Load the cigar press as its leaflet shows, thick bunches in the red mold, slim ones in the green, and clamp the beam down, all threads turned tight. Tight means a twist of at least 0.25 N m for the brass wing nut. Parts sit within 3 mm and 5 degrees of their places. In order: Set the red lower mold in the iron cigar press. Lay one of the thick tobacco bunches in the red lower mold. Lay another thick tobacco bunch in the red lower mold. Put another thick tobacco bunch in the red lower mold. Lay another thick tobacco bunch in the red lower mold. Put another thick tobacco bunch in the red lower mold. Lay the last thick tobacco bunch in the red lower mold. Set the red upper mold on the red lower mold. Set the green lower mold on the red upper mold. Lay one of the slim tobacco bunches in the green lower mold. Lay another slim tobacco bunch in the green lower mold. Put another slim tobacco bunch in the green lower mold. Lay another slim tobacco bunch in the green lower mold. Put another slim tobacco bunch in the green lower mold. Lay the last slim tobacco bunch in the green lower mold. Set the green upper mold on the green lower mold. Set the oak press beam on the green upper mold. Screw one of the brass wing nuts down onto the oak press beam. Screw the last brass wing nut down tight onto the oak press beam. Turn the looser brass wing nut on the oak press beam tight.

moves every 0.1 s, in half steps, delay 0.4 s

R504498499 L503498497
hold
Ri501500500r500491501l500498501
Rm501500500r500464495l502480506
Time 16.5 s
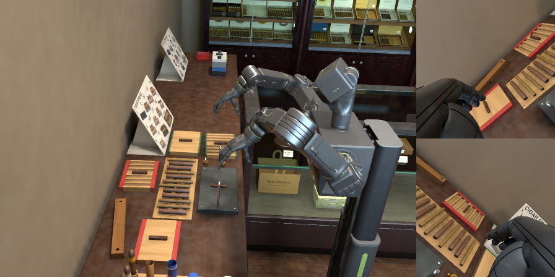C530 R528715681500600500400500501081t513490603i518589604m503590605r489590602l476588586e613696717 L533716585500600500600500499081t513510603i518411604m503410605r489410602l476412586e567644514

Ri502500500m502500500r502446473l505455497
Rr502456456l506448473 L502500499
Rl504466460
hold
Rl500500487
Rr500500498l501500498
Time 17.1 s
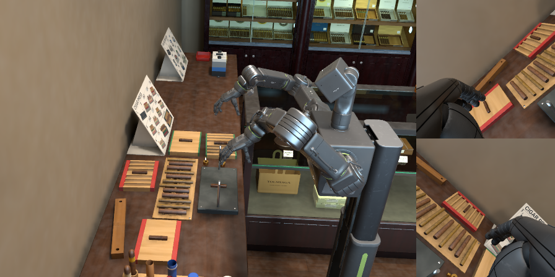C530 R529715681500600500400500501081t513490603i519589604m504590605r489554597l478567591e613696717 L533715585500600500600500499081t513510603i518411604m503410605r489410602l476412586e568644514

Rr500500498l500500498 L500498481
L494498458
Rr500500498 L486498424
Rr500500498 L477500393
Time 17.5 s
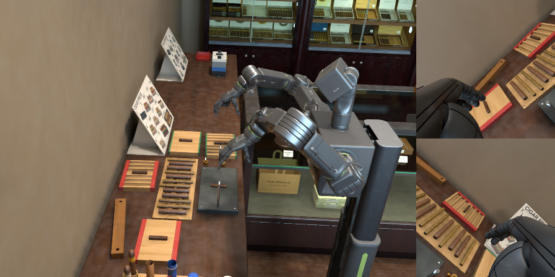C530 R528715681500600500400500501081t513489603i520589604m505590605r491533559l482532552e613696717 L533716585500600500600500499081t513510603i518411604m503410605r489410602l476412586e567644515

L473500370e543538383
L470500360e554546377
L471500358e561554379
L469500358e565564384
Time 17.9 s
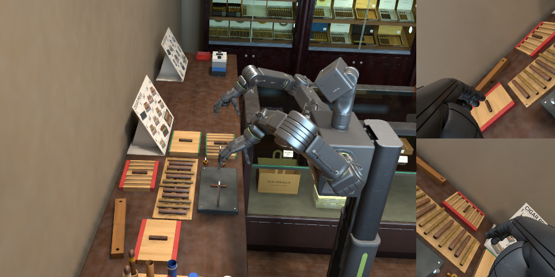C530 R529715681500600500400500501081t513489603i520589604m505590605r491533557l482533550e613696717 L532715579500600500600500499081t513510603i518411604m503410605r489410602l476412586e569646505

L469500358e568570393
L468500356e569580401
L468500356e564592410
L468500354
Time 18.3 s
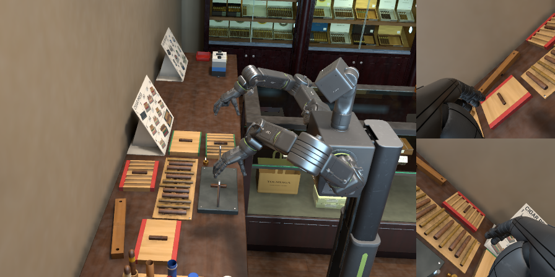C530 R528715681500600500400500501081t513489603i520589604m505590605r491533556l482533550e613695717 L527715561500600500600500499081t513510603i518411604m503410605r489410602l476412586e576652491

L470500356
R504500499 L469500358
L472500374
L479500397
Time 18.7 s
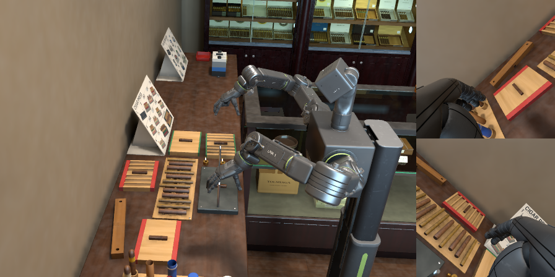C530 R528715681500600500400500501081t513489603i520589604m505590605r491533556l482533550e613696717 L521715537500600501600500499081t513510603i518411604m503410605r489410602l476412586e588667471

L485500429
hold
L498498482
hold
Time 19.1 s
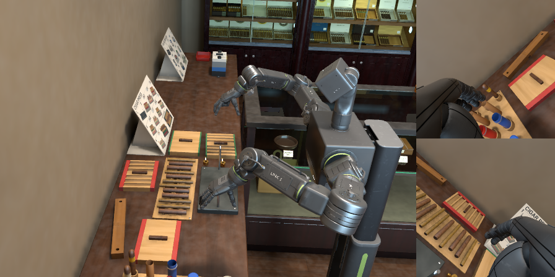C530 R528715681500600500400500501081t513489603i520589604m505590605r491533556l482533550e613696717 L516716516500600501600500499081t513510603i518411604m503410605r489410602l476412586e596679464

hold
hold
hold
hold
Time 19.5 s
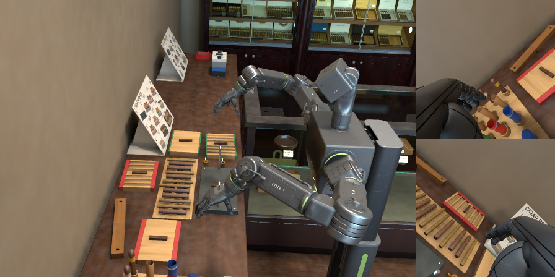C530 R528715681500600500400500501081t513489603i520589604m505590605r491533556l482533550e613696717 L514716510500600500600500499081t513510603i518411604m503410605r489410602l476412586e598681463

L504498501
hold
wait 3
R504500499
R503502490494498500500
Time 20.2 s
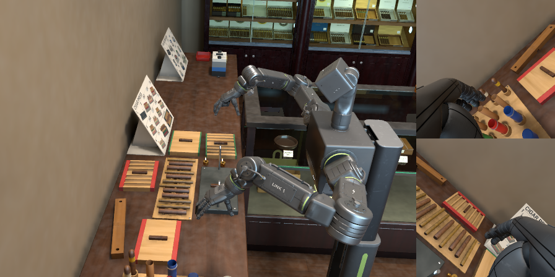C530 R528715681500600500400500501081t513489603i520589604m505590605r491533556l482533550e613696717 L515716509500600500600500499081t513510603i518411604m503410605r489410602l476412586e598681463

R502506476487494498500
R502510457473488497500e491516499
R500512434460482495500e485526501
R501512413447478493500e485524501
R503504393433476492500e480530498
R503492376418474491500e473534495
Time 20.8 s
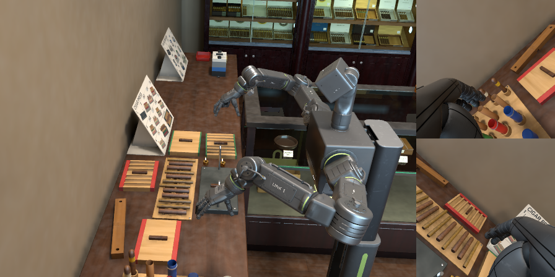C530 R528716678501600495400501499081t513489603i520589604m505590605r491533556l482533550e612697717 L515715509500600500600500499081t513510603i518411604m503410605r489410602l476412586e598681463

R505474363404474487500e466536493
R502452355393476485500e461540491
R499428358380480479500e456540488
R489406368372488473500e447544483
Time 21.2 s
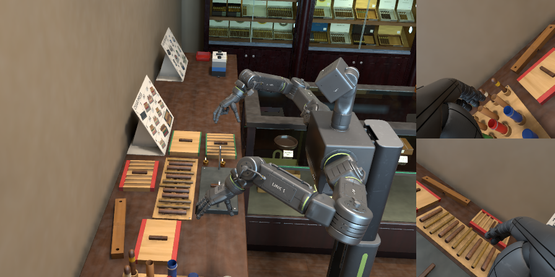C530 R528717662507593465401502486081t513489603i520589604m505590605r491533556l482533550e610701717 L515716509500600500600500499081t513510603i518411604m503410605r489410602l476412586e598681463

R476390385366494463500e442542480
R455380408364504452500e436540476
R430386429366512439500e428536470
R402404450371520423500e425530467
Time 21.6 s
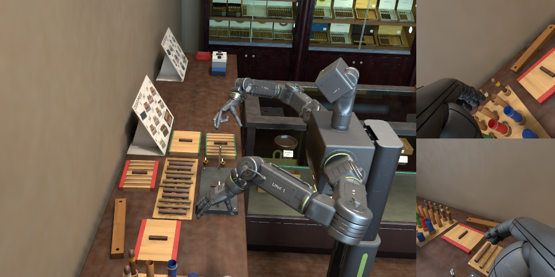C530 R529708639521558421404499474081t513489603i520589604m505590605r491533556l482533550e603707715 L515715509500600500600500499081t513510603i518411604m503410605r489410602l476412586e598681463

R375434466379526403500e418524461
R353468475388528382500e417516457
R338504481396524363500e413506452
R336536475401520346500
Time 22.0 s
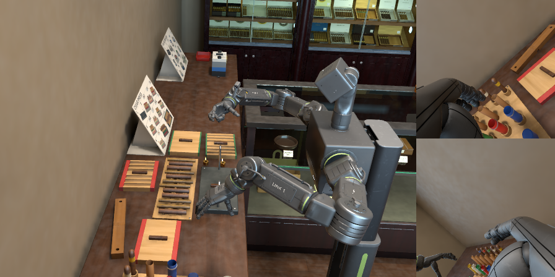C530 R520688625525487404404507474081t513489603i520589604m505590605r491533556l482533550e593713712 L515716509500600500600500499081t513510603i518411604m503410605r489410602l476412586e598681463

R344568466408514335500e410482445
R364598452416512328500e412468442
R390626441425512323500e415458439
R420648437432516318500e421450439
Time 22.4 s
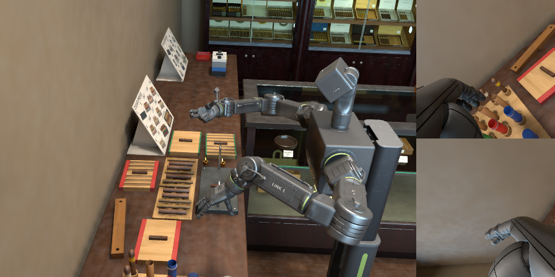C530 R495683623485432428420551468081t513489603i520589604m505590605r491533556l482533550e580714705 L515716509500600500600500499081t513510603i518411604m503410605r489410602l476412586e598681463

R448662444439526316500e427444437
R478664457445536314500e433434437
R506650470451546318500e439430437
R533626480458554326500e448430436 Le498498501
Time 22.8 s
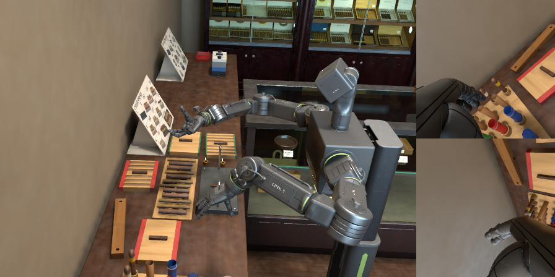C530 R473700617423450460480578441081t513489603i520589604m505590605r491533556l482533550e567710696 L515716509500600500600500499081t513510603i518411604m503410605r489410602l476412586e598681463

R554594485466558338500e457432439
R566562489473558351500e462432439
R573532489480556365500e469436443
R570506488484552383500e472444446
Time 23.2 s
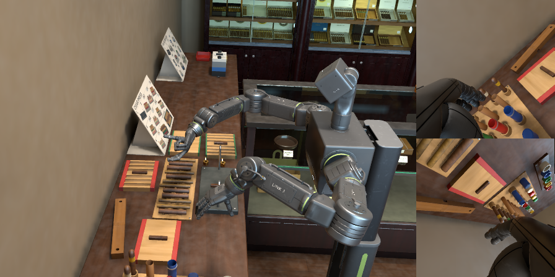C530 R470727612406529483530549418081t513489603i520589604m505590605r491533556l482533550e558700687 L515716509500600500600500499081t513510603i518411604m503410605r489410602l476412586e598681463

R566486487489548398500e481450454
R557474488493542413500e482456455
R549468489494536428500e490462465 L503498501
R539468490495528443500e491470469
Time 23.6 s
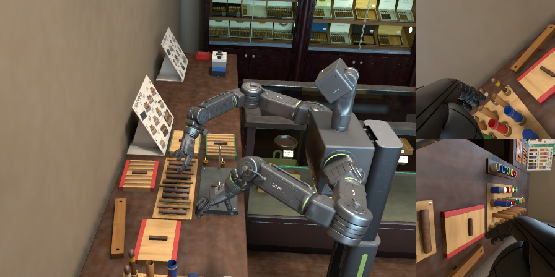C530 R481737611448585498526514405081t513489603i520589604m505590605r491533556l482533550e553690679 L515716509500600500600500499081t513510603i518411604m503410605r489410602l476412586e598681463

R530472494495522457500e494476477
R520478495498514471500
hold
hold
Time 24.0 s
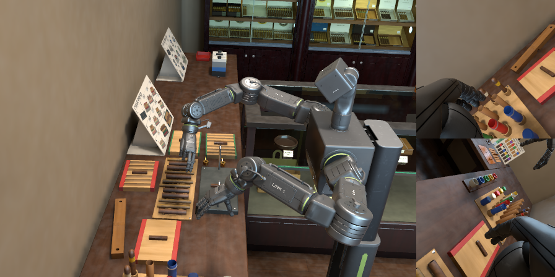C530 R491733609487599501509502400081t513489603i520589604m505590605r491533556l482533550e551684674 L515716509500600500600500499081t513510603i518411604m503410605r489410602l476412586e598681463

hold
hold
hold
hold
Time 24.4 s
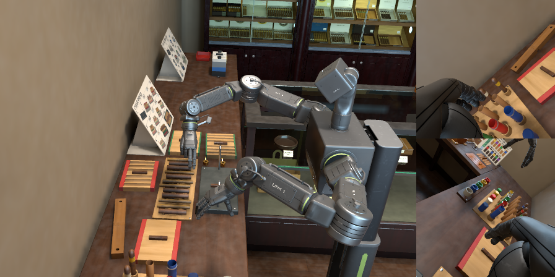C530 R493731608500600500503500400081t513489603i520589604m505590605r491533556l482533550e551682672 L515715509500600500600500499081t513510603i518411604m503410605r489410602l476412586e598681463

R505498502
R506498504
R506498504
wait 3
B503497500
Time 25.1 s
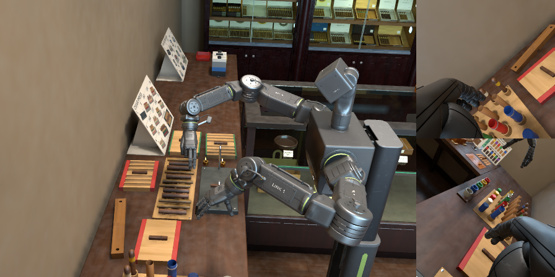C530 R493731608500600500503500400081t513489603i520589604m505590605r491533556l482533550e551681673 L515716509500600500600500499081t513510603i518411604m503410605r489410602l476412586e598681463

B510492500
B519484499
B528477499
B536470498
B543465498
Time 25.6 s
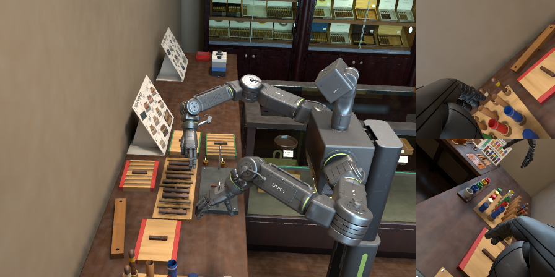C530 R493730608500600500503500400081t513489603i520589604m505590605r491533556l482533550e551681673 L515715509500600500600500499081t513510603i518411604m503410605r489410602l476412586e598681463

B548461498
B552458498
B554456498
B555455498
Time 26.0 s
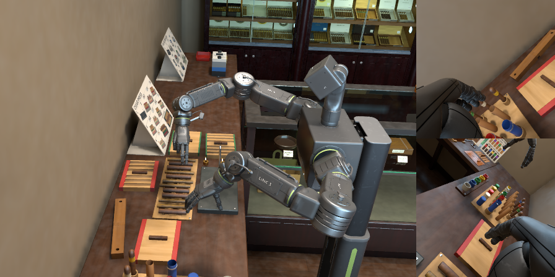C530 R483731617500600500503500400081t513489603i520589604m505590605r491533556l482533550e541682682 L504715518500600500600500499081t513510603i518411604m503410605r489410602l476412586e586680473

B554456498
B552458498
B548461498
B542465498
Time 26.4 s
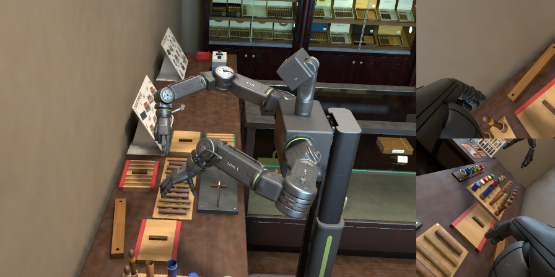C530 R463731636500600500502500400081t513489603i520589604m505590605r491533556l482533550e521681700 L483716536500600500600500498081t513510603i518411604m503410605r489410602l476412586e566681490

B535471498
B528477499
B519484499
B510491500
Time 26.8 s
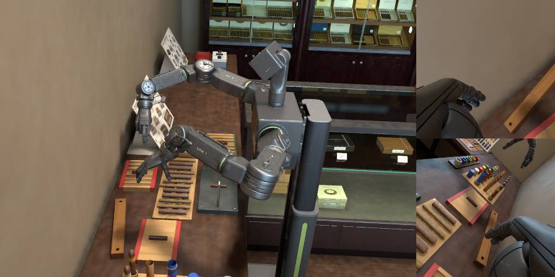C530 R439731657500600500502500400081t513489603i520589604m505590605r491533556l482533550e496681722 L459716557500600500600500497081t513510603i518411604m503410605r489410602l476412586e540681511

hold
hold
hold
hold
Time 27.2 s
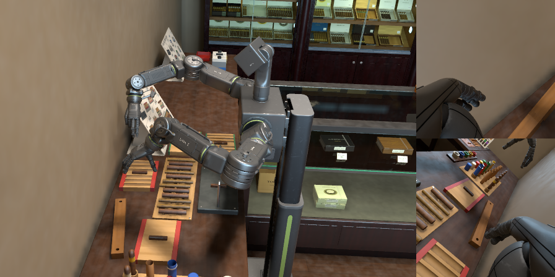C530 R430731666500600500501500400081t513489603i520589604m505590605r491533556l482533550e489681729 L449715567500600500600500497081t513510603i518411604m503410605r489410602l476412586e532681518

hold
hold
hold
hold
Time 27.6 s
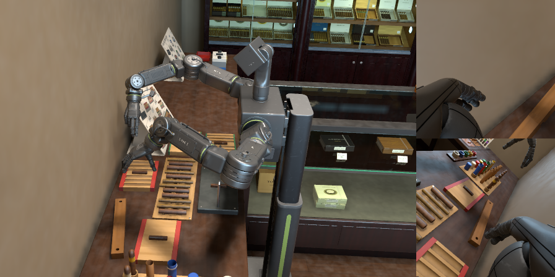C530 R430730666500600500501500400081t513489603i520589604m505590605r491533556l482533550e488681729 L449715566500600500600500497081t513510603i518411604m503410605r489410602l476412586e531681519

hold
hold
hold
R503502501i500499500
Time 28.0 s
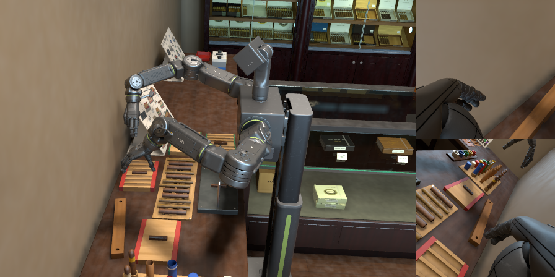C530 R429731666500600500501500400081t513489603i520589604m505590605r491533556l482533550e488681729 L448716567500600500600500497081t513510603i518411604m503410605r489410602l476412586e531681519

R504520501t500506501i500491501m500494500
R508542497t500511501i500486501m500488500
R509574497t500511501i500486501m500488500
R509600495t500512500i500488500m500488500e491548499
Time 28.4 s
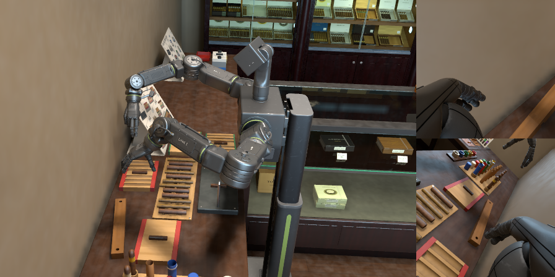C530 R429731666500600500501500400081t513489603i520589604m505590605r491533556l482533550e488681729 L449716567500600500600500497081t513510603i518411604m503410605r489410602l476412586e531681519

R508618497t500512500i500489500m500488500e490558497
R508626497t500512500i500489500m500488500e488560491
R506626498t500513500i500488500m500488500e490566489
R506620500t500511500i500495500m500488500e491564486
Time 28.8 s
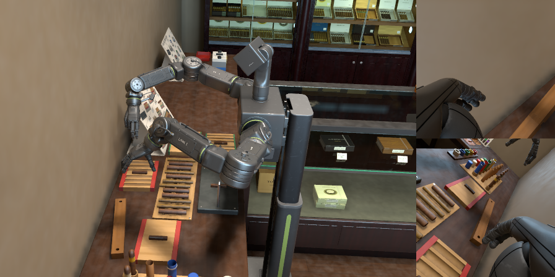C530 R430736665500600500501500400066t513499605i520576605m505579605r491533556l482533550e488684730 L449715567500600500600500497081t513510603i518411604m503410605r489410602l476412586e531681519

R504600501t500510500i500494500m500495500e493556486
R504578501t500503500m500495500
R503546501t500503500m500497500
Rt501509497i499494498m500493498r500501499l501500499
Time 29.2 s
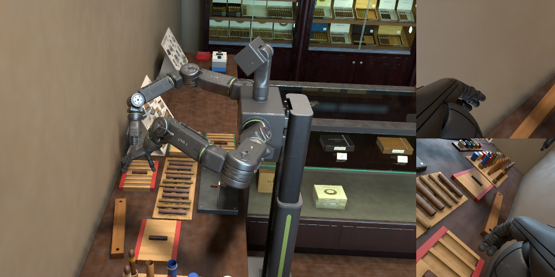C530 R430757665500600500501500400035t513515605i520560606m505564605r491533556l482533550e486695729 L448715567500600500600500497081t513510603i518411604m503410605r489410602l476412586e531681519

R503508501t500502500i500499500m500499500
R503502501
Rm500502501
Rl500500501
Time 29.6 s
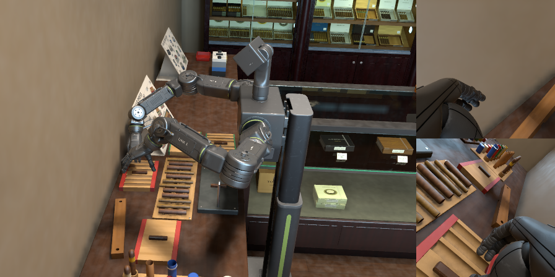C530 R430768665500600500501500400023t513521605i520556606m505557605r491533556l482533550e485701727 L448716567500600500600500497081t513510603i518411604m503410605r489410602l476412586e531681519

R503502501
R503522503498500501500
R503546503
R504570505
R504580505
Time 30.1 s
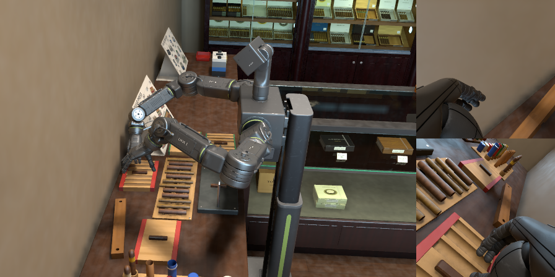C530 R430769665500600500501500400021t513523605i520556606m505556605r491534555l482533550e485701727 L449716567500600500600500497081t513510603i518411604m503410605r489410602l476412586e531681519

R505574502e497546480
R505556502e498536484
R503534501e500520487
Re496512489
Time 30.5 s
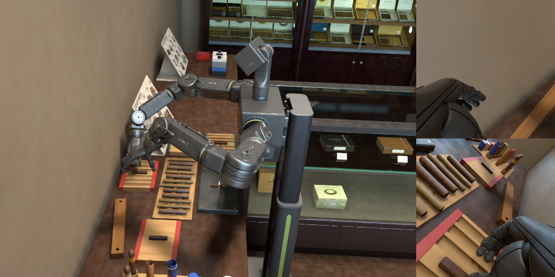C530 R431776665500600500501500400021t513523605i520556606m505556605r491534555l482533550e485707726 L449715567500600500600500497081t513510603i518411604m503410605r489410602l476412586e531681519

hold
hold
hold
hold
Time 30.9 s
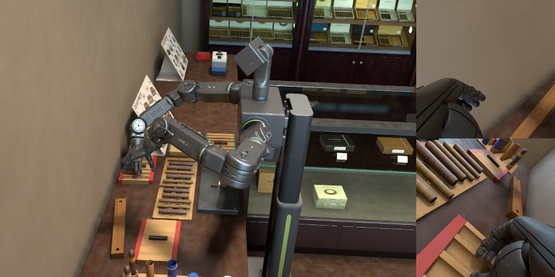C530 R431785665500600500501500400021t513523605i520556606m505556605r491534555l482533550e485711724 L448715567500600500600500497081t513510603i518411604m503410605r489410602l476412586e531681519

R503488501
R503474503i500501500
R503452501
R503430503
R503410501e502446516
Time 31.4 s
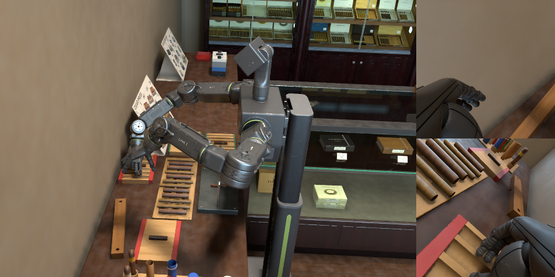C530 R431785665500600500501500400021t513523605i520556606m505556605r491534555l482533550e485711724 L449715567500600500600500497081t513510603i518411604m503410605r489410602l476412586e531681519

R503392501e502436516
R503386501e501436515
R503388501e504438511
R501406504
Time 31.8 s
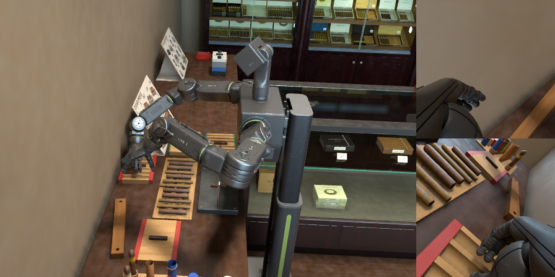C530 R431778665500600500501500400021t513522605i520556606m505556605r491534555l482533550e485706727 L448716567500600500600500497081t513510603i518411604m503410605r489410602l476412586e531681519

R503428503
R501456504
R503476501
hold
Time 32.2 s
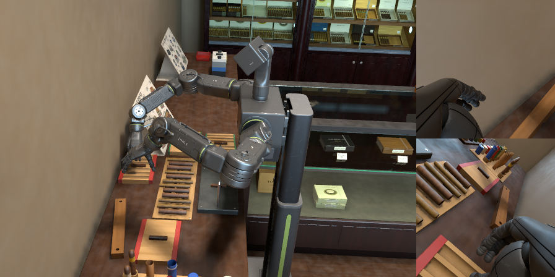C530 R431762665499600500501500400021t513522605i520557606m505556605r491534555l482533550e486696729 L449716567500600500600500497081t513510603i518411604m503410605r489410602l476412586e531681519

R503496501
hold
hold
hold
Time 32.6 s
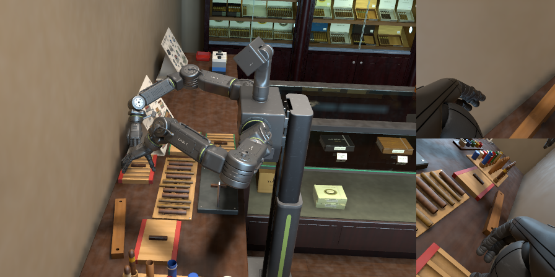C530 R431755665500600500501500400021t513522605i520557606m505556605r491534555l482533550e486693730 L449715567500600500600500497081t513510603i518411604m503410605r489410602l476412586e531681519

Li501500500r500507501l500501501
Lm501500500r500532497l501517506
Li502500500m502500500r501553476l505544499
Lr502547460l506553476
Lr501524458l504536460
hold
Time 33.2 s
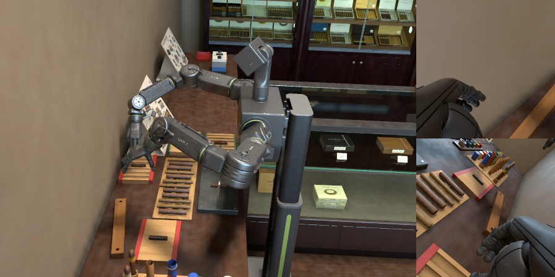C530 R431754665500600500501500400021t513522605i520557606m505556605r491534555l482533550e486693730 L449716567500600500600500497081t513510603i518411604m503410605r489420603l477416588e531681519

Lr500500493l500499485
Lr501500498l500500496
R503492501 Lt500495501i500508501m500506500r501500498l501500498
R503482501 Lt500489501i500514501m500511500
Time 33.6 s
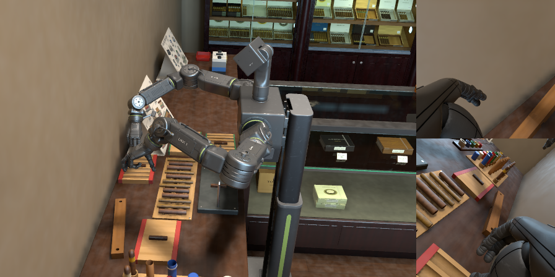C530 R431754665500600500501500400021t513522605i520557606m505556605r491534555l482533550e486693730 L449716567500600500600500497081t513511603i520411604m505411605r491466559l482468555e531681519

R503464503 Lt500489501i500514501m500512500
R505446507500502500500 Lt500487500i500511500m500512500l500500499
R510430522502506499500e515458518 Lt500488500i500511500m500512500
R517418547502514499500 Lt500488500i500511500m500512500
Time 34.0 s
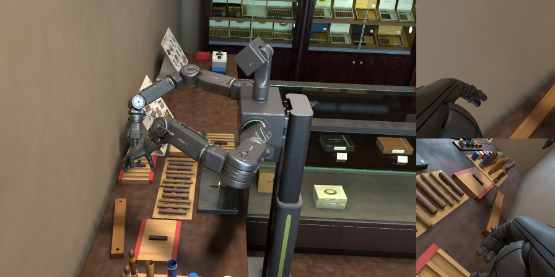C530 R431754665500600500501500400021t513522605i520557606m505556605r491534555l482533550e486693730 L448716567500600500600500497081t513508604i520416605m505414605r492466556l482467551e531681519

R527420577500522500500 Lt500487500i500511500m500512500
R537434604499530498500 Lt500489500i500510500m500512500
R544450620499536498500e581468599 Lt500490500i500506500m500505500
R547462628499538498500e589474596 Lt500497500i500504500m500505500
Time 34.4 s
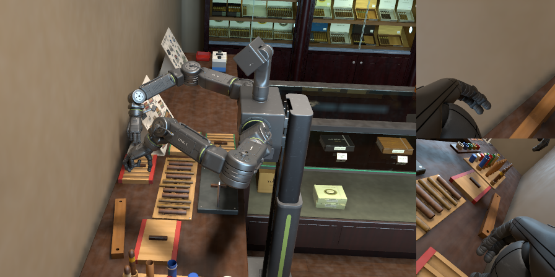C530 R431745667500600500499500400021t513522605i520557606m505556605r491534555l482533550e489687733 L448716566500600500600500497046t513491605i520433606m505431605r492466556l482467550e531681519

R548466629499540498500 Lt500497500m500503500
R548468631500540500500 Lt501491497i500506498m500506498r500500499
R548468631502540499500 Lt500498500i500501500m500502500r499500500
R548468631502540499500 Li500499500
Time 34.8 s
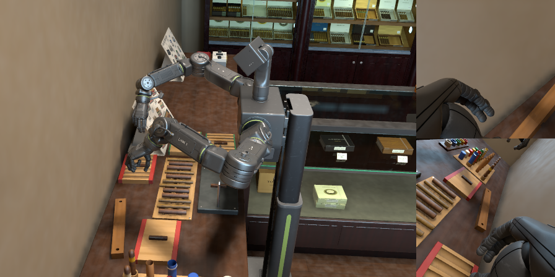C530 R437736684500600500482500402021t513522605i520557606m505556605r491534555l482533550e500681747 L449715567500600500600500497025t513479605i520443606m505441605r492466555l482467550e531681519

R548468629501540497500e602512561
R547470628501538497500e600518554 Lm500499500
R542474614501534497500e585522542
R535478594501528497500e568522531
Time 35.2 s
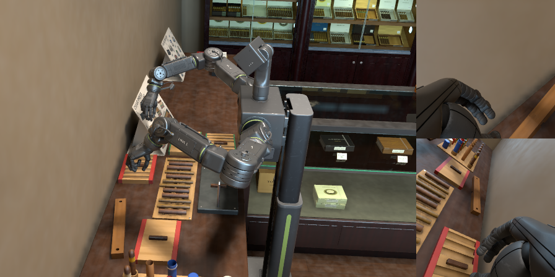C530 R443731701499600500464500407021t513522605i520557606m505556605r491534555l482533550e512681758 L449715567500600500600500497017t513475604i520446605m505445605r492466555l482467550e531681519

R526484567502520499500e547516519
hold
hold
hold
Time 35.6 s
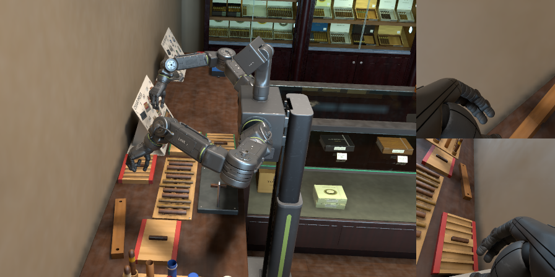C530 R450727719500600500446500416021t513522605i520557606m505556605r491534555l482533550e528683767 L449715567500600500600500497021t513478605i520444605m505444605r491466555l482467550e531681519

R503498501500502500500
R503498501
hold
R503500501500500500500
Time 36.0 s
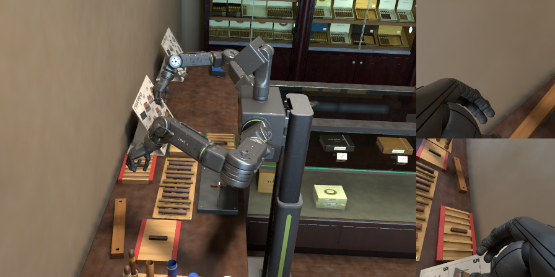C530 R453726726500600500441501419021t513522605i520557606m505556605r491534555l482533550e534685769 L449715567500600500600500497021t513478605i520444605m505444605r491466555l482467550e531681519

B499497495
B496488482
B491476464
R506500511 B486465448
B484459438
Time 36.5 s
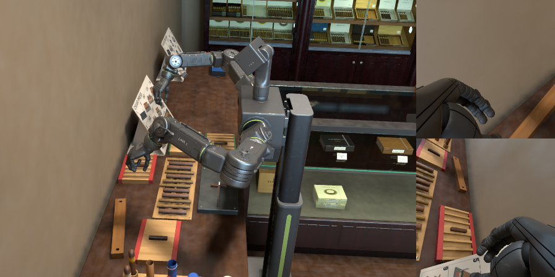C530 R453726726500600500440500420021t513522605i520557606m505556605r491534555l482533550e535686770 L449715567500600500600500497021t513478605i520444605m505444605r491466555l482467550e531681520

B483457437
B485461443
B489470456
B494483473
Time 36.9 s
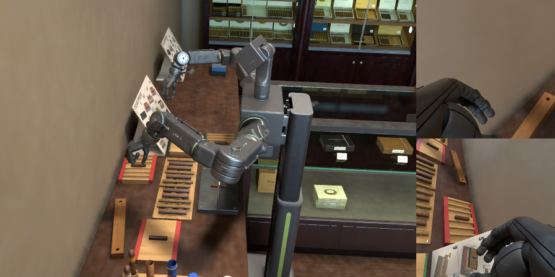C530 R467726749501600501432501427021t513522605i520557606m505556605r491534555l482533550e558686786 L445716591500600500599500486021t513478605i520444605m505444605r491466555l482467550e520681538

hold
hold
hold
hold
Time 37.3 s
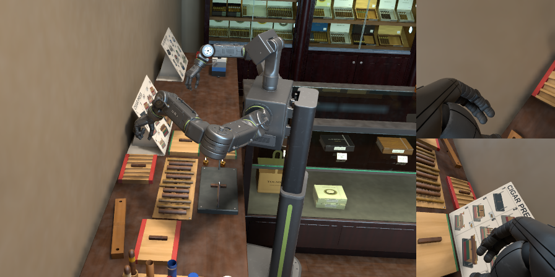C530 R490726778500600499422500437021t513522605i520557606m505556605r491534555l482533550e579686797 L446715624500600499596500472021t513478605i520444605m505444605r491466555l482467550e513681556

hold
hold
hold
hold
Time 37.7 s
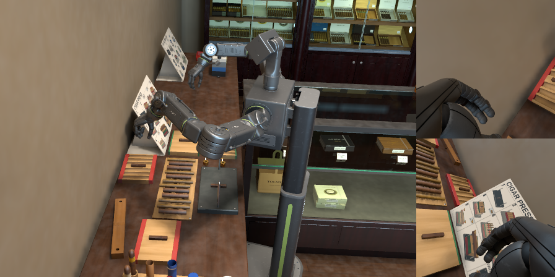C530 R491725778501600500421501438021t513522605i520557606m505556605r491534555l482533550e582685799 L445716625501600500596500471021t513478605i520444605m505444605r491466555l482467550e512681558

hold
L498512511500510500500
L493526528500520500500e481504511
L487546547500532500500
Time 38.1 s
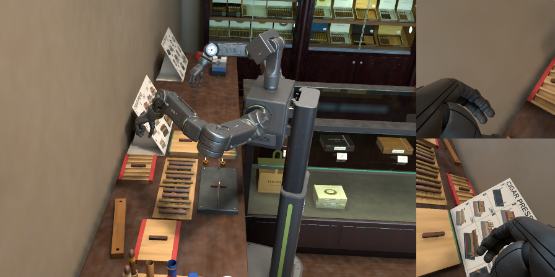C530 R492726779500600500421500438021t513522605i520557606m505556605r491534555l482533550e582686799 L446715627500600500596500471021t513478605i520444605m505444605r491466555l482467550e512681558

L480562562500542500500
L476572570501548502500e451506534
L475578574503552501500e448510538
L475578574503552501500
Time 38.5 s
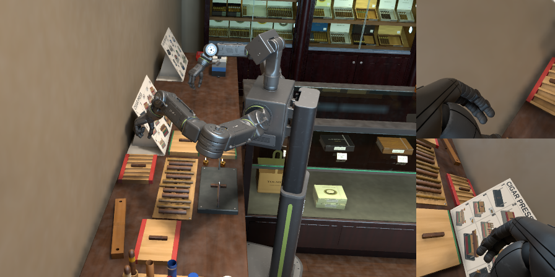C530 R492725779501600500421501438021t513522605i520557606m505556605r491534555l482533550e582685799 L445717628500600500594500465021t513478605i520444605m505444605r491466555l482467550e510681560

L475578574503552501500
L476578576503552501500
L476578576503554501500
L474578577503554501500
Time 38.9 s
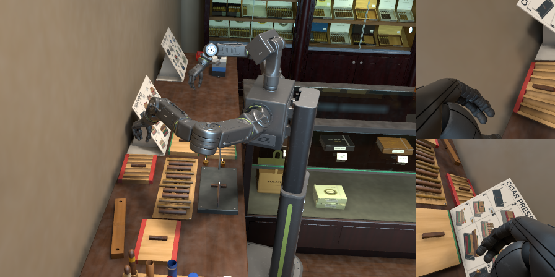C530 R491726779501600500421501438021t513522605i520557606m505556605r491534555l482533550e582686799 L441728639500600499583499444021t513478605i520444605m505444605r491466555l482467550e503682565

L473578575501554502500
L473578575501552502500
L476578576501552502500
L476578576503552501500
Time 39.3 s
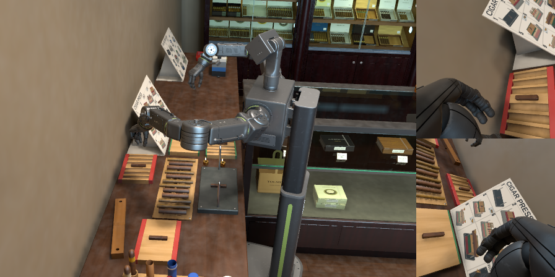C530 R492726779501600500421501438021t513522605i520557606m505556605r491534555l482533550e582686799 L437739649501600500567499425021t513478605i520444605m505444605r491466555l482467550e496683572

L474578577503552501500
L473578575503552501500
L475576573503550501500
L482564564503544501500e470564595
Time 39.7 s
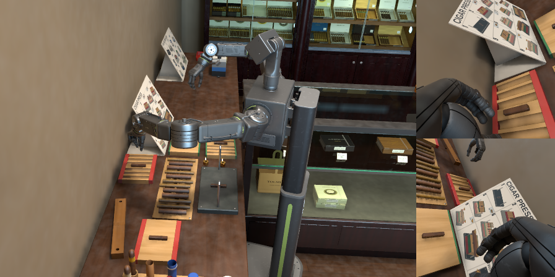C530 R491726779501600500421501438021t513522605i520557606m505556605r491534555l482533550e582686799 L433751661501600499543499410021t513478605i520444605m505444605r491466555l482467550e486689583

L488550549503534501500e478546582
L494532532503522501500e488532555
Le494514532
hold
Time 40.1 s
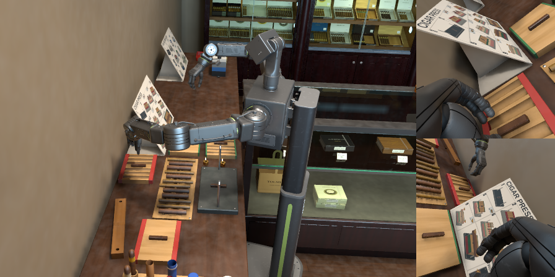C530 R491726779501600500421501438021t513522605i520557606m505556605r491534555l482533550e582686799 L428764674501600499514499401021t513478605i520444605m505444605r491466555l482467550e478702600

hold
hold
hold
hold
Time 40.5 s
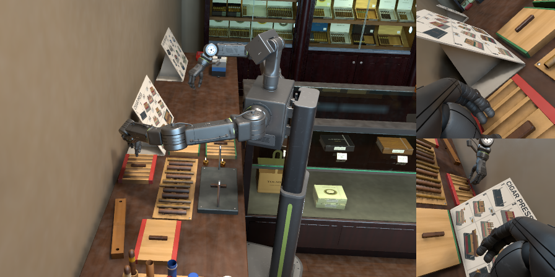C530 R492726779501600500421500438021t513522605i520557606m505556605r491534555l482533550e582686799 L427769679501600500502500400021t513478605i520444605m505444605r491466555l482467550e477705606

hold
L503522497498500501500
L505546496
L505572496
L505580496499500503500
L505574496
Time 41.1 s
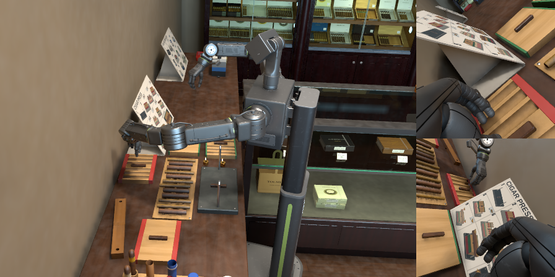C530 R492726779501600500421500438021t513522605i520557606m505556605r491534555l482533550e582685799 L427769679500600501502501400021t513478605i520444605m505444605r491466555l482467550e477705607

L503556497
L503534497
L504516499500500500500
hold
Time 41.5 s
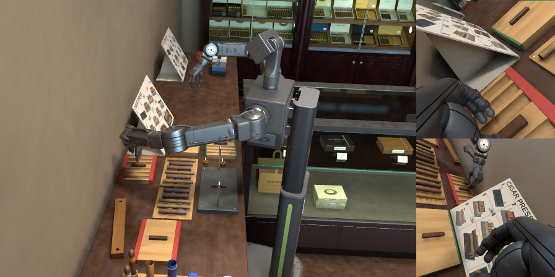C530 R492726779501600500421500438021t513522605i520557606m505556605r491534555l482533550e582685799 L427780679500600500501500400021t513478605i520444605m505444605r491466555l482467550e477712609

hold
L501500497
hold
hold
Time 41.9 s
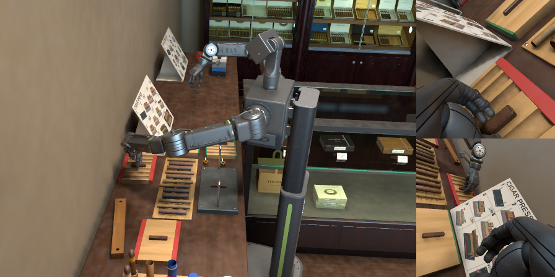C530 R492726779501600500421500438021t513522605i520557606m505556605r491534555l482533550e582685799 L428785679500600500501500400021t513478605i520444605m505444605r491466555l482467550e478715610

Lt500497500i500503500m500502501
Lt500494500i500505500m500504500
Li500505500m500504500
Lt500495500i500500499m500505500
Lt500495500i500500499m500505500
Lt500494499m500505500
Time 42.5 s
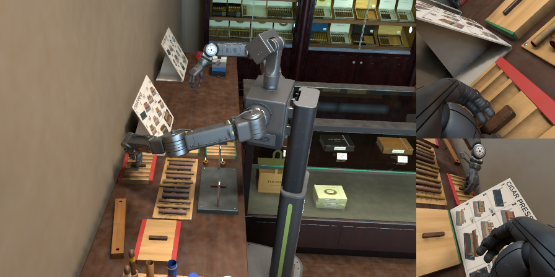C530 R492726779501600500421500438021t513522605i520557606m505556605r491534555l482533550e582685799 L427785679500600500501500400018t513475605i520445606m505445605r491466555l482467550e478715610

Lt500495498i500504500m500502499
Lt501488496i499508499m500506497r500500498l500500498
Lt502481492i498511497m499509495
Lt502480492m499510495r500500497l501500498
Lt502480492i499509497m499511495l501499498
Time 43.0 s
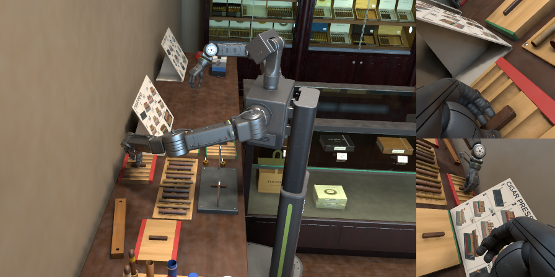C530 R492726779501600500421500438021t513522605i520557606m505556605r491534555l482533550e582685799 L427785679500600500501500400012t513472605i520445605m505448606r491466555l482467550e478715610

L502498499r500500498
Lr500500498l500500498
L502494499r500500498l500500498
L501488497
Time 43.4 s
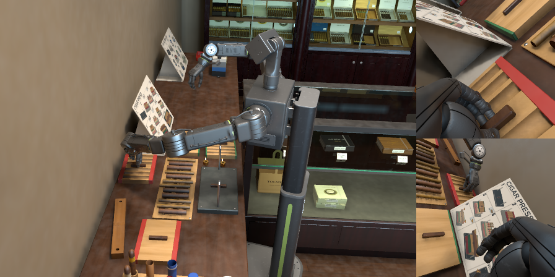C530 R492726779501600500421500438021t513522605i520557606m505556605r491534555l482533550e582685799 L427785679500600499501499400009t513470604i519449605m505449605r491466553l482467548e478715610

L501464497r500499498l500499498
L501432497
L504394499e493436479
L504364499r500499498l500499498
L504346499
L503340497
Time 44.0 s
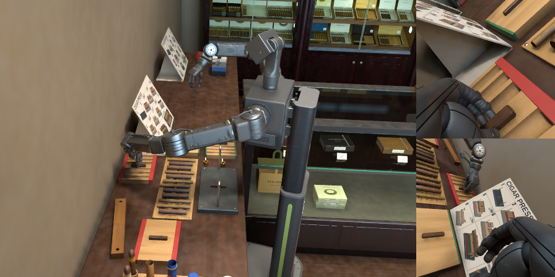C530 R491726779501600500421501438021t513522605i520557606m505556605r491534555l482533550e582685799 L427783679500600499501499400009t513470604i520449605m505449605r491466550l482466545e478713609

L503338497e502422487
L503338497e504424492
L502336499e503424503
L504336499e506426506
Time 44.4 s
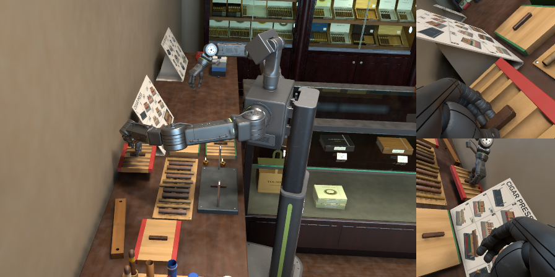C530 R492726779501600500421500438021t513522605i520557606m505556605r491534555l482533550e582686799 L427764679499600499501499400009t513470604i520449605m505449605r492465547l481465543e477701605

L506336498e508430510
L513338495500502500500e508430512
L528342488500504500500e515436499
L546350481500508500500e521436486
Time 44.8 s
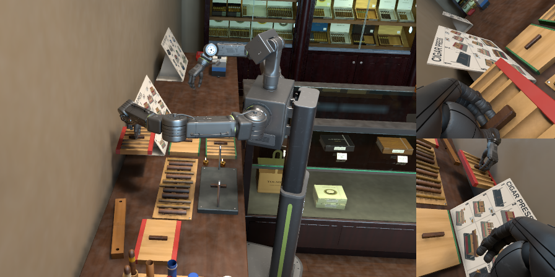C530 R491726779501600500421501438021t513522605i520557606m505556605r491534555l482533550e582686799 L427740679499600499501499400009t513470604i520449605m505449605r492465547l481465542e478689603

L575370471500512500500e527446463
L597402462500516500500e533460442
L610462457501518497500e536488422
L611524454501518497500e532514417
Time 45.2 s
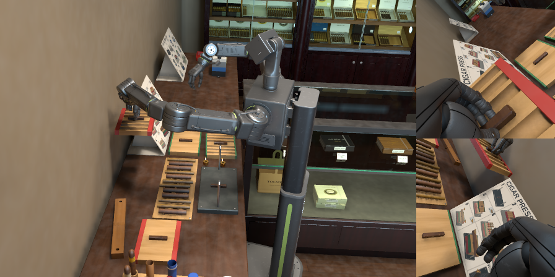C530 R491726779501600500421501438021t513522605i520557606m505556605r491534555l482533550e582686799 L429716678499600499500499400009t513470604i520449605m505449605r492465547l481465542e480679602

L601580460501518497500e527538420
L587612465501516497500e523550428
L577630471501514497500e519556440
L565632475501510497500e517554452
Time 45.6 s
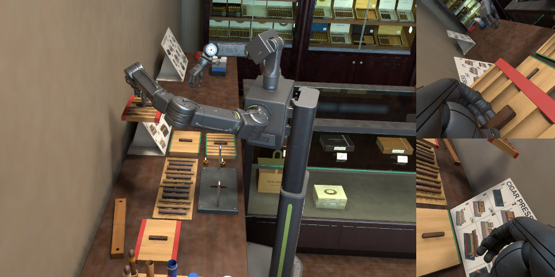C530 R492726779501600500421500438021t513522605i520557606m505556605r491534555l482533550e582686799 L443703673499600500493500400009t513470604i520449605m505449605r492465547l481465542e485675592

L548618481
L531594487499504498500
L517560494
hold
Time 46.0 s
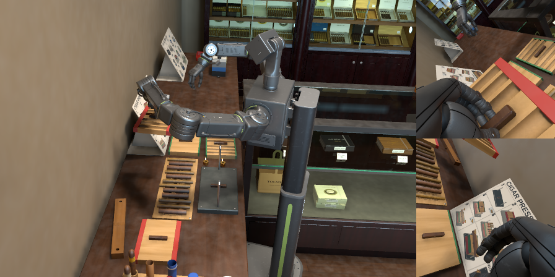C530 R491726779501600500421501438021t513522605i520557606m505556605r491534555l482533550e582686799 L454717668499600500486500401009t513470604i520449605m505449605r492465547l481465542e488680583

Lt501481492r500499499
hold
hold
hold
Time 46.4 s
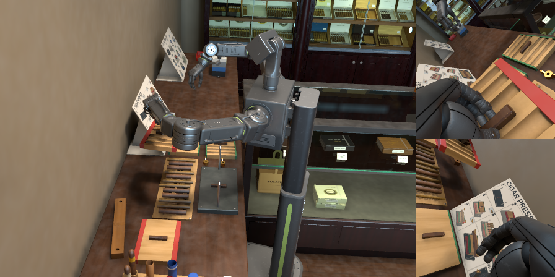C530 R491726779501600500421501438021t513522605i520557606m505556605r491534555l482533550e582686799 L460734666500600500483500402009t513470604i520449605m505449605r492465547l481465542e489687579

B496498504
B486493517
B473485535
L512492498 B461477552
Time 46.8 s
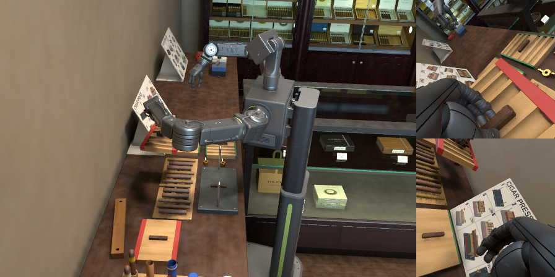C530 R491726779501600500421501438021t513522605i520557606m505556605r491534555l482533550e582686799 L460735666500600500483500402009t513470604i520449605m505449605r492464547l481465542e489688579

L515490499 B453472561
B450471563
B455474558
B464479547
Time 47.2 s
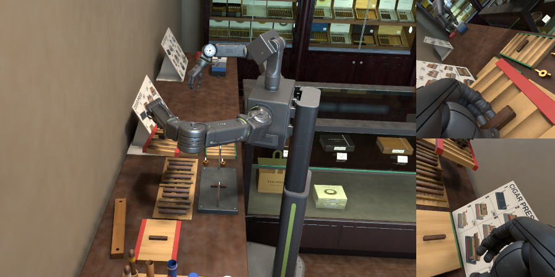C530 R491726774501600500426501433021t513522605i520557606m505556605r491534555l482533550e582686801 L467736660501600500489500401009t513470604i520449605m505449605r492464547l481465542e508688573

B478487529
hold
hold
hold
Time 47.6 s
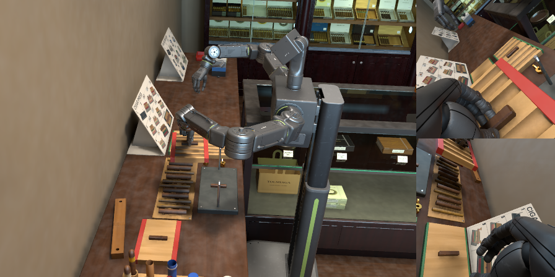C530 R498725764500600500437500423021t513522605i520557606m505556605r491534555l482533550e581686803 L492735647500600500504500400009t513470604i520449605m505449605r492464547l481465542e538688568

Lt501482493i498510496
hold
hold
hold
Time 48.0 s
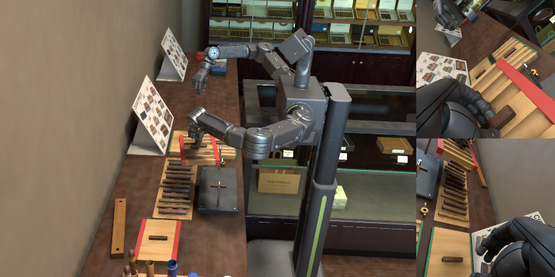C530 R497726761501600500441501420021t513522605i520557606m505556605r491534555l482533550e579685804 L497736644500600500509500400009t513470604i520449605m505449605r492464547l481465542e549688568

hold
hold
hold
hold
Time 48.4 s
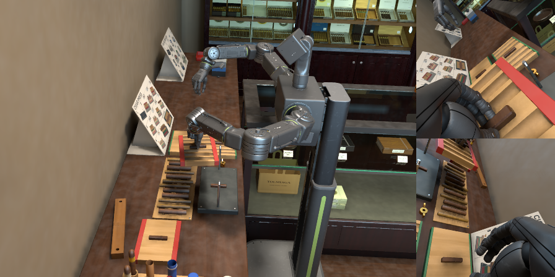C530 R498725761500600500441500420021t513522605i520557606m505556605r491534555l482533550e580686804 L498735644500600500509500400009t512471604i520449605m505449605r492464547l481465542e549688567

hold
hold
hold
L527498497500504500500
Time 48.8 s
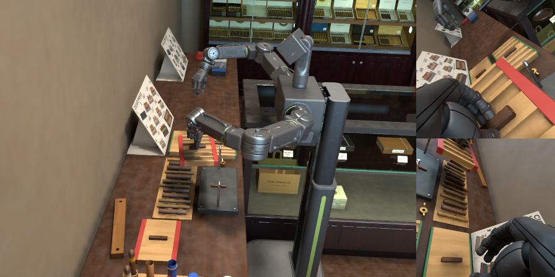C530 R498726761501600500441501420021t513522605i520557606m505556605r491534555l482533550e580686804 L498736644500600500509500400009t512471604i520449605m505449605r492464547l481465542e549688567

L556500495500508500500
L591502493500512500500
L616512493500516500500
L618538492500518500500
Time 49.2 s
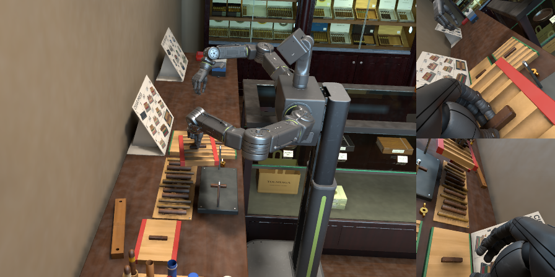C530 R498726761501600500441501420021t513522605i520557606m505556605r491534555l482533550e580686804 L498735644500600500509500400009t512471604i520449605m505449605r492464547l481465542e549688567

L606568492500516500500e547526466
L573598496e527532480
L544620497e506536494
L521630499e489540504
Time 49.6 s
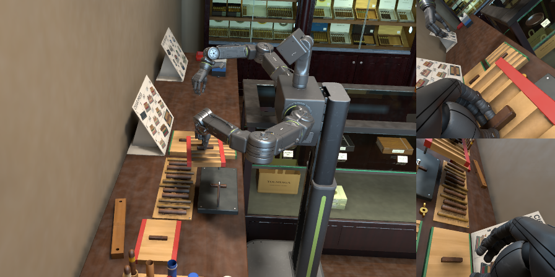C530 R498726761501600500441500420021t513522605i520557606m505556605r491534555l482533550e580686804 L510737643500600500503500400009t512471604i520449605m505449605r492464547l481465542e557690561

L511630500e479540512
L506612500500502500500
L506588498
L504554499
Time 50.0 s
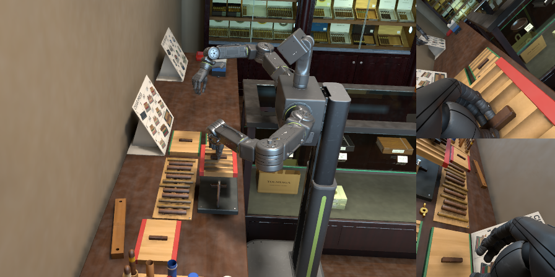C530 R498726761501600500441501420021t513522605i520557606m505556605r491534555l482533550e580686804 L521752642500600500498500400009t512471604i520449605m505449605r492464547l481465542e559695559

L504526499
hold
hold
hold
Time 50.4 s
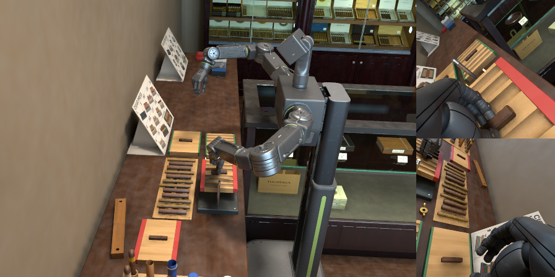C530 R498726761501600500441501420021t513522605i520557606m505556605r491534555l482533550e580686804 L522769642500600500497500400009t512471604i520449605m505449605r492464547l481465542e557700561

L502510499
L502524499501500502500
L502532499
L502532499
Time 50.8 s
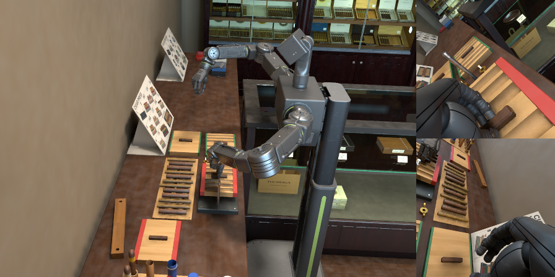C530 R498726761501600500441501420021t513522605i520557606m505556605r491534555l482533550e580686804 L522772642500600500497500400009t512471604i520449605m505449605r492464547l481465542e556701561

L502526499
L502522499
L502514499
hold
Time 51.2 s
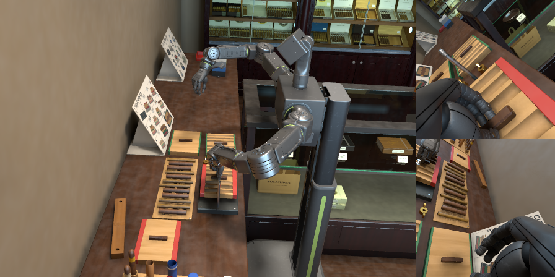C530 R498726761501600500441501420021t513522605i520557606m505556605r491534555l482533550e580686804 L522775642500600500497500400009t512471604i520449605m505449605r492464547l481465542e556702562

hold
hold
L502500499t501486495i499507498m500508496
Lt500495499i500502500m500503499
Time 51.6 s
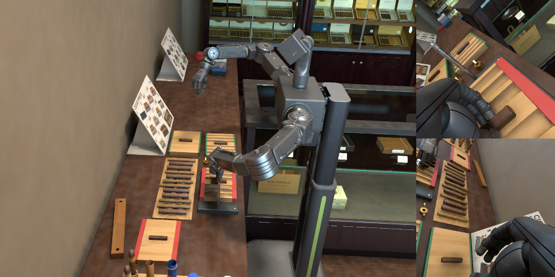C530 R498726761501600500441501420021t513522605i520557606m505556605r491534555l482533550e580686804 L522779642499600500497500400009t512471604i520449605m505449605r492464547l481465542e555704562

L502498499t500501500i500499500m500499500
L502496499t500501500i500499500m500499500
L502488499t500502500i500498500m500498500
L501474502t500502500i500498500m500498500
L489452512t500507500i500494500m500495500r500501501l500500501
L473438526t500506500i500495500r500503503l501502502e476474515
L445450553i500497500r500500504l500501503e443480541
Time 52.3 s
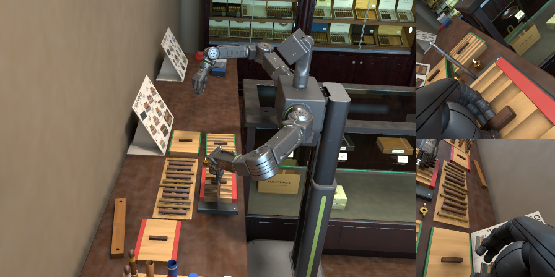C530 R498726761501600500441501420021t513522605i520557606m505556605r491534555l482533550e580686804 L522779642499600500497500400013t512473605i520448605m505448605r492464547l481465542e555704562

L420474575r500501503l501502505e416492568
L401498592r500500506e400506590
L392512602l500500503e396516609
L389518605l500500502e403522617
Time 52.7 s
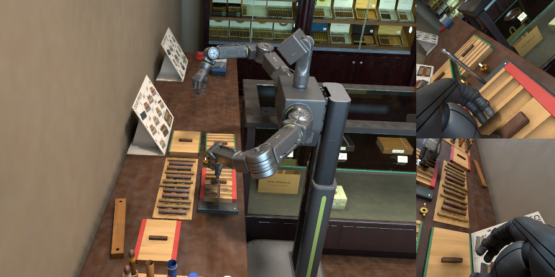C530 R498725761500600500441501420021t513522605i520557606m505556605r491534555l482533550e580686804 L518771645499600500497500400024t512479605i520442605m505443605r492466549l482466544e552701564

L389520605e412530624
L391518604e426536626
L389518605l500500501e435540635
L391520604e446544642
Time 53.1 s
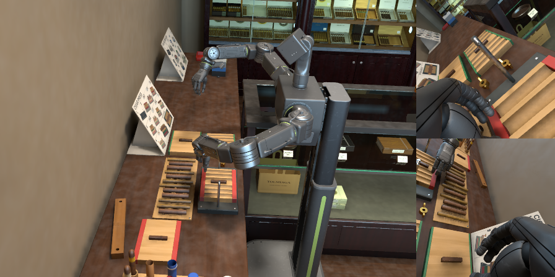C530 R498726761501600500441501420021t513522605i520557606m505556605r491534555l482533550e580686804 L505771658500600500496500400024t512480605i520442605m505443605r492466554l482467548e541702574

L394520601e456546651
L408518588501498502500e470540642
L429512570e480532624
L458508542e491520582
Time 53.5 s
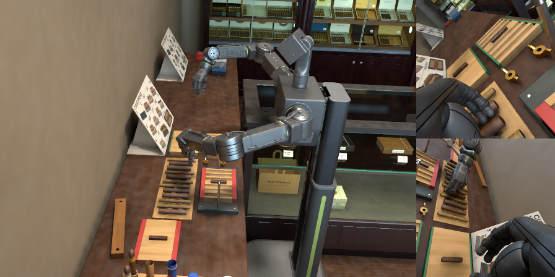C530 R498726761500600500441501420021t513522605i520557606m505556605r491534555l482533550e580686804 L485775676501600500496500400025t512480605i520442605m505443605r492466555l482467550e527708599

hold
L493502505
hold
hold
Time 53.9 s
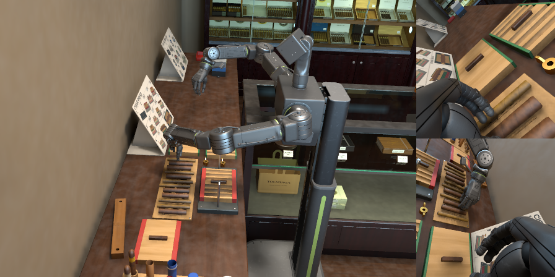C530 R498726761501600500441501420021t513522605i520557606m505556605r491534555l482533550e580686804 L473777687501600500497500400025t512480605i520442605m505443605r492466555l482467550e523712615

hold
L504522499
L506544498502500499500
L508558497
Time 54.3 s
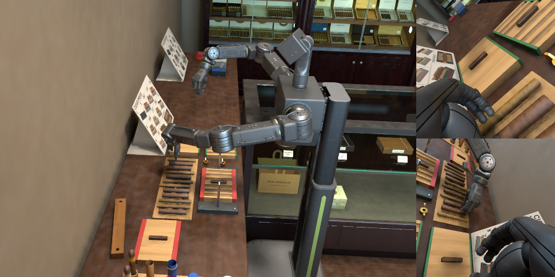C530 R498726761500600500441500420021t513522605i520557606m505556605r491534555l482533550e580686804 L472778689500600500497500400025t512480605i520442605m505443605r492466555l482467550e523713620

L506552498
L506536498
hold
hold
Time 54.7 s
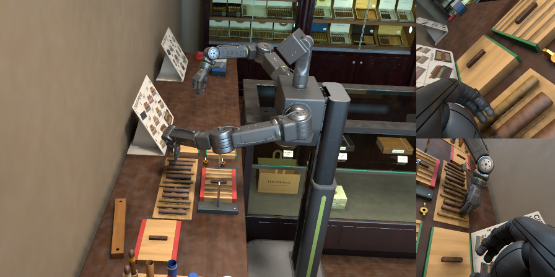C530 R498726761501600500441500420021t513522605i520557606m505556605r491534555l482533550e580686804 L472781689500600500497500400025t512480605i520442605m505443605r492466555l482467550e523715620

hold
hold
Lm500499500
hold
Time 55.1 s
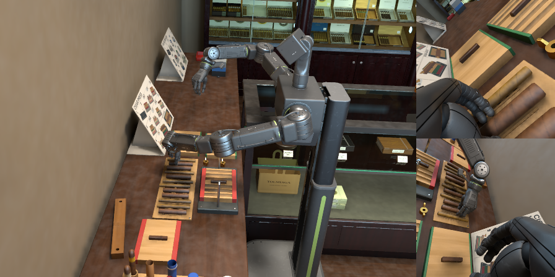C530 R498726761501600500441500420021t513522605i520557606m505556605r491534555l482533550e580686804 L472787689500600501497501400024t512480605i520442605m505443605r492466555l482467550e524720622

L503500497
hold
L502498495
hold
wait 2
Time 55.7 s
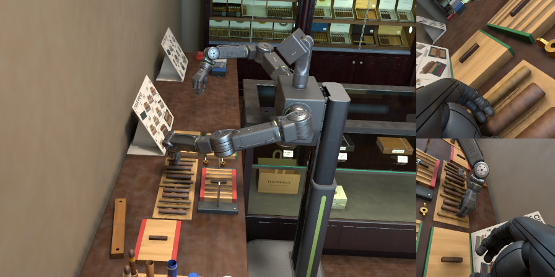C530 R498726761501600500441500420021t513522605i520557606m505556605r491534555l482533550e580686804 L472787689500600501497501400025t512480605i520442605m505442605r492466555l482467550e524720622

hold
L504500499t501496500i500502500m500503500
Lt501494500i500505500m500505500
Lm500505500
Lt500495500i500505500m500505500
L501496497t500495498i500501499m500502499
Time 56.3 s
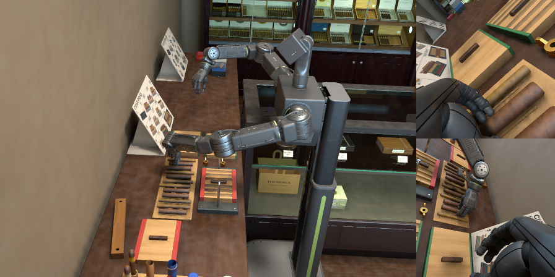C530 R498726761501600500441500420021t513522605i520557606m505556605r491534555l482533550e580686804 L472787689500600501497501400025t512480605i520442605m505442605r492466555l482467550e524720622

L503492497t501489497i499503499m500504498r500500498l501500499
L504468494t502484495i499506498m500506497l501500498
L509442488i499507498r500500497e492460471
L520418465t501485495i499508498m500508497l501500498
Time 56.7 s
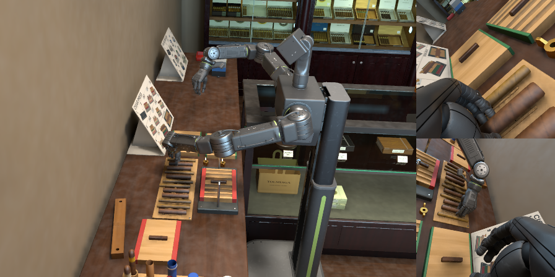C530 R498726761501600500441500420021t513522605i520557606m505556605r491534555l482533550e580686804 L472787689500600501497501400018t513476605i520446606m505446606r492466555l482467550e524720622

L536410439r500500498l501500498
L554426407500500500500r500500498
L570450386e532452363
L590472383m499508497r500500498l500500498
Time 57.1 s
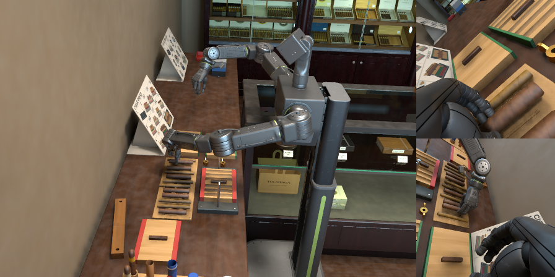C530 R498726761501600500441500420021t513522605i520557606m505556605r491534555l482533550e580686804 L473781688500600500497500400016t513474604i520445605m506446605r492466552l482467548e523715618

L609484396
L631490426
L643492456r500499498l500499498e556470406
L651494483e542464434
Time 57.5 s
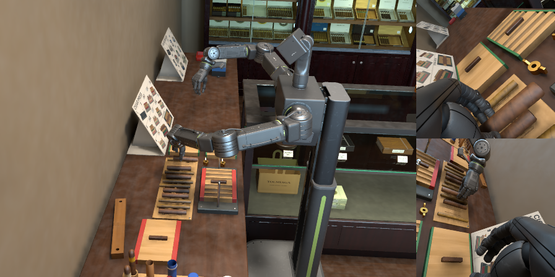C530 R498726761501600500441500420021t513522605i520557606m505556605r491534555l482533550e580686804 L480772675499600500497500400016t513474604i520446605m506446605r492466551l483467546e525709603

L649498501499502498500e534470452
L623510507e520486474
L589522507r499499499l500499499e509496488
L553522505e503504497
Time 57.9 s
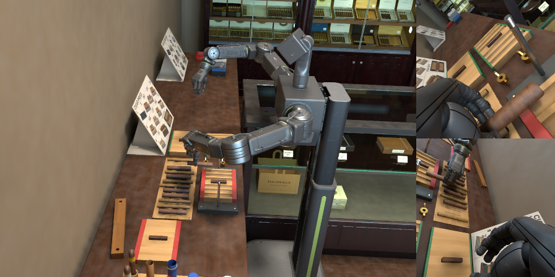C530 R498726761501600500441500420021t513522605i520557606m505556605r491534555l482533550e580686804 L501770664499600500497500400016t513474604i520446605m505446605r492466548l482466544e535702581

L526516501
hold
hold
hold
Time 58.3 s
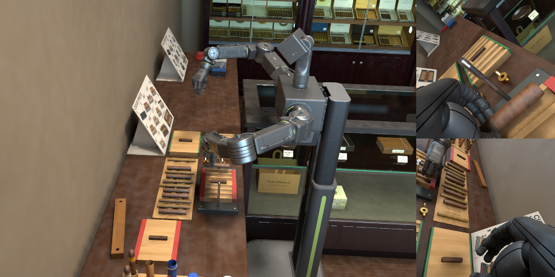C530 R498726761501600500441501420021t513522605i520557606m505556605r491534555l482533550e580686804 L517773665499600500497500400016t513474604i520446605m505446605r491465547l482465543e538700578

hold
L502512499499500498500
L501524497
L501532497
L501530497
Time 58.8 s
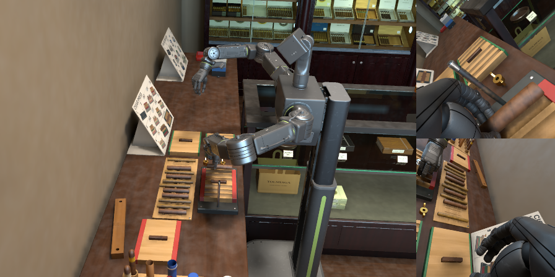C530 R498726761501600500441500420021t513522605i520557606m505556605r491534555l482533550e580685804 L518774665500600500497500400016t513474604i520446605m505446605r491465547l482465543e538700578

L501520497
hold
hold
hold
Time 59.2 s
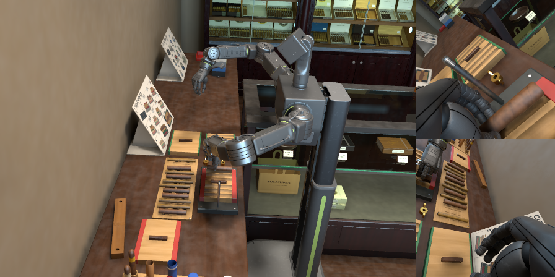C530 R498726761501600500441500420021t513522605i520557606m505556605r491534555l482533550e580685804 L518777665501600500497500400016t513474604i520446605m505446605r491465547l482465543e538703578

Lt501489497i499506498m500506498r500499500
L502498499t500496499i500502499m500502499
L502496499t500501500i500499500m500499500r500501500
L502494499t500501500i500498500r500501500
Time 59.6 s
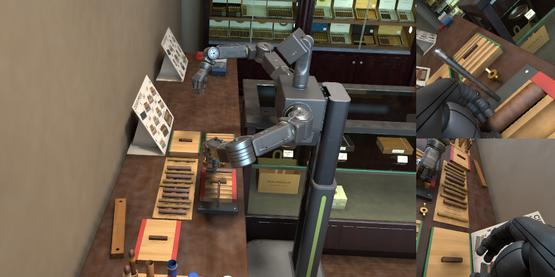C530 R498726761501600500441500420021t513522605i520557606m505556605r491534555l482533550e580685804 L518779665500600500497500400016t513474604i520446605m505446605r491465547l482465543e537703579

L502486499t500502500i500498500m500498500
L500474500t500502500i500498500m500498500
L487454505m500498500
L466440512t500502500r500500502l500501501
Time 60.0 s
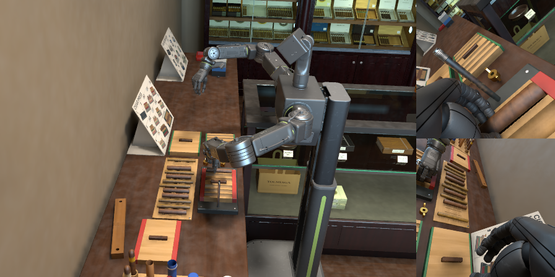C530 R498726761501600500441501420021t513522605i520557606m505556605r491534555l482533550e580685804 L518779665500600500497500400019t513476605i520444605m505444605r491465547l482465542e537703579

L430456525r500501503l500501502
L396482537l500502505e459512559
L376510544502498499500r500501505l500500504e450528579
L364524548l500501502
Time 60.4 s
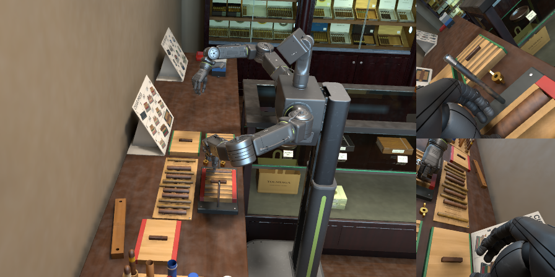C530 R498726761501600500441500420021t513522605i520557606m505556605r491534555l482533550e580685804 L516775665500600500497500400023t513478605i520442605m505442606r491465547l482465542e538702578

L362530549l500500501
L366530547r500500502l500500501
L387526540r500500502
L411520531l501500501
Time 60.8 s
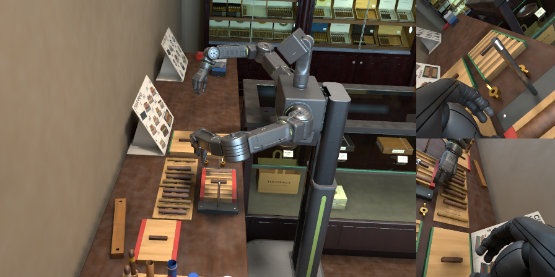C530 R498726761501600500441501420021t513522605i520557606m505556605r491534555l482533550e580685804 L499772671502600500497500400024t513479605i520442605m505442606r492467553l482466547e531704588

L445512519l501500501
hold
L490502501l500500501
hold
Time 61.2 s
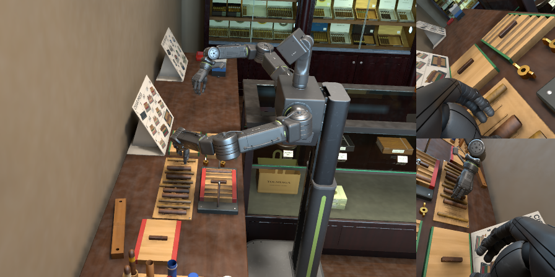C530 R498726761501600500441501420021t513522605i520557606m505556605r491534555l482533550e580686804 L481776678502600500497500400024t513479605i520442605m505442606r492467555l481467548e526710600

hold
Ll500500501
L502502499
L502516499499500503500
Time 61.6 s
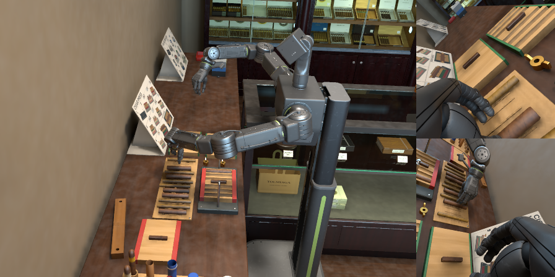C530 R498726761500600500441500420021t513522605i520557606m505556605r491534555l482533550e580686804 L476777680501600500498500400024t513479605i520442605m505442606r492467555l482467549e525713608

L499530498499498503500e501510510
L499542498
L499544498
L501540497
L503534497501500502500
L503522497
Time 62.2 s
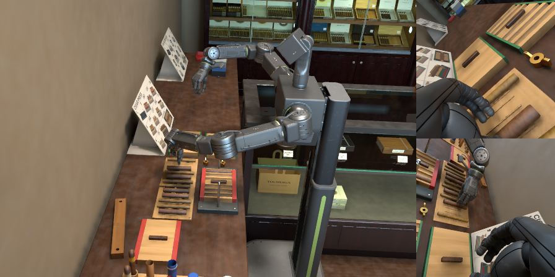C530 R498726761501600500441500420021t513522605i520557606m505556605r491534555l482533550e580686804 L476780680500600500498500400024t513479605i520442605m505442606r492467555l482467550e525714609

hold
hold
hold
hold
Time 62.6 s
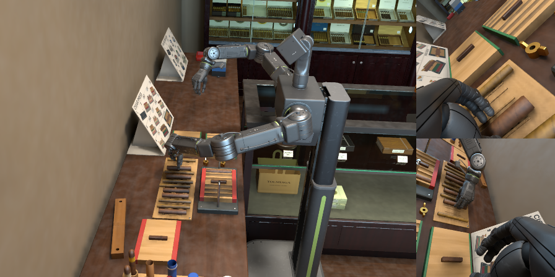C530 R498726761501600500441500420021t513522605i520557606m505556605r491534555l482533550e580686804 L475786680500600500498500400024t513479605i520442605m505442606r492467555l482467550e525718610

L502500499t500497500i500503500m500503500
Lt500495500i500505500m500506500
Lt500495500i500505500
Lt500498500i500505500m500506500
L503496497t500495499i500502500m500502499
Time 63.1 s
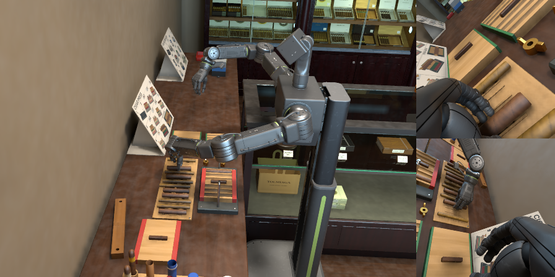C530 R498726761501600500441500420021t513522605i520557606m505556605r491534555l482533550e580686804 L475788680499600500498500400023t513479605i520443605m505442606r492467555l482467550e525718610

L503492497t501489497i499504499m500504498r500499498l501500498
L505470496t502483494i499506497m499506496r500500497
L511446494
L531420485t501484495i499509497m499509497r500500498l500500498e502444451
L554408472r500500498l500500498e510430426
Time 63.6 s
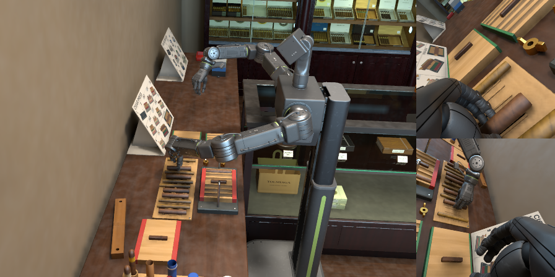C530 R498726761501600500441500420021t513522605i520557606m505556605r491534555l482533550e580686804 L475788680499600500498500400018t512477605i520446606m506447606r492467555l482467550e525718610

L585418457r500500498e521430408
L608438447i499508498r500500498l500500498e537440394
L625458441e546454395
L632472436501502497500r500500498l500499498e553462398
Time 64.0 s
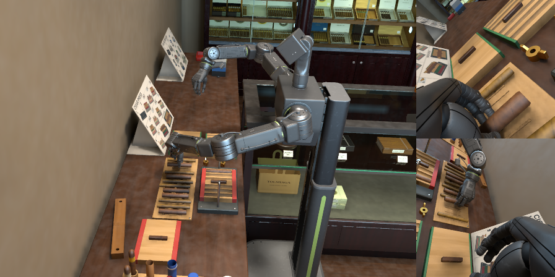C530 R498726761501600500441500420021t513522605i520557606m505556605r491534555l482533550e580686804 L477780679499600500498500400016t513475604i520446605m505446605r492466552l482467547e525711604

L636478435e558464405
L636484435
L635494438499502496500r500499499l500499499
L626506443
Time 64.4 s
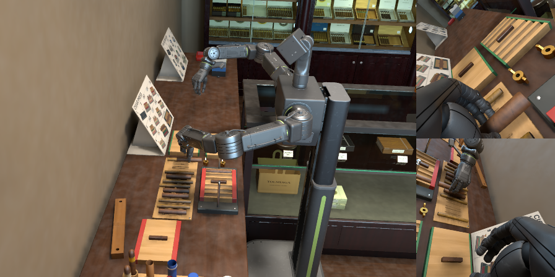C530 R498726761501600500441500420021t513522605i520557606m505556605r491534555l482533550e580686804 L493770671498600500499500400016t513475604i520447605m505447606r492467550l482466545e531702588

L595524456
L560538472
L531536487r500499499l500500499
hold
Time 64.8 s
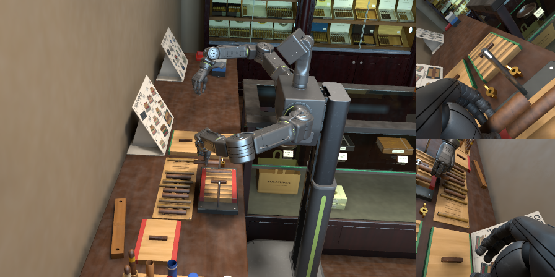C530 R498726761501600500441500420021t513522605i520557606m505556605r491534555l482533550e580686804 L510768663498600500498500400016t513475604i520447605m505447606r492466549l482465544e539699577

hold
L504502499
hold
hold
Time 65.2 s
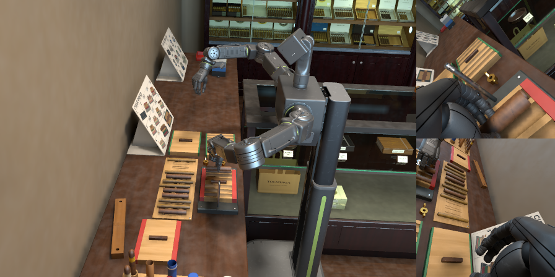C530 R498725761500600500441500420021t513522605i520557606m505556605r491534555l482533550e580686804 L522772657499600500498500400016t513475604i520447605m505447606r492465548l482465543e544700571

L501512497500504500500
L501524497500506500500
L502530499
L502528499500504500500
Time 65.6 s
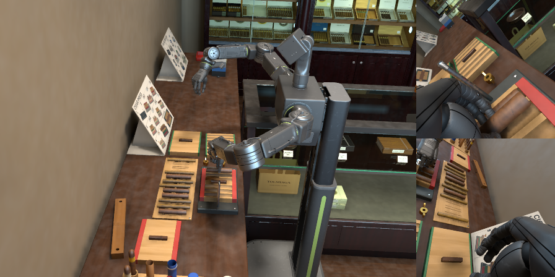C530 R498726761501600500441500420021t513522605i520557606m505556605r491534555l482533550e580686804 L522774657500600499497499400016t513475604i520447605m505447606r492465547l482465543e545701570

L502520499
hold
hold
hold
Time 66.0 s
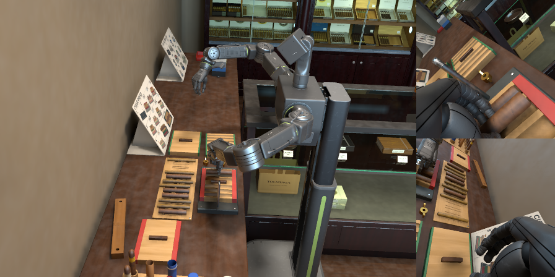C530 R498726761501600500441500420021t513522605i520557606m505556605r491534555l482533550e580686804 L522776657500600499495499400016t513475604i520447605m505447606r492465547l482465543e544702571

hold
L502500499500500500500t501488497i499506499m500506498r500499500
Lt500496499i500502499m500502499e495492504
L502498499t500501500i500499500m500499500r500501500
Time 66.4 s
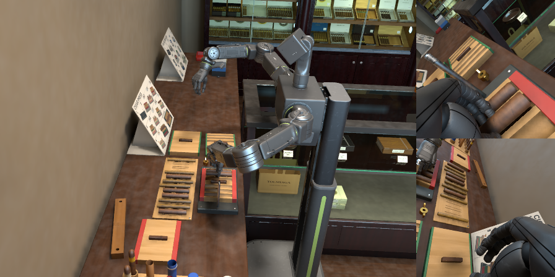C530 R498726761500600500441500420021t513522605i520557606m505556605r491534555l482533550e580686804 L522779657500600500494500400016t513476604i520447605m505447606r492465547l482465543e544704572

L502496499t500501500i500498500m500498500r500501500
L502486499t500501500i500498500m500497500
L500474500t500501500i500497500m500497500
L489454500t500502500i500497500m500497500
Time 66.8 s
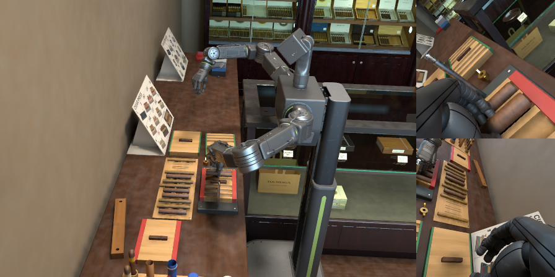C530 R498726761501600500441501420021t513522605i520557606m505556605r491534555l482533550e580686804 L522779657500600500494500400017t513477605i520447605m505447606r492464547l482465543e544704572

L473442501m500497500r500500501l500500501
L442454504t500501500r500500503l500501503
L410478509500498500500r500501503l501502505
L388502512r500501506l500501503
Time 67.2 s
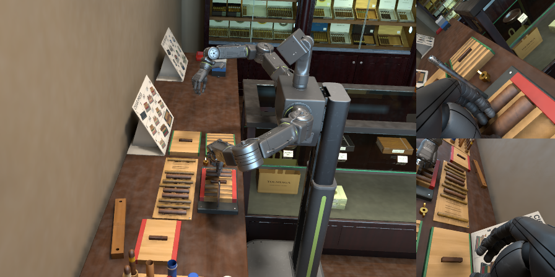C530 R498726761501600500441501420021t513522605i520557606m505556605r491534555l482533550e580686804 L522777657500600500494500400022t512478605i520444605m505444606r492465547l482465543e543702572

L377516512l501502503e452526557
L373522513503498501500l501501502e449530567
L372526511503496501500r500500502l501501502
L375526512
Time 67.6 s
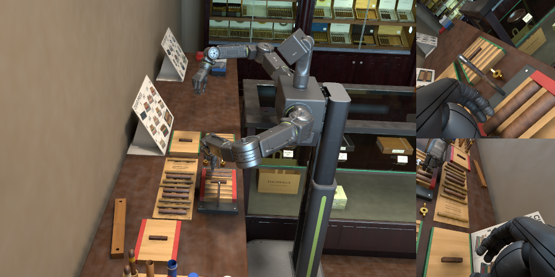C530 R498726761500600500441501420021t513522605i520557606m505556605r491534555l482533550e580686804 L510771658500600499495499400025t512480605i520442606m505442606r492466551l482467547e541701575

L381526510l500500501
L399522508
L422516506
L453510504499498503500l500499501
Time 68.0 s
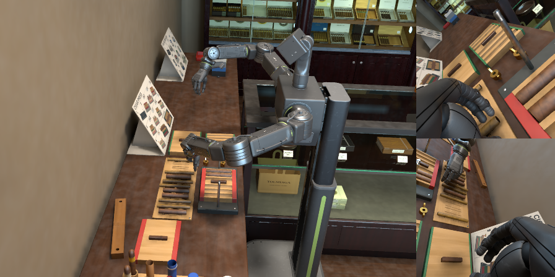C530 R498726761500600500441501420021t513522605i520557606m505556605r491534555l482533550e580686804 L491774660501600500496500400025t512480605i520442606m505442606r492466555l483468549e533706585

hold
hold
hold
hold
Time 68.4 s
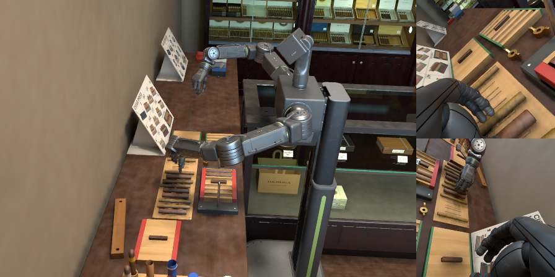C530 R498726761501600500441501420021t513522605i520557606m505556605r491534555l482533550e580686804 L478777662501600501496501400025t512480605i520442606m505442606r492466555l482468549e529710593

hold
hold
L503524497
L505546496501500502500e500522511
L508558497
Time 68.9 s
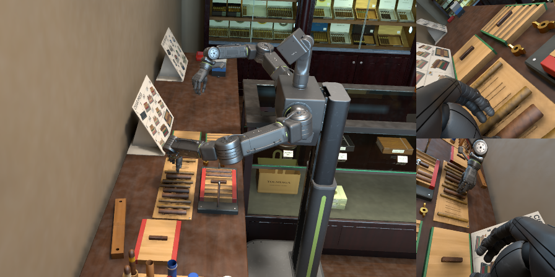C530 R498726761501600500441500420021t513522605i520557606m505556605r491534555l482533550e580686804 L476778662500600500497500400025t512480605i520442606m505442606r492466555l482467550e528711596

L506554498
L504536499
hold
hold
hold
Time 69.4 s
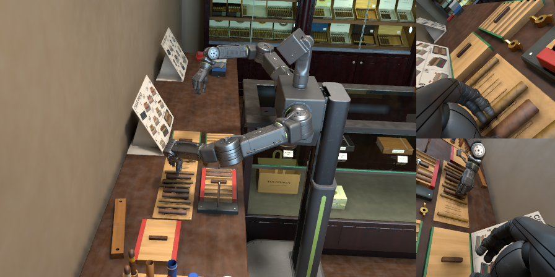C530 R498726761501600500441500420021t513522605i520557606m505556605r491534555l482533550e580686804 L476784662500600500497500400025t512480605i520442606m505442606r492466555l482467550e528715597

Lt500496500i500504500m500503500
Lt500494500i500506500m500505500
Li500506500m500505500
Lt500497500m500506500
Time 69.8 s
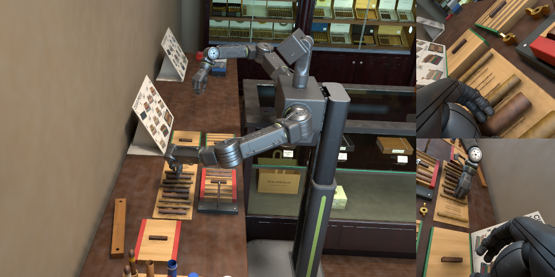C530 R498726761500600500441500420021t513522605i520557606m505556605r491534555l482533550e580686804 L476787662500600500497500400025t512480605i520442606m505442606r492466555l482467550e529716598

Lt500496499i499503499m500502499
L503492497t501489497i499505498m500503498r499500499l500500499
L505474496t502483495i499507498m500505497r500500497l500500498
L509450497t502483495i499508498m500507497
L527424493i499509497l501500498
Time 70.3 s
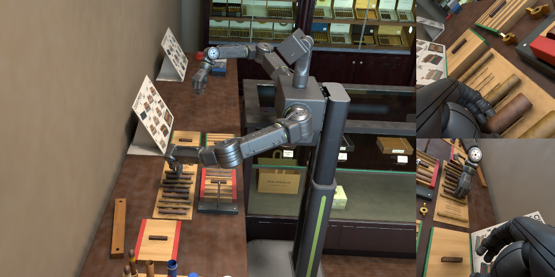C530 R498726761501600500441500420021t513522605i520557606m505556605r491534555l482533550e580686804 L476787662500600500497500400018t512477605i520447606m505446606r492466555l482467550e529716598

L552410486m500508497r500500498l501500498e519438440
L581416478r500500498e532436423
L606434471r500500498l500500498e544440414
L624456467
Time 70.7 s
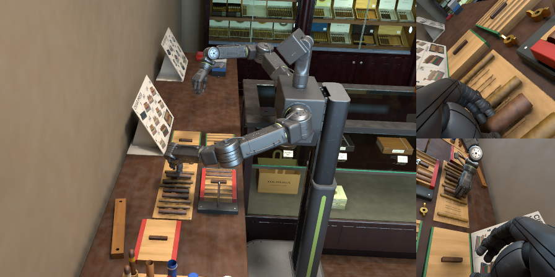C530 R498726761501600500441500420021t513522605i520557606m505556605r491534555l482533550e580686804 L476785662499600500497500400016t513475605i520446606m505446605r492466553l482467549e529715596

L632470464r500500498l500500498
L635478463
L636482465
L634494465t502484495r499499499l500499498e566480434
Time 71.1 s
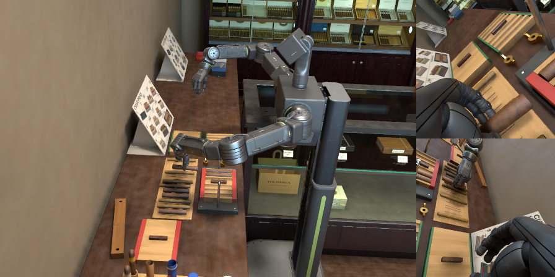C530 R498726761501600500441500420021t513522605i520557606m505556605r491534555l482533550e580686804 L488772659498600500497500400016t512476605i521447605m506446605r492466551l483467546e535703582

L624508467e562492446
L593526476
L560538485
L530532494r500499499l500499499
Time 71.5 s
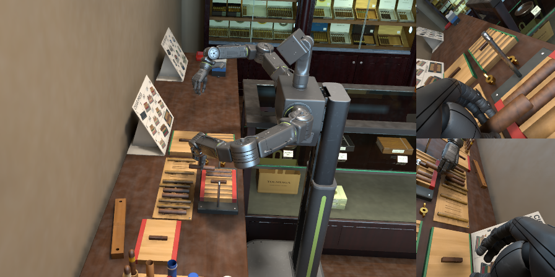C530 R498726761501600500441500420021t513522605i520557606m505556605r491534555l482533550e580686804 L508768653498600500497500400016t512476605i521447605m506446605r492467549l482467545e545700570

L514522497
L506508498499500498500
hold
hold
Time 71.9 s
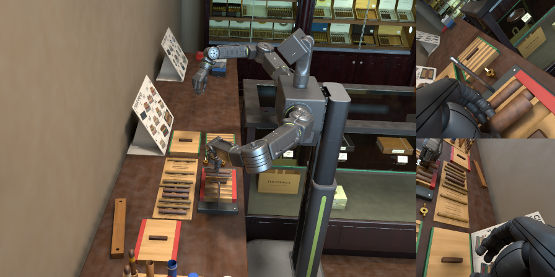C530 R498725761500600500441500420021t513522605i520557606m505556605r491534555l482533550e580686804 L521772649499600500497500400016t512476605i521447605m506446605r491466548l482466543e551701565

hold
L500512500500496500500
L501524502501494502500
L501532502501492502500
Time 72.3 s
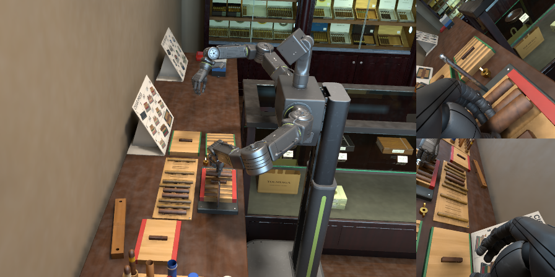C530 R498726761501600500441501420021t513522605i520557606m505556605r491534555l482533550e580686804 L522774649500600500497500400016t512476605i521447605m506446605r492465547l482465542e551701565

L503530501
L502520499
L502512499
hold
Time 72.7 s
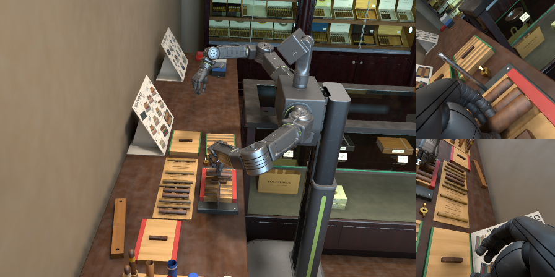C530 R498726761501600500441501420021t513522605i520557606m505556605r491534555l482533550e580686804 L522776649500600500499500400016t512476605i521447605m506446605r492465547l482465542e550702566

hold
hold
Lt502488496i499506498m499505498r500499500
L501500497t501496499i499502499m500502499
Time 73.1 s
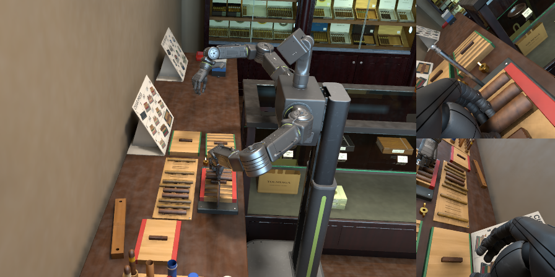C530 R498726761500600500441500420021t513522605i520557606m505556605r491534555l482533550e580686804 L522779650499600500501500400016t513475605i521447605m506446605r492465547l482465542e550703566

Lt500501500i500499500m500499500r500501500
L501496497t500502500i500499500m500498500r500501500
L503488497t500503500i500498500m500498500
L502478499t500504500i500498500m500497500
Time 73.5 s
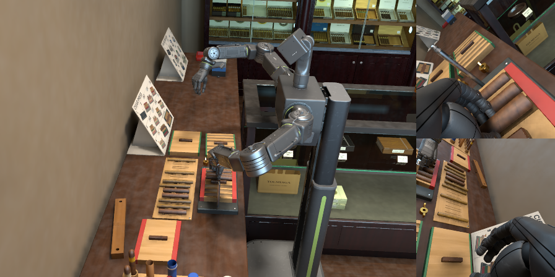C530 R498726761501600500441500420021t513522605i520557606m505556605r491534555l482533550e580686804 L522779650499600500501500400016t513475604i521446605m505446605r492464547l482465542e550703566

L491462512500498500500t500505500i500497500m500497500
L478450529500496500500m500498500e475476519
L456458556500492500500t500501500r500500503l500501502e450478543
L436472578500490500500i499500500r500501503l501503503e427480568
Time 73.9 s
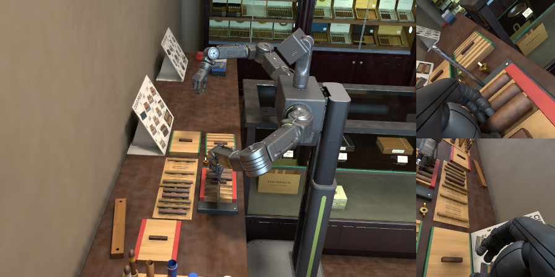C530 R498726761501600500441501420021t513522605i520557606m505556605r491534555l482533550e580686804 L522777649499600500501500400021t513477604i521444605m506444605r492465547l482465542e550703566

L424486592500488500500t500499500r500501506l500501504e416490587
L418494599500488500500l500501503
L419496601500486500500
L421496596500486500500r500500502l500500501
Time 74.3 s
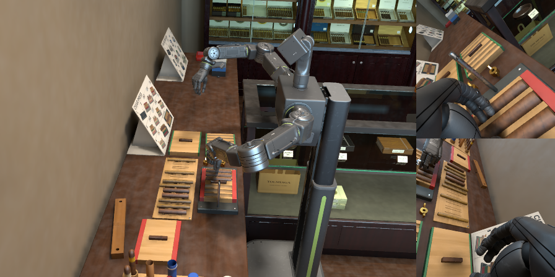C530 R498725761500600500441501420021t513522605i520557606m505556605r491534555l482533550e580686804 L516771656500600500504500400026t513480604i521442606m506442605r492466549l482466544e545700570

L436496582r500500502l500500501
L451498564501492502500l500500501
L469498538l500500501
L485498518501496502500l500500501
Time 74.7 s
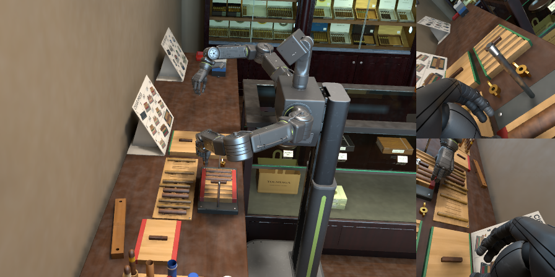C530 R498726761501600500441501420021t513522605i520557606m505556605r491534555l482533550e580686804 L505771669501600499510499400025t513479604i520442606m506442605r492466554l482467547e535699581

L496498506l501500502
hold
hold
hold
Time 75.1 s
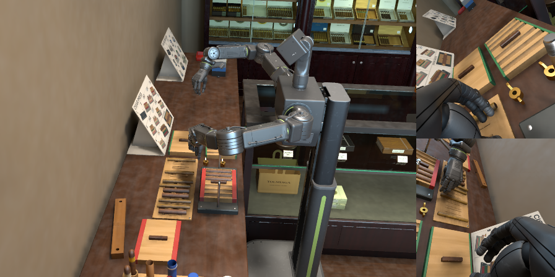C530 R498726761501600500441500420021t513522605i520557606m505556605r491534555l482533550e580686804 L497771679501600499514499401025t513479604i520442606m506442605r492466555l482467548e528701593

B500502499
B500509497
B500519493
B501530489
B501539485
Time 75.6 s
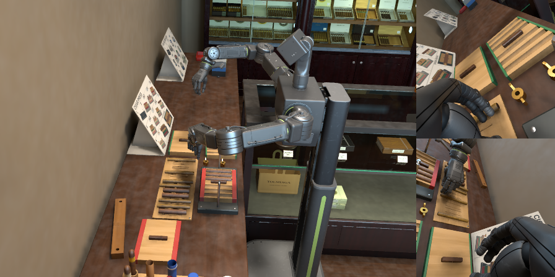C530 R498726761501600500441500420021t513522605i520557606m505556605r491534555l482533550e580686804 L497770680500600499515499401025t513479604i520442606m506442605r492466555l482467550e528700593

B502548482
B502555479
B502562476
B502567474
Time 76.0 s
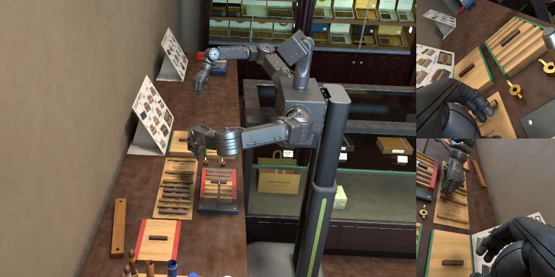C530 R500726756501600500439500421021t513522605i520557606m505556605r491534555l482533550e583686794 L497770674500600499512499401025t513479604i520442606m506442605r492466555l482467550e525701584

B503570473
B503572473
B503573473
B503572473
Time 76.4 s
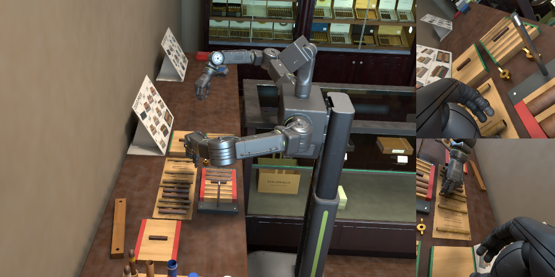C530 R502726741501600500435500424021t513522605i520557606m505556605r491534555l482533550e587686778 L495770660500600499507499400025t513479604i520442606m506442605r492466555l482467550e520701572

B503568474
B502564475
B502558477
B501551480
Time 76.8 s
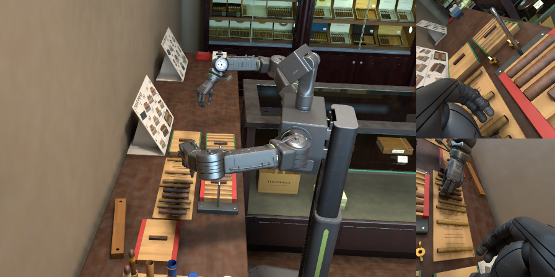C530 R505726718501600500428500430021t513522605i520557606m505556605r491534555l482533550e594686744 L491770638500600499498499400025t513479604i520442606m506442605r492466555l482467550e506701545

B501543484
B501534487
B501524491
B500514495
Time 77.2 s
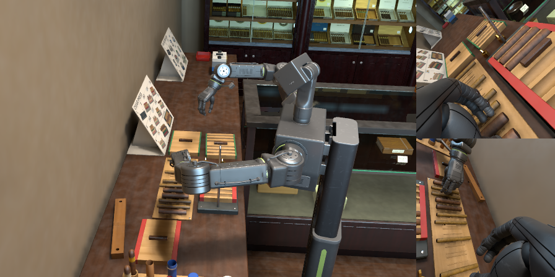C530 R507725700501600500424501435021t513522605i520557606m505556605r491534555l482533550e596686721 L487770621500600499491500400025t513479604i520442606m506442605r492466555l482467550e496701529

hold
hold
hold
hold
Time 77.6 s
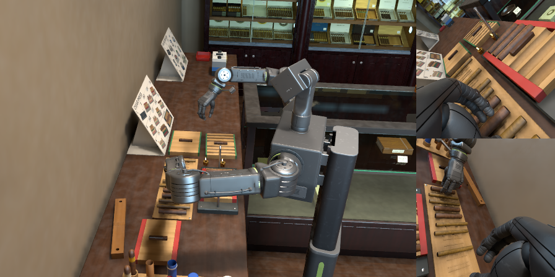C530 R506725691501600500422501438021t513522605i520557606m505556605r491534555l482533550e597686712 L484770612500600500488500401025t513479604i520442606m506442605r492466555l482467550e492701522

hold
hold
hold
hold
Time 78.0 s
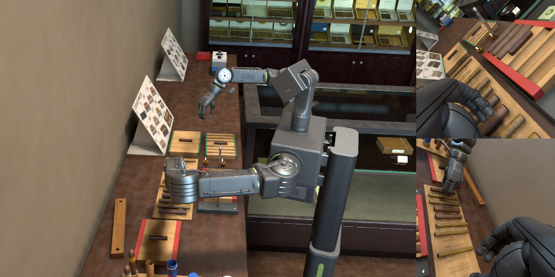C530 R507726691500600500421500438021t513522605i520557606m505556605r491534555l482533550e597686710 L484770613500600499488499401025t513479604i520442606m506442605r492466555l482467550e491700521

hold
L495504515500498500500
L486510533500496500500
L476518559500492500500
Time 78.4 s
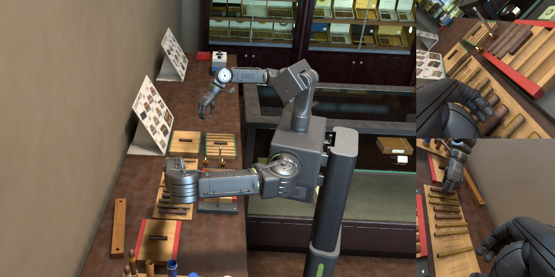C530 R507726690501600500421501438021t513522605i520557606m505556605r491534555l482533550e597686710 L484770612500600499488499401025t513479604i520442606m506442605r492466555l482467550e491700521

L468524579503490501500
L464526591503490501500
L462526592503488501500
L468522579
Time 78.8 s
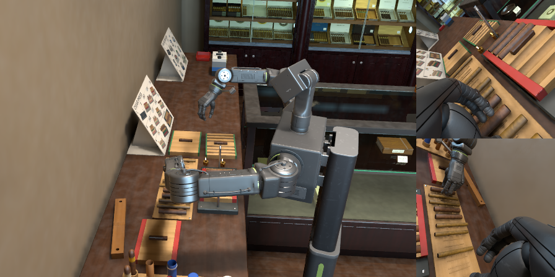C530 R507726691501600500421500438021t513522605i520557606m505556605r491534555l482533550e597686710 L483771614500600499489499401025t513479604i520442606m506442605r492466555l482467550e491701523

L476518559501492502500
L487510534
L493504517
Le501496515
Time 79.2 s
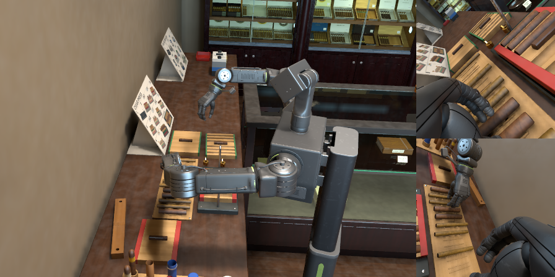C530 R507726691501600500421501438021t513522605i520557606m505556605r491534555l482533550e597686710 L477775629501600500494500400025t513479604i520442605m506442605r492466555l482467550e491707539

hold
hold
hold
hold
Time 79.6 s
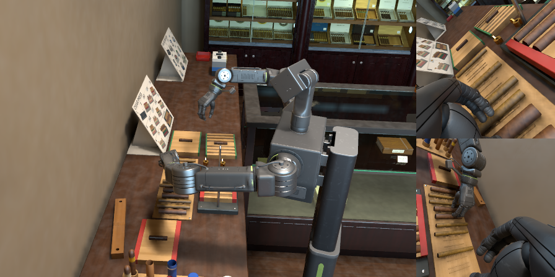C530 R507726691501600500421500438021t513522605i520557606m505556605r491534555l482533550e597686710 L475777635501600499497499400025t513479604i520442606m506442605r492466555l482467550e492709544

L503514497
L505530496
L507544495503498501500
L505548496
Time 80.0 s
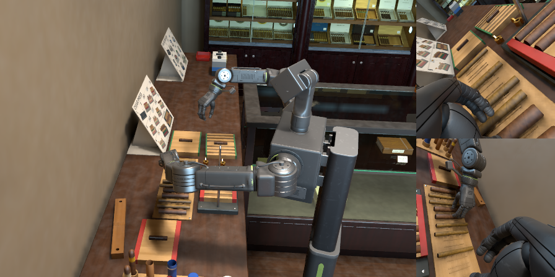C530 R507726691501600500421500438021t513522605i520557606m505556605r491534555l482533550e597686710 L475777635500600500497500400025t513479604i520442605m506442605r492466555l482467550e492708545

L505544496
L503534497
L503522497500500500500
hold
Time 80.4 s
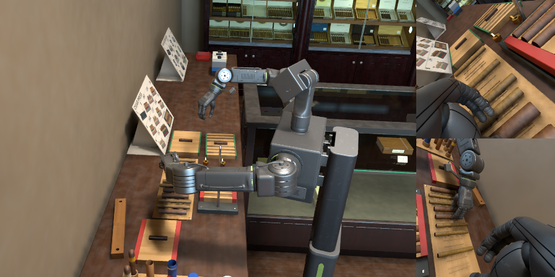C530 R507726691501600500421500438021t513522605i520557606m505556605r491534555l482533550e597686710 L475781635500600500497500400025t513479604i520442606m506442605r492466555l482467550e492710545

hold
hold
hold
Lt500496500i500506500m500504500
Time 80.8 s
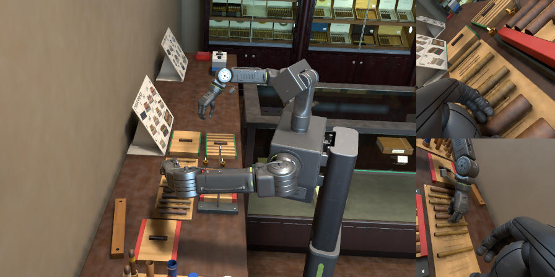C530 R507726691501600500421500438021t513522605i520557606m505556605r491534555l482533550e597686710 L476787635500600501498501400025t513479604i520442606m506442605r492466555l482467550e493715546

L501500497
Lt500496500i500506500m500504500
L501498497t500501500i500501499m500505500
L501496497
L503492497t500496499i500504499m500501499
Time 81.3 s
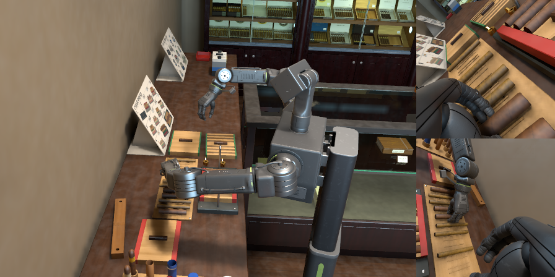C530 R507726691501600500421500438021t513522605i520557606m505556605r491534555l482533550e597686710 L476788635500600500498500400020t513477604i520446606m506444605r492466555l482467550e493715546

L506470498t501488498i499506499m500501499r500500498l500500499
L512444498t501483496i499508499m499503498l500500498
L538418499i499508498m499506498r500500497e489432487
L568410499t501485495i499510497m499507497l501500498e489416487
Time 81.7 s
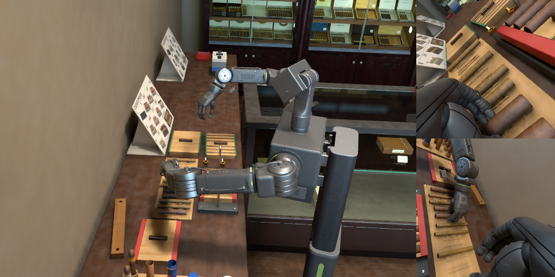C530 R507726691501600500421500438021t513522605i520557606m505556605r491534555l482533550e597686710 L475787635500600500498500400019t513479605i520447605m506447605r492466555l482467550e493715546

L604424499i498511496m500508497r500500498l501500498e491410493
L629448499t502485495r500500498e498418507
L646470499i498510497r500500498l500500498e502442516
L652482499499502498500e504468522
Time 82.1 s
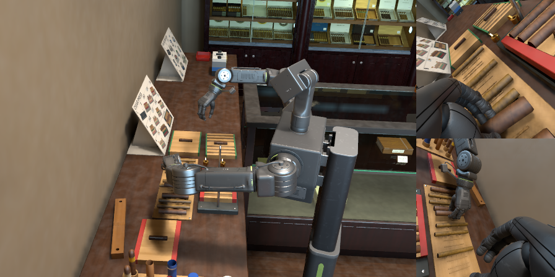C530 R507726691501600500421501438021t513522605i520557606m505556605r491534555l482533550e597686710 L479778635499600501498501400016t512476604i520448606m505446605r492466553l482467548e491706544

L655490500m499506498r500500498l500500498e503494520
L648494499e502516525
Re496502499 L621506500e504528524
L587520499r500499498l500499499
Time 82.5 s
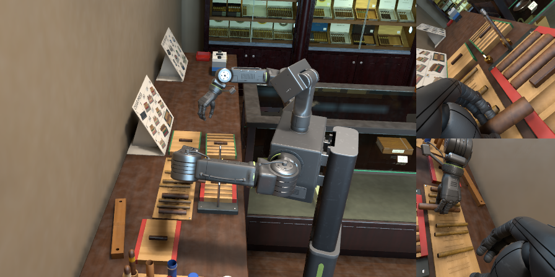C530 R507726691501600500421500438021t513522605i520557606m505556605r491534555l482533550e597686710 L499771635499600500498500400016t512476604i520448606m505447605r492467551l483467545e491696545

L549522500
L525514498499500498500
L509506497
hold
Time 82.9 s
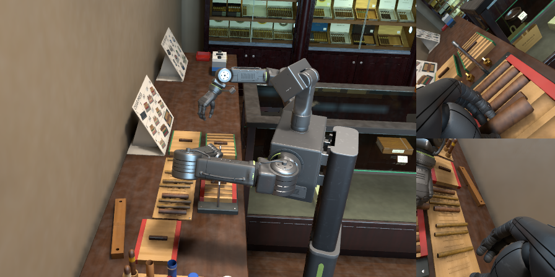C530 R507726691501600500421501438021t513522605i520557606m505556605r491534555l482533550e597686710 L519772635499600500497500400016t512476604i520448606m505447605r492466549l482467544e492699548

Lt503484496r499499499l500499499
hold
hold
L501506497500494500500
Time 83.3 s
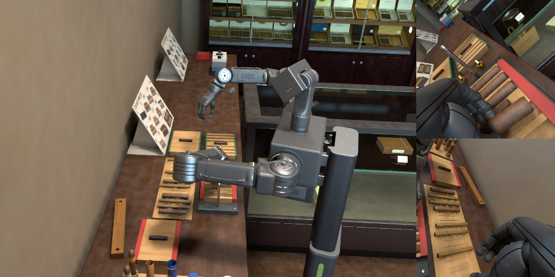C530 R507726691501600500421500438021t513522605i520557606m505556605r491534555l482533550e597686710 L522774635500600500497500400016t512476604i520448606m505447605r492466548l482466543e492701549

L503512497500488500500
L502522495500486500500
L502526495500488500500
L503522497
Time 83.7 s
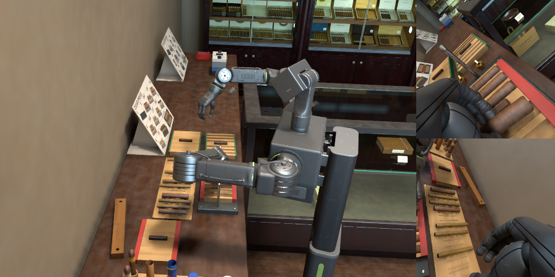C530 R507726691501600500421500438021t513522605i520557606m505556605r491534555l482533550e597686710 L522774635500600500498500400016t513476605i520448606m505447605r491465547l482465543e492701549

hold
hold
hold
L501502497
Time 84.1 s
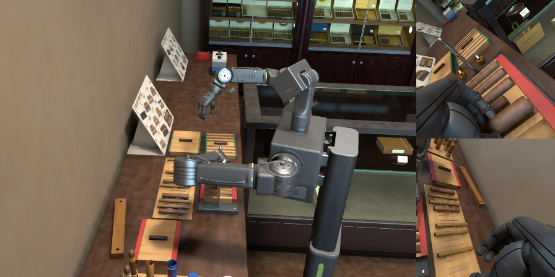C530 R507726691501600500421500438021t513522605i520557606m505556605r491534555l482533550e597686710 L522777635500600499504499400016t513476605i520448606m505447605r491465547l482465543e492706549

hold
Lt501488497i499508498m500503499r500499500
Lt500496499i500503499m500501500
L501500497t500501500i500499500m500499500r500501500
L501498497t500501500i500498500m500498500r500501500
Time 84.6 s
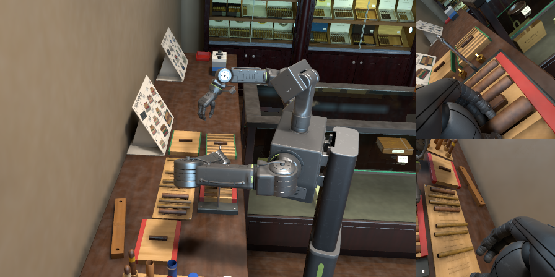C530 R507726691501600500421500438021t513522605i520557606m505556605r491534555l482533550e597686710 L522778635500600500505500400016t513477605i520448606m505448605r491465547l482465543e492707549

L501496497t500501500i500497500m500497500
L501486497t500501500i500497500m500496501
L499476498t500503500i500497500m500495501
L481462494t500502500i500496500m500496500r500500501l500500501
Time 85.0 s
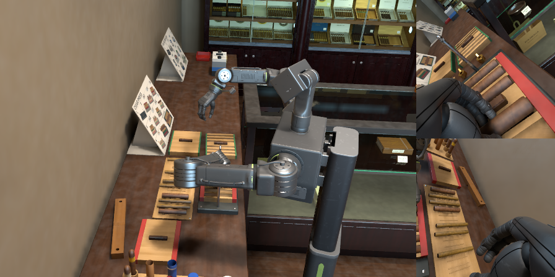C530 R507726691501600500421500438021t513522605i520557606m505556605r491534555l482533550e597686710 L522778635500600500505500400019t513479605i520447606m505447605r491465547l482465543e492707549

L458454489t500500499m500498500r500502502l500501503
Re496500499 L421464481502502499500r500501505l501503503e493444468
L391482475502504499500r500500504l500501503
L372498473502506499500t500499500r500499505
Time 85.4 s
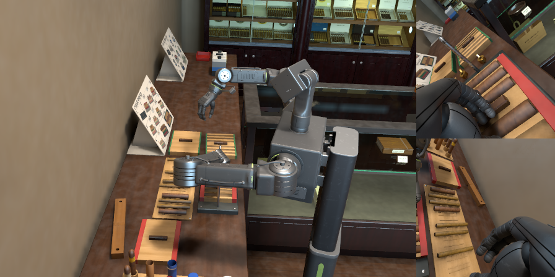C530 R507726691501600500421500438021t513522605i520557606m505556605r491534555l482533550e597686710 L521775635500600499505499400025t513481605i520443606m505443605r492465547l482465543e492705548

L362504470501506502500m501500500l500500502
L358506471501506502500
L358508470r500500502
L360508471503506501500l500500501
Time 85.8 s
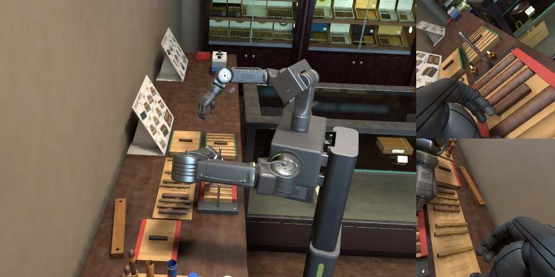C530 R507726691501600500421500438021t513522605i520557606m505556605r491534555l482533550e597686710 L508772632501600500503500400026t513480604i520442606m505442605r492466552l482467546e491697543

L369512470l500500501
L398522475l500500501
L429532480501504502500l500500501
L464528489l501500501
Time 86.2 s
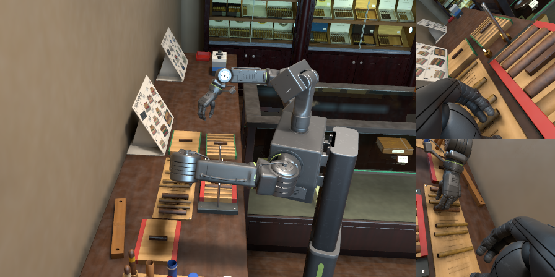C530 R507726691500600500421500438021t513522605i520557606m505556605r491534555l482533550e597686710 L486773629500600500500500400025t513479604i520442606m506442605r492466555l482467548e490697538

L485518495
hold
Ll500500501
hold
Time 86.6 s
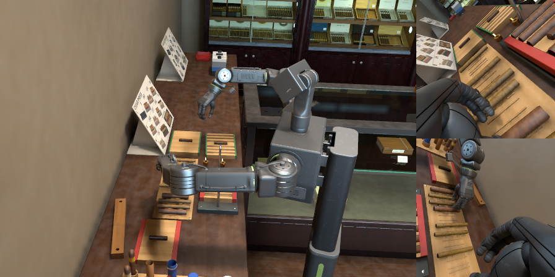C530 R506726691501600500421501438021t513522605i520557606m505556605r491534555l482533550e597686710 L473776626501600500498500400025t513479604i520442606m506442605r492466555l482467549e490705536

hold
L503522497
L506544498e504526511
L508556497e505534515
L506552498e505534515
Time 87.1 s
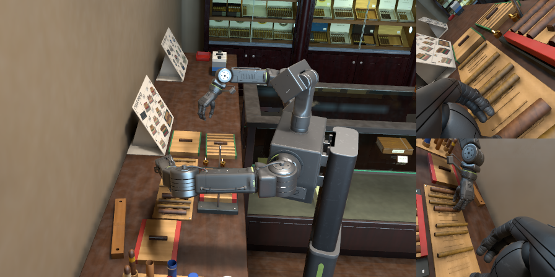C530 R507726691501600500421500438021t513522605i520557606m505556605r491534555l482533550e597686710 L471778626500600500497500400025t513479604i520442606m506442605r492466556l482467550e491707536

L503536497500500500500e505524509
hold
hold
hold
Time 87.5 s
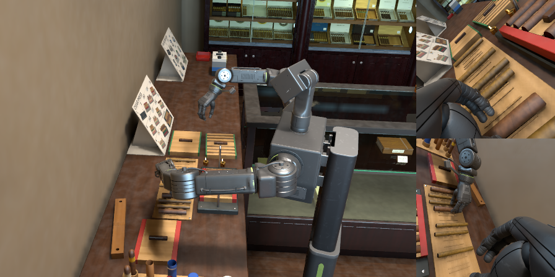C530 R507726691501600500421500438021t513522605i520557606m505556605r491534555l482533550e597686710 L472784626500600500497500400025t513479604i520442606m506442605r492466556l482467550e491710538

hold
Lt499498500i500505499m500503500
Lt499495500i500507499m500505500
Li500506500m500505500
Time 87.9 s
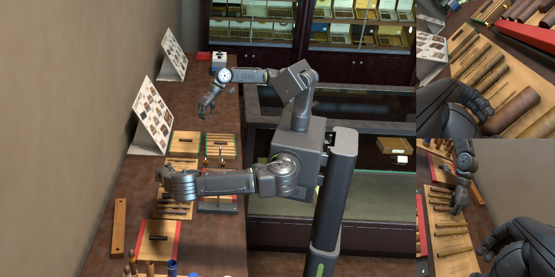C530 R507726691501600500421500438021t513522605i520557606m505556605r491534555l482533550e597686710 L472787626500600500497500400025t513479604i520442606m506442605r492466556l482467550e492712538

Lt500496500i500503500m500505500
Lt500498499i499501499m500501499
L503492497t501492497i499504498m499503498r500500499l500500499
L506470498t502486496i499506498m499505497r500500497l500500498
L512442498t502484495i499507498m499507497l501500498
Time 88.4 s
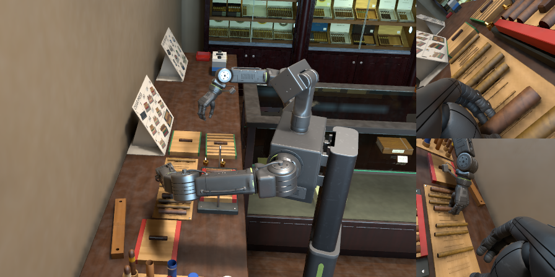C530 R507726691501600500421500438021t513522605i520557606m505556605r491534555l482533550e597686710 L472787626500600500497500400018t512477605i520446606m506446606r492466556l482467550e492712539

L538418499t501486496l501500498
L568410501i499508498r500500498l501499498e493414486
L603424504r500500498e496408495
L629448505r500500498l500500498e501408508
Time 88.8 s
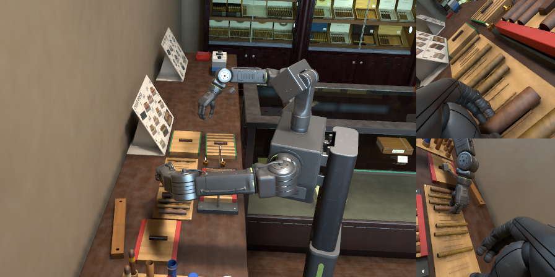C530 R507726691501600500421500438021t513522605i520557606m505556605r491534555l482533550e597686710 L472784626500600500497500400017t513476604i520446605m505446605r492466553l482467549e491710538

L646470504e504426524
L654484505r500500498l500500498
L656490502
L649494502
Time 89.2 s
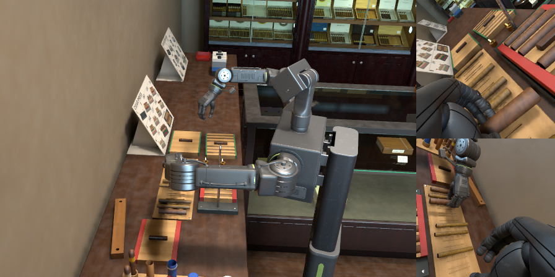C530 R507726691501600500421501438021t513522605i520557606m505556605r491534555l482533550e597686710 L482773626499600500498500400016t512476604i520447605m505446605r492466551l483466547e490700536

L621506502m500506498r500499498l500499498
L585518502
L549520502
hold
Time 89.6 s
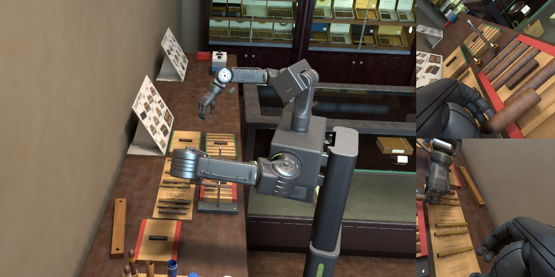C530 R507726691501600500421500438021t513522605i520557606m505556605r491534555l482533550e597686710 L507770627499600500497500400016t512476604i520447605m505446605r492466549l482466545e491692539

Lr499499499l500499500
hold
hold
L501500497
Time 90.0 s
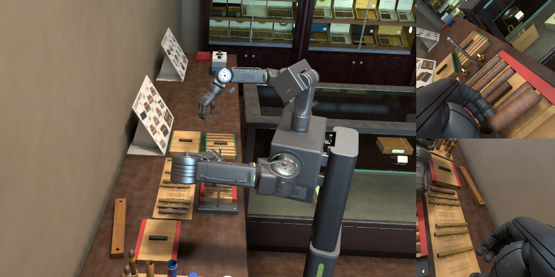C530 R507726691501600500421500438021t513522605i520557606m505556605r491534555l482533550e597686710 L518773628500600500498500400016t512476604i520447605m505446605r492465548l482465543e491698541

L501500497
hold
L501500497
hold
L501500497
hold
L501500497
hold
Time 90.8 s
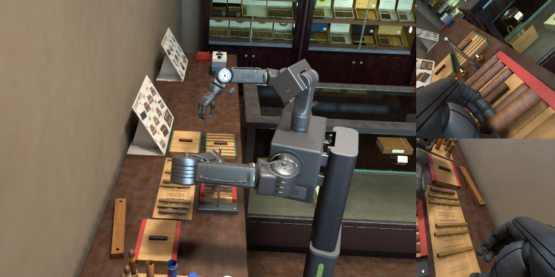C530 R507726691501600500421500438021t513522605i520557606m505556605r491534555l482533550e597686710 L518773628500600500497500400016t512476604i520447605m505446605r491464547l482465543e491699541

hold
L501512497500496500500
L502524495500494500500
L502532495500492500500
L501530496
L501520497
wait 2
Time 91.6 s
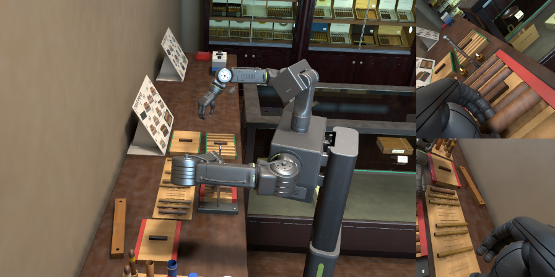C530 R507726691501600500421500438021t513522605i520557606m505556605r491534555l482533550e597686710 L518776628500600500499500400016t512476604i520447605m505446605r491464547l482465543e491702541

hold
Lt500490497i499506498m500505498
Lt500497499i500502499m500502499
L501498497t500501500i500499500m500499500
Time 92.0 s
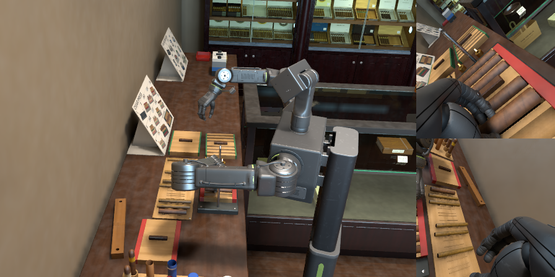C530 R507726691501600500421500438021t513522605i520557606m505556605r491534555l482533550e597686710 L518779628500600500501500400016t512476604i520447605m505446605r491464547l482465543e491704541

L501496497t500501500i500498500m500498500
L501486497t500501500i500497500m500497500
L499476496t500501500
L480460486e497454484
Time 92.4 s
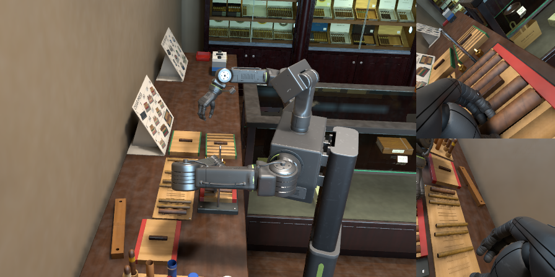C530 R507726691501600500421500438021t513522605i520557606m505556605r491534555l482533550e597686710 L518779628500600500501500400018t512477604i520447605m505446605r491464547l482465543e491705541

Re497494499 L456454471i500498500m500499500r500501502l500500501e497436467
L421464451500502500500r500501505l501502504
L394480435t501501500r500500504l500501503
L375496423m500499500r500500502l501502504e506444432
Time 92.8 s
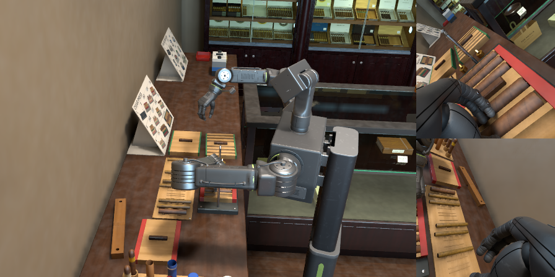C530 R507726691501600500421500438021t513522605i520557606m505556605r491534555l482533550e597686710 L517776627500600500501500400022t512478604i520444605m505444605r491464547l482465543e491702540

L366502420502502499500r500500502l500501503e506482421
L363504419e507514419
L363506419500502500500l500501502e509544416
L365508418500504500500r500500502l500500501e511558422
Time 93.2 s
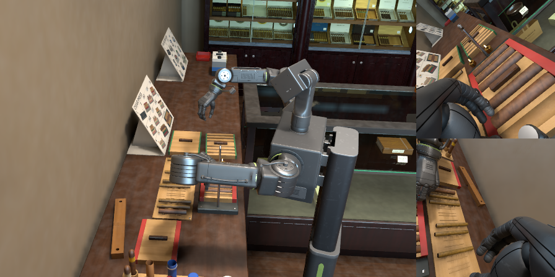C530 R507726691501600500421500438021t513522605i520557606m505556605r491534555l482533550e597686710 L506772621500600500500500400024t512479604i520442605m505443605r491465551l482466546e490694534

L372510420l501500501e511562441
Re498504501 L396522435
L428532451r500500501
L460530472501502502500
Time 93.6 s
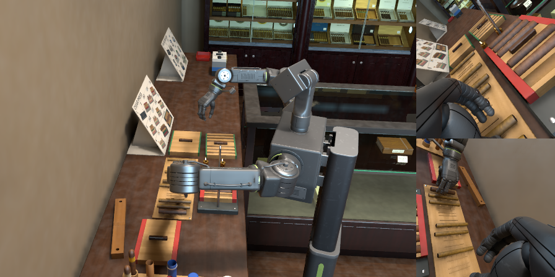C530 R507726691501600500421500438021t513522605i520557606m505556605r491534555l482533550e597686710 L485773609500600500500500400024t513479604i520442605m505442605r491465553l482467549e491693522

Lr500501501
hold
hold
hold
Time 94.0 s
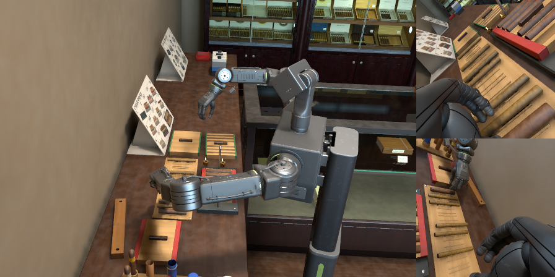C530 R507726690501600500421501438021t513522605i520557606m505556605r491534555l482533550e597686710 L468777599501600500498500400024t513479604i520442605m505442605r491466555l482467550e493704514

hold
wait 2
L502496499
hold
hold
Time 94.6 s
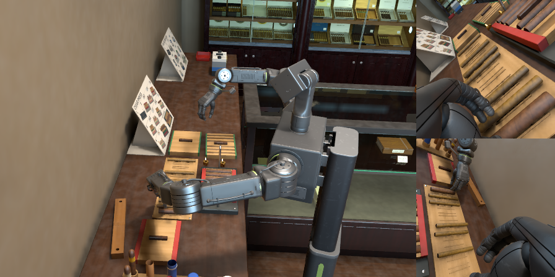C530 R507726691501600500421500438021t513522605i520557606m505556605r491534555l482533550e597686710 L468778599500600500497500400024t513479604i520442605m505442605r491466555l482467550e493705514

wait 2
L504522499
L506544498
L506558498
L504554499e499526515
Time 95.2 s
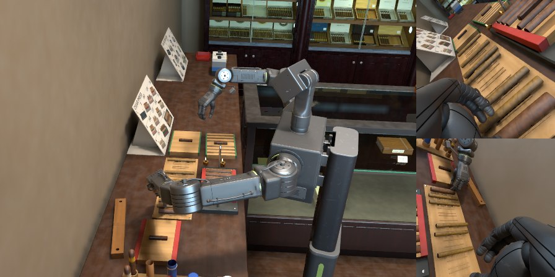C530 R507726691501600500421500438021t513522605i520557606m505556605r491534555l482533550e597686710 L468778599500600500497500400024t513479604i520442605m505442605r491466555l482467550e493704514

L504536499e498518513
hold
hold
hold
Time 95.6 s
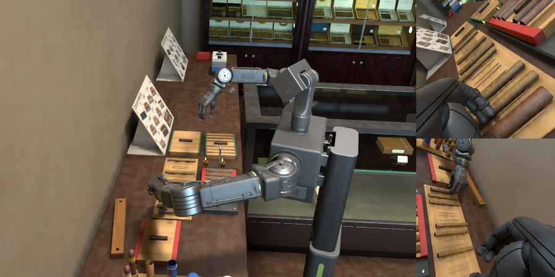C530 R507726691501600500421500438021t513522605i520557606m505556605r491534555l482533550e597686710 L468784599500600500497500400024t513479604i520442605m505442605r491466555l482467550e493707515

hold
L501500497t500498500i500502500m500502500
Lt500496500i500504500m500504500
hold
Lt500496500i500504500m500504500
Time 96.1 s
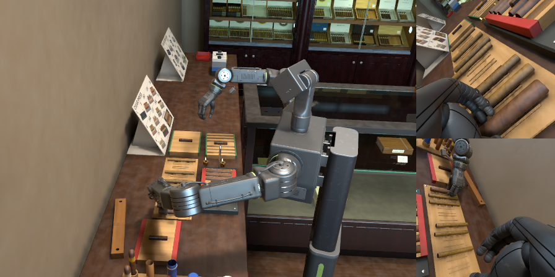C530 R507726691501600500421500438021t513522605i520557606m505556605r491534555l482533550e597686710 L468787599500600500497500400024t513479604i520442605m505442605r491466555l482467550e493709516

Lt500501500i499500500m500499500
L502492499t500495498i499502499m500502499r500500499
L504468501t501489497i499505498m500504498r500500497l500500498
L507440508t501485496i499507498m500506498
L522416533t501487497m500506498l501500498
L540406560m500507498r500500498l501500498
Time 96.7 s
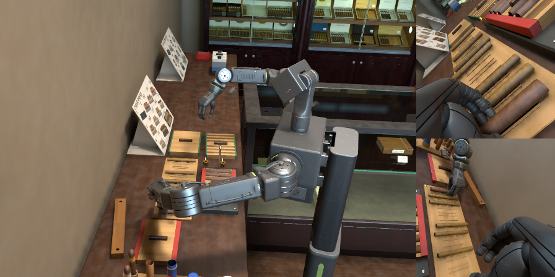C530 R507726691501600500421500438021t513522605i520557606m505556605r491534555l482533550e597686710 L468787599500600500497500400020t513477604i520445605m505445605r491466555l482467550e493709516

L561420589i499507498r500500498e486434562
L578444606r500500498l500500498e486438586
L597464606t501487496r500500498l500500498e490436597
L617476592e497434592
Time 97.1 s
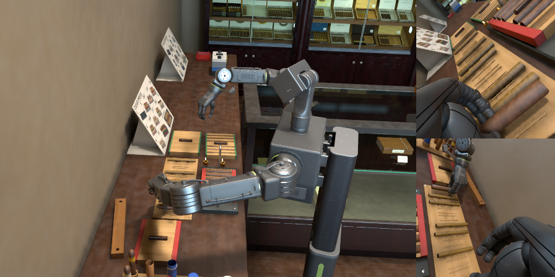C530 R507726691501600500421501438021t513522605i520557606m505556605r491534555l482533550e597686710 L469781600500600500498500400017t513475604i520446605m505445605r491466553l482467548e493705515

L635478558r500499498l500499498
L649482526500502500500
L656490498
L649502483r500499498l500499499
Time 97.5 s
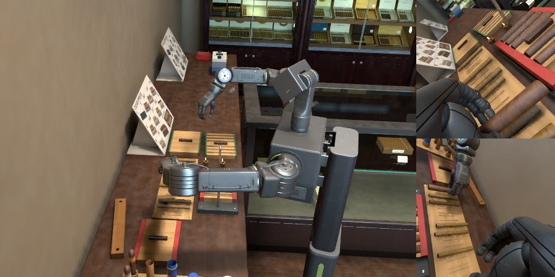C530 R507726691501600500421501438021t513522605i520557606m505556605r491534555l482533550e597686710 L479771615500600500498500400016t513475604i520446605m506446605r492467551l482467546e491695526

L615524483
L574540487
L536536494
L516524497
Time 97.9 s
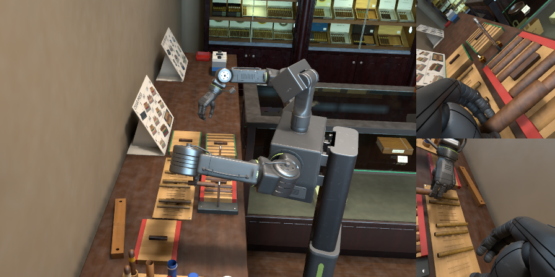C530 R507726691501600500421500438021t513522605i520557606m505556605r491534555l482533550e597686710 L500768622499600499497499400016t513475604i520446605m506446605r492466549l482466544e491686535

hold
hold
L503500497
hold
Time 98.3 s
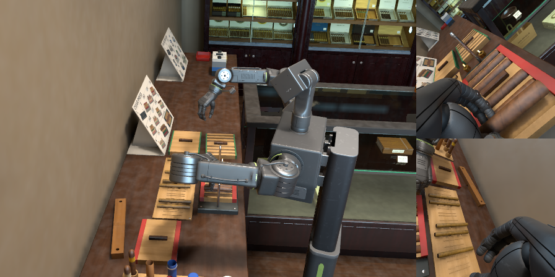C530 R507726691501600500421501438021t513522605i520557606m505556605r491534555l482533550e597686710 L514773620500600500497500400016t513475604i520446605m506446605r492465547l482465543e490695534

L501502497
L501512496500498500500
L501524496500496500500
L501530496
L501528496
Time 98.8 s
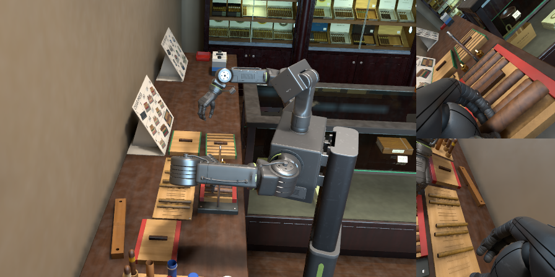C530 R507726691501600500421500438021t513522605i520557606m505556605r491534555l482533550e597686710 L515774620500600500497500400016t513475604i520446605m506446605r492465547l482465543e490695535

L501520497
L501510497
hold
hold
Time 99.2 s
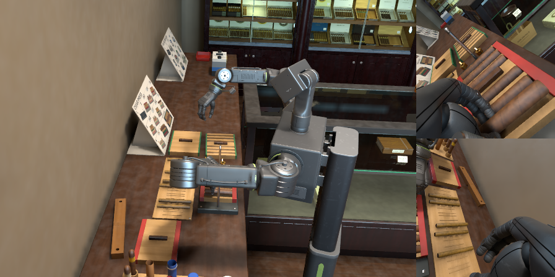C530 R507726691501600500421500438021t513522605i520557606m505556605r491534555l482533550e597686710 L515776620500600500498500400016t513475604i520446605m506446605r492465547l482465543e490698534

Lt501490497i500505499m499505498r500499500
L501498497t500497499i500502499m500502499
Lt500501500i500499500m500499500r500501500
L501494497t500501500i500498500m500498500r500501500
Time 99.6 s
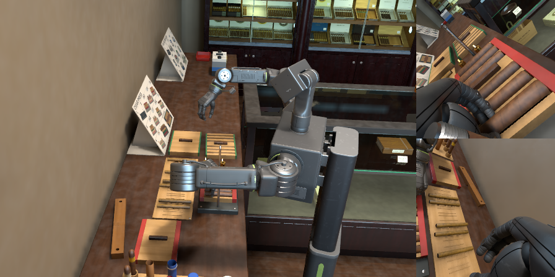C530 R507726691501600500421500438021t513522605i520557606m505556605r491534555l482533550e597686710 L515779620500600500499500400016t513475604i520446605m506446605r492465547l482465543e490701534

L501486497t500501500i500498500m500498500
L501474497t500501500i500498500m500498500
L501460497
L502448499m500499500r500500501l500500501e502452499
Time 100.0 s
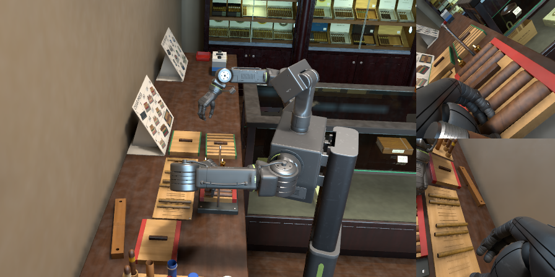C530 R507726691501600500421500438021t513522605i520557606m505556605r491534555l482533550e597686710 L515779620500600500499500400019t513477604i520445605m506446605r492465547l482465543e490701534

L502446499t500501500m500499500l500501503e503448501
L504454499r500501505e503452503
L503468497i500499500r500501504l501501505e503468501
Lt500501500
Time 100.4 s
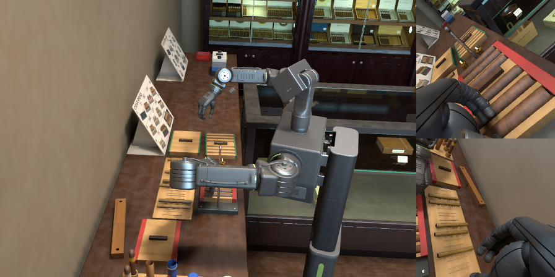C530 R507726691501600500421500438021t513522605i520557606m505556605r491534555l482533550e597686710 L515774620500600500499500400022t512478604i520443605m506443605r492465548l482465543e490696534

Lr500500502l501501503
Lr500500502
L501498497l500500501
Lr500500502l500500501
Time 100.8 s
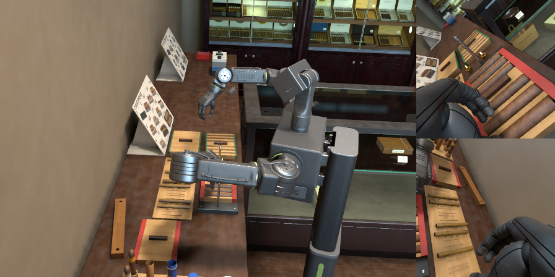C530 R507726691501600500421500438021t513522605i520557606m505556605r491534555l482533550e597686710 L515768620500600500499500400023t512479604i520442605m506443605r492466552l482467548e491691534

L501494496t500499500i500502500m500501500
L494474489t501497500i500501500
L483454476t501492498i500503499m499503499r500499499l500500499
L460456446t500499500i500499500m499500500r500500501l500500499
L437472416t500496499i500502500m500502500r499500500
L417492391t499504501i500499501m500499501r500500501l500500501e522478388
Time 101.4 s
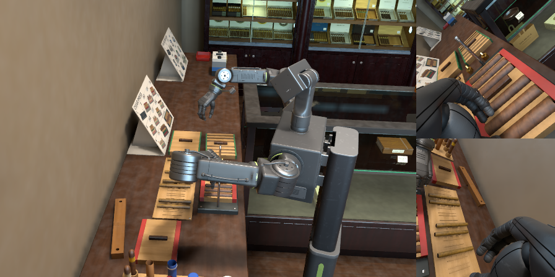C530 R507726691501600500421500438021t513522605i520557606m505556605r491534555l482533550e597686710 L515767620500600500499500400023t512479604i520443605m506443605r492467555l482467550e491690533

L407506380t500498500i500501500m500501500l500500501e526512370
L404514377t500503501m500499500e532540362
L405518375e539556365
L405518375i500499500e543556383
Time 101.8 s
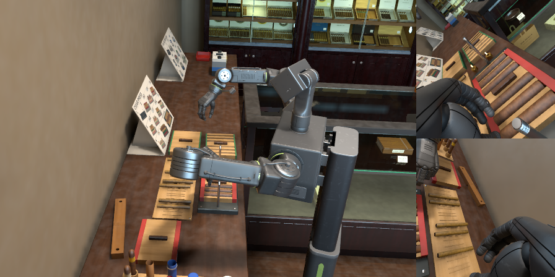C530 R507726691501600500421500438021t513522605i520557606m505556605r491534555l482533550e597686710 L510762614500600500498500400018t513475604i520444605m505444605r492466555l482467549e492683526

L404520373500502500500e547550394
L404518373
L404520373
L405518375
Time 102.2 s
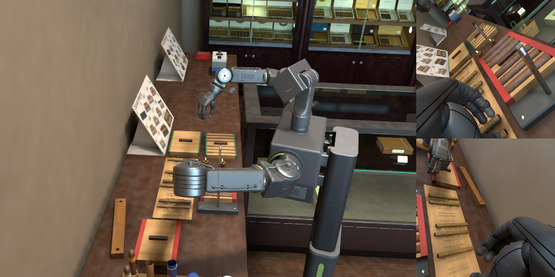C530 R507726691501600500421500438021t513522605i520557606m505556605r491534555l482533550e597686710 L493764594500600500499500400020t513476604i520445605m505444605r492466555l482467550e498689501

L408518378
L420514395
L438512416
L462508448
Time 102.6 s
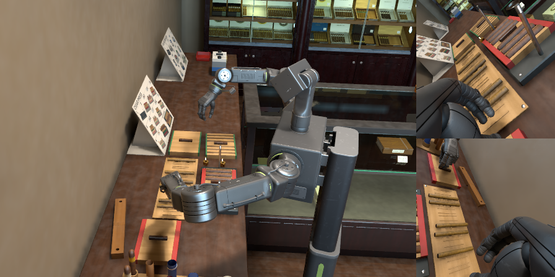C530 R507726690501600500421500438021t513522605i520557606m505556605r491534555l482533550e597686710 L478767575501600500498500400021t513477604i520443605m505444605r492466555l482467550e505696488

L479504471
Le495496504
L499498496
hold
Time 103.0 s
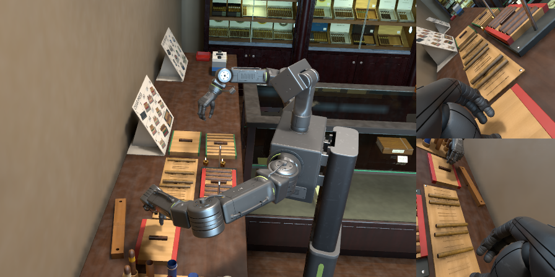C530 R507726690501600500421501438021t513522605i520557606m505556605r491534555l482533550e597686710 L467769561501600501498501400021t513477604i520443605m505444605r492466555l482467550e508700484

hold
hold
L504522499
L504548499
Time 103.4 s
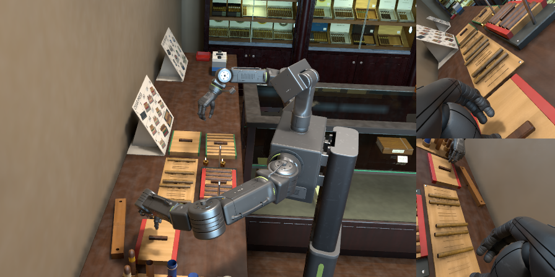C530 R507726690501600500421501438021t513522605i520557606m505556605r491534555l482533550e597686710 L464770557500600500498500400021t513477604i520443605m505444605r492466555l482467550e509700484

L504572499
L504582499
L504572501
L504556499
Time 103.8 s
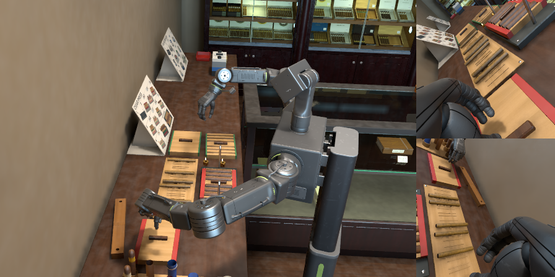C530 R507726690501600500421501438021t513522605i520557606m505556605r491534555l482533550e597686710 L464770557500600500498500400021t513477604i520443605m505444605r492466555l482467550e509700484

L504534499
hold
hold
hold
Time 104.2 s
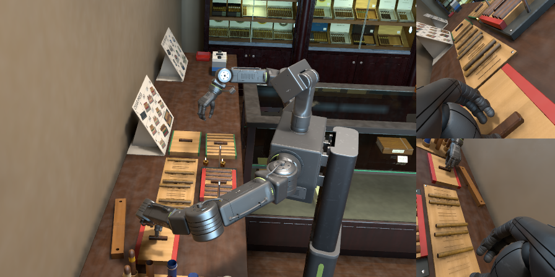C530 R506726690501600500421501438021t513522605i520557606m505556605r491534555l482533550e597686710 L464782557501600500498500400021t513477604i520443605m505444605r492466555l482467550e507706487

hold
Lt500497500i500501500m500502500
Lt500495500i500504500m500504500
hold
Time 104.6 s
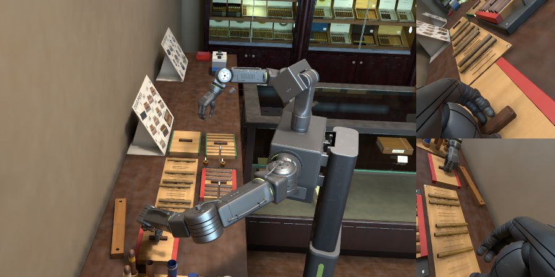C530 R507726690501600500421500438021t513522605i520557606m505556605r491534555l482533550e597686710 L464785557500600500498500400021t513477604i520443605m505444605r492466555l482467550e507707487

Lt500495500i500504500m500504500
Lt500494499i500504500m500504500
Lt500494499i500504500m500502500
Lt500494499i500499500m500499500
Lt500496499i500501500m500502499
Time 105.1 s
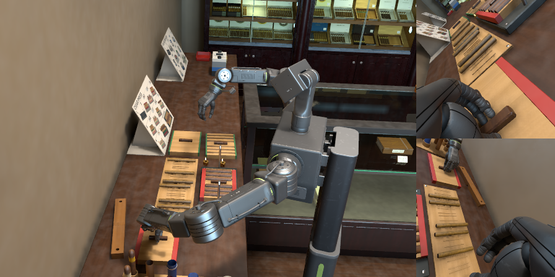C530 R507726690501600500421501438021t513522605i520557606m505556605r491534555l482533550e597686710 L464785557500600500498500400016t513476605i520447605m505447605r492466555l482467550e507707487

Lt501489497i499505499m500506498r500500498l500500498
Lt502482493i498509497m500509496l501500498
Lt502480492i498510496m499510496r500500497
L502500499i498510496l501500498
L502498499r500500498
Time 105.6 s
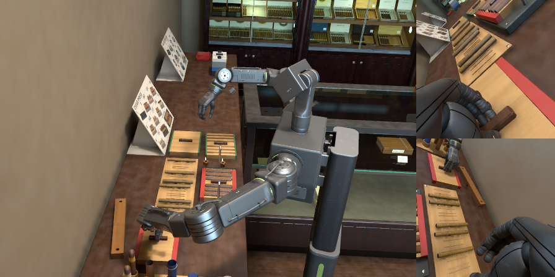C530 R507726690501600500421501438021t513522605i520557606m505556605r491534555l482533550e597686710 L464785557500600500498500400010t513472604i520449605m505449605r492466555l482467549e507707487

L502496499r500500498l500500498
L502488499r500500498l500500498
L503464501e501478496
L506432504m500510496r500500498l500500498e505466490
L515398518e506450487
L527374535e507444491
L543372561r499499498l500499499e500444500
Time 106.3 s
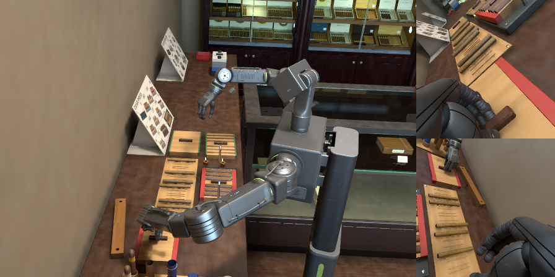C530 R506726690501600500421501438021t513522605i520557606m505556605r491534555l482533550e597686710 L464785557500600500498500400009t512471604i519450605m505450605r492466551l482467546e507707487

L556380582e493444511
L569400601e482444528
L577416611
L584426617500502500500
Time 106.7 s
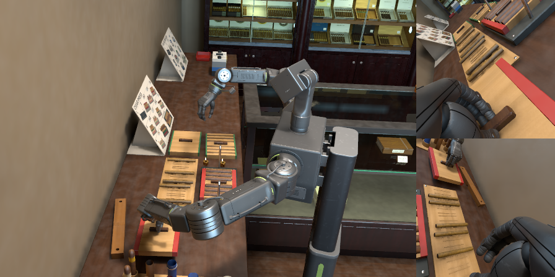C530 R506725690501600500421501438021t513522605i520557606m505556605r491534555l482533550e597686710 L466773559500600500498500400009t512471604i519450605m505450605r492466549l482467544e508701485

L586432618
L587434620e462440579
L585434621e463436594
L585436621e467432605
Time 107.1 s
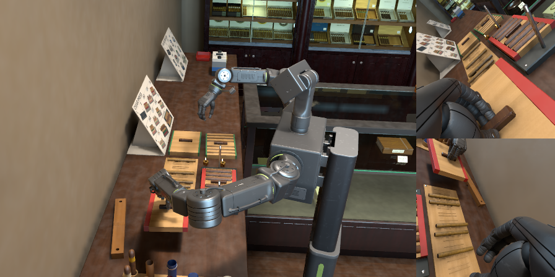C530 R506726690501600500421501438021t513522605i520557606m505556605r491534555l482533550e597686710 L476756575500600500498500400009t512471604i519450605m505450605r491465548l482466544e505690490

L588436622e473432609
L587436620e481432615
L587434620e489434620
L587434620e499436623
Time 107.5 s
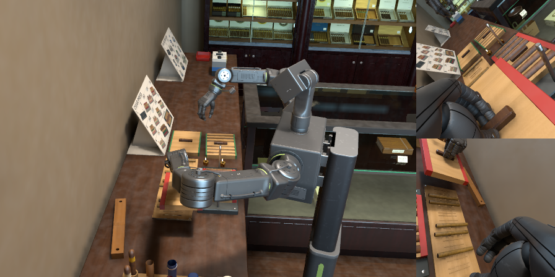C530 R506725690501600500421501438021t513522605i520557606m505556605r491534555l482533550e597686710 L487747591500600499497499400009t512471604i519450605m505450605r491465548l482466544e501683499

L587436620e507440627
L588446622e514448631
L588462622e520458635
L580506612e520480635
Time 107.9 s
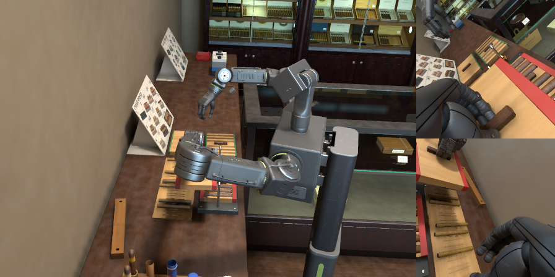C530 R507726691501600500421501438021t513522605i520557606m505556605r491534555l482533550e597686710 L502737612500600499497499400009t512471604i519450605m505450605r491465548l482466544e497669520

L567550595e517502627
L548598564e510526611
L528628537e488566581
L514646514e471600555
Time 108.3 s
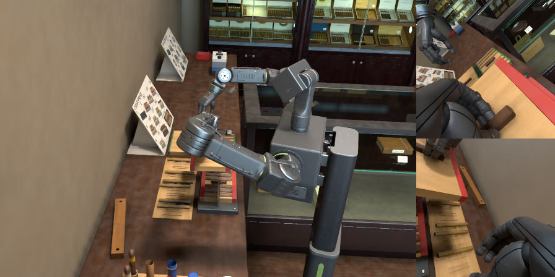C530 R507726691501600500421501438021t513522605i520557606m505556605r491534555l482533550e597686710 L515729631500600499497499400009t512471604i519450605m505450605r491465548l482466544e500662541

L505650502
L503632497t501482493m499510495r500499499l500499499
L502604495e477602512
L502566495
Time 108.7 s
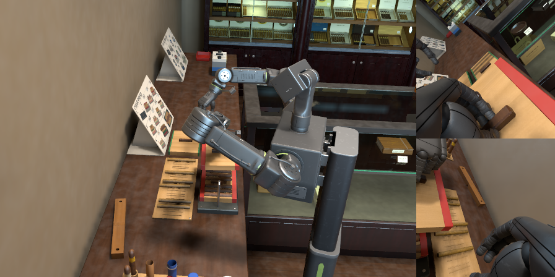C530 R507726691501600500421500438021t513522605i520557606m505556605r491534555l482533550e597686710 L522744642500600499497499400009t512471604i519450605m505450605r491465548l482466544e500669555

hold
hold
hold
hold
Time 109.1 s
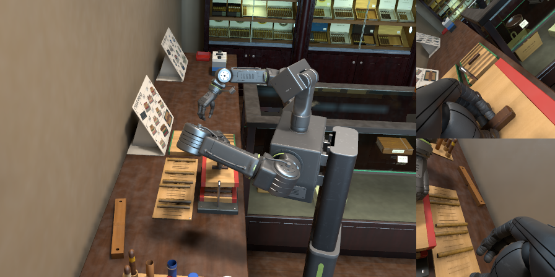C530 R506726691501600500421501438021t513522605i520557606m505556605r491534555l482533550e597686710 L522763642500600499497499400009t512471604i519450605m504450605r491465547l482465543e496685558

hold
hold
L501510496503502501500
L501522496503506503500
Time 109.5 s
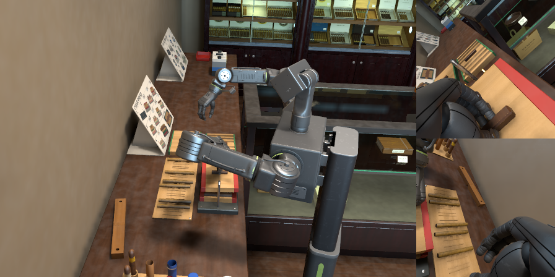C530 R507726691501600500421500438021t513522605i520557606m505556605r491534555l482533550e597686710 L522766642500600500497500400009t512471604i519450605m504450605r491465547l482465543e495687558

L501530496506506504500
L501528496
L501526497
L501522497
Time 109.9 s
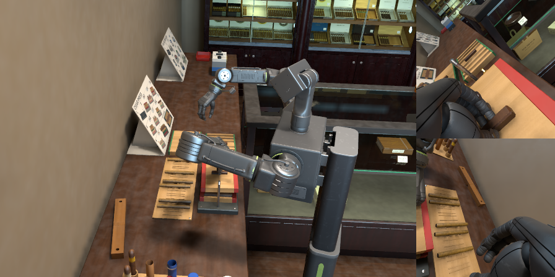C530 R507726691501600500421500438021t513522605i520557606m505556605r491534555l482533550e597686710 L522768642499600500496500400009t512471604i519450605m504450605r491465547l482465543e495688558

L501516497
hold
hold
hold
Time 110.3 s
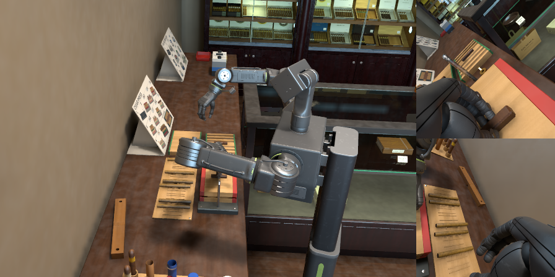C530 R507726691501600500421500438021t513522605i520557606m505556605r491534555l482533550e597686710 L522773642498600502494502400009t512471604i519450605m504450605r491465547l482465543e494694557

hold
R503504503500510500500 Lt500491497i500505498m500505497
R506512511500520500500 Lt499500500i500501500m500501500e500508500
R512520521500532500500 L503500497t500501500i500499500m500499500e499514496
R514526529500540500500 L503496497t500502500i500498500m500498500e497518492
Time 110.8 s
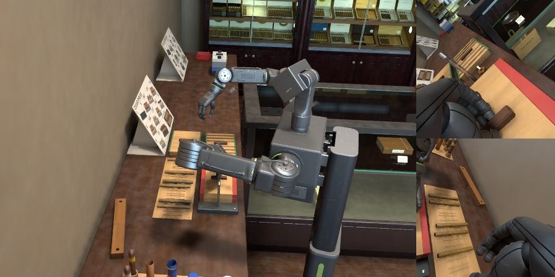C530 R507726691501600500421500438021t513522605i520557606m505556605r491534555l482533550e597686710 L522774642498600502494502400009t512471604i519450605m504450605r491465547l482465543e494694558

R516530533500548500500 L503488497t500502500i500498500m500498500e498508494
R516532535501550502500 L501476496t500503500i500497500m500497500e497492492
R518534534501552502500e537526502 L499454490t500506500i500495500m500495500r500500502l500500502
R518532534501552502500 L493436479500498500500t501505500r500501503l500501503
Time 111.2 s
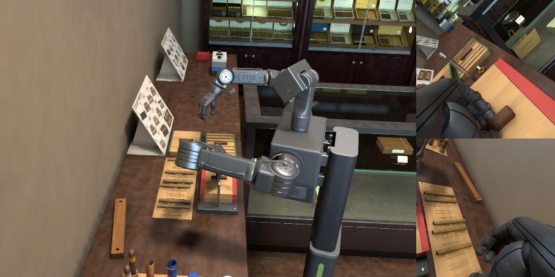C530 R508728693501600500415501447021t513522605i520557606m505556605r491534555l482533550e600689711 L522773642498600502494502400012t512473604i519448605m504449606r491465547l482465543e494696557

R518534534500552500500 L482428449500496500500m501497500r500501507l500502505
R517532536500552500500 L466428416500492500500r500501505
R516534535502552499500 L456436388499490498500l500500503
R516532535502552499500 L448442372497488499500r500500502l501500501e500444368
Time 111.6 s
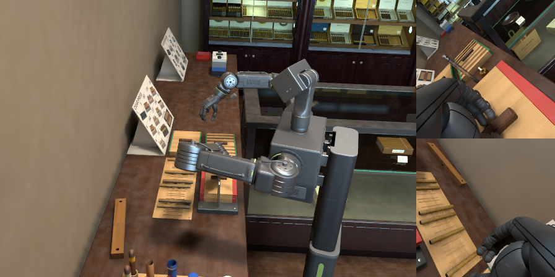C530 R510733699500600500404500471021t513522605i520557606m505556605r491534555l482533550e606693711 L522770642498600502494502400020t512477604i519444605m504444605r491465548l482465544e493693555

R516532535502552499500 L446448364497486499500l501500501e512442360
R517534536501552502500 L445452362497486499500l501500501e523444356
R518534538501552502500 L445454362497486499500r500500501l500500501e535448354
R517534536501552502500 L448454364497488499500l500500501e546456354
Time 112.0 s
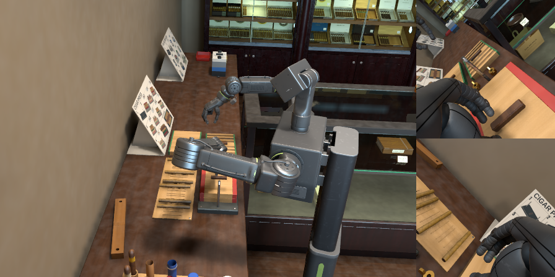C530 R512738704500600499400500495021t513522605i520557606m505556605r491534555l482533550e609696711 L518760633498600503498503400024t513479604i520442605m505443605r492466553l481467548e492686544

R517534536502552499500 L447454362497488499500
R517534536502554499500 L447454362499486498500e566498345
R517532536502554499500 L445454362499486498500e574518349
R516532535502552499500 L445454362497486499500e581542351
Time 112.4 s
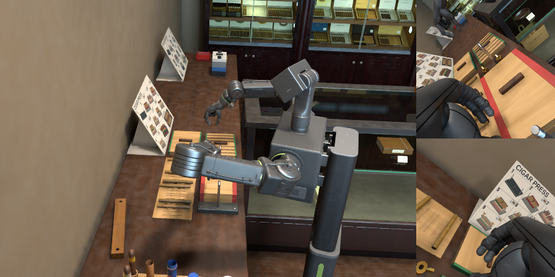C530 R515744710500600499403500525021t513522605i520557606m505556605r491534555l482533550e613699710 L508752610498600502506502400024t513479604i520442605m505443605r492466555l482467549e496676516

R516532535503552501500 L445454362497488499500e587552363
R517534536503552501500 L446454360497488499500
R517534536501552502500 L446454360497488499500
R518534538500552500500 L446454360497488499500
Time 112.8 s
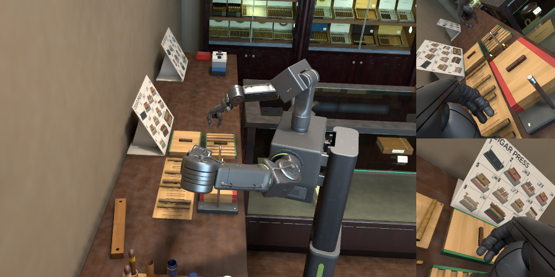C530 R517749716500600499413501548021t513522605i520557606m505556605r491534555l482533550e613699710 L500746592498600502512502401024t513479604i520442605m505443605r492466555l482467550e503676498

R517534536500552500500 L445454362497488499500
R517534536502552499500 L445454362497486497500
R517534536502552499500 L443454363497486497500
R515534537502552499500 L446456366497486499500
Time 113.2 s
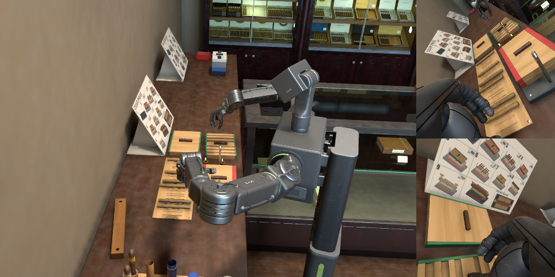C530 R519754721500600500429500570021t513522605i520557606m505556605r491534555l482533550e611699710 L491738571498600501519502402024t513479604i520442605m505443605r492466555l482467550e517684478

R516534539502552499500 L455462384499490498500
R518534538500552500500 L465470408499492498500
R518534538500552500500 L479480442
R517532536500550500500 L489490468
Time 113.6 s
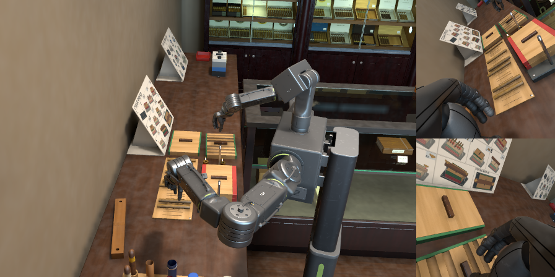C530 R522760727500600499451500587021t513522605i520557606m505556605r491534555l482533550e608698711 L482732551499600500525501403024t513479604i520442605m505443605r492466555l482467550e529692467

R515528531502544499500 L497496486498498501500
R511522524502534499500
R507512514502522499500 L501498497
R505506507
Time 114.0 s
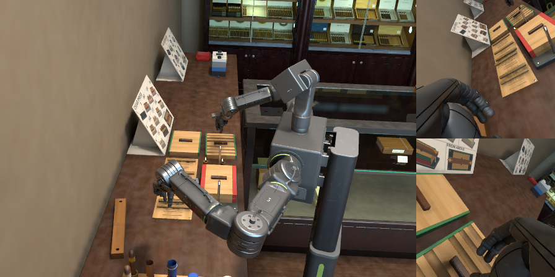C530 R524765733500600499477500597021t513522605i520557606m505556605r491534555l482533550e602697711 L476727536500600501530501405024t513479604i520442605m505443605r492466555l482467550e535695464

hold
hold
hold
hold
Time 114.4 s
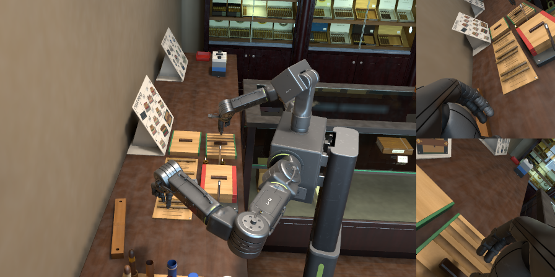C530 R526769737500600500497500600021t513522605i520557606m505556605r491534555l482533550e598697711 L475726534500600500531500405024t513479604i520442605m505443605r492466555l482467550e536696464

hold
hold
R501498497
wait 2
R502522499
R504548501
R505572502498500501500
R505582502
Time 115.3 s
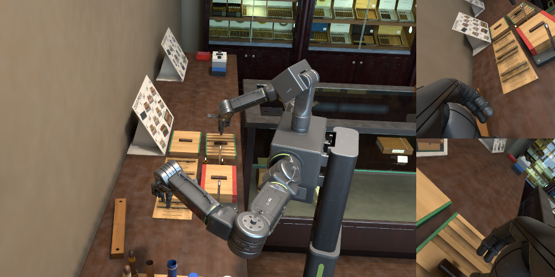C530 R526769737500600500499500600021t513522605i520557606m505556605r491534555l482533550e597697711 L475726534500600500531500405024t513479604i520442605m505443605r492466555l482467550e536696464

R504574501e476528498 Le500498500
R504556499501500502500e482528498
R504534499
hold
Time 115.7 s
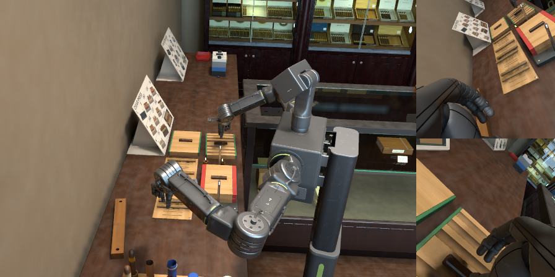C530 R526778738500600500499500600021t513522605i520557606m505556605r491534555l482533550e594699711 L475726534500600500531500405024t513479604i520442605m505443605r492466555l482467550e536696464

R502506499
hold
hold
Ri500499500
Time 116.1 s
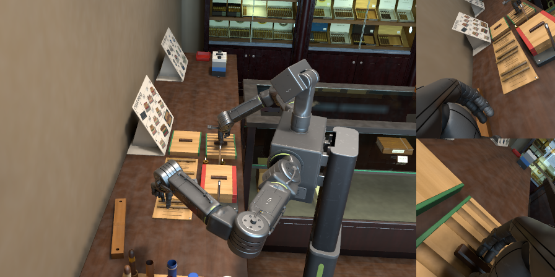C530 R526785738500600500499500600021t513522605i520557606m505556605r491534555l482533550e592702711 L475726534500600500531500405024t513479604i520442605m505443605r492466555l482467550e536695464

Rt500503500i500496500m500497500
Rt500506500i500494500m500495500
Ri500494500m500495500
Rt500505500i500493500m500495500
Rt500505500i500493500m500499500
Ri500498499
Rt501508497i499494498m500496498l500500499
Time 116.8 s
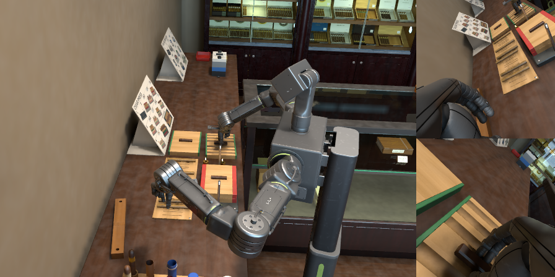C530 R526785738499600500499500600015t513526605i520554606m505553605r491534555l482533550e592702711 L475726534500600500531500405024t513479604i520442605m505443605r492466555l482467550e536695464

Rt501516494i498491496m500492496r500500498l500500498
Rt502521491i498487495m499489495l501500498
Rt502520492r500500498l501500498
R502498499r500500498l501500498
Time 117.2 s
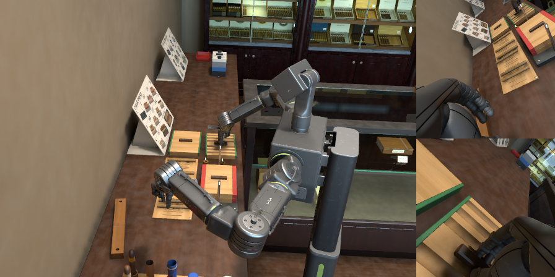C530 R526785738499600500499500600010t513528605i520551606m505552606r491534555l482533550e592702711 L475726534500600500531500405024t513479604i520442605m505443605r492466555l482467550e536695464

R502496499r500500498
R502488499r500500498l500500498
R501464497
R499432496500498500500r500500498l500500498
R487396488500490500500
R472376476500478500500
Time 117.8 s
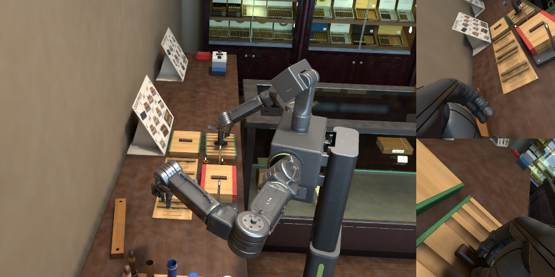C530 R526785738500600500499500600009t513529605i520550606m505550605r492534552l483533547e592702711 L475726534500600500531500405024t513479604i520442605m505443605r492466555l482467550e536695464

R455380463500466500500t503520492r500501498l500501498
R441402453500456500500
R430430446500448500500
R427452443500446500500e471482497
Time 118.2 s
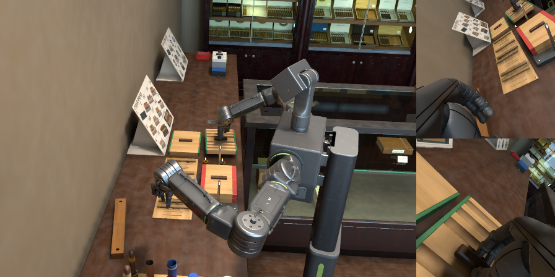C530 R524773737500600500495500600009t512529605i521550606m505550605r492534550l482533545e596700711 L475726534500600500531500405024t513479604i520442605m505443605r492466555l482467550e536695464

R426466441500444500500r500501499l500501500e465482497
R426470441501444502500e463480496
R426470441501444502500e458486496
R426472441501446502500e460488495
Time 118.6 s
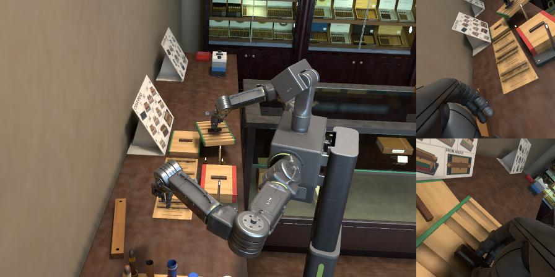C530 R515761730500600500471500596009t513529605i521550606m505550605r492535548l482534543e595697711 L475726534500600500531500405024t513479604i520442605m505443605r492466555l482467550e536695464

R426470441498446501500e458488494
R426472441498446501500e452486491
R427470443499444503500e450486490
R427470443501444502500
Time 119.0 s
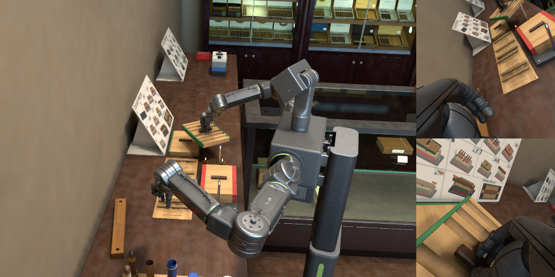C530 R504758722500600500447500585009t513529605i521550606m505550605r492536547l482535543e591695711 L475726534500600500531500405024t513479604i520442605m505443605r492466555l482467550e536695464

R431470442501444502500
R434472440501444502500
R443472442499446503500
R450472441499446503500
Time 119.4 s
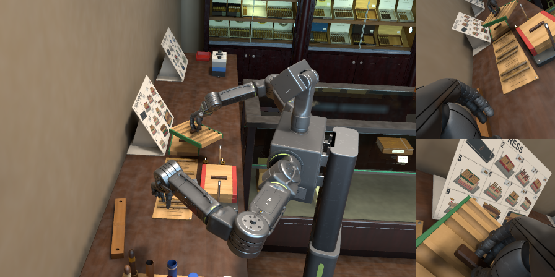C530 R493754714500600499425501566009t513529605i521550606m505550605r492536547l482535543e585693710 L475726534500600500531500405024t513479604i520442605m505443605r492466555l482467550e536696464

R459470443499446503500
R467472442501444502500
R477470440501444502500
R485470440500444500500e480492492
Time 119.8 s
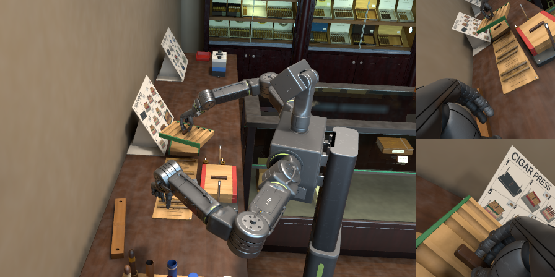C530 R481750704500600500408500538009t513529605i521550606m505550605r492536547l482535543e576691708 L475726534500600500531500405024t513479604i520442605m505443605r492466555l482467550e536696464

R494470441498446501500e487490494
R502470440498446501500
R513472440498446501500
R521472440500444500500
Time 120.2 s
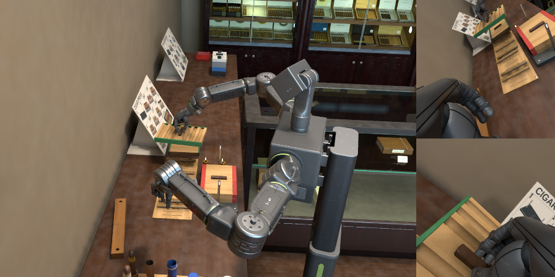C530 R476746695500600500400500510009t513529605i521550606m505550605r492536547l482535543e573691707 L475726534500600500531500405024t513479604i520442605m505443605r492466555l482467550e536696464

R532472440500444500500
R540472439500444500500
R551472440498444501500t502521491i497487495m500491496
R559472439498444501500
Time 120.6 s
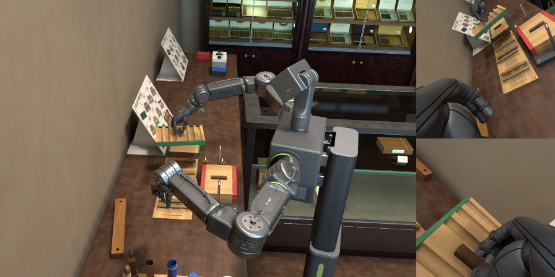C530 R477742686500600500402500481009t513529605i521550606m505550605r492536547l482535543e572690706 L475726534500600500531500405024t513479604i520442605m505443605r492466555l482467550e536696464

R567472438498444501500
R572472439500446500500e526498508
R575472437499446498500e524496507
R576472439499446498500e521496505
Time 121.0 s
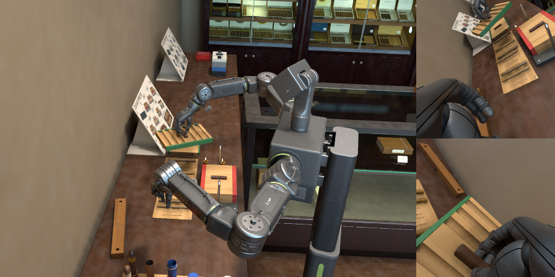C530 R483739677500600500412500453009t512529604i520550606m505551605r492536547l482535543e575691707 L475726534500600500531500405024t513479604i520442605m505443605r492466555l482467550e536696464

R576472439499444498500e514500504
R576472439499444498500e511496502
R576472439499444498500
R575472437499444498500
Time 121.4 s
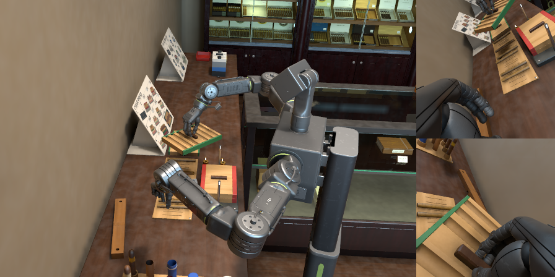C530 R492735668499600500426499433009t512529604i520550606m505551605r492536547l482535543e578691708 L475726534500600500531500405024t513479604i520442605m505443605r492466555l482467550e536695464

R577474437499444498500
R574476440499448498500
R557482457499462498500
R536490475499476498500
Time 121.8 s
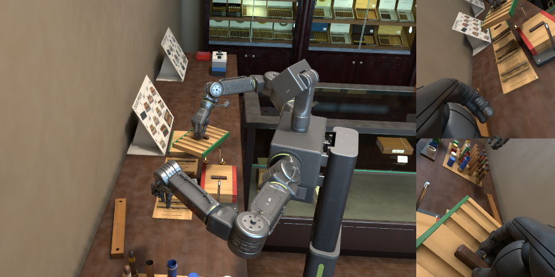C530 R504731658499600500452500412009t512529604i520550606m505551605r492536547l482535543e581690709 L475726534500600500531500405024t513479604i520442605m505443605r492466555l482467550e536696464

hold
hold
hold
hold
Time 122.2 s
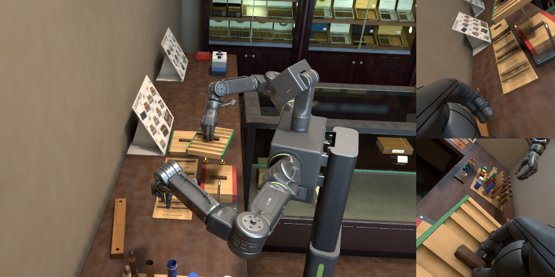C530 R512728650499600500472500404009t512529604i520550606m505551605r492536547l482535543e581690709 L475726534500600500531500405024t513479604i520442605m505443605r492466555l482467550e536695464

hold
hold
R523506481500484500500t504521492
R543522466500470500500
R552560456500462500500e492518501
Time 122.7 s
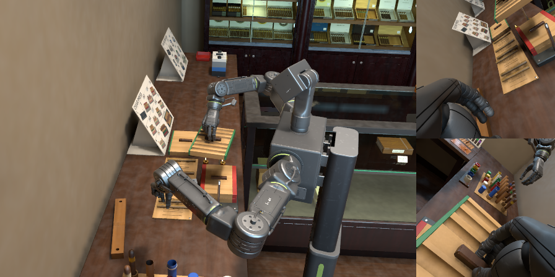C530 R514728650500600499475500403009t512529604i520550606m505551605r492536547l482535543e581690709 L475726534500600500531500405024t513479604i520442605m505443605r492466555l482467550e536695464

R549598459500466500500e487528498
R535628473500476500500e490538501
R522640484e487546500
R513626493e487542498
R508600497e488536496
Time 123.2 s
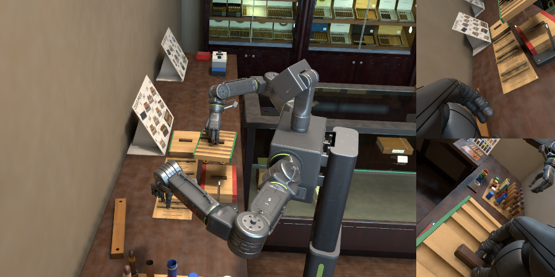C530 R519733645500600500489500401009t513529605i520550606m505550605r492536547l482535543e580692709 L475726534500600500531500405024t513479604i520442605m505443605r492466555l482467550e536695464

R506562498e493522498
R504530499e498510501
hold
hold
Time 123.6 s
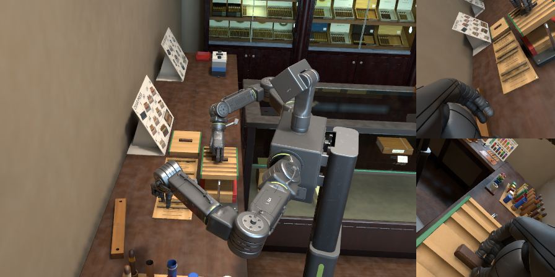C530 R522752642501600500497500400009t513529605i520550606m505550605r492536547l482535543e578698709 L475726534500600500531500405024t513479604i520442605m505443605r492466555l482467550e536695464

hold
hold
R502512499499500503500
R502526499
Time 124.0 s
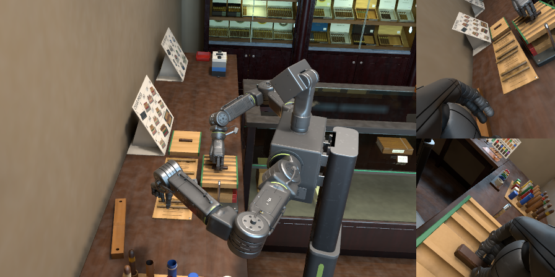C530 R522760642500600500497500400009t513529605i520550606m505550605r492536547l482535543e578700709 L475726534500600500531500405024t513479604i520442605m505443605r492466555l482467550e536695464

R502534499
R500532500499500503500
R502526499
R502522499
R502516499
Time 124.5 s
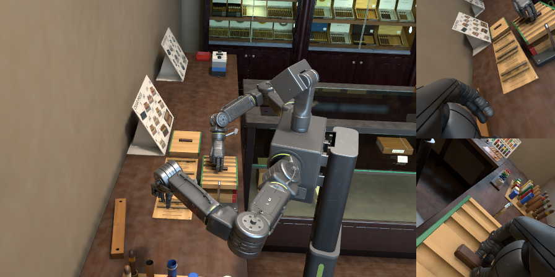C530 R522763642500600499497499400009t513529605i520550606m505550605r492536547l482535543e577702709 L475726534500600500531500405024t513479604i520442605m505443605r492466555l482467550e536695464

hold
hold
hold
Rt502516494i498491497m500494497
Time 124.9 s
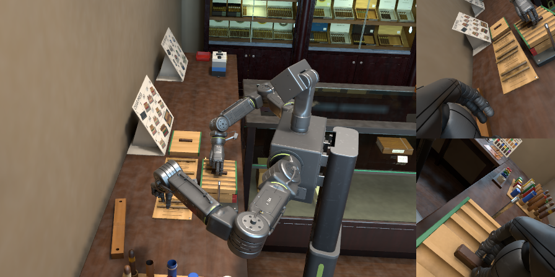C530 R522767642499600499497499400009t513529605i520550606m505550605r492536547l482535543e577703708 L475726534500600500531500405024t513479604i520442605m505443605r492466555l482467550e536695464

Rt501506498i499497499m500498499
R502498499t500499500i500501500m500501500
R502496499t500499500i500501500m500501500
R503488501t500498500i500502500m500502500
R500474500t500498500i500502500m500503500
R488454489t500495500i500506500m500506500r500500501l500500501
R469440477t500495500i500506500r500499504l500499503e462474488
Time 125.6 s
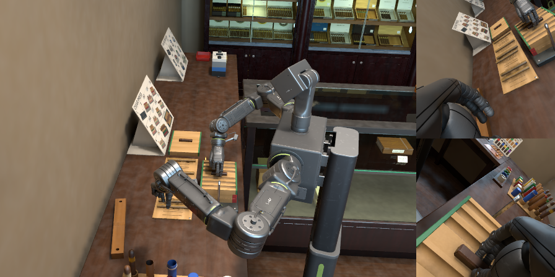C530 R522768642499600499497499400012t513527605i520551606m505551605r492536547l482535543e577704708 L475726534500600500531500405024t513479604i520442605m505443605r492466555l482467550e536695464

R437456454r500499503l500499502
R408484437502500499500r500499505l501499504
R388510423r500499504l501499503
R380524417r500499504l500499503
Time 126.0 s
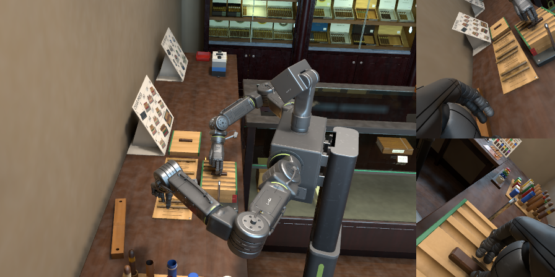C530 R521764642499600499497499400019t513523605i520555606m505555605r492536548l482535544e577703708 L475726534500600500531500405024t513479604i520442605m505443605r492466555l482467550e536695464

R376530414r500500502e374520413
R376532414501500502500l500500502e381526402
R376532414r500500501e385526390
R376532414501500502500e394532380
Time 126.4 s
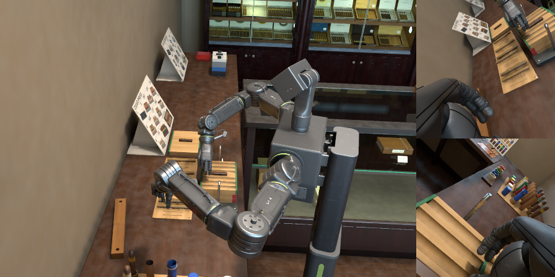C530 R507761633500600500497500400024t512521605i520558606m505558605r492534554l482533548e563701703 L475726534500600500531500405024t513479604i520442605m505443605r492466555l482467550e536695464

R382542417e407540374
R390550424e418546370
R419560444
R449560465
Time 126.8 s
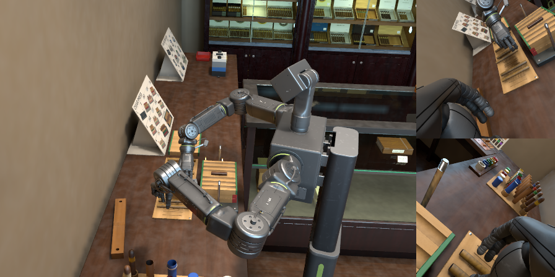C530 R485767619501600500497500400025t512521605i520558606m505558605r492534555l482533550e540705685 L475726534500600500531500405024t513479604i520442605m505443605r492466555l482467550e536695464

R478546485
R494528496
hold
hold
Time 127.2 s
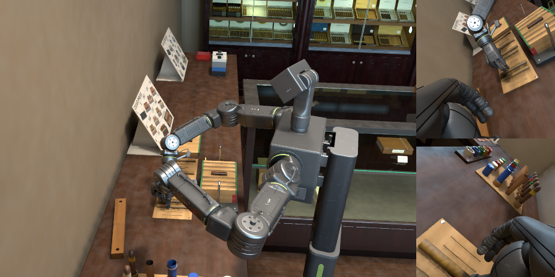C530 R471773609501600500497500400025t512521605i520558606m505558605r492534556l482533550e531710671 L475726533500600500531500405024t513479604i520442605m505443605r492466555l482467550e536696464

hold
hold
hold
hold
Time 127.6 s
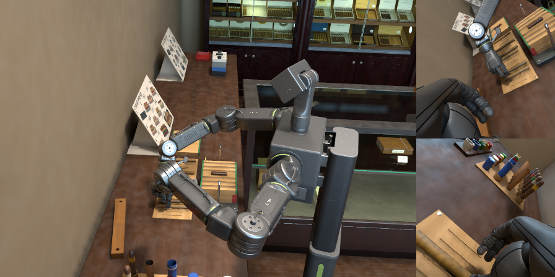C530 R469778608500600500497500400025t512521605i520558606m505558605r492534556l482533550e529714666 L475726534500600500531500405024t513479604i520442605m505443605r492466555l482467550e536696464

hold
R503498503
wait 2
R504522505t500502500i500498500m500498500
R505546507499502498500
R505558507
R504552505
R503534503
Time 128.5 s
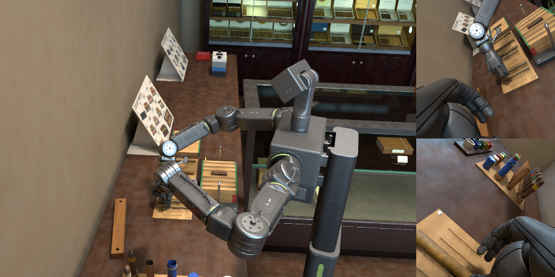C530 R469778608500600500497500400025t512521605i520558606m505558605r492534556l482533550e530715666 L475726534500600500531500405024t513479604i520442605m505443605r492466555l482467550e536696464

hold
R503506501
hold
hold
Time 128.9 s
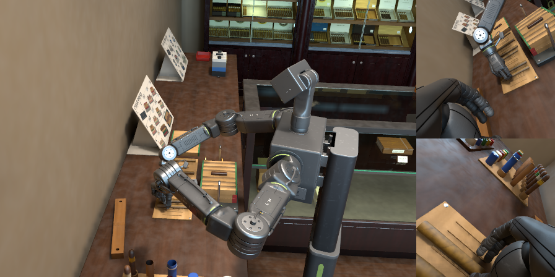C530 R469785609501600500496500400021t513522605i520556606m505556605r492534556l482533550e530719664 L475726534500600500531500405024t513479604i520442605m505443605r492466555l482467550e536696464

hold
R503500501t500506500i500494500m500495500
hold
Rt500506500i500493500m500495500
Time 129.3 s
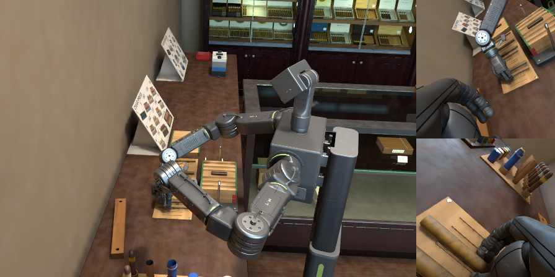C530 R469788609501600500496500400021t513522605i520556606m505556605r492534556l482533550e530721664 L475726534500600500531500405024t513479604i520442605m505443605r492466555l482467550e536696464

R503498501t500502499i500497499m500499499
Rt501507497i500495498m500497498r500500499l500500499
R503492503t501513495i499493497m500494497r500500497l500500498
R503468503t502517494i499492497m500493497l501500498
R505436502l501500498e496458518
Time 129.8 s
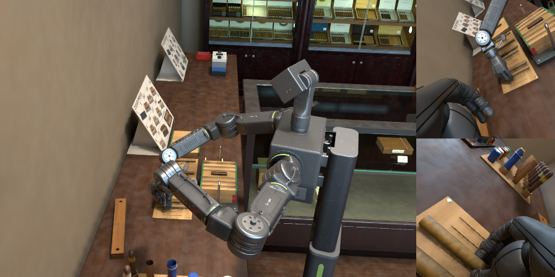C530 R469788609500600500496500400013t513526605i520552606m505552606r492534556l482533550e530721663 L475726534500600500531500405024t513479604i520442605m505443605r492466555l482467550e536696464

R510400503t502515495r500500498l501501498
R520372503r500500498
R537358508r500500498l500500498
R556356514e523414564
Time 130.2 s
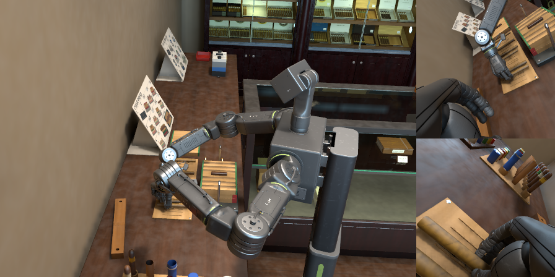C530 R469786609501600500496500400011t513527604i520551605m505552605r492534553l482533548e530720664 L475726534500600500531500405024t513479604i520442605m505443605r492466555l482467550e536696464

R579368521500498500500r500500498l500500498e537416574
R600384526e555424584
R623410531e570436590
R638432536r499501498l500501498e581452590
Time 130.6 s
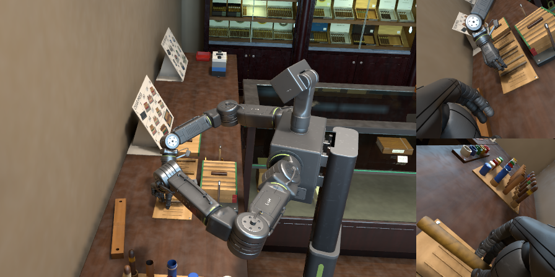C530 R472768609500600500496500400011t513527604i521551605m506552605r492534551l483533546e531710671 L475726534500600500531500405024t513479604i520442605m505443605r492466555l482467550e536696464

R647466539e588468588
R649496538
R637536534
R619568530i498492497r500501499l500501500
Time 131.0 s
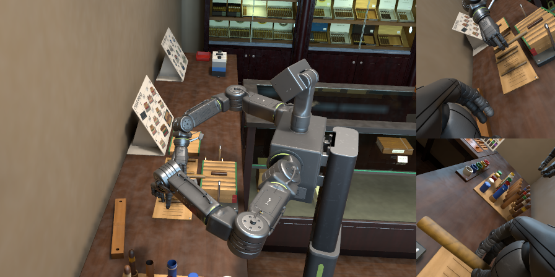C530 R489749614499600500496500400011t513527604i521551605m506552605r492534549l482534544e542695687 L475726534500600500531500405024t513479604i520442605m505443605r492466555l482467550e536695464

R584584521
R553580513
R525556506e506522504
hold
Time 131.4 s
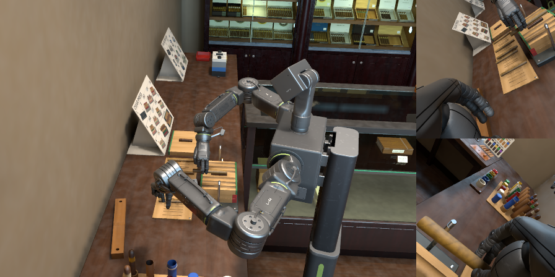C530 R508750618499600501496500400011t513527604i521551605m506552605r491534548l482534543e552694696 L475726534500600500531500405024t513479604i520442605m505443605r492466555l482467550e536695464

hold
hold
hold
hold
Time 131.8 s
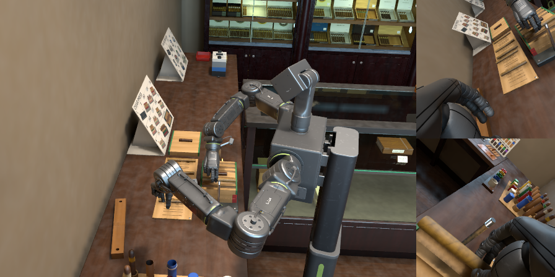C530 R516762620500600500497500400011t513527604i520551605m506551605r491535547l482535543e558699700 L475726534500600500531500405024t513479604i520442605m505443605r492466555l482467550e536695464

R503512501500502500500
R500526500500504500500
R502532499
R502530499
R503520501500502500500
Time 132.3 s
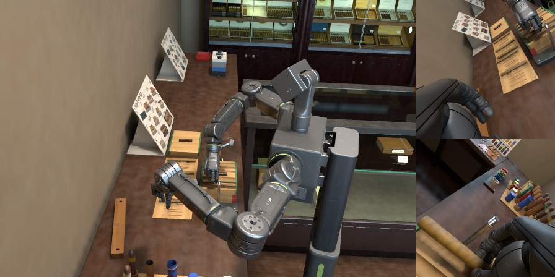C530 R516763620500600500497500400011t513527604i520551605m506551605r491535547l482535543e558699700 L475726534500600500531500405024t513479604i520442605m505443605r492466555l482467550e536695464

R503512501
hold
hold
hold
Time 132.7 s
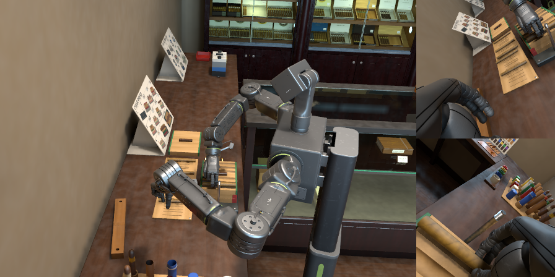C530 R516767620500600500495500400011t513527604i520551605m506551605r491535547l482535543e557701700 L475726534500600500531500405024t513479604i520442605m505443605r492466555l482467550e536695464

R501498502
R501496502
Rt503515495r500501500
R500500500
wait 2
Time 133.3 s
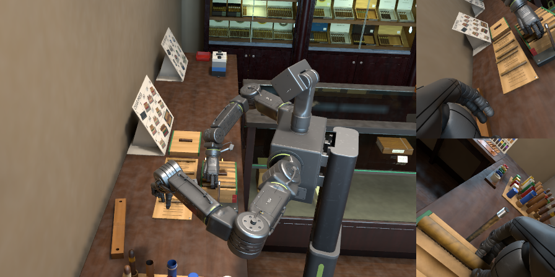C530 R516768620500600500495500400011t513527604i520551605m506551605r491535547l482535543e557702700 L475726534500600500531500405024t513479604i520442605m505443605r492466555l482467550e536695464

hold
hold
R503498501t501508498i499496499m500497499
Rt500501500i500499500m500499500
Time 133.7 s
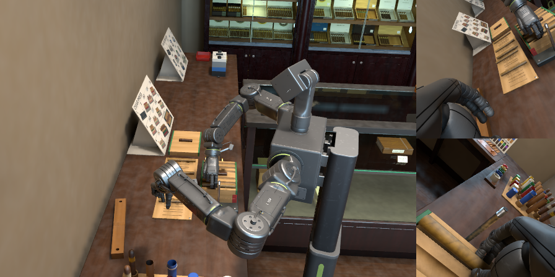C530 R516768620500600500495500400011t513527604i520551605m506551605r492536547l482535543e557702700 L475726534500600500531500405024t513479604i520442605m505443605r492466555l482467550e536695464

R503496501t500499500i500501500m500501500
R503494501t500499500i500502500m500502500
R503486501t500498500i500502500m500503500
R500474500i500502500
R487454500
R470442498i500502500m500501500r500500501l500498502
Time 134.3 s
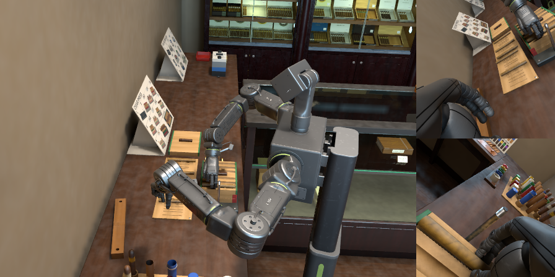C530 R516768620500600500495500400015t513525605i520552606m506553605r492536547l482535543e557702700 L475726534500600500531500405024t513479604i520442605m505443605r492466555l482467550e536695464

R435454495t500499500r500498505l500499502e464484477
R404478492500498500500r500499504l500498504e443498459
R379504488m500501500r500497504e426516441
R368520487498496501500r500498503l500500501e420528431
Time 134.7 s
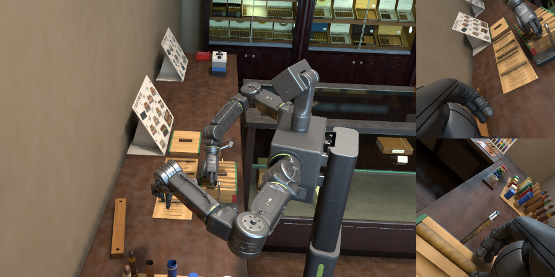C530 R515764620500600500495500400018t513524605i520554606m506555605r492536547l482535543e557701700 L475726534500600500531500405024t513479604i520442605m505443605r492466555l482467550e536695464

R366528486r500499503l501500501e422536424
R370538486499498503500l501500501e426540418
R386556489e435548417
R407576490r500501501l500500501
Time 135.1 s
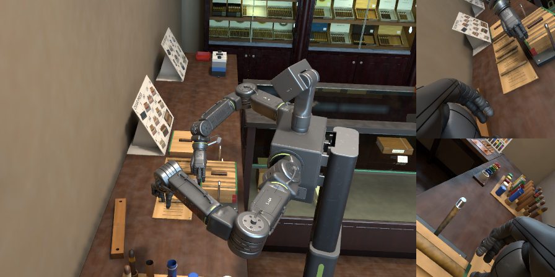C530 R500760619501600500495500400020t513523605i520555606m506556605r492534552l482533547e550700695 L475726534500600500531500405024t513479604i520442605m505443605r492466555l482467550e536695464

R439582494l500500501
R467574497l500500501
R487552500l500500501
Rl500500501
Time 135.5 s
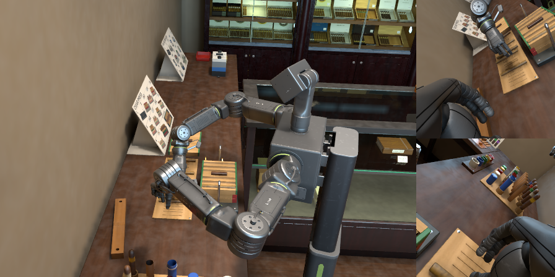C530 R479768617501600499497500400020t513523605i520555606m506556605r492533555l482533548e537707680 L475726534500600500531500405024t513479604i520442605m505443605r492466555l482467550e536695464

hold
hold
hold
hold
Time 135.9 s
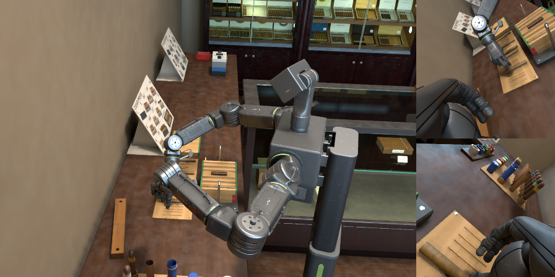C530 R474777617501600500497500400020t513523605i520555606m506556605r492534555l482533549e534714675 L475726534500600500531500405024t513479604i520442605m505443605r492466555l482467550e536695464

R505514502
R506530506
R508542506
R506546506
R506542504
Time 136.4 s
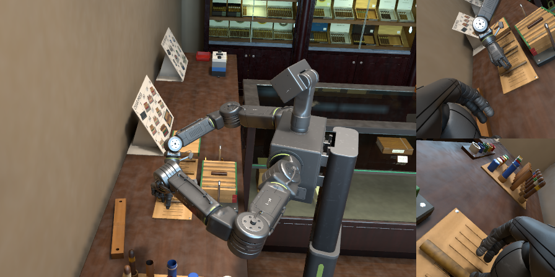C530 R474778617500600500497500400020t513523605i520555606m506556605r492534555l482533550e534714675 L475726534500600500531500405024t513479604i520442605m505443605r492466555l482467550e536695464

R503534503e498518488
R504522501e497510491
Re495502493
R503504501501500502500
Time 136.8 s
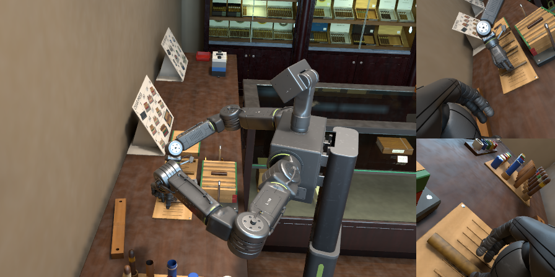C530 R475784617500600500497500400020t513523605i520555606m506556605r492534555l482533550e535717674 L475726534500600500531500405024t513479604i520442605m505443605r492466555l482467550e536695464

hold
hold
hold
Rt500503500i500496500m500497500
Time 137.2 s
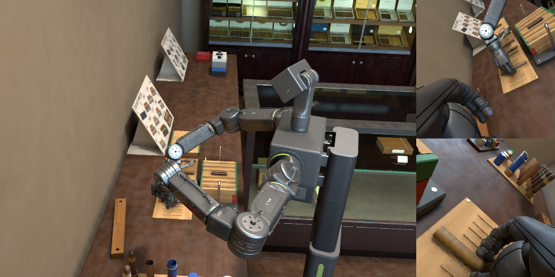C530 R475788618500600500497500400020t513523605i520555606m506556605r492534555l482533550e535719673 L475726534500600500531500405024t513479604i520442605m505443605r492466555l482467550e536695464

R503500501t500505500i500494500m500495500
Rt500505500i500494500
R503498501t500505500i500495500m500495500
Rt500503499i499497499m500499499
R503492501t500509497i499494498m499497498r500500499
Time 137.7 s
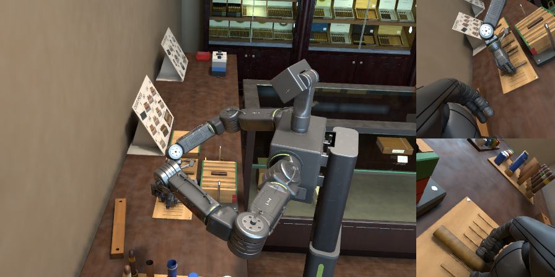C530 R475788618500600500497500400017t513524605i520554606m506555605r492534555l482533550e535719673 L475726534500600500531500405024t513479604i520442605m505443605r492466555l482467550e536695464

R503468501t501514495i498492497m499495497r500500497l500500498
R504436501t501516495i499491497m499494498l501500498
R507398502m500493498
R514370504t502515495r500500498l501501498e508428535
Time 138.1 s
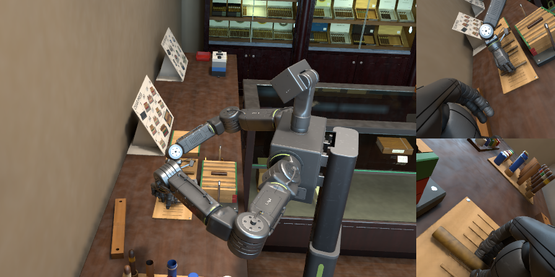C530 R475788618500600500497500400013t513526605i520551606m506552605r492534555l482533550e534719673 L475726534500600500531500405024t513479604i520442605m505443605r492466555l482467550e536695464

R537360510i498491497m500493497r500500498e522418551
R564368518r500500498l500500498e535418562
R598396525e557432577
R626430532r500500498l500500498e577450587
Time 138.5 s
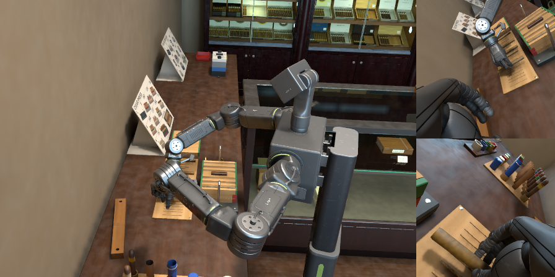C530 R475778618499600500497500400011t512527604i521551606m505552605r492534552l483533548e535715676 L475726534500600500531500405024t513479604i520442605m505443605r492466555l482467550e536695464

R646464535e590470587
R655490536499498496500e600484586
R659506535t503515495r500501498l500501499e604494578
R654514535e605500569
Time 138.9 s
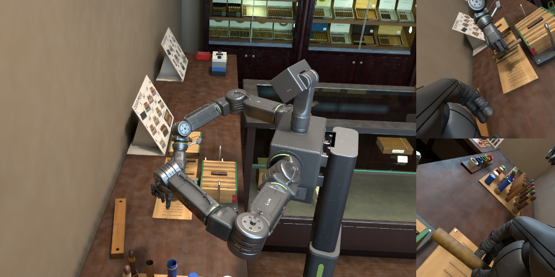C530 R487758620499600500496500400011t512527604i520550606m506551605r492534550l482534545e543701688 L475726534500600500531500405024t513479604i520442605m505443605r492466555l482467550e536696464

R626526528e586506550
R591534519
R553530511
R525520506r499501499l500500499
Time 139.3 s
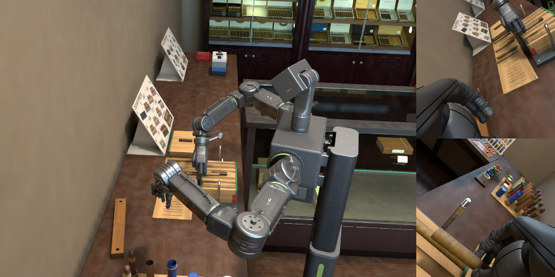C530 R507757625499600500497500400011t513527604i520550606m506551605r492534548l482534544e554698698 L475726534500600500531500405024t513479604i520442605m505443605r492466555l482467550e536695464

hold
hold
R504500501
hold
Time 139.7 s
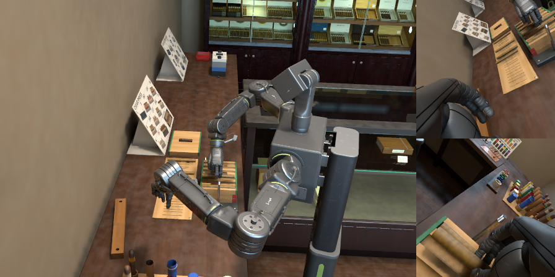C530 R521762628500600500497500400011t513527604i520550606m506551605r492535548l482535544e566700704 L475726534500600500531500405024t513479604i520442605m505443605r492466555l482467550e536695464

R504502499
R502512499500502500500
R501524497500506500500
R501532497
R501530497
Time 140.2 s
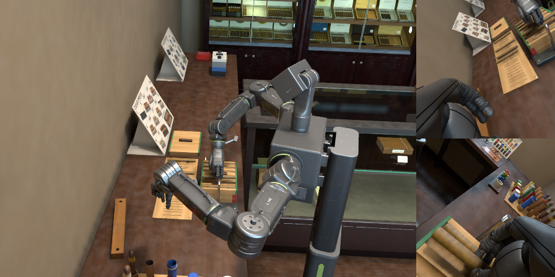C530 R521762628500600500497500400011t513527604i520550606m506551605r491536547l482535543e567700705 L475726534500600500531500405024t513479604i520442605m505443605r492466555l482467550e536695464

R502522499501502502500
R503512501501502502500
R503504501
hold
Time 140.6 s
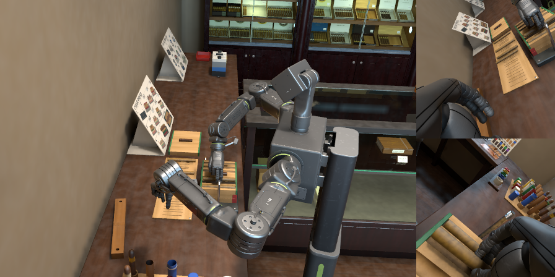C530 R521767628501600500495500400011t513527604i520550606m506551605r491536547l482535543e566702704 L475726534500600500531500405024t513479604i520442605m505443605r492466555l482467550e536695464

hold
Rt501512496i499493497m499495498
R503498501t500504499i500498499m500498499
R503496501t500499500i500501500m500501500
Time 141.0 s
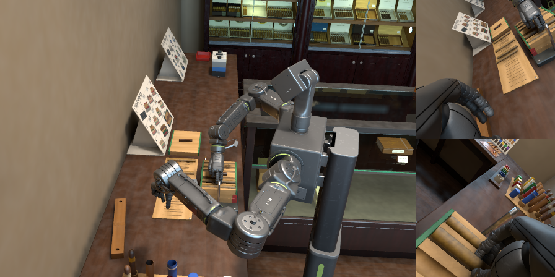C530 R521768628500600500494500400011t513527604i520550606m506551605r491536547l482535543e566703704 L475726534500600500531500405024t513479604i520442605m505443605r492466555l482467550e536695464

R503494501t500499500i500502500
R502486499t500498500i500502500m500502500
R500474500t500498500i500502500m500503500
R487456498500504500500t500497500i500503500m500503500
R464442496500508500500t500498500i499504500r500500501l500500501
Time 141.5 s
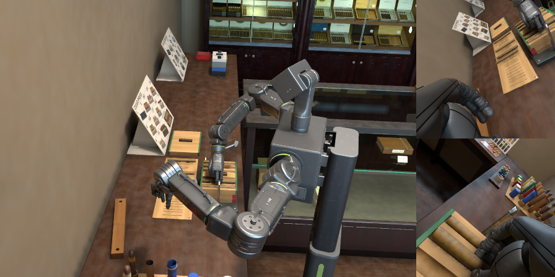C530 R521768628500600500494500400013t513526605i521551606m506552605r491536547l482535543e566702704 L475726534500600500531500405024t513479604i520442605m505443605r492466555l482467550e536695464

R433444492500516500500t500499500i499503500r500499503l500499503e464472481
R409454490500522500500i500501500r500498506l501498504e448474472
R407466488498522501500l501499504
R423476491498518501500r500500503
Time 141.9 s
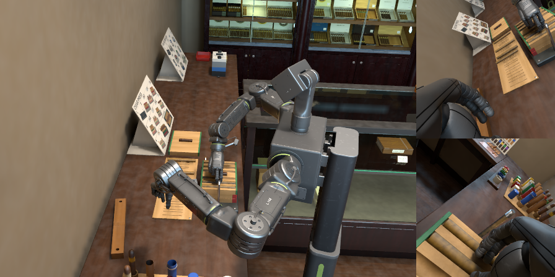C530 R520764628500600500493500400019t512523605i521554606m506555605r491536547l482535543e566700704 L475726534500600500531500405024t513479604i520442605m505443605r492466555l482467550e536695464

R451486494498512501500r500500502l500500501
R476492498l500500501
Rr500500502l500500501
Rl500500501
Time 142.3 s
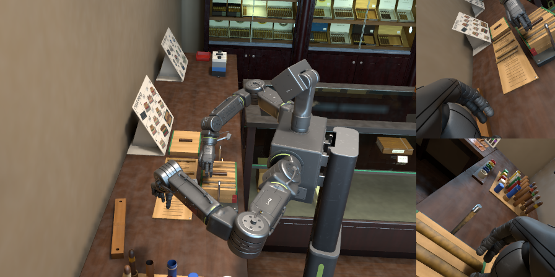C530 R507757626500600500483500401021t512522605i520556606m506556605r491534552l482533547e558697701 L475726534500600500531500405024t513479604i520442605m505443605r492466555l482467550e536695464

Rr500500502l500500501
hold
Rl501500501
B499495504
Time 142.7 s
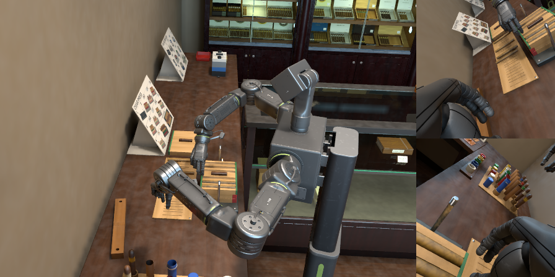C530 R503756626501600499480500402021t512522605i520556606m506556605r491534554l482533548e557697699 L475726534500600500531500405024t513479604i520442605m505443605r492466555l482467550e536695464

B498487510
B497476518
B496466525
B495457532
B494449538
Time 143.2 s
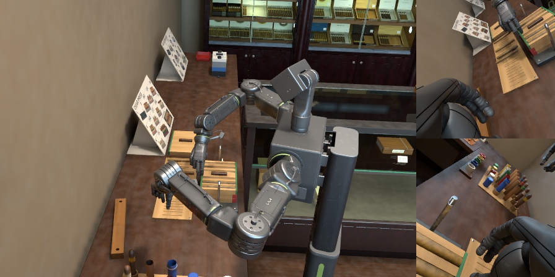C530 R502756626500600500481500402021t512522605i520556606m506556605r491534556l482533550e556697701 L476726533500600500532500405024t513479604i520442605m505443605r492466555l482467550e538695465

B494442543
B494436548
B494432551
B493429553
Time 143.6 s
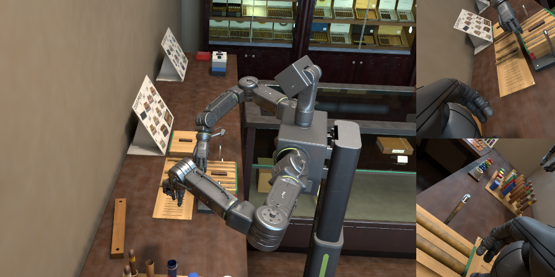C530 R505756632500600499488499401021t512522605i520556606m506556605r491534556l482533550e554697709 L486726538500600500539500408024t513479604i520442605m505443605r492466555l482467550e549695472

B493428554
B493428554
B493430553
B493433550
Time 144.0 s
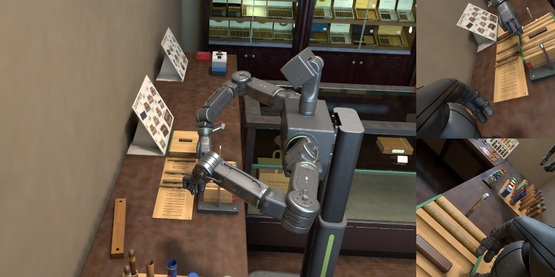C530 R508756643500600500501500400021t512522605i520556606m506556605r491534556l482533550e546697725 L502726548500600500551500414024t513479604i520442605m505443605r492466555l482467550e573695490

B494437547
B494443543
B495450537
B495458531
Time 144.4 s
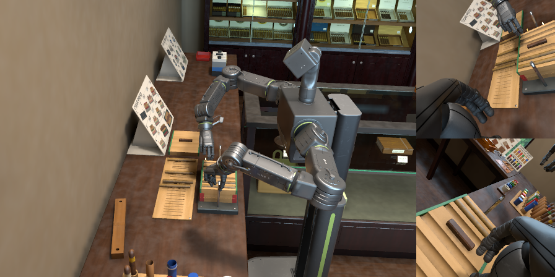C530 R510756656500600499517499401021t512522605i520556606m506556605r491534556l482533550e535697743 L518726561500600500564500423024t513479604i520442605m505443605r492466555l482467550e598695515

B496467524
B497478517
B499488509
hold
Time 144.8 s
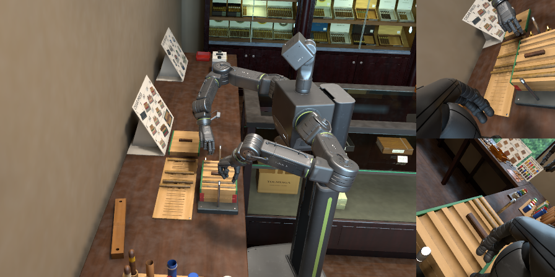C530 R510756668501600499529499404021t512522605i520556606m506556605r491534556l482533550e522697758 L530726574500600500573500431024t513479604i520442605m505443605r492466555l482467550e617695541

hold
hold
hold
hold
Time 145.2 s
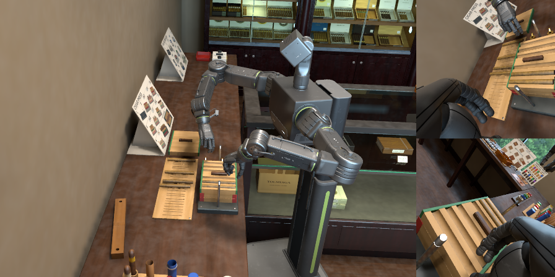C530 R509756670501600499532499405021t512522605i520556606m506556605r491534556l482533550e518697761 L533726578500600500575500434024t513479604i520442605m505443605r492466555l482467550e621695548

hold
hold
hold
R482512485500506500500
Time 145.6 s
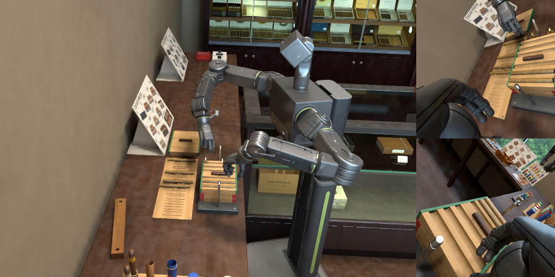C530 R510756670500600500532500405021t512522605i520556606m506556605r491534556l482533550e519697761 L533726577500600500575500434024t513479604i520442605m505443605r492466555l482467550e621695548

R460526470500512500500
R433544447500520500500
R412558431501526502500
R400566421501530502500e470538402
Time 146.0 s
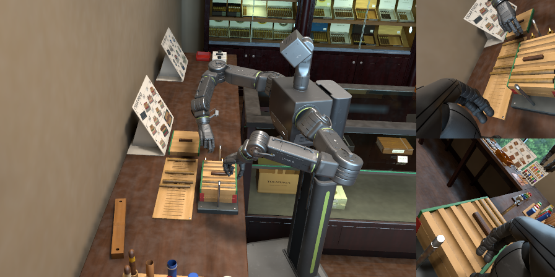C530 R509756670501600500532500405021t512522605i520556606m506556605r491534556l482533550e519697761 L533726577500600500575500434024t513479604i520442605m505443605r492466555l482467550e621695548

R394570416499532503500e473538395 Le498498501
R394570416499534503500
R397570420499534503500
R410558432499528504500
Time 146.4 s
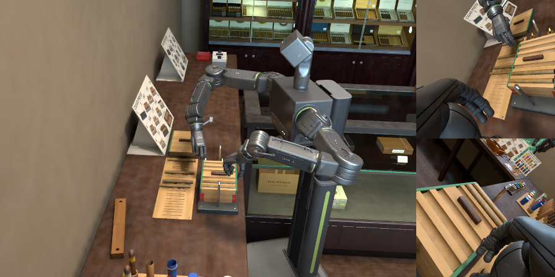C530 R497764661501600500521500402021t512522605i520556606m506556605r491534556l482533550e514702750 L533726577500600500575500434024t513479604i520442605m505443605r492466555l482467550e621695548

R429546444499522504500
R456530467499514504500
hold
hold
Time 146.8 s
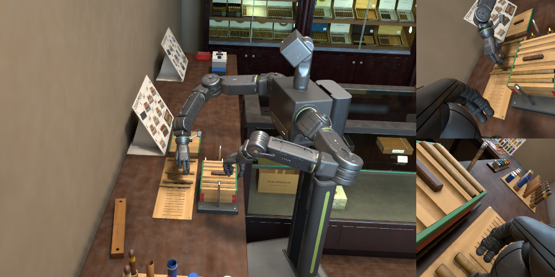C530 R481774648501600500504500400021t512522605i520556606m506556605r491534556l482533550e511709734 L533726577500600500575500434024t513479604i520442605m505443605r492466555l482467550e621695548

R498500501
R501498502500502500500
hold
hold
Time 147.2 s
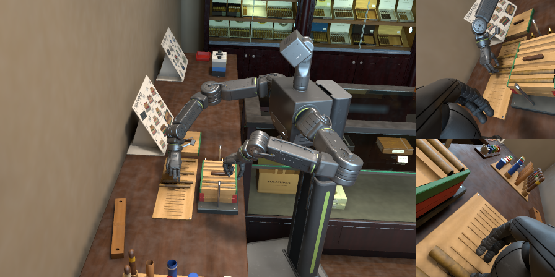C530 R475778644500600500498500400021t512522605i520556606m506556605r491534556l482533550e511712727 L533726577500600500575500434024t513479604i520442605m505443605r492466555l482467550e621695548

hold
R495514504
R487530507498500501500
R486544507
R488546508
R494542506
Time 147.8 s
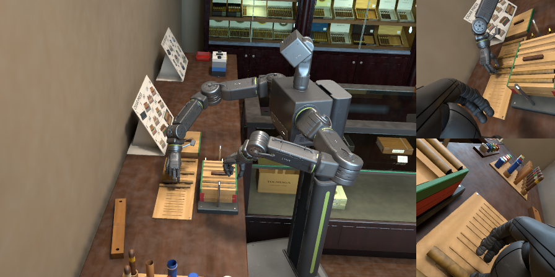C530 R475778644500600500497500400021t512522605i520556606m506556605r491534556l482533550e511712727 L533726577500600500575500434024t513479604i520442605m505443605r492466555l482467550e621695548

R498534505
R501522502
hold
hold
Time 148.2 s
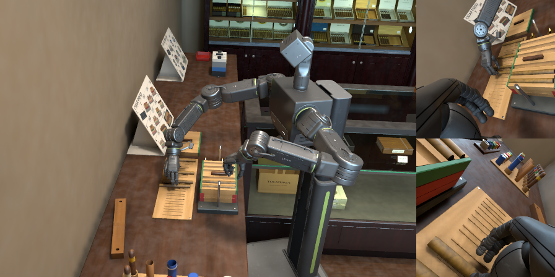C530 R473784644500600500497500400021t512522605i520556606m506556605r491534556l482533550e513717725 L533726577500600500575500434024t513479604i520442605m505443605r492466555l482467550e621695548

hold
hold
R501500504t500504500i500496500m500497500
Rt500506500i500494500m500495500
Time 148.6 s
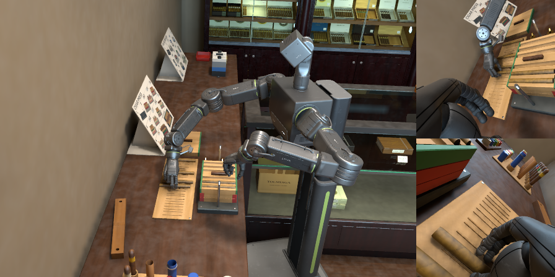C530 R473788644500600500497500400021t512522605i520556606m506556605r491534556l482533550e513720724 L533726577500600500575500434024t513479604i520442605m505443605r492466555l482467550e621695548

Ri499494500m500495500
Rt500505500i499493500m500495500
R503496501t500504499i499497499m500498499
R503490503t501510497i499495498m499496498r500500498l500500499e497492499
R503468503t502516494i499493496m499494496l500500498e493474505
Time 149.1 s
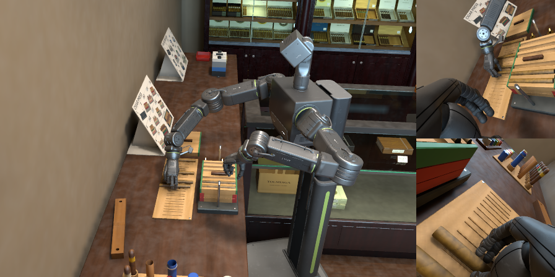C530 R473788644500600500497500400016t512525605i520553606m506553605r491534556l482533550e513720724 L533726577500600500575500434024t513479604i520442605m505443605r492466555l482467550e621695548

R505438502t502517494m499494497r500500497
R517402500i499491497m500493497l501500498
R533378497r500500498l501500498
R563372493r500500498e487408536
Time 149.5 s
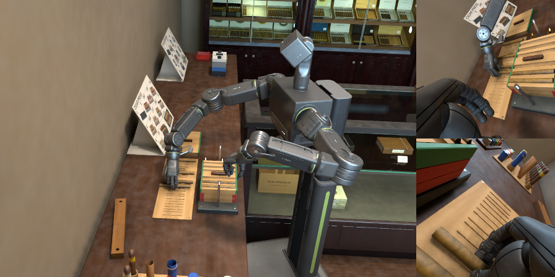C530 R473788644500600500497500400013t512526605i520551606m506551605r491534555l482533549e513719724 L533726577500600500575500434024t513479604i520442605m505443605r492466555l482467550e621695548

R589382488r500500498l500500498e490404533
R617408484e499404526
R638434481m499492497r500500498l500500498e502414516 Le497496499
R650456481
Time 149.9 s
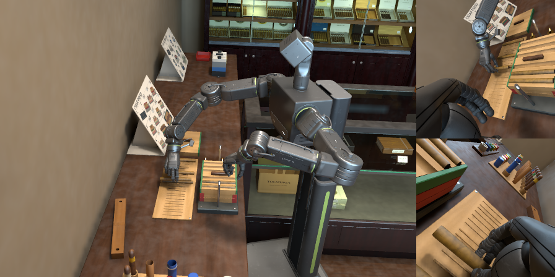C530 R475774644500600500497500400011t512527604i521551605m506552605r491534552l483533547e511707729 L533726577500600500575500434024t513479604i520442605m505443605r492466555l482467550e621695548

R658470478501500497500
R658484478r500501498l500501499
R651498478
R615520485
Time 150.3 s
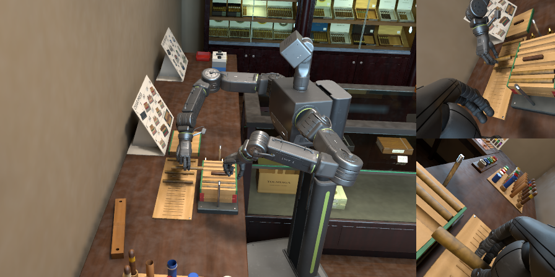C530 R489761641499600499497499400011t512527604i521551605m506552605r492533551l482533545e511696732 L533726577500600500575500434024t513479604i520442605m505443605r492466555l482467550e621696548

R578536492
R540536499e497518480
R520524502e498512488
Re500500494
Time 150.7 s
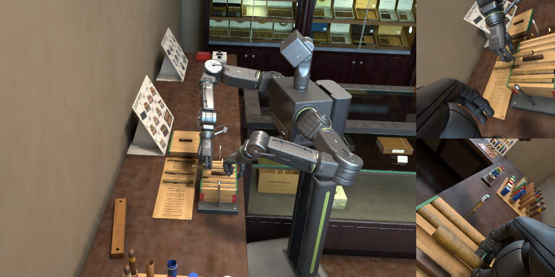C530 R512757637499600500497500400011t512527604i521551605m505551605r492534548l482534544e511686730 L533726577500600500575500434024t513479604i520442605m505443605r492466555l482467550e621695548

hold
hold
hold
R498512501
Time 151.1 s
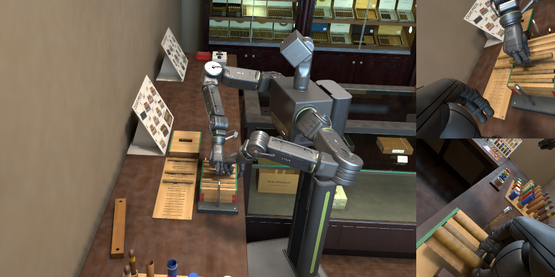C530 R521762636500600500497500400011t512527604i521551605m505551605r492534548l482534543e511688726 L533726577500600500575500434024t513479604i520442605m505443605r492466555l482467550e621695548

R496524499499502498500
R496532499
R498530501
R500520500
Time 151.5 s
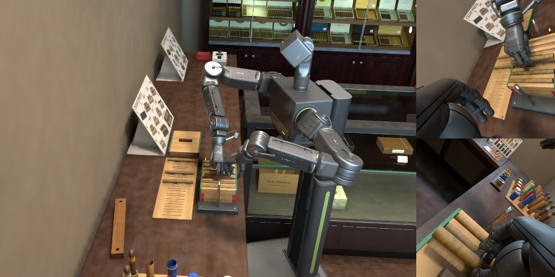C530 R522763636500600500497500400011t512527604i521551605m505551605r492534548l482534543e511687726 L533726577500600500575500434024t513479604i520442605m505443605r492466555l482467550e621696548

hold
hold
hold
hold
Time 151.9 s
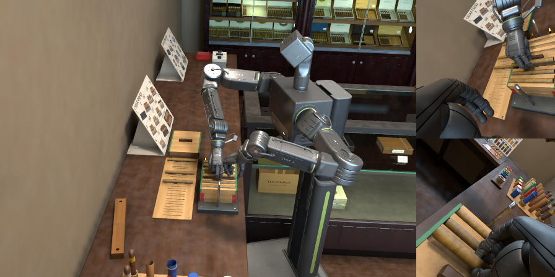C530 R521767635501600500496500400011t512527604i521551605m505551605r492534548l482534543e511690725 L533726577500600500575500434024t513479604i520442605m505443605r492466555l482467550e621696548

R501498504t501508498i499496499m500496499
Rt499500500i500499500m500499500
R501496504t500499500i500501500m500501500
R501494504t500498500i500502500m500502500
R501486504t500498500i500502500
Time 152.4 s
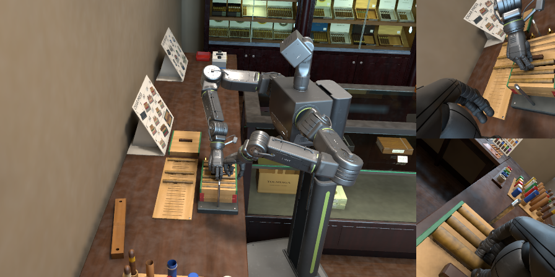C530 R521768635501600500496500400011t512527604i521551605m505551605r492534548l482534543e511692725 L533726577500600500575500434024t513479604i520442605m505443605r492466555l482467550e621696548

R499474504t500497500i500503500m500503500
R484452510t500496500
R464440517i500502500r500500501l500500501
R428452530t500499500r500500503l500500502
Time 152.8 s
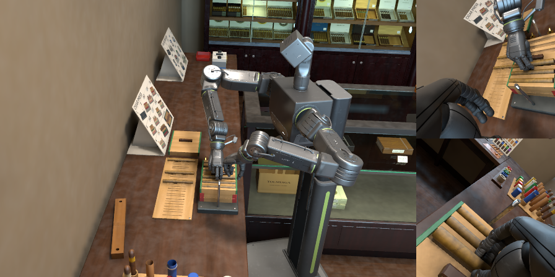C530 R521768635501600500496500400014t512526605i521553606m505553606r492534548l482534543e511691725 L533726577500600500575500434024t513479604i520442605m505443605r492466555l482467550e621696548

R396480541i499501500r500499503l500499502
R371504550500498500500r500500505l500499505
R361520556r500500504
R357526559501498502500
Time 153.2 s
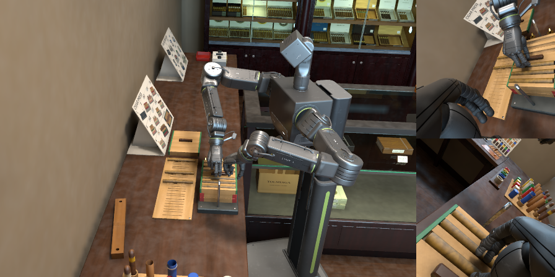C530 R519762636501600500496500400020t512523605i521555606m505556606r492534548l482534543e511687727 L533726577500600500575500434024t513479604i520442605m505443605r492466555l482467550e621696548

R359532558r500500502e500568523
R373552553l501500501e499570504
R391574545e500578487
R425584533e503572484
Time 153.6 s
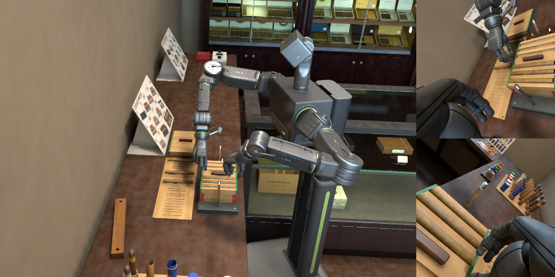C530 R499761644501600500497500400021t512523605i520556606m505556606r492534554l482533549e511694736 L533726577500600500575500434024t513479604i520442605m505443605r492466555l482467550e621696548

R456580520e505562483
R482556510e504540488
Re500522489
R501512502
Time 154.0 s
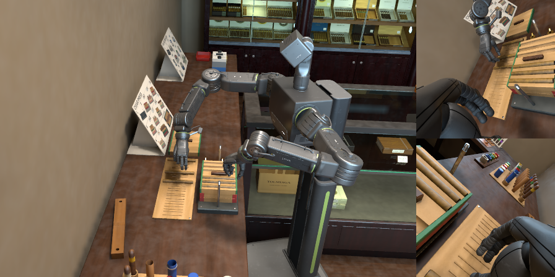C530 R479769651501600500497500400021t512523605i520556606m505556606r492534555l482533550e511705736 L533726577500600500575500434024t513479604i520442605m505443605r492466555l482467550e621696548

hold
hold
hold
R501514504
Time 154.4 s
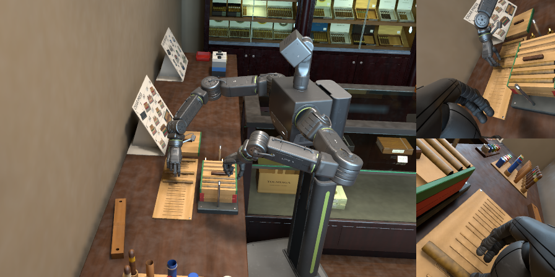C530 R475778653501600500497500400021t512523605i520556606m505556606r492534555l482533550e511709735 L533726577500600500575500434024t513479604i520442605m505443605r492466555l482467550e621696548

R503528503498500501500
R503542503
R503546503
R501542504
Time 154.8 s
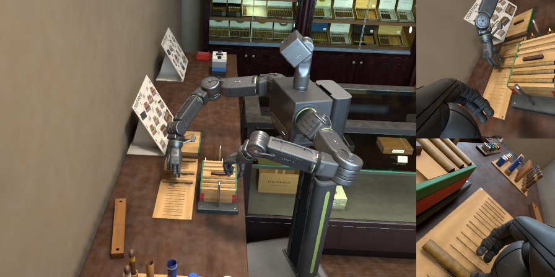C530 R475778653500600500497500400021t512523605i520556606m505556606r492534555l482533550e511710735 L533726577500600500575500434024t513479604i520442605m505443605r492466555l482467550e621696548

R501534504
hold
hold
hold
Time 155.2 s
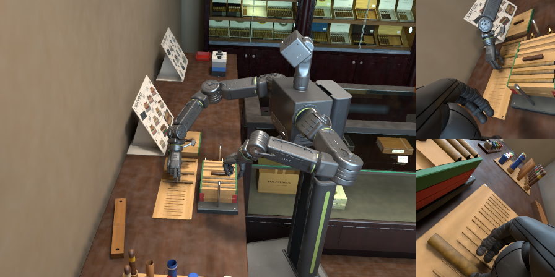C530 R475785653500600500497500400021t512523605i520556606m505556606r492534555l482533550e512714734 L533726577500600500575500434024t513479604i520442605m505443605r492466555l482467550e621696548

hold
hold
R501500502t500506500i500493500m500494500
R501502502
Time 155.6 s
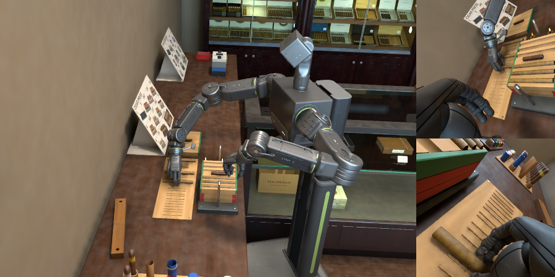C530 R475788653500600500497500400021t512523605i520556606m505556606r492534555l482533550e512716733 L533726577500600500575500434024t513479604i520442605m505443605r492466555l482467550e621696548

R501500502i500493500m500494500
Rt500502499i500497499m500498499
R503498503t501508498i499495498m500497498
R503492503t502514495i499493497m499495497r500500498l500500498
R503468503t502517494i499492497m499493497e495476504
R503438501r500500497
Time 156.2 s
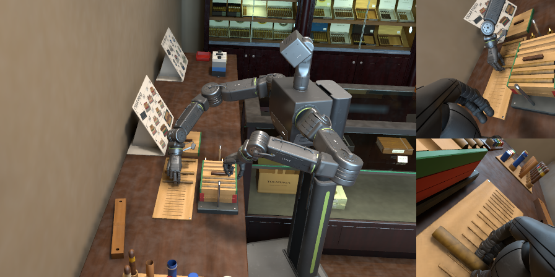C530 R475788653500600500497500400013t512526605i520551606m506552606r492534555l482533550e513716733 L533726577500600500575500434024t513479604i520442605m505443605r492466555l482467550e621696548

R505402502l500500498
R513378502r500500498
R540372499t502515495r500500498l501500498e497412535
R571384498
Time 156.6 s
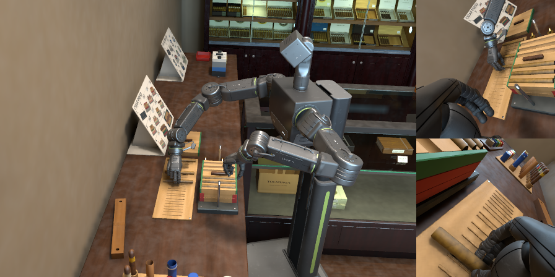C530 R475787653500600500497500400011t512527604i520550606m505551605r492534554l482533548e512716734 L533726577500600500575500434024t513479604i520442605m505443605r492466555l482467550e621696548

R606416494i498491497r500500498l500501498
R631448494
R648472492r500500498l500500498e507432514
R656484492e507430495
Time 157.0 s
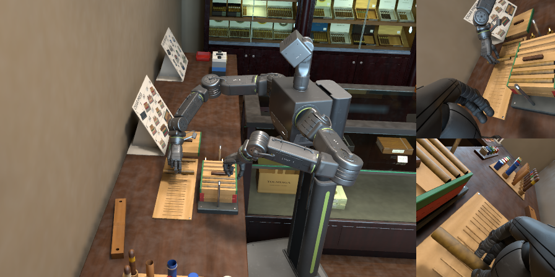C530 R478769653499600499497499400011t512527604i521550606m505551605r492534551l482533546e511701739 L533726577500600500575500434024t513479604i520442605m505443605r492466555l482467550e621695548

R658490491502498499500r500501498l500501499e505436485
R652494493
R623508495
R586522497499500498500
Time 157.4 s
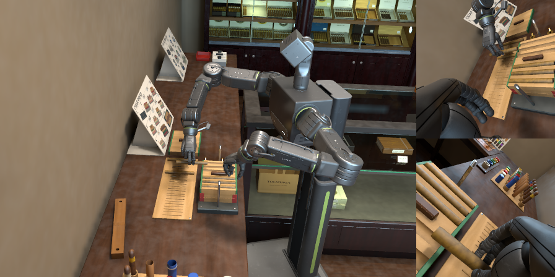C530 R497760651499600500497500400011t512527604i521550606m505551605r492534549l482534544e512690742 L533726577500600500575500434024t513479604i520442605m505443605r492466555l482467550e621695548

R549524500r499501499l500500499
hold
hold
hold
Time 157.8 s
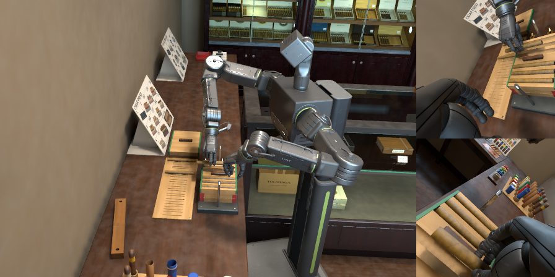C530 R518760649498600501497501400011t512527604i521550606m505551605r492535548l482535543e513686740 L533726577500600500575500434024t513479604i520442605m505443605r492466555l482467550e621695548

hold
hold
R499510504499502498500
R498520505499504498500
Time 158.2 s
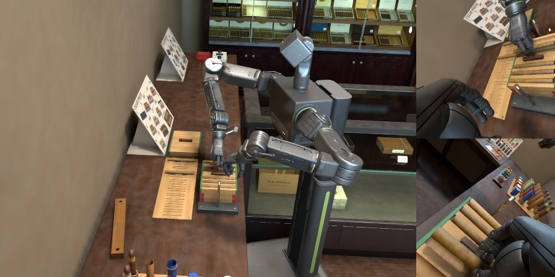C530 R522763649499600500497500400011t512527604i521550606m505551605r491535547l482535543e512687739 L533726577500600500575500434024t513479604i520442605m505443605r492466555l482467550e621695548

R498526505
R498526505
hold
hold
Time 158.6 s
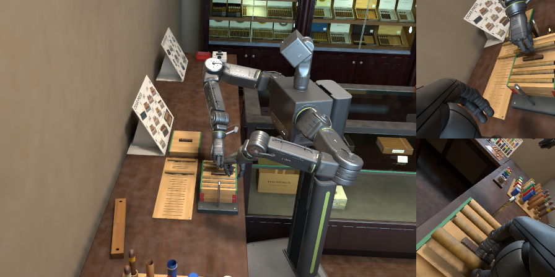C530 R522763649500600500497500400011t512527604i521550606m505551605r491535547l482535542e512688739 L533726577500600500575500434024t513479604i520442605m505443605r492466555l482467550e621695548

hold
hold
R503500501t501512497i498493498m500495498r500501500
R503498501t500504499i499498499m500498499
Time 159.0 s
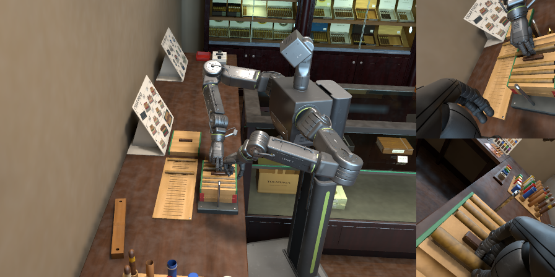C530 R521767649500600500495500400011t512527604i521550606m505551605r491535547l482535542e512691739 L533726577500600500575500434024t513479604i520442605m505443605r492466555l482467550e621695548

Rt500499500i500501500m500501500r500499500
R503494501t500499500m500502500r500499500
R503486501t500499500i501502500m500503500
R498476505t500498500i500503500m500503500
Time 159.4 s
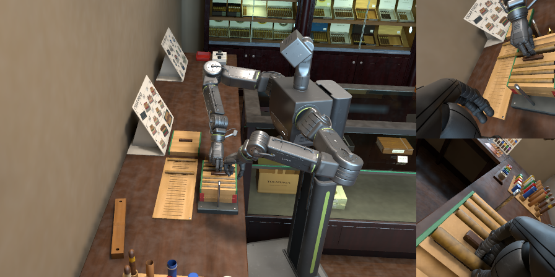C530 R521767649500600500495500400011t512527604i520550606m505551605r491536547l482535542e512691740 L533726577500600500575500434024t513479604i520442605m505443605r492466555l482467550e621695548

R479464514t500497500i500503500m500503500e508460510
R454458525t500498500i500504500r500500501l500500501
R421470541t501500500i500502500r500499503l500499502
R392488553t501500500r500499506l501498505
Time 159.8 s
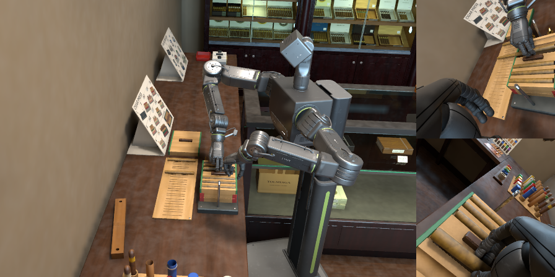C530 R521766649500600500495500400016t512524605i521553606m505554605r491535547l482535542e512690740 L533726577500600500575500434024t513479604i520442605m505443605r492466555l482467550e621695548

R373506562l500499503
R364516565500498500500
R363520568r500500502l500500501
R365526567i499500500r500500502
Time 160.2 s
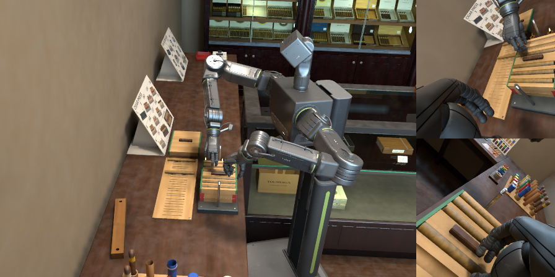C530 R512761654500600500495500400020t512523605i521556606m505556605r491534550l482534545e514685744 L533726577500600500575500434024t513479604i520442605m505443605r492466555l482467550e621696548

R378546562l501500502
R394570554r500500502
R427580539e497566486
R457578524l500500501e498554484
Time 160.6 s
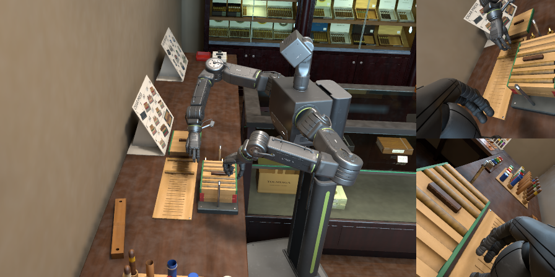C530 R491764664501600500496500400021t513523605i520556606m505556605r491534554l482533547e515694751 L533726577500600500575500434024t513479604i520442605m505443605r492466555l482467550e621696548

R482554510l500500501e500532487
Re499516490
R501512502
hold
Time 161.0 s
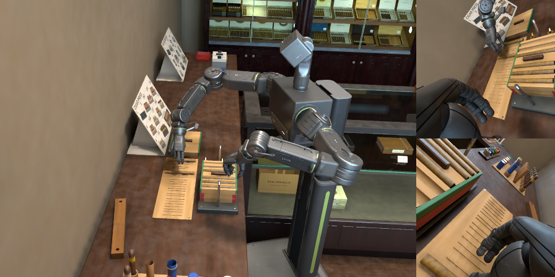C530 R477773670501600500496500400021t513523605i520556606m505556605r492534555l482533548e515702751 L533726577500600500575500434024t513479604i520442605m505443605r492466555l482467550e621696548

hold
hold
hold
hold
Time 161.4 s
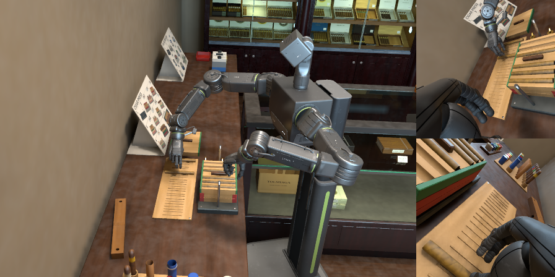C530 R476778671501600500496500400021t513523605i520556606m505556605r491534556l482533549e514706750 L533726577500600500575500434024t513479604i520442605m505443605r492466555l482467550e621695548

R503522503
R504544505498500501500
R504556505
R504552505
R501536504
hold
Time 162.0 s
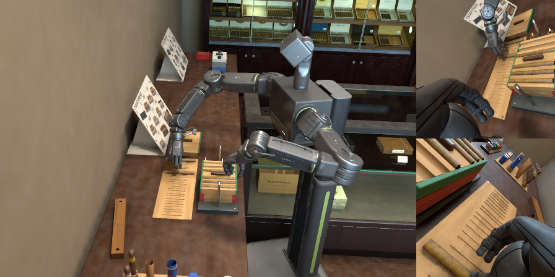C530 R476780671500600500496500400021t513523605i520556606m505556605r491534556l482533549e514707750 L533726577500600500575500434024t513479604i520442605m505443605r492466555l482467550e621695548

hold
R503502501501500502500
hold
hold
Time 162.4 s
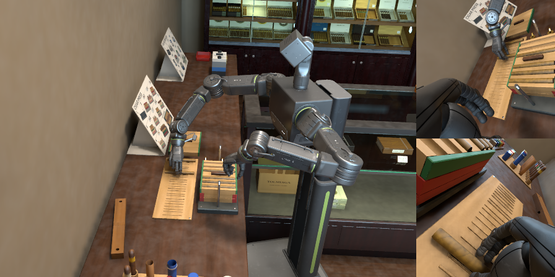C530 R476788671500600500496500400021t513523605i520556606m505556605r491534556l482533549e515713749 L533726577500600500575500434024t513479604i520442605m505443605r492466555l482467550e621695548

hold
Rt500503500i500496500m500497500l500499501
Rt500506500i500494500m500495500
Ri500494500m500495500
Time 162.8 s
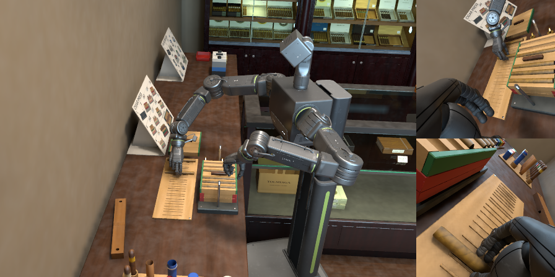C530 R476788671500600500496500400021t513523605i520556606m505556605r491534556l482533549e515713748 L533726577500600500575500434024t513479604i520442605m505443605r492466555l482467550e621695548

Rt500505500i500494500m500495500
R501496504t500503499i500497499m500499499
R501492504t501509497i499495498m500497498r500500499l501500499
R501468504t501515495i499493497m500495497r500500497l501500498
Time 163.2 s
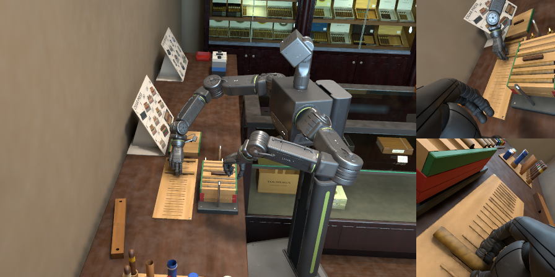C530 R476788671500600500496500400014t513526605i520552606m505552606r492534556l482533550e515713748 L533726577500600500575500434024t513479604i520442605m505443605r492466555l482467550e621695548

R503438501t502517494i499492497m500493497e498462511
R504400501l501500498e498436518
R514376497r500500498l501500498
R539372490t502515495r500500498
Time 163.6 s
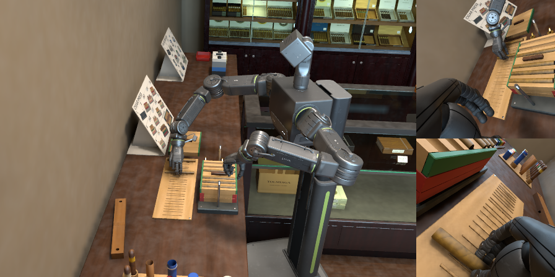C530 R476787672500600500496500400012t513527605i520551606m505552605r492534555l482532549e515712749 L533726577500600500575500434024t513479604i520442605m505443605r492466555l482467550e621695548

R574386480r500500498l500500498
R608418470e508428516
R631448462r500500498l500500498e506434506
R647472459499498498500e503436490
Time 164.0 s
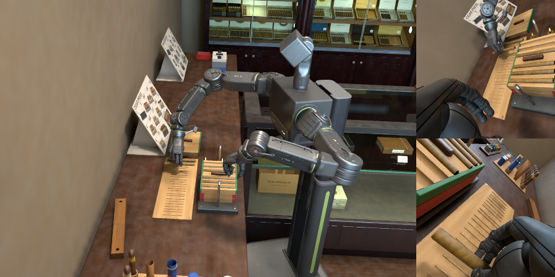C530 R478771671499600500496500400011t513527604i520551606m506552605r492534552l483533547e515701752 L533726577500600500575500434024t513479604i520442605m505443605r492466555l482467550e621695548

R652484457e500436475
R655490458r500501498l500501499
R649494460
R620508468
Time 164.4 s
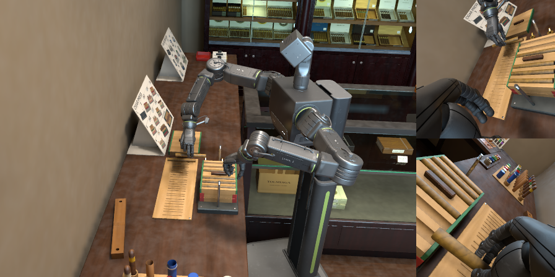C530 R492761666499600500496500400011t513527604i520551606m506552605r492533550l482533545e516693755 L533726577500600500575500434024t513479604i520442605m505443605r492466555l482467550e621695548

R586520478
R549522489
R524516496
hold
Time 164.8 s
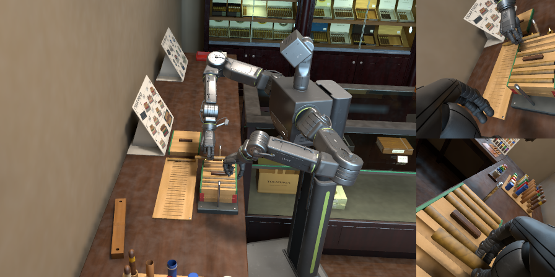C530 R514759659499600500497500400011t513527604i520551606m506552605r492534548l482533544e516683750 L533726577500600500575500434024t513479604i520442605m505443605r492466555l482467550e621695548

hold
hold
hold
R501512502499504498500t503515495i498491497r500501499l500501499
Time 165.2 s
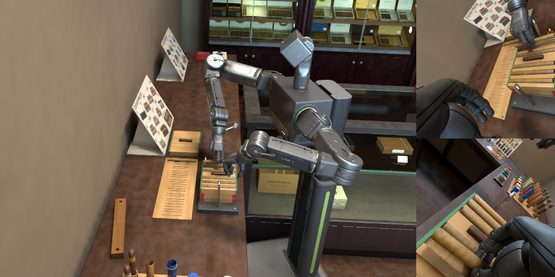C530 R522762657499600500497500400011t513527604i520551606m506552605r492534548l482534544e514685747 L533726577500600500575500434024t513479604i520442605m505443605r492466555l482467550e621695548

R499524503499508498500
R499532503499510498500
R499530503
R501522504
hold
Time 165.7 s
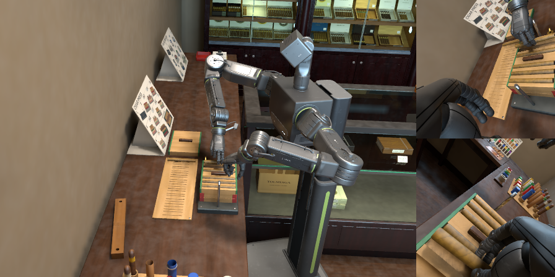C530 R522763657500600500497500400011t513527604i520551606m506552605r492534548l482534544e514686747 L533726577500600500575500434024t513479604i520442605m505443605r492466555l482467550e621695548

Rr499501499l500501500
hold
hold
R501498502t502512496i499493498m499495498
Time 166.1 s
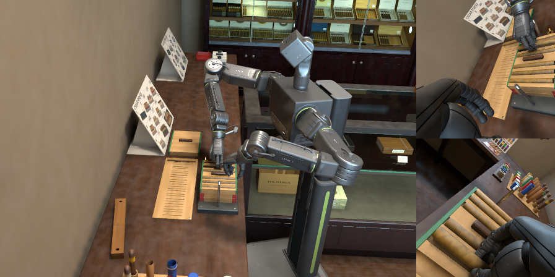C530 R522767657501600500493500400011t513527604i520551606m506551605r492535547l482535543e513691747 L533726577500600500575500434024t513479604i520442605m505443605r492466555l482467550e621695548

Rt501504499i500498499m500498499
R501496502t500499500i500501500m500501500
R503494501t500499500i500501500
R503486501t500498500i500502500m500502500
R499476504t500498500i500502500m500503500
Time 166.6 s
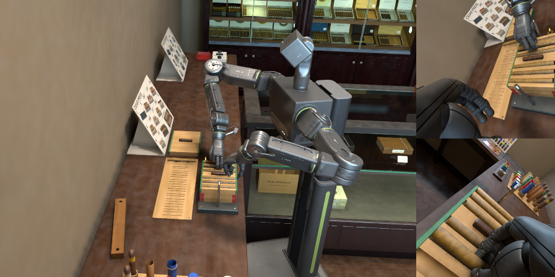C530 R522768657501600500492500400011t513527604i520551606m506551605r491536547l482536543e513692747 L533726577500600500575500434024t513479604i520442605m505443605r492466555l482467550e621695548

R487462517t500497500i500503500m500503500e510456511
R468454537t500498500i500503500m500502500r500499502l500499502e519442529
R443466560501498502500r501497503e525460553
R422484580r500500504l501498504e530494579
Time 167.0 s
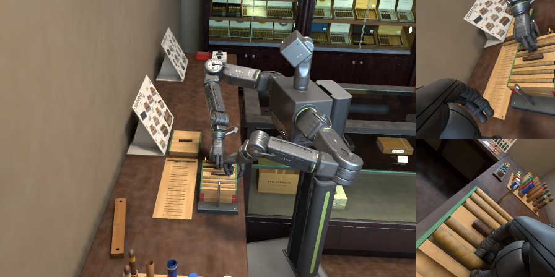C530 R522767657501600500492500400016t513525605i520553606m506553605r491536547l482536543e514690747 L533726577500600500575500434024t513479604i520442605m505443605r492466555l482467550e621695548

R408500594500496500500r500500503l500499502
R401510603502496499500r500500505l501498503
R399512606l501499503
R399512606501496502500r500499504
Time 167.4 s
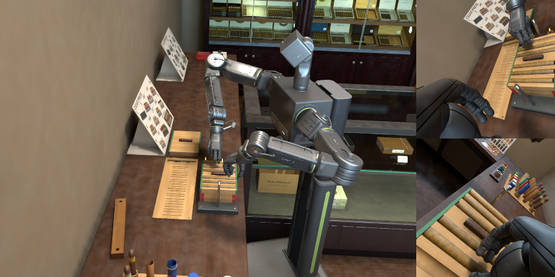C530 R518762661500600500493500400020t513523605i520556606m506556605r491535548l481535544e516684751 L533726577500600500575500434024t513479604i520442605m505443605r492466555l482467550e621695548

R401514605501496502500r500500502
R401522603501496502500l500500501
R410544593
R424566580e502546506
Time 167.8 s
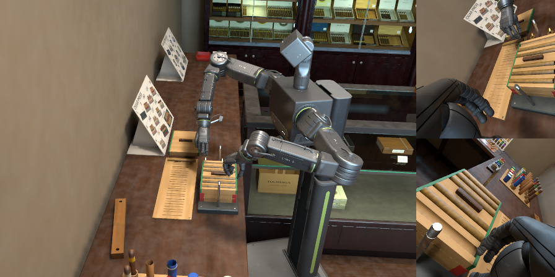C530 R503762675501600500494500400021t513523605i520556606m506556605r492534554l482533548e521688764 L533726577500600500575500434024t513479604i520442605m505443605r492466555l482467550e621695548

R449576554501498502500
R473570531501498502500
R490548514
hold
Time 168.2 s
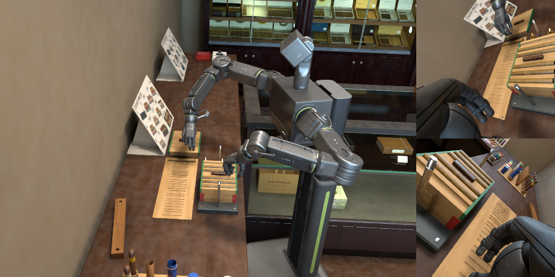C530 R487767692500600500496500400021t513523605i520556606m506556605r492534556l482532550e525698772 L533726577500600500575500434024t513479604i520442605m505443605r492466555l482467550e621695548

Rt499500500
hold
hold
hold
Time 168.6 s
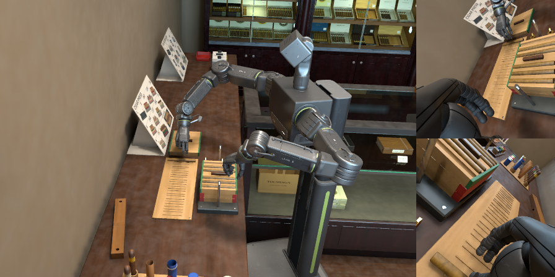C530 R482777698500600500497500400021t513523605i520556606m506556605r492534556l482532550e525702771 L533726577500600500575500434024t513479604i520442605m505443605r492466555l482467550e621696548

hold
hold
R502500499
hold
hold
R502498499
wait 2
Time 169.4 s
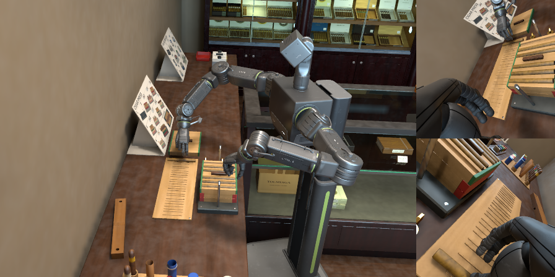C530 R482778698500600501497501400021t512522605i520556606m506556605r492534556l482532550e525703771 L533726577500600500575500434024t513479604i520442605m505443605r492466555l482467550e621695548

hold
R501514504
R502532506498502501500
R505546507
R505550507
R504544505
R503534501
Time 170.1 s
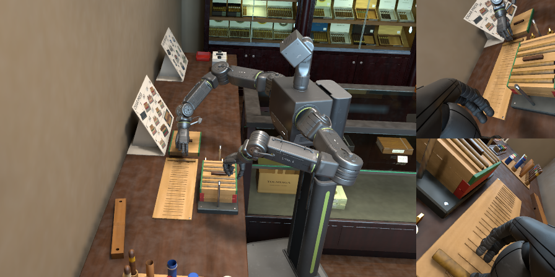C530 R482779698500600501497501400021t512522605i520556606m506556605r492534556l482532550e524704771 L533726577500600500575500434024t513479604i520442605m505443605r492466555l482467550e621695548

R503522501
R503510501500500500500
hold
R501500502
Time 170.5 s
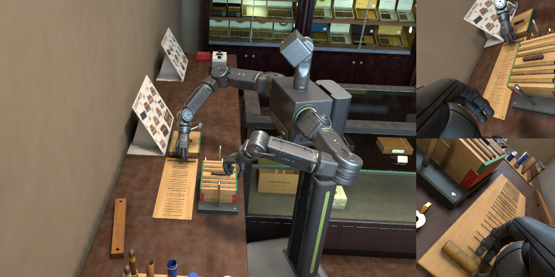C530 R482786698500600500496500400021t512522605i520556606m506556605r492534556l482532550e524707770 L533726577500600500575500434024t513479604i520442605m505443605r492466555l482467550e621695548

hold
hold
Rt500503500i500496500m500497500
R503500501t500505500i500494500m500495500
Rt500505500i499493500
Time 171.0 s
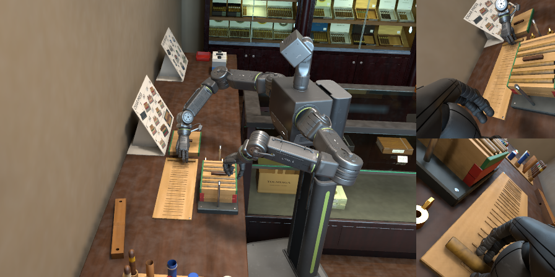C530 R482788698500600500496500400021t512522605i520556606m506556605r492534556l482532550e524709769 L533726577500600500575500434024t513479604i520442605m505443605r492466555l482467550e621696548

R503498501t500505500i499493500m500495500
Rt501503499i499497499m499499499
R503492501t501509497i499495498m499497498r500500498l500501499
R503470501t502515495i499493497m499494497l501500498e499480503
R504440499t502516495i499492497r500500497e504466511
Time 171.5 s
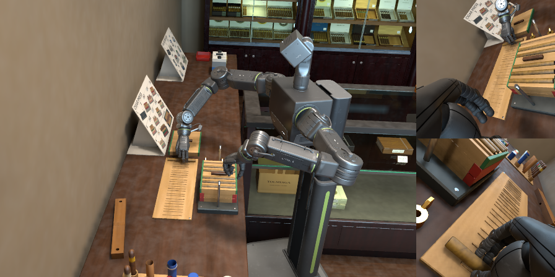C530 R482788698500600500496500400014t512526605i520552606m506552605r492534556l482532550e524709769 L533726577500600500575500434024t513479604i520442605m505443605r492466555l482467550e621695548

R513406493i499491497m500493498l501500498e505446515
R524380485r500500498l500500498e512438523
R541368473m500493497r500500498l500500498e514430521 Le498496501
R557368463r500500498l500500498e515434518
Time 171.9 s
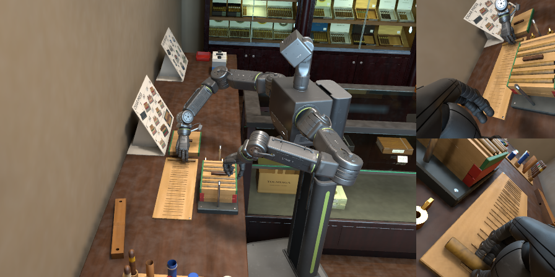C530 R482787698500600500496500400012t512527604i520551606m505552605r492534554l482533549e524708770 L533726577500600500575500434024t513479604i520442605m505443605r492466555l482467550e621696548

R573378449e512434511
R587390440i498492497r500500498l500501498e506440500
R599404431e500442489
R606416427e495444480
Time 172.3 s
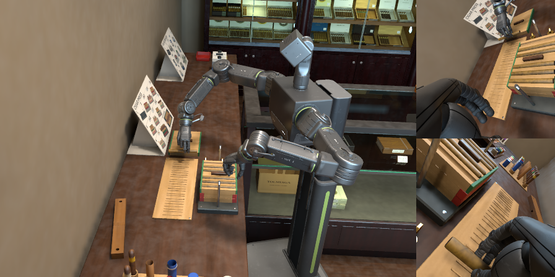C530 R484771696500600500496500400011t512527604i521550606m506551605r492534552l482533546e526699773 L533726577500600500575500434024t513479604i520442605m505443605r492466555l482467550e621695548

R612434422499498498500r500501498l500501499e488442466
R617452418
R621480415
R619510418
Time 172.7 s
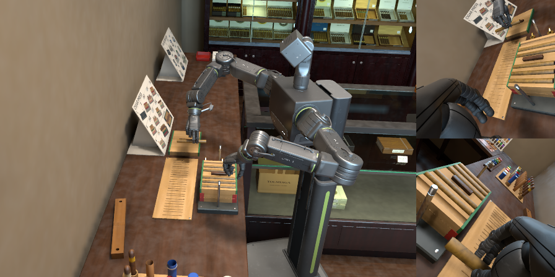C530 R498752686499600500496500400011t512527605i520550606m506551605r492534549l482534544e527687773 L533726577500600500575500434024t513479604i520442605m505443605r492466555l482467550e621695548

R603552430
R579584447r500501499
R553594469
R531586485
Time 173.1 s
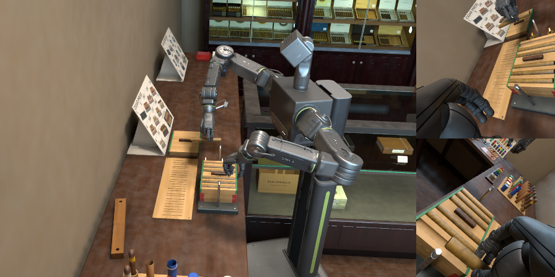C530 R515745673499600500497500400011t512527605i520550605m506551605r492534548l482535543e524679765 L533726577500600500575500434024t513479604i520442605m505443605r492466555l482467550e621695548

R515558495
R506532500
hold
hold
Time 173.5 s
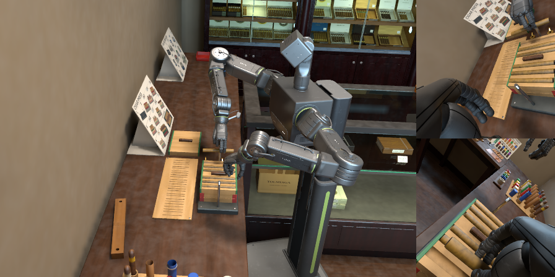C530 R526757665500600501497501400011t512527605i520550605m506551605r492535547l482535543e517684755 L533726577500600500575500434024t513479604i520442605m505443605r492466555l482467550e621695548

hold
hold
hold
R501500504
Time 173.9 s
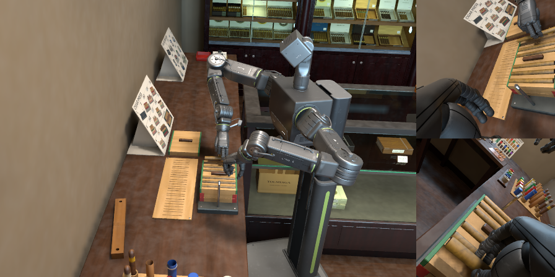C530 R527762664500600500497500400011t512527605i520550605m506551605r492535547l482535543e517687755 L533726577500600500575500434024t513479604i520442605m505443605r492466555l482467550e621695548

hold
R501500504
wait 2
R499512503e498504494
R499524503500502500500e495512493
R499532503
R501530502
R501522502
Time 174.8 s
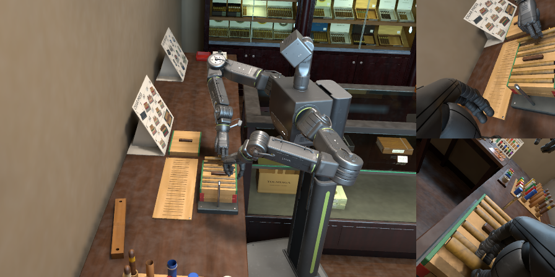C530 R527762664500600500497500400011t512527605i520550605m506551605r492535547l482535543e517688755 L533726577500600500575500434024t513479604i520442605m505443605r492466555l482467550e621695548

hold
hold
hold
hold
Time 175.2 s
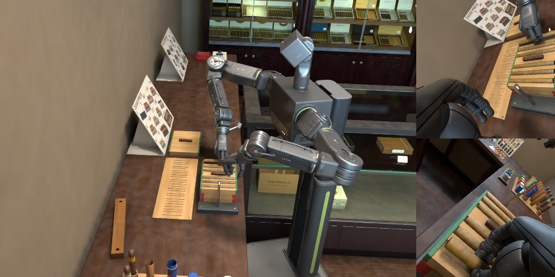C530 R527767664500600500496500400011t512527605i520550605m506551605r492535547l482535543e516691754 L533726577500600500575500434024t513479604i520442605m505443605r492466555l482467550e621695548

R501498504t501512496i499494498m499495498
R501496504t500504499i500498499m500498499
Rt500499500i500501500m500501500
R503494501t500499500i500501500m500501500
R503486501t500498500i500502500m500502500
R501476502t500498500i500503500m500502500
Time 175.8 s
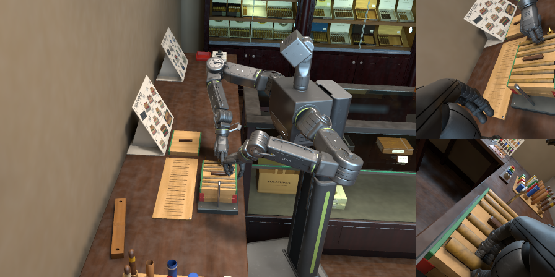C530 R527768664500600500496500400011t512527605i520550606m506551605r492535547l482535543e516691754 L533726577500600500575500434024t513479604i520442605m505443605r492466555l482467550e621695548

R495460504t500497500i500503500m500503500
R486448503t500498500i500504500r500500501l500500501
R478446504t501499500i500502500r500499503l501498502
R473452503m500501500l500499504
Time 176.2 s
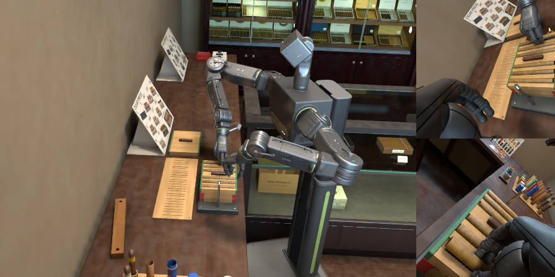C530 R527767664500600500496500400015t512524605i520552606m505553605r492535547l482535543e516691754 L533726577500600500575500434024t513479604i520442605m505443605r492466555l482467550e621695548

R478468504t501501500r500499506l500499503
hold
R494492502499502503500l500500501
Rl500500501
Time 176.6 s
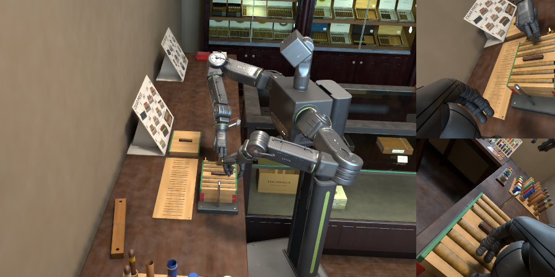C530 R524760665500600500496500400021t512522605i520556606m505555605r492535549l482533545e518683755 L533726577500600500575500434024t513479604i520442605m505443605r492466555l482467550e621695548

Rr500500502l500500501
R503498503500500500500l500500501
Rl501500502
hold
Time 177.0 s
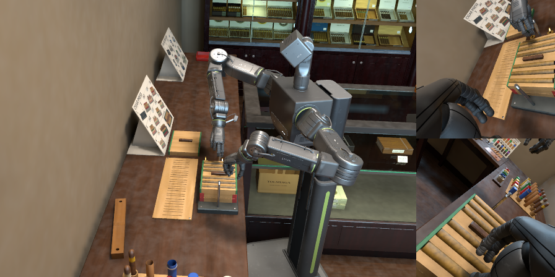C530 R522757665500600500496500400020t513523605i520556606m505556605r492534554l482533547e518681756 L533726577500600500575500434024t513479604i520442605m505443605r492466555l482467550e621695548

R503500501
R501496502l500500501
R498474507
R491450518
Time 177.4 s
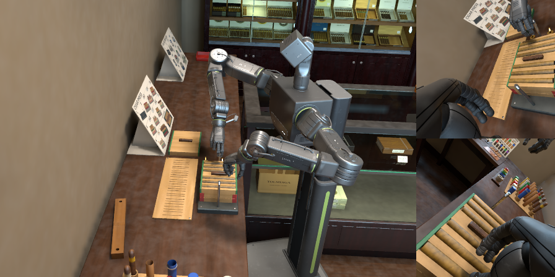C530 R522756665499600500495500400020t513523605i520556606m505556605r492534556l482533549e518681756 L533726577500600500575500434024t513479604i520442605m505443605r492466555l482467550e621695548

R473446550
R455460584
R438486613e559524606
R429510629e563542607
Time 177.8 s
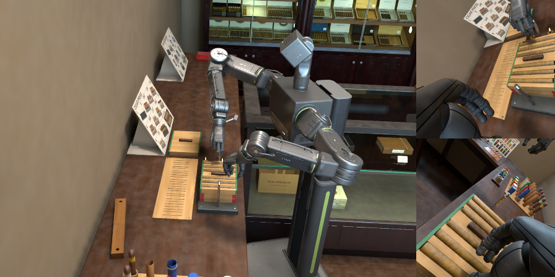C530 R521754665500600500495500400020t513523605i520556606m505556605r492534556l482533550e519680757 L533726577500600500575500434024t513479604i520442605m505443605r492466555l482467550e621695548

R425526635
R425534635502498499500
R425536635
R425536635502498499500
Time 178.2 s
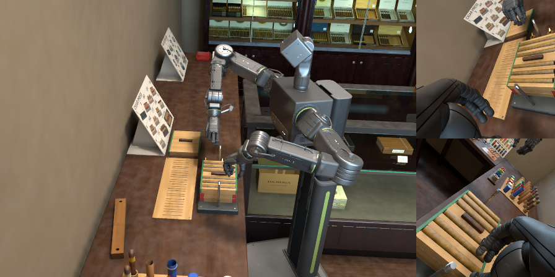C530 R515749677499600499495499400020t513523605i520556606m505556605r492534556l482533550e525679767 L533726577500600500575500434024t513479604i520442605m505443605r492466555l482467550e621695548

R425538637e546538545
R423538637
R423538637
R423536637
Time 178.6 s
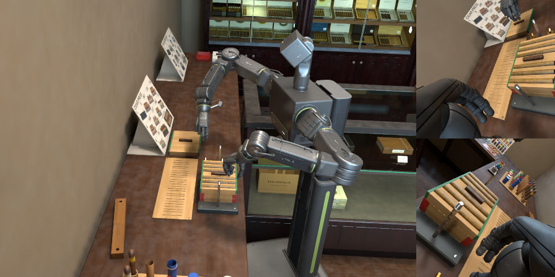C530 R502755699500600499496499400020t513523605i520556606m505556605r492534556l482533550e537690784 L533726577500600500575500434024t513479604i520442605m505443605r492466555l482467550e621696548

R425538635502498499500
R429538629
R444544605e488512489
R460546573
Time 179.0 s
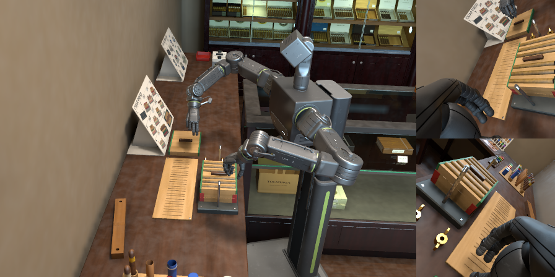C530 R490760720500600499497499400020t513523605i520556606m505556605r492534556l482533550e542695789 L533726577500600500575500434024t513479604i520442605m505443605r492466555l482467550e621695548

R479538543503500501500
hold
hold
hold
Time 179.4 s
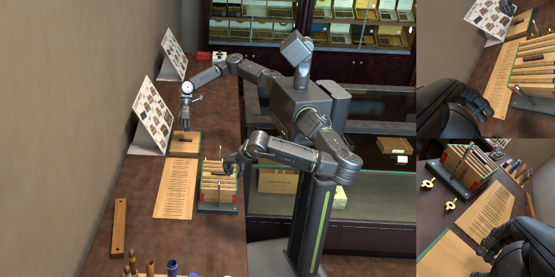C530 R481767737501600499498499400020t513523605i520556606m505556605r492534556l482533550e542697788 L533726577500600500575500434024t513479604i520442605m505443605r492466555l482467550e621695548

hold
hold
hold
R502498499
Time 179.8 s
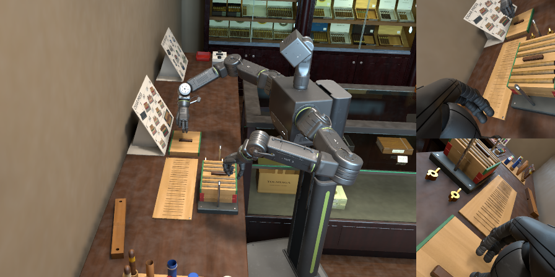C530 R479769740500600500497500400020t513523605i520556606m505556605r492534556l482533550e541698788 L533726577500600500575500434024t513479604i520442605m505443605r492466555l482467550e621695548

hold
R503498497
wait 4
R503522509
R504546518
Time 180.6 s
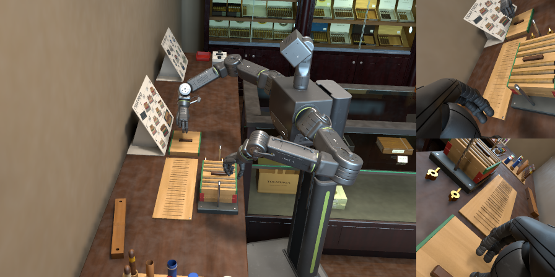C530 R479769739500600500497500400020t513523605i520556606m505556605r492534556l482533550e541698788 L533726577500600500575500434024t513479604i520442605m505443605r492466555l482467550e621695548

R503570520501502502500
R504580518
R502574512
R505558507
R503536503
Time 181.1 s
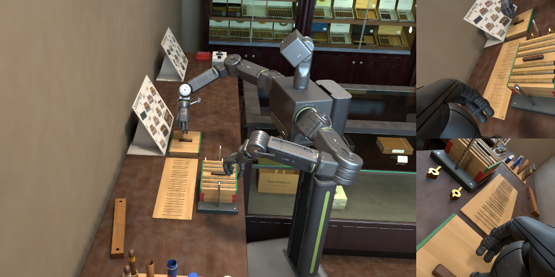C530 R480773741500600500497500400020t513523605i520556606m505556605r492534556l482533550e540700787 L533726577500600500575500434024t513479604i520442605m505443605r492466555l482467550e621695548

hold
hold
R503502501500500500500i499500500
Rt500499500
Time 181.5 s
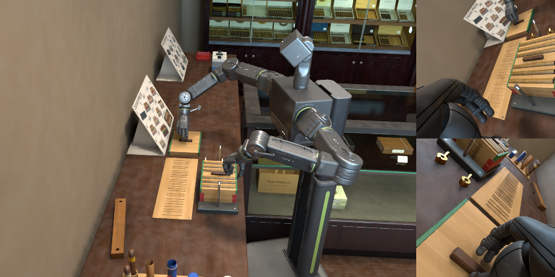C530 R480783742500600500497500400020t513523605i520556606m505556605r492534556l482533550e539703786 L533726577500600500575500434024t513479604i520442605m505443605r492466555l482467550e621695548

hold
Rt500503500i500497500m500497500
Rt500505500i500495500m500495500
Ri500494500
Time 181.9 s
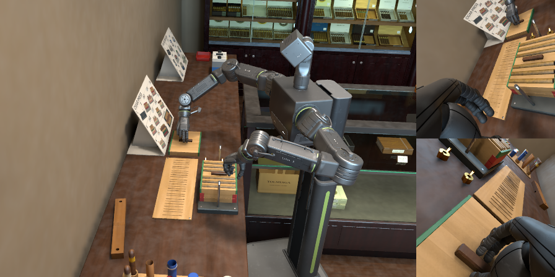C530 R480785742500600500497500400020t513523605i520556605m505556605r492534556l482533550e538704785 L533726577500600500575500434024t513479604i520442605m505443605r492466555l482467550e621695548

Rt500506500i500494500m500495500
Rt500507500i500499500m500499500
Rt500506500
Rt500506498i499496499m500497499
Rt501512495i499491497m499492497r500500498l500500498
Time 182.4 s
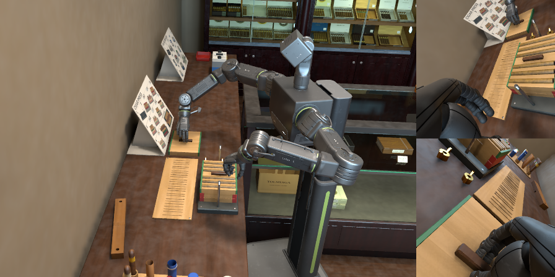C530 R480785743500600500497500400015t513525605i520552606m506552606r492534556l482533550e538704785 L533726577500600500575500434024t513479604i520442605m505443605r492466555l482467550e620695548

Rt502519492i498487496m499489495
Rt502520492i498487495m499489495r500500497
Rl501500498
R503500501r500500498
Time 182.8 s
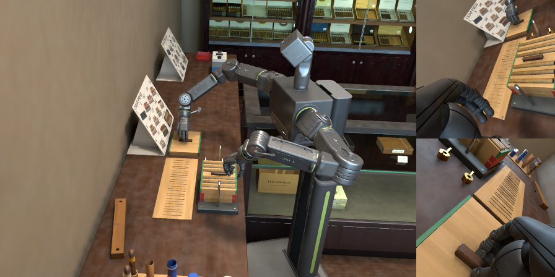C530 R480785742500600500497500400010t513528605i520551606m506551606r492534556l482533550e538704785 L533726577500600500575500434024t513479604i520442605m505443605r492466555l482467550e620695548

R501498502r500500498l501500498
R501496502i498489496r499500498l500500498
R501488502
R503464501r500500498l500500498
R504434494
R514404474
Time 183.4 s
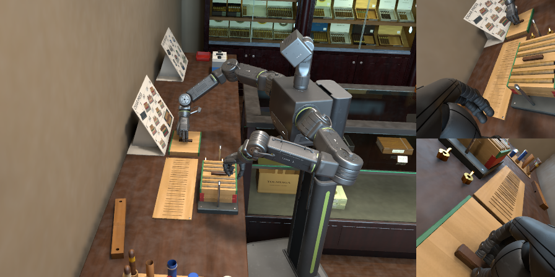C530 R480785742500600500497500400009t513529605i520550605m505550605r492534552l483533547e538704785 L533726577500600500575500434024t513479604i520442605m505443605r492466555l482467550e621695548

R526384448r500501498l500501499
R538380421
R544384402
R549390392
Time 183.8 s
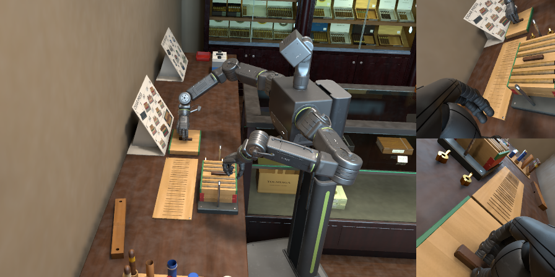C530 R480780742500600500496500400009t512528605i520550606m505550605r492534550l482533544e540702787 L532726577500600500575500434024t513479604i520442605m505443605r492466555l482467550e621695548

R551394387e494468494
R553398386t503521492r499501499l500501499e485464486
R554400383e475458477
R557406380e468456471
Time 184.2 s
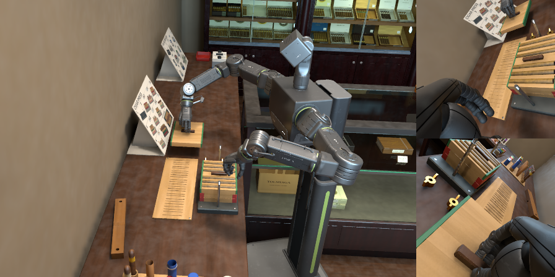C530 R485763731499600501496501400009t512528605i520550606m505550605r492535548l482534544e544697790 L533726577500600500575500434024t513479604i520442605m505443605r492466555l482467550e621695548

R558412376e461454463
R560422371e453450451
R562432368e446448436
R564446363e442444425
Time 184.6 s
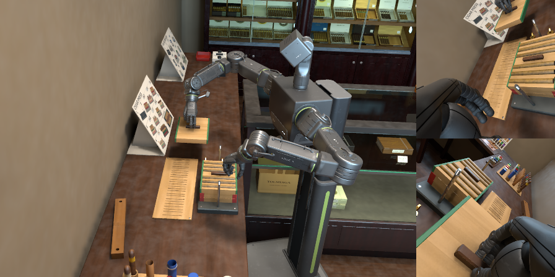C530 R491750715499600501496501400009t512528605i520550606m505550605r491535547l482535543e542693788 L533726577500600500575500434024t513479604i520442605m505443605r492466555l482467550e621695548

R565458360e440442413
R566474358497500499500e439442399
R568488355e440444385
R568500355e444448371
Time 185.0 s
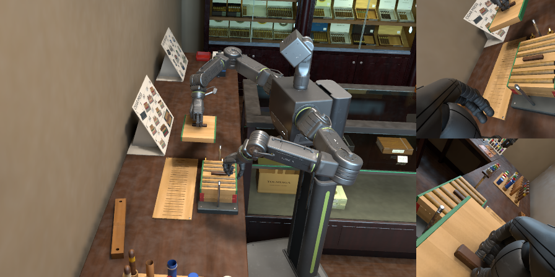C530 R500736693500600501496501400009t513529605i520550606m505550605r491535547l482535543e533683779 L533726577500600500575500434024t513479604i520442605m505443605r492466555l482467550e621695548

R568510355e449452361
R566520358e456460352
R563536365e464472349
R551568393e470496366
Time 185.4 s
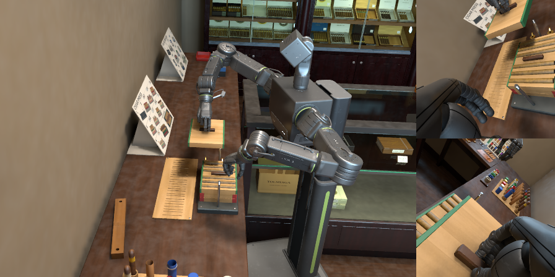C530 R509733671500600501496501400009t513529605i520550606m505550605r491535547l482535543e524674763 L533726577500600500575500434024t513479604i520442605m505443605r492466555l482467550e621695548

R537598425e473520389
R523606458e476536421
R513594483497498499500e480542450
R507562495e486534473
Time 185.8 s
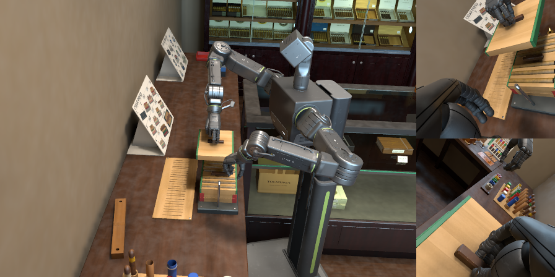C530 R519737650500600501496501400009t513529605i520550606m505550605r491535547l482535543e518669741 L533726577500600500575500434024t513479604i520442605m505443605r492466555l482467550e621695548

Re492522488
R503512501498500501500
hold
hold
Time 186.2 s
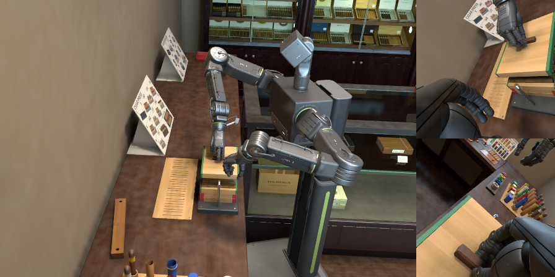C530 R522752642501600501497501400009t513529605i520550606m505550605r491535547l482535543e514674731 L533726577500600500575500434024t513479604i520442605m505443605r492466555l482467550e621695548

R501496504
R501498504
R502510506
R502524506
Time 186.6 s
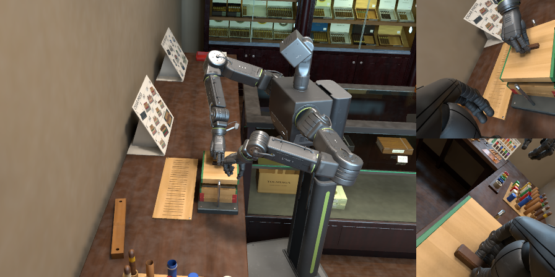C530 R522755642501600500497500400009t513529605i520550606m505550605r491535547l482535543e514676730 L533726577500600500575500434024t513479604i520442605m505443605r492466555l482467550e621695548

R502530506
R501530504
R501528504
R503524503
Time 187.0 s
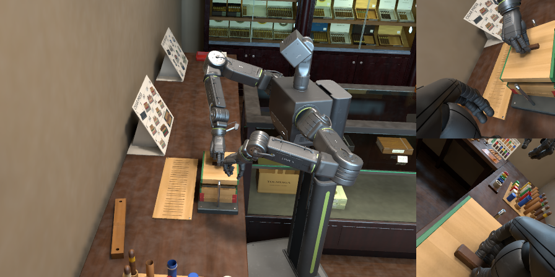C530 R522756642500600500497500400009t513529605i520550606m505550605r491535547l482535543e514677731 L533726577500600500575500434024t513479604i520442605m505443605r492466555l482467550e621695548

R503516503
hold
hold
hold
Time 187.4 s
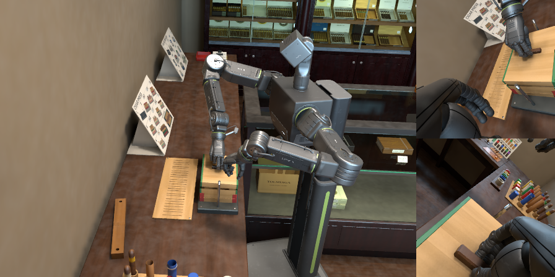C530 R522761642501600500497500400009t513529605i520550606m505550605r491535547l482535543e513680730 L533726577500600500575500434024t513479604i520442605m505443605r492466555l482467550e621695548

hold
R503488503e504486494
R503476503e507474495
R503474503
R505476502
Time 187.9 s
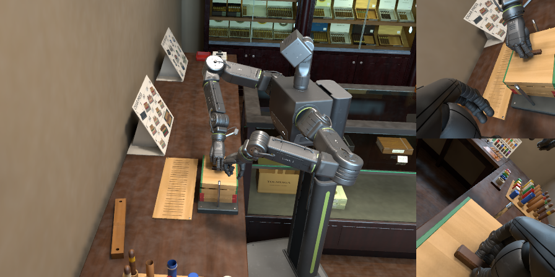C530 R522762642500600500497500400009t512529605i520550606m505550605r491535547l482535543e512681730 L533726577500600500575500434024t513479604i520442605m505443605r492466555l482467550e621695548

hold
hold
hold
hold
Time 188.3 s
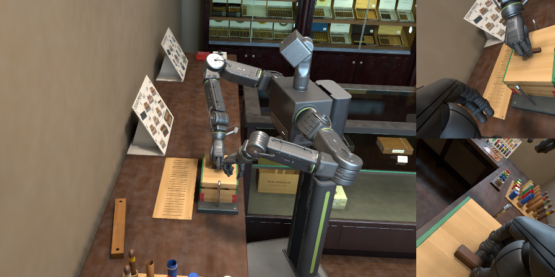C530 R522759642501600500497500400009t513529605i520550606m505550605r491535547l482535543e513678730 L533726577500600500575500434024t513479604i520442605m505443605r492466555l482467550e621695548

hold
hold
R504496505
hold
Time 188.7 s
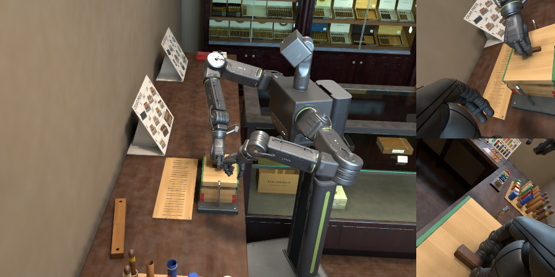C530 R522759642501600500497500400009t513529605i520550606m505550605r491535547l482535543e513678730 L533726577500600500575500434024t513479604i520442605m505443605r492466555l482467550e621695548

R502496506
hold
hold
hold
R502504499
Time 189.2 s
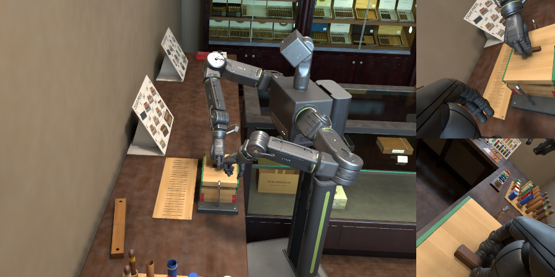C530 R522758642501600500497500400009t513529605i520550606m505550605r491535547l482535543e513678730 L533726577500600500575500434024t513479604i520442605m505443605r492466555l482467550e621695548

R502512495502500499500
R502520495
R501522497
R503518501
hold
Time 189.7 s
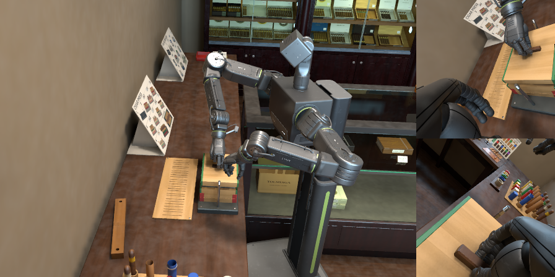C530 R522759642501600500497500400009t513529605i520550606m505550605r491535547l482535543e513678730 L533726577500600500575500434024t513479604i520442605m505443605r492466555l482467550e621695548

Rt502521491m500492497r500501500
hold
hold
R503504501
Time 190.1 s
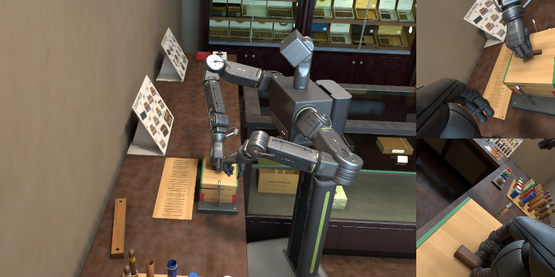C530 R522762642501600501497501400009t512528605i520549605m505549605r491535547l482535543e512680729 L533726577500600500575500434024t513479604i520442605m505443605r492466555l482467550e621695548

R501502502
hold
R499500503
R499502503
R499504503
hold
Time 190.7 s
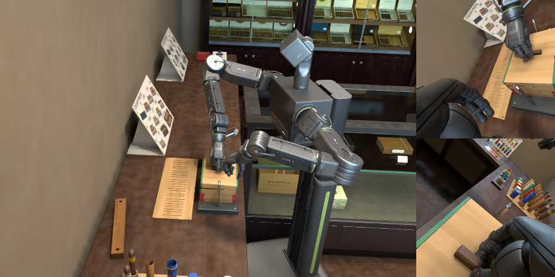C530 R522762642501600501497501400009t512528604i520549605m506549605r491536547l482535543e512680728 L533726577500600500575500434024t513479604i520442605m505443605r492466555l482467550e621695548

R499506503
hold
hold
R499502503
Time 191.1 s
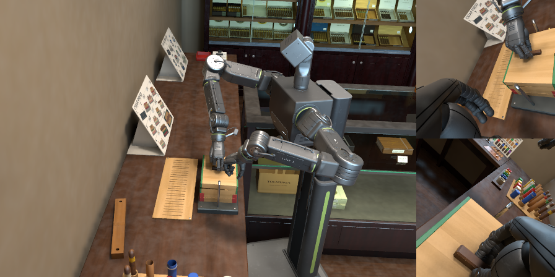C530 R522762642501600501497501400009t513528604i520549605m506549605r491536547l482535543e513680728 L533726577500600500575500434024t513479604i520442605m505443605r492466555l482467550e621695548

R499498503
R497498503
R497496503
R497496503
R499494503
R501498502
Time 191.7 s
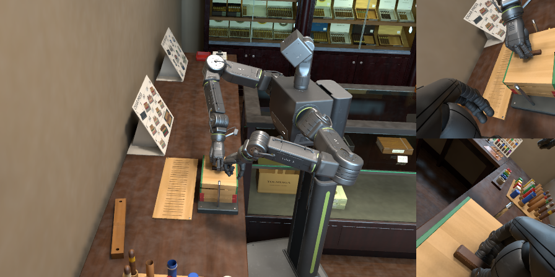C530 R522762642501600501497501400009t513528604i520549605m506549605r491536547l482535543e513680728 L533726577500600500575500434024t513479604i520442605m505443605r492466555l482467550e620695548

R501500502
R503504501
R503504503
hold
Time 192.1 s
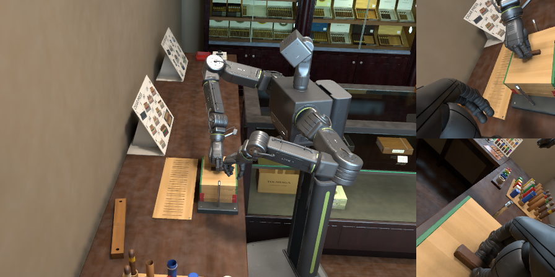C530 R521762642501600501497501400009t513528604i520549605m506550605r491536547l482535543e513680729 L533726577500600500575500434024t513479604i520442605m505443605r492466555l482467550e621695548

hold
hold
hold
hold
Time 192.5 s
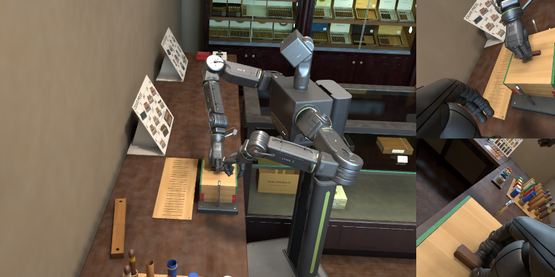C530 R521762642501600501497501400009t513528604i520549605m506550605r491536547l482535543e512681729 L533726577500600500575500434024t513479604i520442605m505443605r492466555l482467550e621695548

R505498502
hold
R507498502
hold
R505500502
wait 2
Rt502516494i499492497m499494497
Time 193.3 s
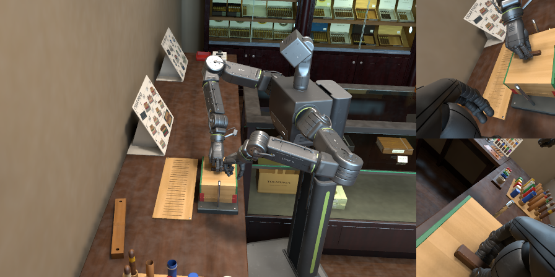C530 R521762642501600501497501400009t512528604i520549605m506550605r491536547l482535543e512681729 L533726577500600500575500434024t513479604i520442605m505443605r492466555l482467550e621695548

Rt501506498i500497499m500498499
Rt500499500i500501500m500501500
R503496503t500499500i500502500m500501500
R503488503t500499500i500502500m500502500
R501474504500502500500t500498500i500502500m500503500
R486452509500510500500t500495500i500506500m500506500r500499501l500499501e511464513
R469438520500520500500t500490500i500511500m500511500r500500503e514456529
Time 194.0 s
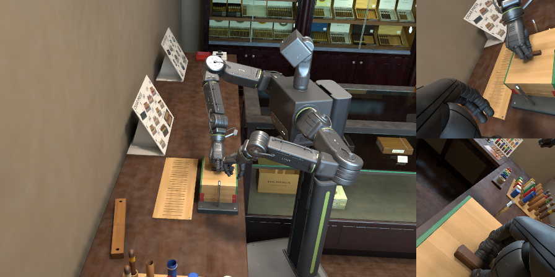C530 R521762642501600501497501400012t512526605i520551606m506551605r491536547l482535543e512681729 L533726577500600500575500434024t513479604i520442605m505443605r492466555l482467550e621695548

R440454534500538500500t500486500i500515500m500514500r500498505l500498504e513470542
R415480547498552501500t500483500i500517500m500517500r500499503e507494550
R397506557498564501500i500513500m500513500r500498503
R388518561499570503500r500499503l501499502
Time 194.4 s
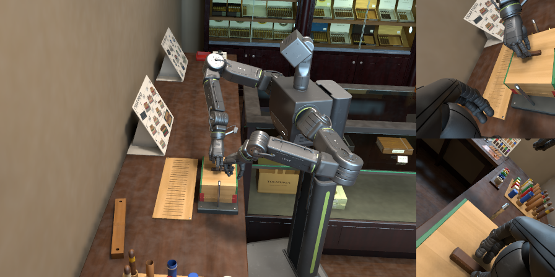C530 R521758642501600501494501400019t512523605i520555606m506555605r491536548l482535543e513679729 L533726577500600500575500434024t513479604i520442605m505443605r492466555l482467550e621695548

R384522562501572502500l501499502
R384524562501572502500
R384526562501572502500r500500502l500500501
R386532561501570502500e495534517
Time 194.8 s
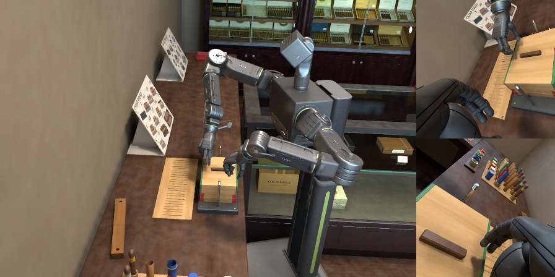C530 R508755649501600500469500405054t512506605i520573606m506573606r491534552l482533547e515676736 L533726577500600500575500434024t513479604i520442605m505443605r492466555l482467550e621696548

R394552559501566502500l500501501e492542501
R404574553501558502500
R433584539501542502500
R460580525501526502500
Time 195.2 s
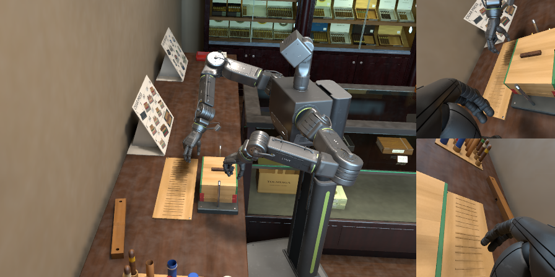C530 R490759658501600500436501423058t512504605i520574606m506575605r492533555l482532549e514681743 L533726577500600500575500434024t513479604i520442605m505443605r492466555l482467550e621696548

R485556512
R496532506
hold
hold
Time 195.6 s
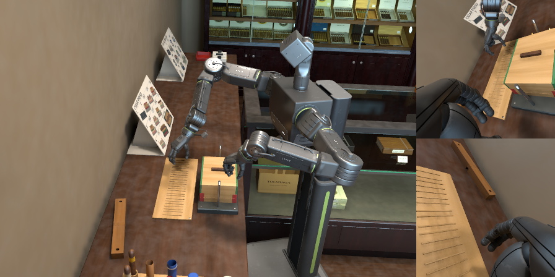C530 R476771666501600500416501446058t512504605i520574606m506575605r492533556l482533550e513691743 L533726577500600500575500434024t513479604i520442605m505443605r492466555l482467550e621696548

hold
R503500501
hold
B504505504
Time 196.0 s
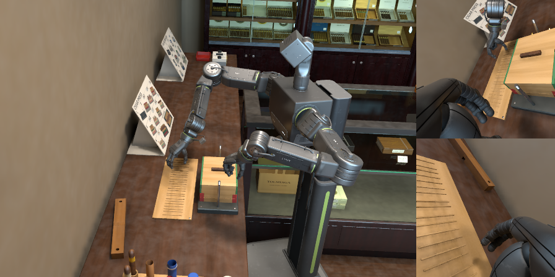C530 R475775666501600500415501448058t512504605i520574606m506575605r492533556l482533550e512694743 L533726577500600500575500434024t513479604i520442605m505443605r492466555l482467550e621696548

B512513510
B521524517
B528533524
B534541530
B539546534
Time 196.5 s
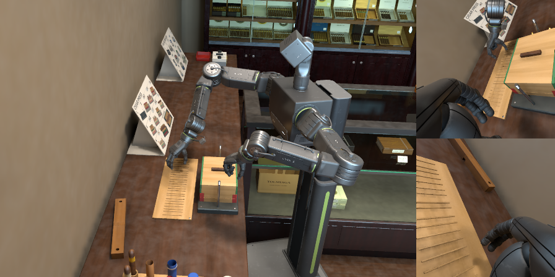C530 R475774665500600500415500447058t512504605i520574606m506575605r492533556l482533550e512694741 L533726576500600499575500434024t513479604i520442605m505443605r492466555l482467550e621696547

B543550536
B544552538
B543551537
B540548535
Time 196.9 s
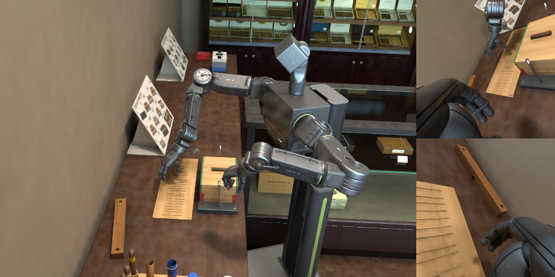C530 R467775637501600500419501441058t512504605i520574606m506575605r492533556l482533550e501694720 L532726553500600500580500440024t513479604i520442605m505443605r492466555l482467550e622695533

B536543531
B530536527
B523527520
B515518513
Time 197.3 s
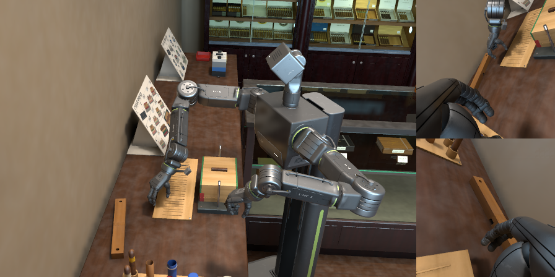C530 R461775592501600501426501432058t512504605i520574606m506575605r492533556l482533550e482694674 L535726515500600500586500450024t513479604i520442605m505443605r492466555l482467550e627696504

hold
hold
hold
hold
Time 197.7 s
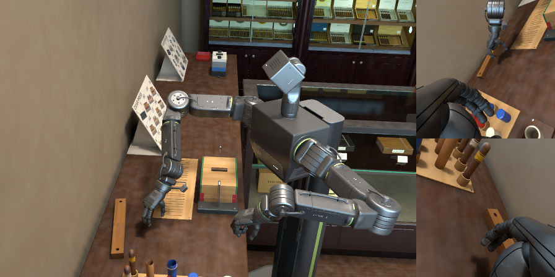C530 R460775568500600501431501428058t512504605i520574606m506575605r492533556l482533550e476694653 L538726496500600500589500455024t513479604i520442605m505443605r492466555l482467550e631696491

hold
hold
hold
hold
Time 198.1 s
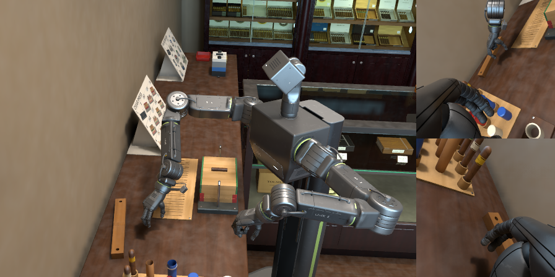C530 R460774569500600500431500428058t512504605i520574606m506575605r492533556l482533550e476694652 L539726498500600500589500455024t513479604i520442605m505443605r492466555l482467550e631696491

hold
hold
hold
hold
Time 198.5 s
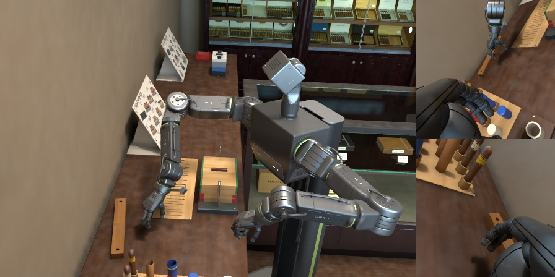C530 R460775568500600500431501428058t512504605i520574606m506575605r492533556l482533550e476694651 L538726496500600500589500455024t513479604i520442605m505443605r492466555l482467550e631696491

R481498507500510500500
R460498512500522500500
R428498519500538500500
R406498523500550500500
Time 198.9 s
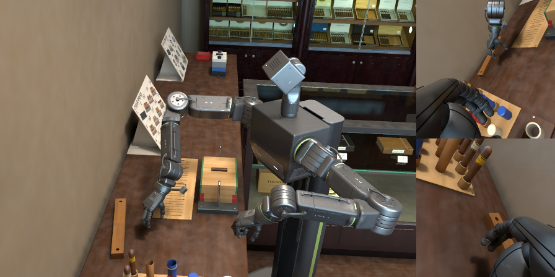C530 R460775568500600500431501428058t512504605i520574606m506575605r492533556l482533550e476694651 L538726496500600500589500455024t513479604i520442605m505443605r492466555l482467550e631696491

R392498523500558500500
R386498525501562502500e503510471
R384496526499562503500
R389496527499560503500
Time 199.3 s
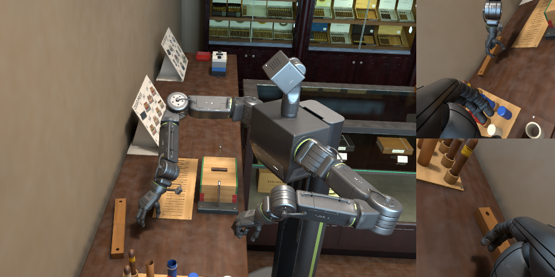C530 R451775570501600500421501439058t512504605i520574606m506575605r492533556l482533550e476695651 L539726497500600500589500455024t513479604i520442605m505443605r492466555l482467550e631696491

R406496523499552503500
R426496518501540502500
R455498512501526502500
hold
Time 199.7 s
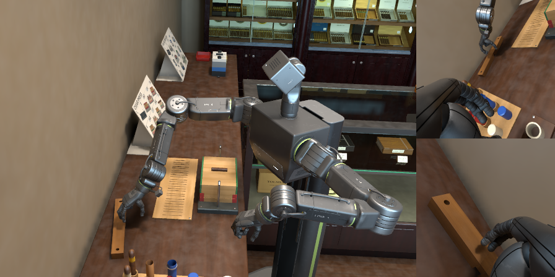C530 R434775573501600500405501467058t512504605i520574606m506575605r492533556l482533550e476697647 L538726497500600500589500455024t513479604i520442605m505443605r492466555l482467550e631695491

R491498505
hold
hold
hold
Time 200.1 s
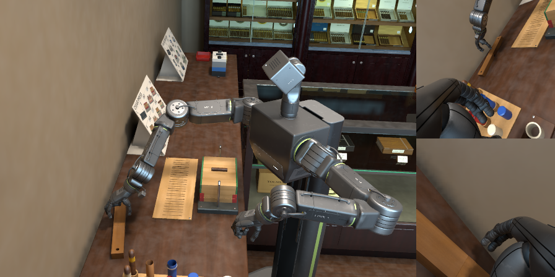C530 R424774575501600500401501485058t512504605i520574606m506575605r492533556l482533550e477699643 L538726497500600500589500455024t513479604i520442605m505443605r492466555l482467550e631696491

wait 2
R503520501
R503540501
R503560501
R501566502e507542476
R501560502e507538478
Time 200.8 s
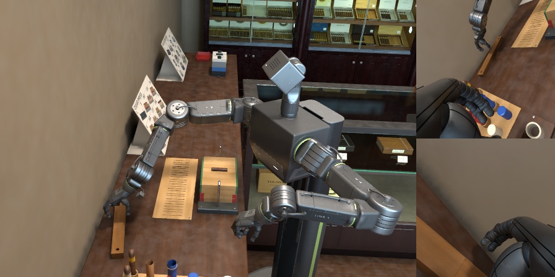C530 R424774576500600500401500485058t512504605i520574606m506575605r492533556l482533550e477700642 L538726497500600500589500455024t513479604i520442605m505443605r492466555l482467550e631695491

R501546502e507530483
R503530503e504520488
Re503510490
hold
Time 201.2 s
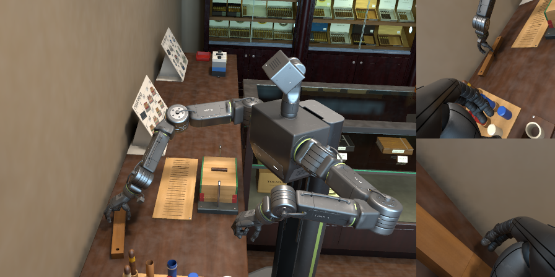C530 R424782575500600500401500485058t512504605i520574606m506575605r492533556l482533550e477704641 L538726497500600500589500455024t513479604i520442605m505443605r492466555l482467550e631696491

hold
hold
hold
Rt501502500i500499500m499497500
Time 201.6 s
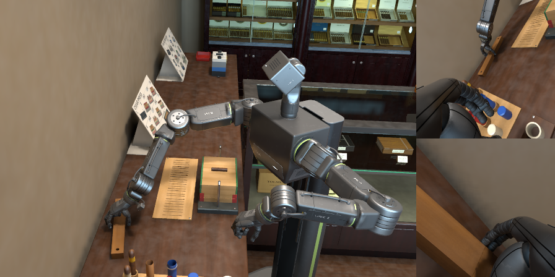C530 R424788575500600500401500485058t512504605i520574606m506575605r492533556l482533550e478707639 L538726497500600500589500455024t513479604i520442605m505443605r492466555l482467550e631696491

Rt501505500i500497500m499495500
hold
Rt500505500i500496500m500495500
Rt500504500i500496500m500495500
Rt500504500i500496500m500495500
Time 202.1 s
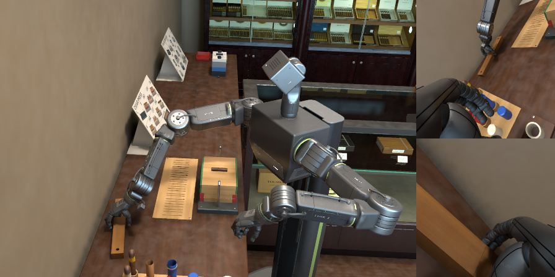C530 R424788575500600500401500485054t513506605i520574606m505572605r492533556l482533550e478707638 L538726497500600500589500455024t513479604i520442605m505443605r492466555l482467550e631696491

Rt500504500i500496500m500498500
Rt500504500i500495500m500500499
Rt499500500i500495500
Rt500505499i499497499m500496499
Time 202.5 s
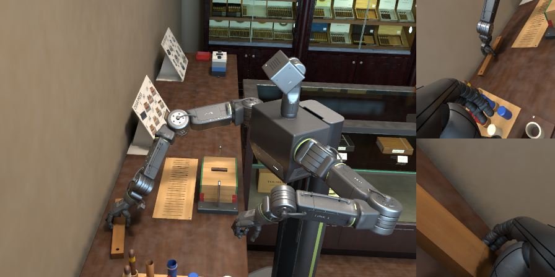C530 R424788575500600500401500485045t513511605i520569606m505568606r492533556l482533550e478707638 L538726497500600500589500455024t513479604i520442605m505443605r492466555l482467550e631696491

Rt501516497i499492498m500491498r500500498l500500499
Rt502528493i499487498m500486497l501500498
R501494504t503530491i499485497m500486496r500500497
R501472504t503530491i499485497m500485496l501501498
R503446503i498484497r500500498l501500498
R513410506498498501500m499484496r500500498l500500498
R527384510498494501500r500500498l500500498e490426544 Le498498501
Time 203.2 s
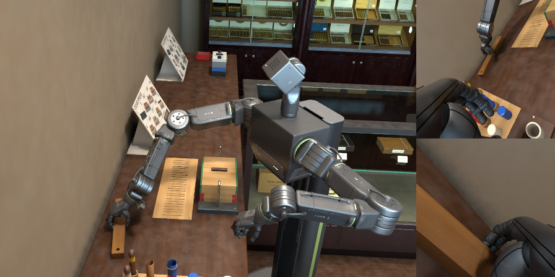C530 R424788575500600500401500485039t513514604i520565605m505565605r492533554l482533548e478707638 L538726497500600500589500455024t513479604i520442605m505443605r492466555l482467550e631696491

R544372516500488500500e492412556
R560372521500484500500r500500498l500500498
R579380525502478499500
R594390531502476499500
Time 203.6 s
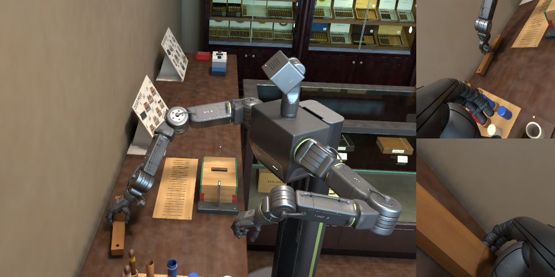C530 R425780576500600500401500485038t513515604i520565605m505565605r492533552l482533546e477701643 L538726496500600500589500455024t513479604i520442605m505443605r492466555l482467550e631696491

R603398534501472497500t502530491r500501498l500501499
R608404536499470498500e515440579
R610408535499470498500e519444572
R608414534501470497500e521448565
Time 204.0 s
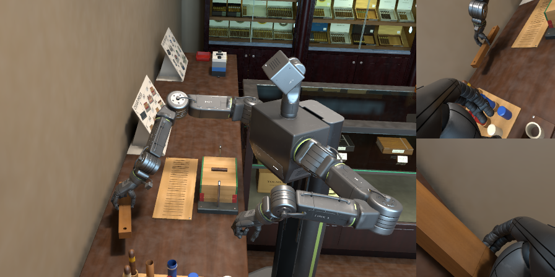C530 R432764578499600500402499478038t513514604i520565605m505565605r492533550l482533544e476691651 L538726497500600500589500455024t513479604i520442605m505443605r492466555l482467550e631696491

R593428529502474499500e519460553
R572442523502480499500e516470539
R546464516e511482524
Re506490511
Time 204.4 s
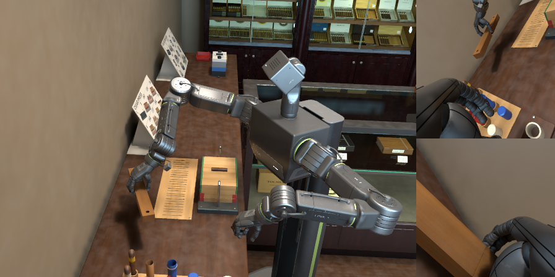C530 R447749582499600499407499464038t513514605i520565605m505565605r492534548l482534543e478681663 L538726497500600500589500455024t513479604i520442605m505443605r492466555l482467550e631696491

hold
R505494502499498498500
hold
hold
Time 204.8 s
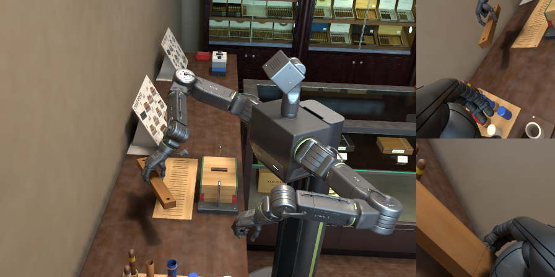C530 R460739586499600500411499454038t513514605i520565605m505565605r492534548l482534543e481676671 L538726497500600500589500455024t513479604i520442605m505443605r492466555l482467550e631695491

Rt501530491i499485497r500501499l500501499 B499500499
B495503492
B486508480
B475514464
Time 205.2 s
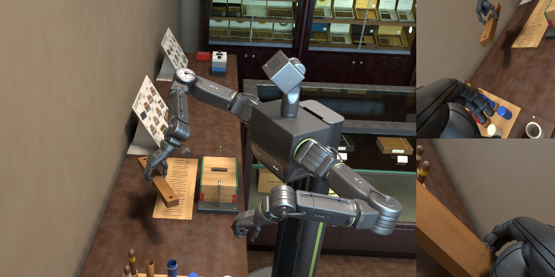C530 R461739586500600500412500453038t513514605i520565605m505565605r492534548l482534543e481675671 L538726497500600500589500455024t513479604i520442605m505443605r492466555l482467550e631696491

Rr499501500 B465519451
B457524439
B451528431
B448530425
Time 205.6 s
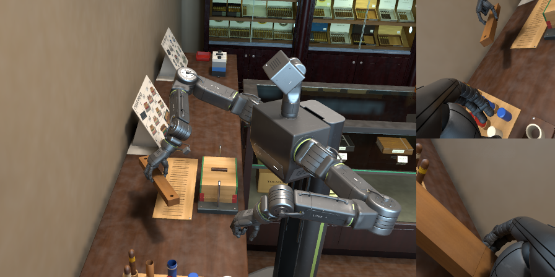C530 R463739591500600500410500456038t513514604i520565605m505565605r492535547l482535542e490675677 L537726499500600500588500452024t513479604i520442605m505443605r492466555l482467550e630696489

B447531423
B448531424
B451529429
R502498499 B457525437
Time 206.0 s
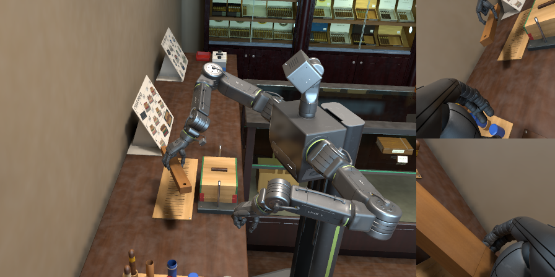C530 R482738614500600499404500472038t513514604i520565605m505565605r491536547l482535542e526675695 L539726510500600500578500437024t513479604i520442605m505443605r492466555l482467550e627696483

B464520448
B473515461
B483509476
hold
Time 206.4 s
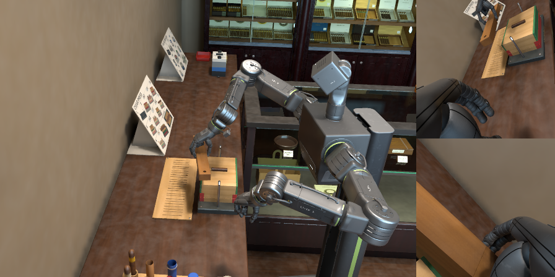C530 R508738635500600500400500493038t513514604i520565605m505565605r491536547l482535542e566675705 L542726522500600500563500422024t513479604i520442605m505443605r492466555l482467550e622695477

hold
hold
hold
hold
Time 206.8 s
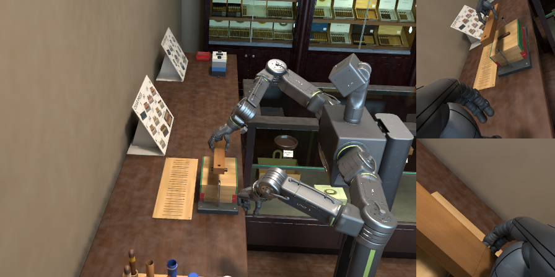C530 R522738643499600500400499503038t513514604i520565605m505565605r491536547l482535542e582676707 L544726527500600500555500416024t513479604i520442605m505443605r492466555l482467550e620695476

R513510495
R513526493 L504498501
R511540494
R507540495
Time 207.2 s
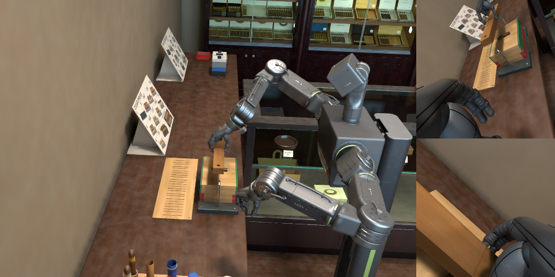C530 R521739643500600500400500503038t513514604i520565605m505565605r491536547l482535542e581675707 L543726527500600500555500417024t513479604i520442605m505443605r492466555l482467550e620696476

R506528498
hold
hold
hold
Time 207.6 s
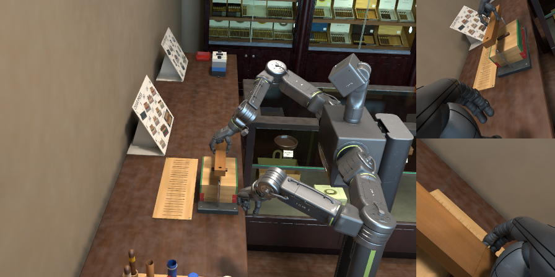C530 R522742642500600500400500503038t513514604i520565605m505565605r491536547l482535542e580677706 L543726527500600500555500417024t513479604i520442605m505443605r492466555l482467550e620696476

hold
hold
hold
hold
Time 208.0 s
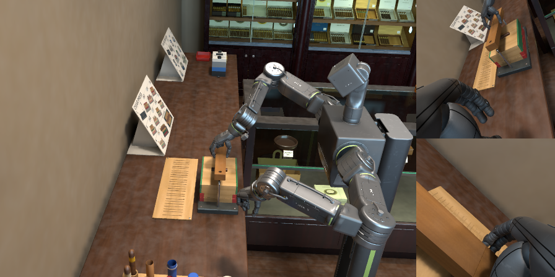C530 R522746642500600500400500503038t513514604i520565605m505565605r491536547l482535542e580679706 L543726527500600500555500417024t513479604i520442605m505443605r492466555l482467550e620696476

R503502501502500499500
R501506502503500497500
R501510502
R499512503502498495500
R499514503502498495500
R499514503
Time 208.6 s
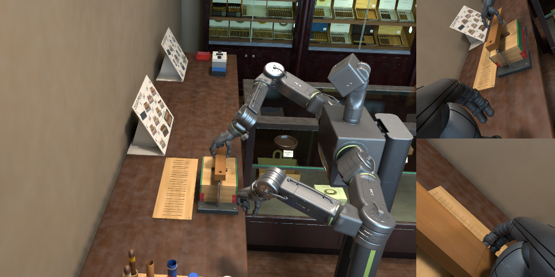C530 R522746642500600500400500503038t513514604i520565605m505565605r491536547l482535542e579679706 L543726527500600500555500417024t513479604i520442605m505443605r492466555l482467550e620696476

R501514502
R503512501502500499500
R503512501m500484494
R503512501
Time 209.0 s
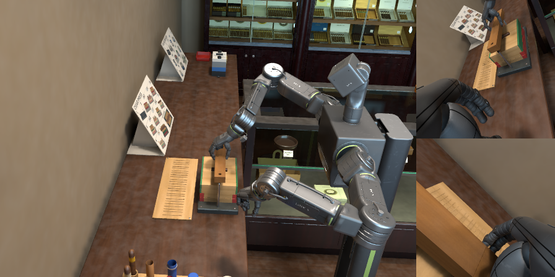C530 R522748642503600502400503502038t513514604i520565605m505565605r491536547l482535542e578679705 L543726527500600500555500417024t513479604i520442605m505443605r492466555l482467550e620696476

R503514501
R503514501e493504492
R503514501e493504492
R503514501e493506492
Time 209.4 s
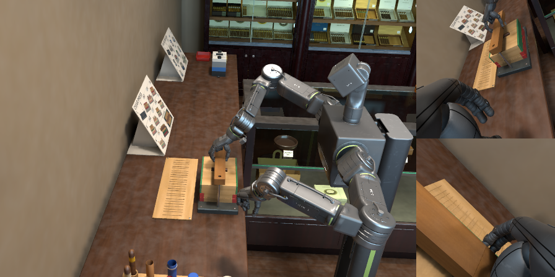C530 R522751642503600503400503502038t513514604i520565605m505565605r491536547l482535542e577681704 L543726527500600500555500417024t513479604i520442605m505443605r492466555l482467550e620696476

R503514501e494508494
R503514501e494510496
R503514501e494510496
R503514501e494510494
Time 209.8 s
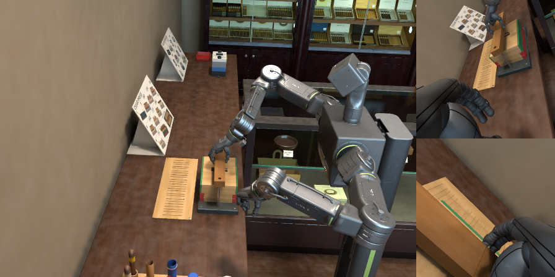C530 R522753642503600503400503502038t513514604i520565605m505565605r491536547l482535542e577682704 L543726527500600500555500417024t513479604i520442605m505443605r492466555l482467550e620695476

R503516501e494510494
R502516499e494510494
R502516499e494512494
R503514501e497506499
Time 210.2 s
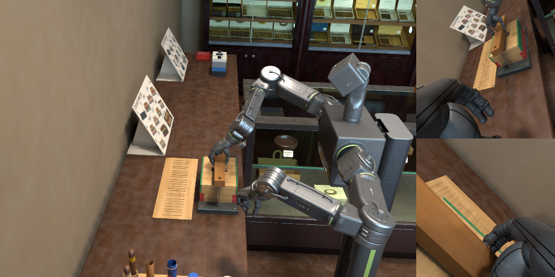C530 R522755642503600503400503502038t512514604i520565605m505565605r491536547l482535542e576682704 L543726527500600500555500417024t513479604i520442605m505443605r492466555l482467550e620695476

R503512503
hold
R503504501
hold
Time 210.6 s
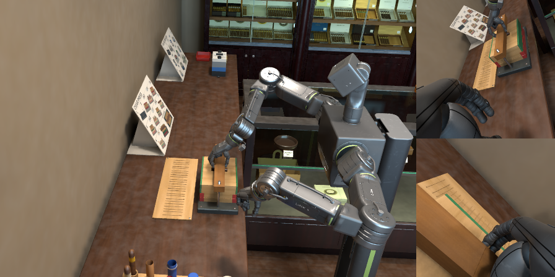C530 R522758642504600503400503502038t512514604i520565605m505565605r491536547l482535542e576684703 L543726527500600500555500417024t513479604i520442605m505443605r492466555l482467550e620695476

hold
Rt501519496i500491499m500490497
Rt500503500i500499500m500498500
R503500501t500499500i500501500m500501500
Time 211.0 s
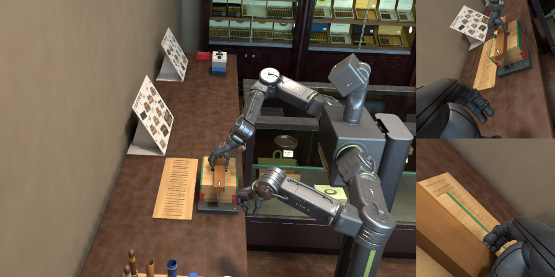C530 R522759642503600503400503502038t512514604i520565605m505565605r491536547l482535542e575684703 L543726527500600500555500417024t513479604i520442605m505443605r492466555l482467550e620696476

R503498501t500499500i500502500m500502500
R503490501t500499500i500503500m500503500
R502476506t500499500i500504500m500503500
R504458524500498500500t500493499i500508500m500507500r500500501l500499502
R507444549500496500500t500492499r501497503l501498504
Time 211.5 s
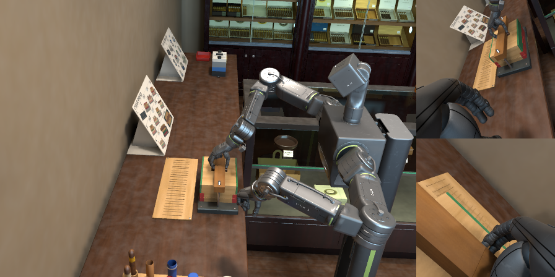C530 R522759642503600503400503502041t512511605i520565605m505566605r491536547l482535542e575685703 L543726527500600500555500417024t513479604i520442605m505443605r492466555l482467550e620696476

R511448585498494501500t500494499i500503500m500504500r500498505l500499503
R513458616498490501500t500499500r500499503l501499505e589496585
R516470636497488503500r500500502e608518596
R518478646497488503500r500500502l501499503e618536594
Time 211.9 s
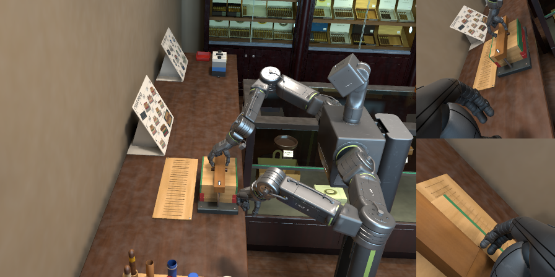C530 R522756643503600503400503502051t512508604i520572605m505571605r491536548l481535543e576683704 L543726527500600500555500417024t513479604i520442605m505443605r492466555l482467550e620696476

R519484650499488503500
R517492651499488503500r500500502l500500501
R517512645499488503500r500500502l500500501
R516540636498488501500
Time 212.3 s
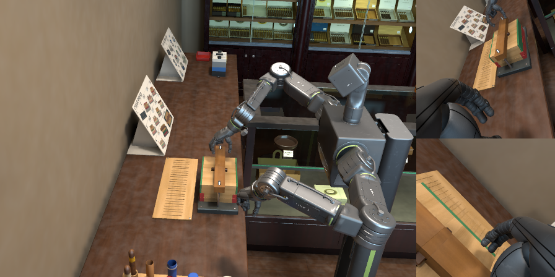C530 R524749660502600502400502497056t512504604i520573605m505573605r492534552l482533548e589682716 L543726527500600500555500417024t513479604i520442605m505443605r492466555l482467550e620696476

R514576612498490501500
R511606585r500500501
R508628552e501540504
R506634528e482540496 Le498500501
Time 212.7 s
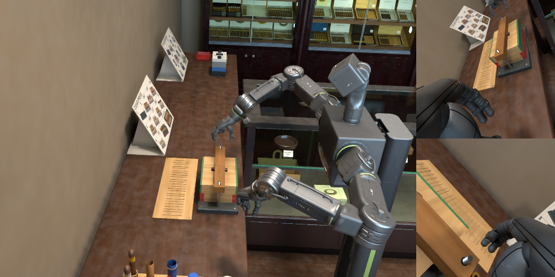C530 R526750685501600500401501489056t512505604i520573605m505573605r492533555l482533550e610691729 L543726527500600500555500417024t513479604i520442605m505443605r492466555l482467550e620696476

R506620511e473532490
R505596502e473526490
R504560499
R504532499
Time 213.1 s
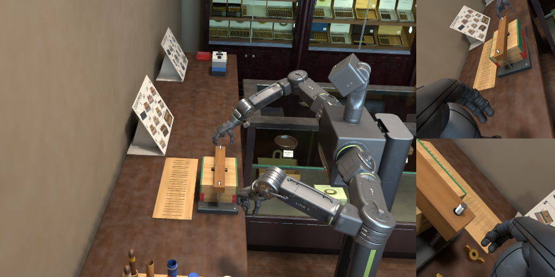C530 R527767696501600500401501486056t512505604i520573605m505573605r492533555l482533550e613698731 L543726527500600500555500417024t513479604i520442605m505443605r492466555l482467550e620696476

hold
hold
hold
R502498499
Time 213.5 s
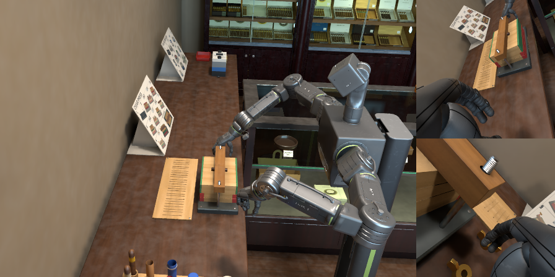C530 R528779696501600500401501486056t512505604i520573605m505573605r492533555l482533550e610700730 L543726527500600500555500417024t513479604i520442605m505443605r492466555l482467550e620695476

hold
hold
hold
R499498498
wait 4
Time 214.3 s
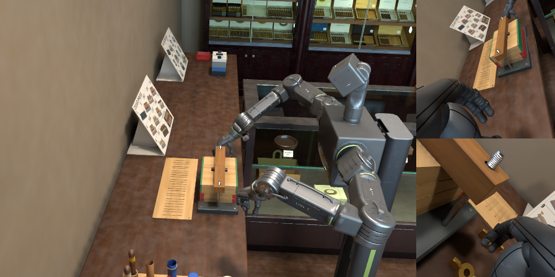C530 R528780696501600500401501486056t512505604i520573605m505573605r492533555l482533550e610701730 L543726527500600500555500417024t513479604i520442605m505443605r492466555l482467550e620695476

R504516501t500507500i500494500m500495500
R505532502501500502500t500512500i500489500m500489500
R507546502t500506500i500498500m500498500
R505550502t501514499i500494500m500494499r500501498l500500498
R504546501t500502500m500497500r500501500l501500500
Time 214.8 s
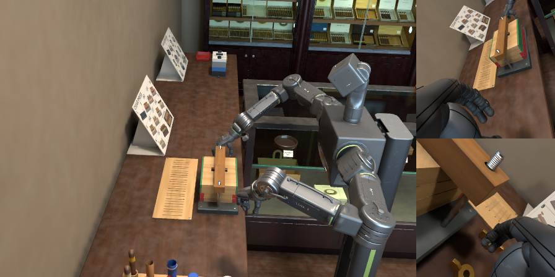C530 R528780696501600500401501486056t512505604i520573605m505573605r492533555l482533550e610701729 L543726527500600500555500417024t513479604i520442605m505443605r492466555l482467550e620695476

R504536501t500502500l500500501
R504522499t500502500m500499500r500500501l500500501
Rt501515497i499493499m500494499r500500499l500500499
R503504501t500503500i500498500m500498500r500499500l501500500
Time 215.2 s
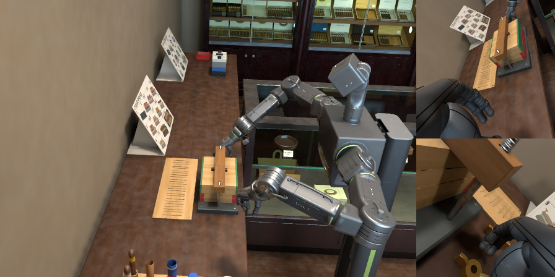C530 R528786696500600500401500486040t512515604i520567605m505567605r492534555l482533550e608703729 L543726527500600500555500417024t513479604i520442605m505443605r492466555l482467550e620695476

Rt500496501i500501500l501500500
Rt499491502r500500501l500500501
hold
Rt500503500i500497500m500498500
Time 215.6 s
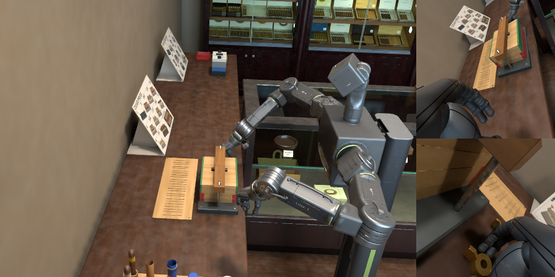C530 R528790696500600500401500486028t513521604i520561605m505562605r492534555l482533550e607705728 L543726527500600500555500417024t513479604i520442605m505443605r492466555l482467550e620695476

Rt500507499i500496500m500496500
Rt500508499i500496500m500496500
Ri500495500m500496500
Rt500503500m500495500
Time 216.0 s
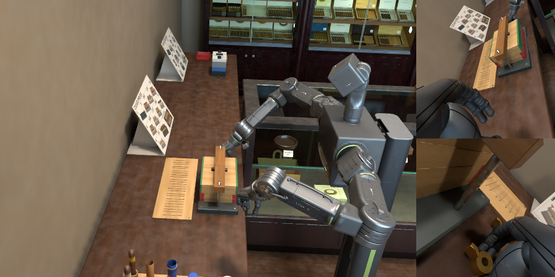C530 R528791696500600500401500486032t512517605i520562605m505561605r492534556l482533550e607705728 L543726527500600500555500417024t513479604i520442605m505443605r492466555l482467550e620695476

Rt500499500i501500500m501500500
Rt501506498i500498499m500498499r500500499l500500499
Rt502514496i499495499m500495498r500500497l501500498
R502494499t502515495i499493498m500494497
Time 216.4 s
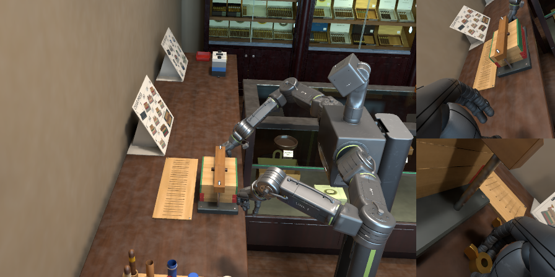C530 R528791696500600500401500486022t512523604i520558605m505558605r492534556l482533550e607705728 L543726527500600500555500417024t513479604i520442605m505443605r492466555l482467550e620695476

R502472499t501513496m500493497l501500498
R500442500t501513496i499492497m500492497r500500498l501500498
R503404501i499492498r500500498
R502374499t501514496r500500498l500500498
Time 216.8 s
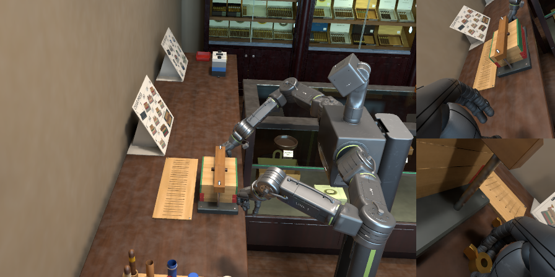C530 R528791696500600500401500486019t513525604i520557605m505557605r492534554l482533549e607705728 L543726527500600500555500417024t513479604i520442605m505443605r492466555l482467550e620695476

R504356501t501516495i499492498r500500498l500500498
R503348497500498500500r500500498
R498348484500494500500r500500498l500500498e525468506
R494356464500490500500i498492498m500492497r500501498e506466500
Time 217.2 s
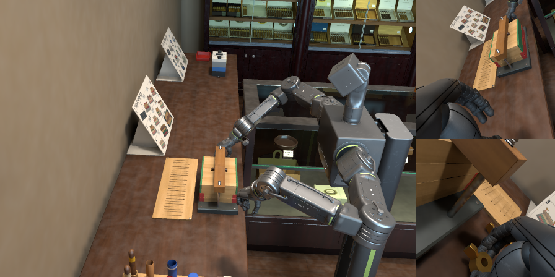C530 R528782697500600500401500487018t513525604i520556605m505556605r492534552l483533547e611702730 L543726527500600500555500417024t513479604i520442605m505443605r492466555l482467550e620695476

R484380431500480500500e471460489
R477410406499474498500e447466483
R475440400499472498500e437470478
R479464412499476498500r499501499l500501499e441474476
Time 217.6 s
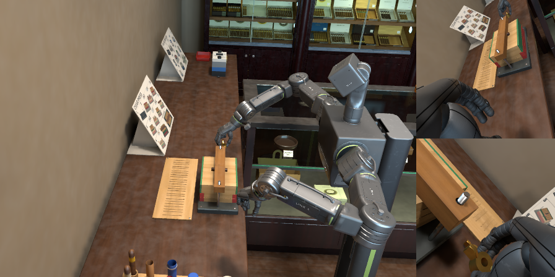C530 R528759696499600500401499486018t512525604i521556605m505556605r492533549l482533545e617697731 L543726527500600500555500417024t513479604i520442605m505443605r492466555l482467550e620695476

R488480443
hold
R500494489
hold
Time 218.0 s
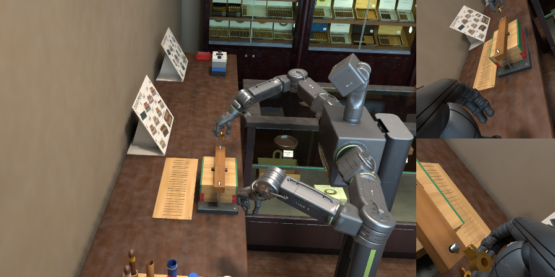C530 R525746685500600500403500475018t512525604i520556605m506556605r492534548l482533544e611693730 L543726527500600500555500417024t513479604i520442605m505443605r492466555l482467550e620695476

hold
hold
hold
hold
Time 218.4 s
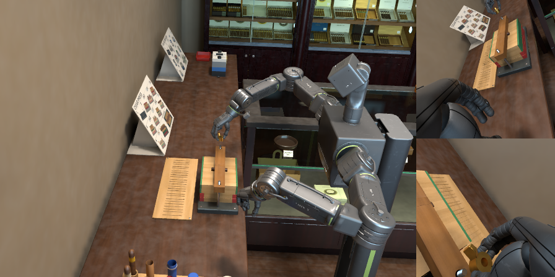C530 R523744677500600500405500469018t512525604i520556605m506556605r491535548l482534543e606691728 L543726527500600500555500417024t513479604i520442605m505443605r492466555l482467550e620696476

R502500499
R503506501
R503510501
R504514501
R504514501
R504514501
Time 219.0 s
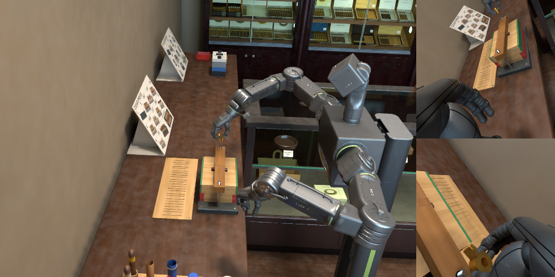C530 R523744677500600500405500469018t512525604i520556605m506556605r491535548l482534543e606691728 L543726527500600500555500417024t513479604i520442605m505443605r492466555l482467550e620696476

R504514501
R504514501
R504516501
R504516499
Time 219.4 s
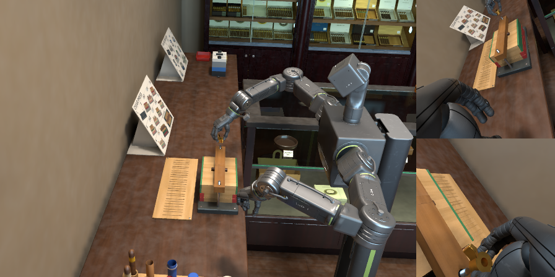C530 R523746677500600500405500469018t512525604i520556605m506556605r491535548l482534543e606691728 L543726527500600500555500417024t513479604i520442605m505443605r492466555l482467550e620696476

R504516499
R502514499
R503514501
R503514501
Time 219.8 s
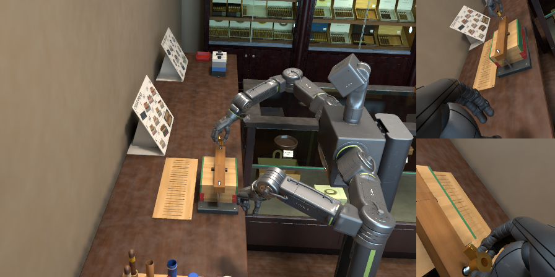C530 R523749677500600500405500469018t512525604i520556605m506556605r491535548l482534543e606692728 L543726527500600500555500417024t513479604i520442605m505443605r492466555l482467550e620696476

R503514501
R502512499
hold
hold
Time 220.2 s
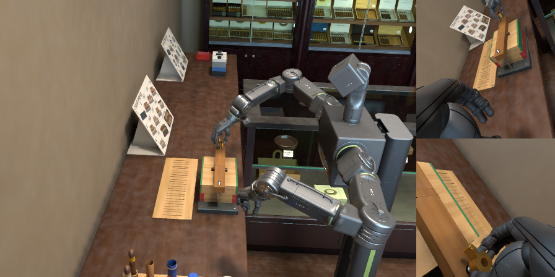C530 R523752677500600500405500469018t512525604i520556605m506556605r491535548l482534543e606693728 L543726527500600500555500417024t513479604i520442605m505443605r492466555l482467550e620696476

Rt503516495m499492497r500501499l500501500
hold
hold
R504494488t501511497i499494498m500494498
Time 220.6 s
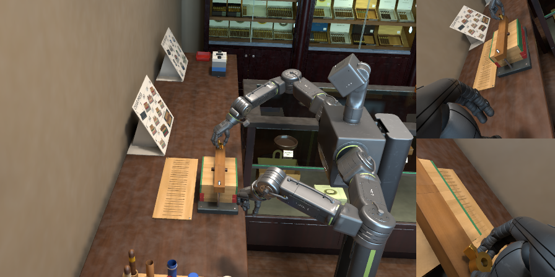C530 R523753677500600500405500469018t512525604i520556605m506556605r491535548l482534543e605694727 L543726527500600500555500417024t513479604i520442605m505443605r492466555l482467550e620696476

R504490475t500503499i500498499m500498499
R491490457t500499500i500501500m500501500
R472492444t502499500i500503501m501501500
R444496454t501499500i500504501m501502500e434482464
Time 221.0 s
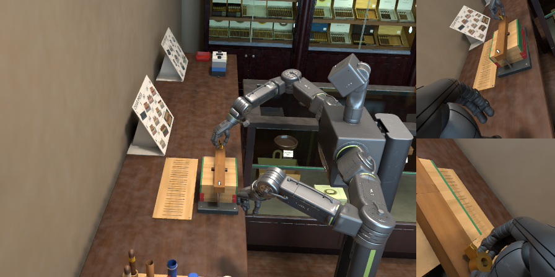C530 R523754677500600500405500469018t513525604i520556605m505556605r491536547l482535543e605694727 L543726527500600500555500417024t513479604i520442605m505443605r492466555l482467550e620696476

R423498480t500498500i500504500m500503500
R425500522t500491500i500508500m500508500r500500503l500500501
R444500558499500503500t499486500i500513500m500513501l501498505
R486500575t498480499i500515500m500516500r500497504l500499503
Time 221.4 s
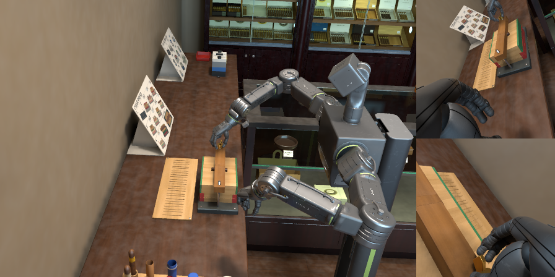C530 R520752671500600500405500469022t513523604i520558605m505558605r491536547l482535543e599692724 L544726527500600500555500417024t513479604i520442605m505443605r492466555l482467550e620696476

R528500573t497481498m500511500r500498505l501498503
R561500542t496483498r500500503l501499502
R578500504r500501503l501499502
R564500458t498491498r500500502
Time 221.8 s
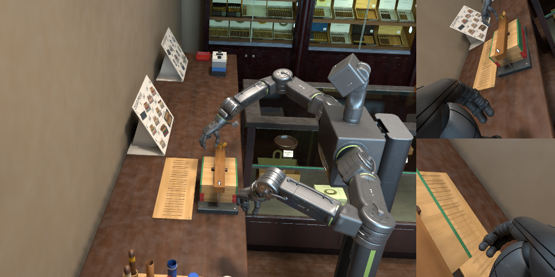C530 R510753674501600500405501469043t515512605i520567606m505568605r491536550l482533546e594691721 L543726527500600500555500417024t513479604i520442605m505443605r492466555l482467550e620695476

R536500428t500496499l500500501e484490491
R489500421t501503501
R450500435t502508502r500500501l500500501
R427500475t502509502
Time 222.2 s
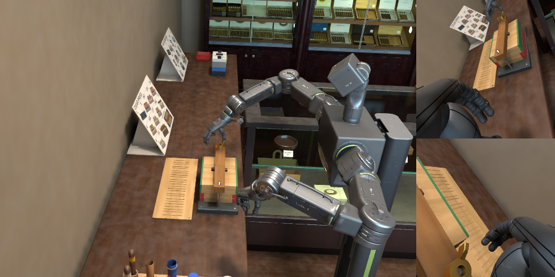C530 R518753680499600500405499469067t510496603i520575605m505576605r491535554l482532548e602693726 L543726527500600500555500417024t513479604i520442605m505443605r492466555l482467550e621695476

R425500516l500501501
R450500558
R486498581
R529498577t497502500
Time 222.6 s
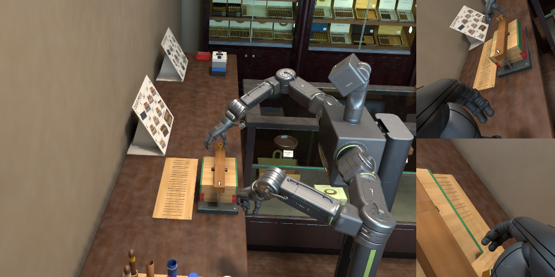C530 R515753669500600500405500469063t512500604i520575605m505576605r492534555l482532549e595691722 L543726527500600500555500417024t513479604i520442605m505443605r492466555l482467550e620695476

R564500556
R581502512t494498499
R578500468t495496499e539498520
R544500433
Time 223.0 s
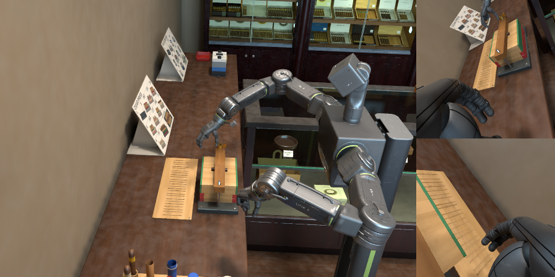C530 R509753676500600500405500469058t517505605i520575605m505576605r492534556l482533550e593692721 L543726527500600500555500417024t513479604i520442605m505443605r492466555l482467550e620695476

R503498418t500496500
R457500432t502496500
R427500462t504498500
R425500510t505501500
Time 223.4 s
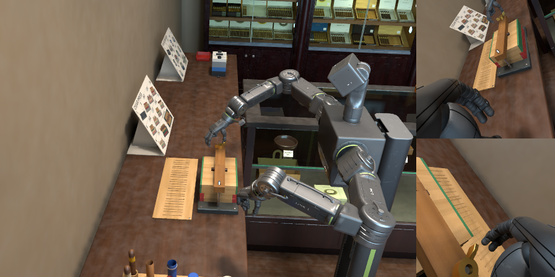C530 R520753677499600500405499469058t509504604i520575605m505576605r492534556l482533550e603693726 L544726527500600500555500417024t513479604i520442605m505443605r492466555l482467550e620695476

R441500550t504504501
R480498577t502504500
R522500581t498504500e546502528
R560500557t495503500e567504540
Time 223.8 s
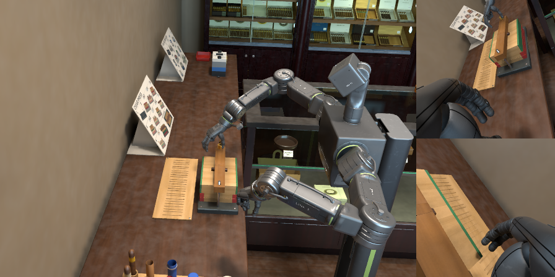C530 R512753669500600500405500469064t512498604i520575605m505576605r492534556l482533550e593692721 L543726527500600500555500417024t513479604i520442605m505443605r492466555l482467550e620695476

R584502521t494498500e566504536
R578502475t494496500
R553502439t496494500
R506500421t499495500
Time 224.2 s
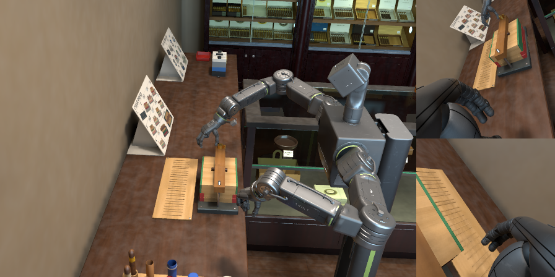C530 R511753679499600500405499469056t516507604i520575605m505576605r492534556l482533550e597692724 L543726527500600500555500417024t513479604i520442605m505443605r492466555l482467550e620696476

R463500426t502496500
R433500460t504498500
R422498500t505501500
R439498545t505504501
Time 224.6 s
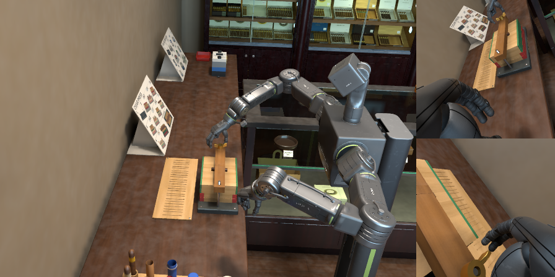C530 R521754676499600500405499469059t508504604i520575605m505576605r492534556l482533550e603693726 L544726527500600500555500417024t513479604i520442605m505443605r492466555l482467550e620695476

R471498574t502505501e508500506
R517500579t498506500
R555500565t495504500
R580502527t493500500
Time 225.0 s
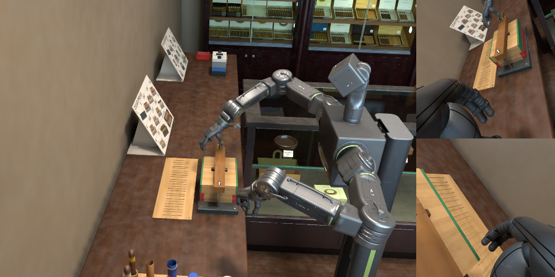C530 R511754670500600500405500469065t514498604i520575605m505576605r492534556l482533550e593692721 L543726527500600500555500417024t513479604i520442605m505443605r492466555l482467550e620695476

R584502485t494496500
R552502448t496494499
R515500429t499494499
R493500439t501495499
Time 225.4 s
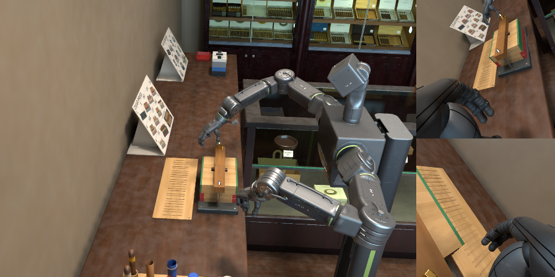C530 R514754680499600500405499469054t514509605i520575605m505576605r492534556l482533550e600693725 L543726527500600500555500417024t513479604i520442605m505443605r492466555l482467550e621695476

Rt503497500
Rt504499501
Rt505500501
Rt505502501
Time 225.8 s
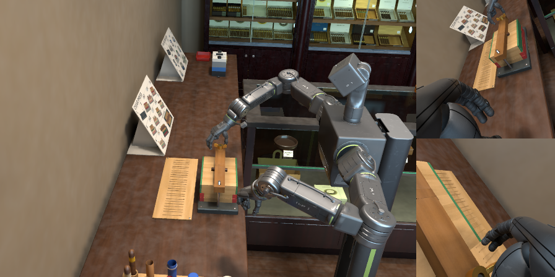C530 R519754672500600500405500469061t508502604i520575605m505576605r492534556l482533550e599693725 L543726527500600500555500417024t513479604i520442605m505443605r492466555l482467550e620695476

Rt505503501
R497498499t504504500
R483498489t503505500
R467498484
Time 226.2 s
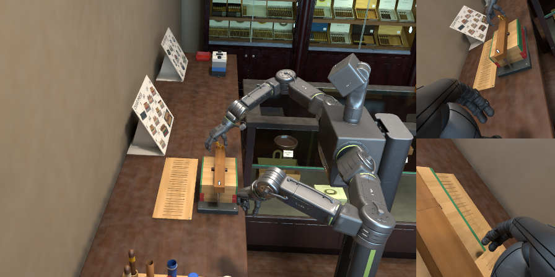C530 R519754670500600500405500469064t511499604i520575605m505576605r492534556l482533550e598693724 L543726527500600500555500417024t513479604i520442605m505443605r492466555l482467550e620695476

R452498491t502505500
R448500508t501505501e461492473
R456500531t500505501
R469500545t499505501
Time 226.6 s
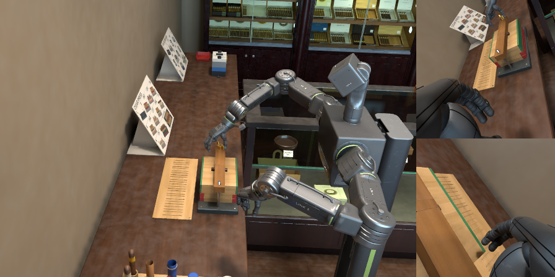C530 R518754670500600500405500469062t514501604i520575605m505576605r492534556l482533550e597693724 L543726527500600500555500417024t513479604i520442605m505443605r492466555l482467550e620695476

R484498539t497505500
R495500527
Rt495502500
hold
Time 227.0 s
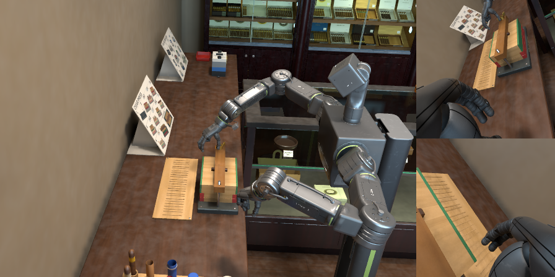C530 R510754671500600500405500469060t516502605i520575605m505576605r492534556l482533550e592692720 L543726527500600500555500417024t513479604i520442605m505443605r492466555l482467550e620695476

Rt494499500
hold
Rt495498499
R503498503t496498499
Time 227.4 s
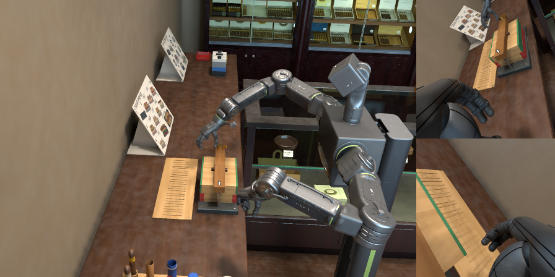C530 R509754675500600500405500469056t515506605i520575605m505576605r492534556l482533550e593692721 L543726527500600500555500417024t513479604i520442605m505443605r492466555l482467550e620695476

Rt496497499
hold
Rt497496499
hold
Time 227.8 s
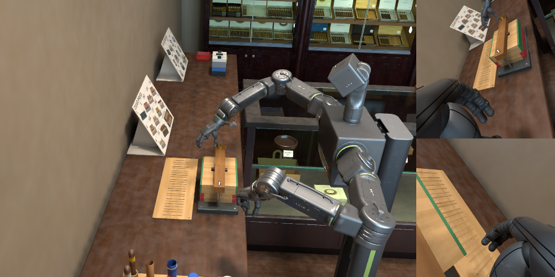C530 R509754675500600500405500469057t513506605i520575605m505576605r492534556l482533550e593692721 L543726527500600500555500417024t513479604i520442605m505443605r492466555l482467550e620695476

R502498499t500505500i500495500m500495500
R501496496t501511500i500489500m500489500
R501480496501498497500t501512500i500488500m500488500
R501450502t501502500i500499500m500499500
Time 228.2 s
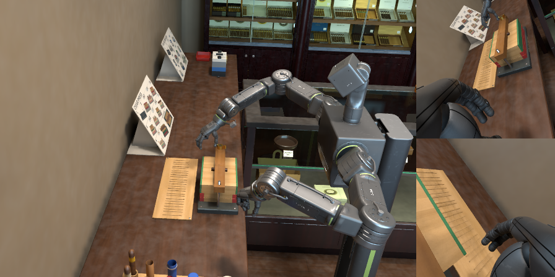C530 R509754675500600500405499469058t511505604i520575605m505576605r492534556l482533550e593692721 L543726527500600500555500417024t513479604i520442605m505443605r492466555l482467550e620695476

R500436523502494499500t501507500i500497500m500497500r500500499l500500499
R496446561500486500500t500501500i500497500m500496500r500499500l501500500
R496486591500480500500t500503500i500497500m500497500
R494532608498476501500t501509498i500493499m500494499r500500498l500500499
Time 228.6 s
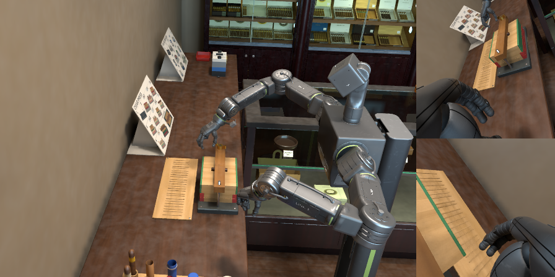C530 R509753675500600500405500468038t512515604i520565605m505565605r492534556l482533550e593692721 L543726527500600500555500417024t513479604i520442605m505443605r492466555l482467550e620696476

R495574601498478501500t500501500i500499500m500499500r500501500l500500501
R496604584500482500500t501507499i500496499m500496499r500501499l500500499e498542501
R499622562501488502500t500496501i500501500m500501500r500500501l500500501e486542496
R499630540e483548489
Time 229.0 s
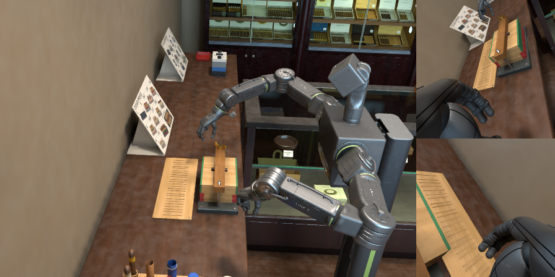C530 R508747685501600500408501460032t513518604i520562605m505563605r492533555l482533550e597692723 L543726527500600500555500417024t513479604i520442605m505443605r492466555l482467550e620695476

R502624523501496502500m500502501e476550485
R502606512
R504578505
R503546501
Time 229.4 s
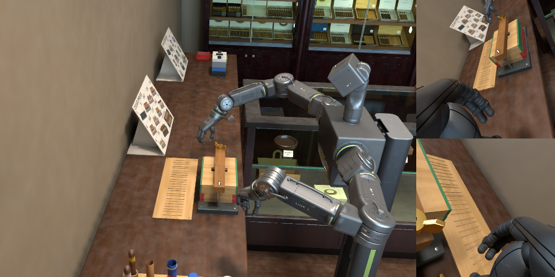C530 R507762696501600499412501453027t513521604i520560605m505560604r492534555l482533550e597697723 L543726527500600500555500417024t513479604i520442605m505443605r492466555l482467550e620696476

hold
hold
hold
hold
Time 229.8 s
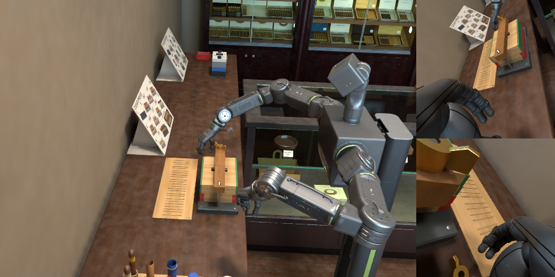C530 R507779698501600500412500452031t513518604i520561605m505562605r492534555l482533550e594705721 L543726527500600500555500417024t513479604i520442605m505443605r492466555l482467550e620695476

R504516501
R505534502501502502500
R505548502
R505552502501504502500
R504548501
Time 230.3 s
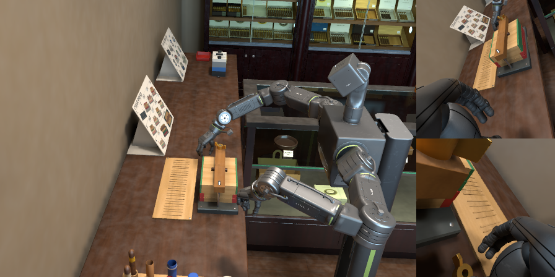C530 R507779698500600500412500452031t513518604i520561605m505562605r492534555l482533550e593706721 L543726527500600500555500417024t513479604i520442605m505443605r492466555l482467550e620695476

R504538501
R502524499
hold
hold
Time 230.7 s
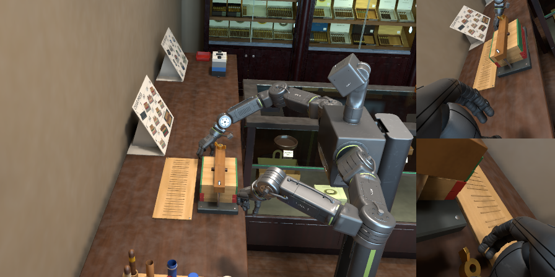C530 R507785698500600500412500453031t513518604i520561605m505562605r492534555l482533550e593708720 L543726527500600500555500417024t513479604i520442605m505443605r492466555l482467550e620695476

hold
hold
Rt500503500i500498500m500497500
Rt500505500i500496500m500495500
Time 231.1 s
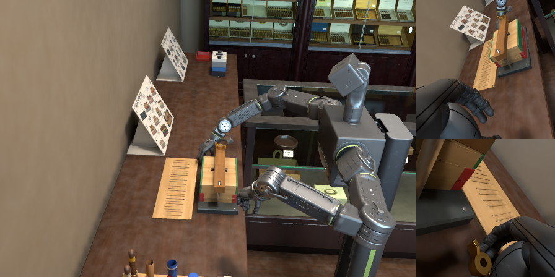C530 R507790698500600500411500454031t513518604i520561605m505562605r492534555l482533550e592711719 L543726527500600500555500417024t513479604i520442605m505443605r492466555l482467550e620695476

Rm500495500
Rt500504500i500496500m500495500
Rt500504500i500496500m500495500
Rt500499500i500501500m500495500
Rt500504499i500499500m500498499
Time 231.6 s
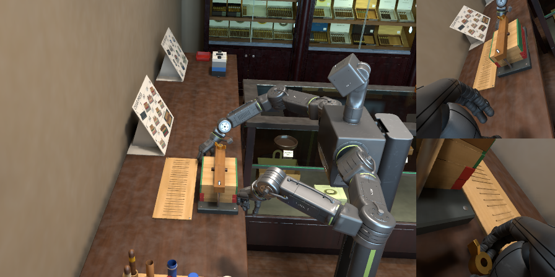C530 R507791698499600500411500454025t513521604i520558605m505559605r492534555l482533550e592711719 L543726527500600500555500417024t513479604i520442605m505443605r492466555l482467550e620695476

Rt501511497i499496499m500496498r500500498l501500498
Rt501517495i499493498m500495497
Rt501512497i499495499m500495498r500500497
R502494499t500512497i499494499m500494498l501500498
R502470499r500500498
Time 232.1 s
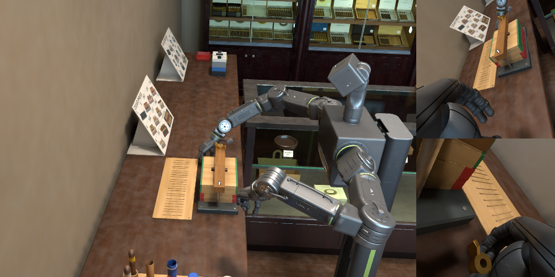C530 R507791698499600500411500454021t513522604i520557605m505555606r492534555l482533550e592711719 L543726527500600500555500417024t513479604i520442605m505443605r492466555l482467550e620695476

R502438499r500500498l500500498
R502398499i499493498m500493497r500500498l500500498e515448518
R502368499t501513496r500500498e520436521
R502350499t501515496i499492498m500492497r500500498l500500498
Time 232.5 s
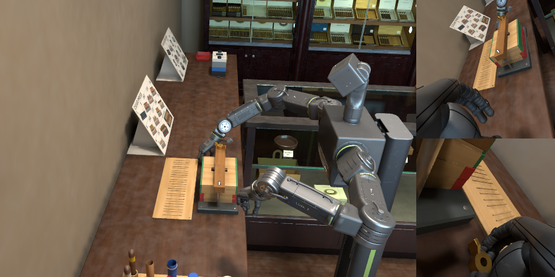C530 R507791698499600500411500454019t513524604i520556605m505555605r492534553l483533548e592711719 L543726527500600500555500417024t513479604i520442605m505443605r492466555l482467550e620695476

R503342497t502517495r500500498
R505342485499498498500i499492498r500501498l500501498
R508348468
R512366437499496498500
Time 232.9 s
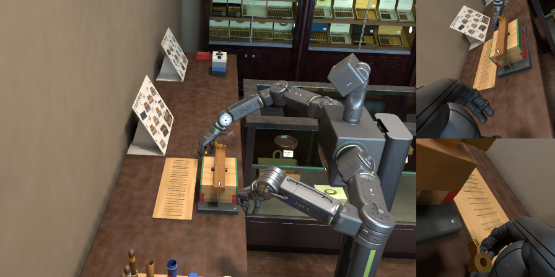C530 R507779698499600500411499454019t513524604i520556605m505555605r492534550l482533546e594705722 L543726527500600500555500417024t513479604i520442605m505443605r492466555l482467550e620695476

R517390405501494497500e493454492
R523424378500492500500r499501499l500501499e479458484
R525456360500490500500
R527482348500490500500
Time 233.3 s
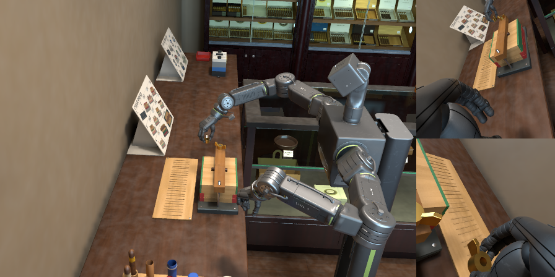C530 R508753695499600500412500453018t513524604i520556605m506555605r492534548l482534543e599695725 L543726527500600500555500417024t513479604i520442605m505443605r492466555l482467550e620695476

R528496344499490498500
R528502344499490498500e442478455
R528506344499490498500e437478448
R528506344498490501500e431478437
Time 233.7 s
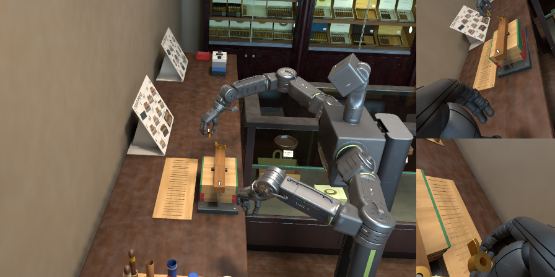C530 R510742680500600501413500451018t513524604i520556605m506555605r491535547l482535543e597690723 L543726527500600500555500417024t513479604i520442605m505443605r492466555l482467550e620696476

R529508343498490501500e429482430
R529508343498490501500e428484423
R529508343498490501500e427488413
R528508346498492501500e429492406
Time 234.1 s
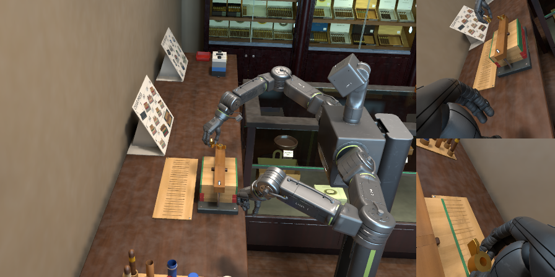C530 R513742657500600501416501446018t513524604i520556605m506555605r491535547l482535543e589687717 L543726527500600500555500417024t513479604i520442605m505443605r492466555l482467550e620696476

R528506350498492501500e433494401
R525506372498492501500e445496411
R522504399
R514502438
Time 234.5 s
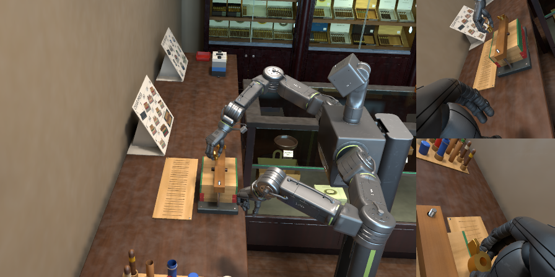C530 R517743632500600501419501442018t513524604i520556605m506555605r491535547l482535543e578684706 L543726527500600500555500417024t513479604i520442605m505443605r492466555l482467550e620695476

hold
R505498490
hold
hold
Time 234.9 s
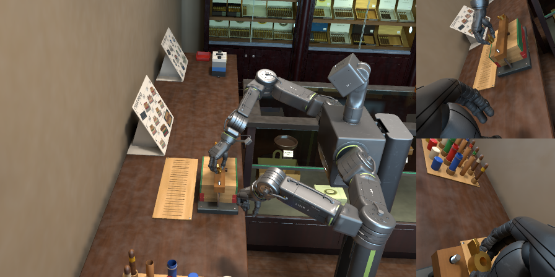C530 R520744611500600501421501439018t513524604i520556605m506555605r491535547l482535543e569683692 L543726527500600500555500417024t513479604i520442605m505443605r492466555l482467550e620695476

hold
hold
hold
hold
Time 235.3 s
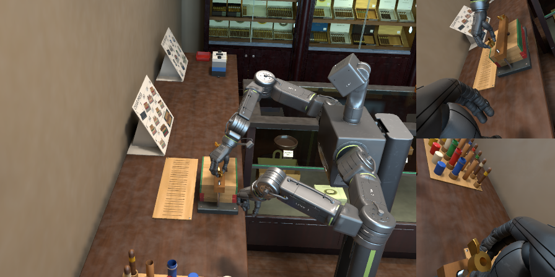C530 R521744607500600500421500438018t513524604i520556605m506555605r491535547l482535543e567683689 L543726527500600500555500417024t513479604i520442605m505443605r492466555l482467550e620695476

R502500506t500516495i499491497m499492497r500501500
hold
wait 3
R503500501
R503504503
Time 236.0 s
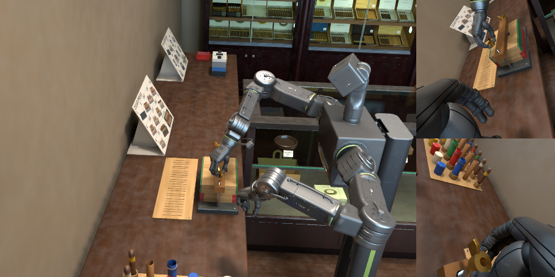C530 R521745607500600500421500438018t512524604i520556605m505555605r491536547l482535543e567683690 L543726527500600500555500417024t513479604i520442605m505443605r492466555l482467550e620695476

R503510503
R503512503
R503514503
R503514503499498498500
R503516503
R504514505
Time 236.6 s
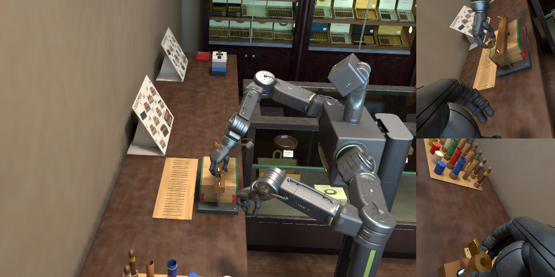C530 R521746607500600500421500438018t512524604i520556605m505555605r491536547l482535543e567683690 L543726527500600500555500417024t513479604i520442605m505443605r492466555l482467550e620695476

R504514505
R503514503
R503516503
R503516501
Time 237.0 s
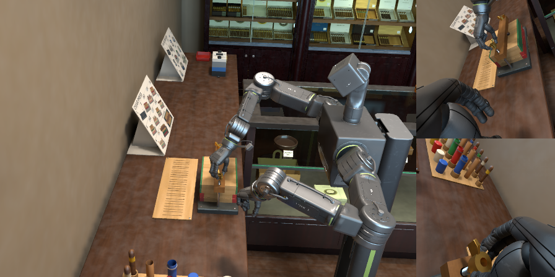C530 R521748608501600500422501438018t512524604i520556605m505555605r491536547l482535543e567685690 L543726527500600500555500417024t513479604i520442605m505443605r492466555l482467550e620695476

R503514501
R501514502
R503512503
R503508503
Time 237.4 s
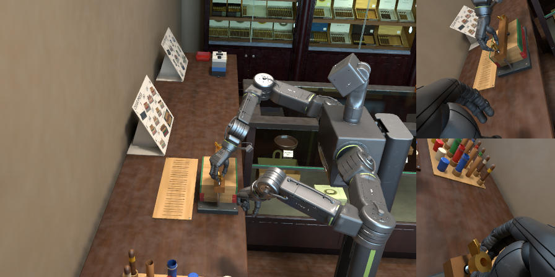C530 R521751608501600500422501438018t512524604i520556605m505555605r491536547l482535543e567687690 L543726527500600500555500417024t513479604i520442605m505443605r492466555l482467550e620695476

R503504503
Rt502516494
hold
hold
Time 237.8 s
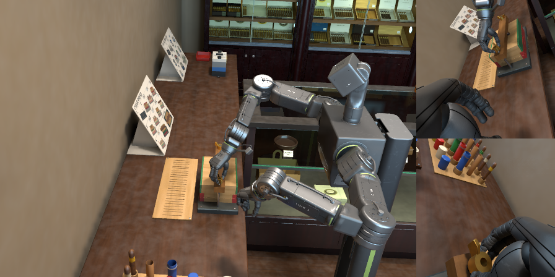C530 R521753608501600500422501438018t512524604i520556605m505555605r491536547l482535543e566688690 L543726527500600500555500417024t513479604i520442605m505443605r492466555l482467550e620695476

hold
R510494492499502503500t501510497i500494498m500495498
R514492480t500502500i500498500m500499500
R509490459t500499500i500501500m500501500e485494465
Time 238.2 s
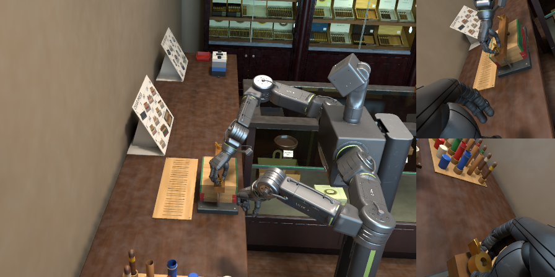C530 R521753608501600500422501438018t513525604i520556605m505555605r491536547l482535543e566688690 L543726527500600500555500417024t513479604i520442605m505443605r492466555l482467550e621695476

R498492441t501499500i500502500m500501500e479496446
R467494437t501500499i500504500m500501499e474502433
R438498450t500499500i500504500m500503500e477508434
R422500489t500493500i500507500m500508500r500500501l500499503
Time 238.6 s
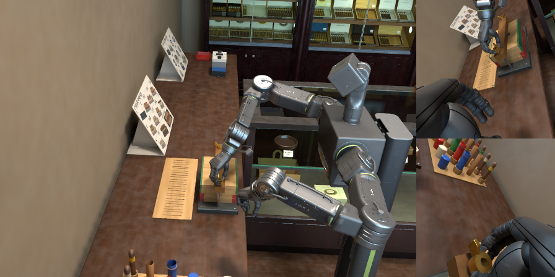C530 R521753607500600500421500438019t512524604i520556605m504555605r491536547l482535543e566688689 L543726527500600500555500417024t513479604i520442605m505443605r492466555l482467550e620695476

R424500531t500488500i500512500m500512500r500498505
R455498565t499481499i500516500m501516500r500499504l501498505
R494498579t498482499i500511500l500499502
R540500564t496484499r500498503l500500501
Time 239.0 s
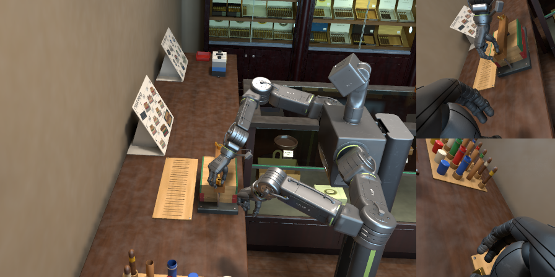C530 R516752598500600500421500438027t513519604i520560605m504558605r491536547l482535543e562688679 L544726526500600500555500417024t513479604i520442605m505443605r492466555l482467550e620695476

R570500535t495487499r500498503l500500501e521486548
R576500488m500501500
R564500448t499495499
R524500424t501501500r500501501l501500501
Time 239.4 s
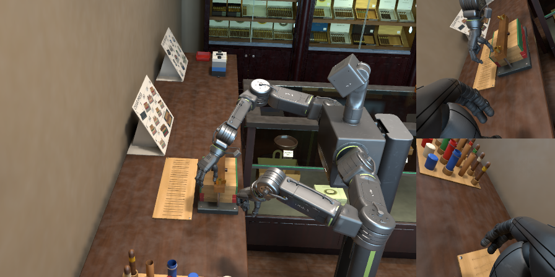C530 R509752605500600499421500438057t515505604i520575605m505574605r491535551l482533547e564689686 L543726527500600500555500417024t513479604i520442605m505443605r492466555l482467550e620696476

R483500421t502507501l501500501
R443500448t502508501r500501501l500500501
R425500486l500500502
R433498532t500504500e496512495
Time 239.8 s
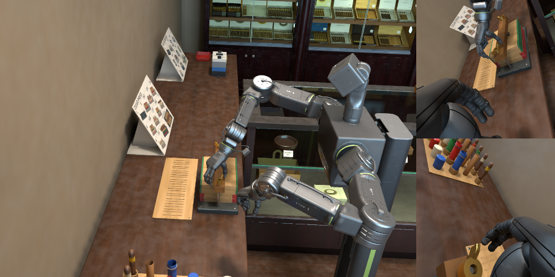C530 R519753606500600499421499438068t511494603i520575605m505575605r491533554l482533548e565688687 L544726527500600500555500417024t513479604i520442605m505443605r492466555l482467550e621696476

R456498567t500502500e509504533
R495498582e522494562
R536500577t495501500
R568502544t494498500
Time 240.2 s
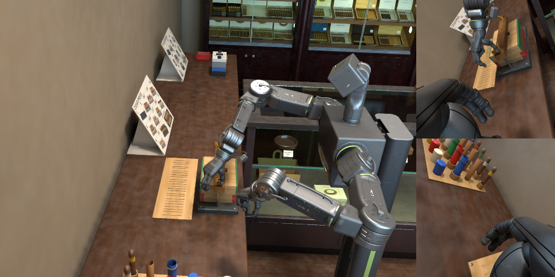C530 R512753596501600500421501438062t514501604i520575605m505575605r491534555l482533549e561690677 L543726527500600500555500417024t513479604i520442605m505443605r492466555l482467550e620695476

R582500505t495496500
R568500459500498500500t498495500
R538500427t500495500
R492500422t502496500e472506427
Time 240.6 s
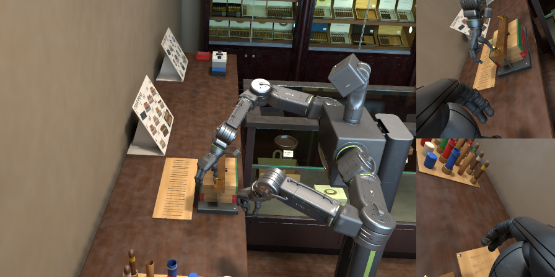C530 R511753607500600500421500439056t514507605i520575605m505575605r491534555l482533550e565689687 L543726527500600500555500417024t513479604i520442605m505443605r492466555l482467550e620696476

R451500439t504498500e473508425
R427498479t505501500e483510451
R425498522t505504500e495510487
R450498562t502507501
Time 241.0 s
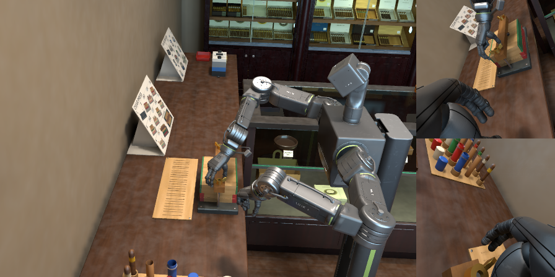C530 R519753602500600500422500438061t508501604i520575605m505575605r491534555l482533550e563689683 L543726527500600500555500417024t513479604i520442605m505443605r492466555l482467550e620696476

R485500584t497506500
R530500579t495504500
R566502555t493499500
R582500509t493497500
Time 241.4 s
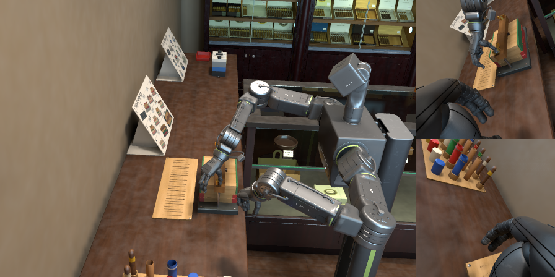C530 R511753597501600500422500438065t516498604i520575605m505575605r491534555l482533550e561690677 L543726527500600500555500417024t513479604i520442605m505443605r492466555l482467550e620695476

R575500467t495495500e497494492
R542500432t499495500e481496452
R499500420t501495500e474498426
R457500437t504497500
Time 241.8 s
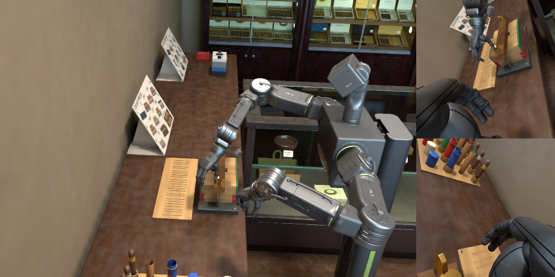C530 R513754608500600499422499438055t513508605i520575605m505575605r491534555l482533550e565690688 L543726527500600500555500417024t513479604i520442605m505443605r492466555l482467550e620696476

R428500470t505499500
R426498518t506503500
R442498557t503506500
R482500581t498506500
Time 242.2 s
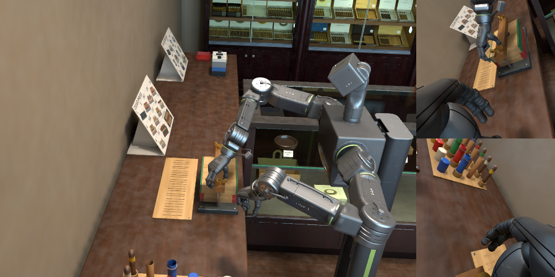C530 R519754601500600500422500438061t507502604i520575605m505575605r491534555l482533550e563689683 L543726527500600500555500417024t513479604i520442605m505443605r492466555l482467550e620695476

R523500583t495504500
R562500556t493500500e524490562
R583500519t493497500e515488537
R569500473t495495500e498492494
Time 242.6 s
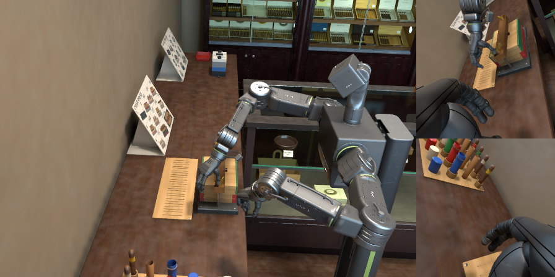C530 R509754598501600500422500438062t518501604i520575605m505575605r491534555l482533550e562691678 L543726526500600500555500417024t513479604i520442605m505443605r492466555l482467550e620696476

R543500442e484498461
R521500444t501495500e482502455
R508500463t504497500e489498468
Rt505499501e495502485
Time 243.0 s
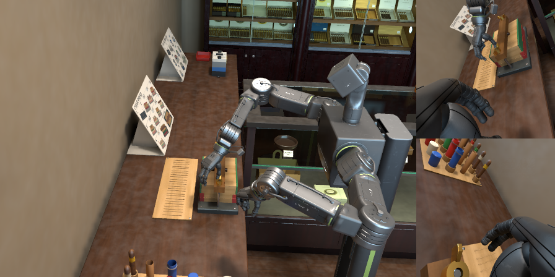C530 R514754608500600499422499438055t511507604i520575605m505575605r491534555l482533550e565690688 L543726527500600500555500417024t513479604i520442605m505443605r492466555l482467550e620696476

Rt506501501
Rt505503501
Rt505504501
R499498498t504504501
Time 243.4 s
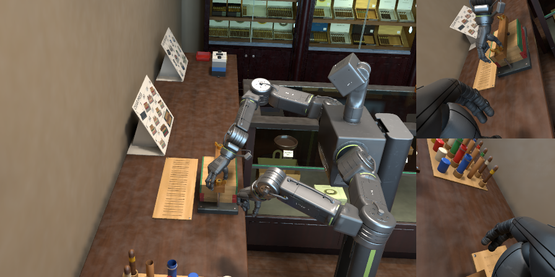C530 R519754600500600500422500438063t508500604i520575605m505575605r491534555l482533550e563689683 L543726527500600500555500417024t513479604i520442605m505443605r492466555l482467550e620695476

R490498484t504505500
R477500472
R461500473t503505500
R449500486t502505500
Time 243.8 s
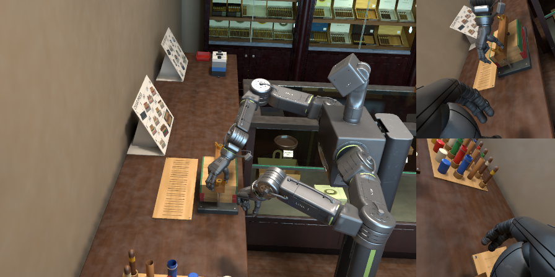C530 R519754600500600500422500438063t512500604i520575605m505575605r491534555l482533550e563689683 L543726527500600500555500417024t513479604i520442605m505443605r492466555l482467550e620695476

R444498509
R449498531t499505500
R465498551t497505500e505504521
R483500561e510500535
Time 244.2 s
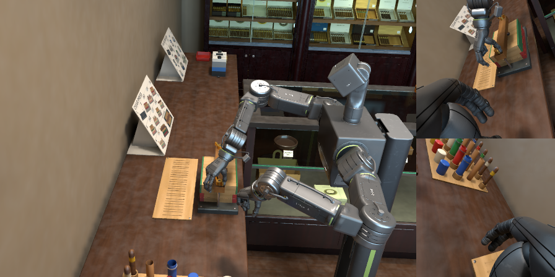C530 R517754597500600500422500438062t515501604i520575605m505575605r491534555l482533550e562690679 L543726527500600500555500417024t513479604i520442605m505443605r492466555l482467550e620695476

R508500559t495502500e516492545
R527500552t494500500
R530500536t493498500
Rt494496500
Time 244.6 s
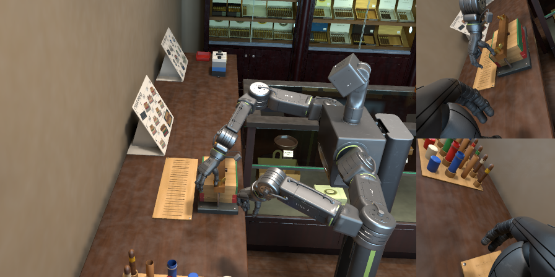C530 R508754600500600500422500438057t517505604i520575605m505575605r491534555l482533550e562691680 L543726527500600500555500417024t513479604i520442605m505443605r492466555l482467550e620695476

R514500510t496495500
Rt498494500
Rt500494500
Rt501494500
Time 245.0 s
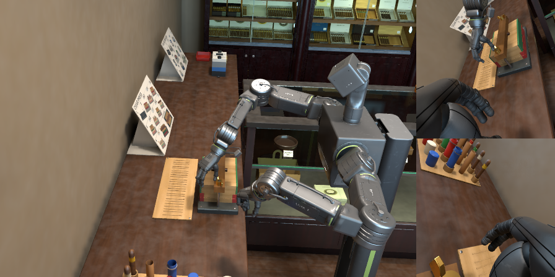C530 R510754607500600500422499438054t513509604i520575605m505575605r491534555l482533550e564690685 L543726527500600500555500417024t513479604i520442605m505443605r492466555l482467550e620695476

Rt502495500
Rt503495499
Rt503496499
Rt503496499
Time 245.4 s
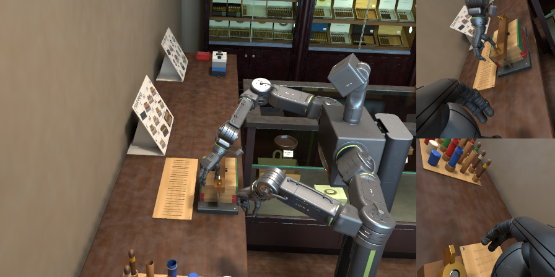C530 R511754608500600500422500438058t509505605i520575605m505575605r491534555l482533550e564690686 L543726527500600500555500417024t513479604i520442605m505443605r492466555l482467550e620695476

R508498504t503497500
R512496504
R517494505t503498500
R518494504
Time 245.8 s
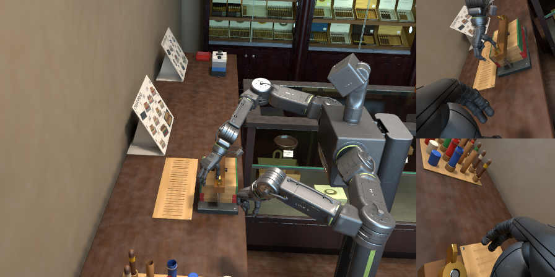C530 R511754608500600500422500438060t511502604i520575605m505575605r491534555l482533550e565690686 L543726527500600500555500417024t513479604i520442605m505443605r492466555l482467550e621695476

R520496502
R520498502t502498500
R519498500
R520498497
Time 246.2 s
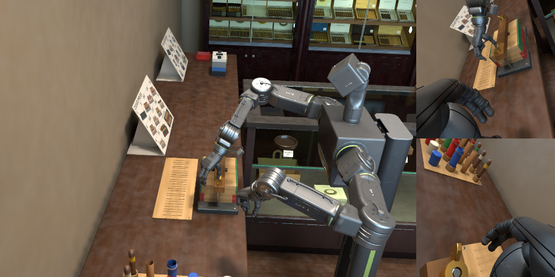C530 R512754608500600500422500438061t512502605i520575605m505575605r491534555l482533550e565690687 L543726527500600500555500417024t513479604i520442605m505443605r492466555l482467550e621695476

R520498495
R520498495t503497499
R519498493
R516498492
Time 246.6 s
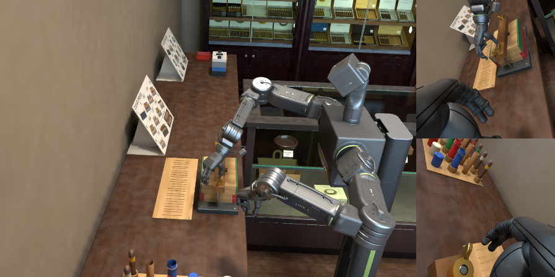C530 R515754608500600500422500438060t512503605i520575605m505575605r491534555l482533550e565690688 L543726527500600500555500417024t513479604i520442605m505443605r492466555l482467550e621695476

R516498490t505497500
R514498486
R514498485t506497500
R514498485t507497500
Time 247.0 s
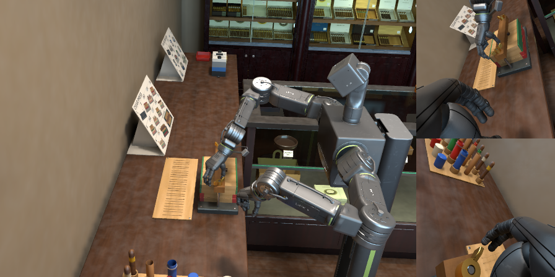C530 R517754607500600500422500438059t511504604i520575605m505575605r491534555l482533550e565690688 L543726527500600500555500417024t513479604i520442605m505443605r492466555l482467550e621695476

R513498483t508498500
R510498481t510498501
R510498480t511499501
R507498478500502500500t512500501
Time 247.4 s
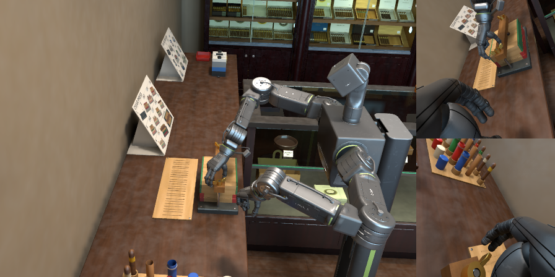C530 R518754605500600500422500438060t509502604i520575605m505575605r491534555l482533550e565690687 L543726527500600500555500417024t513479604i520442605m505443605r492466555l482467550e621695476

R505498479t514502501
R503498478t515503501
R502498476t516505501
R500498477t517507501
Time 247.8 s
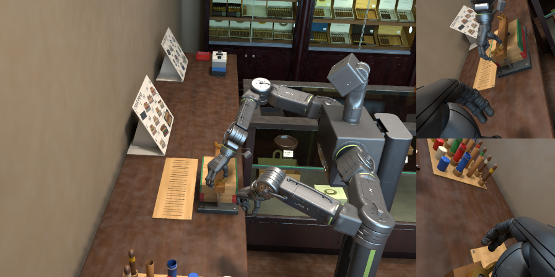C530 R519754604500600500422500437063t508500604i520575605m505575605r491534555l482533550e564690686 L543726527500600500555500417024t513479604i520442605m505443605r492466555l482467550e621695476

R498498475t518509501
R496498476t518511501
R491498475t519513501e493494475
R501500496500500500500t519514500e499500498
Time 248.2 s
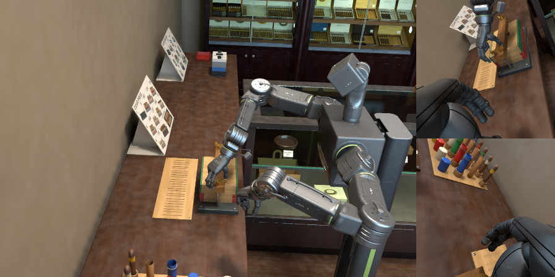C530 R519754602500600500422500437066t507497603i520575605m505575605r491534555l482533550e564690684 L543726528500600500555500417024t513479604i520442605m505443605r492466555l482467550e621695476

Rt519517500e501500502
Rt518519500
Rt516518499
Rt515518499
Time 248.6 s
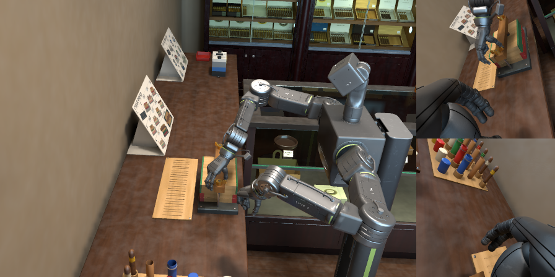C530 R518754600500600500422500437068t510495603i520575605m505575605r491534555l482533550e563690682 L544726528500600500555500416024t513479604i520442605m505443605r492466555l482467550e620696476

R502498489t514519499
Rt514519499
R504496492t514519499
R507490502498506501500t513520499
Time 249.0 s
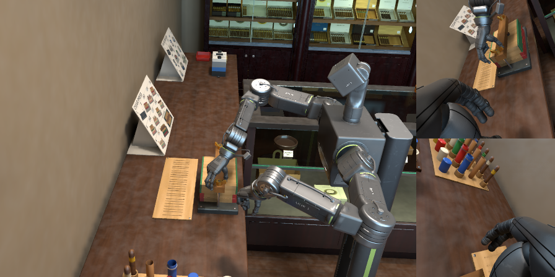C530 R519754602500600500423500436064t514499604i520575605m505575605r491534555l482533550e563690683 L543726528500600500555500417024t513479604i520442605m505443605r492466555l482467550e620695476

R510470511
R509442518t512520499
R508426540
R507428574500504500500
R506452608t496497500
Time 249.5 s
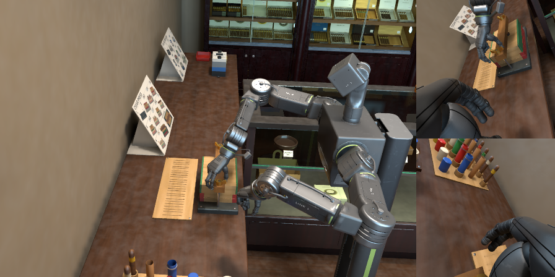C530 R519754602500600500422500437061t515502604i520575605m505575605r491534555l482533550e564690684 L543726527500600500555500417024t513479604i520442605m505443605r492466555l482467550e620695476

R505476634500502500500t489487501e560494598
R505492647t488485501e570502603
R506502649e575508599
R507504646t496495500
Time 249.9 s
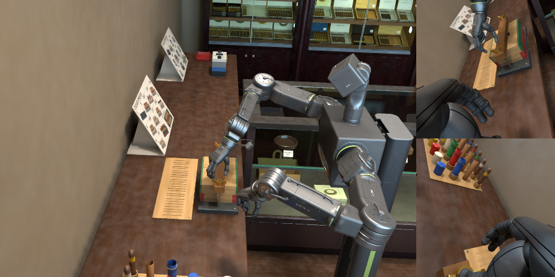C530 R520744608500600500421500438044t526519603i520575605m505575605r491534555l482533550e567686690 L543726526500600500555500417024t513479604i520442605m505443605r492466555l482467550e621696475

R509504645
R507504646
R507504646
R507506646
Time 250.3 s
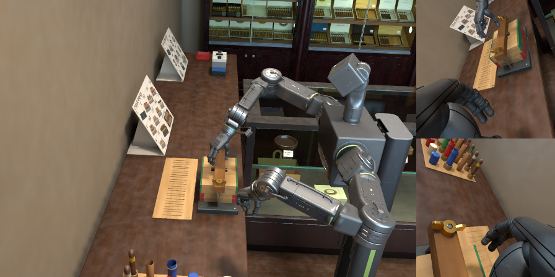C530 R521743633500600499421499439059t513504605i520575605m505575605r491534555l482533550e580686709 L543726527500600500555500417024t513479604i520442605m505443605r492466555l482467550e620695476

R508506643e580518552
R507516621
R505526587
R503528552
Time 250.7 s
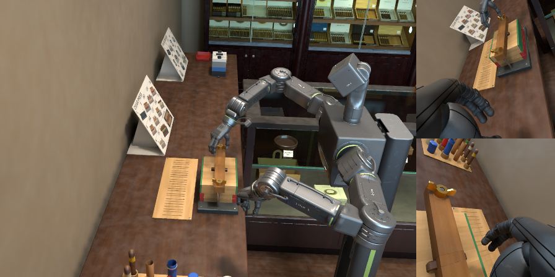C530 R522744655500600499421499439060t512503605i520575605m505575605r491534555l482533550e594690721 L543726527500600500555500417024t513479604i520442605m505443605r492466555l482467550e620695476

hold
hold
hold
R503500501
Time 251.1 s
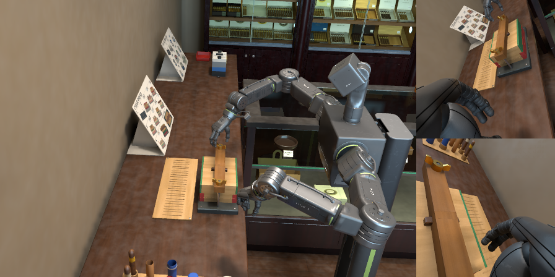C530 R523747670500600499421499439060t512503605i520575605m505575605r491534555l482533550e602693726 L543726527500600500555500417024t513479604i520442605m505443605r492466555l482467550e620695476

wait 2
R503502501
R501506502
R499510503
R499512503
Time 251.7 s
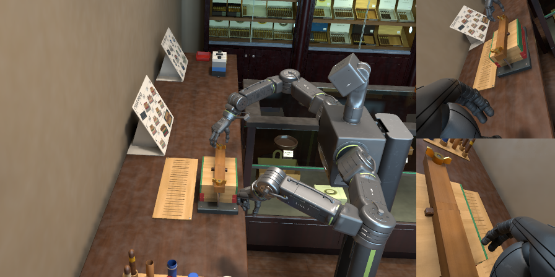C530 R523748672500600500421500439060t512503605i520575605m505575605r491534555l482533550e603693726 L543726527500600500555500417024t513479604i520442605m505443605r492466555l482467550e620695476

R499514503
R499514503
R501516502
R501516502
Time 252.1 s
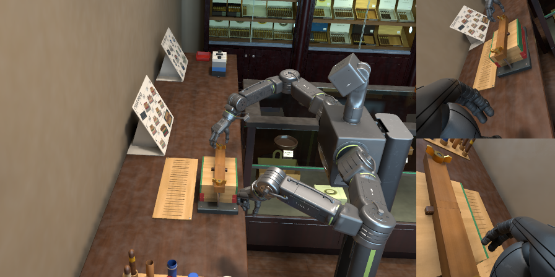C530 R522749672500600500421500439060t512503605i520575605m505575605r491534555l482533550e602693726 L543726527500600500555500417024t513479604i520442605m505443605r492466555l482467550e620695476

R503516501
R502512499
R502508493
R502504489
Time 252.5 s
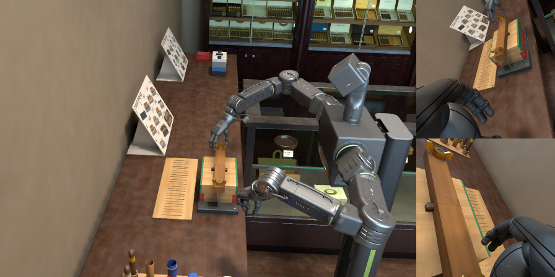C530 R522752672500600500421500439060t512503605i520575605m505575605r491534555l482533550e602694726 L543726527500600500555500417024t513479604i520442605m505443605r492466555l482467550e620695476

R501500485
R499500485
R497498486
R495498487
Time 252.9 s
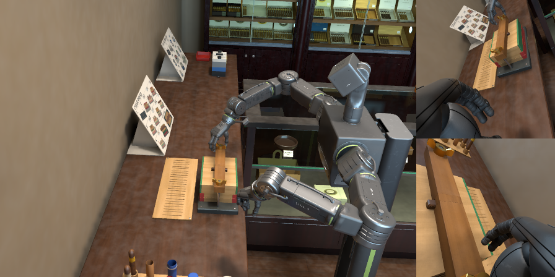C530 R522754672500600500421500439060t512503605i520575605m505575605r491534555l482533550e601695726 L543726527500600500555500417024t513479604i520442605m505443605r492466555l482467550e620695476

R495498485
R493498486t501502500
R491498486t502504500
R489498487t503506501
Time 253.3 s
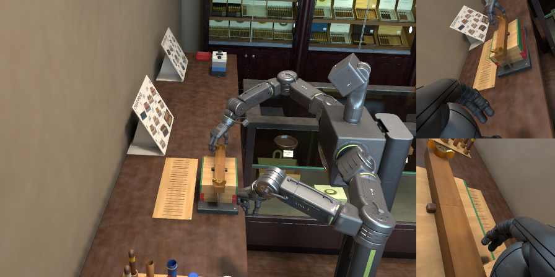C530 R521754670500600500421500439061t512502604i520575605m505575605r491534555l482533550e600695725 L543726527500600500555500417024t513479604i520442605m505443605r492466555l482467550e620695476

R487498488t503507501
R485498488
R486498490t502509501
R485498493
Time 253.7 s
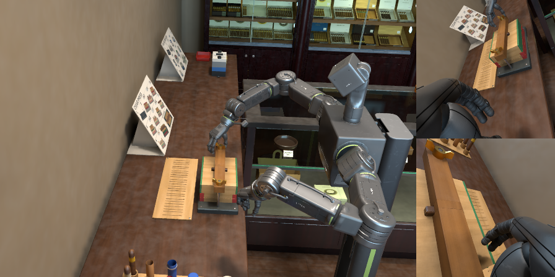C530 R520754668500600500421500439064t511499604i520575605m505575605r491534555l482533550e598695724 L543726527500600500555500417024t513479604i520442605m505443605r492466555l482467550e620695476

R485498495t502510501
R484498497t501511500
R485498499t500511500
R483498500t499511500
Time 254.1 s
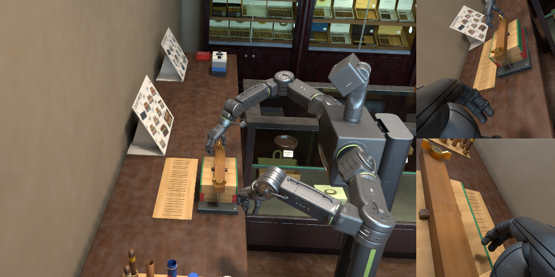C530 R518754667500600500421500439064t513499604i520575605m505575605r491534555l482533550e595694723 L543726527500600500555500417024t513479604i520442605m505443605r492466555l482467550e620695476

R482498502t498510500
R482498504501500502500t497509500
R484498508
R485498512t495507500
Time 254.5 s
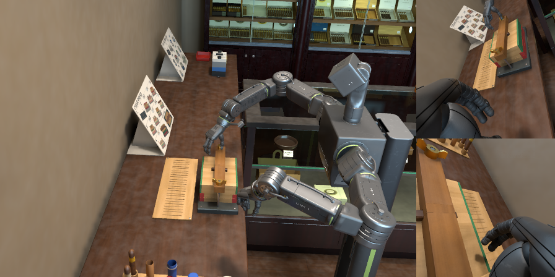C530 R516754666500600500421500439060t516503604i520575605m505575605r491534555l482533550e594694722 L543726527500600500555500417024t513479604i520442605m505443605r492466555l482467550e620695476

R487498511
R488500513t493506500
R488500515t492505500
R489500517t491504500
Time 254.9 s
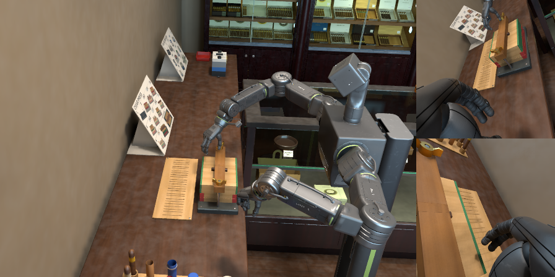C530 R513754667500600500421500439058t517505604i520575605m505575605r491534555l482533550e593695721 L543726527500600500555500417024t513479604i520442605m505443605r492466555l482467550e620695476

R490500519e497492497
R491500522t489503500e500496500
R493500524t488502499
R494500525t486501499
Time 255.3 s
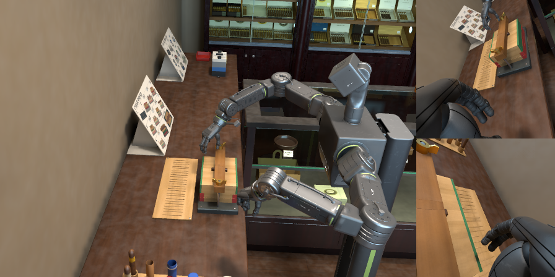C530 R512754668500600500420500439057t517506605i520575605m505575605r491534555l482533550e592695720 L544726527500600500555500417024t513479604i520442605m505443605r492466555l482467550e620695476

R496500525t484500499
R499500526t482498499
R499500528t481497498
R502500529t479495497
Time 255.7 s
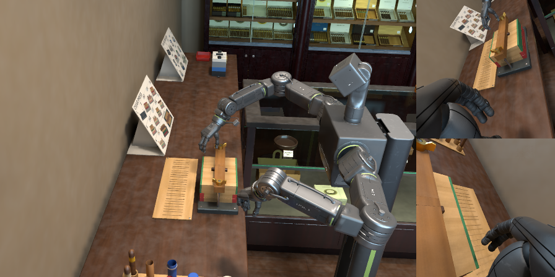C530 R511754670500600500420500440055t519508605i520575605m505575605r491534555l482533550e592694720 L544726526500600500555500417024t513479604i520442605m505443605r492466555l482467550e620695476

R500502506500500500500t477493497
Rt474490496
Rt473487496
Rt473488495
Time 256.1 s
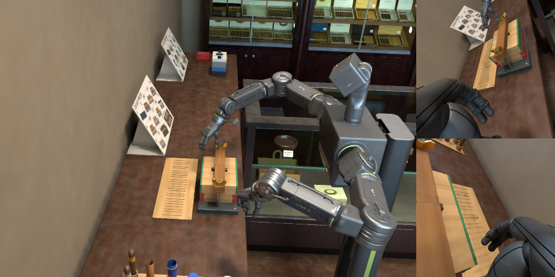C530 R511754671500600500420500440052t521511605i520575605m505575605r491534555l482533550e593695721 L544726526500600500555500417024t513479604i520442605m505443605r492466555l482467550e620695476

R500500511t474488495
Rt474487494
Rt474486493i500501500m500501500
R505498507500494500500t474479492i500507500m500507500
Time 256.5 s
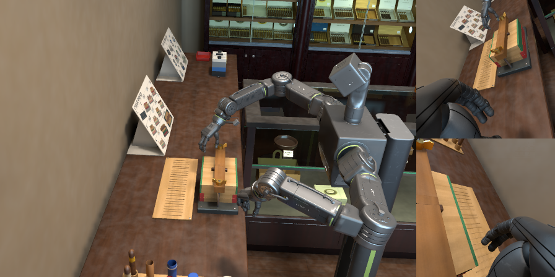C530 R511754670500600500419500441054t517509605i520575605m505575605r491534555l482533550e593695721 L543726526500600500555500417024t513479604i520442605m505443605r492466555l482467550e620695476

R509494497501492502500t474472488i500510500m500512500
R509476497t475468485i500509500m500512500
R508452506t478468483i500507499
R507420527t481470482i500504499
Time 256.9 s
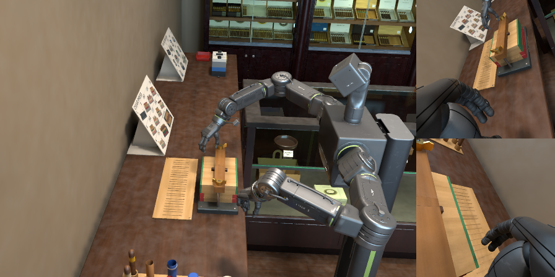C530 R511754670500600500419500441056t515507605i520576605m505576605r491534555l482533550e592695721 L543726526500600500555500417024t513479604i520442605m505443605r492466555l482467550e620695476

R505396551t480473482
R502392567t508502504m500501500
R497396582499500498500t517513512e526476512
R497404594t518513511e523476511
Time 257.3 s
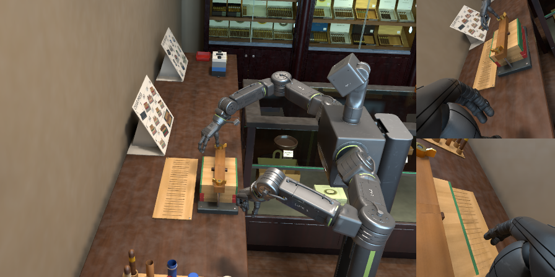C530 R512749669499600500421499439081t497480595i520588605m505589605r491534555l482533550e594693722 L543726527500600500555500416024t513479604i520442605m505443605r492466555l482467550e620695476

R497410601500502500500
R501424593500502500500
R501438576t502502501
R501460551
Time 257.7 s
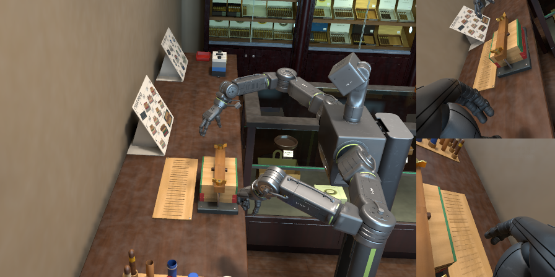C530 R512735679499600500421499439081t505483600i520589604m505590605r491534555l482533550e597691723 L543726527500600500555500416024t513479604i520442605m505443605r492466555l482467550e620695476

R500478525502502499500
hold
hold
hold
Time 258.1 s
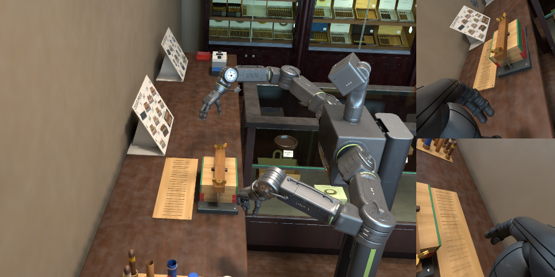C530 R511722693499600499421499439081t512489603i520589604m505590605r491534555l482533550e601688725 L543726527500600500555500417024t513479604i520442605m505443605r492466555l482467550e621695476

hold
hold
hold
R501498497
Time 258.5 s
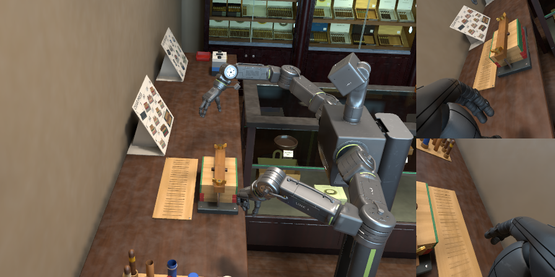C530 R511721694500600500420500440081t513490603i520589604m505590605r491534555l482533550e601687725 L543726527500600500555500417024t513479604i520442605m505443605r492466555l482467550e620695476

hold
hold
hold
hold
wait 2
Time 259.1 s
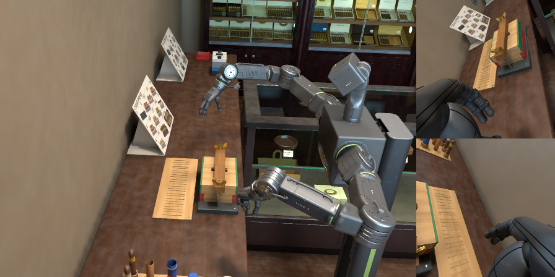C530 R511721694500600500420500440081t513490603i520589604m505590605r491534555l482533550e600687725 L543726527500600500555500417024t513479604i520442605m505443605r492466555l482467550e620695476

hold
hold
hold
hold
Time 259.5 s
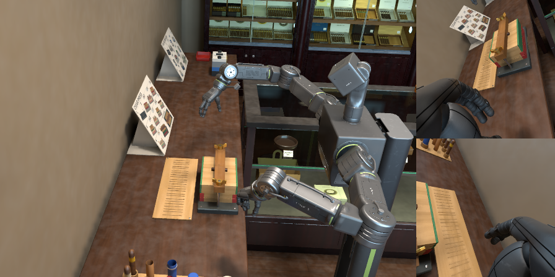C530 R511721694500600500420500440081t513490603i520589604m505590605r491534555l482533550e600687725 L543726527500600500555500417024t513479604i520442605m505443605r492466555l482467550e620695476

hold
hold
hold
hold
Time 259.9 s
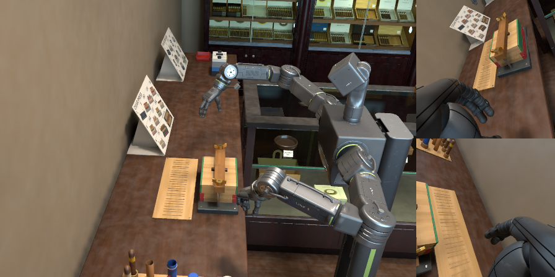C530 R511721694500600500420500440081t513490603i520589604m505590605r491534555l482533550e600687725 L543726527500600500555500417024t513479604i520442605m505443605r492466555l482467550e620695476

done
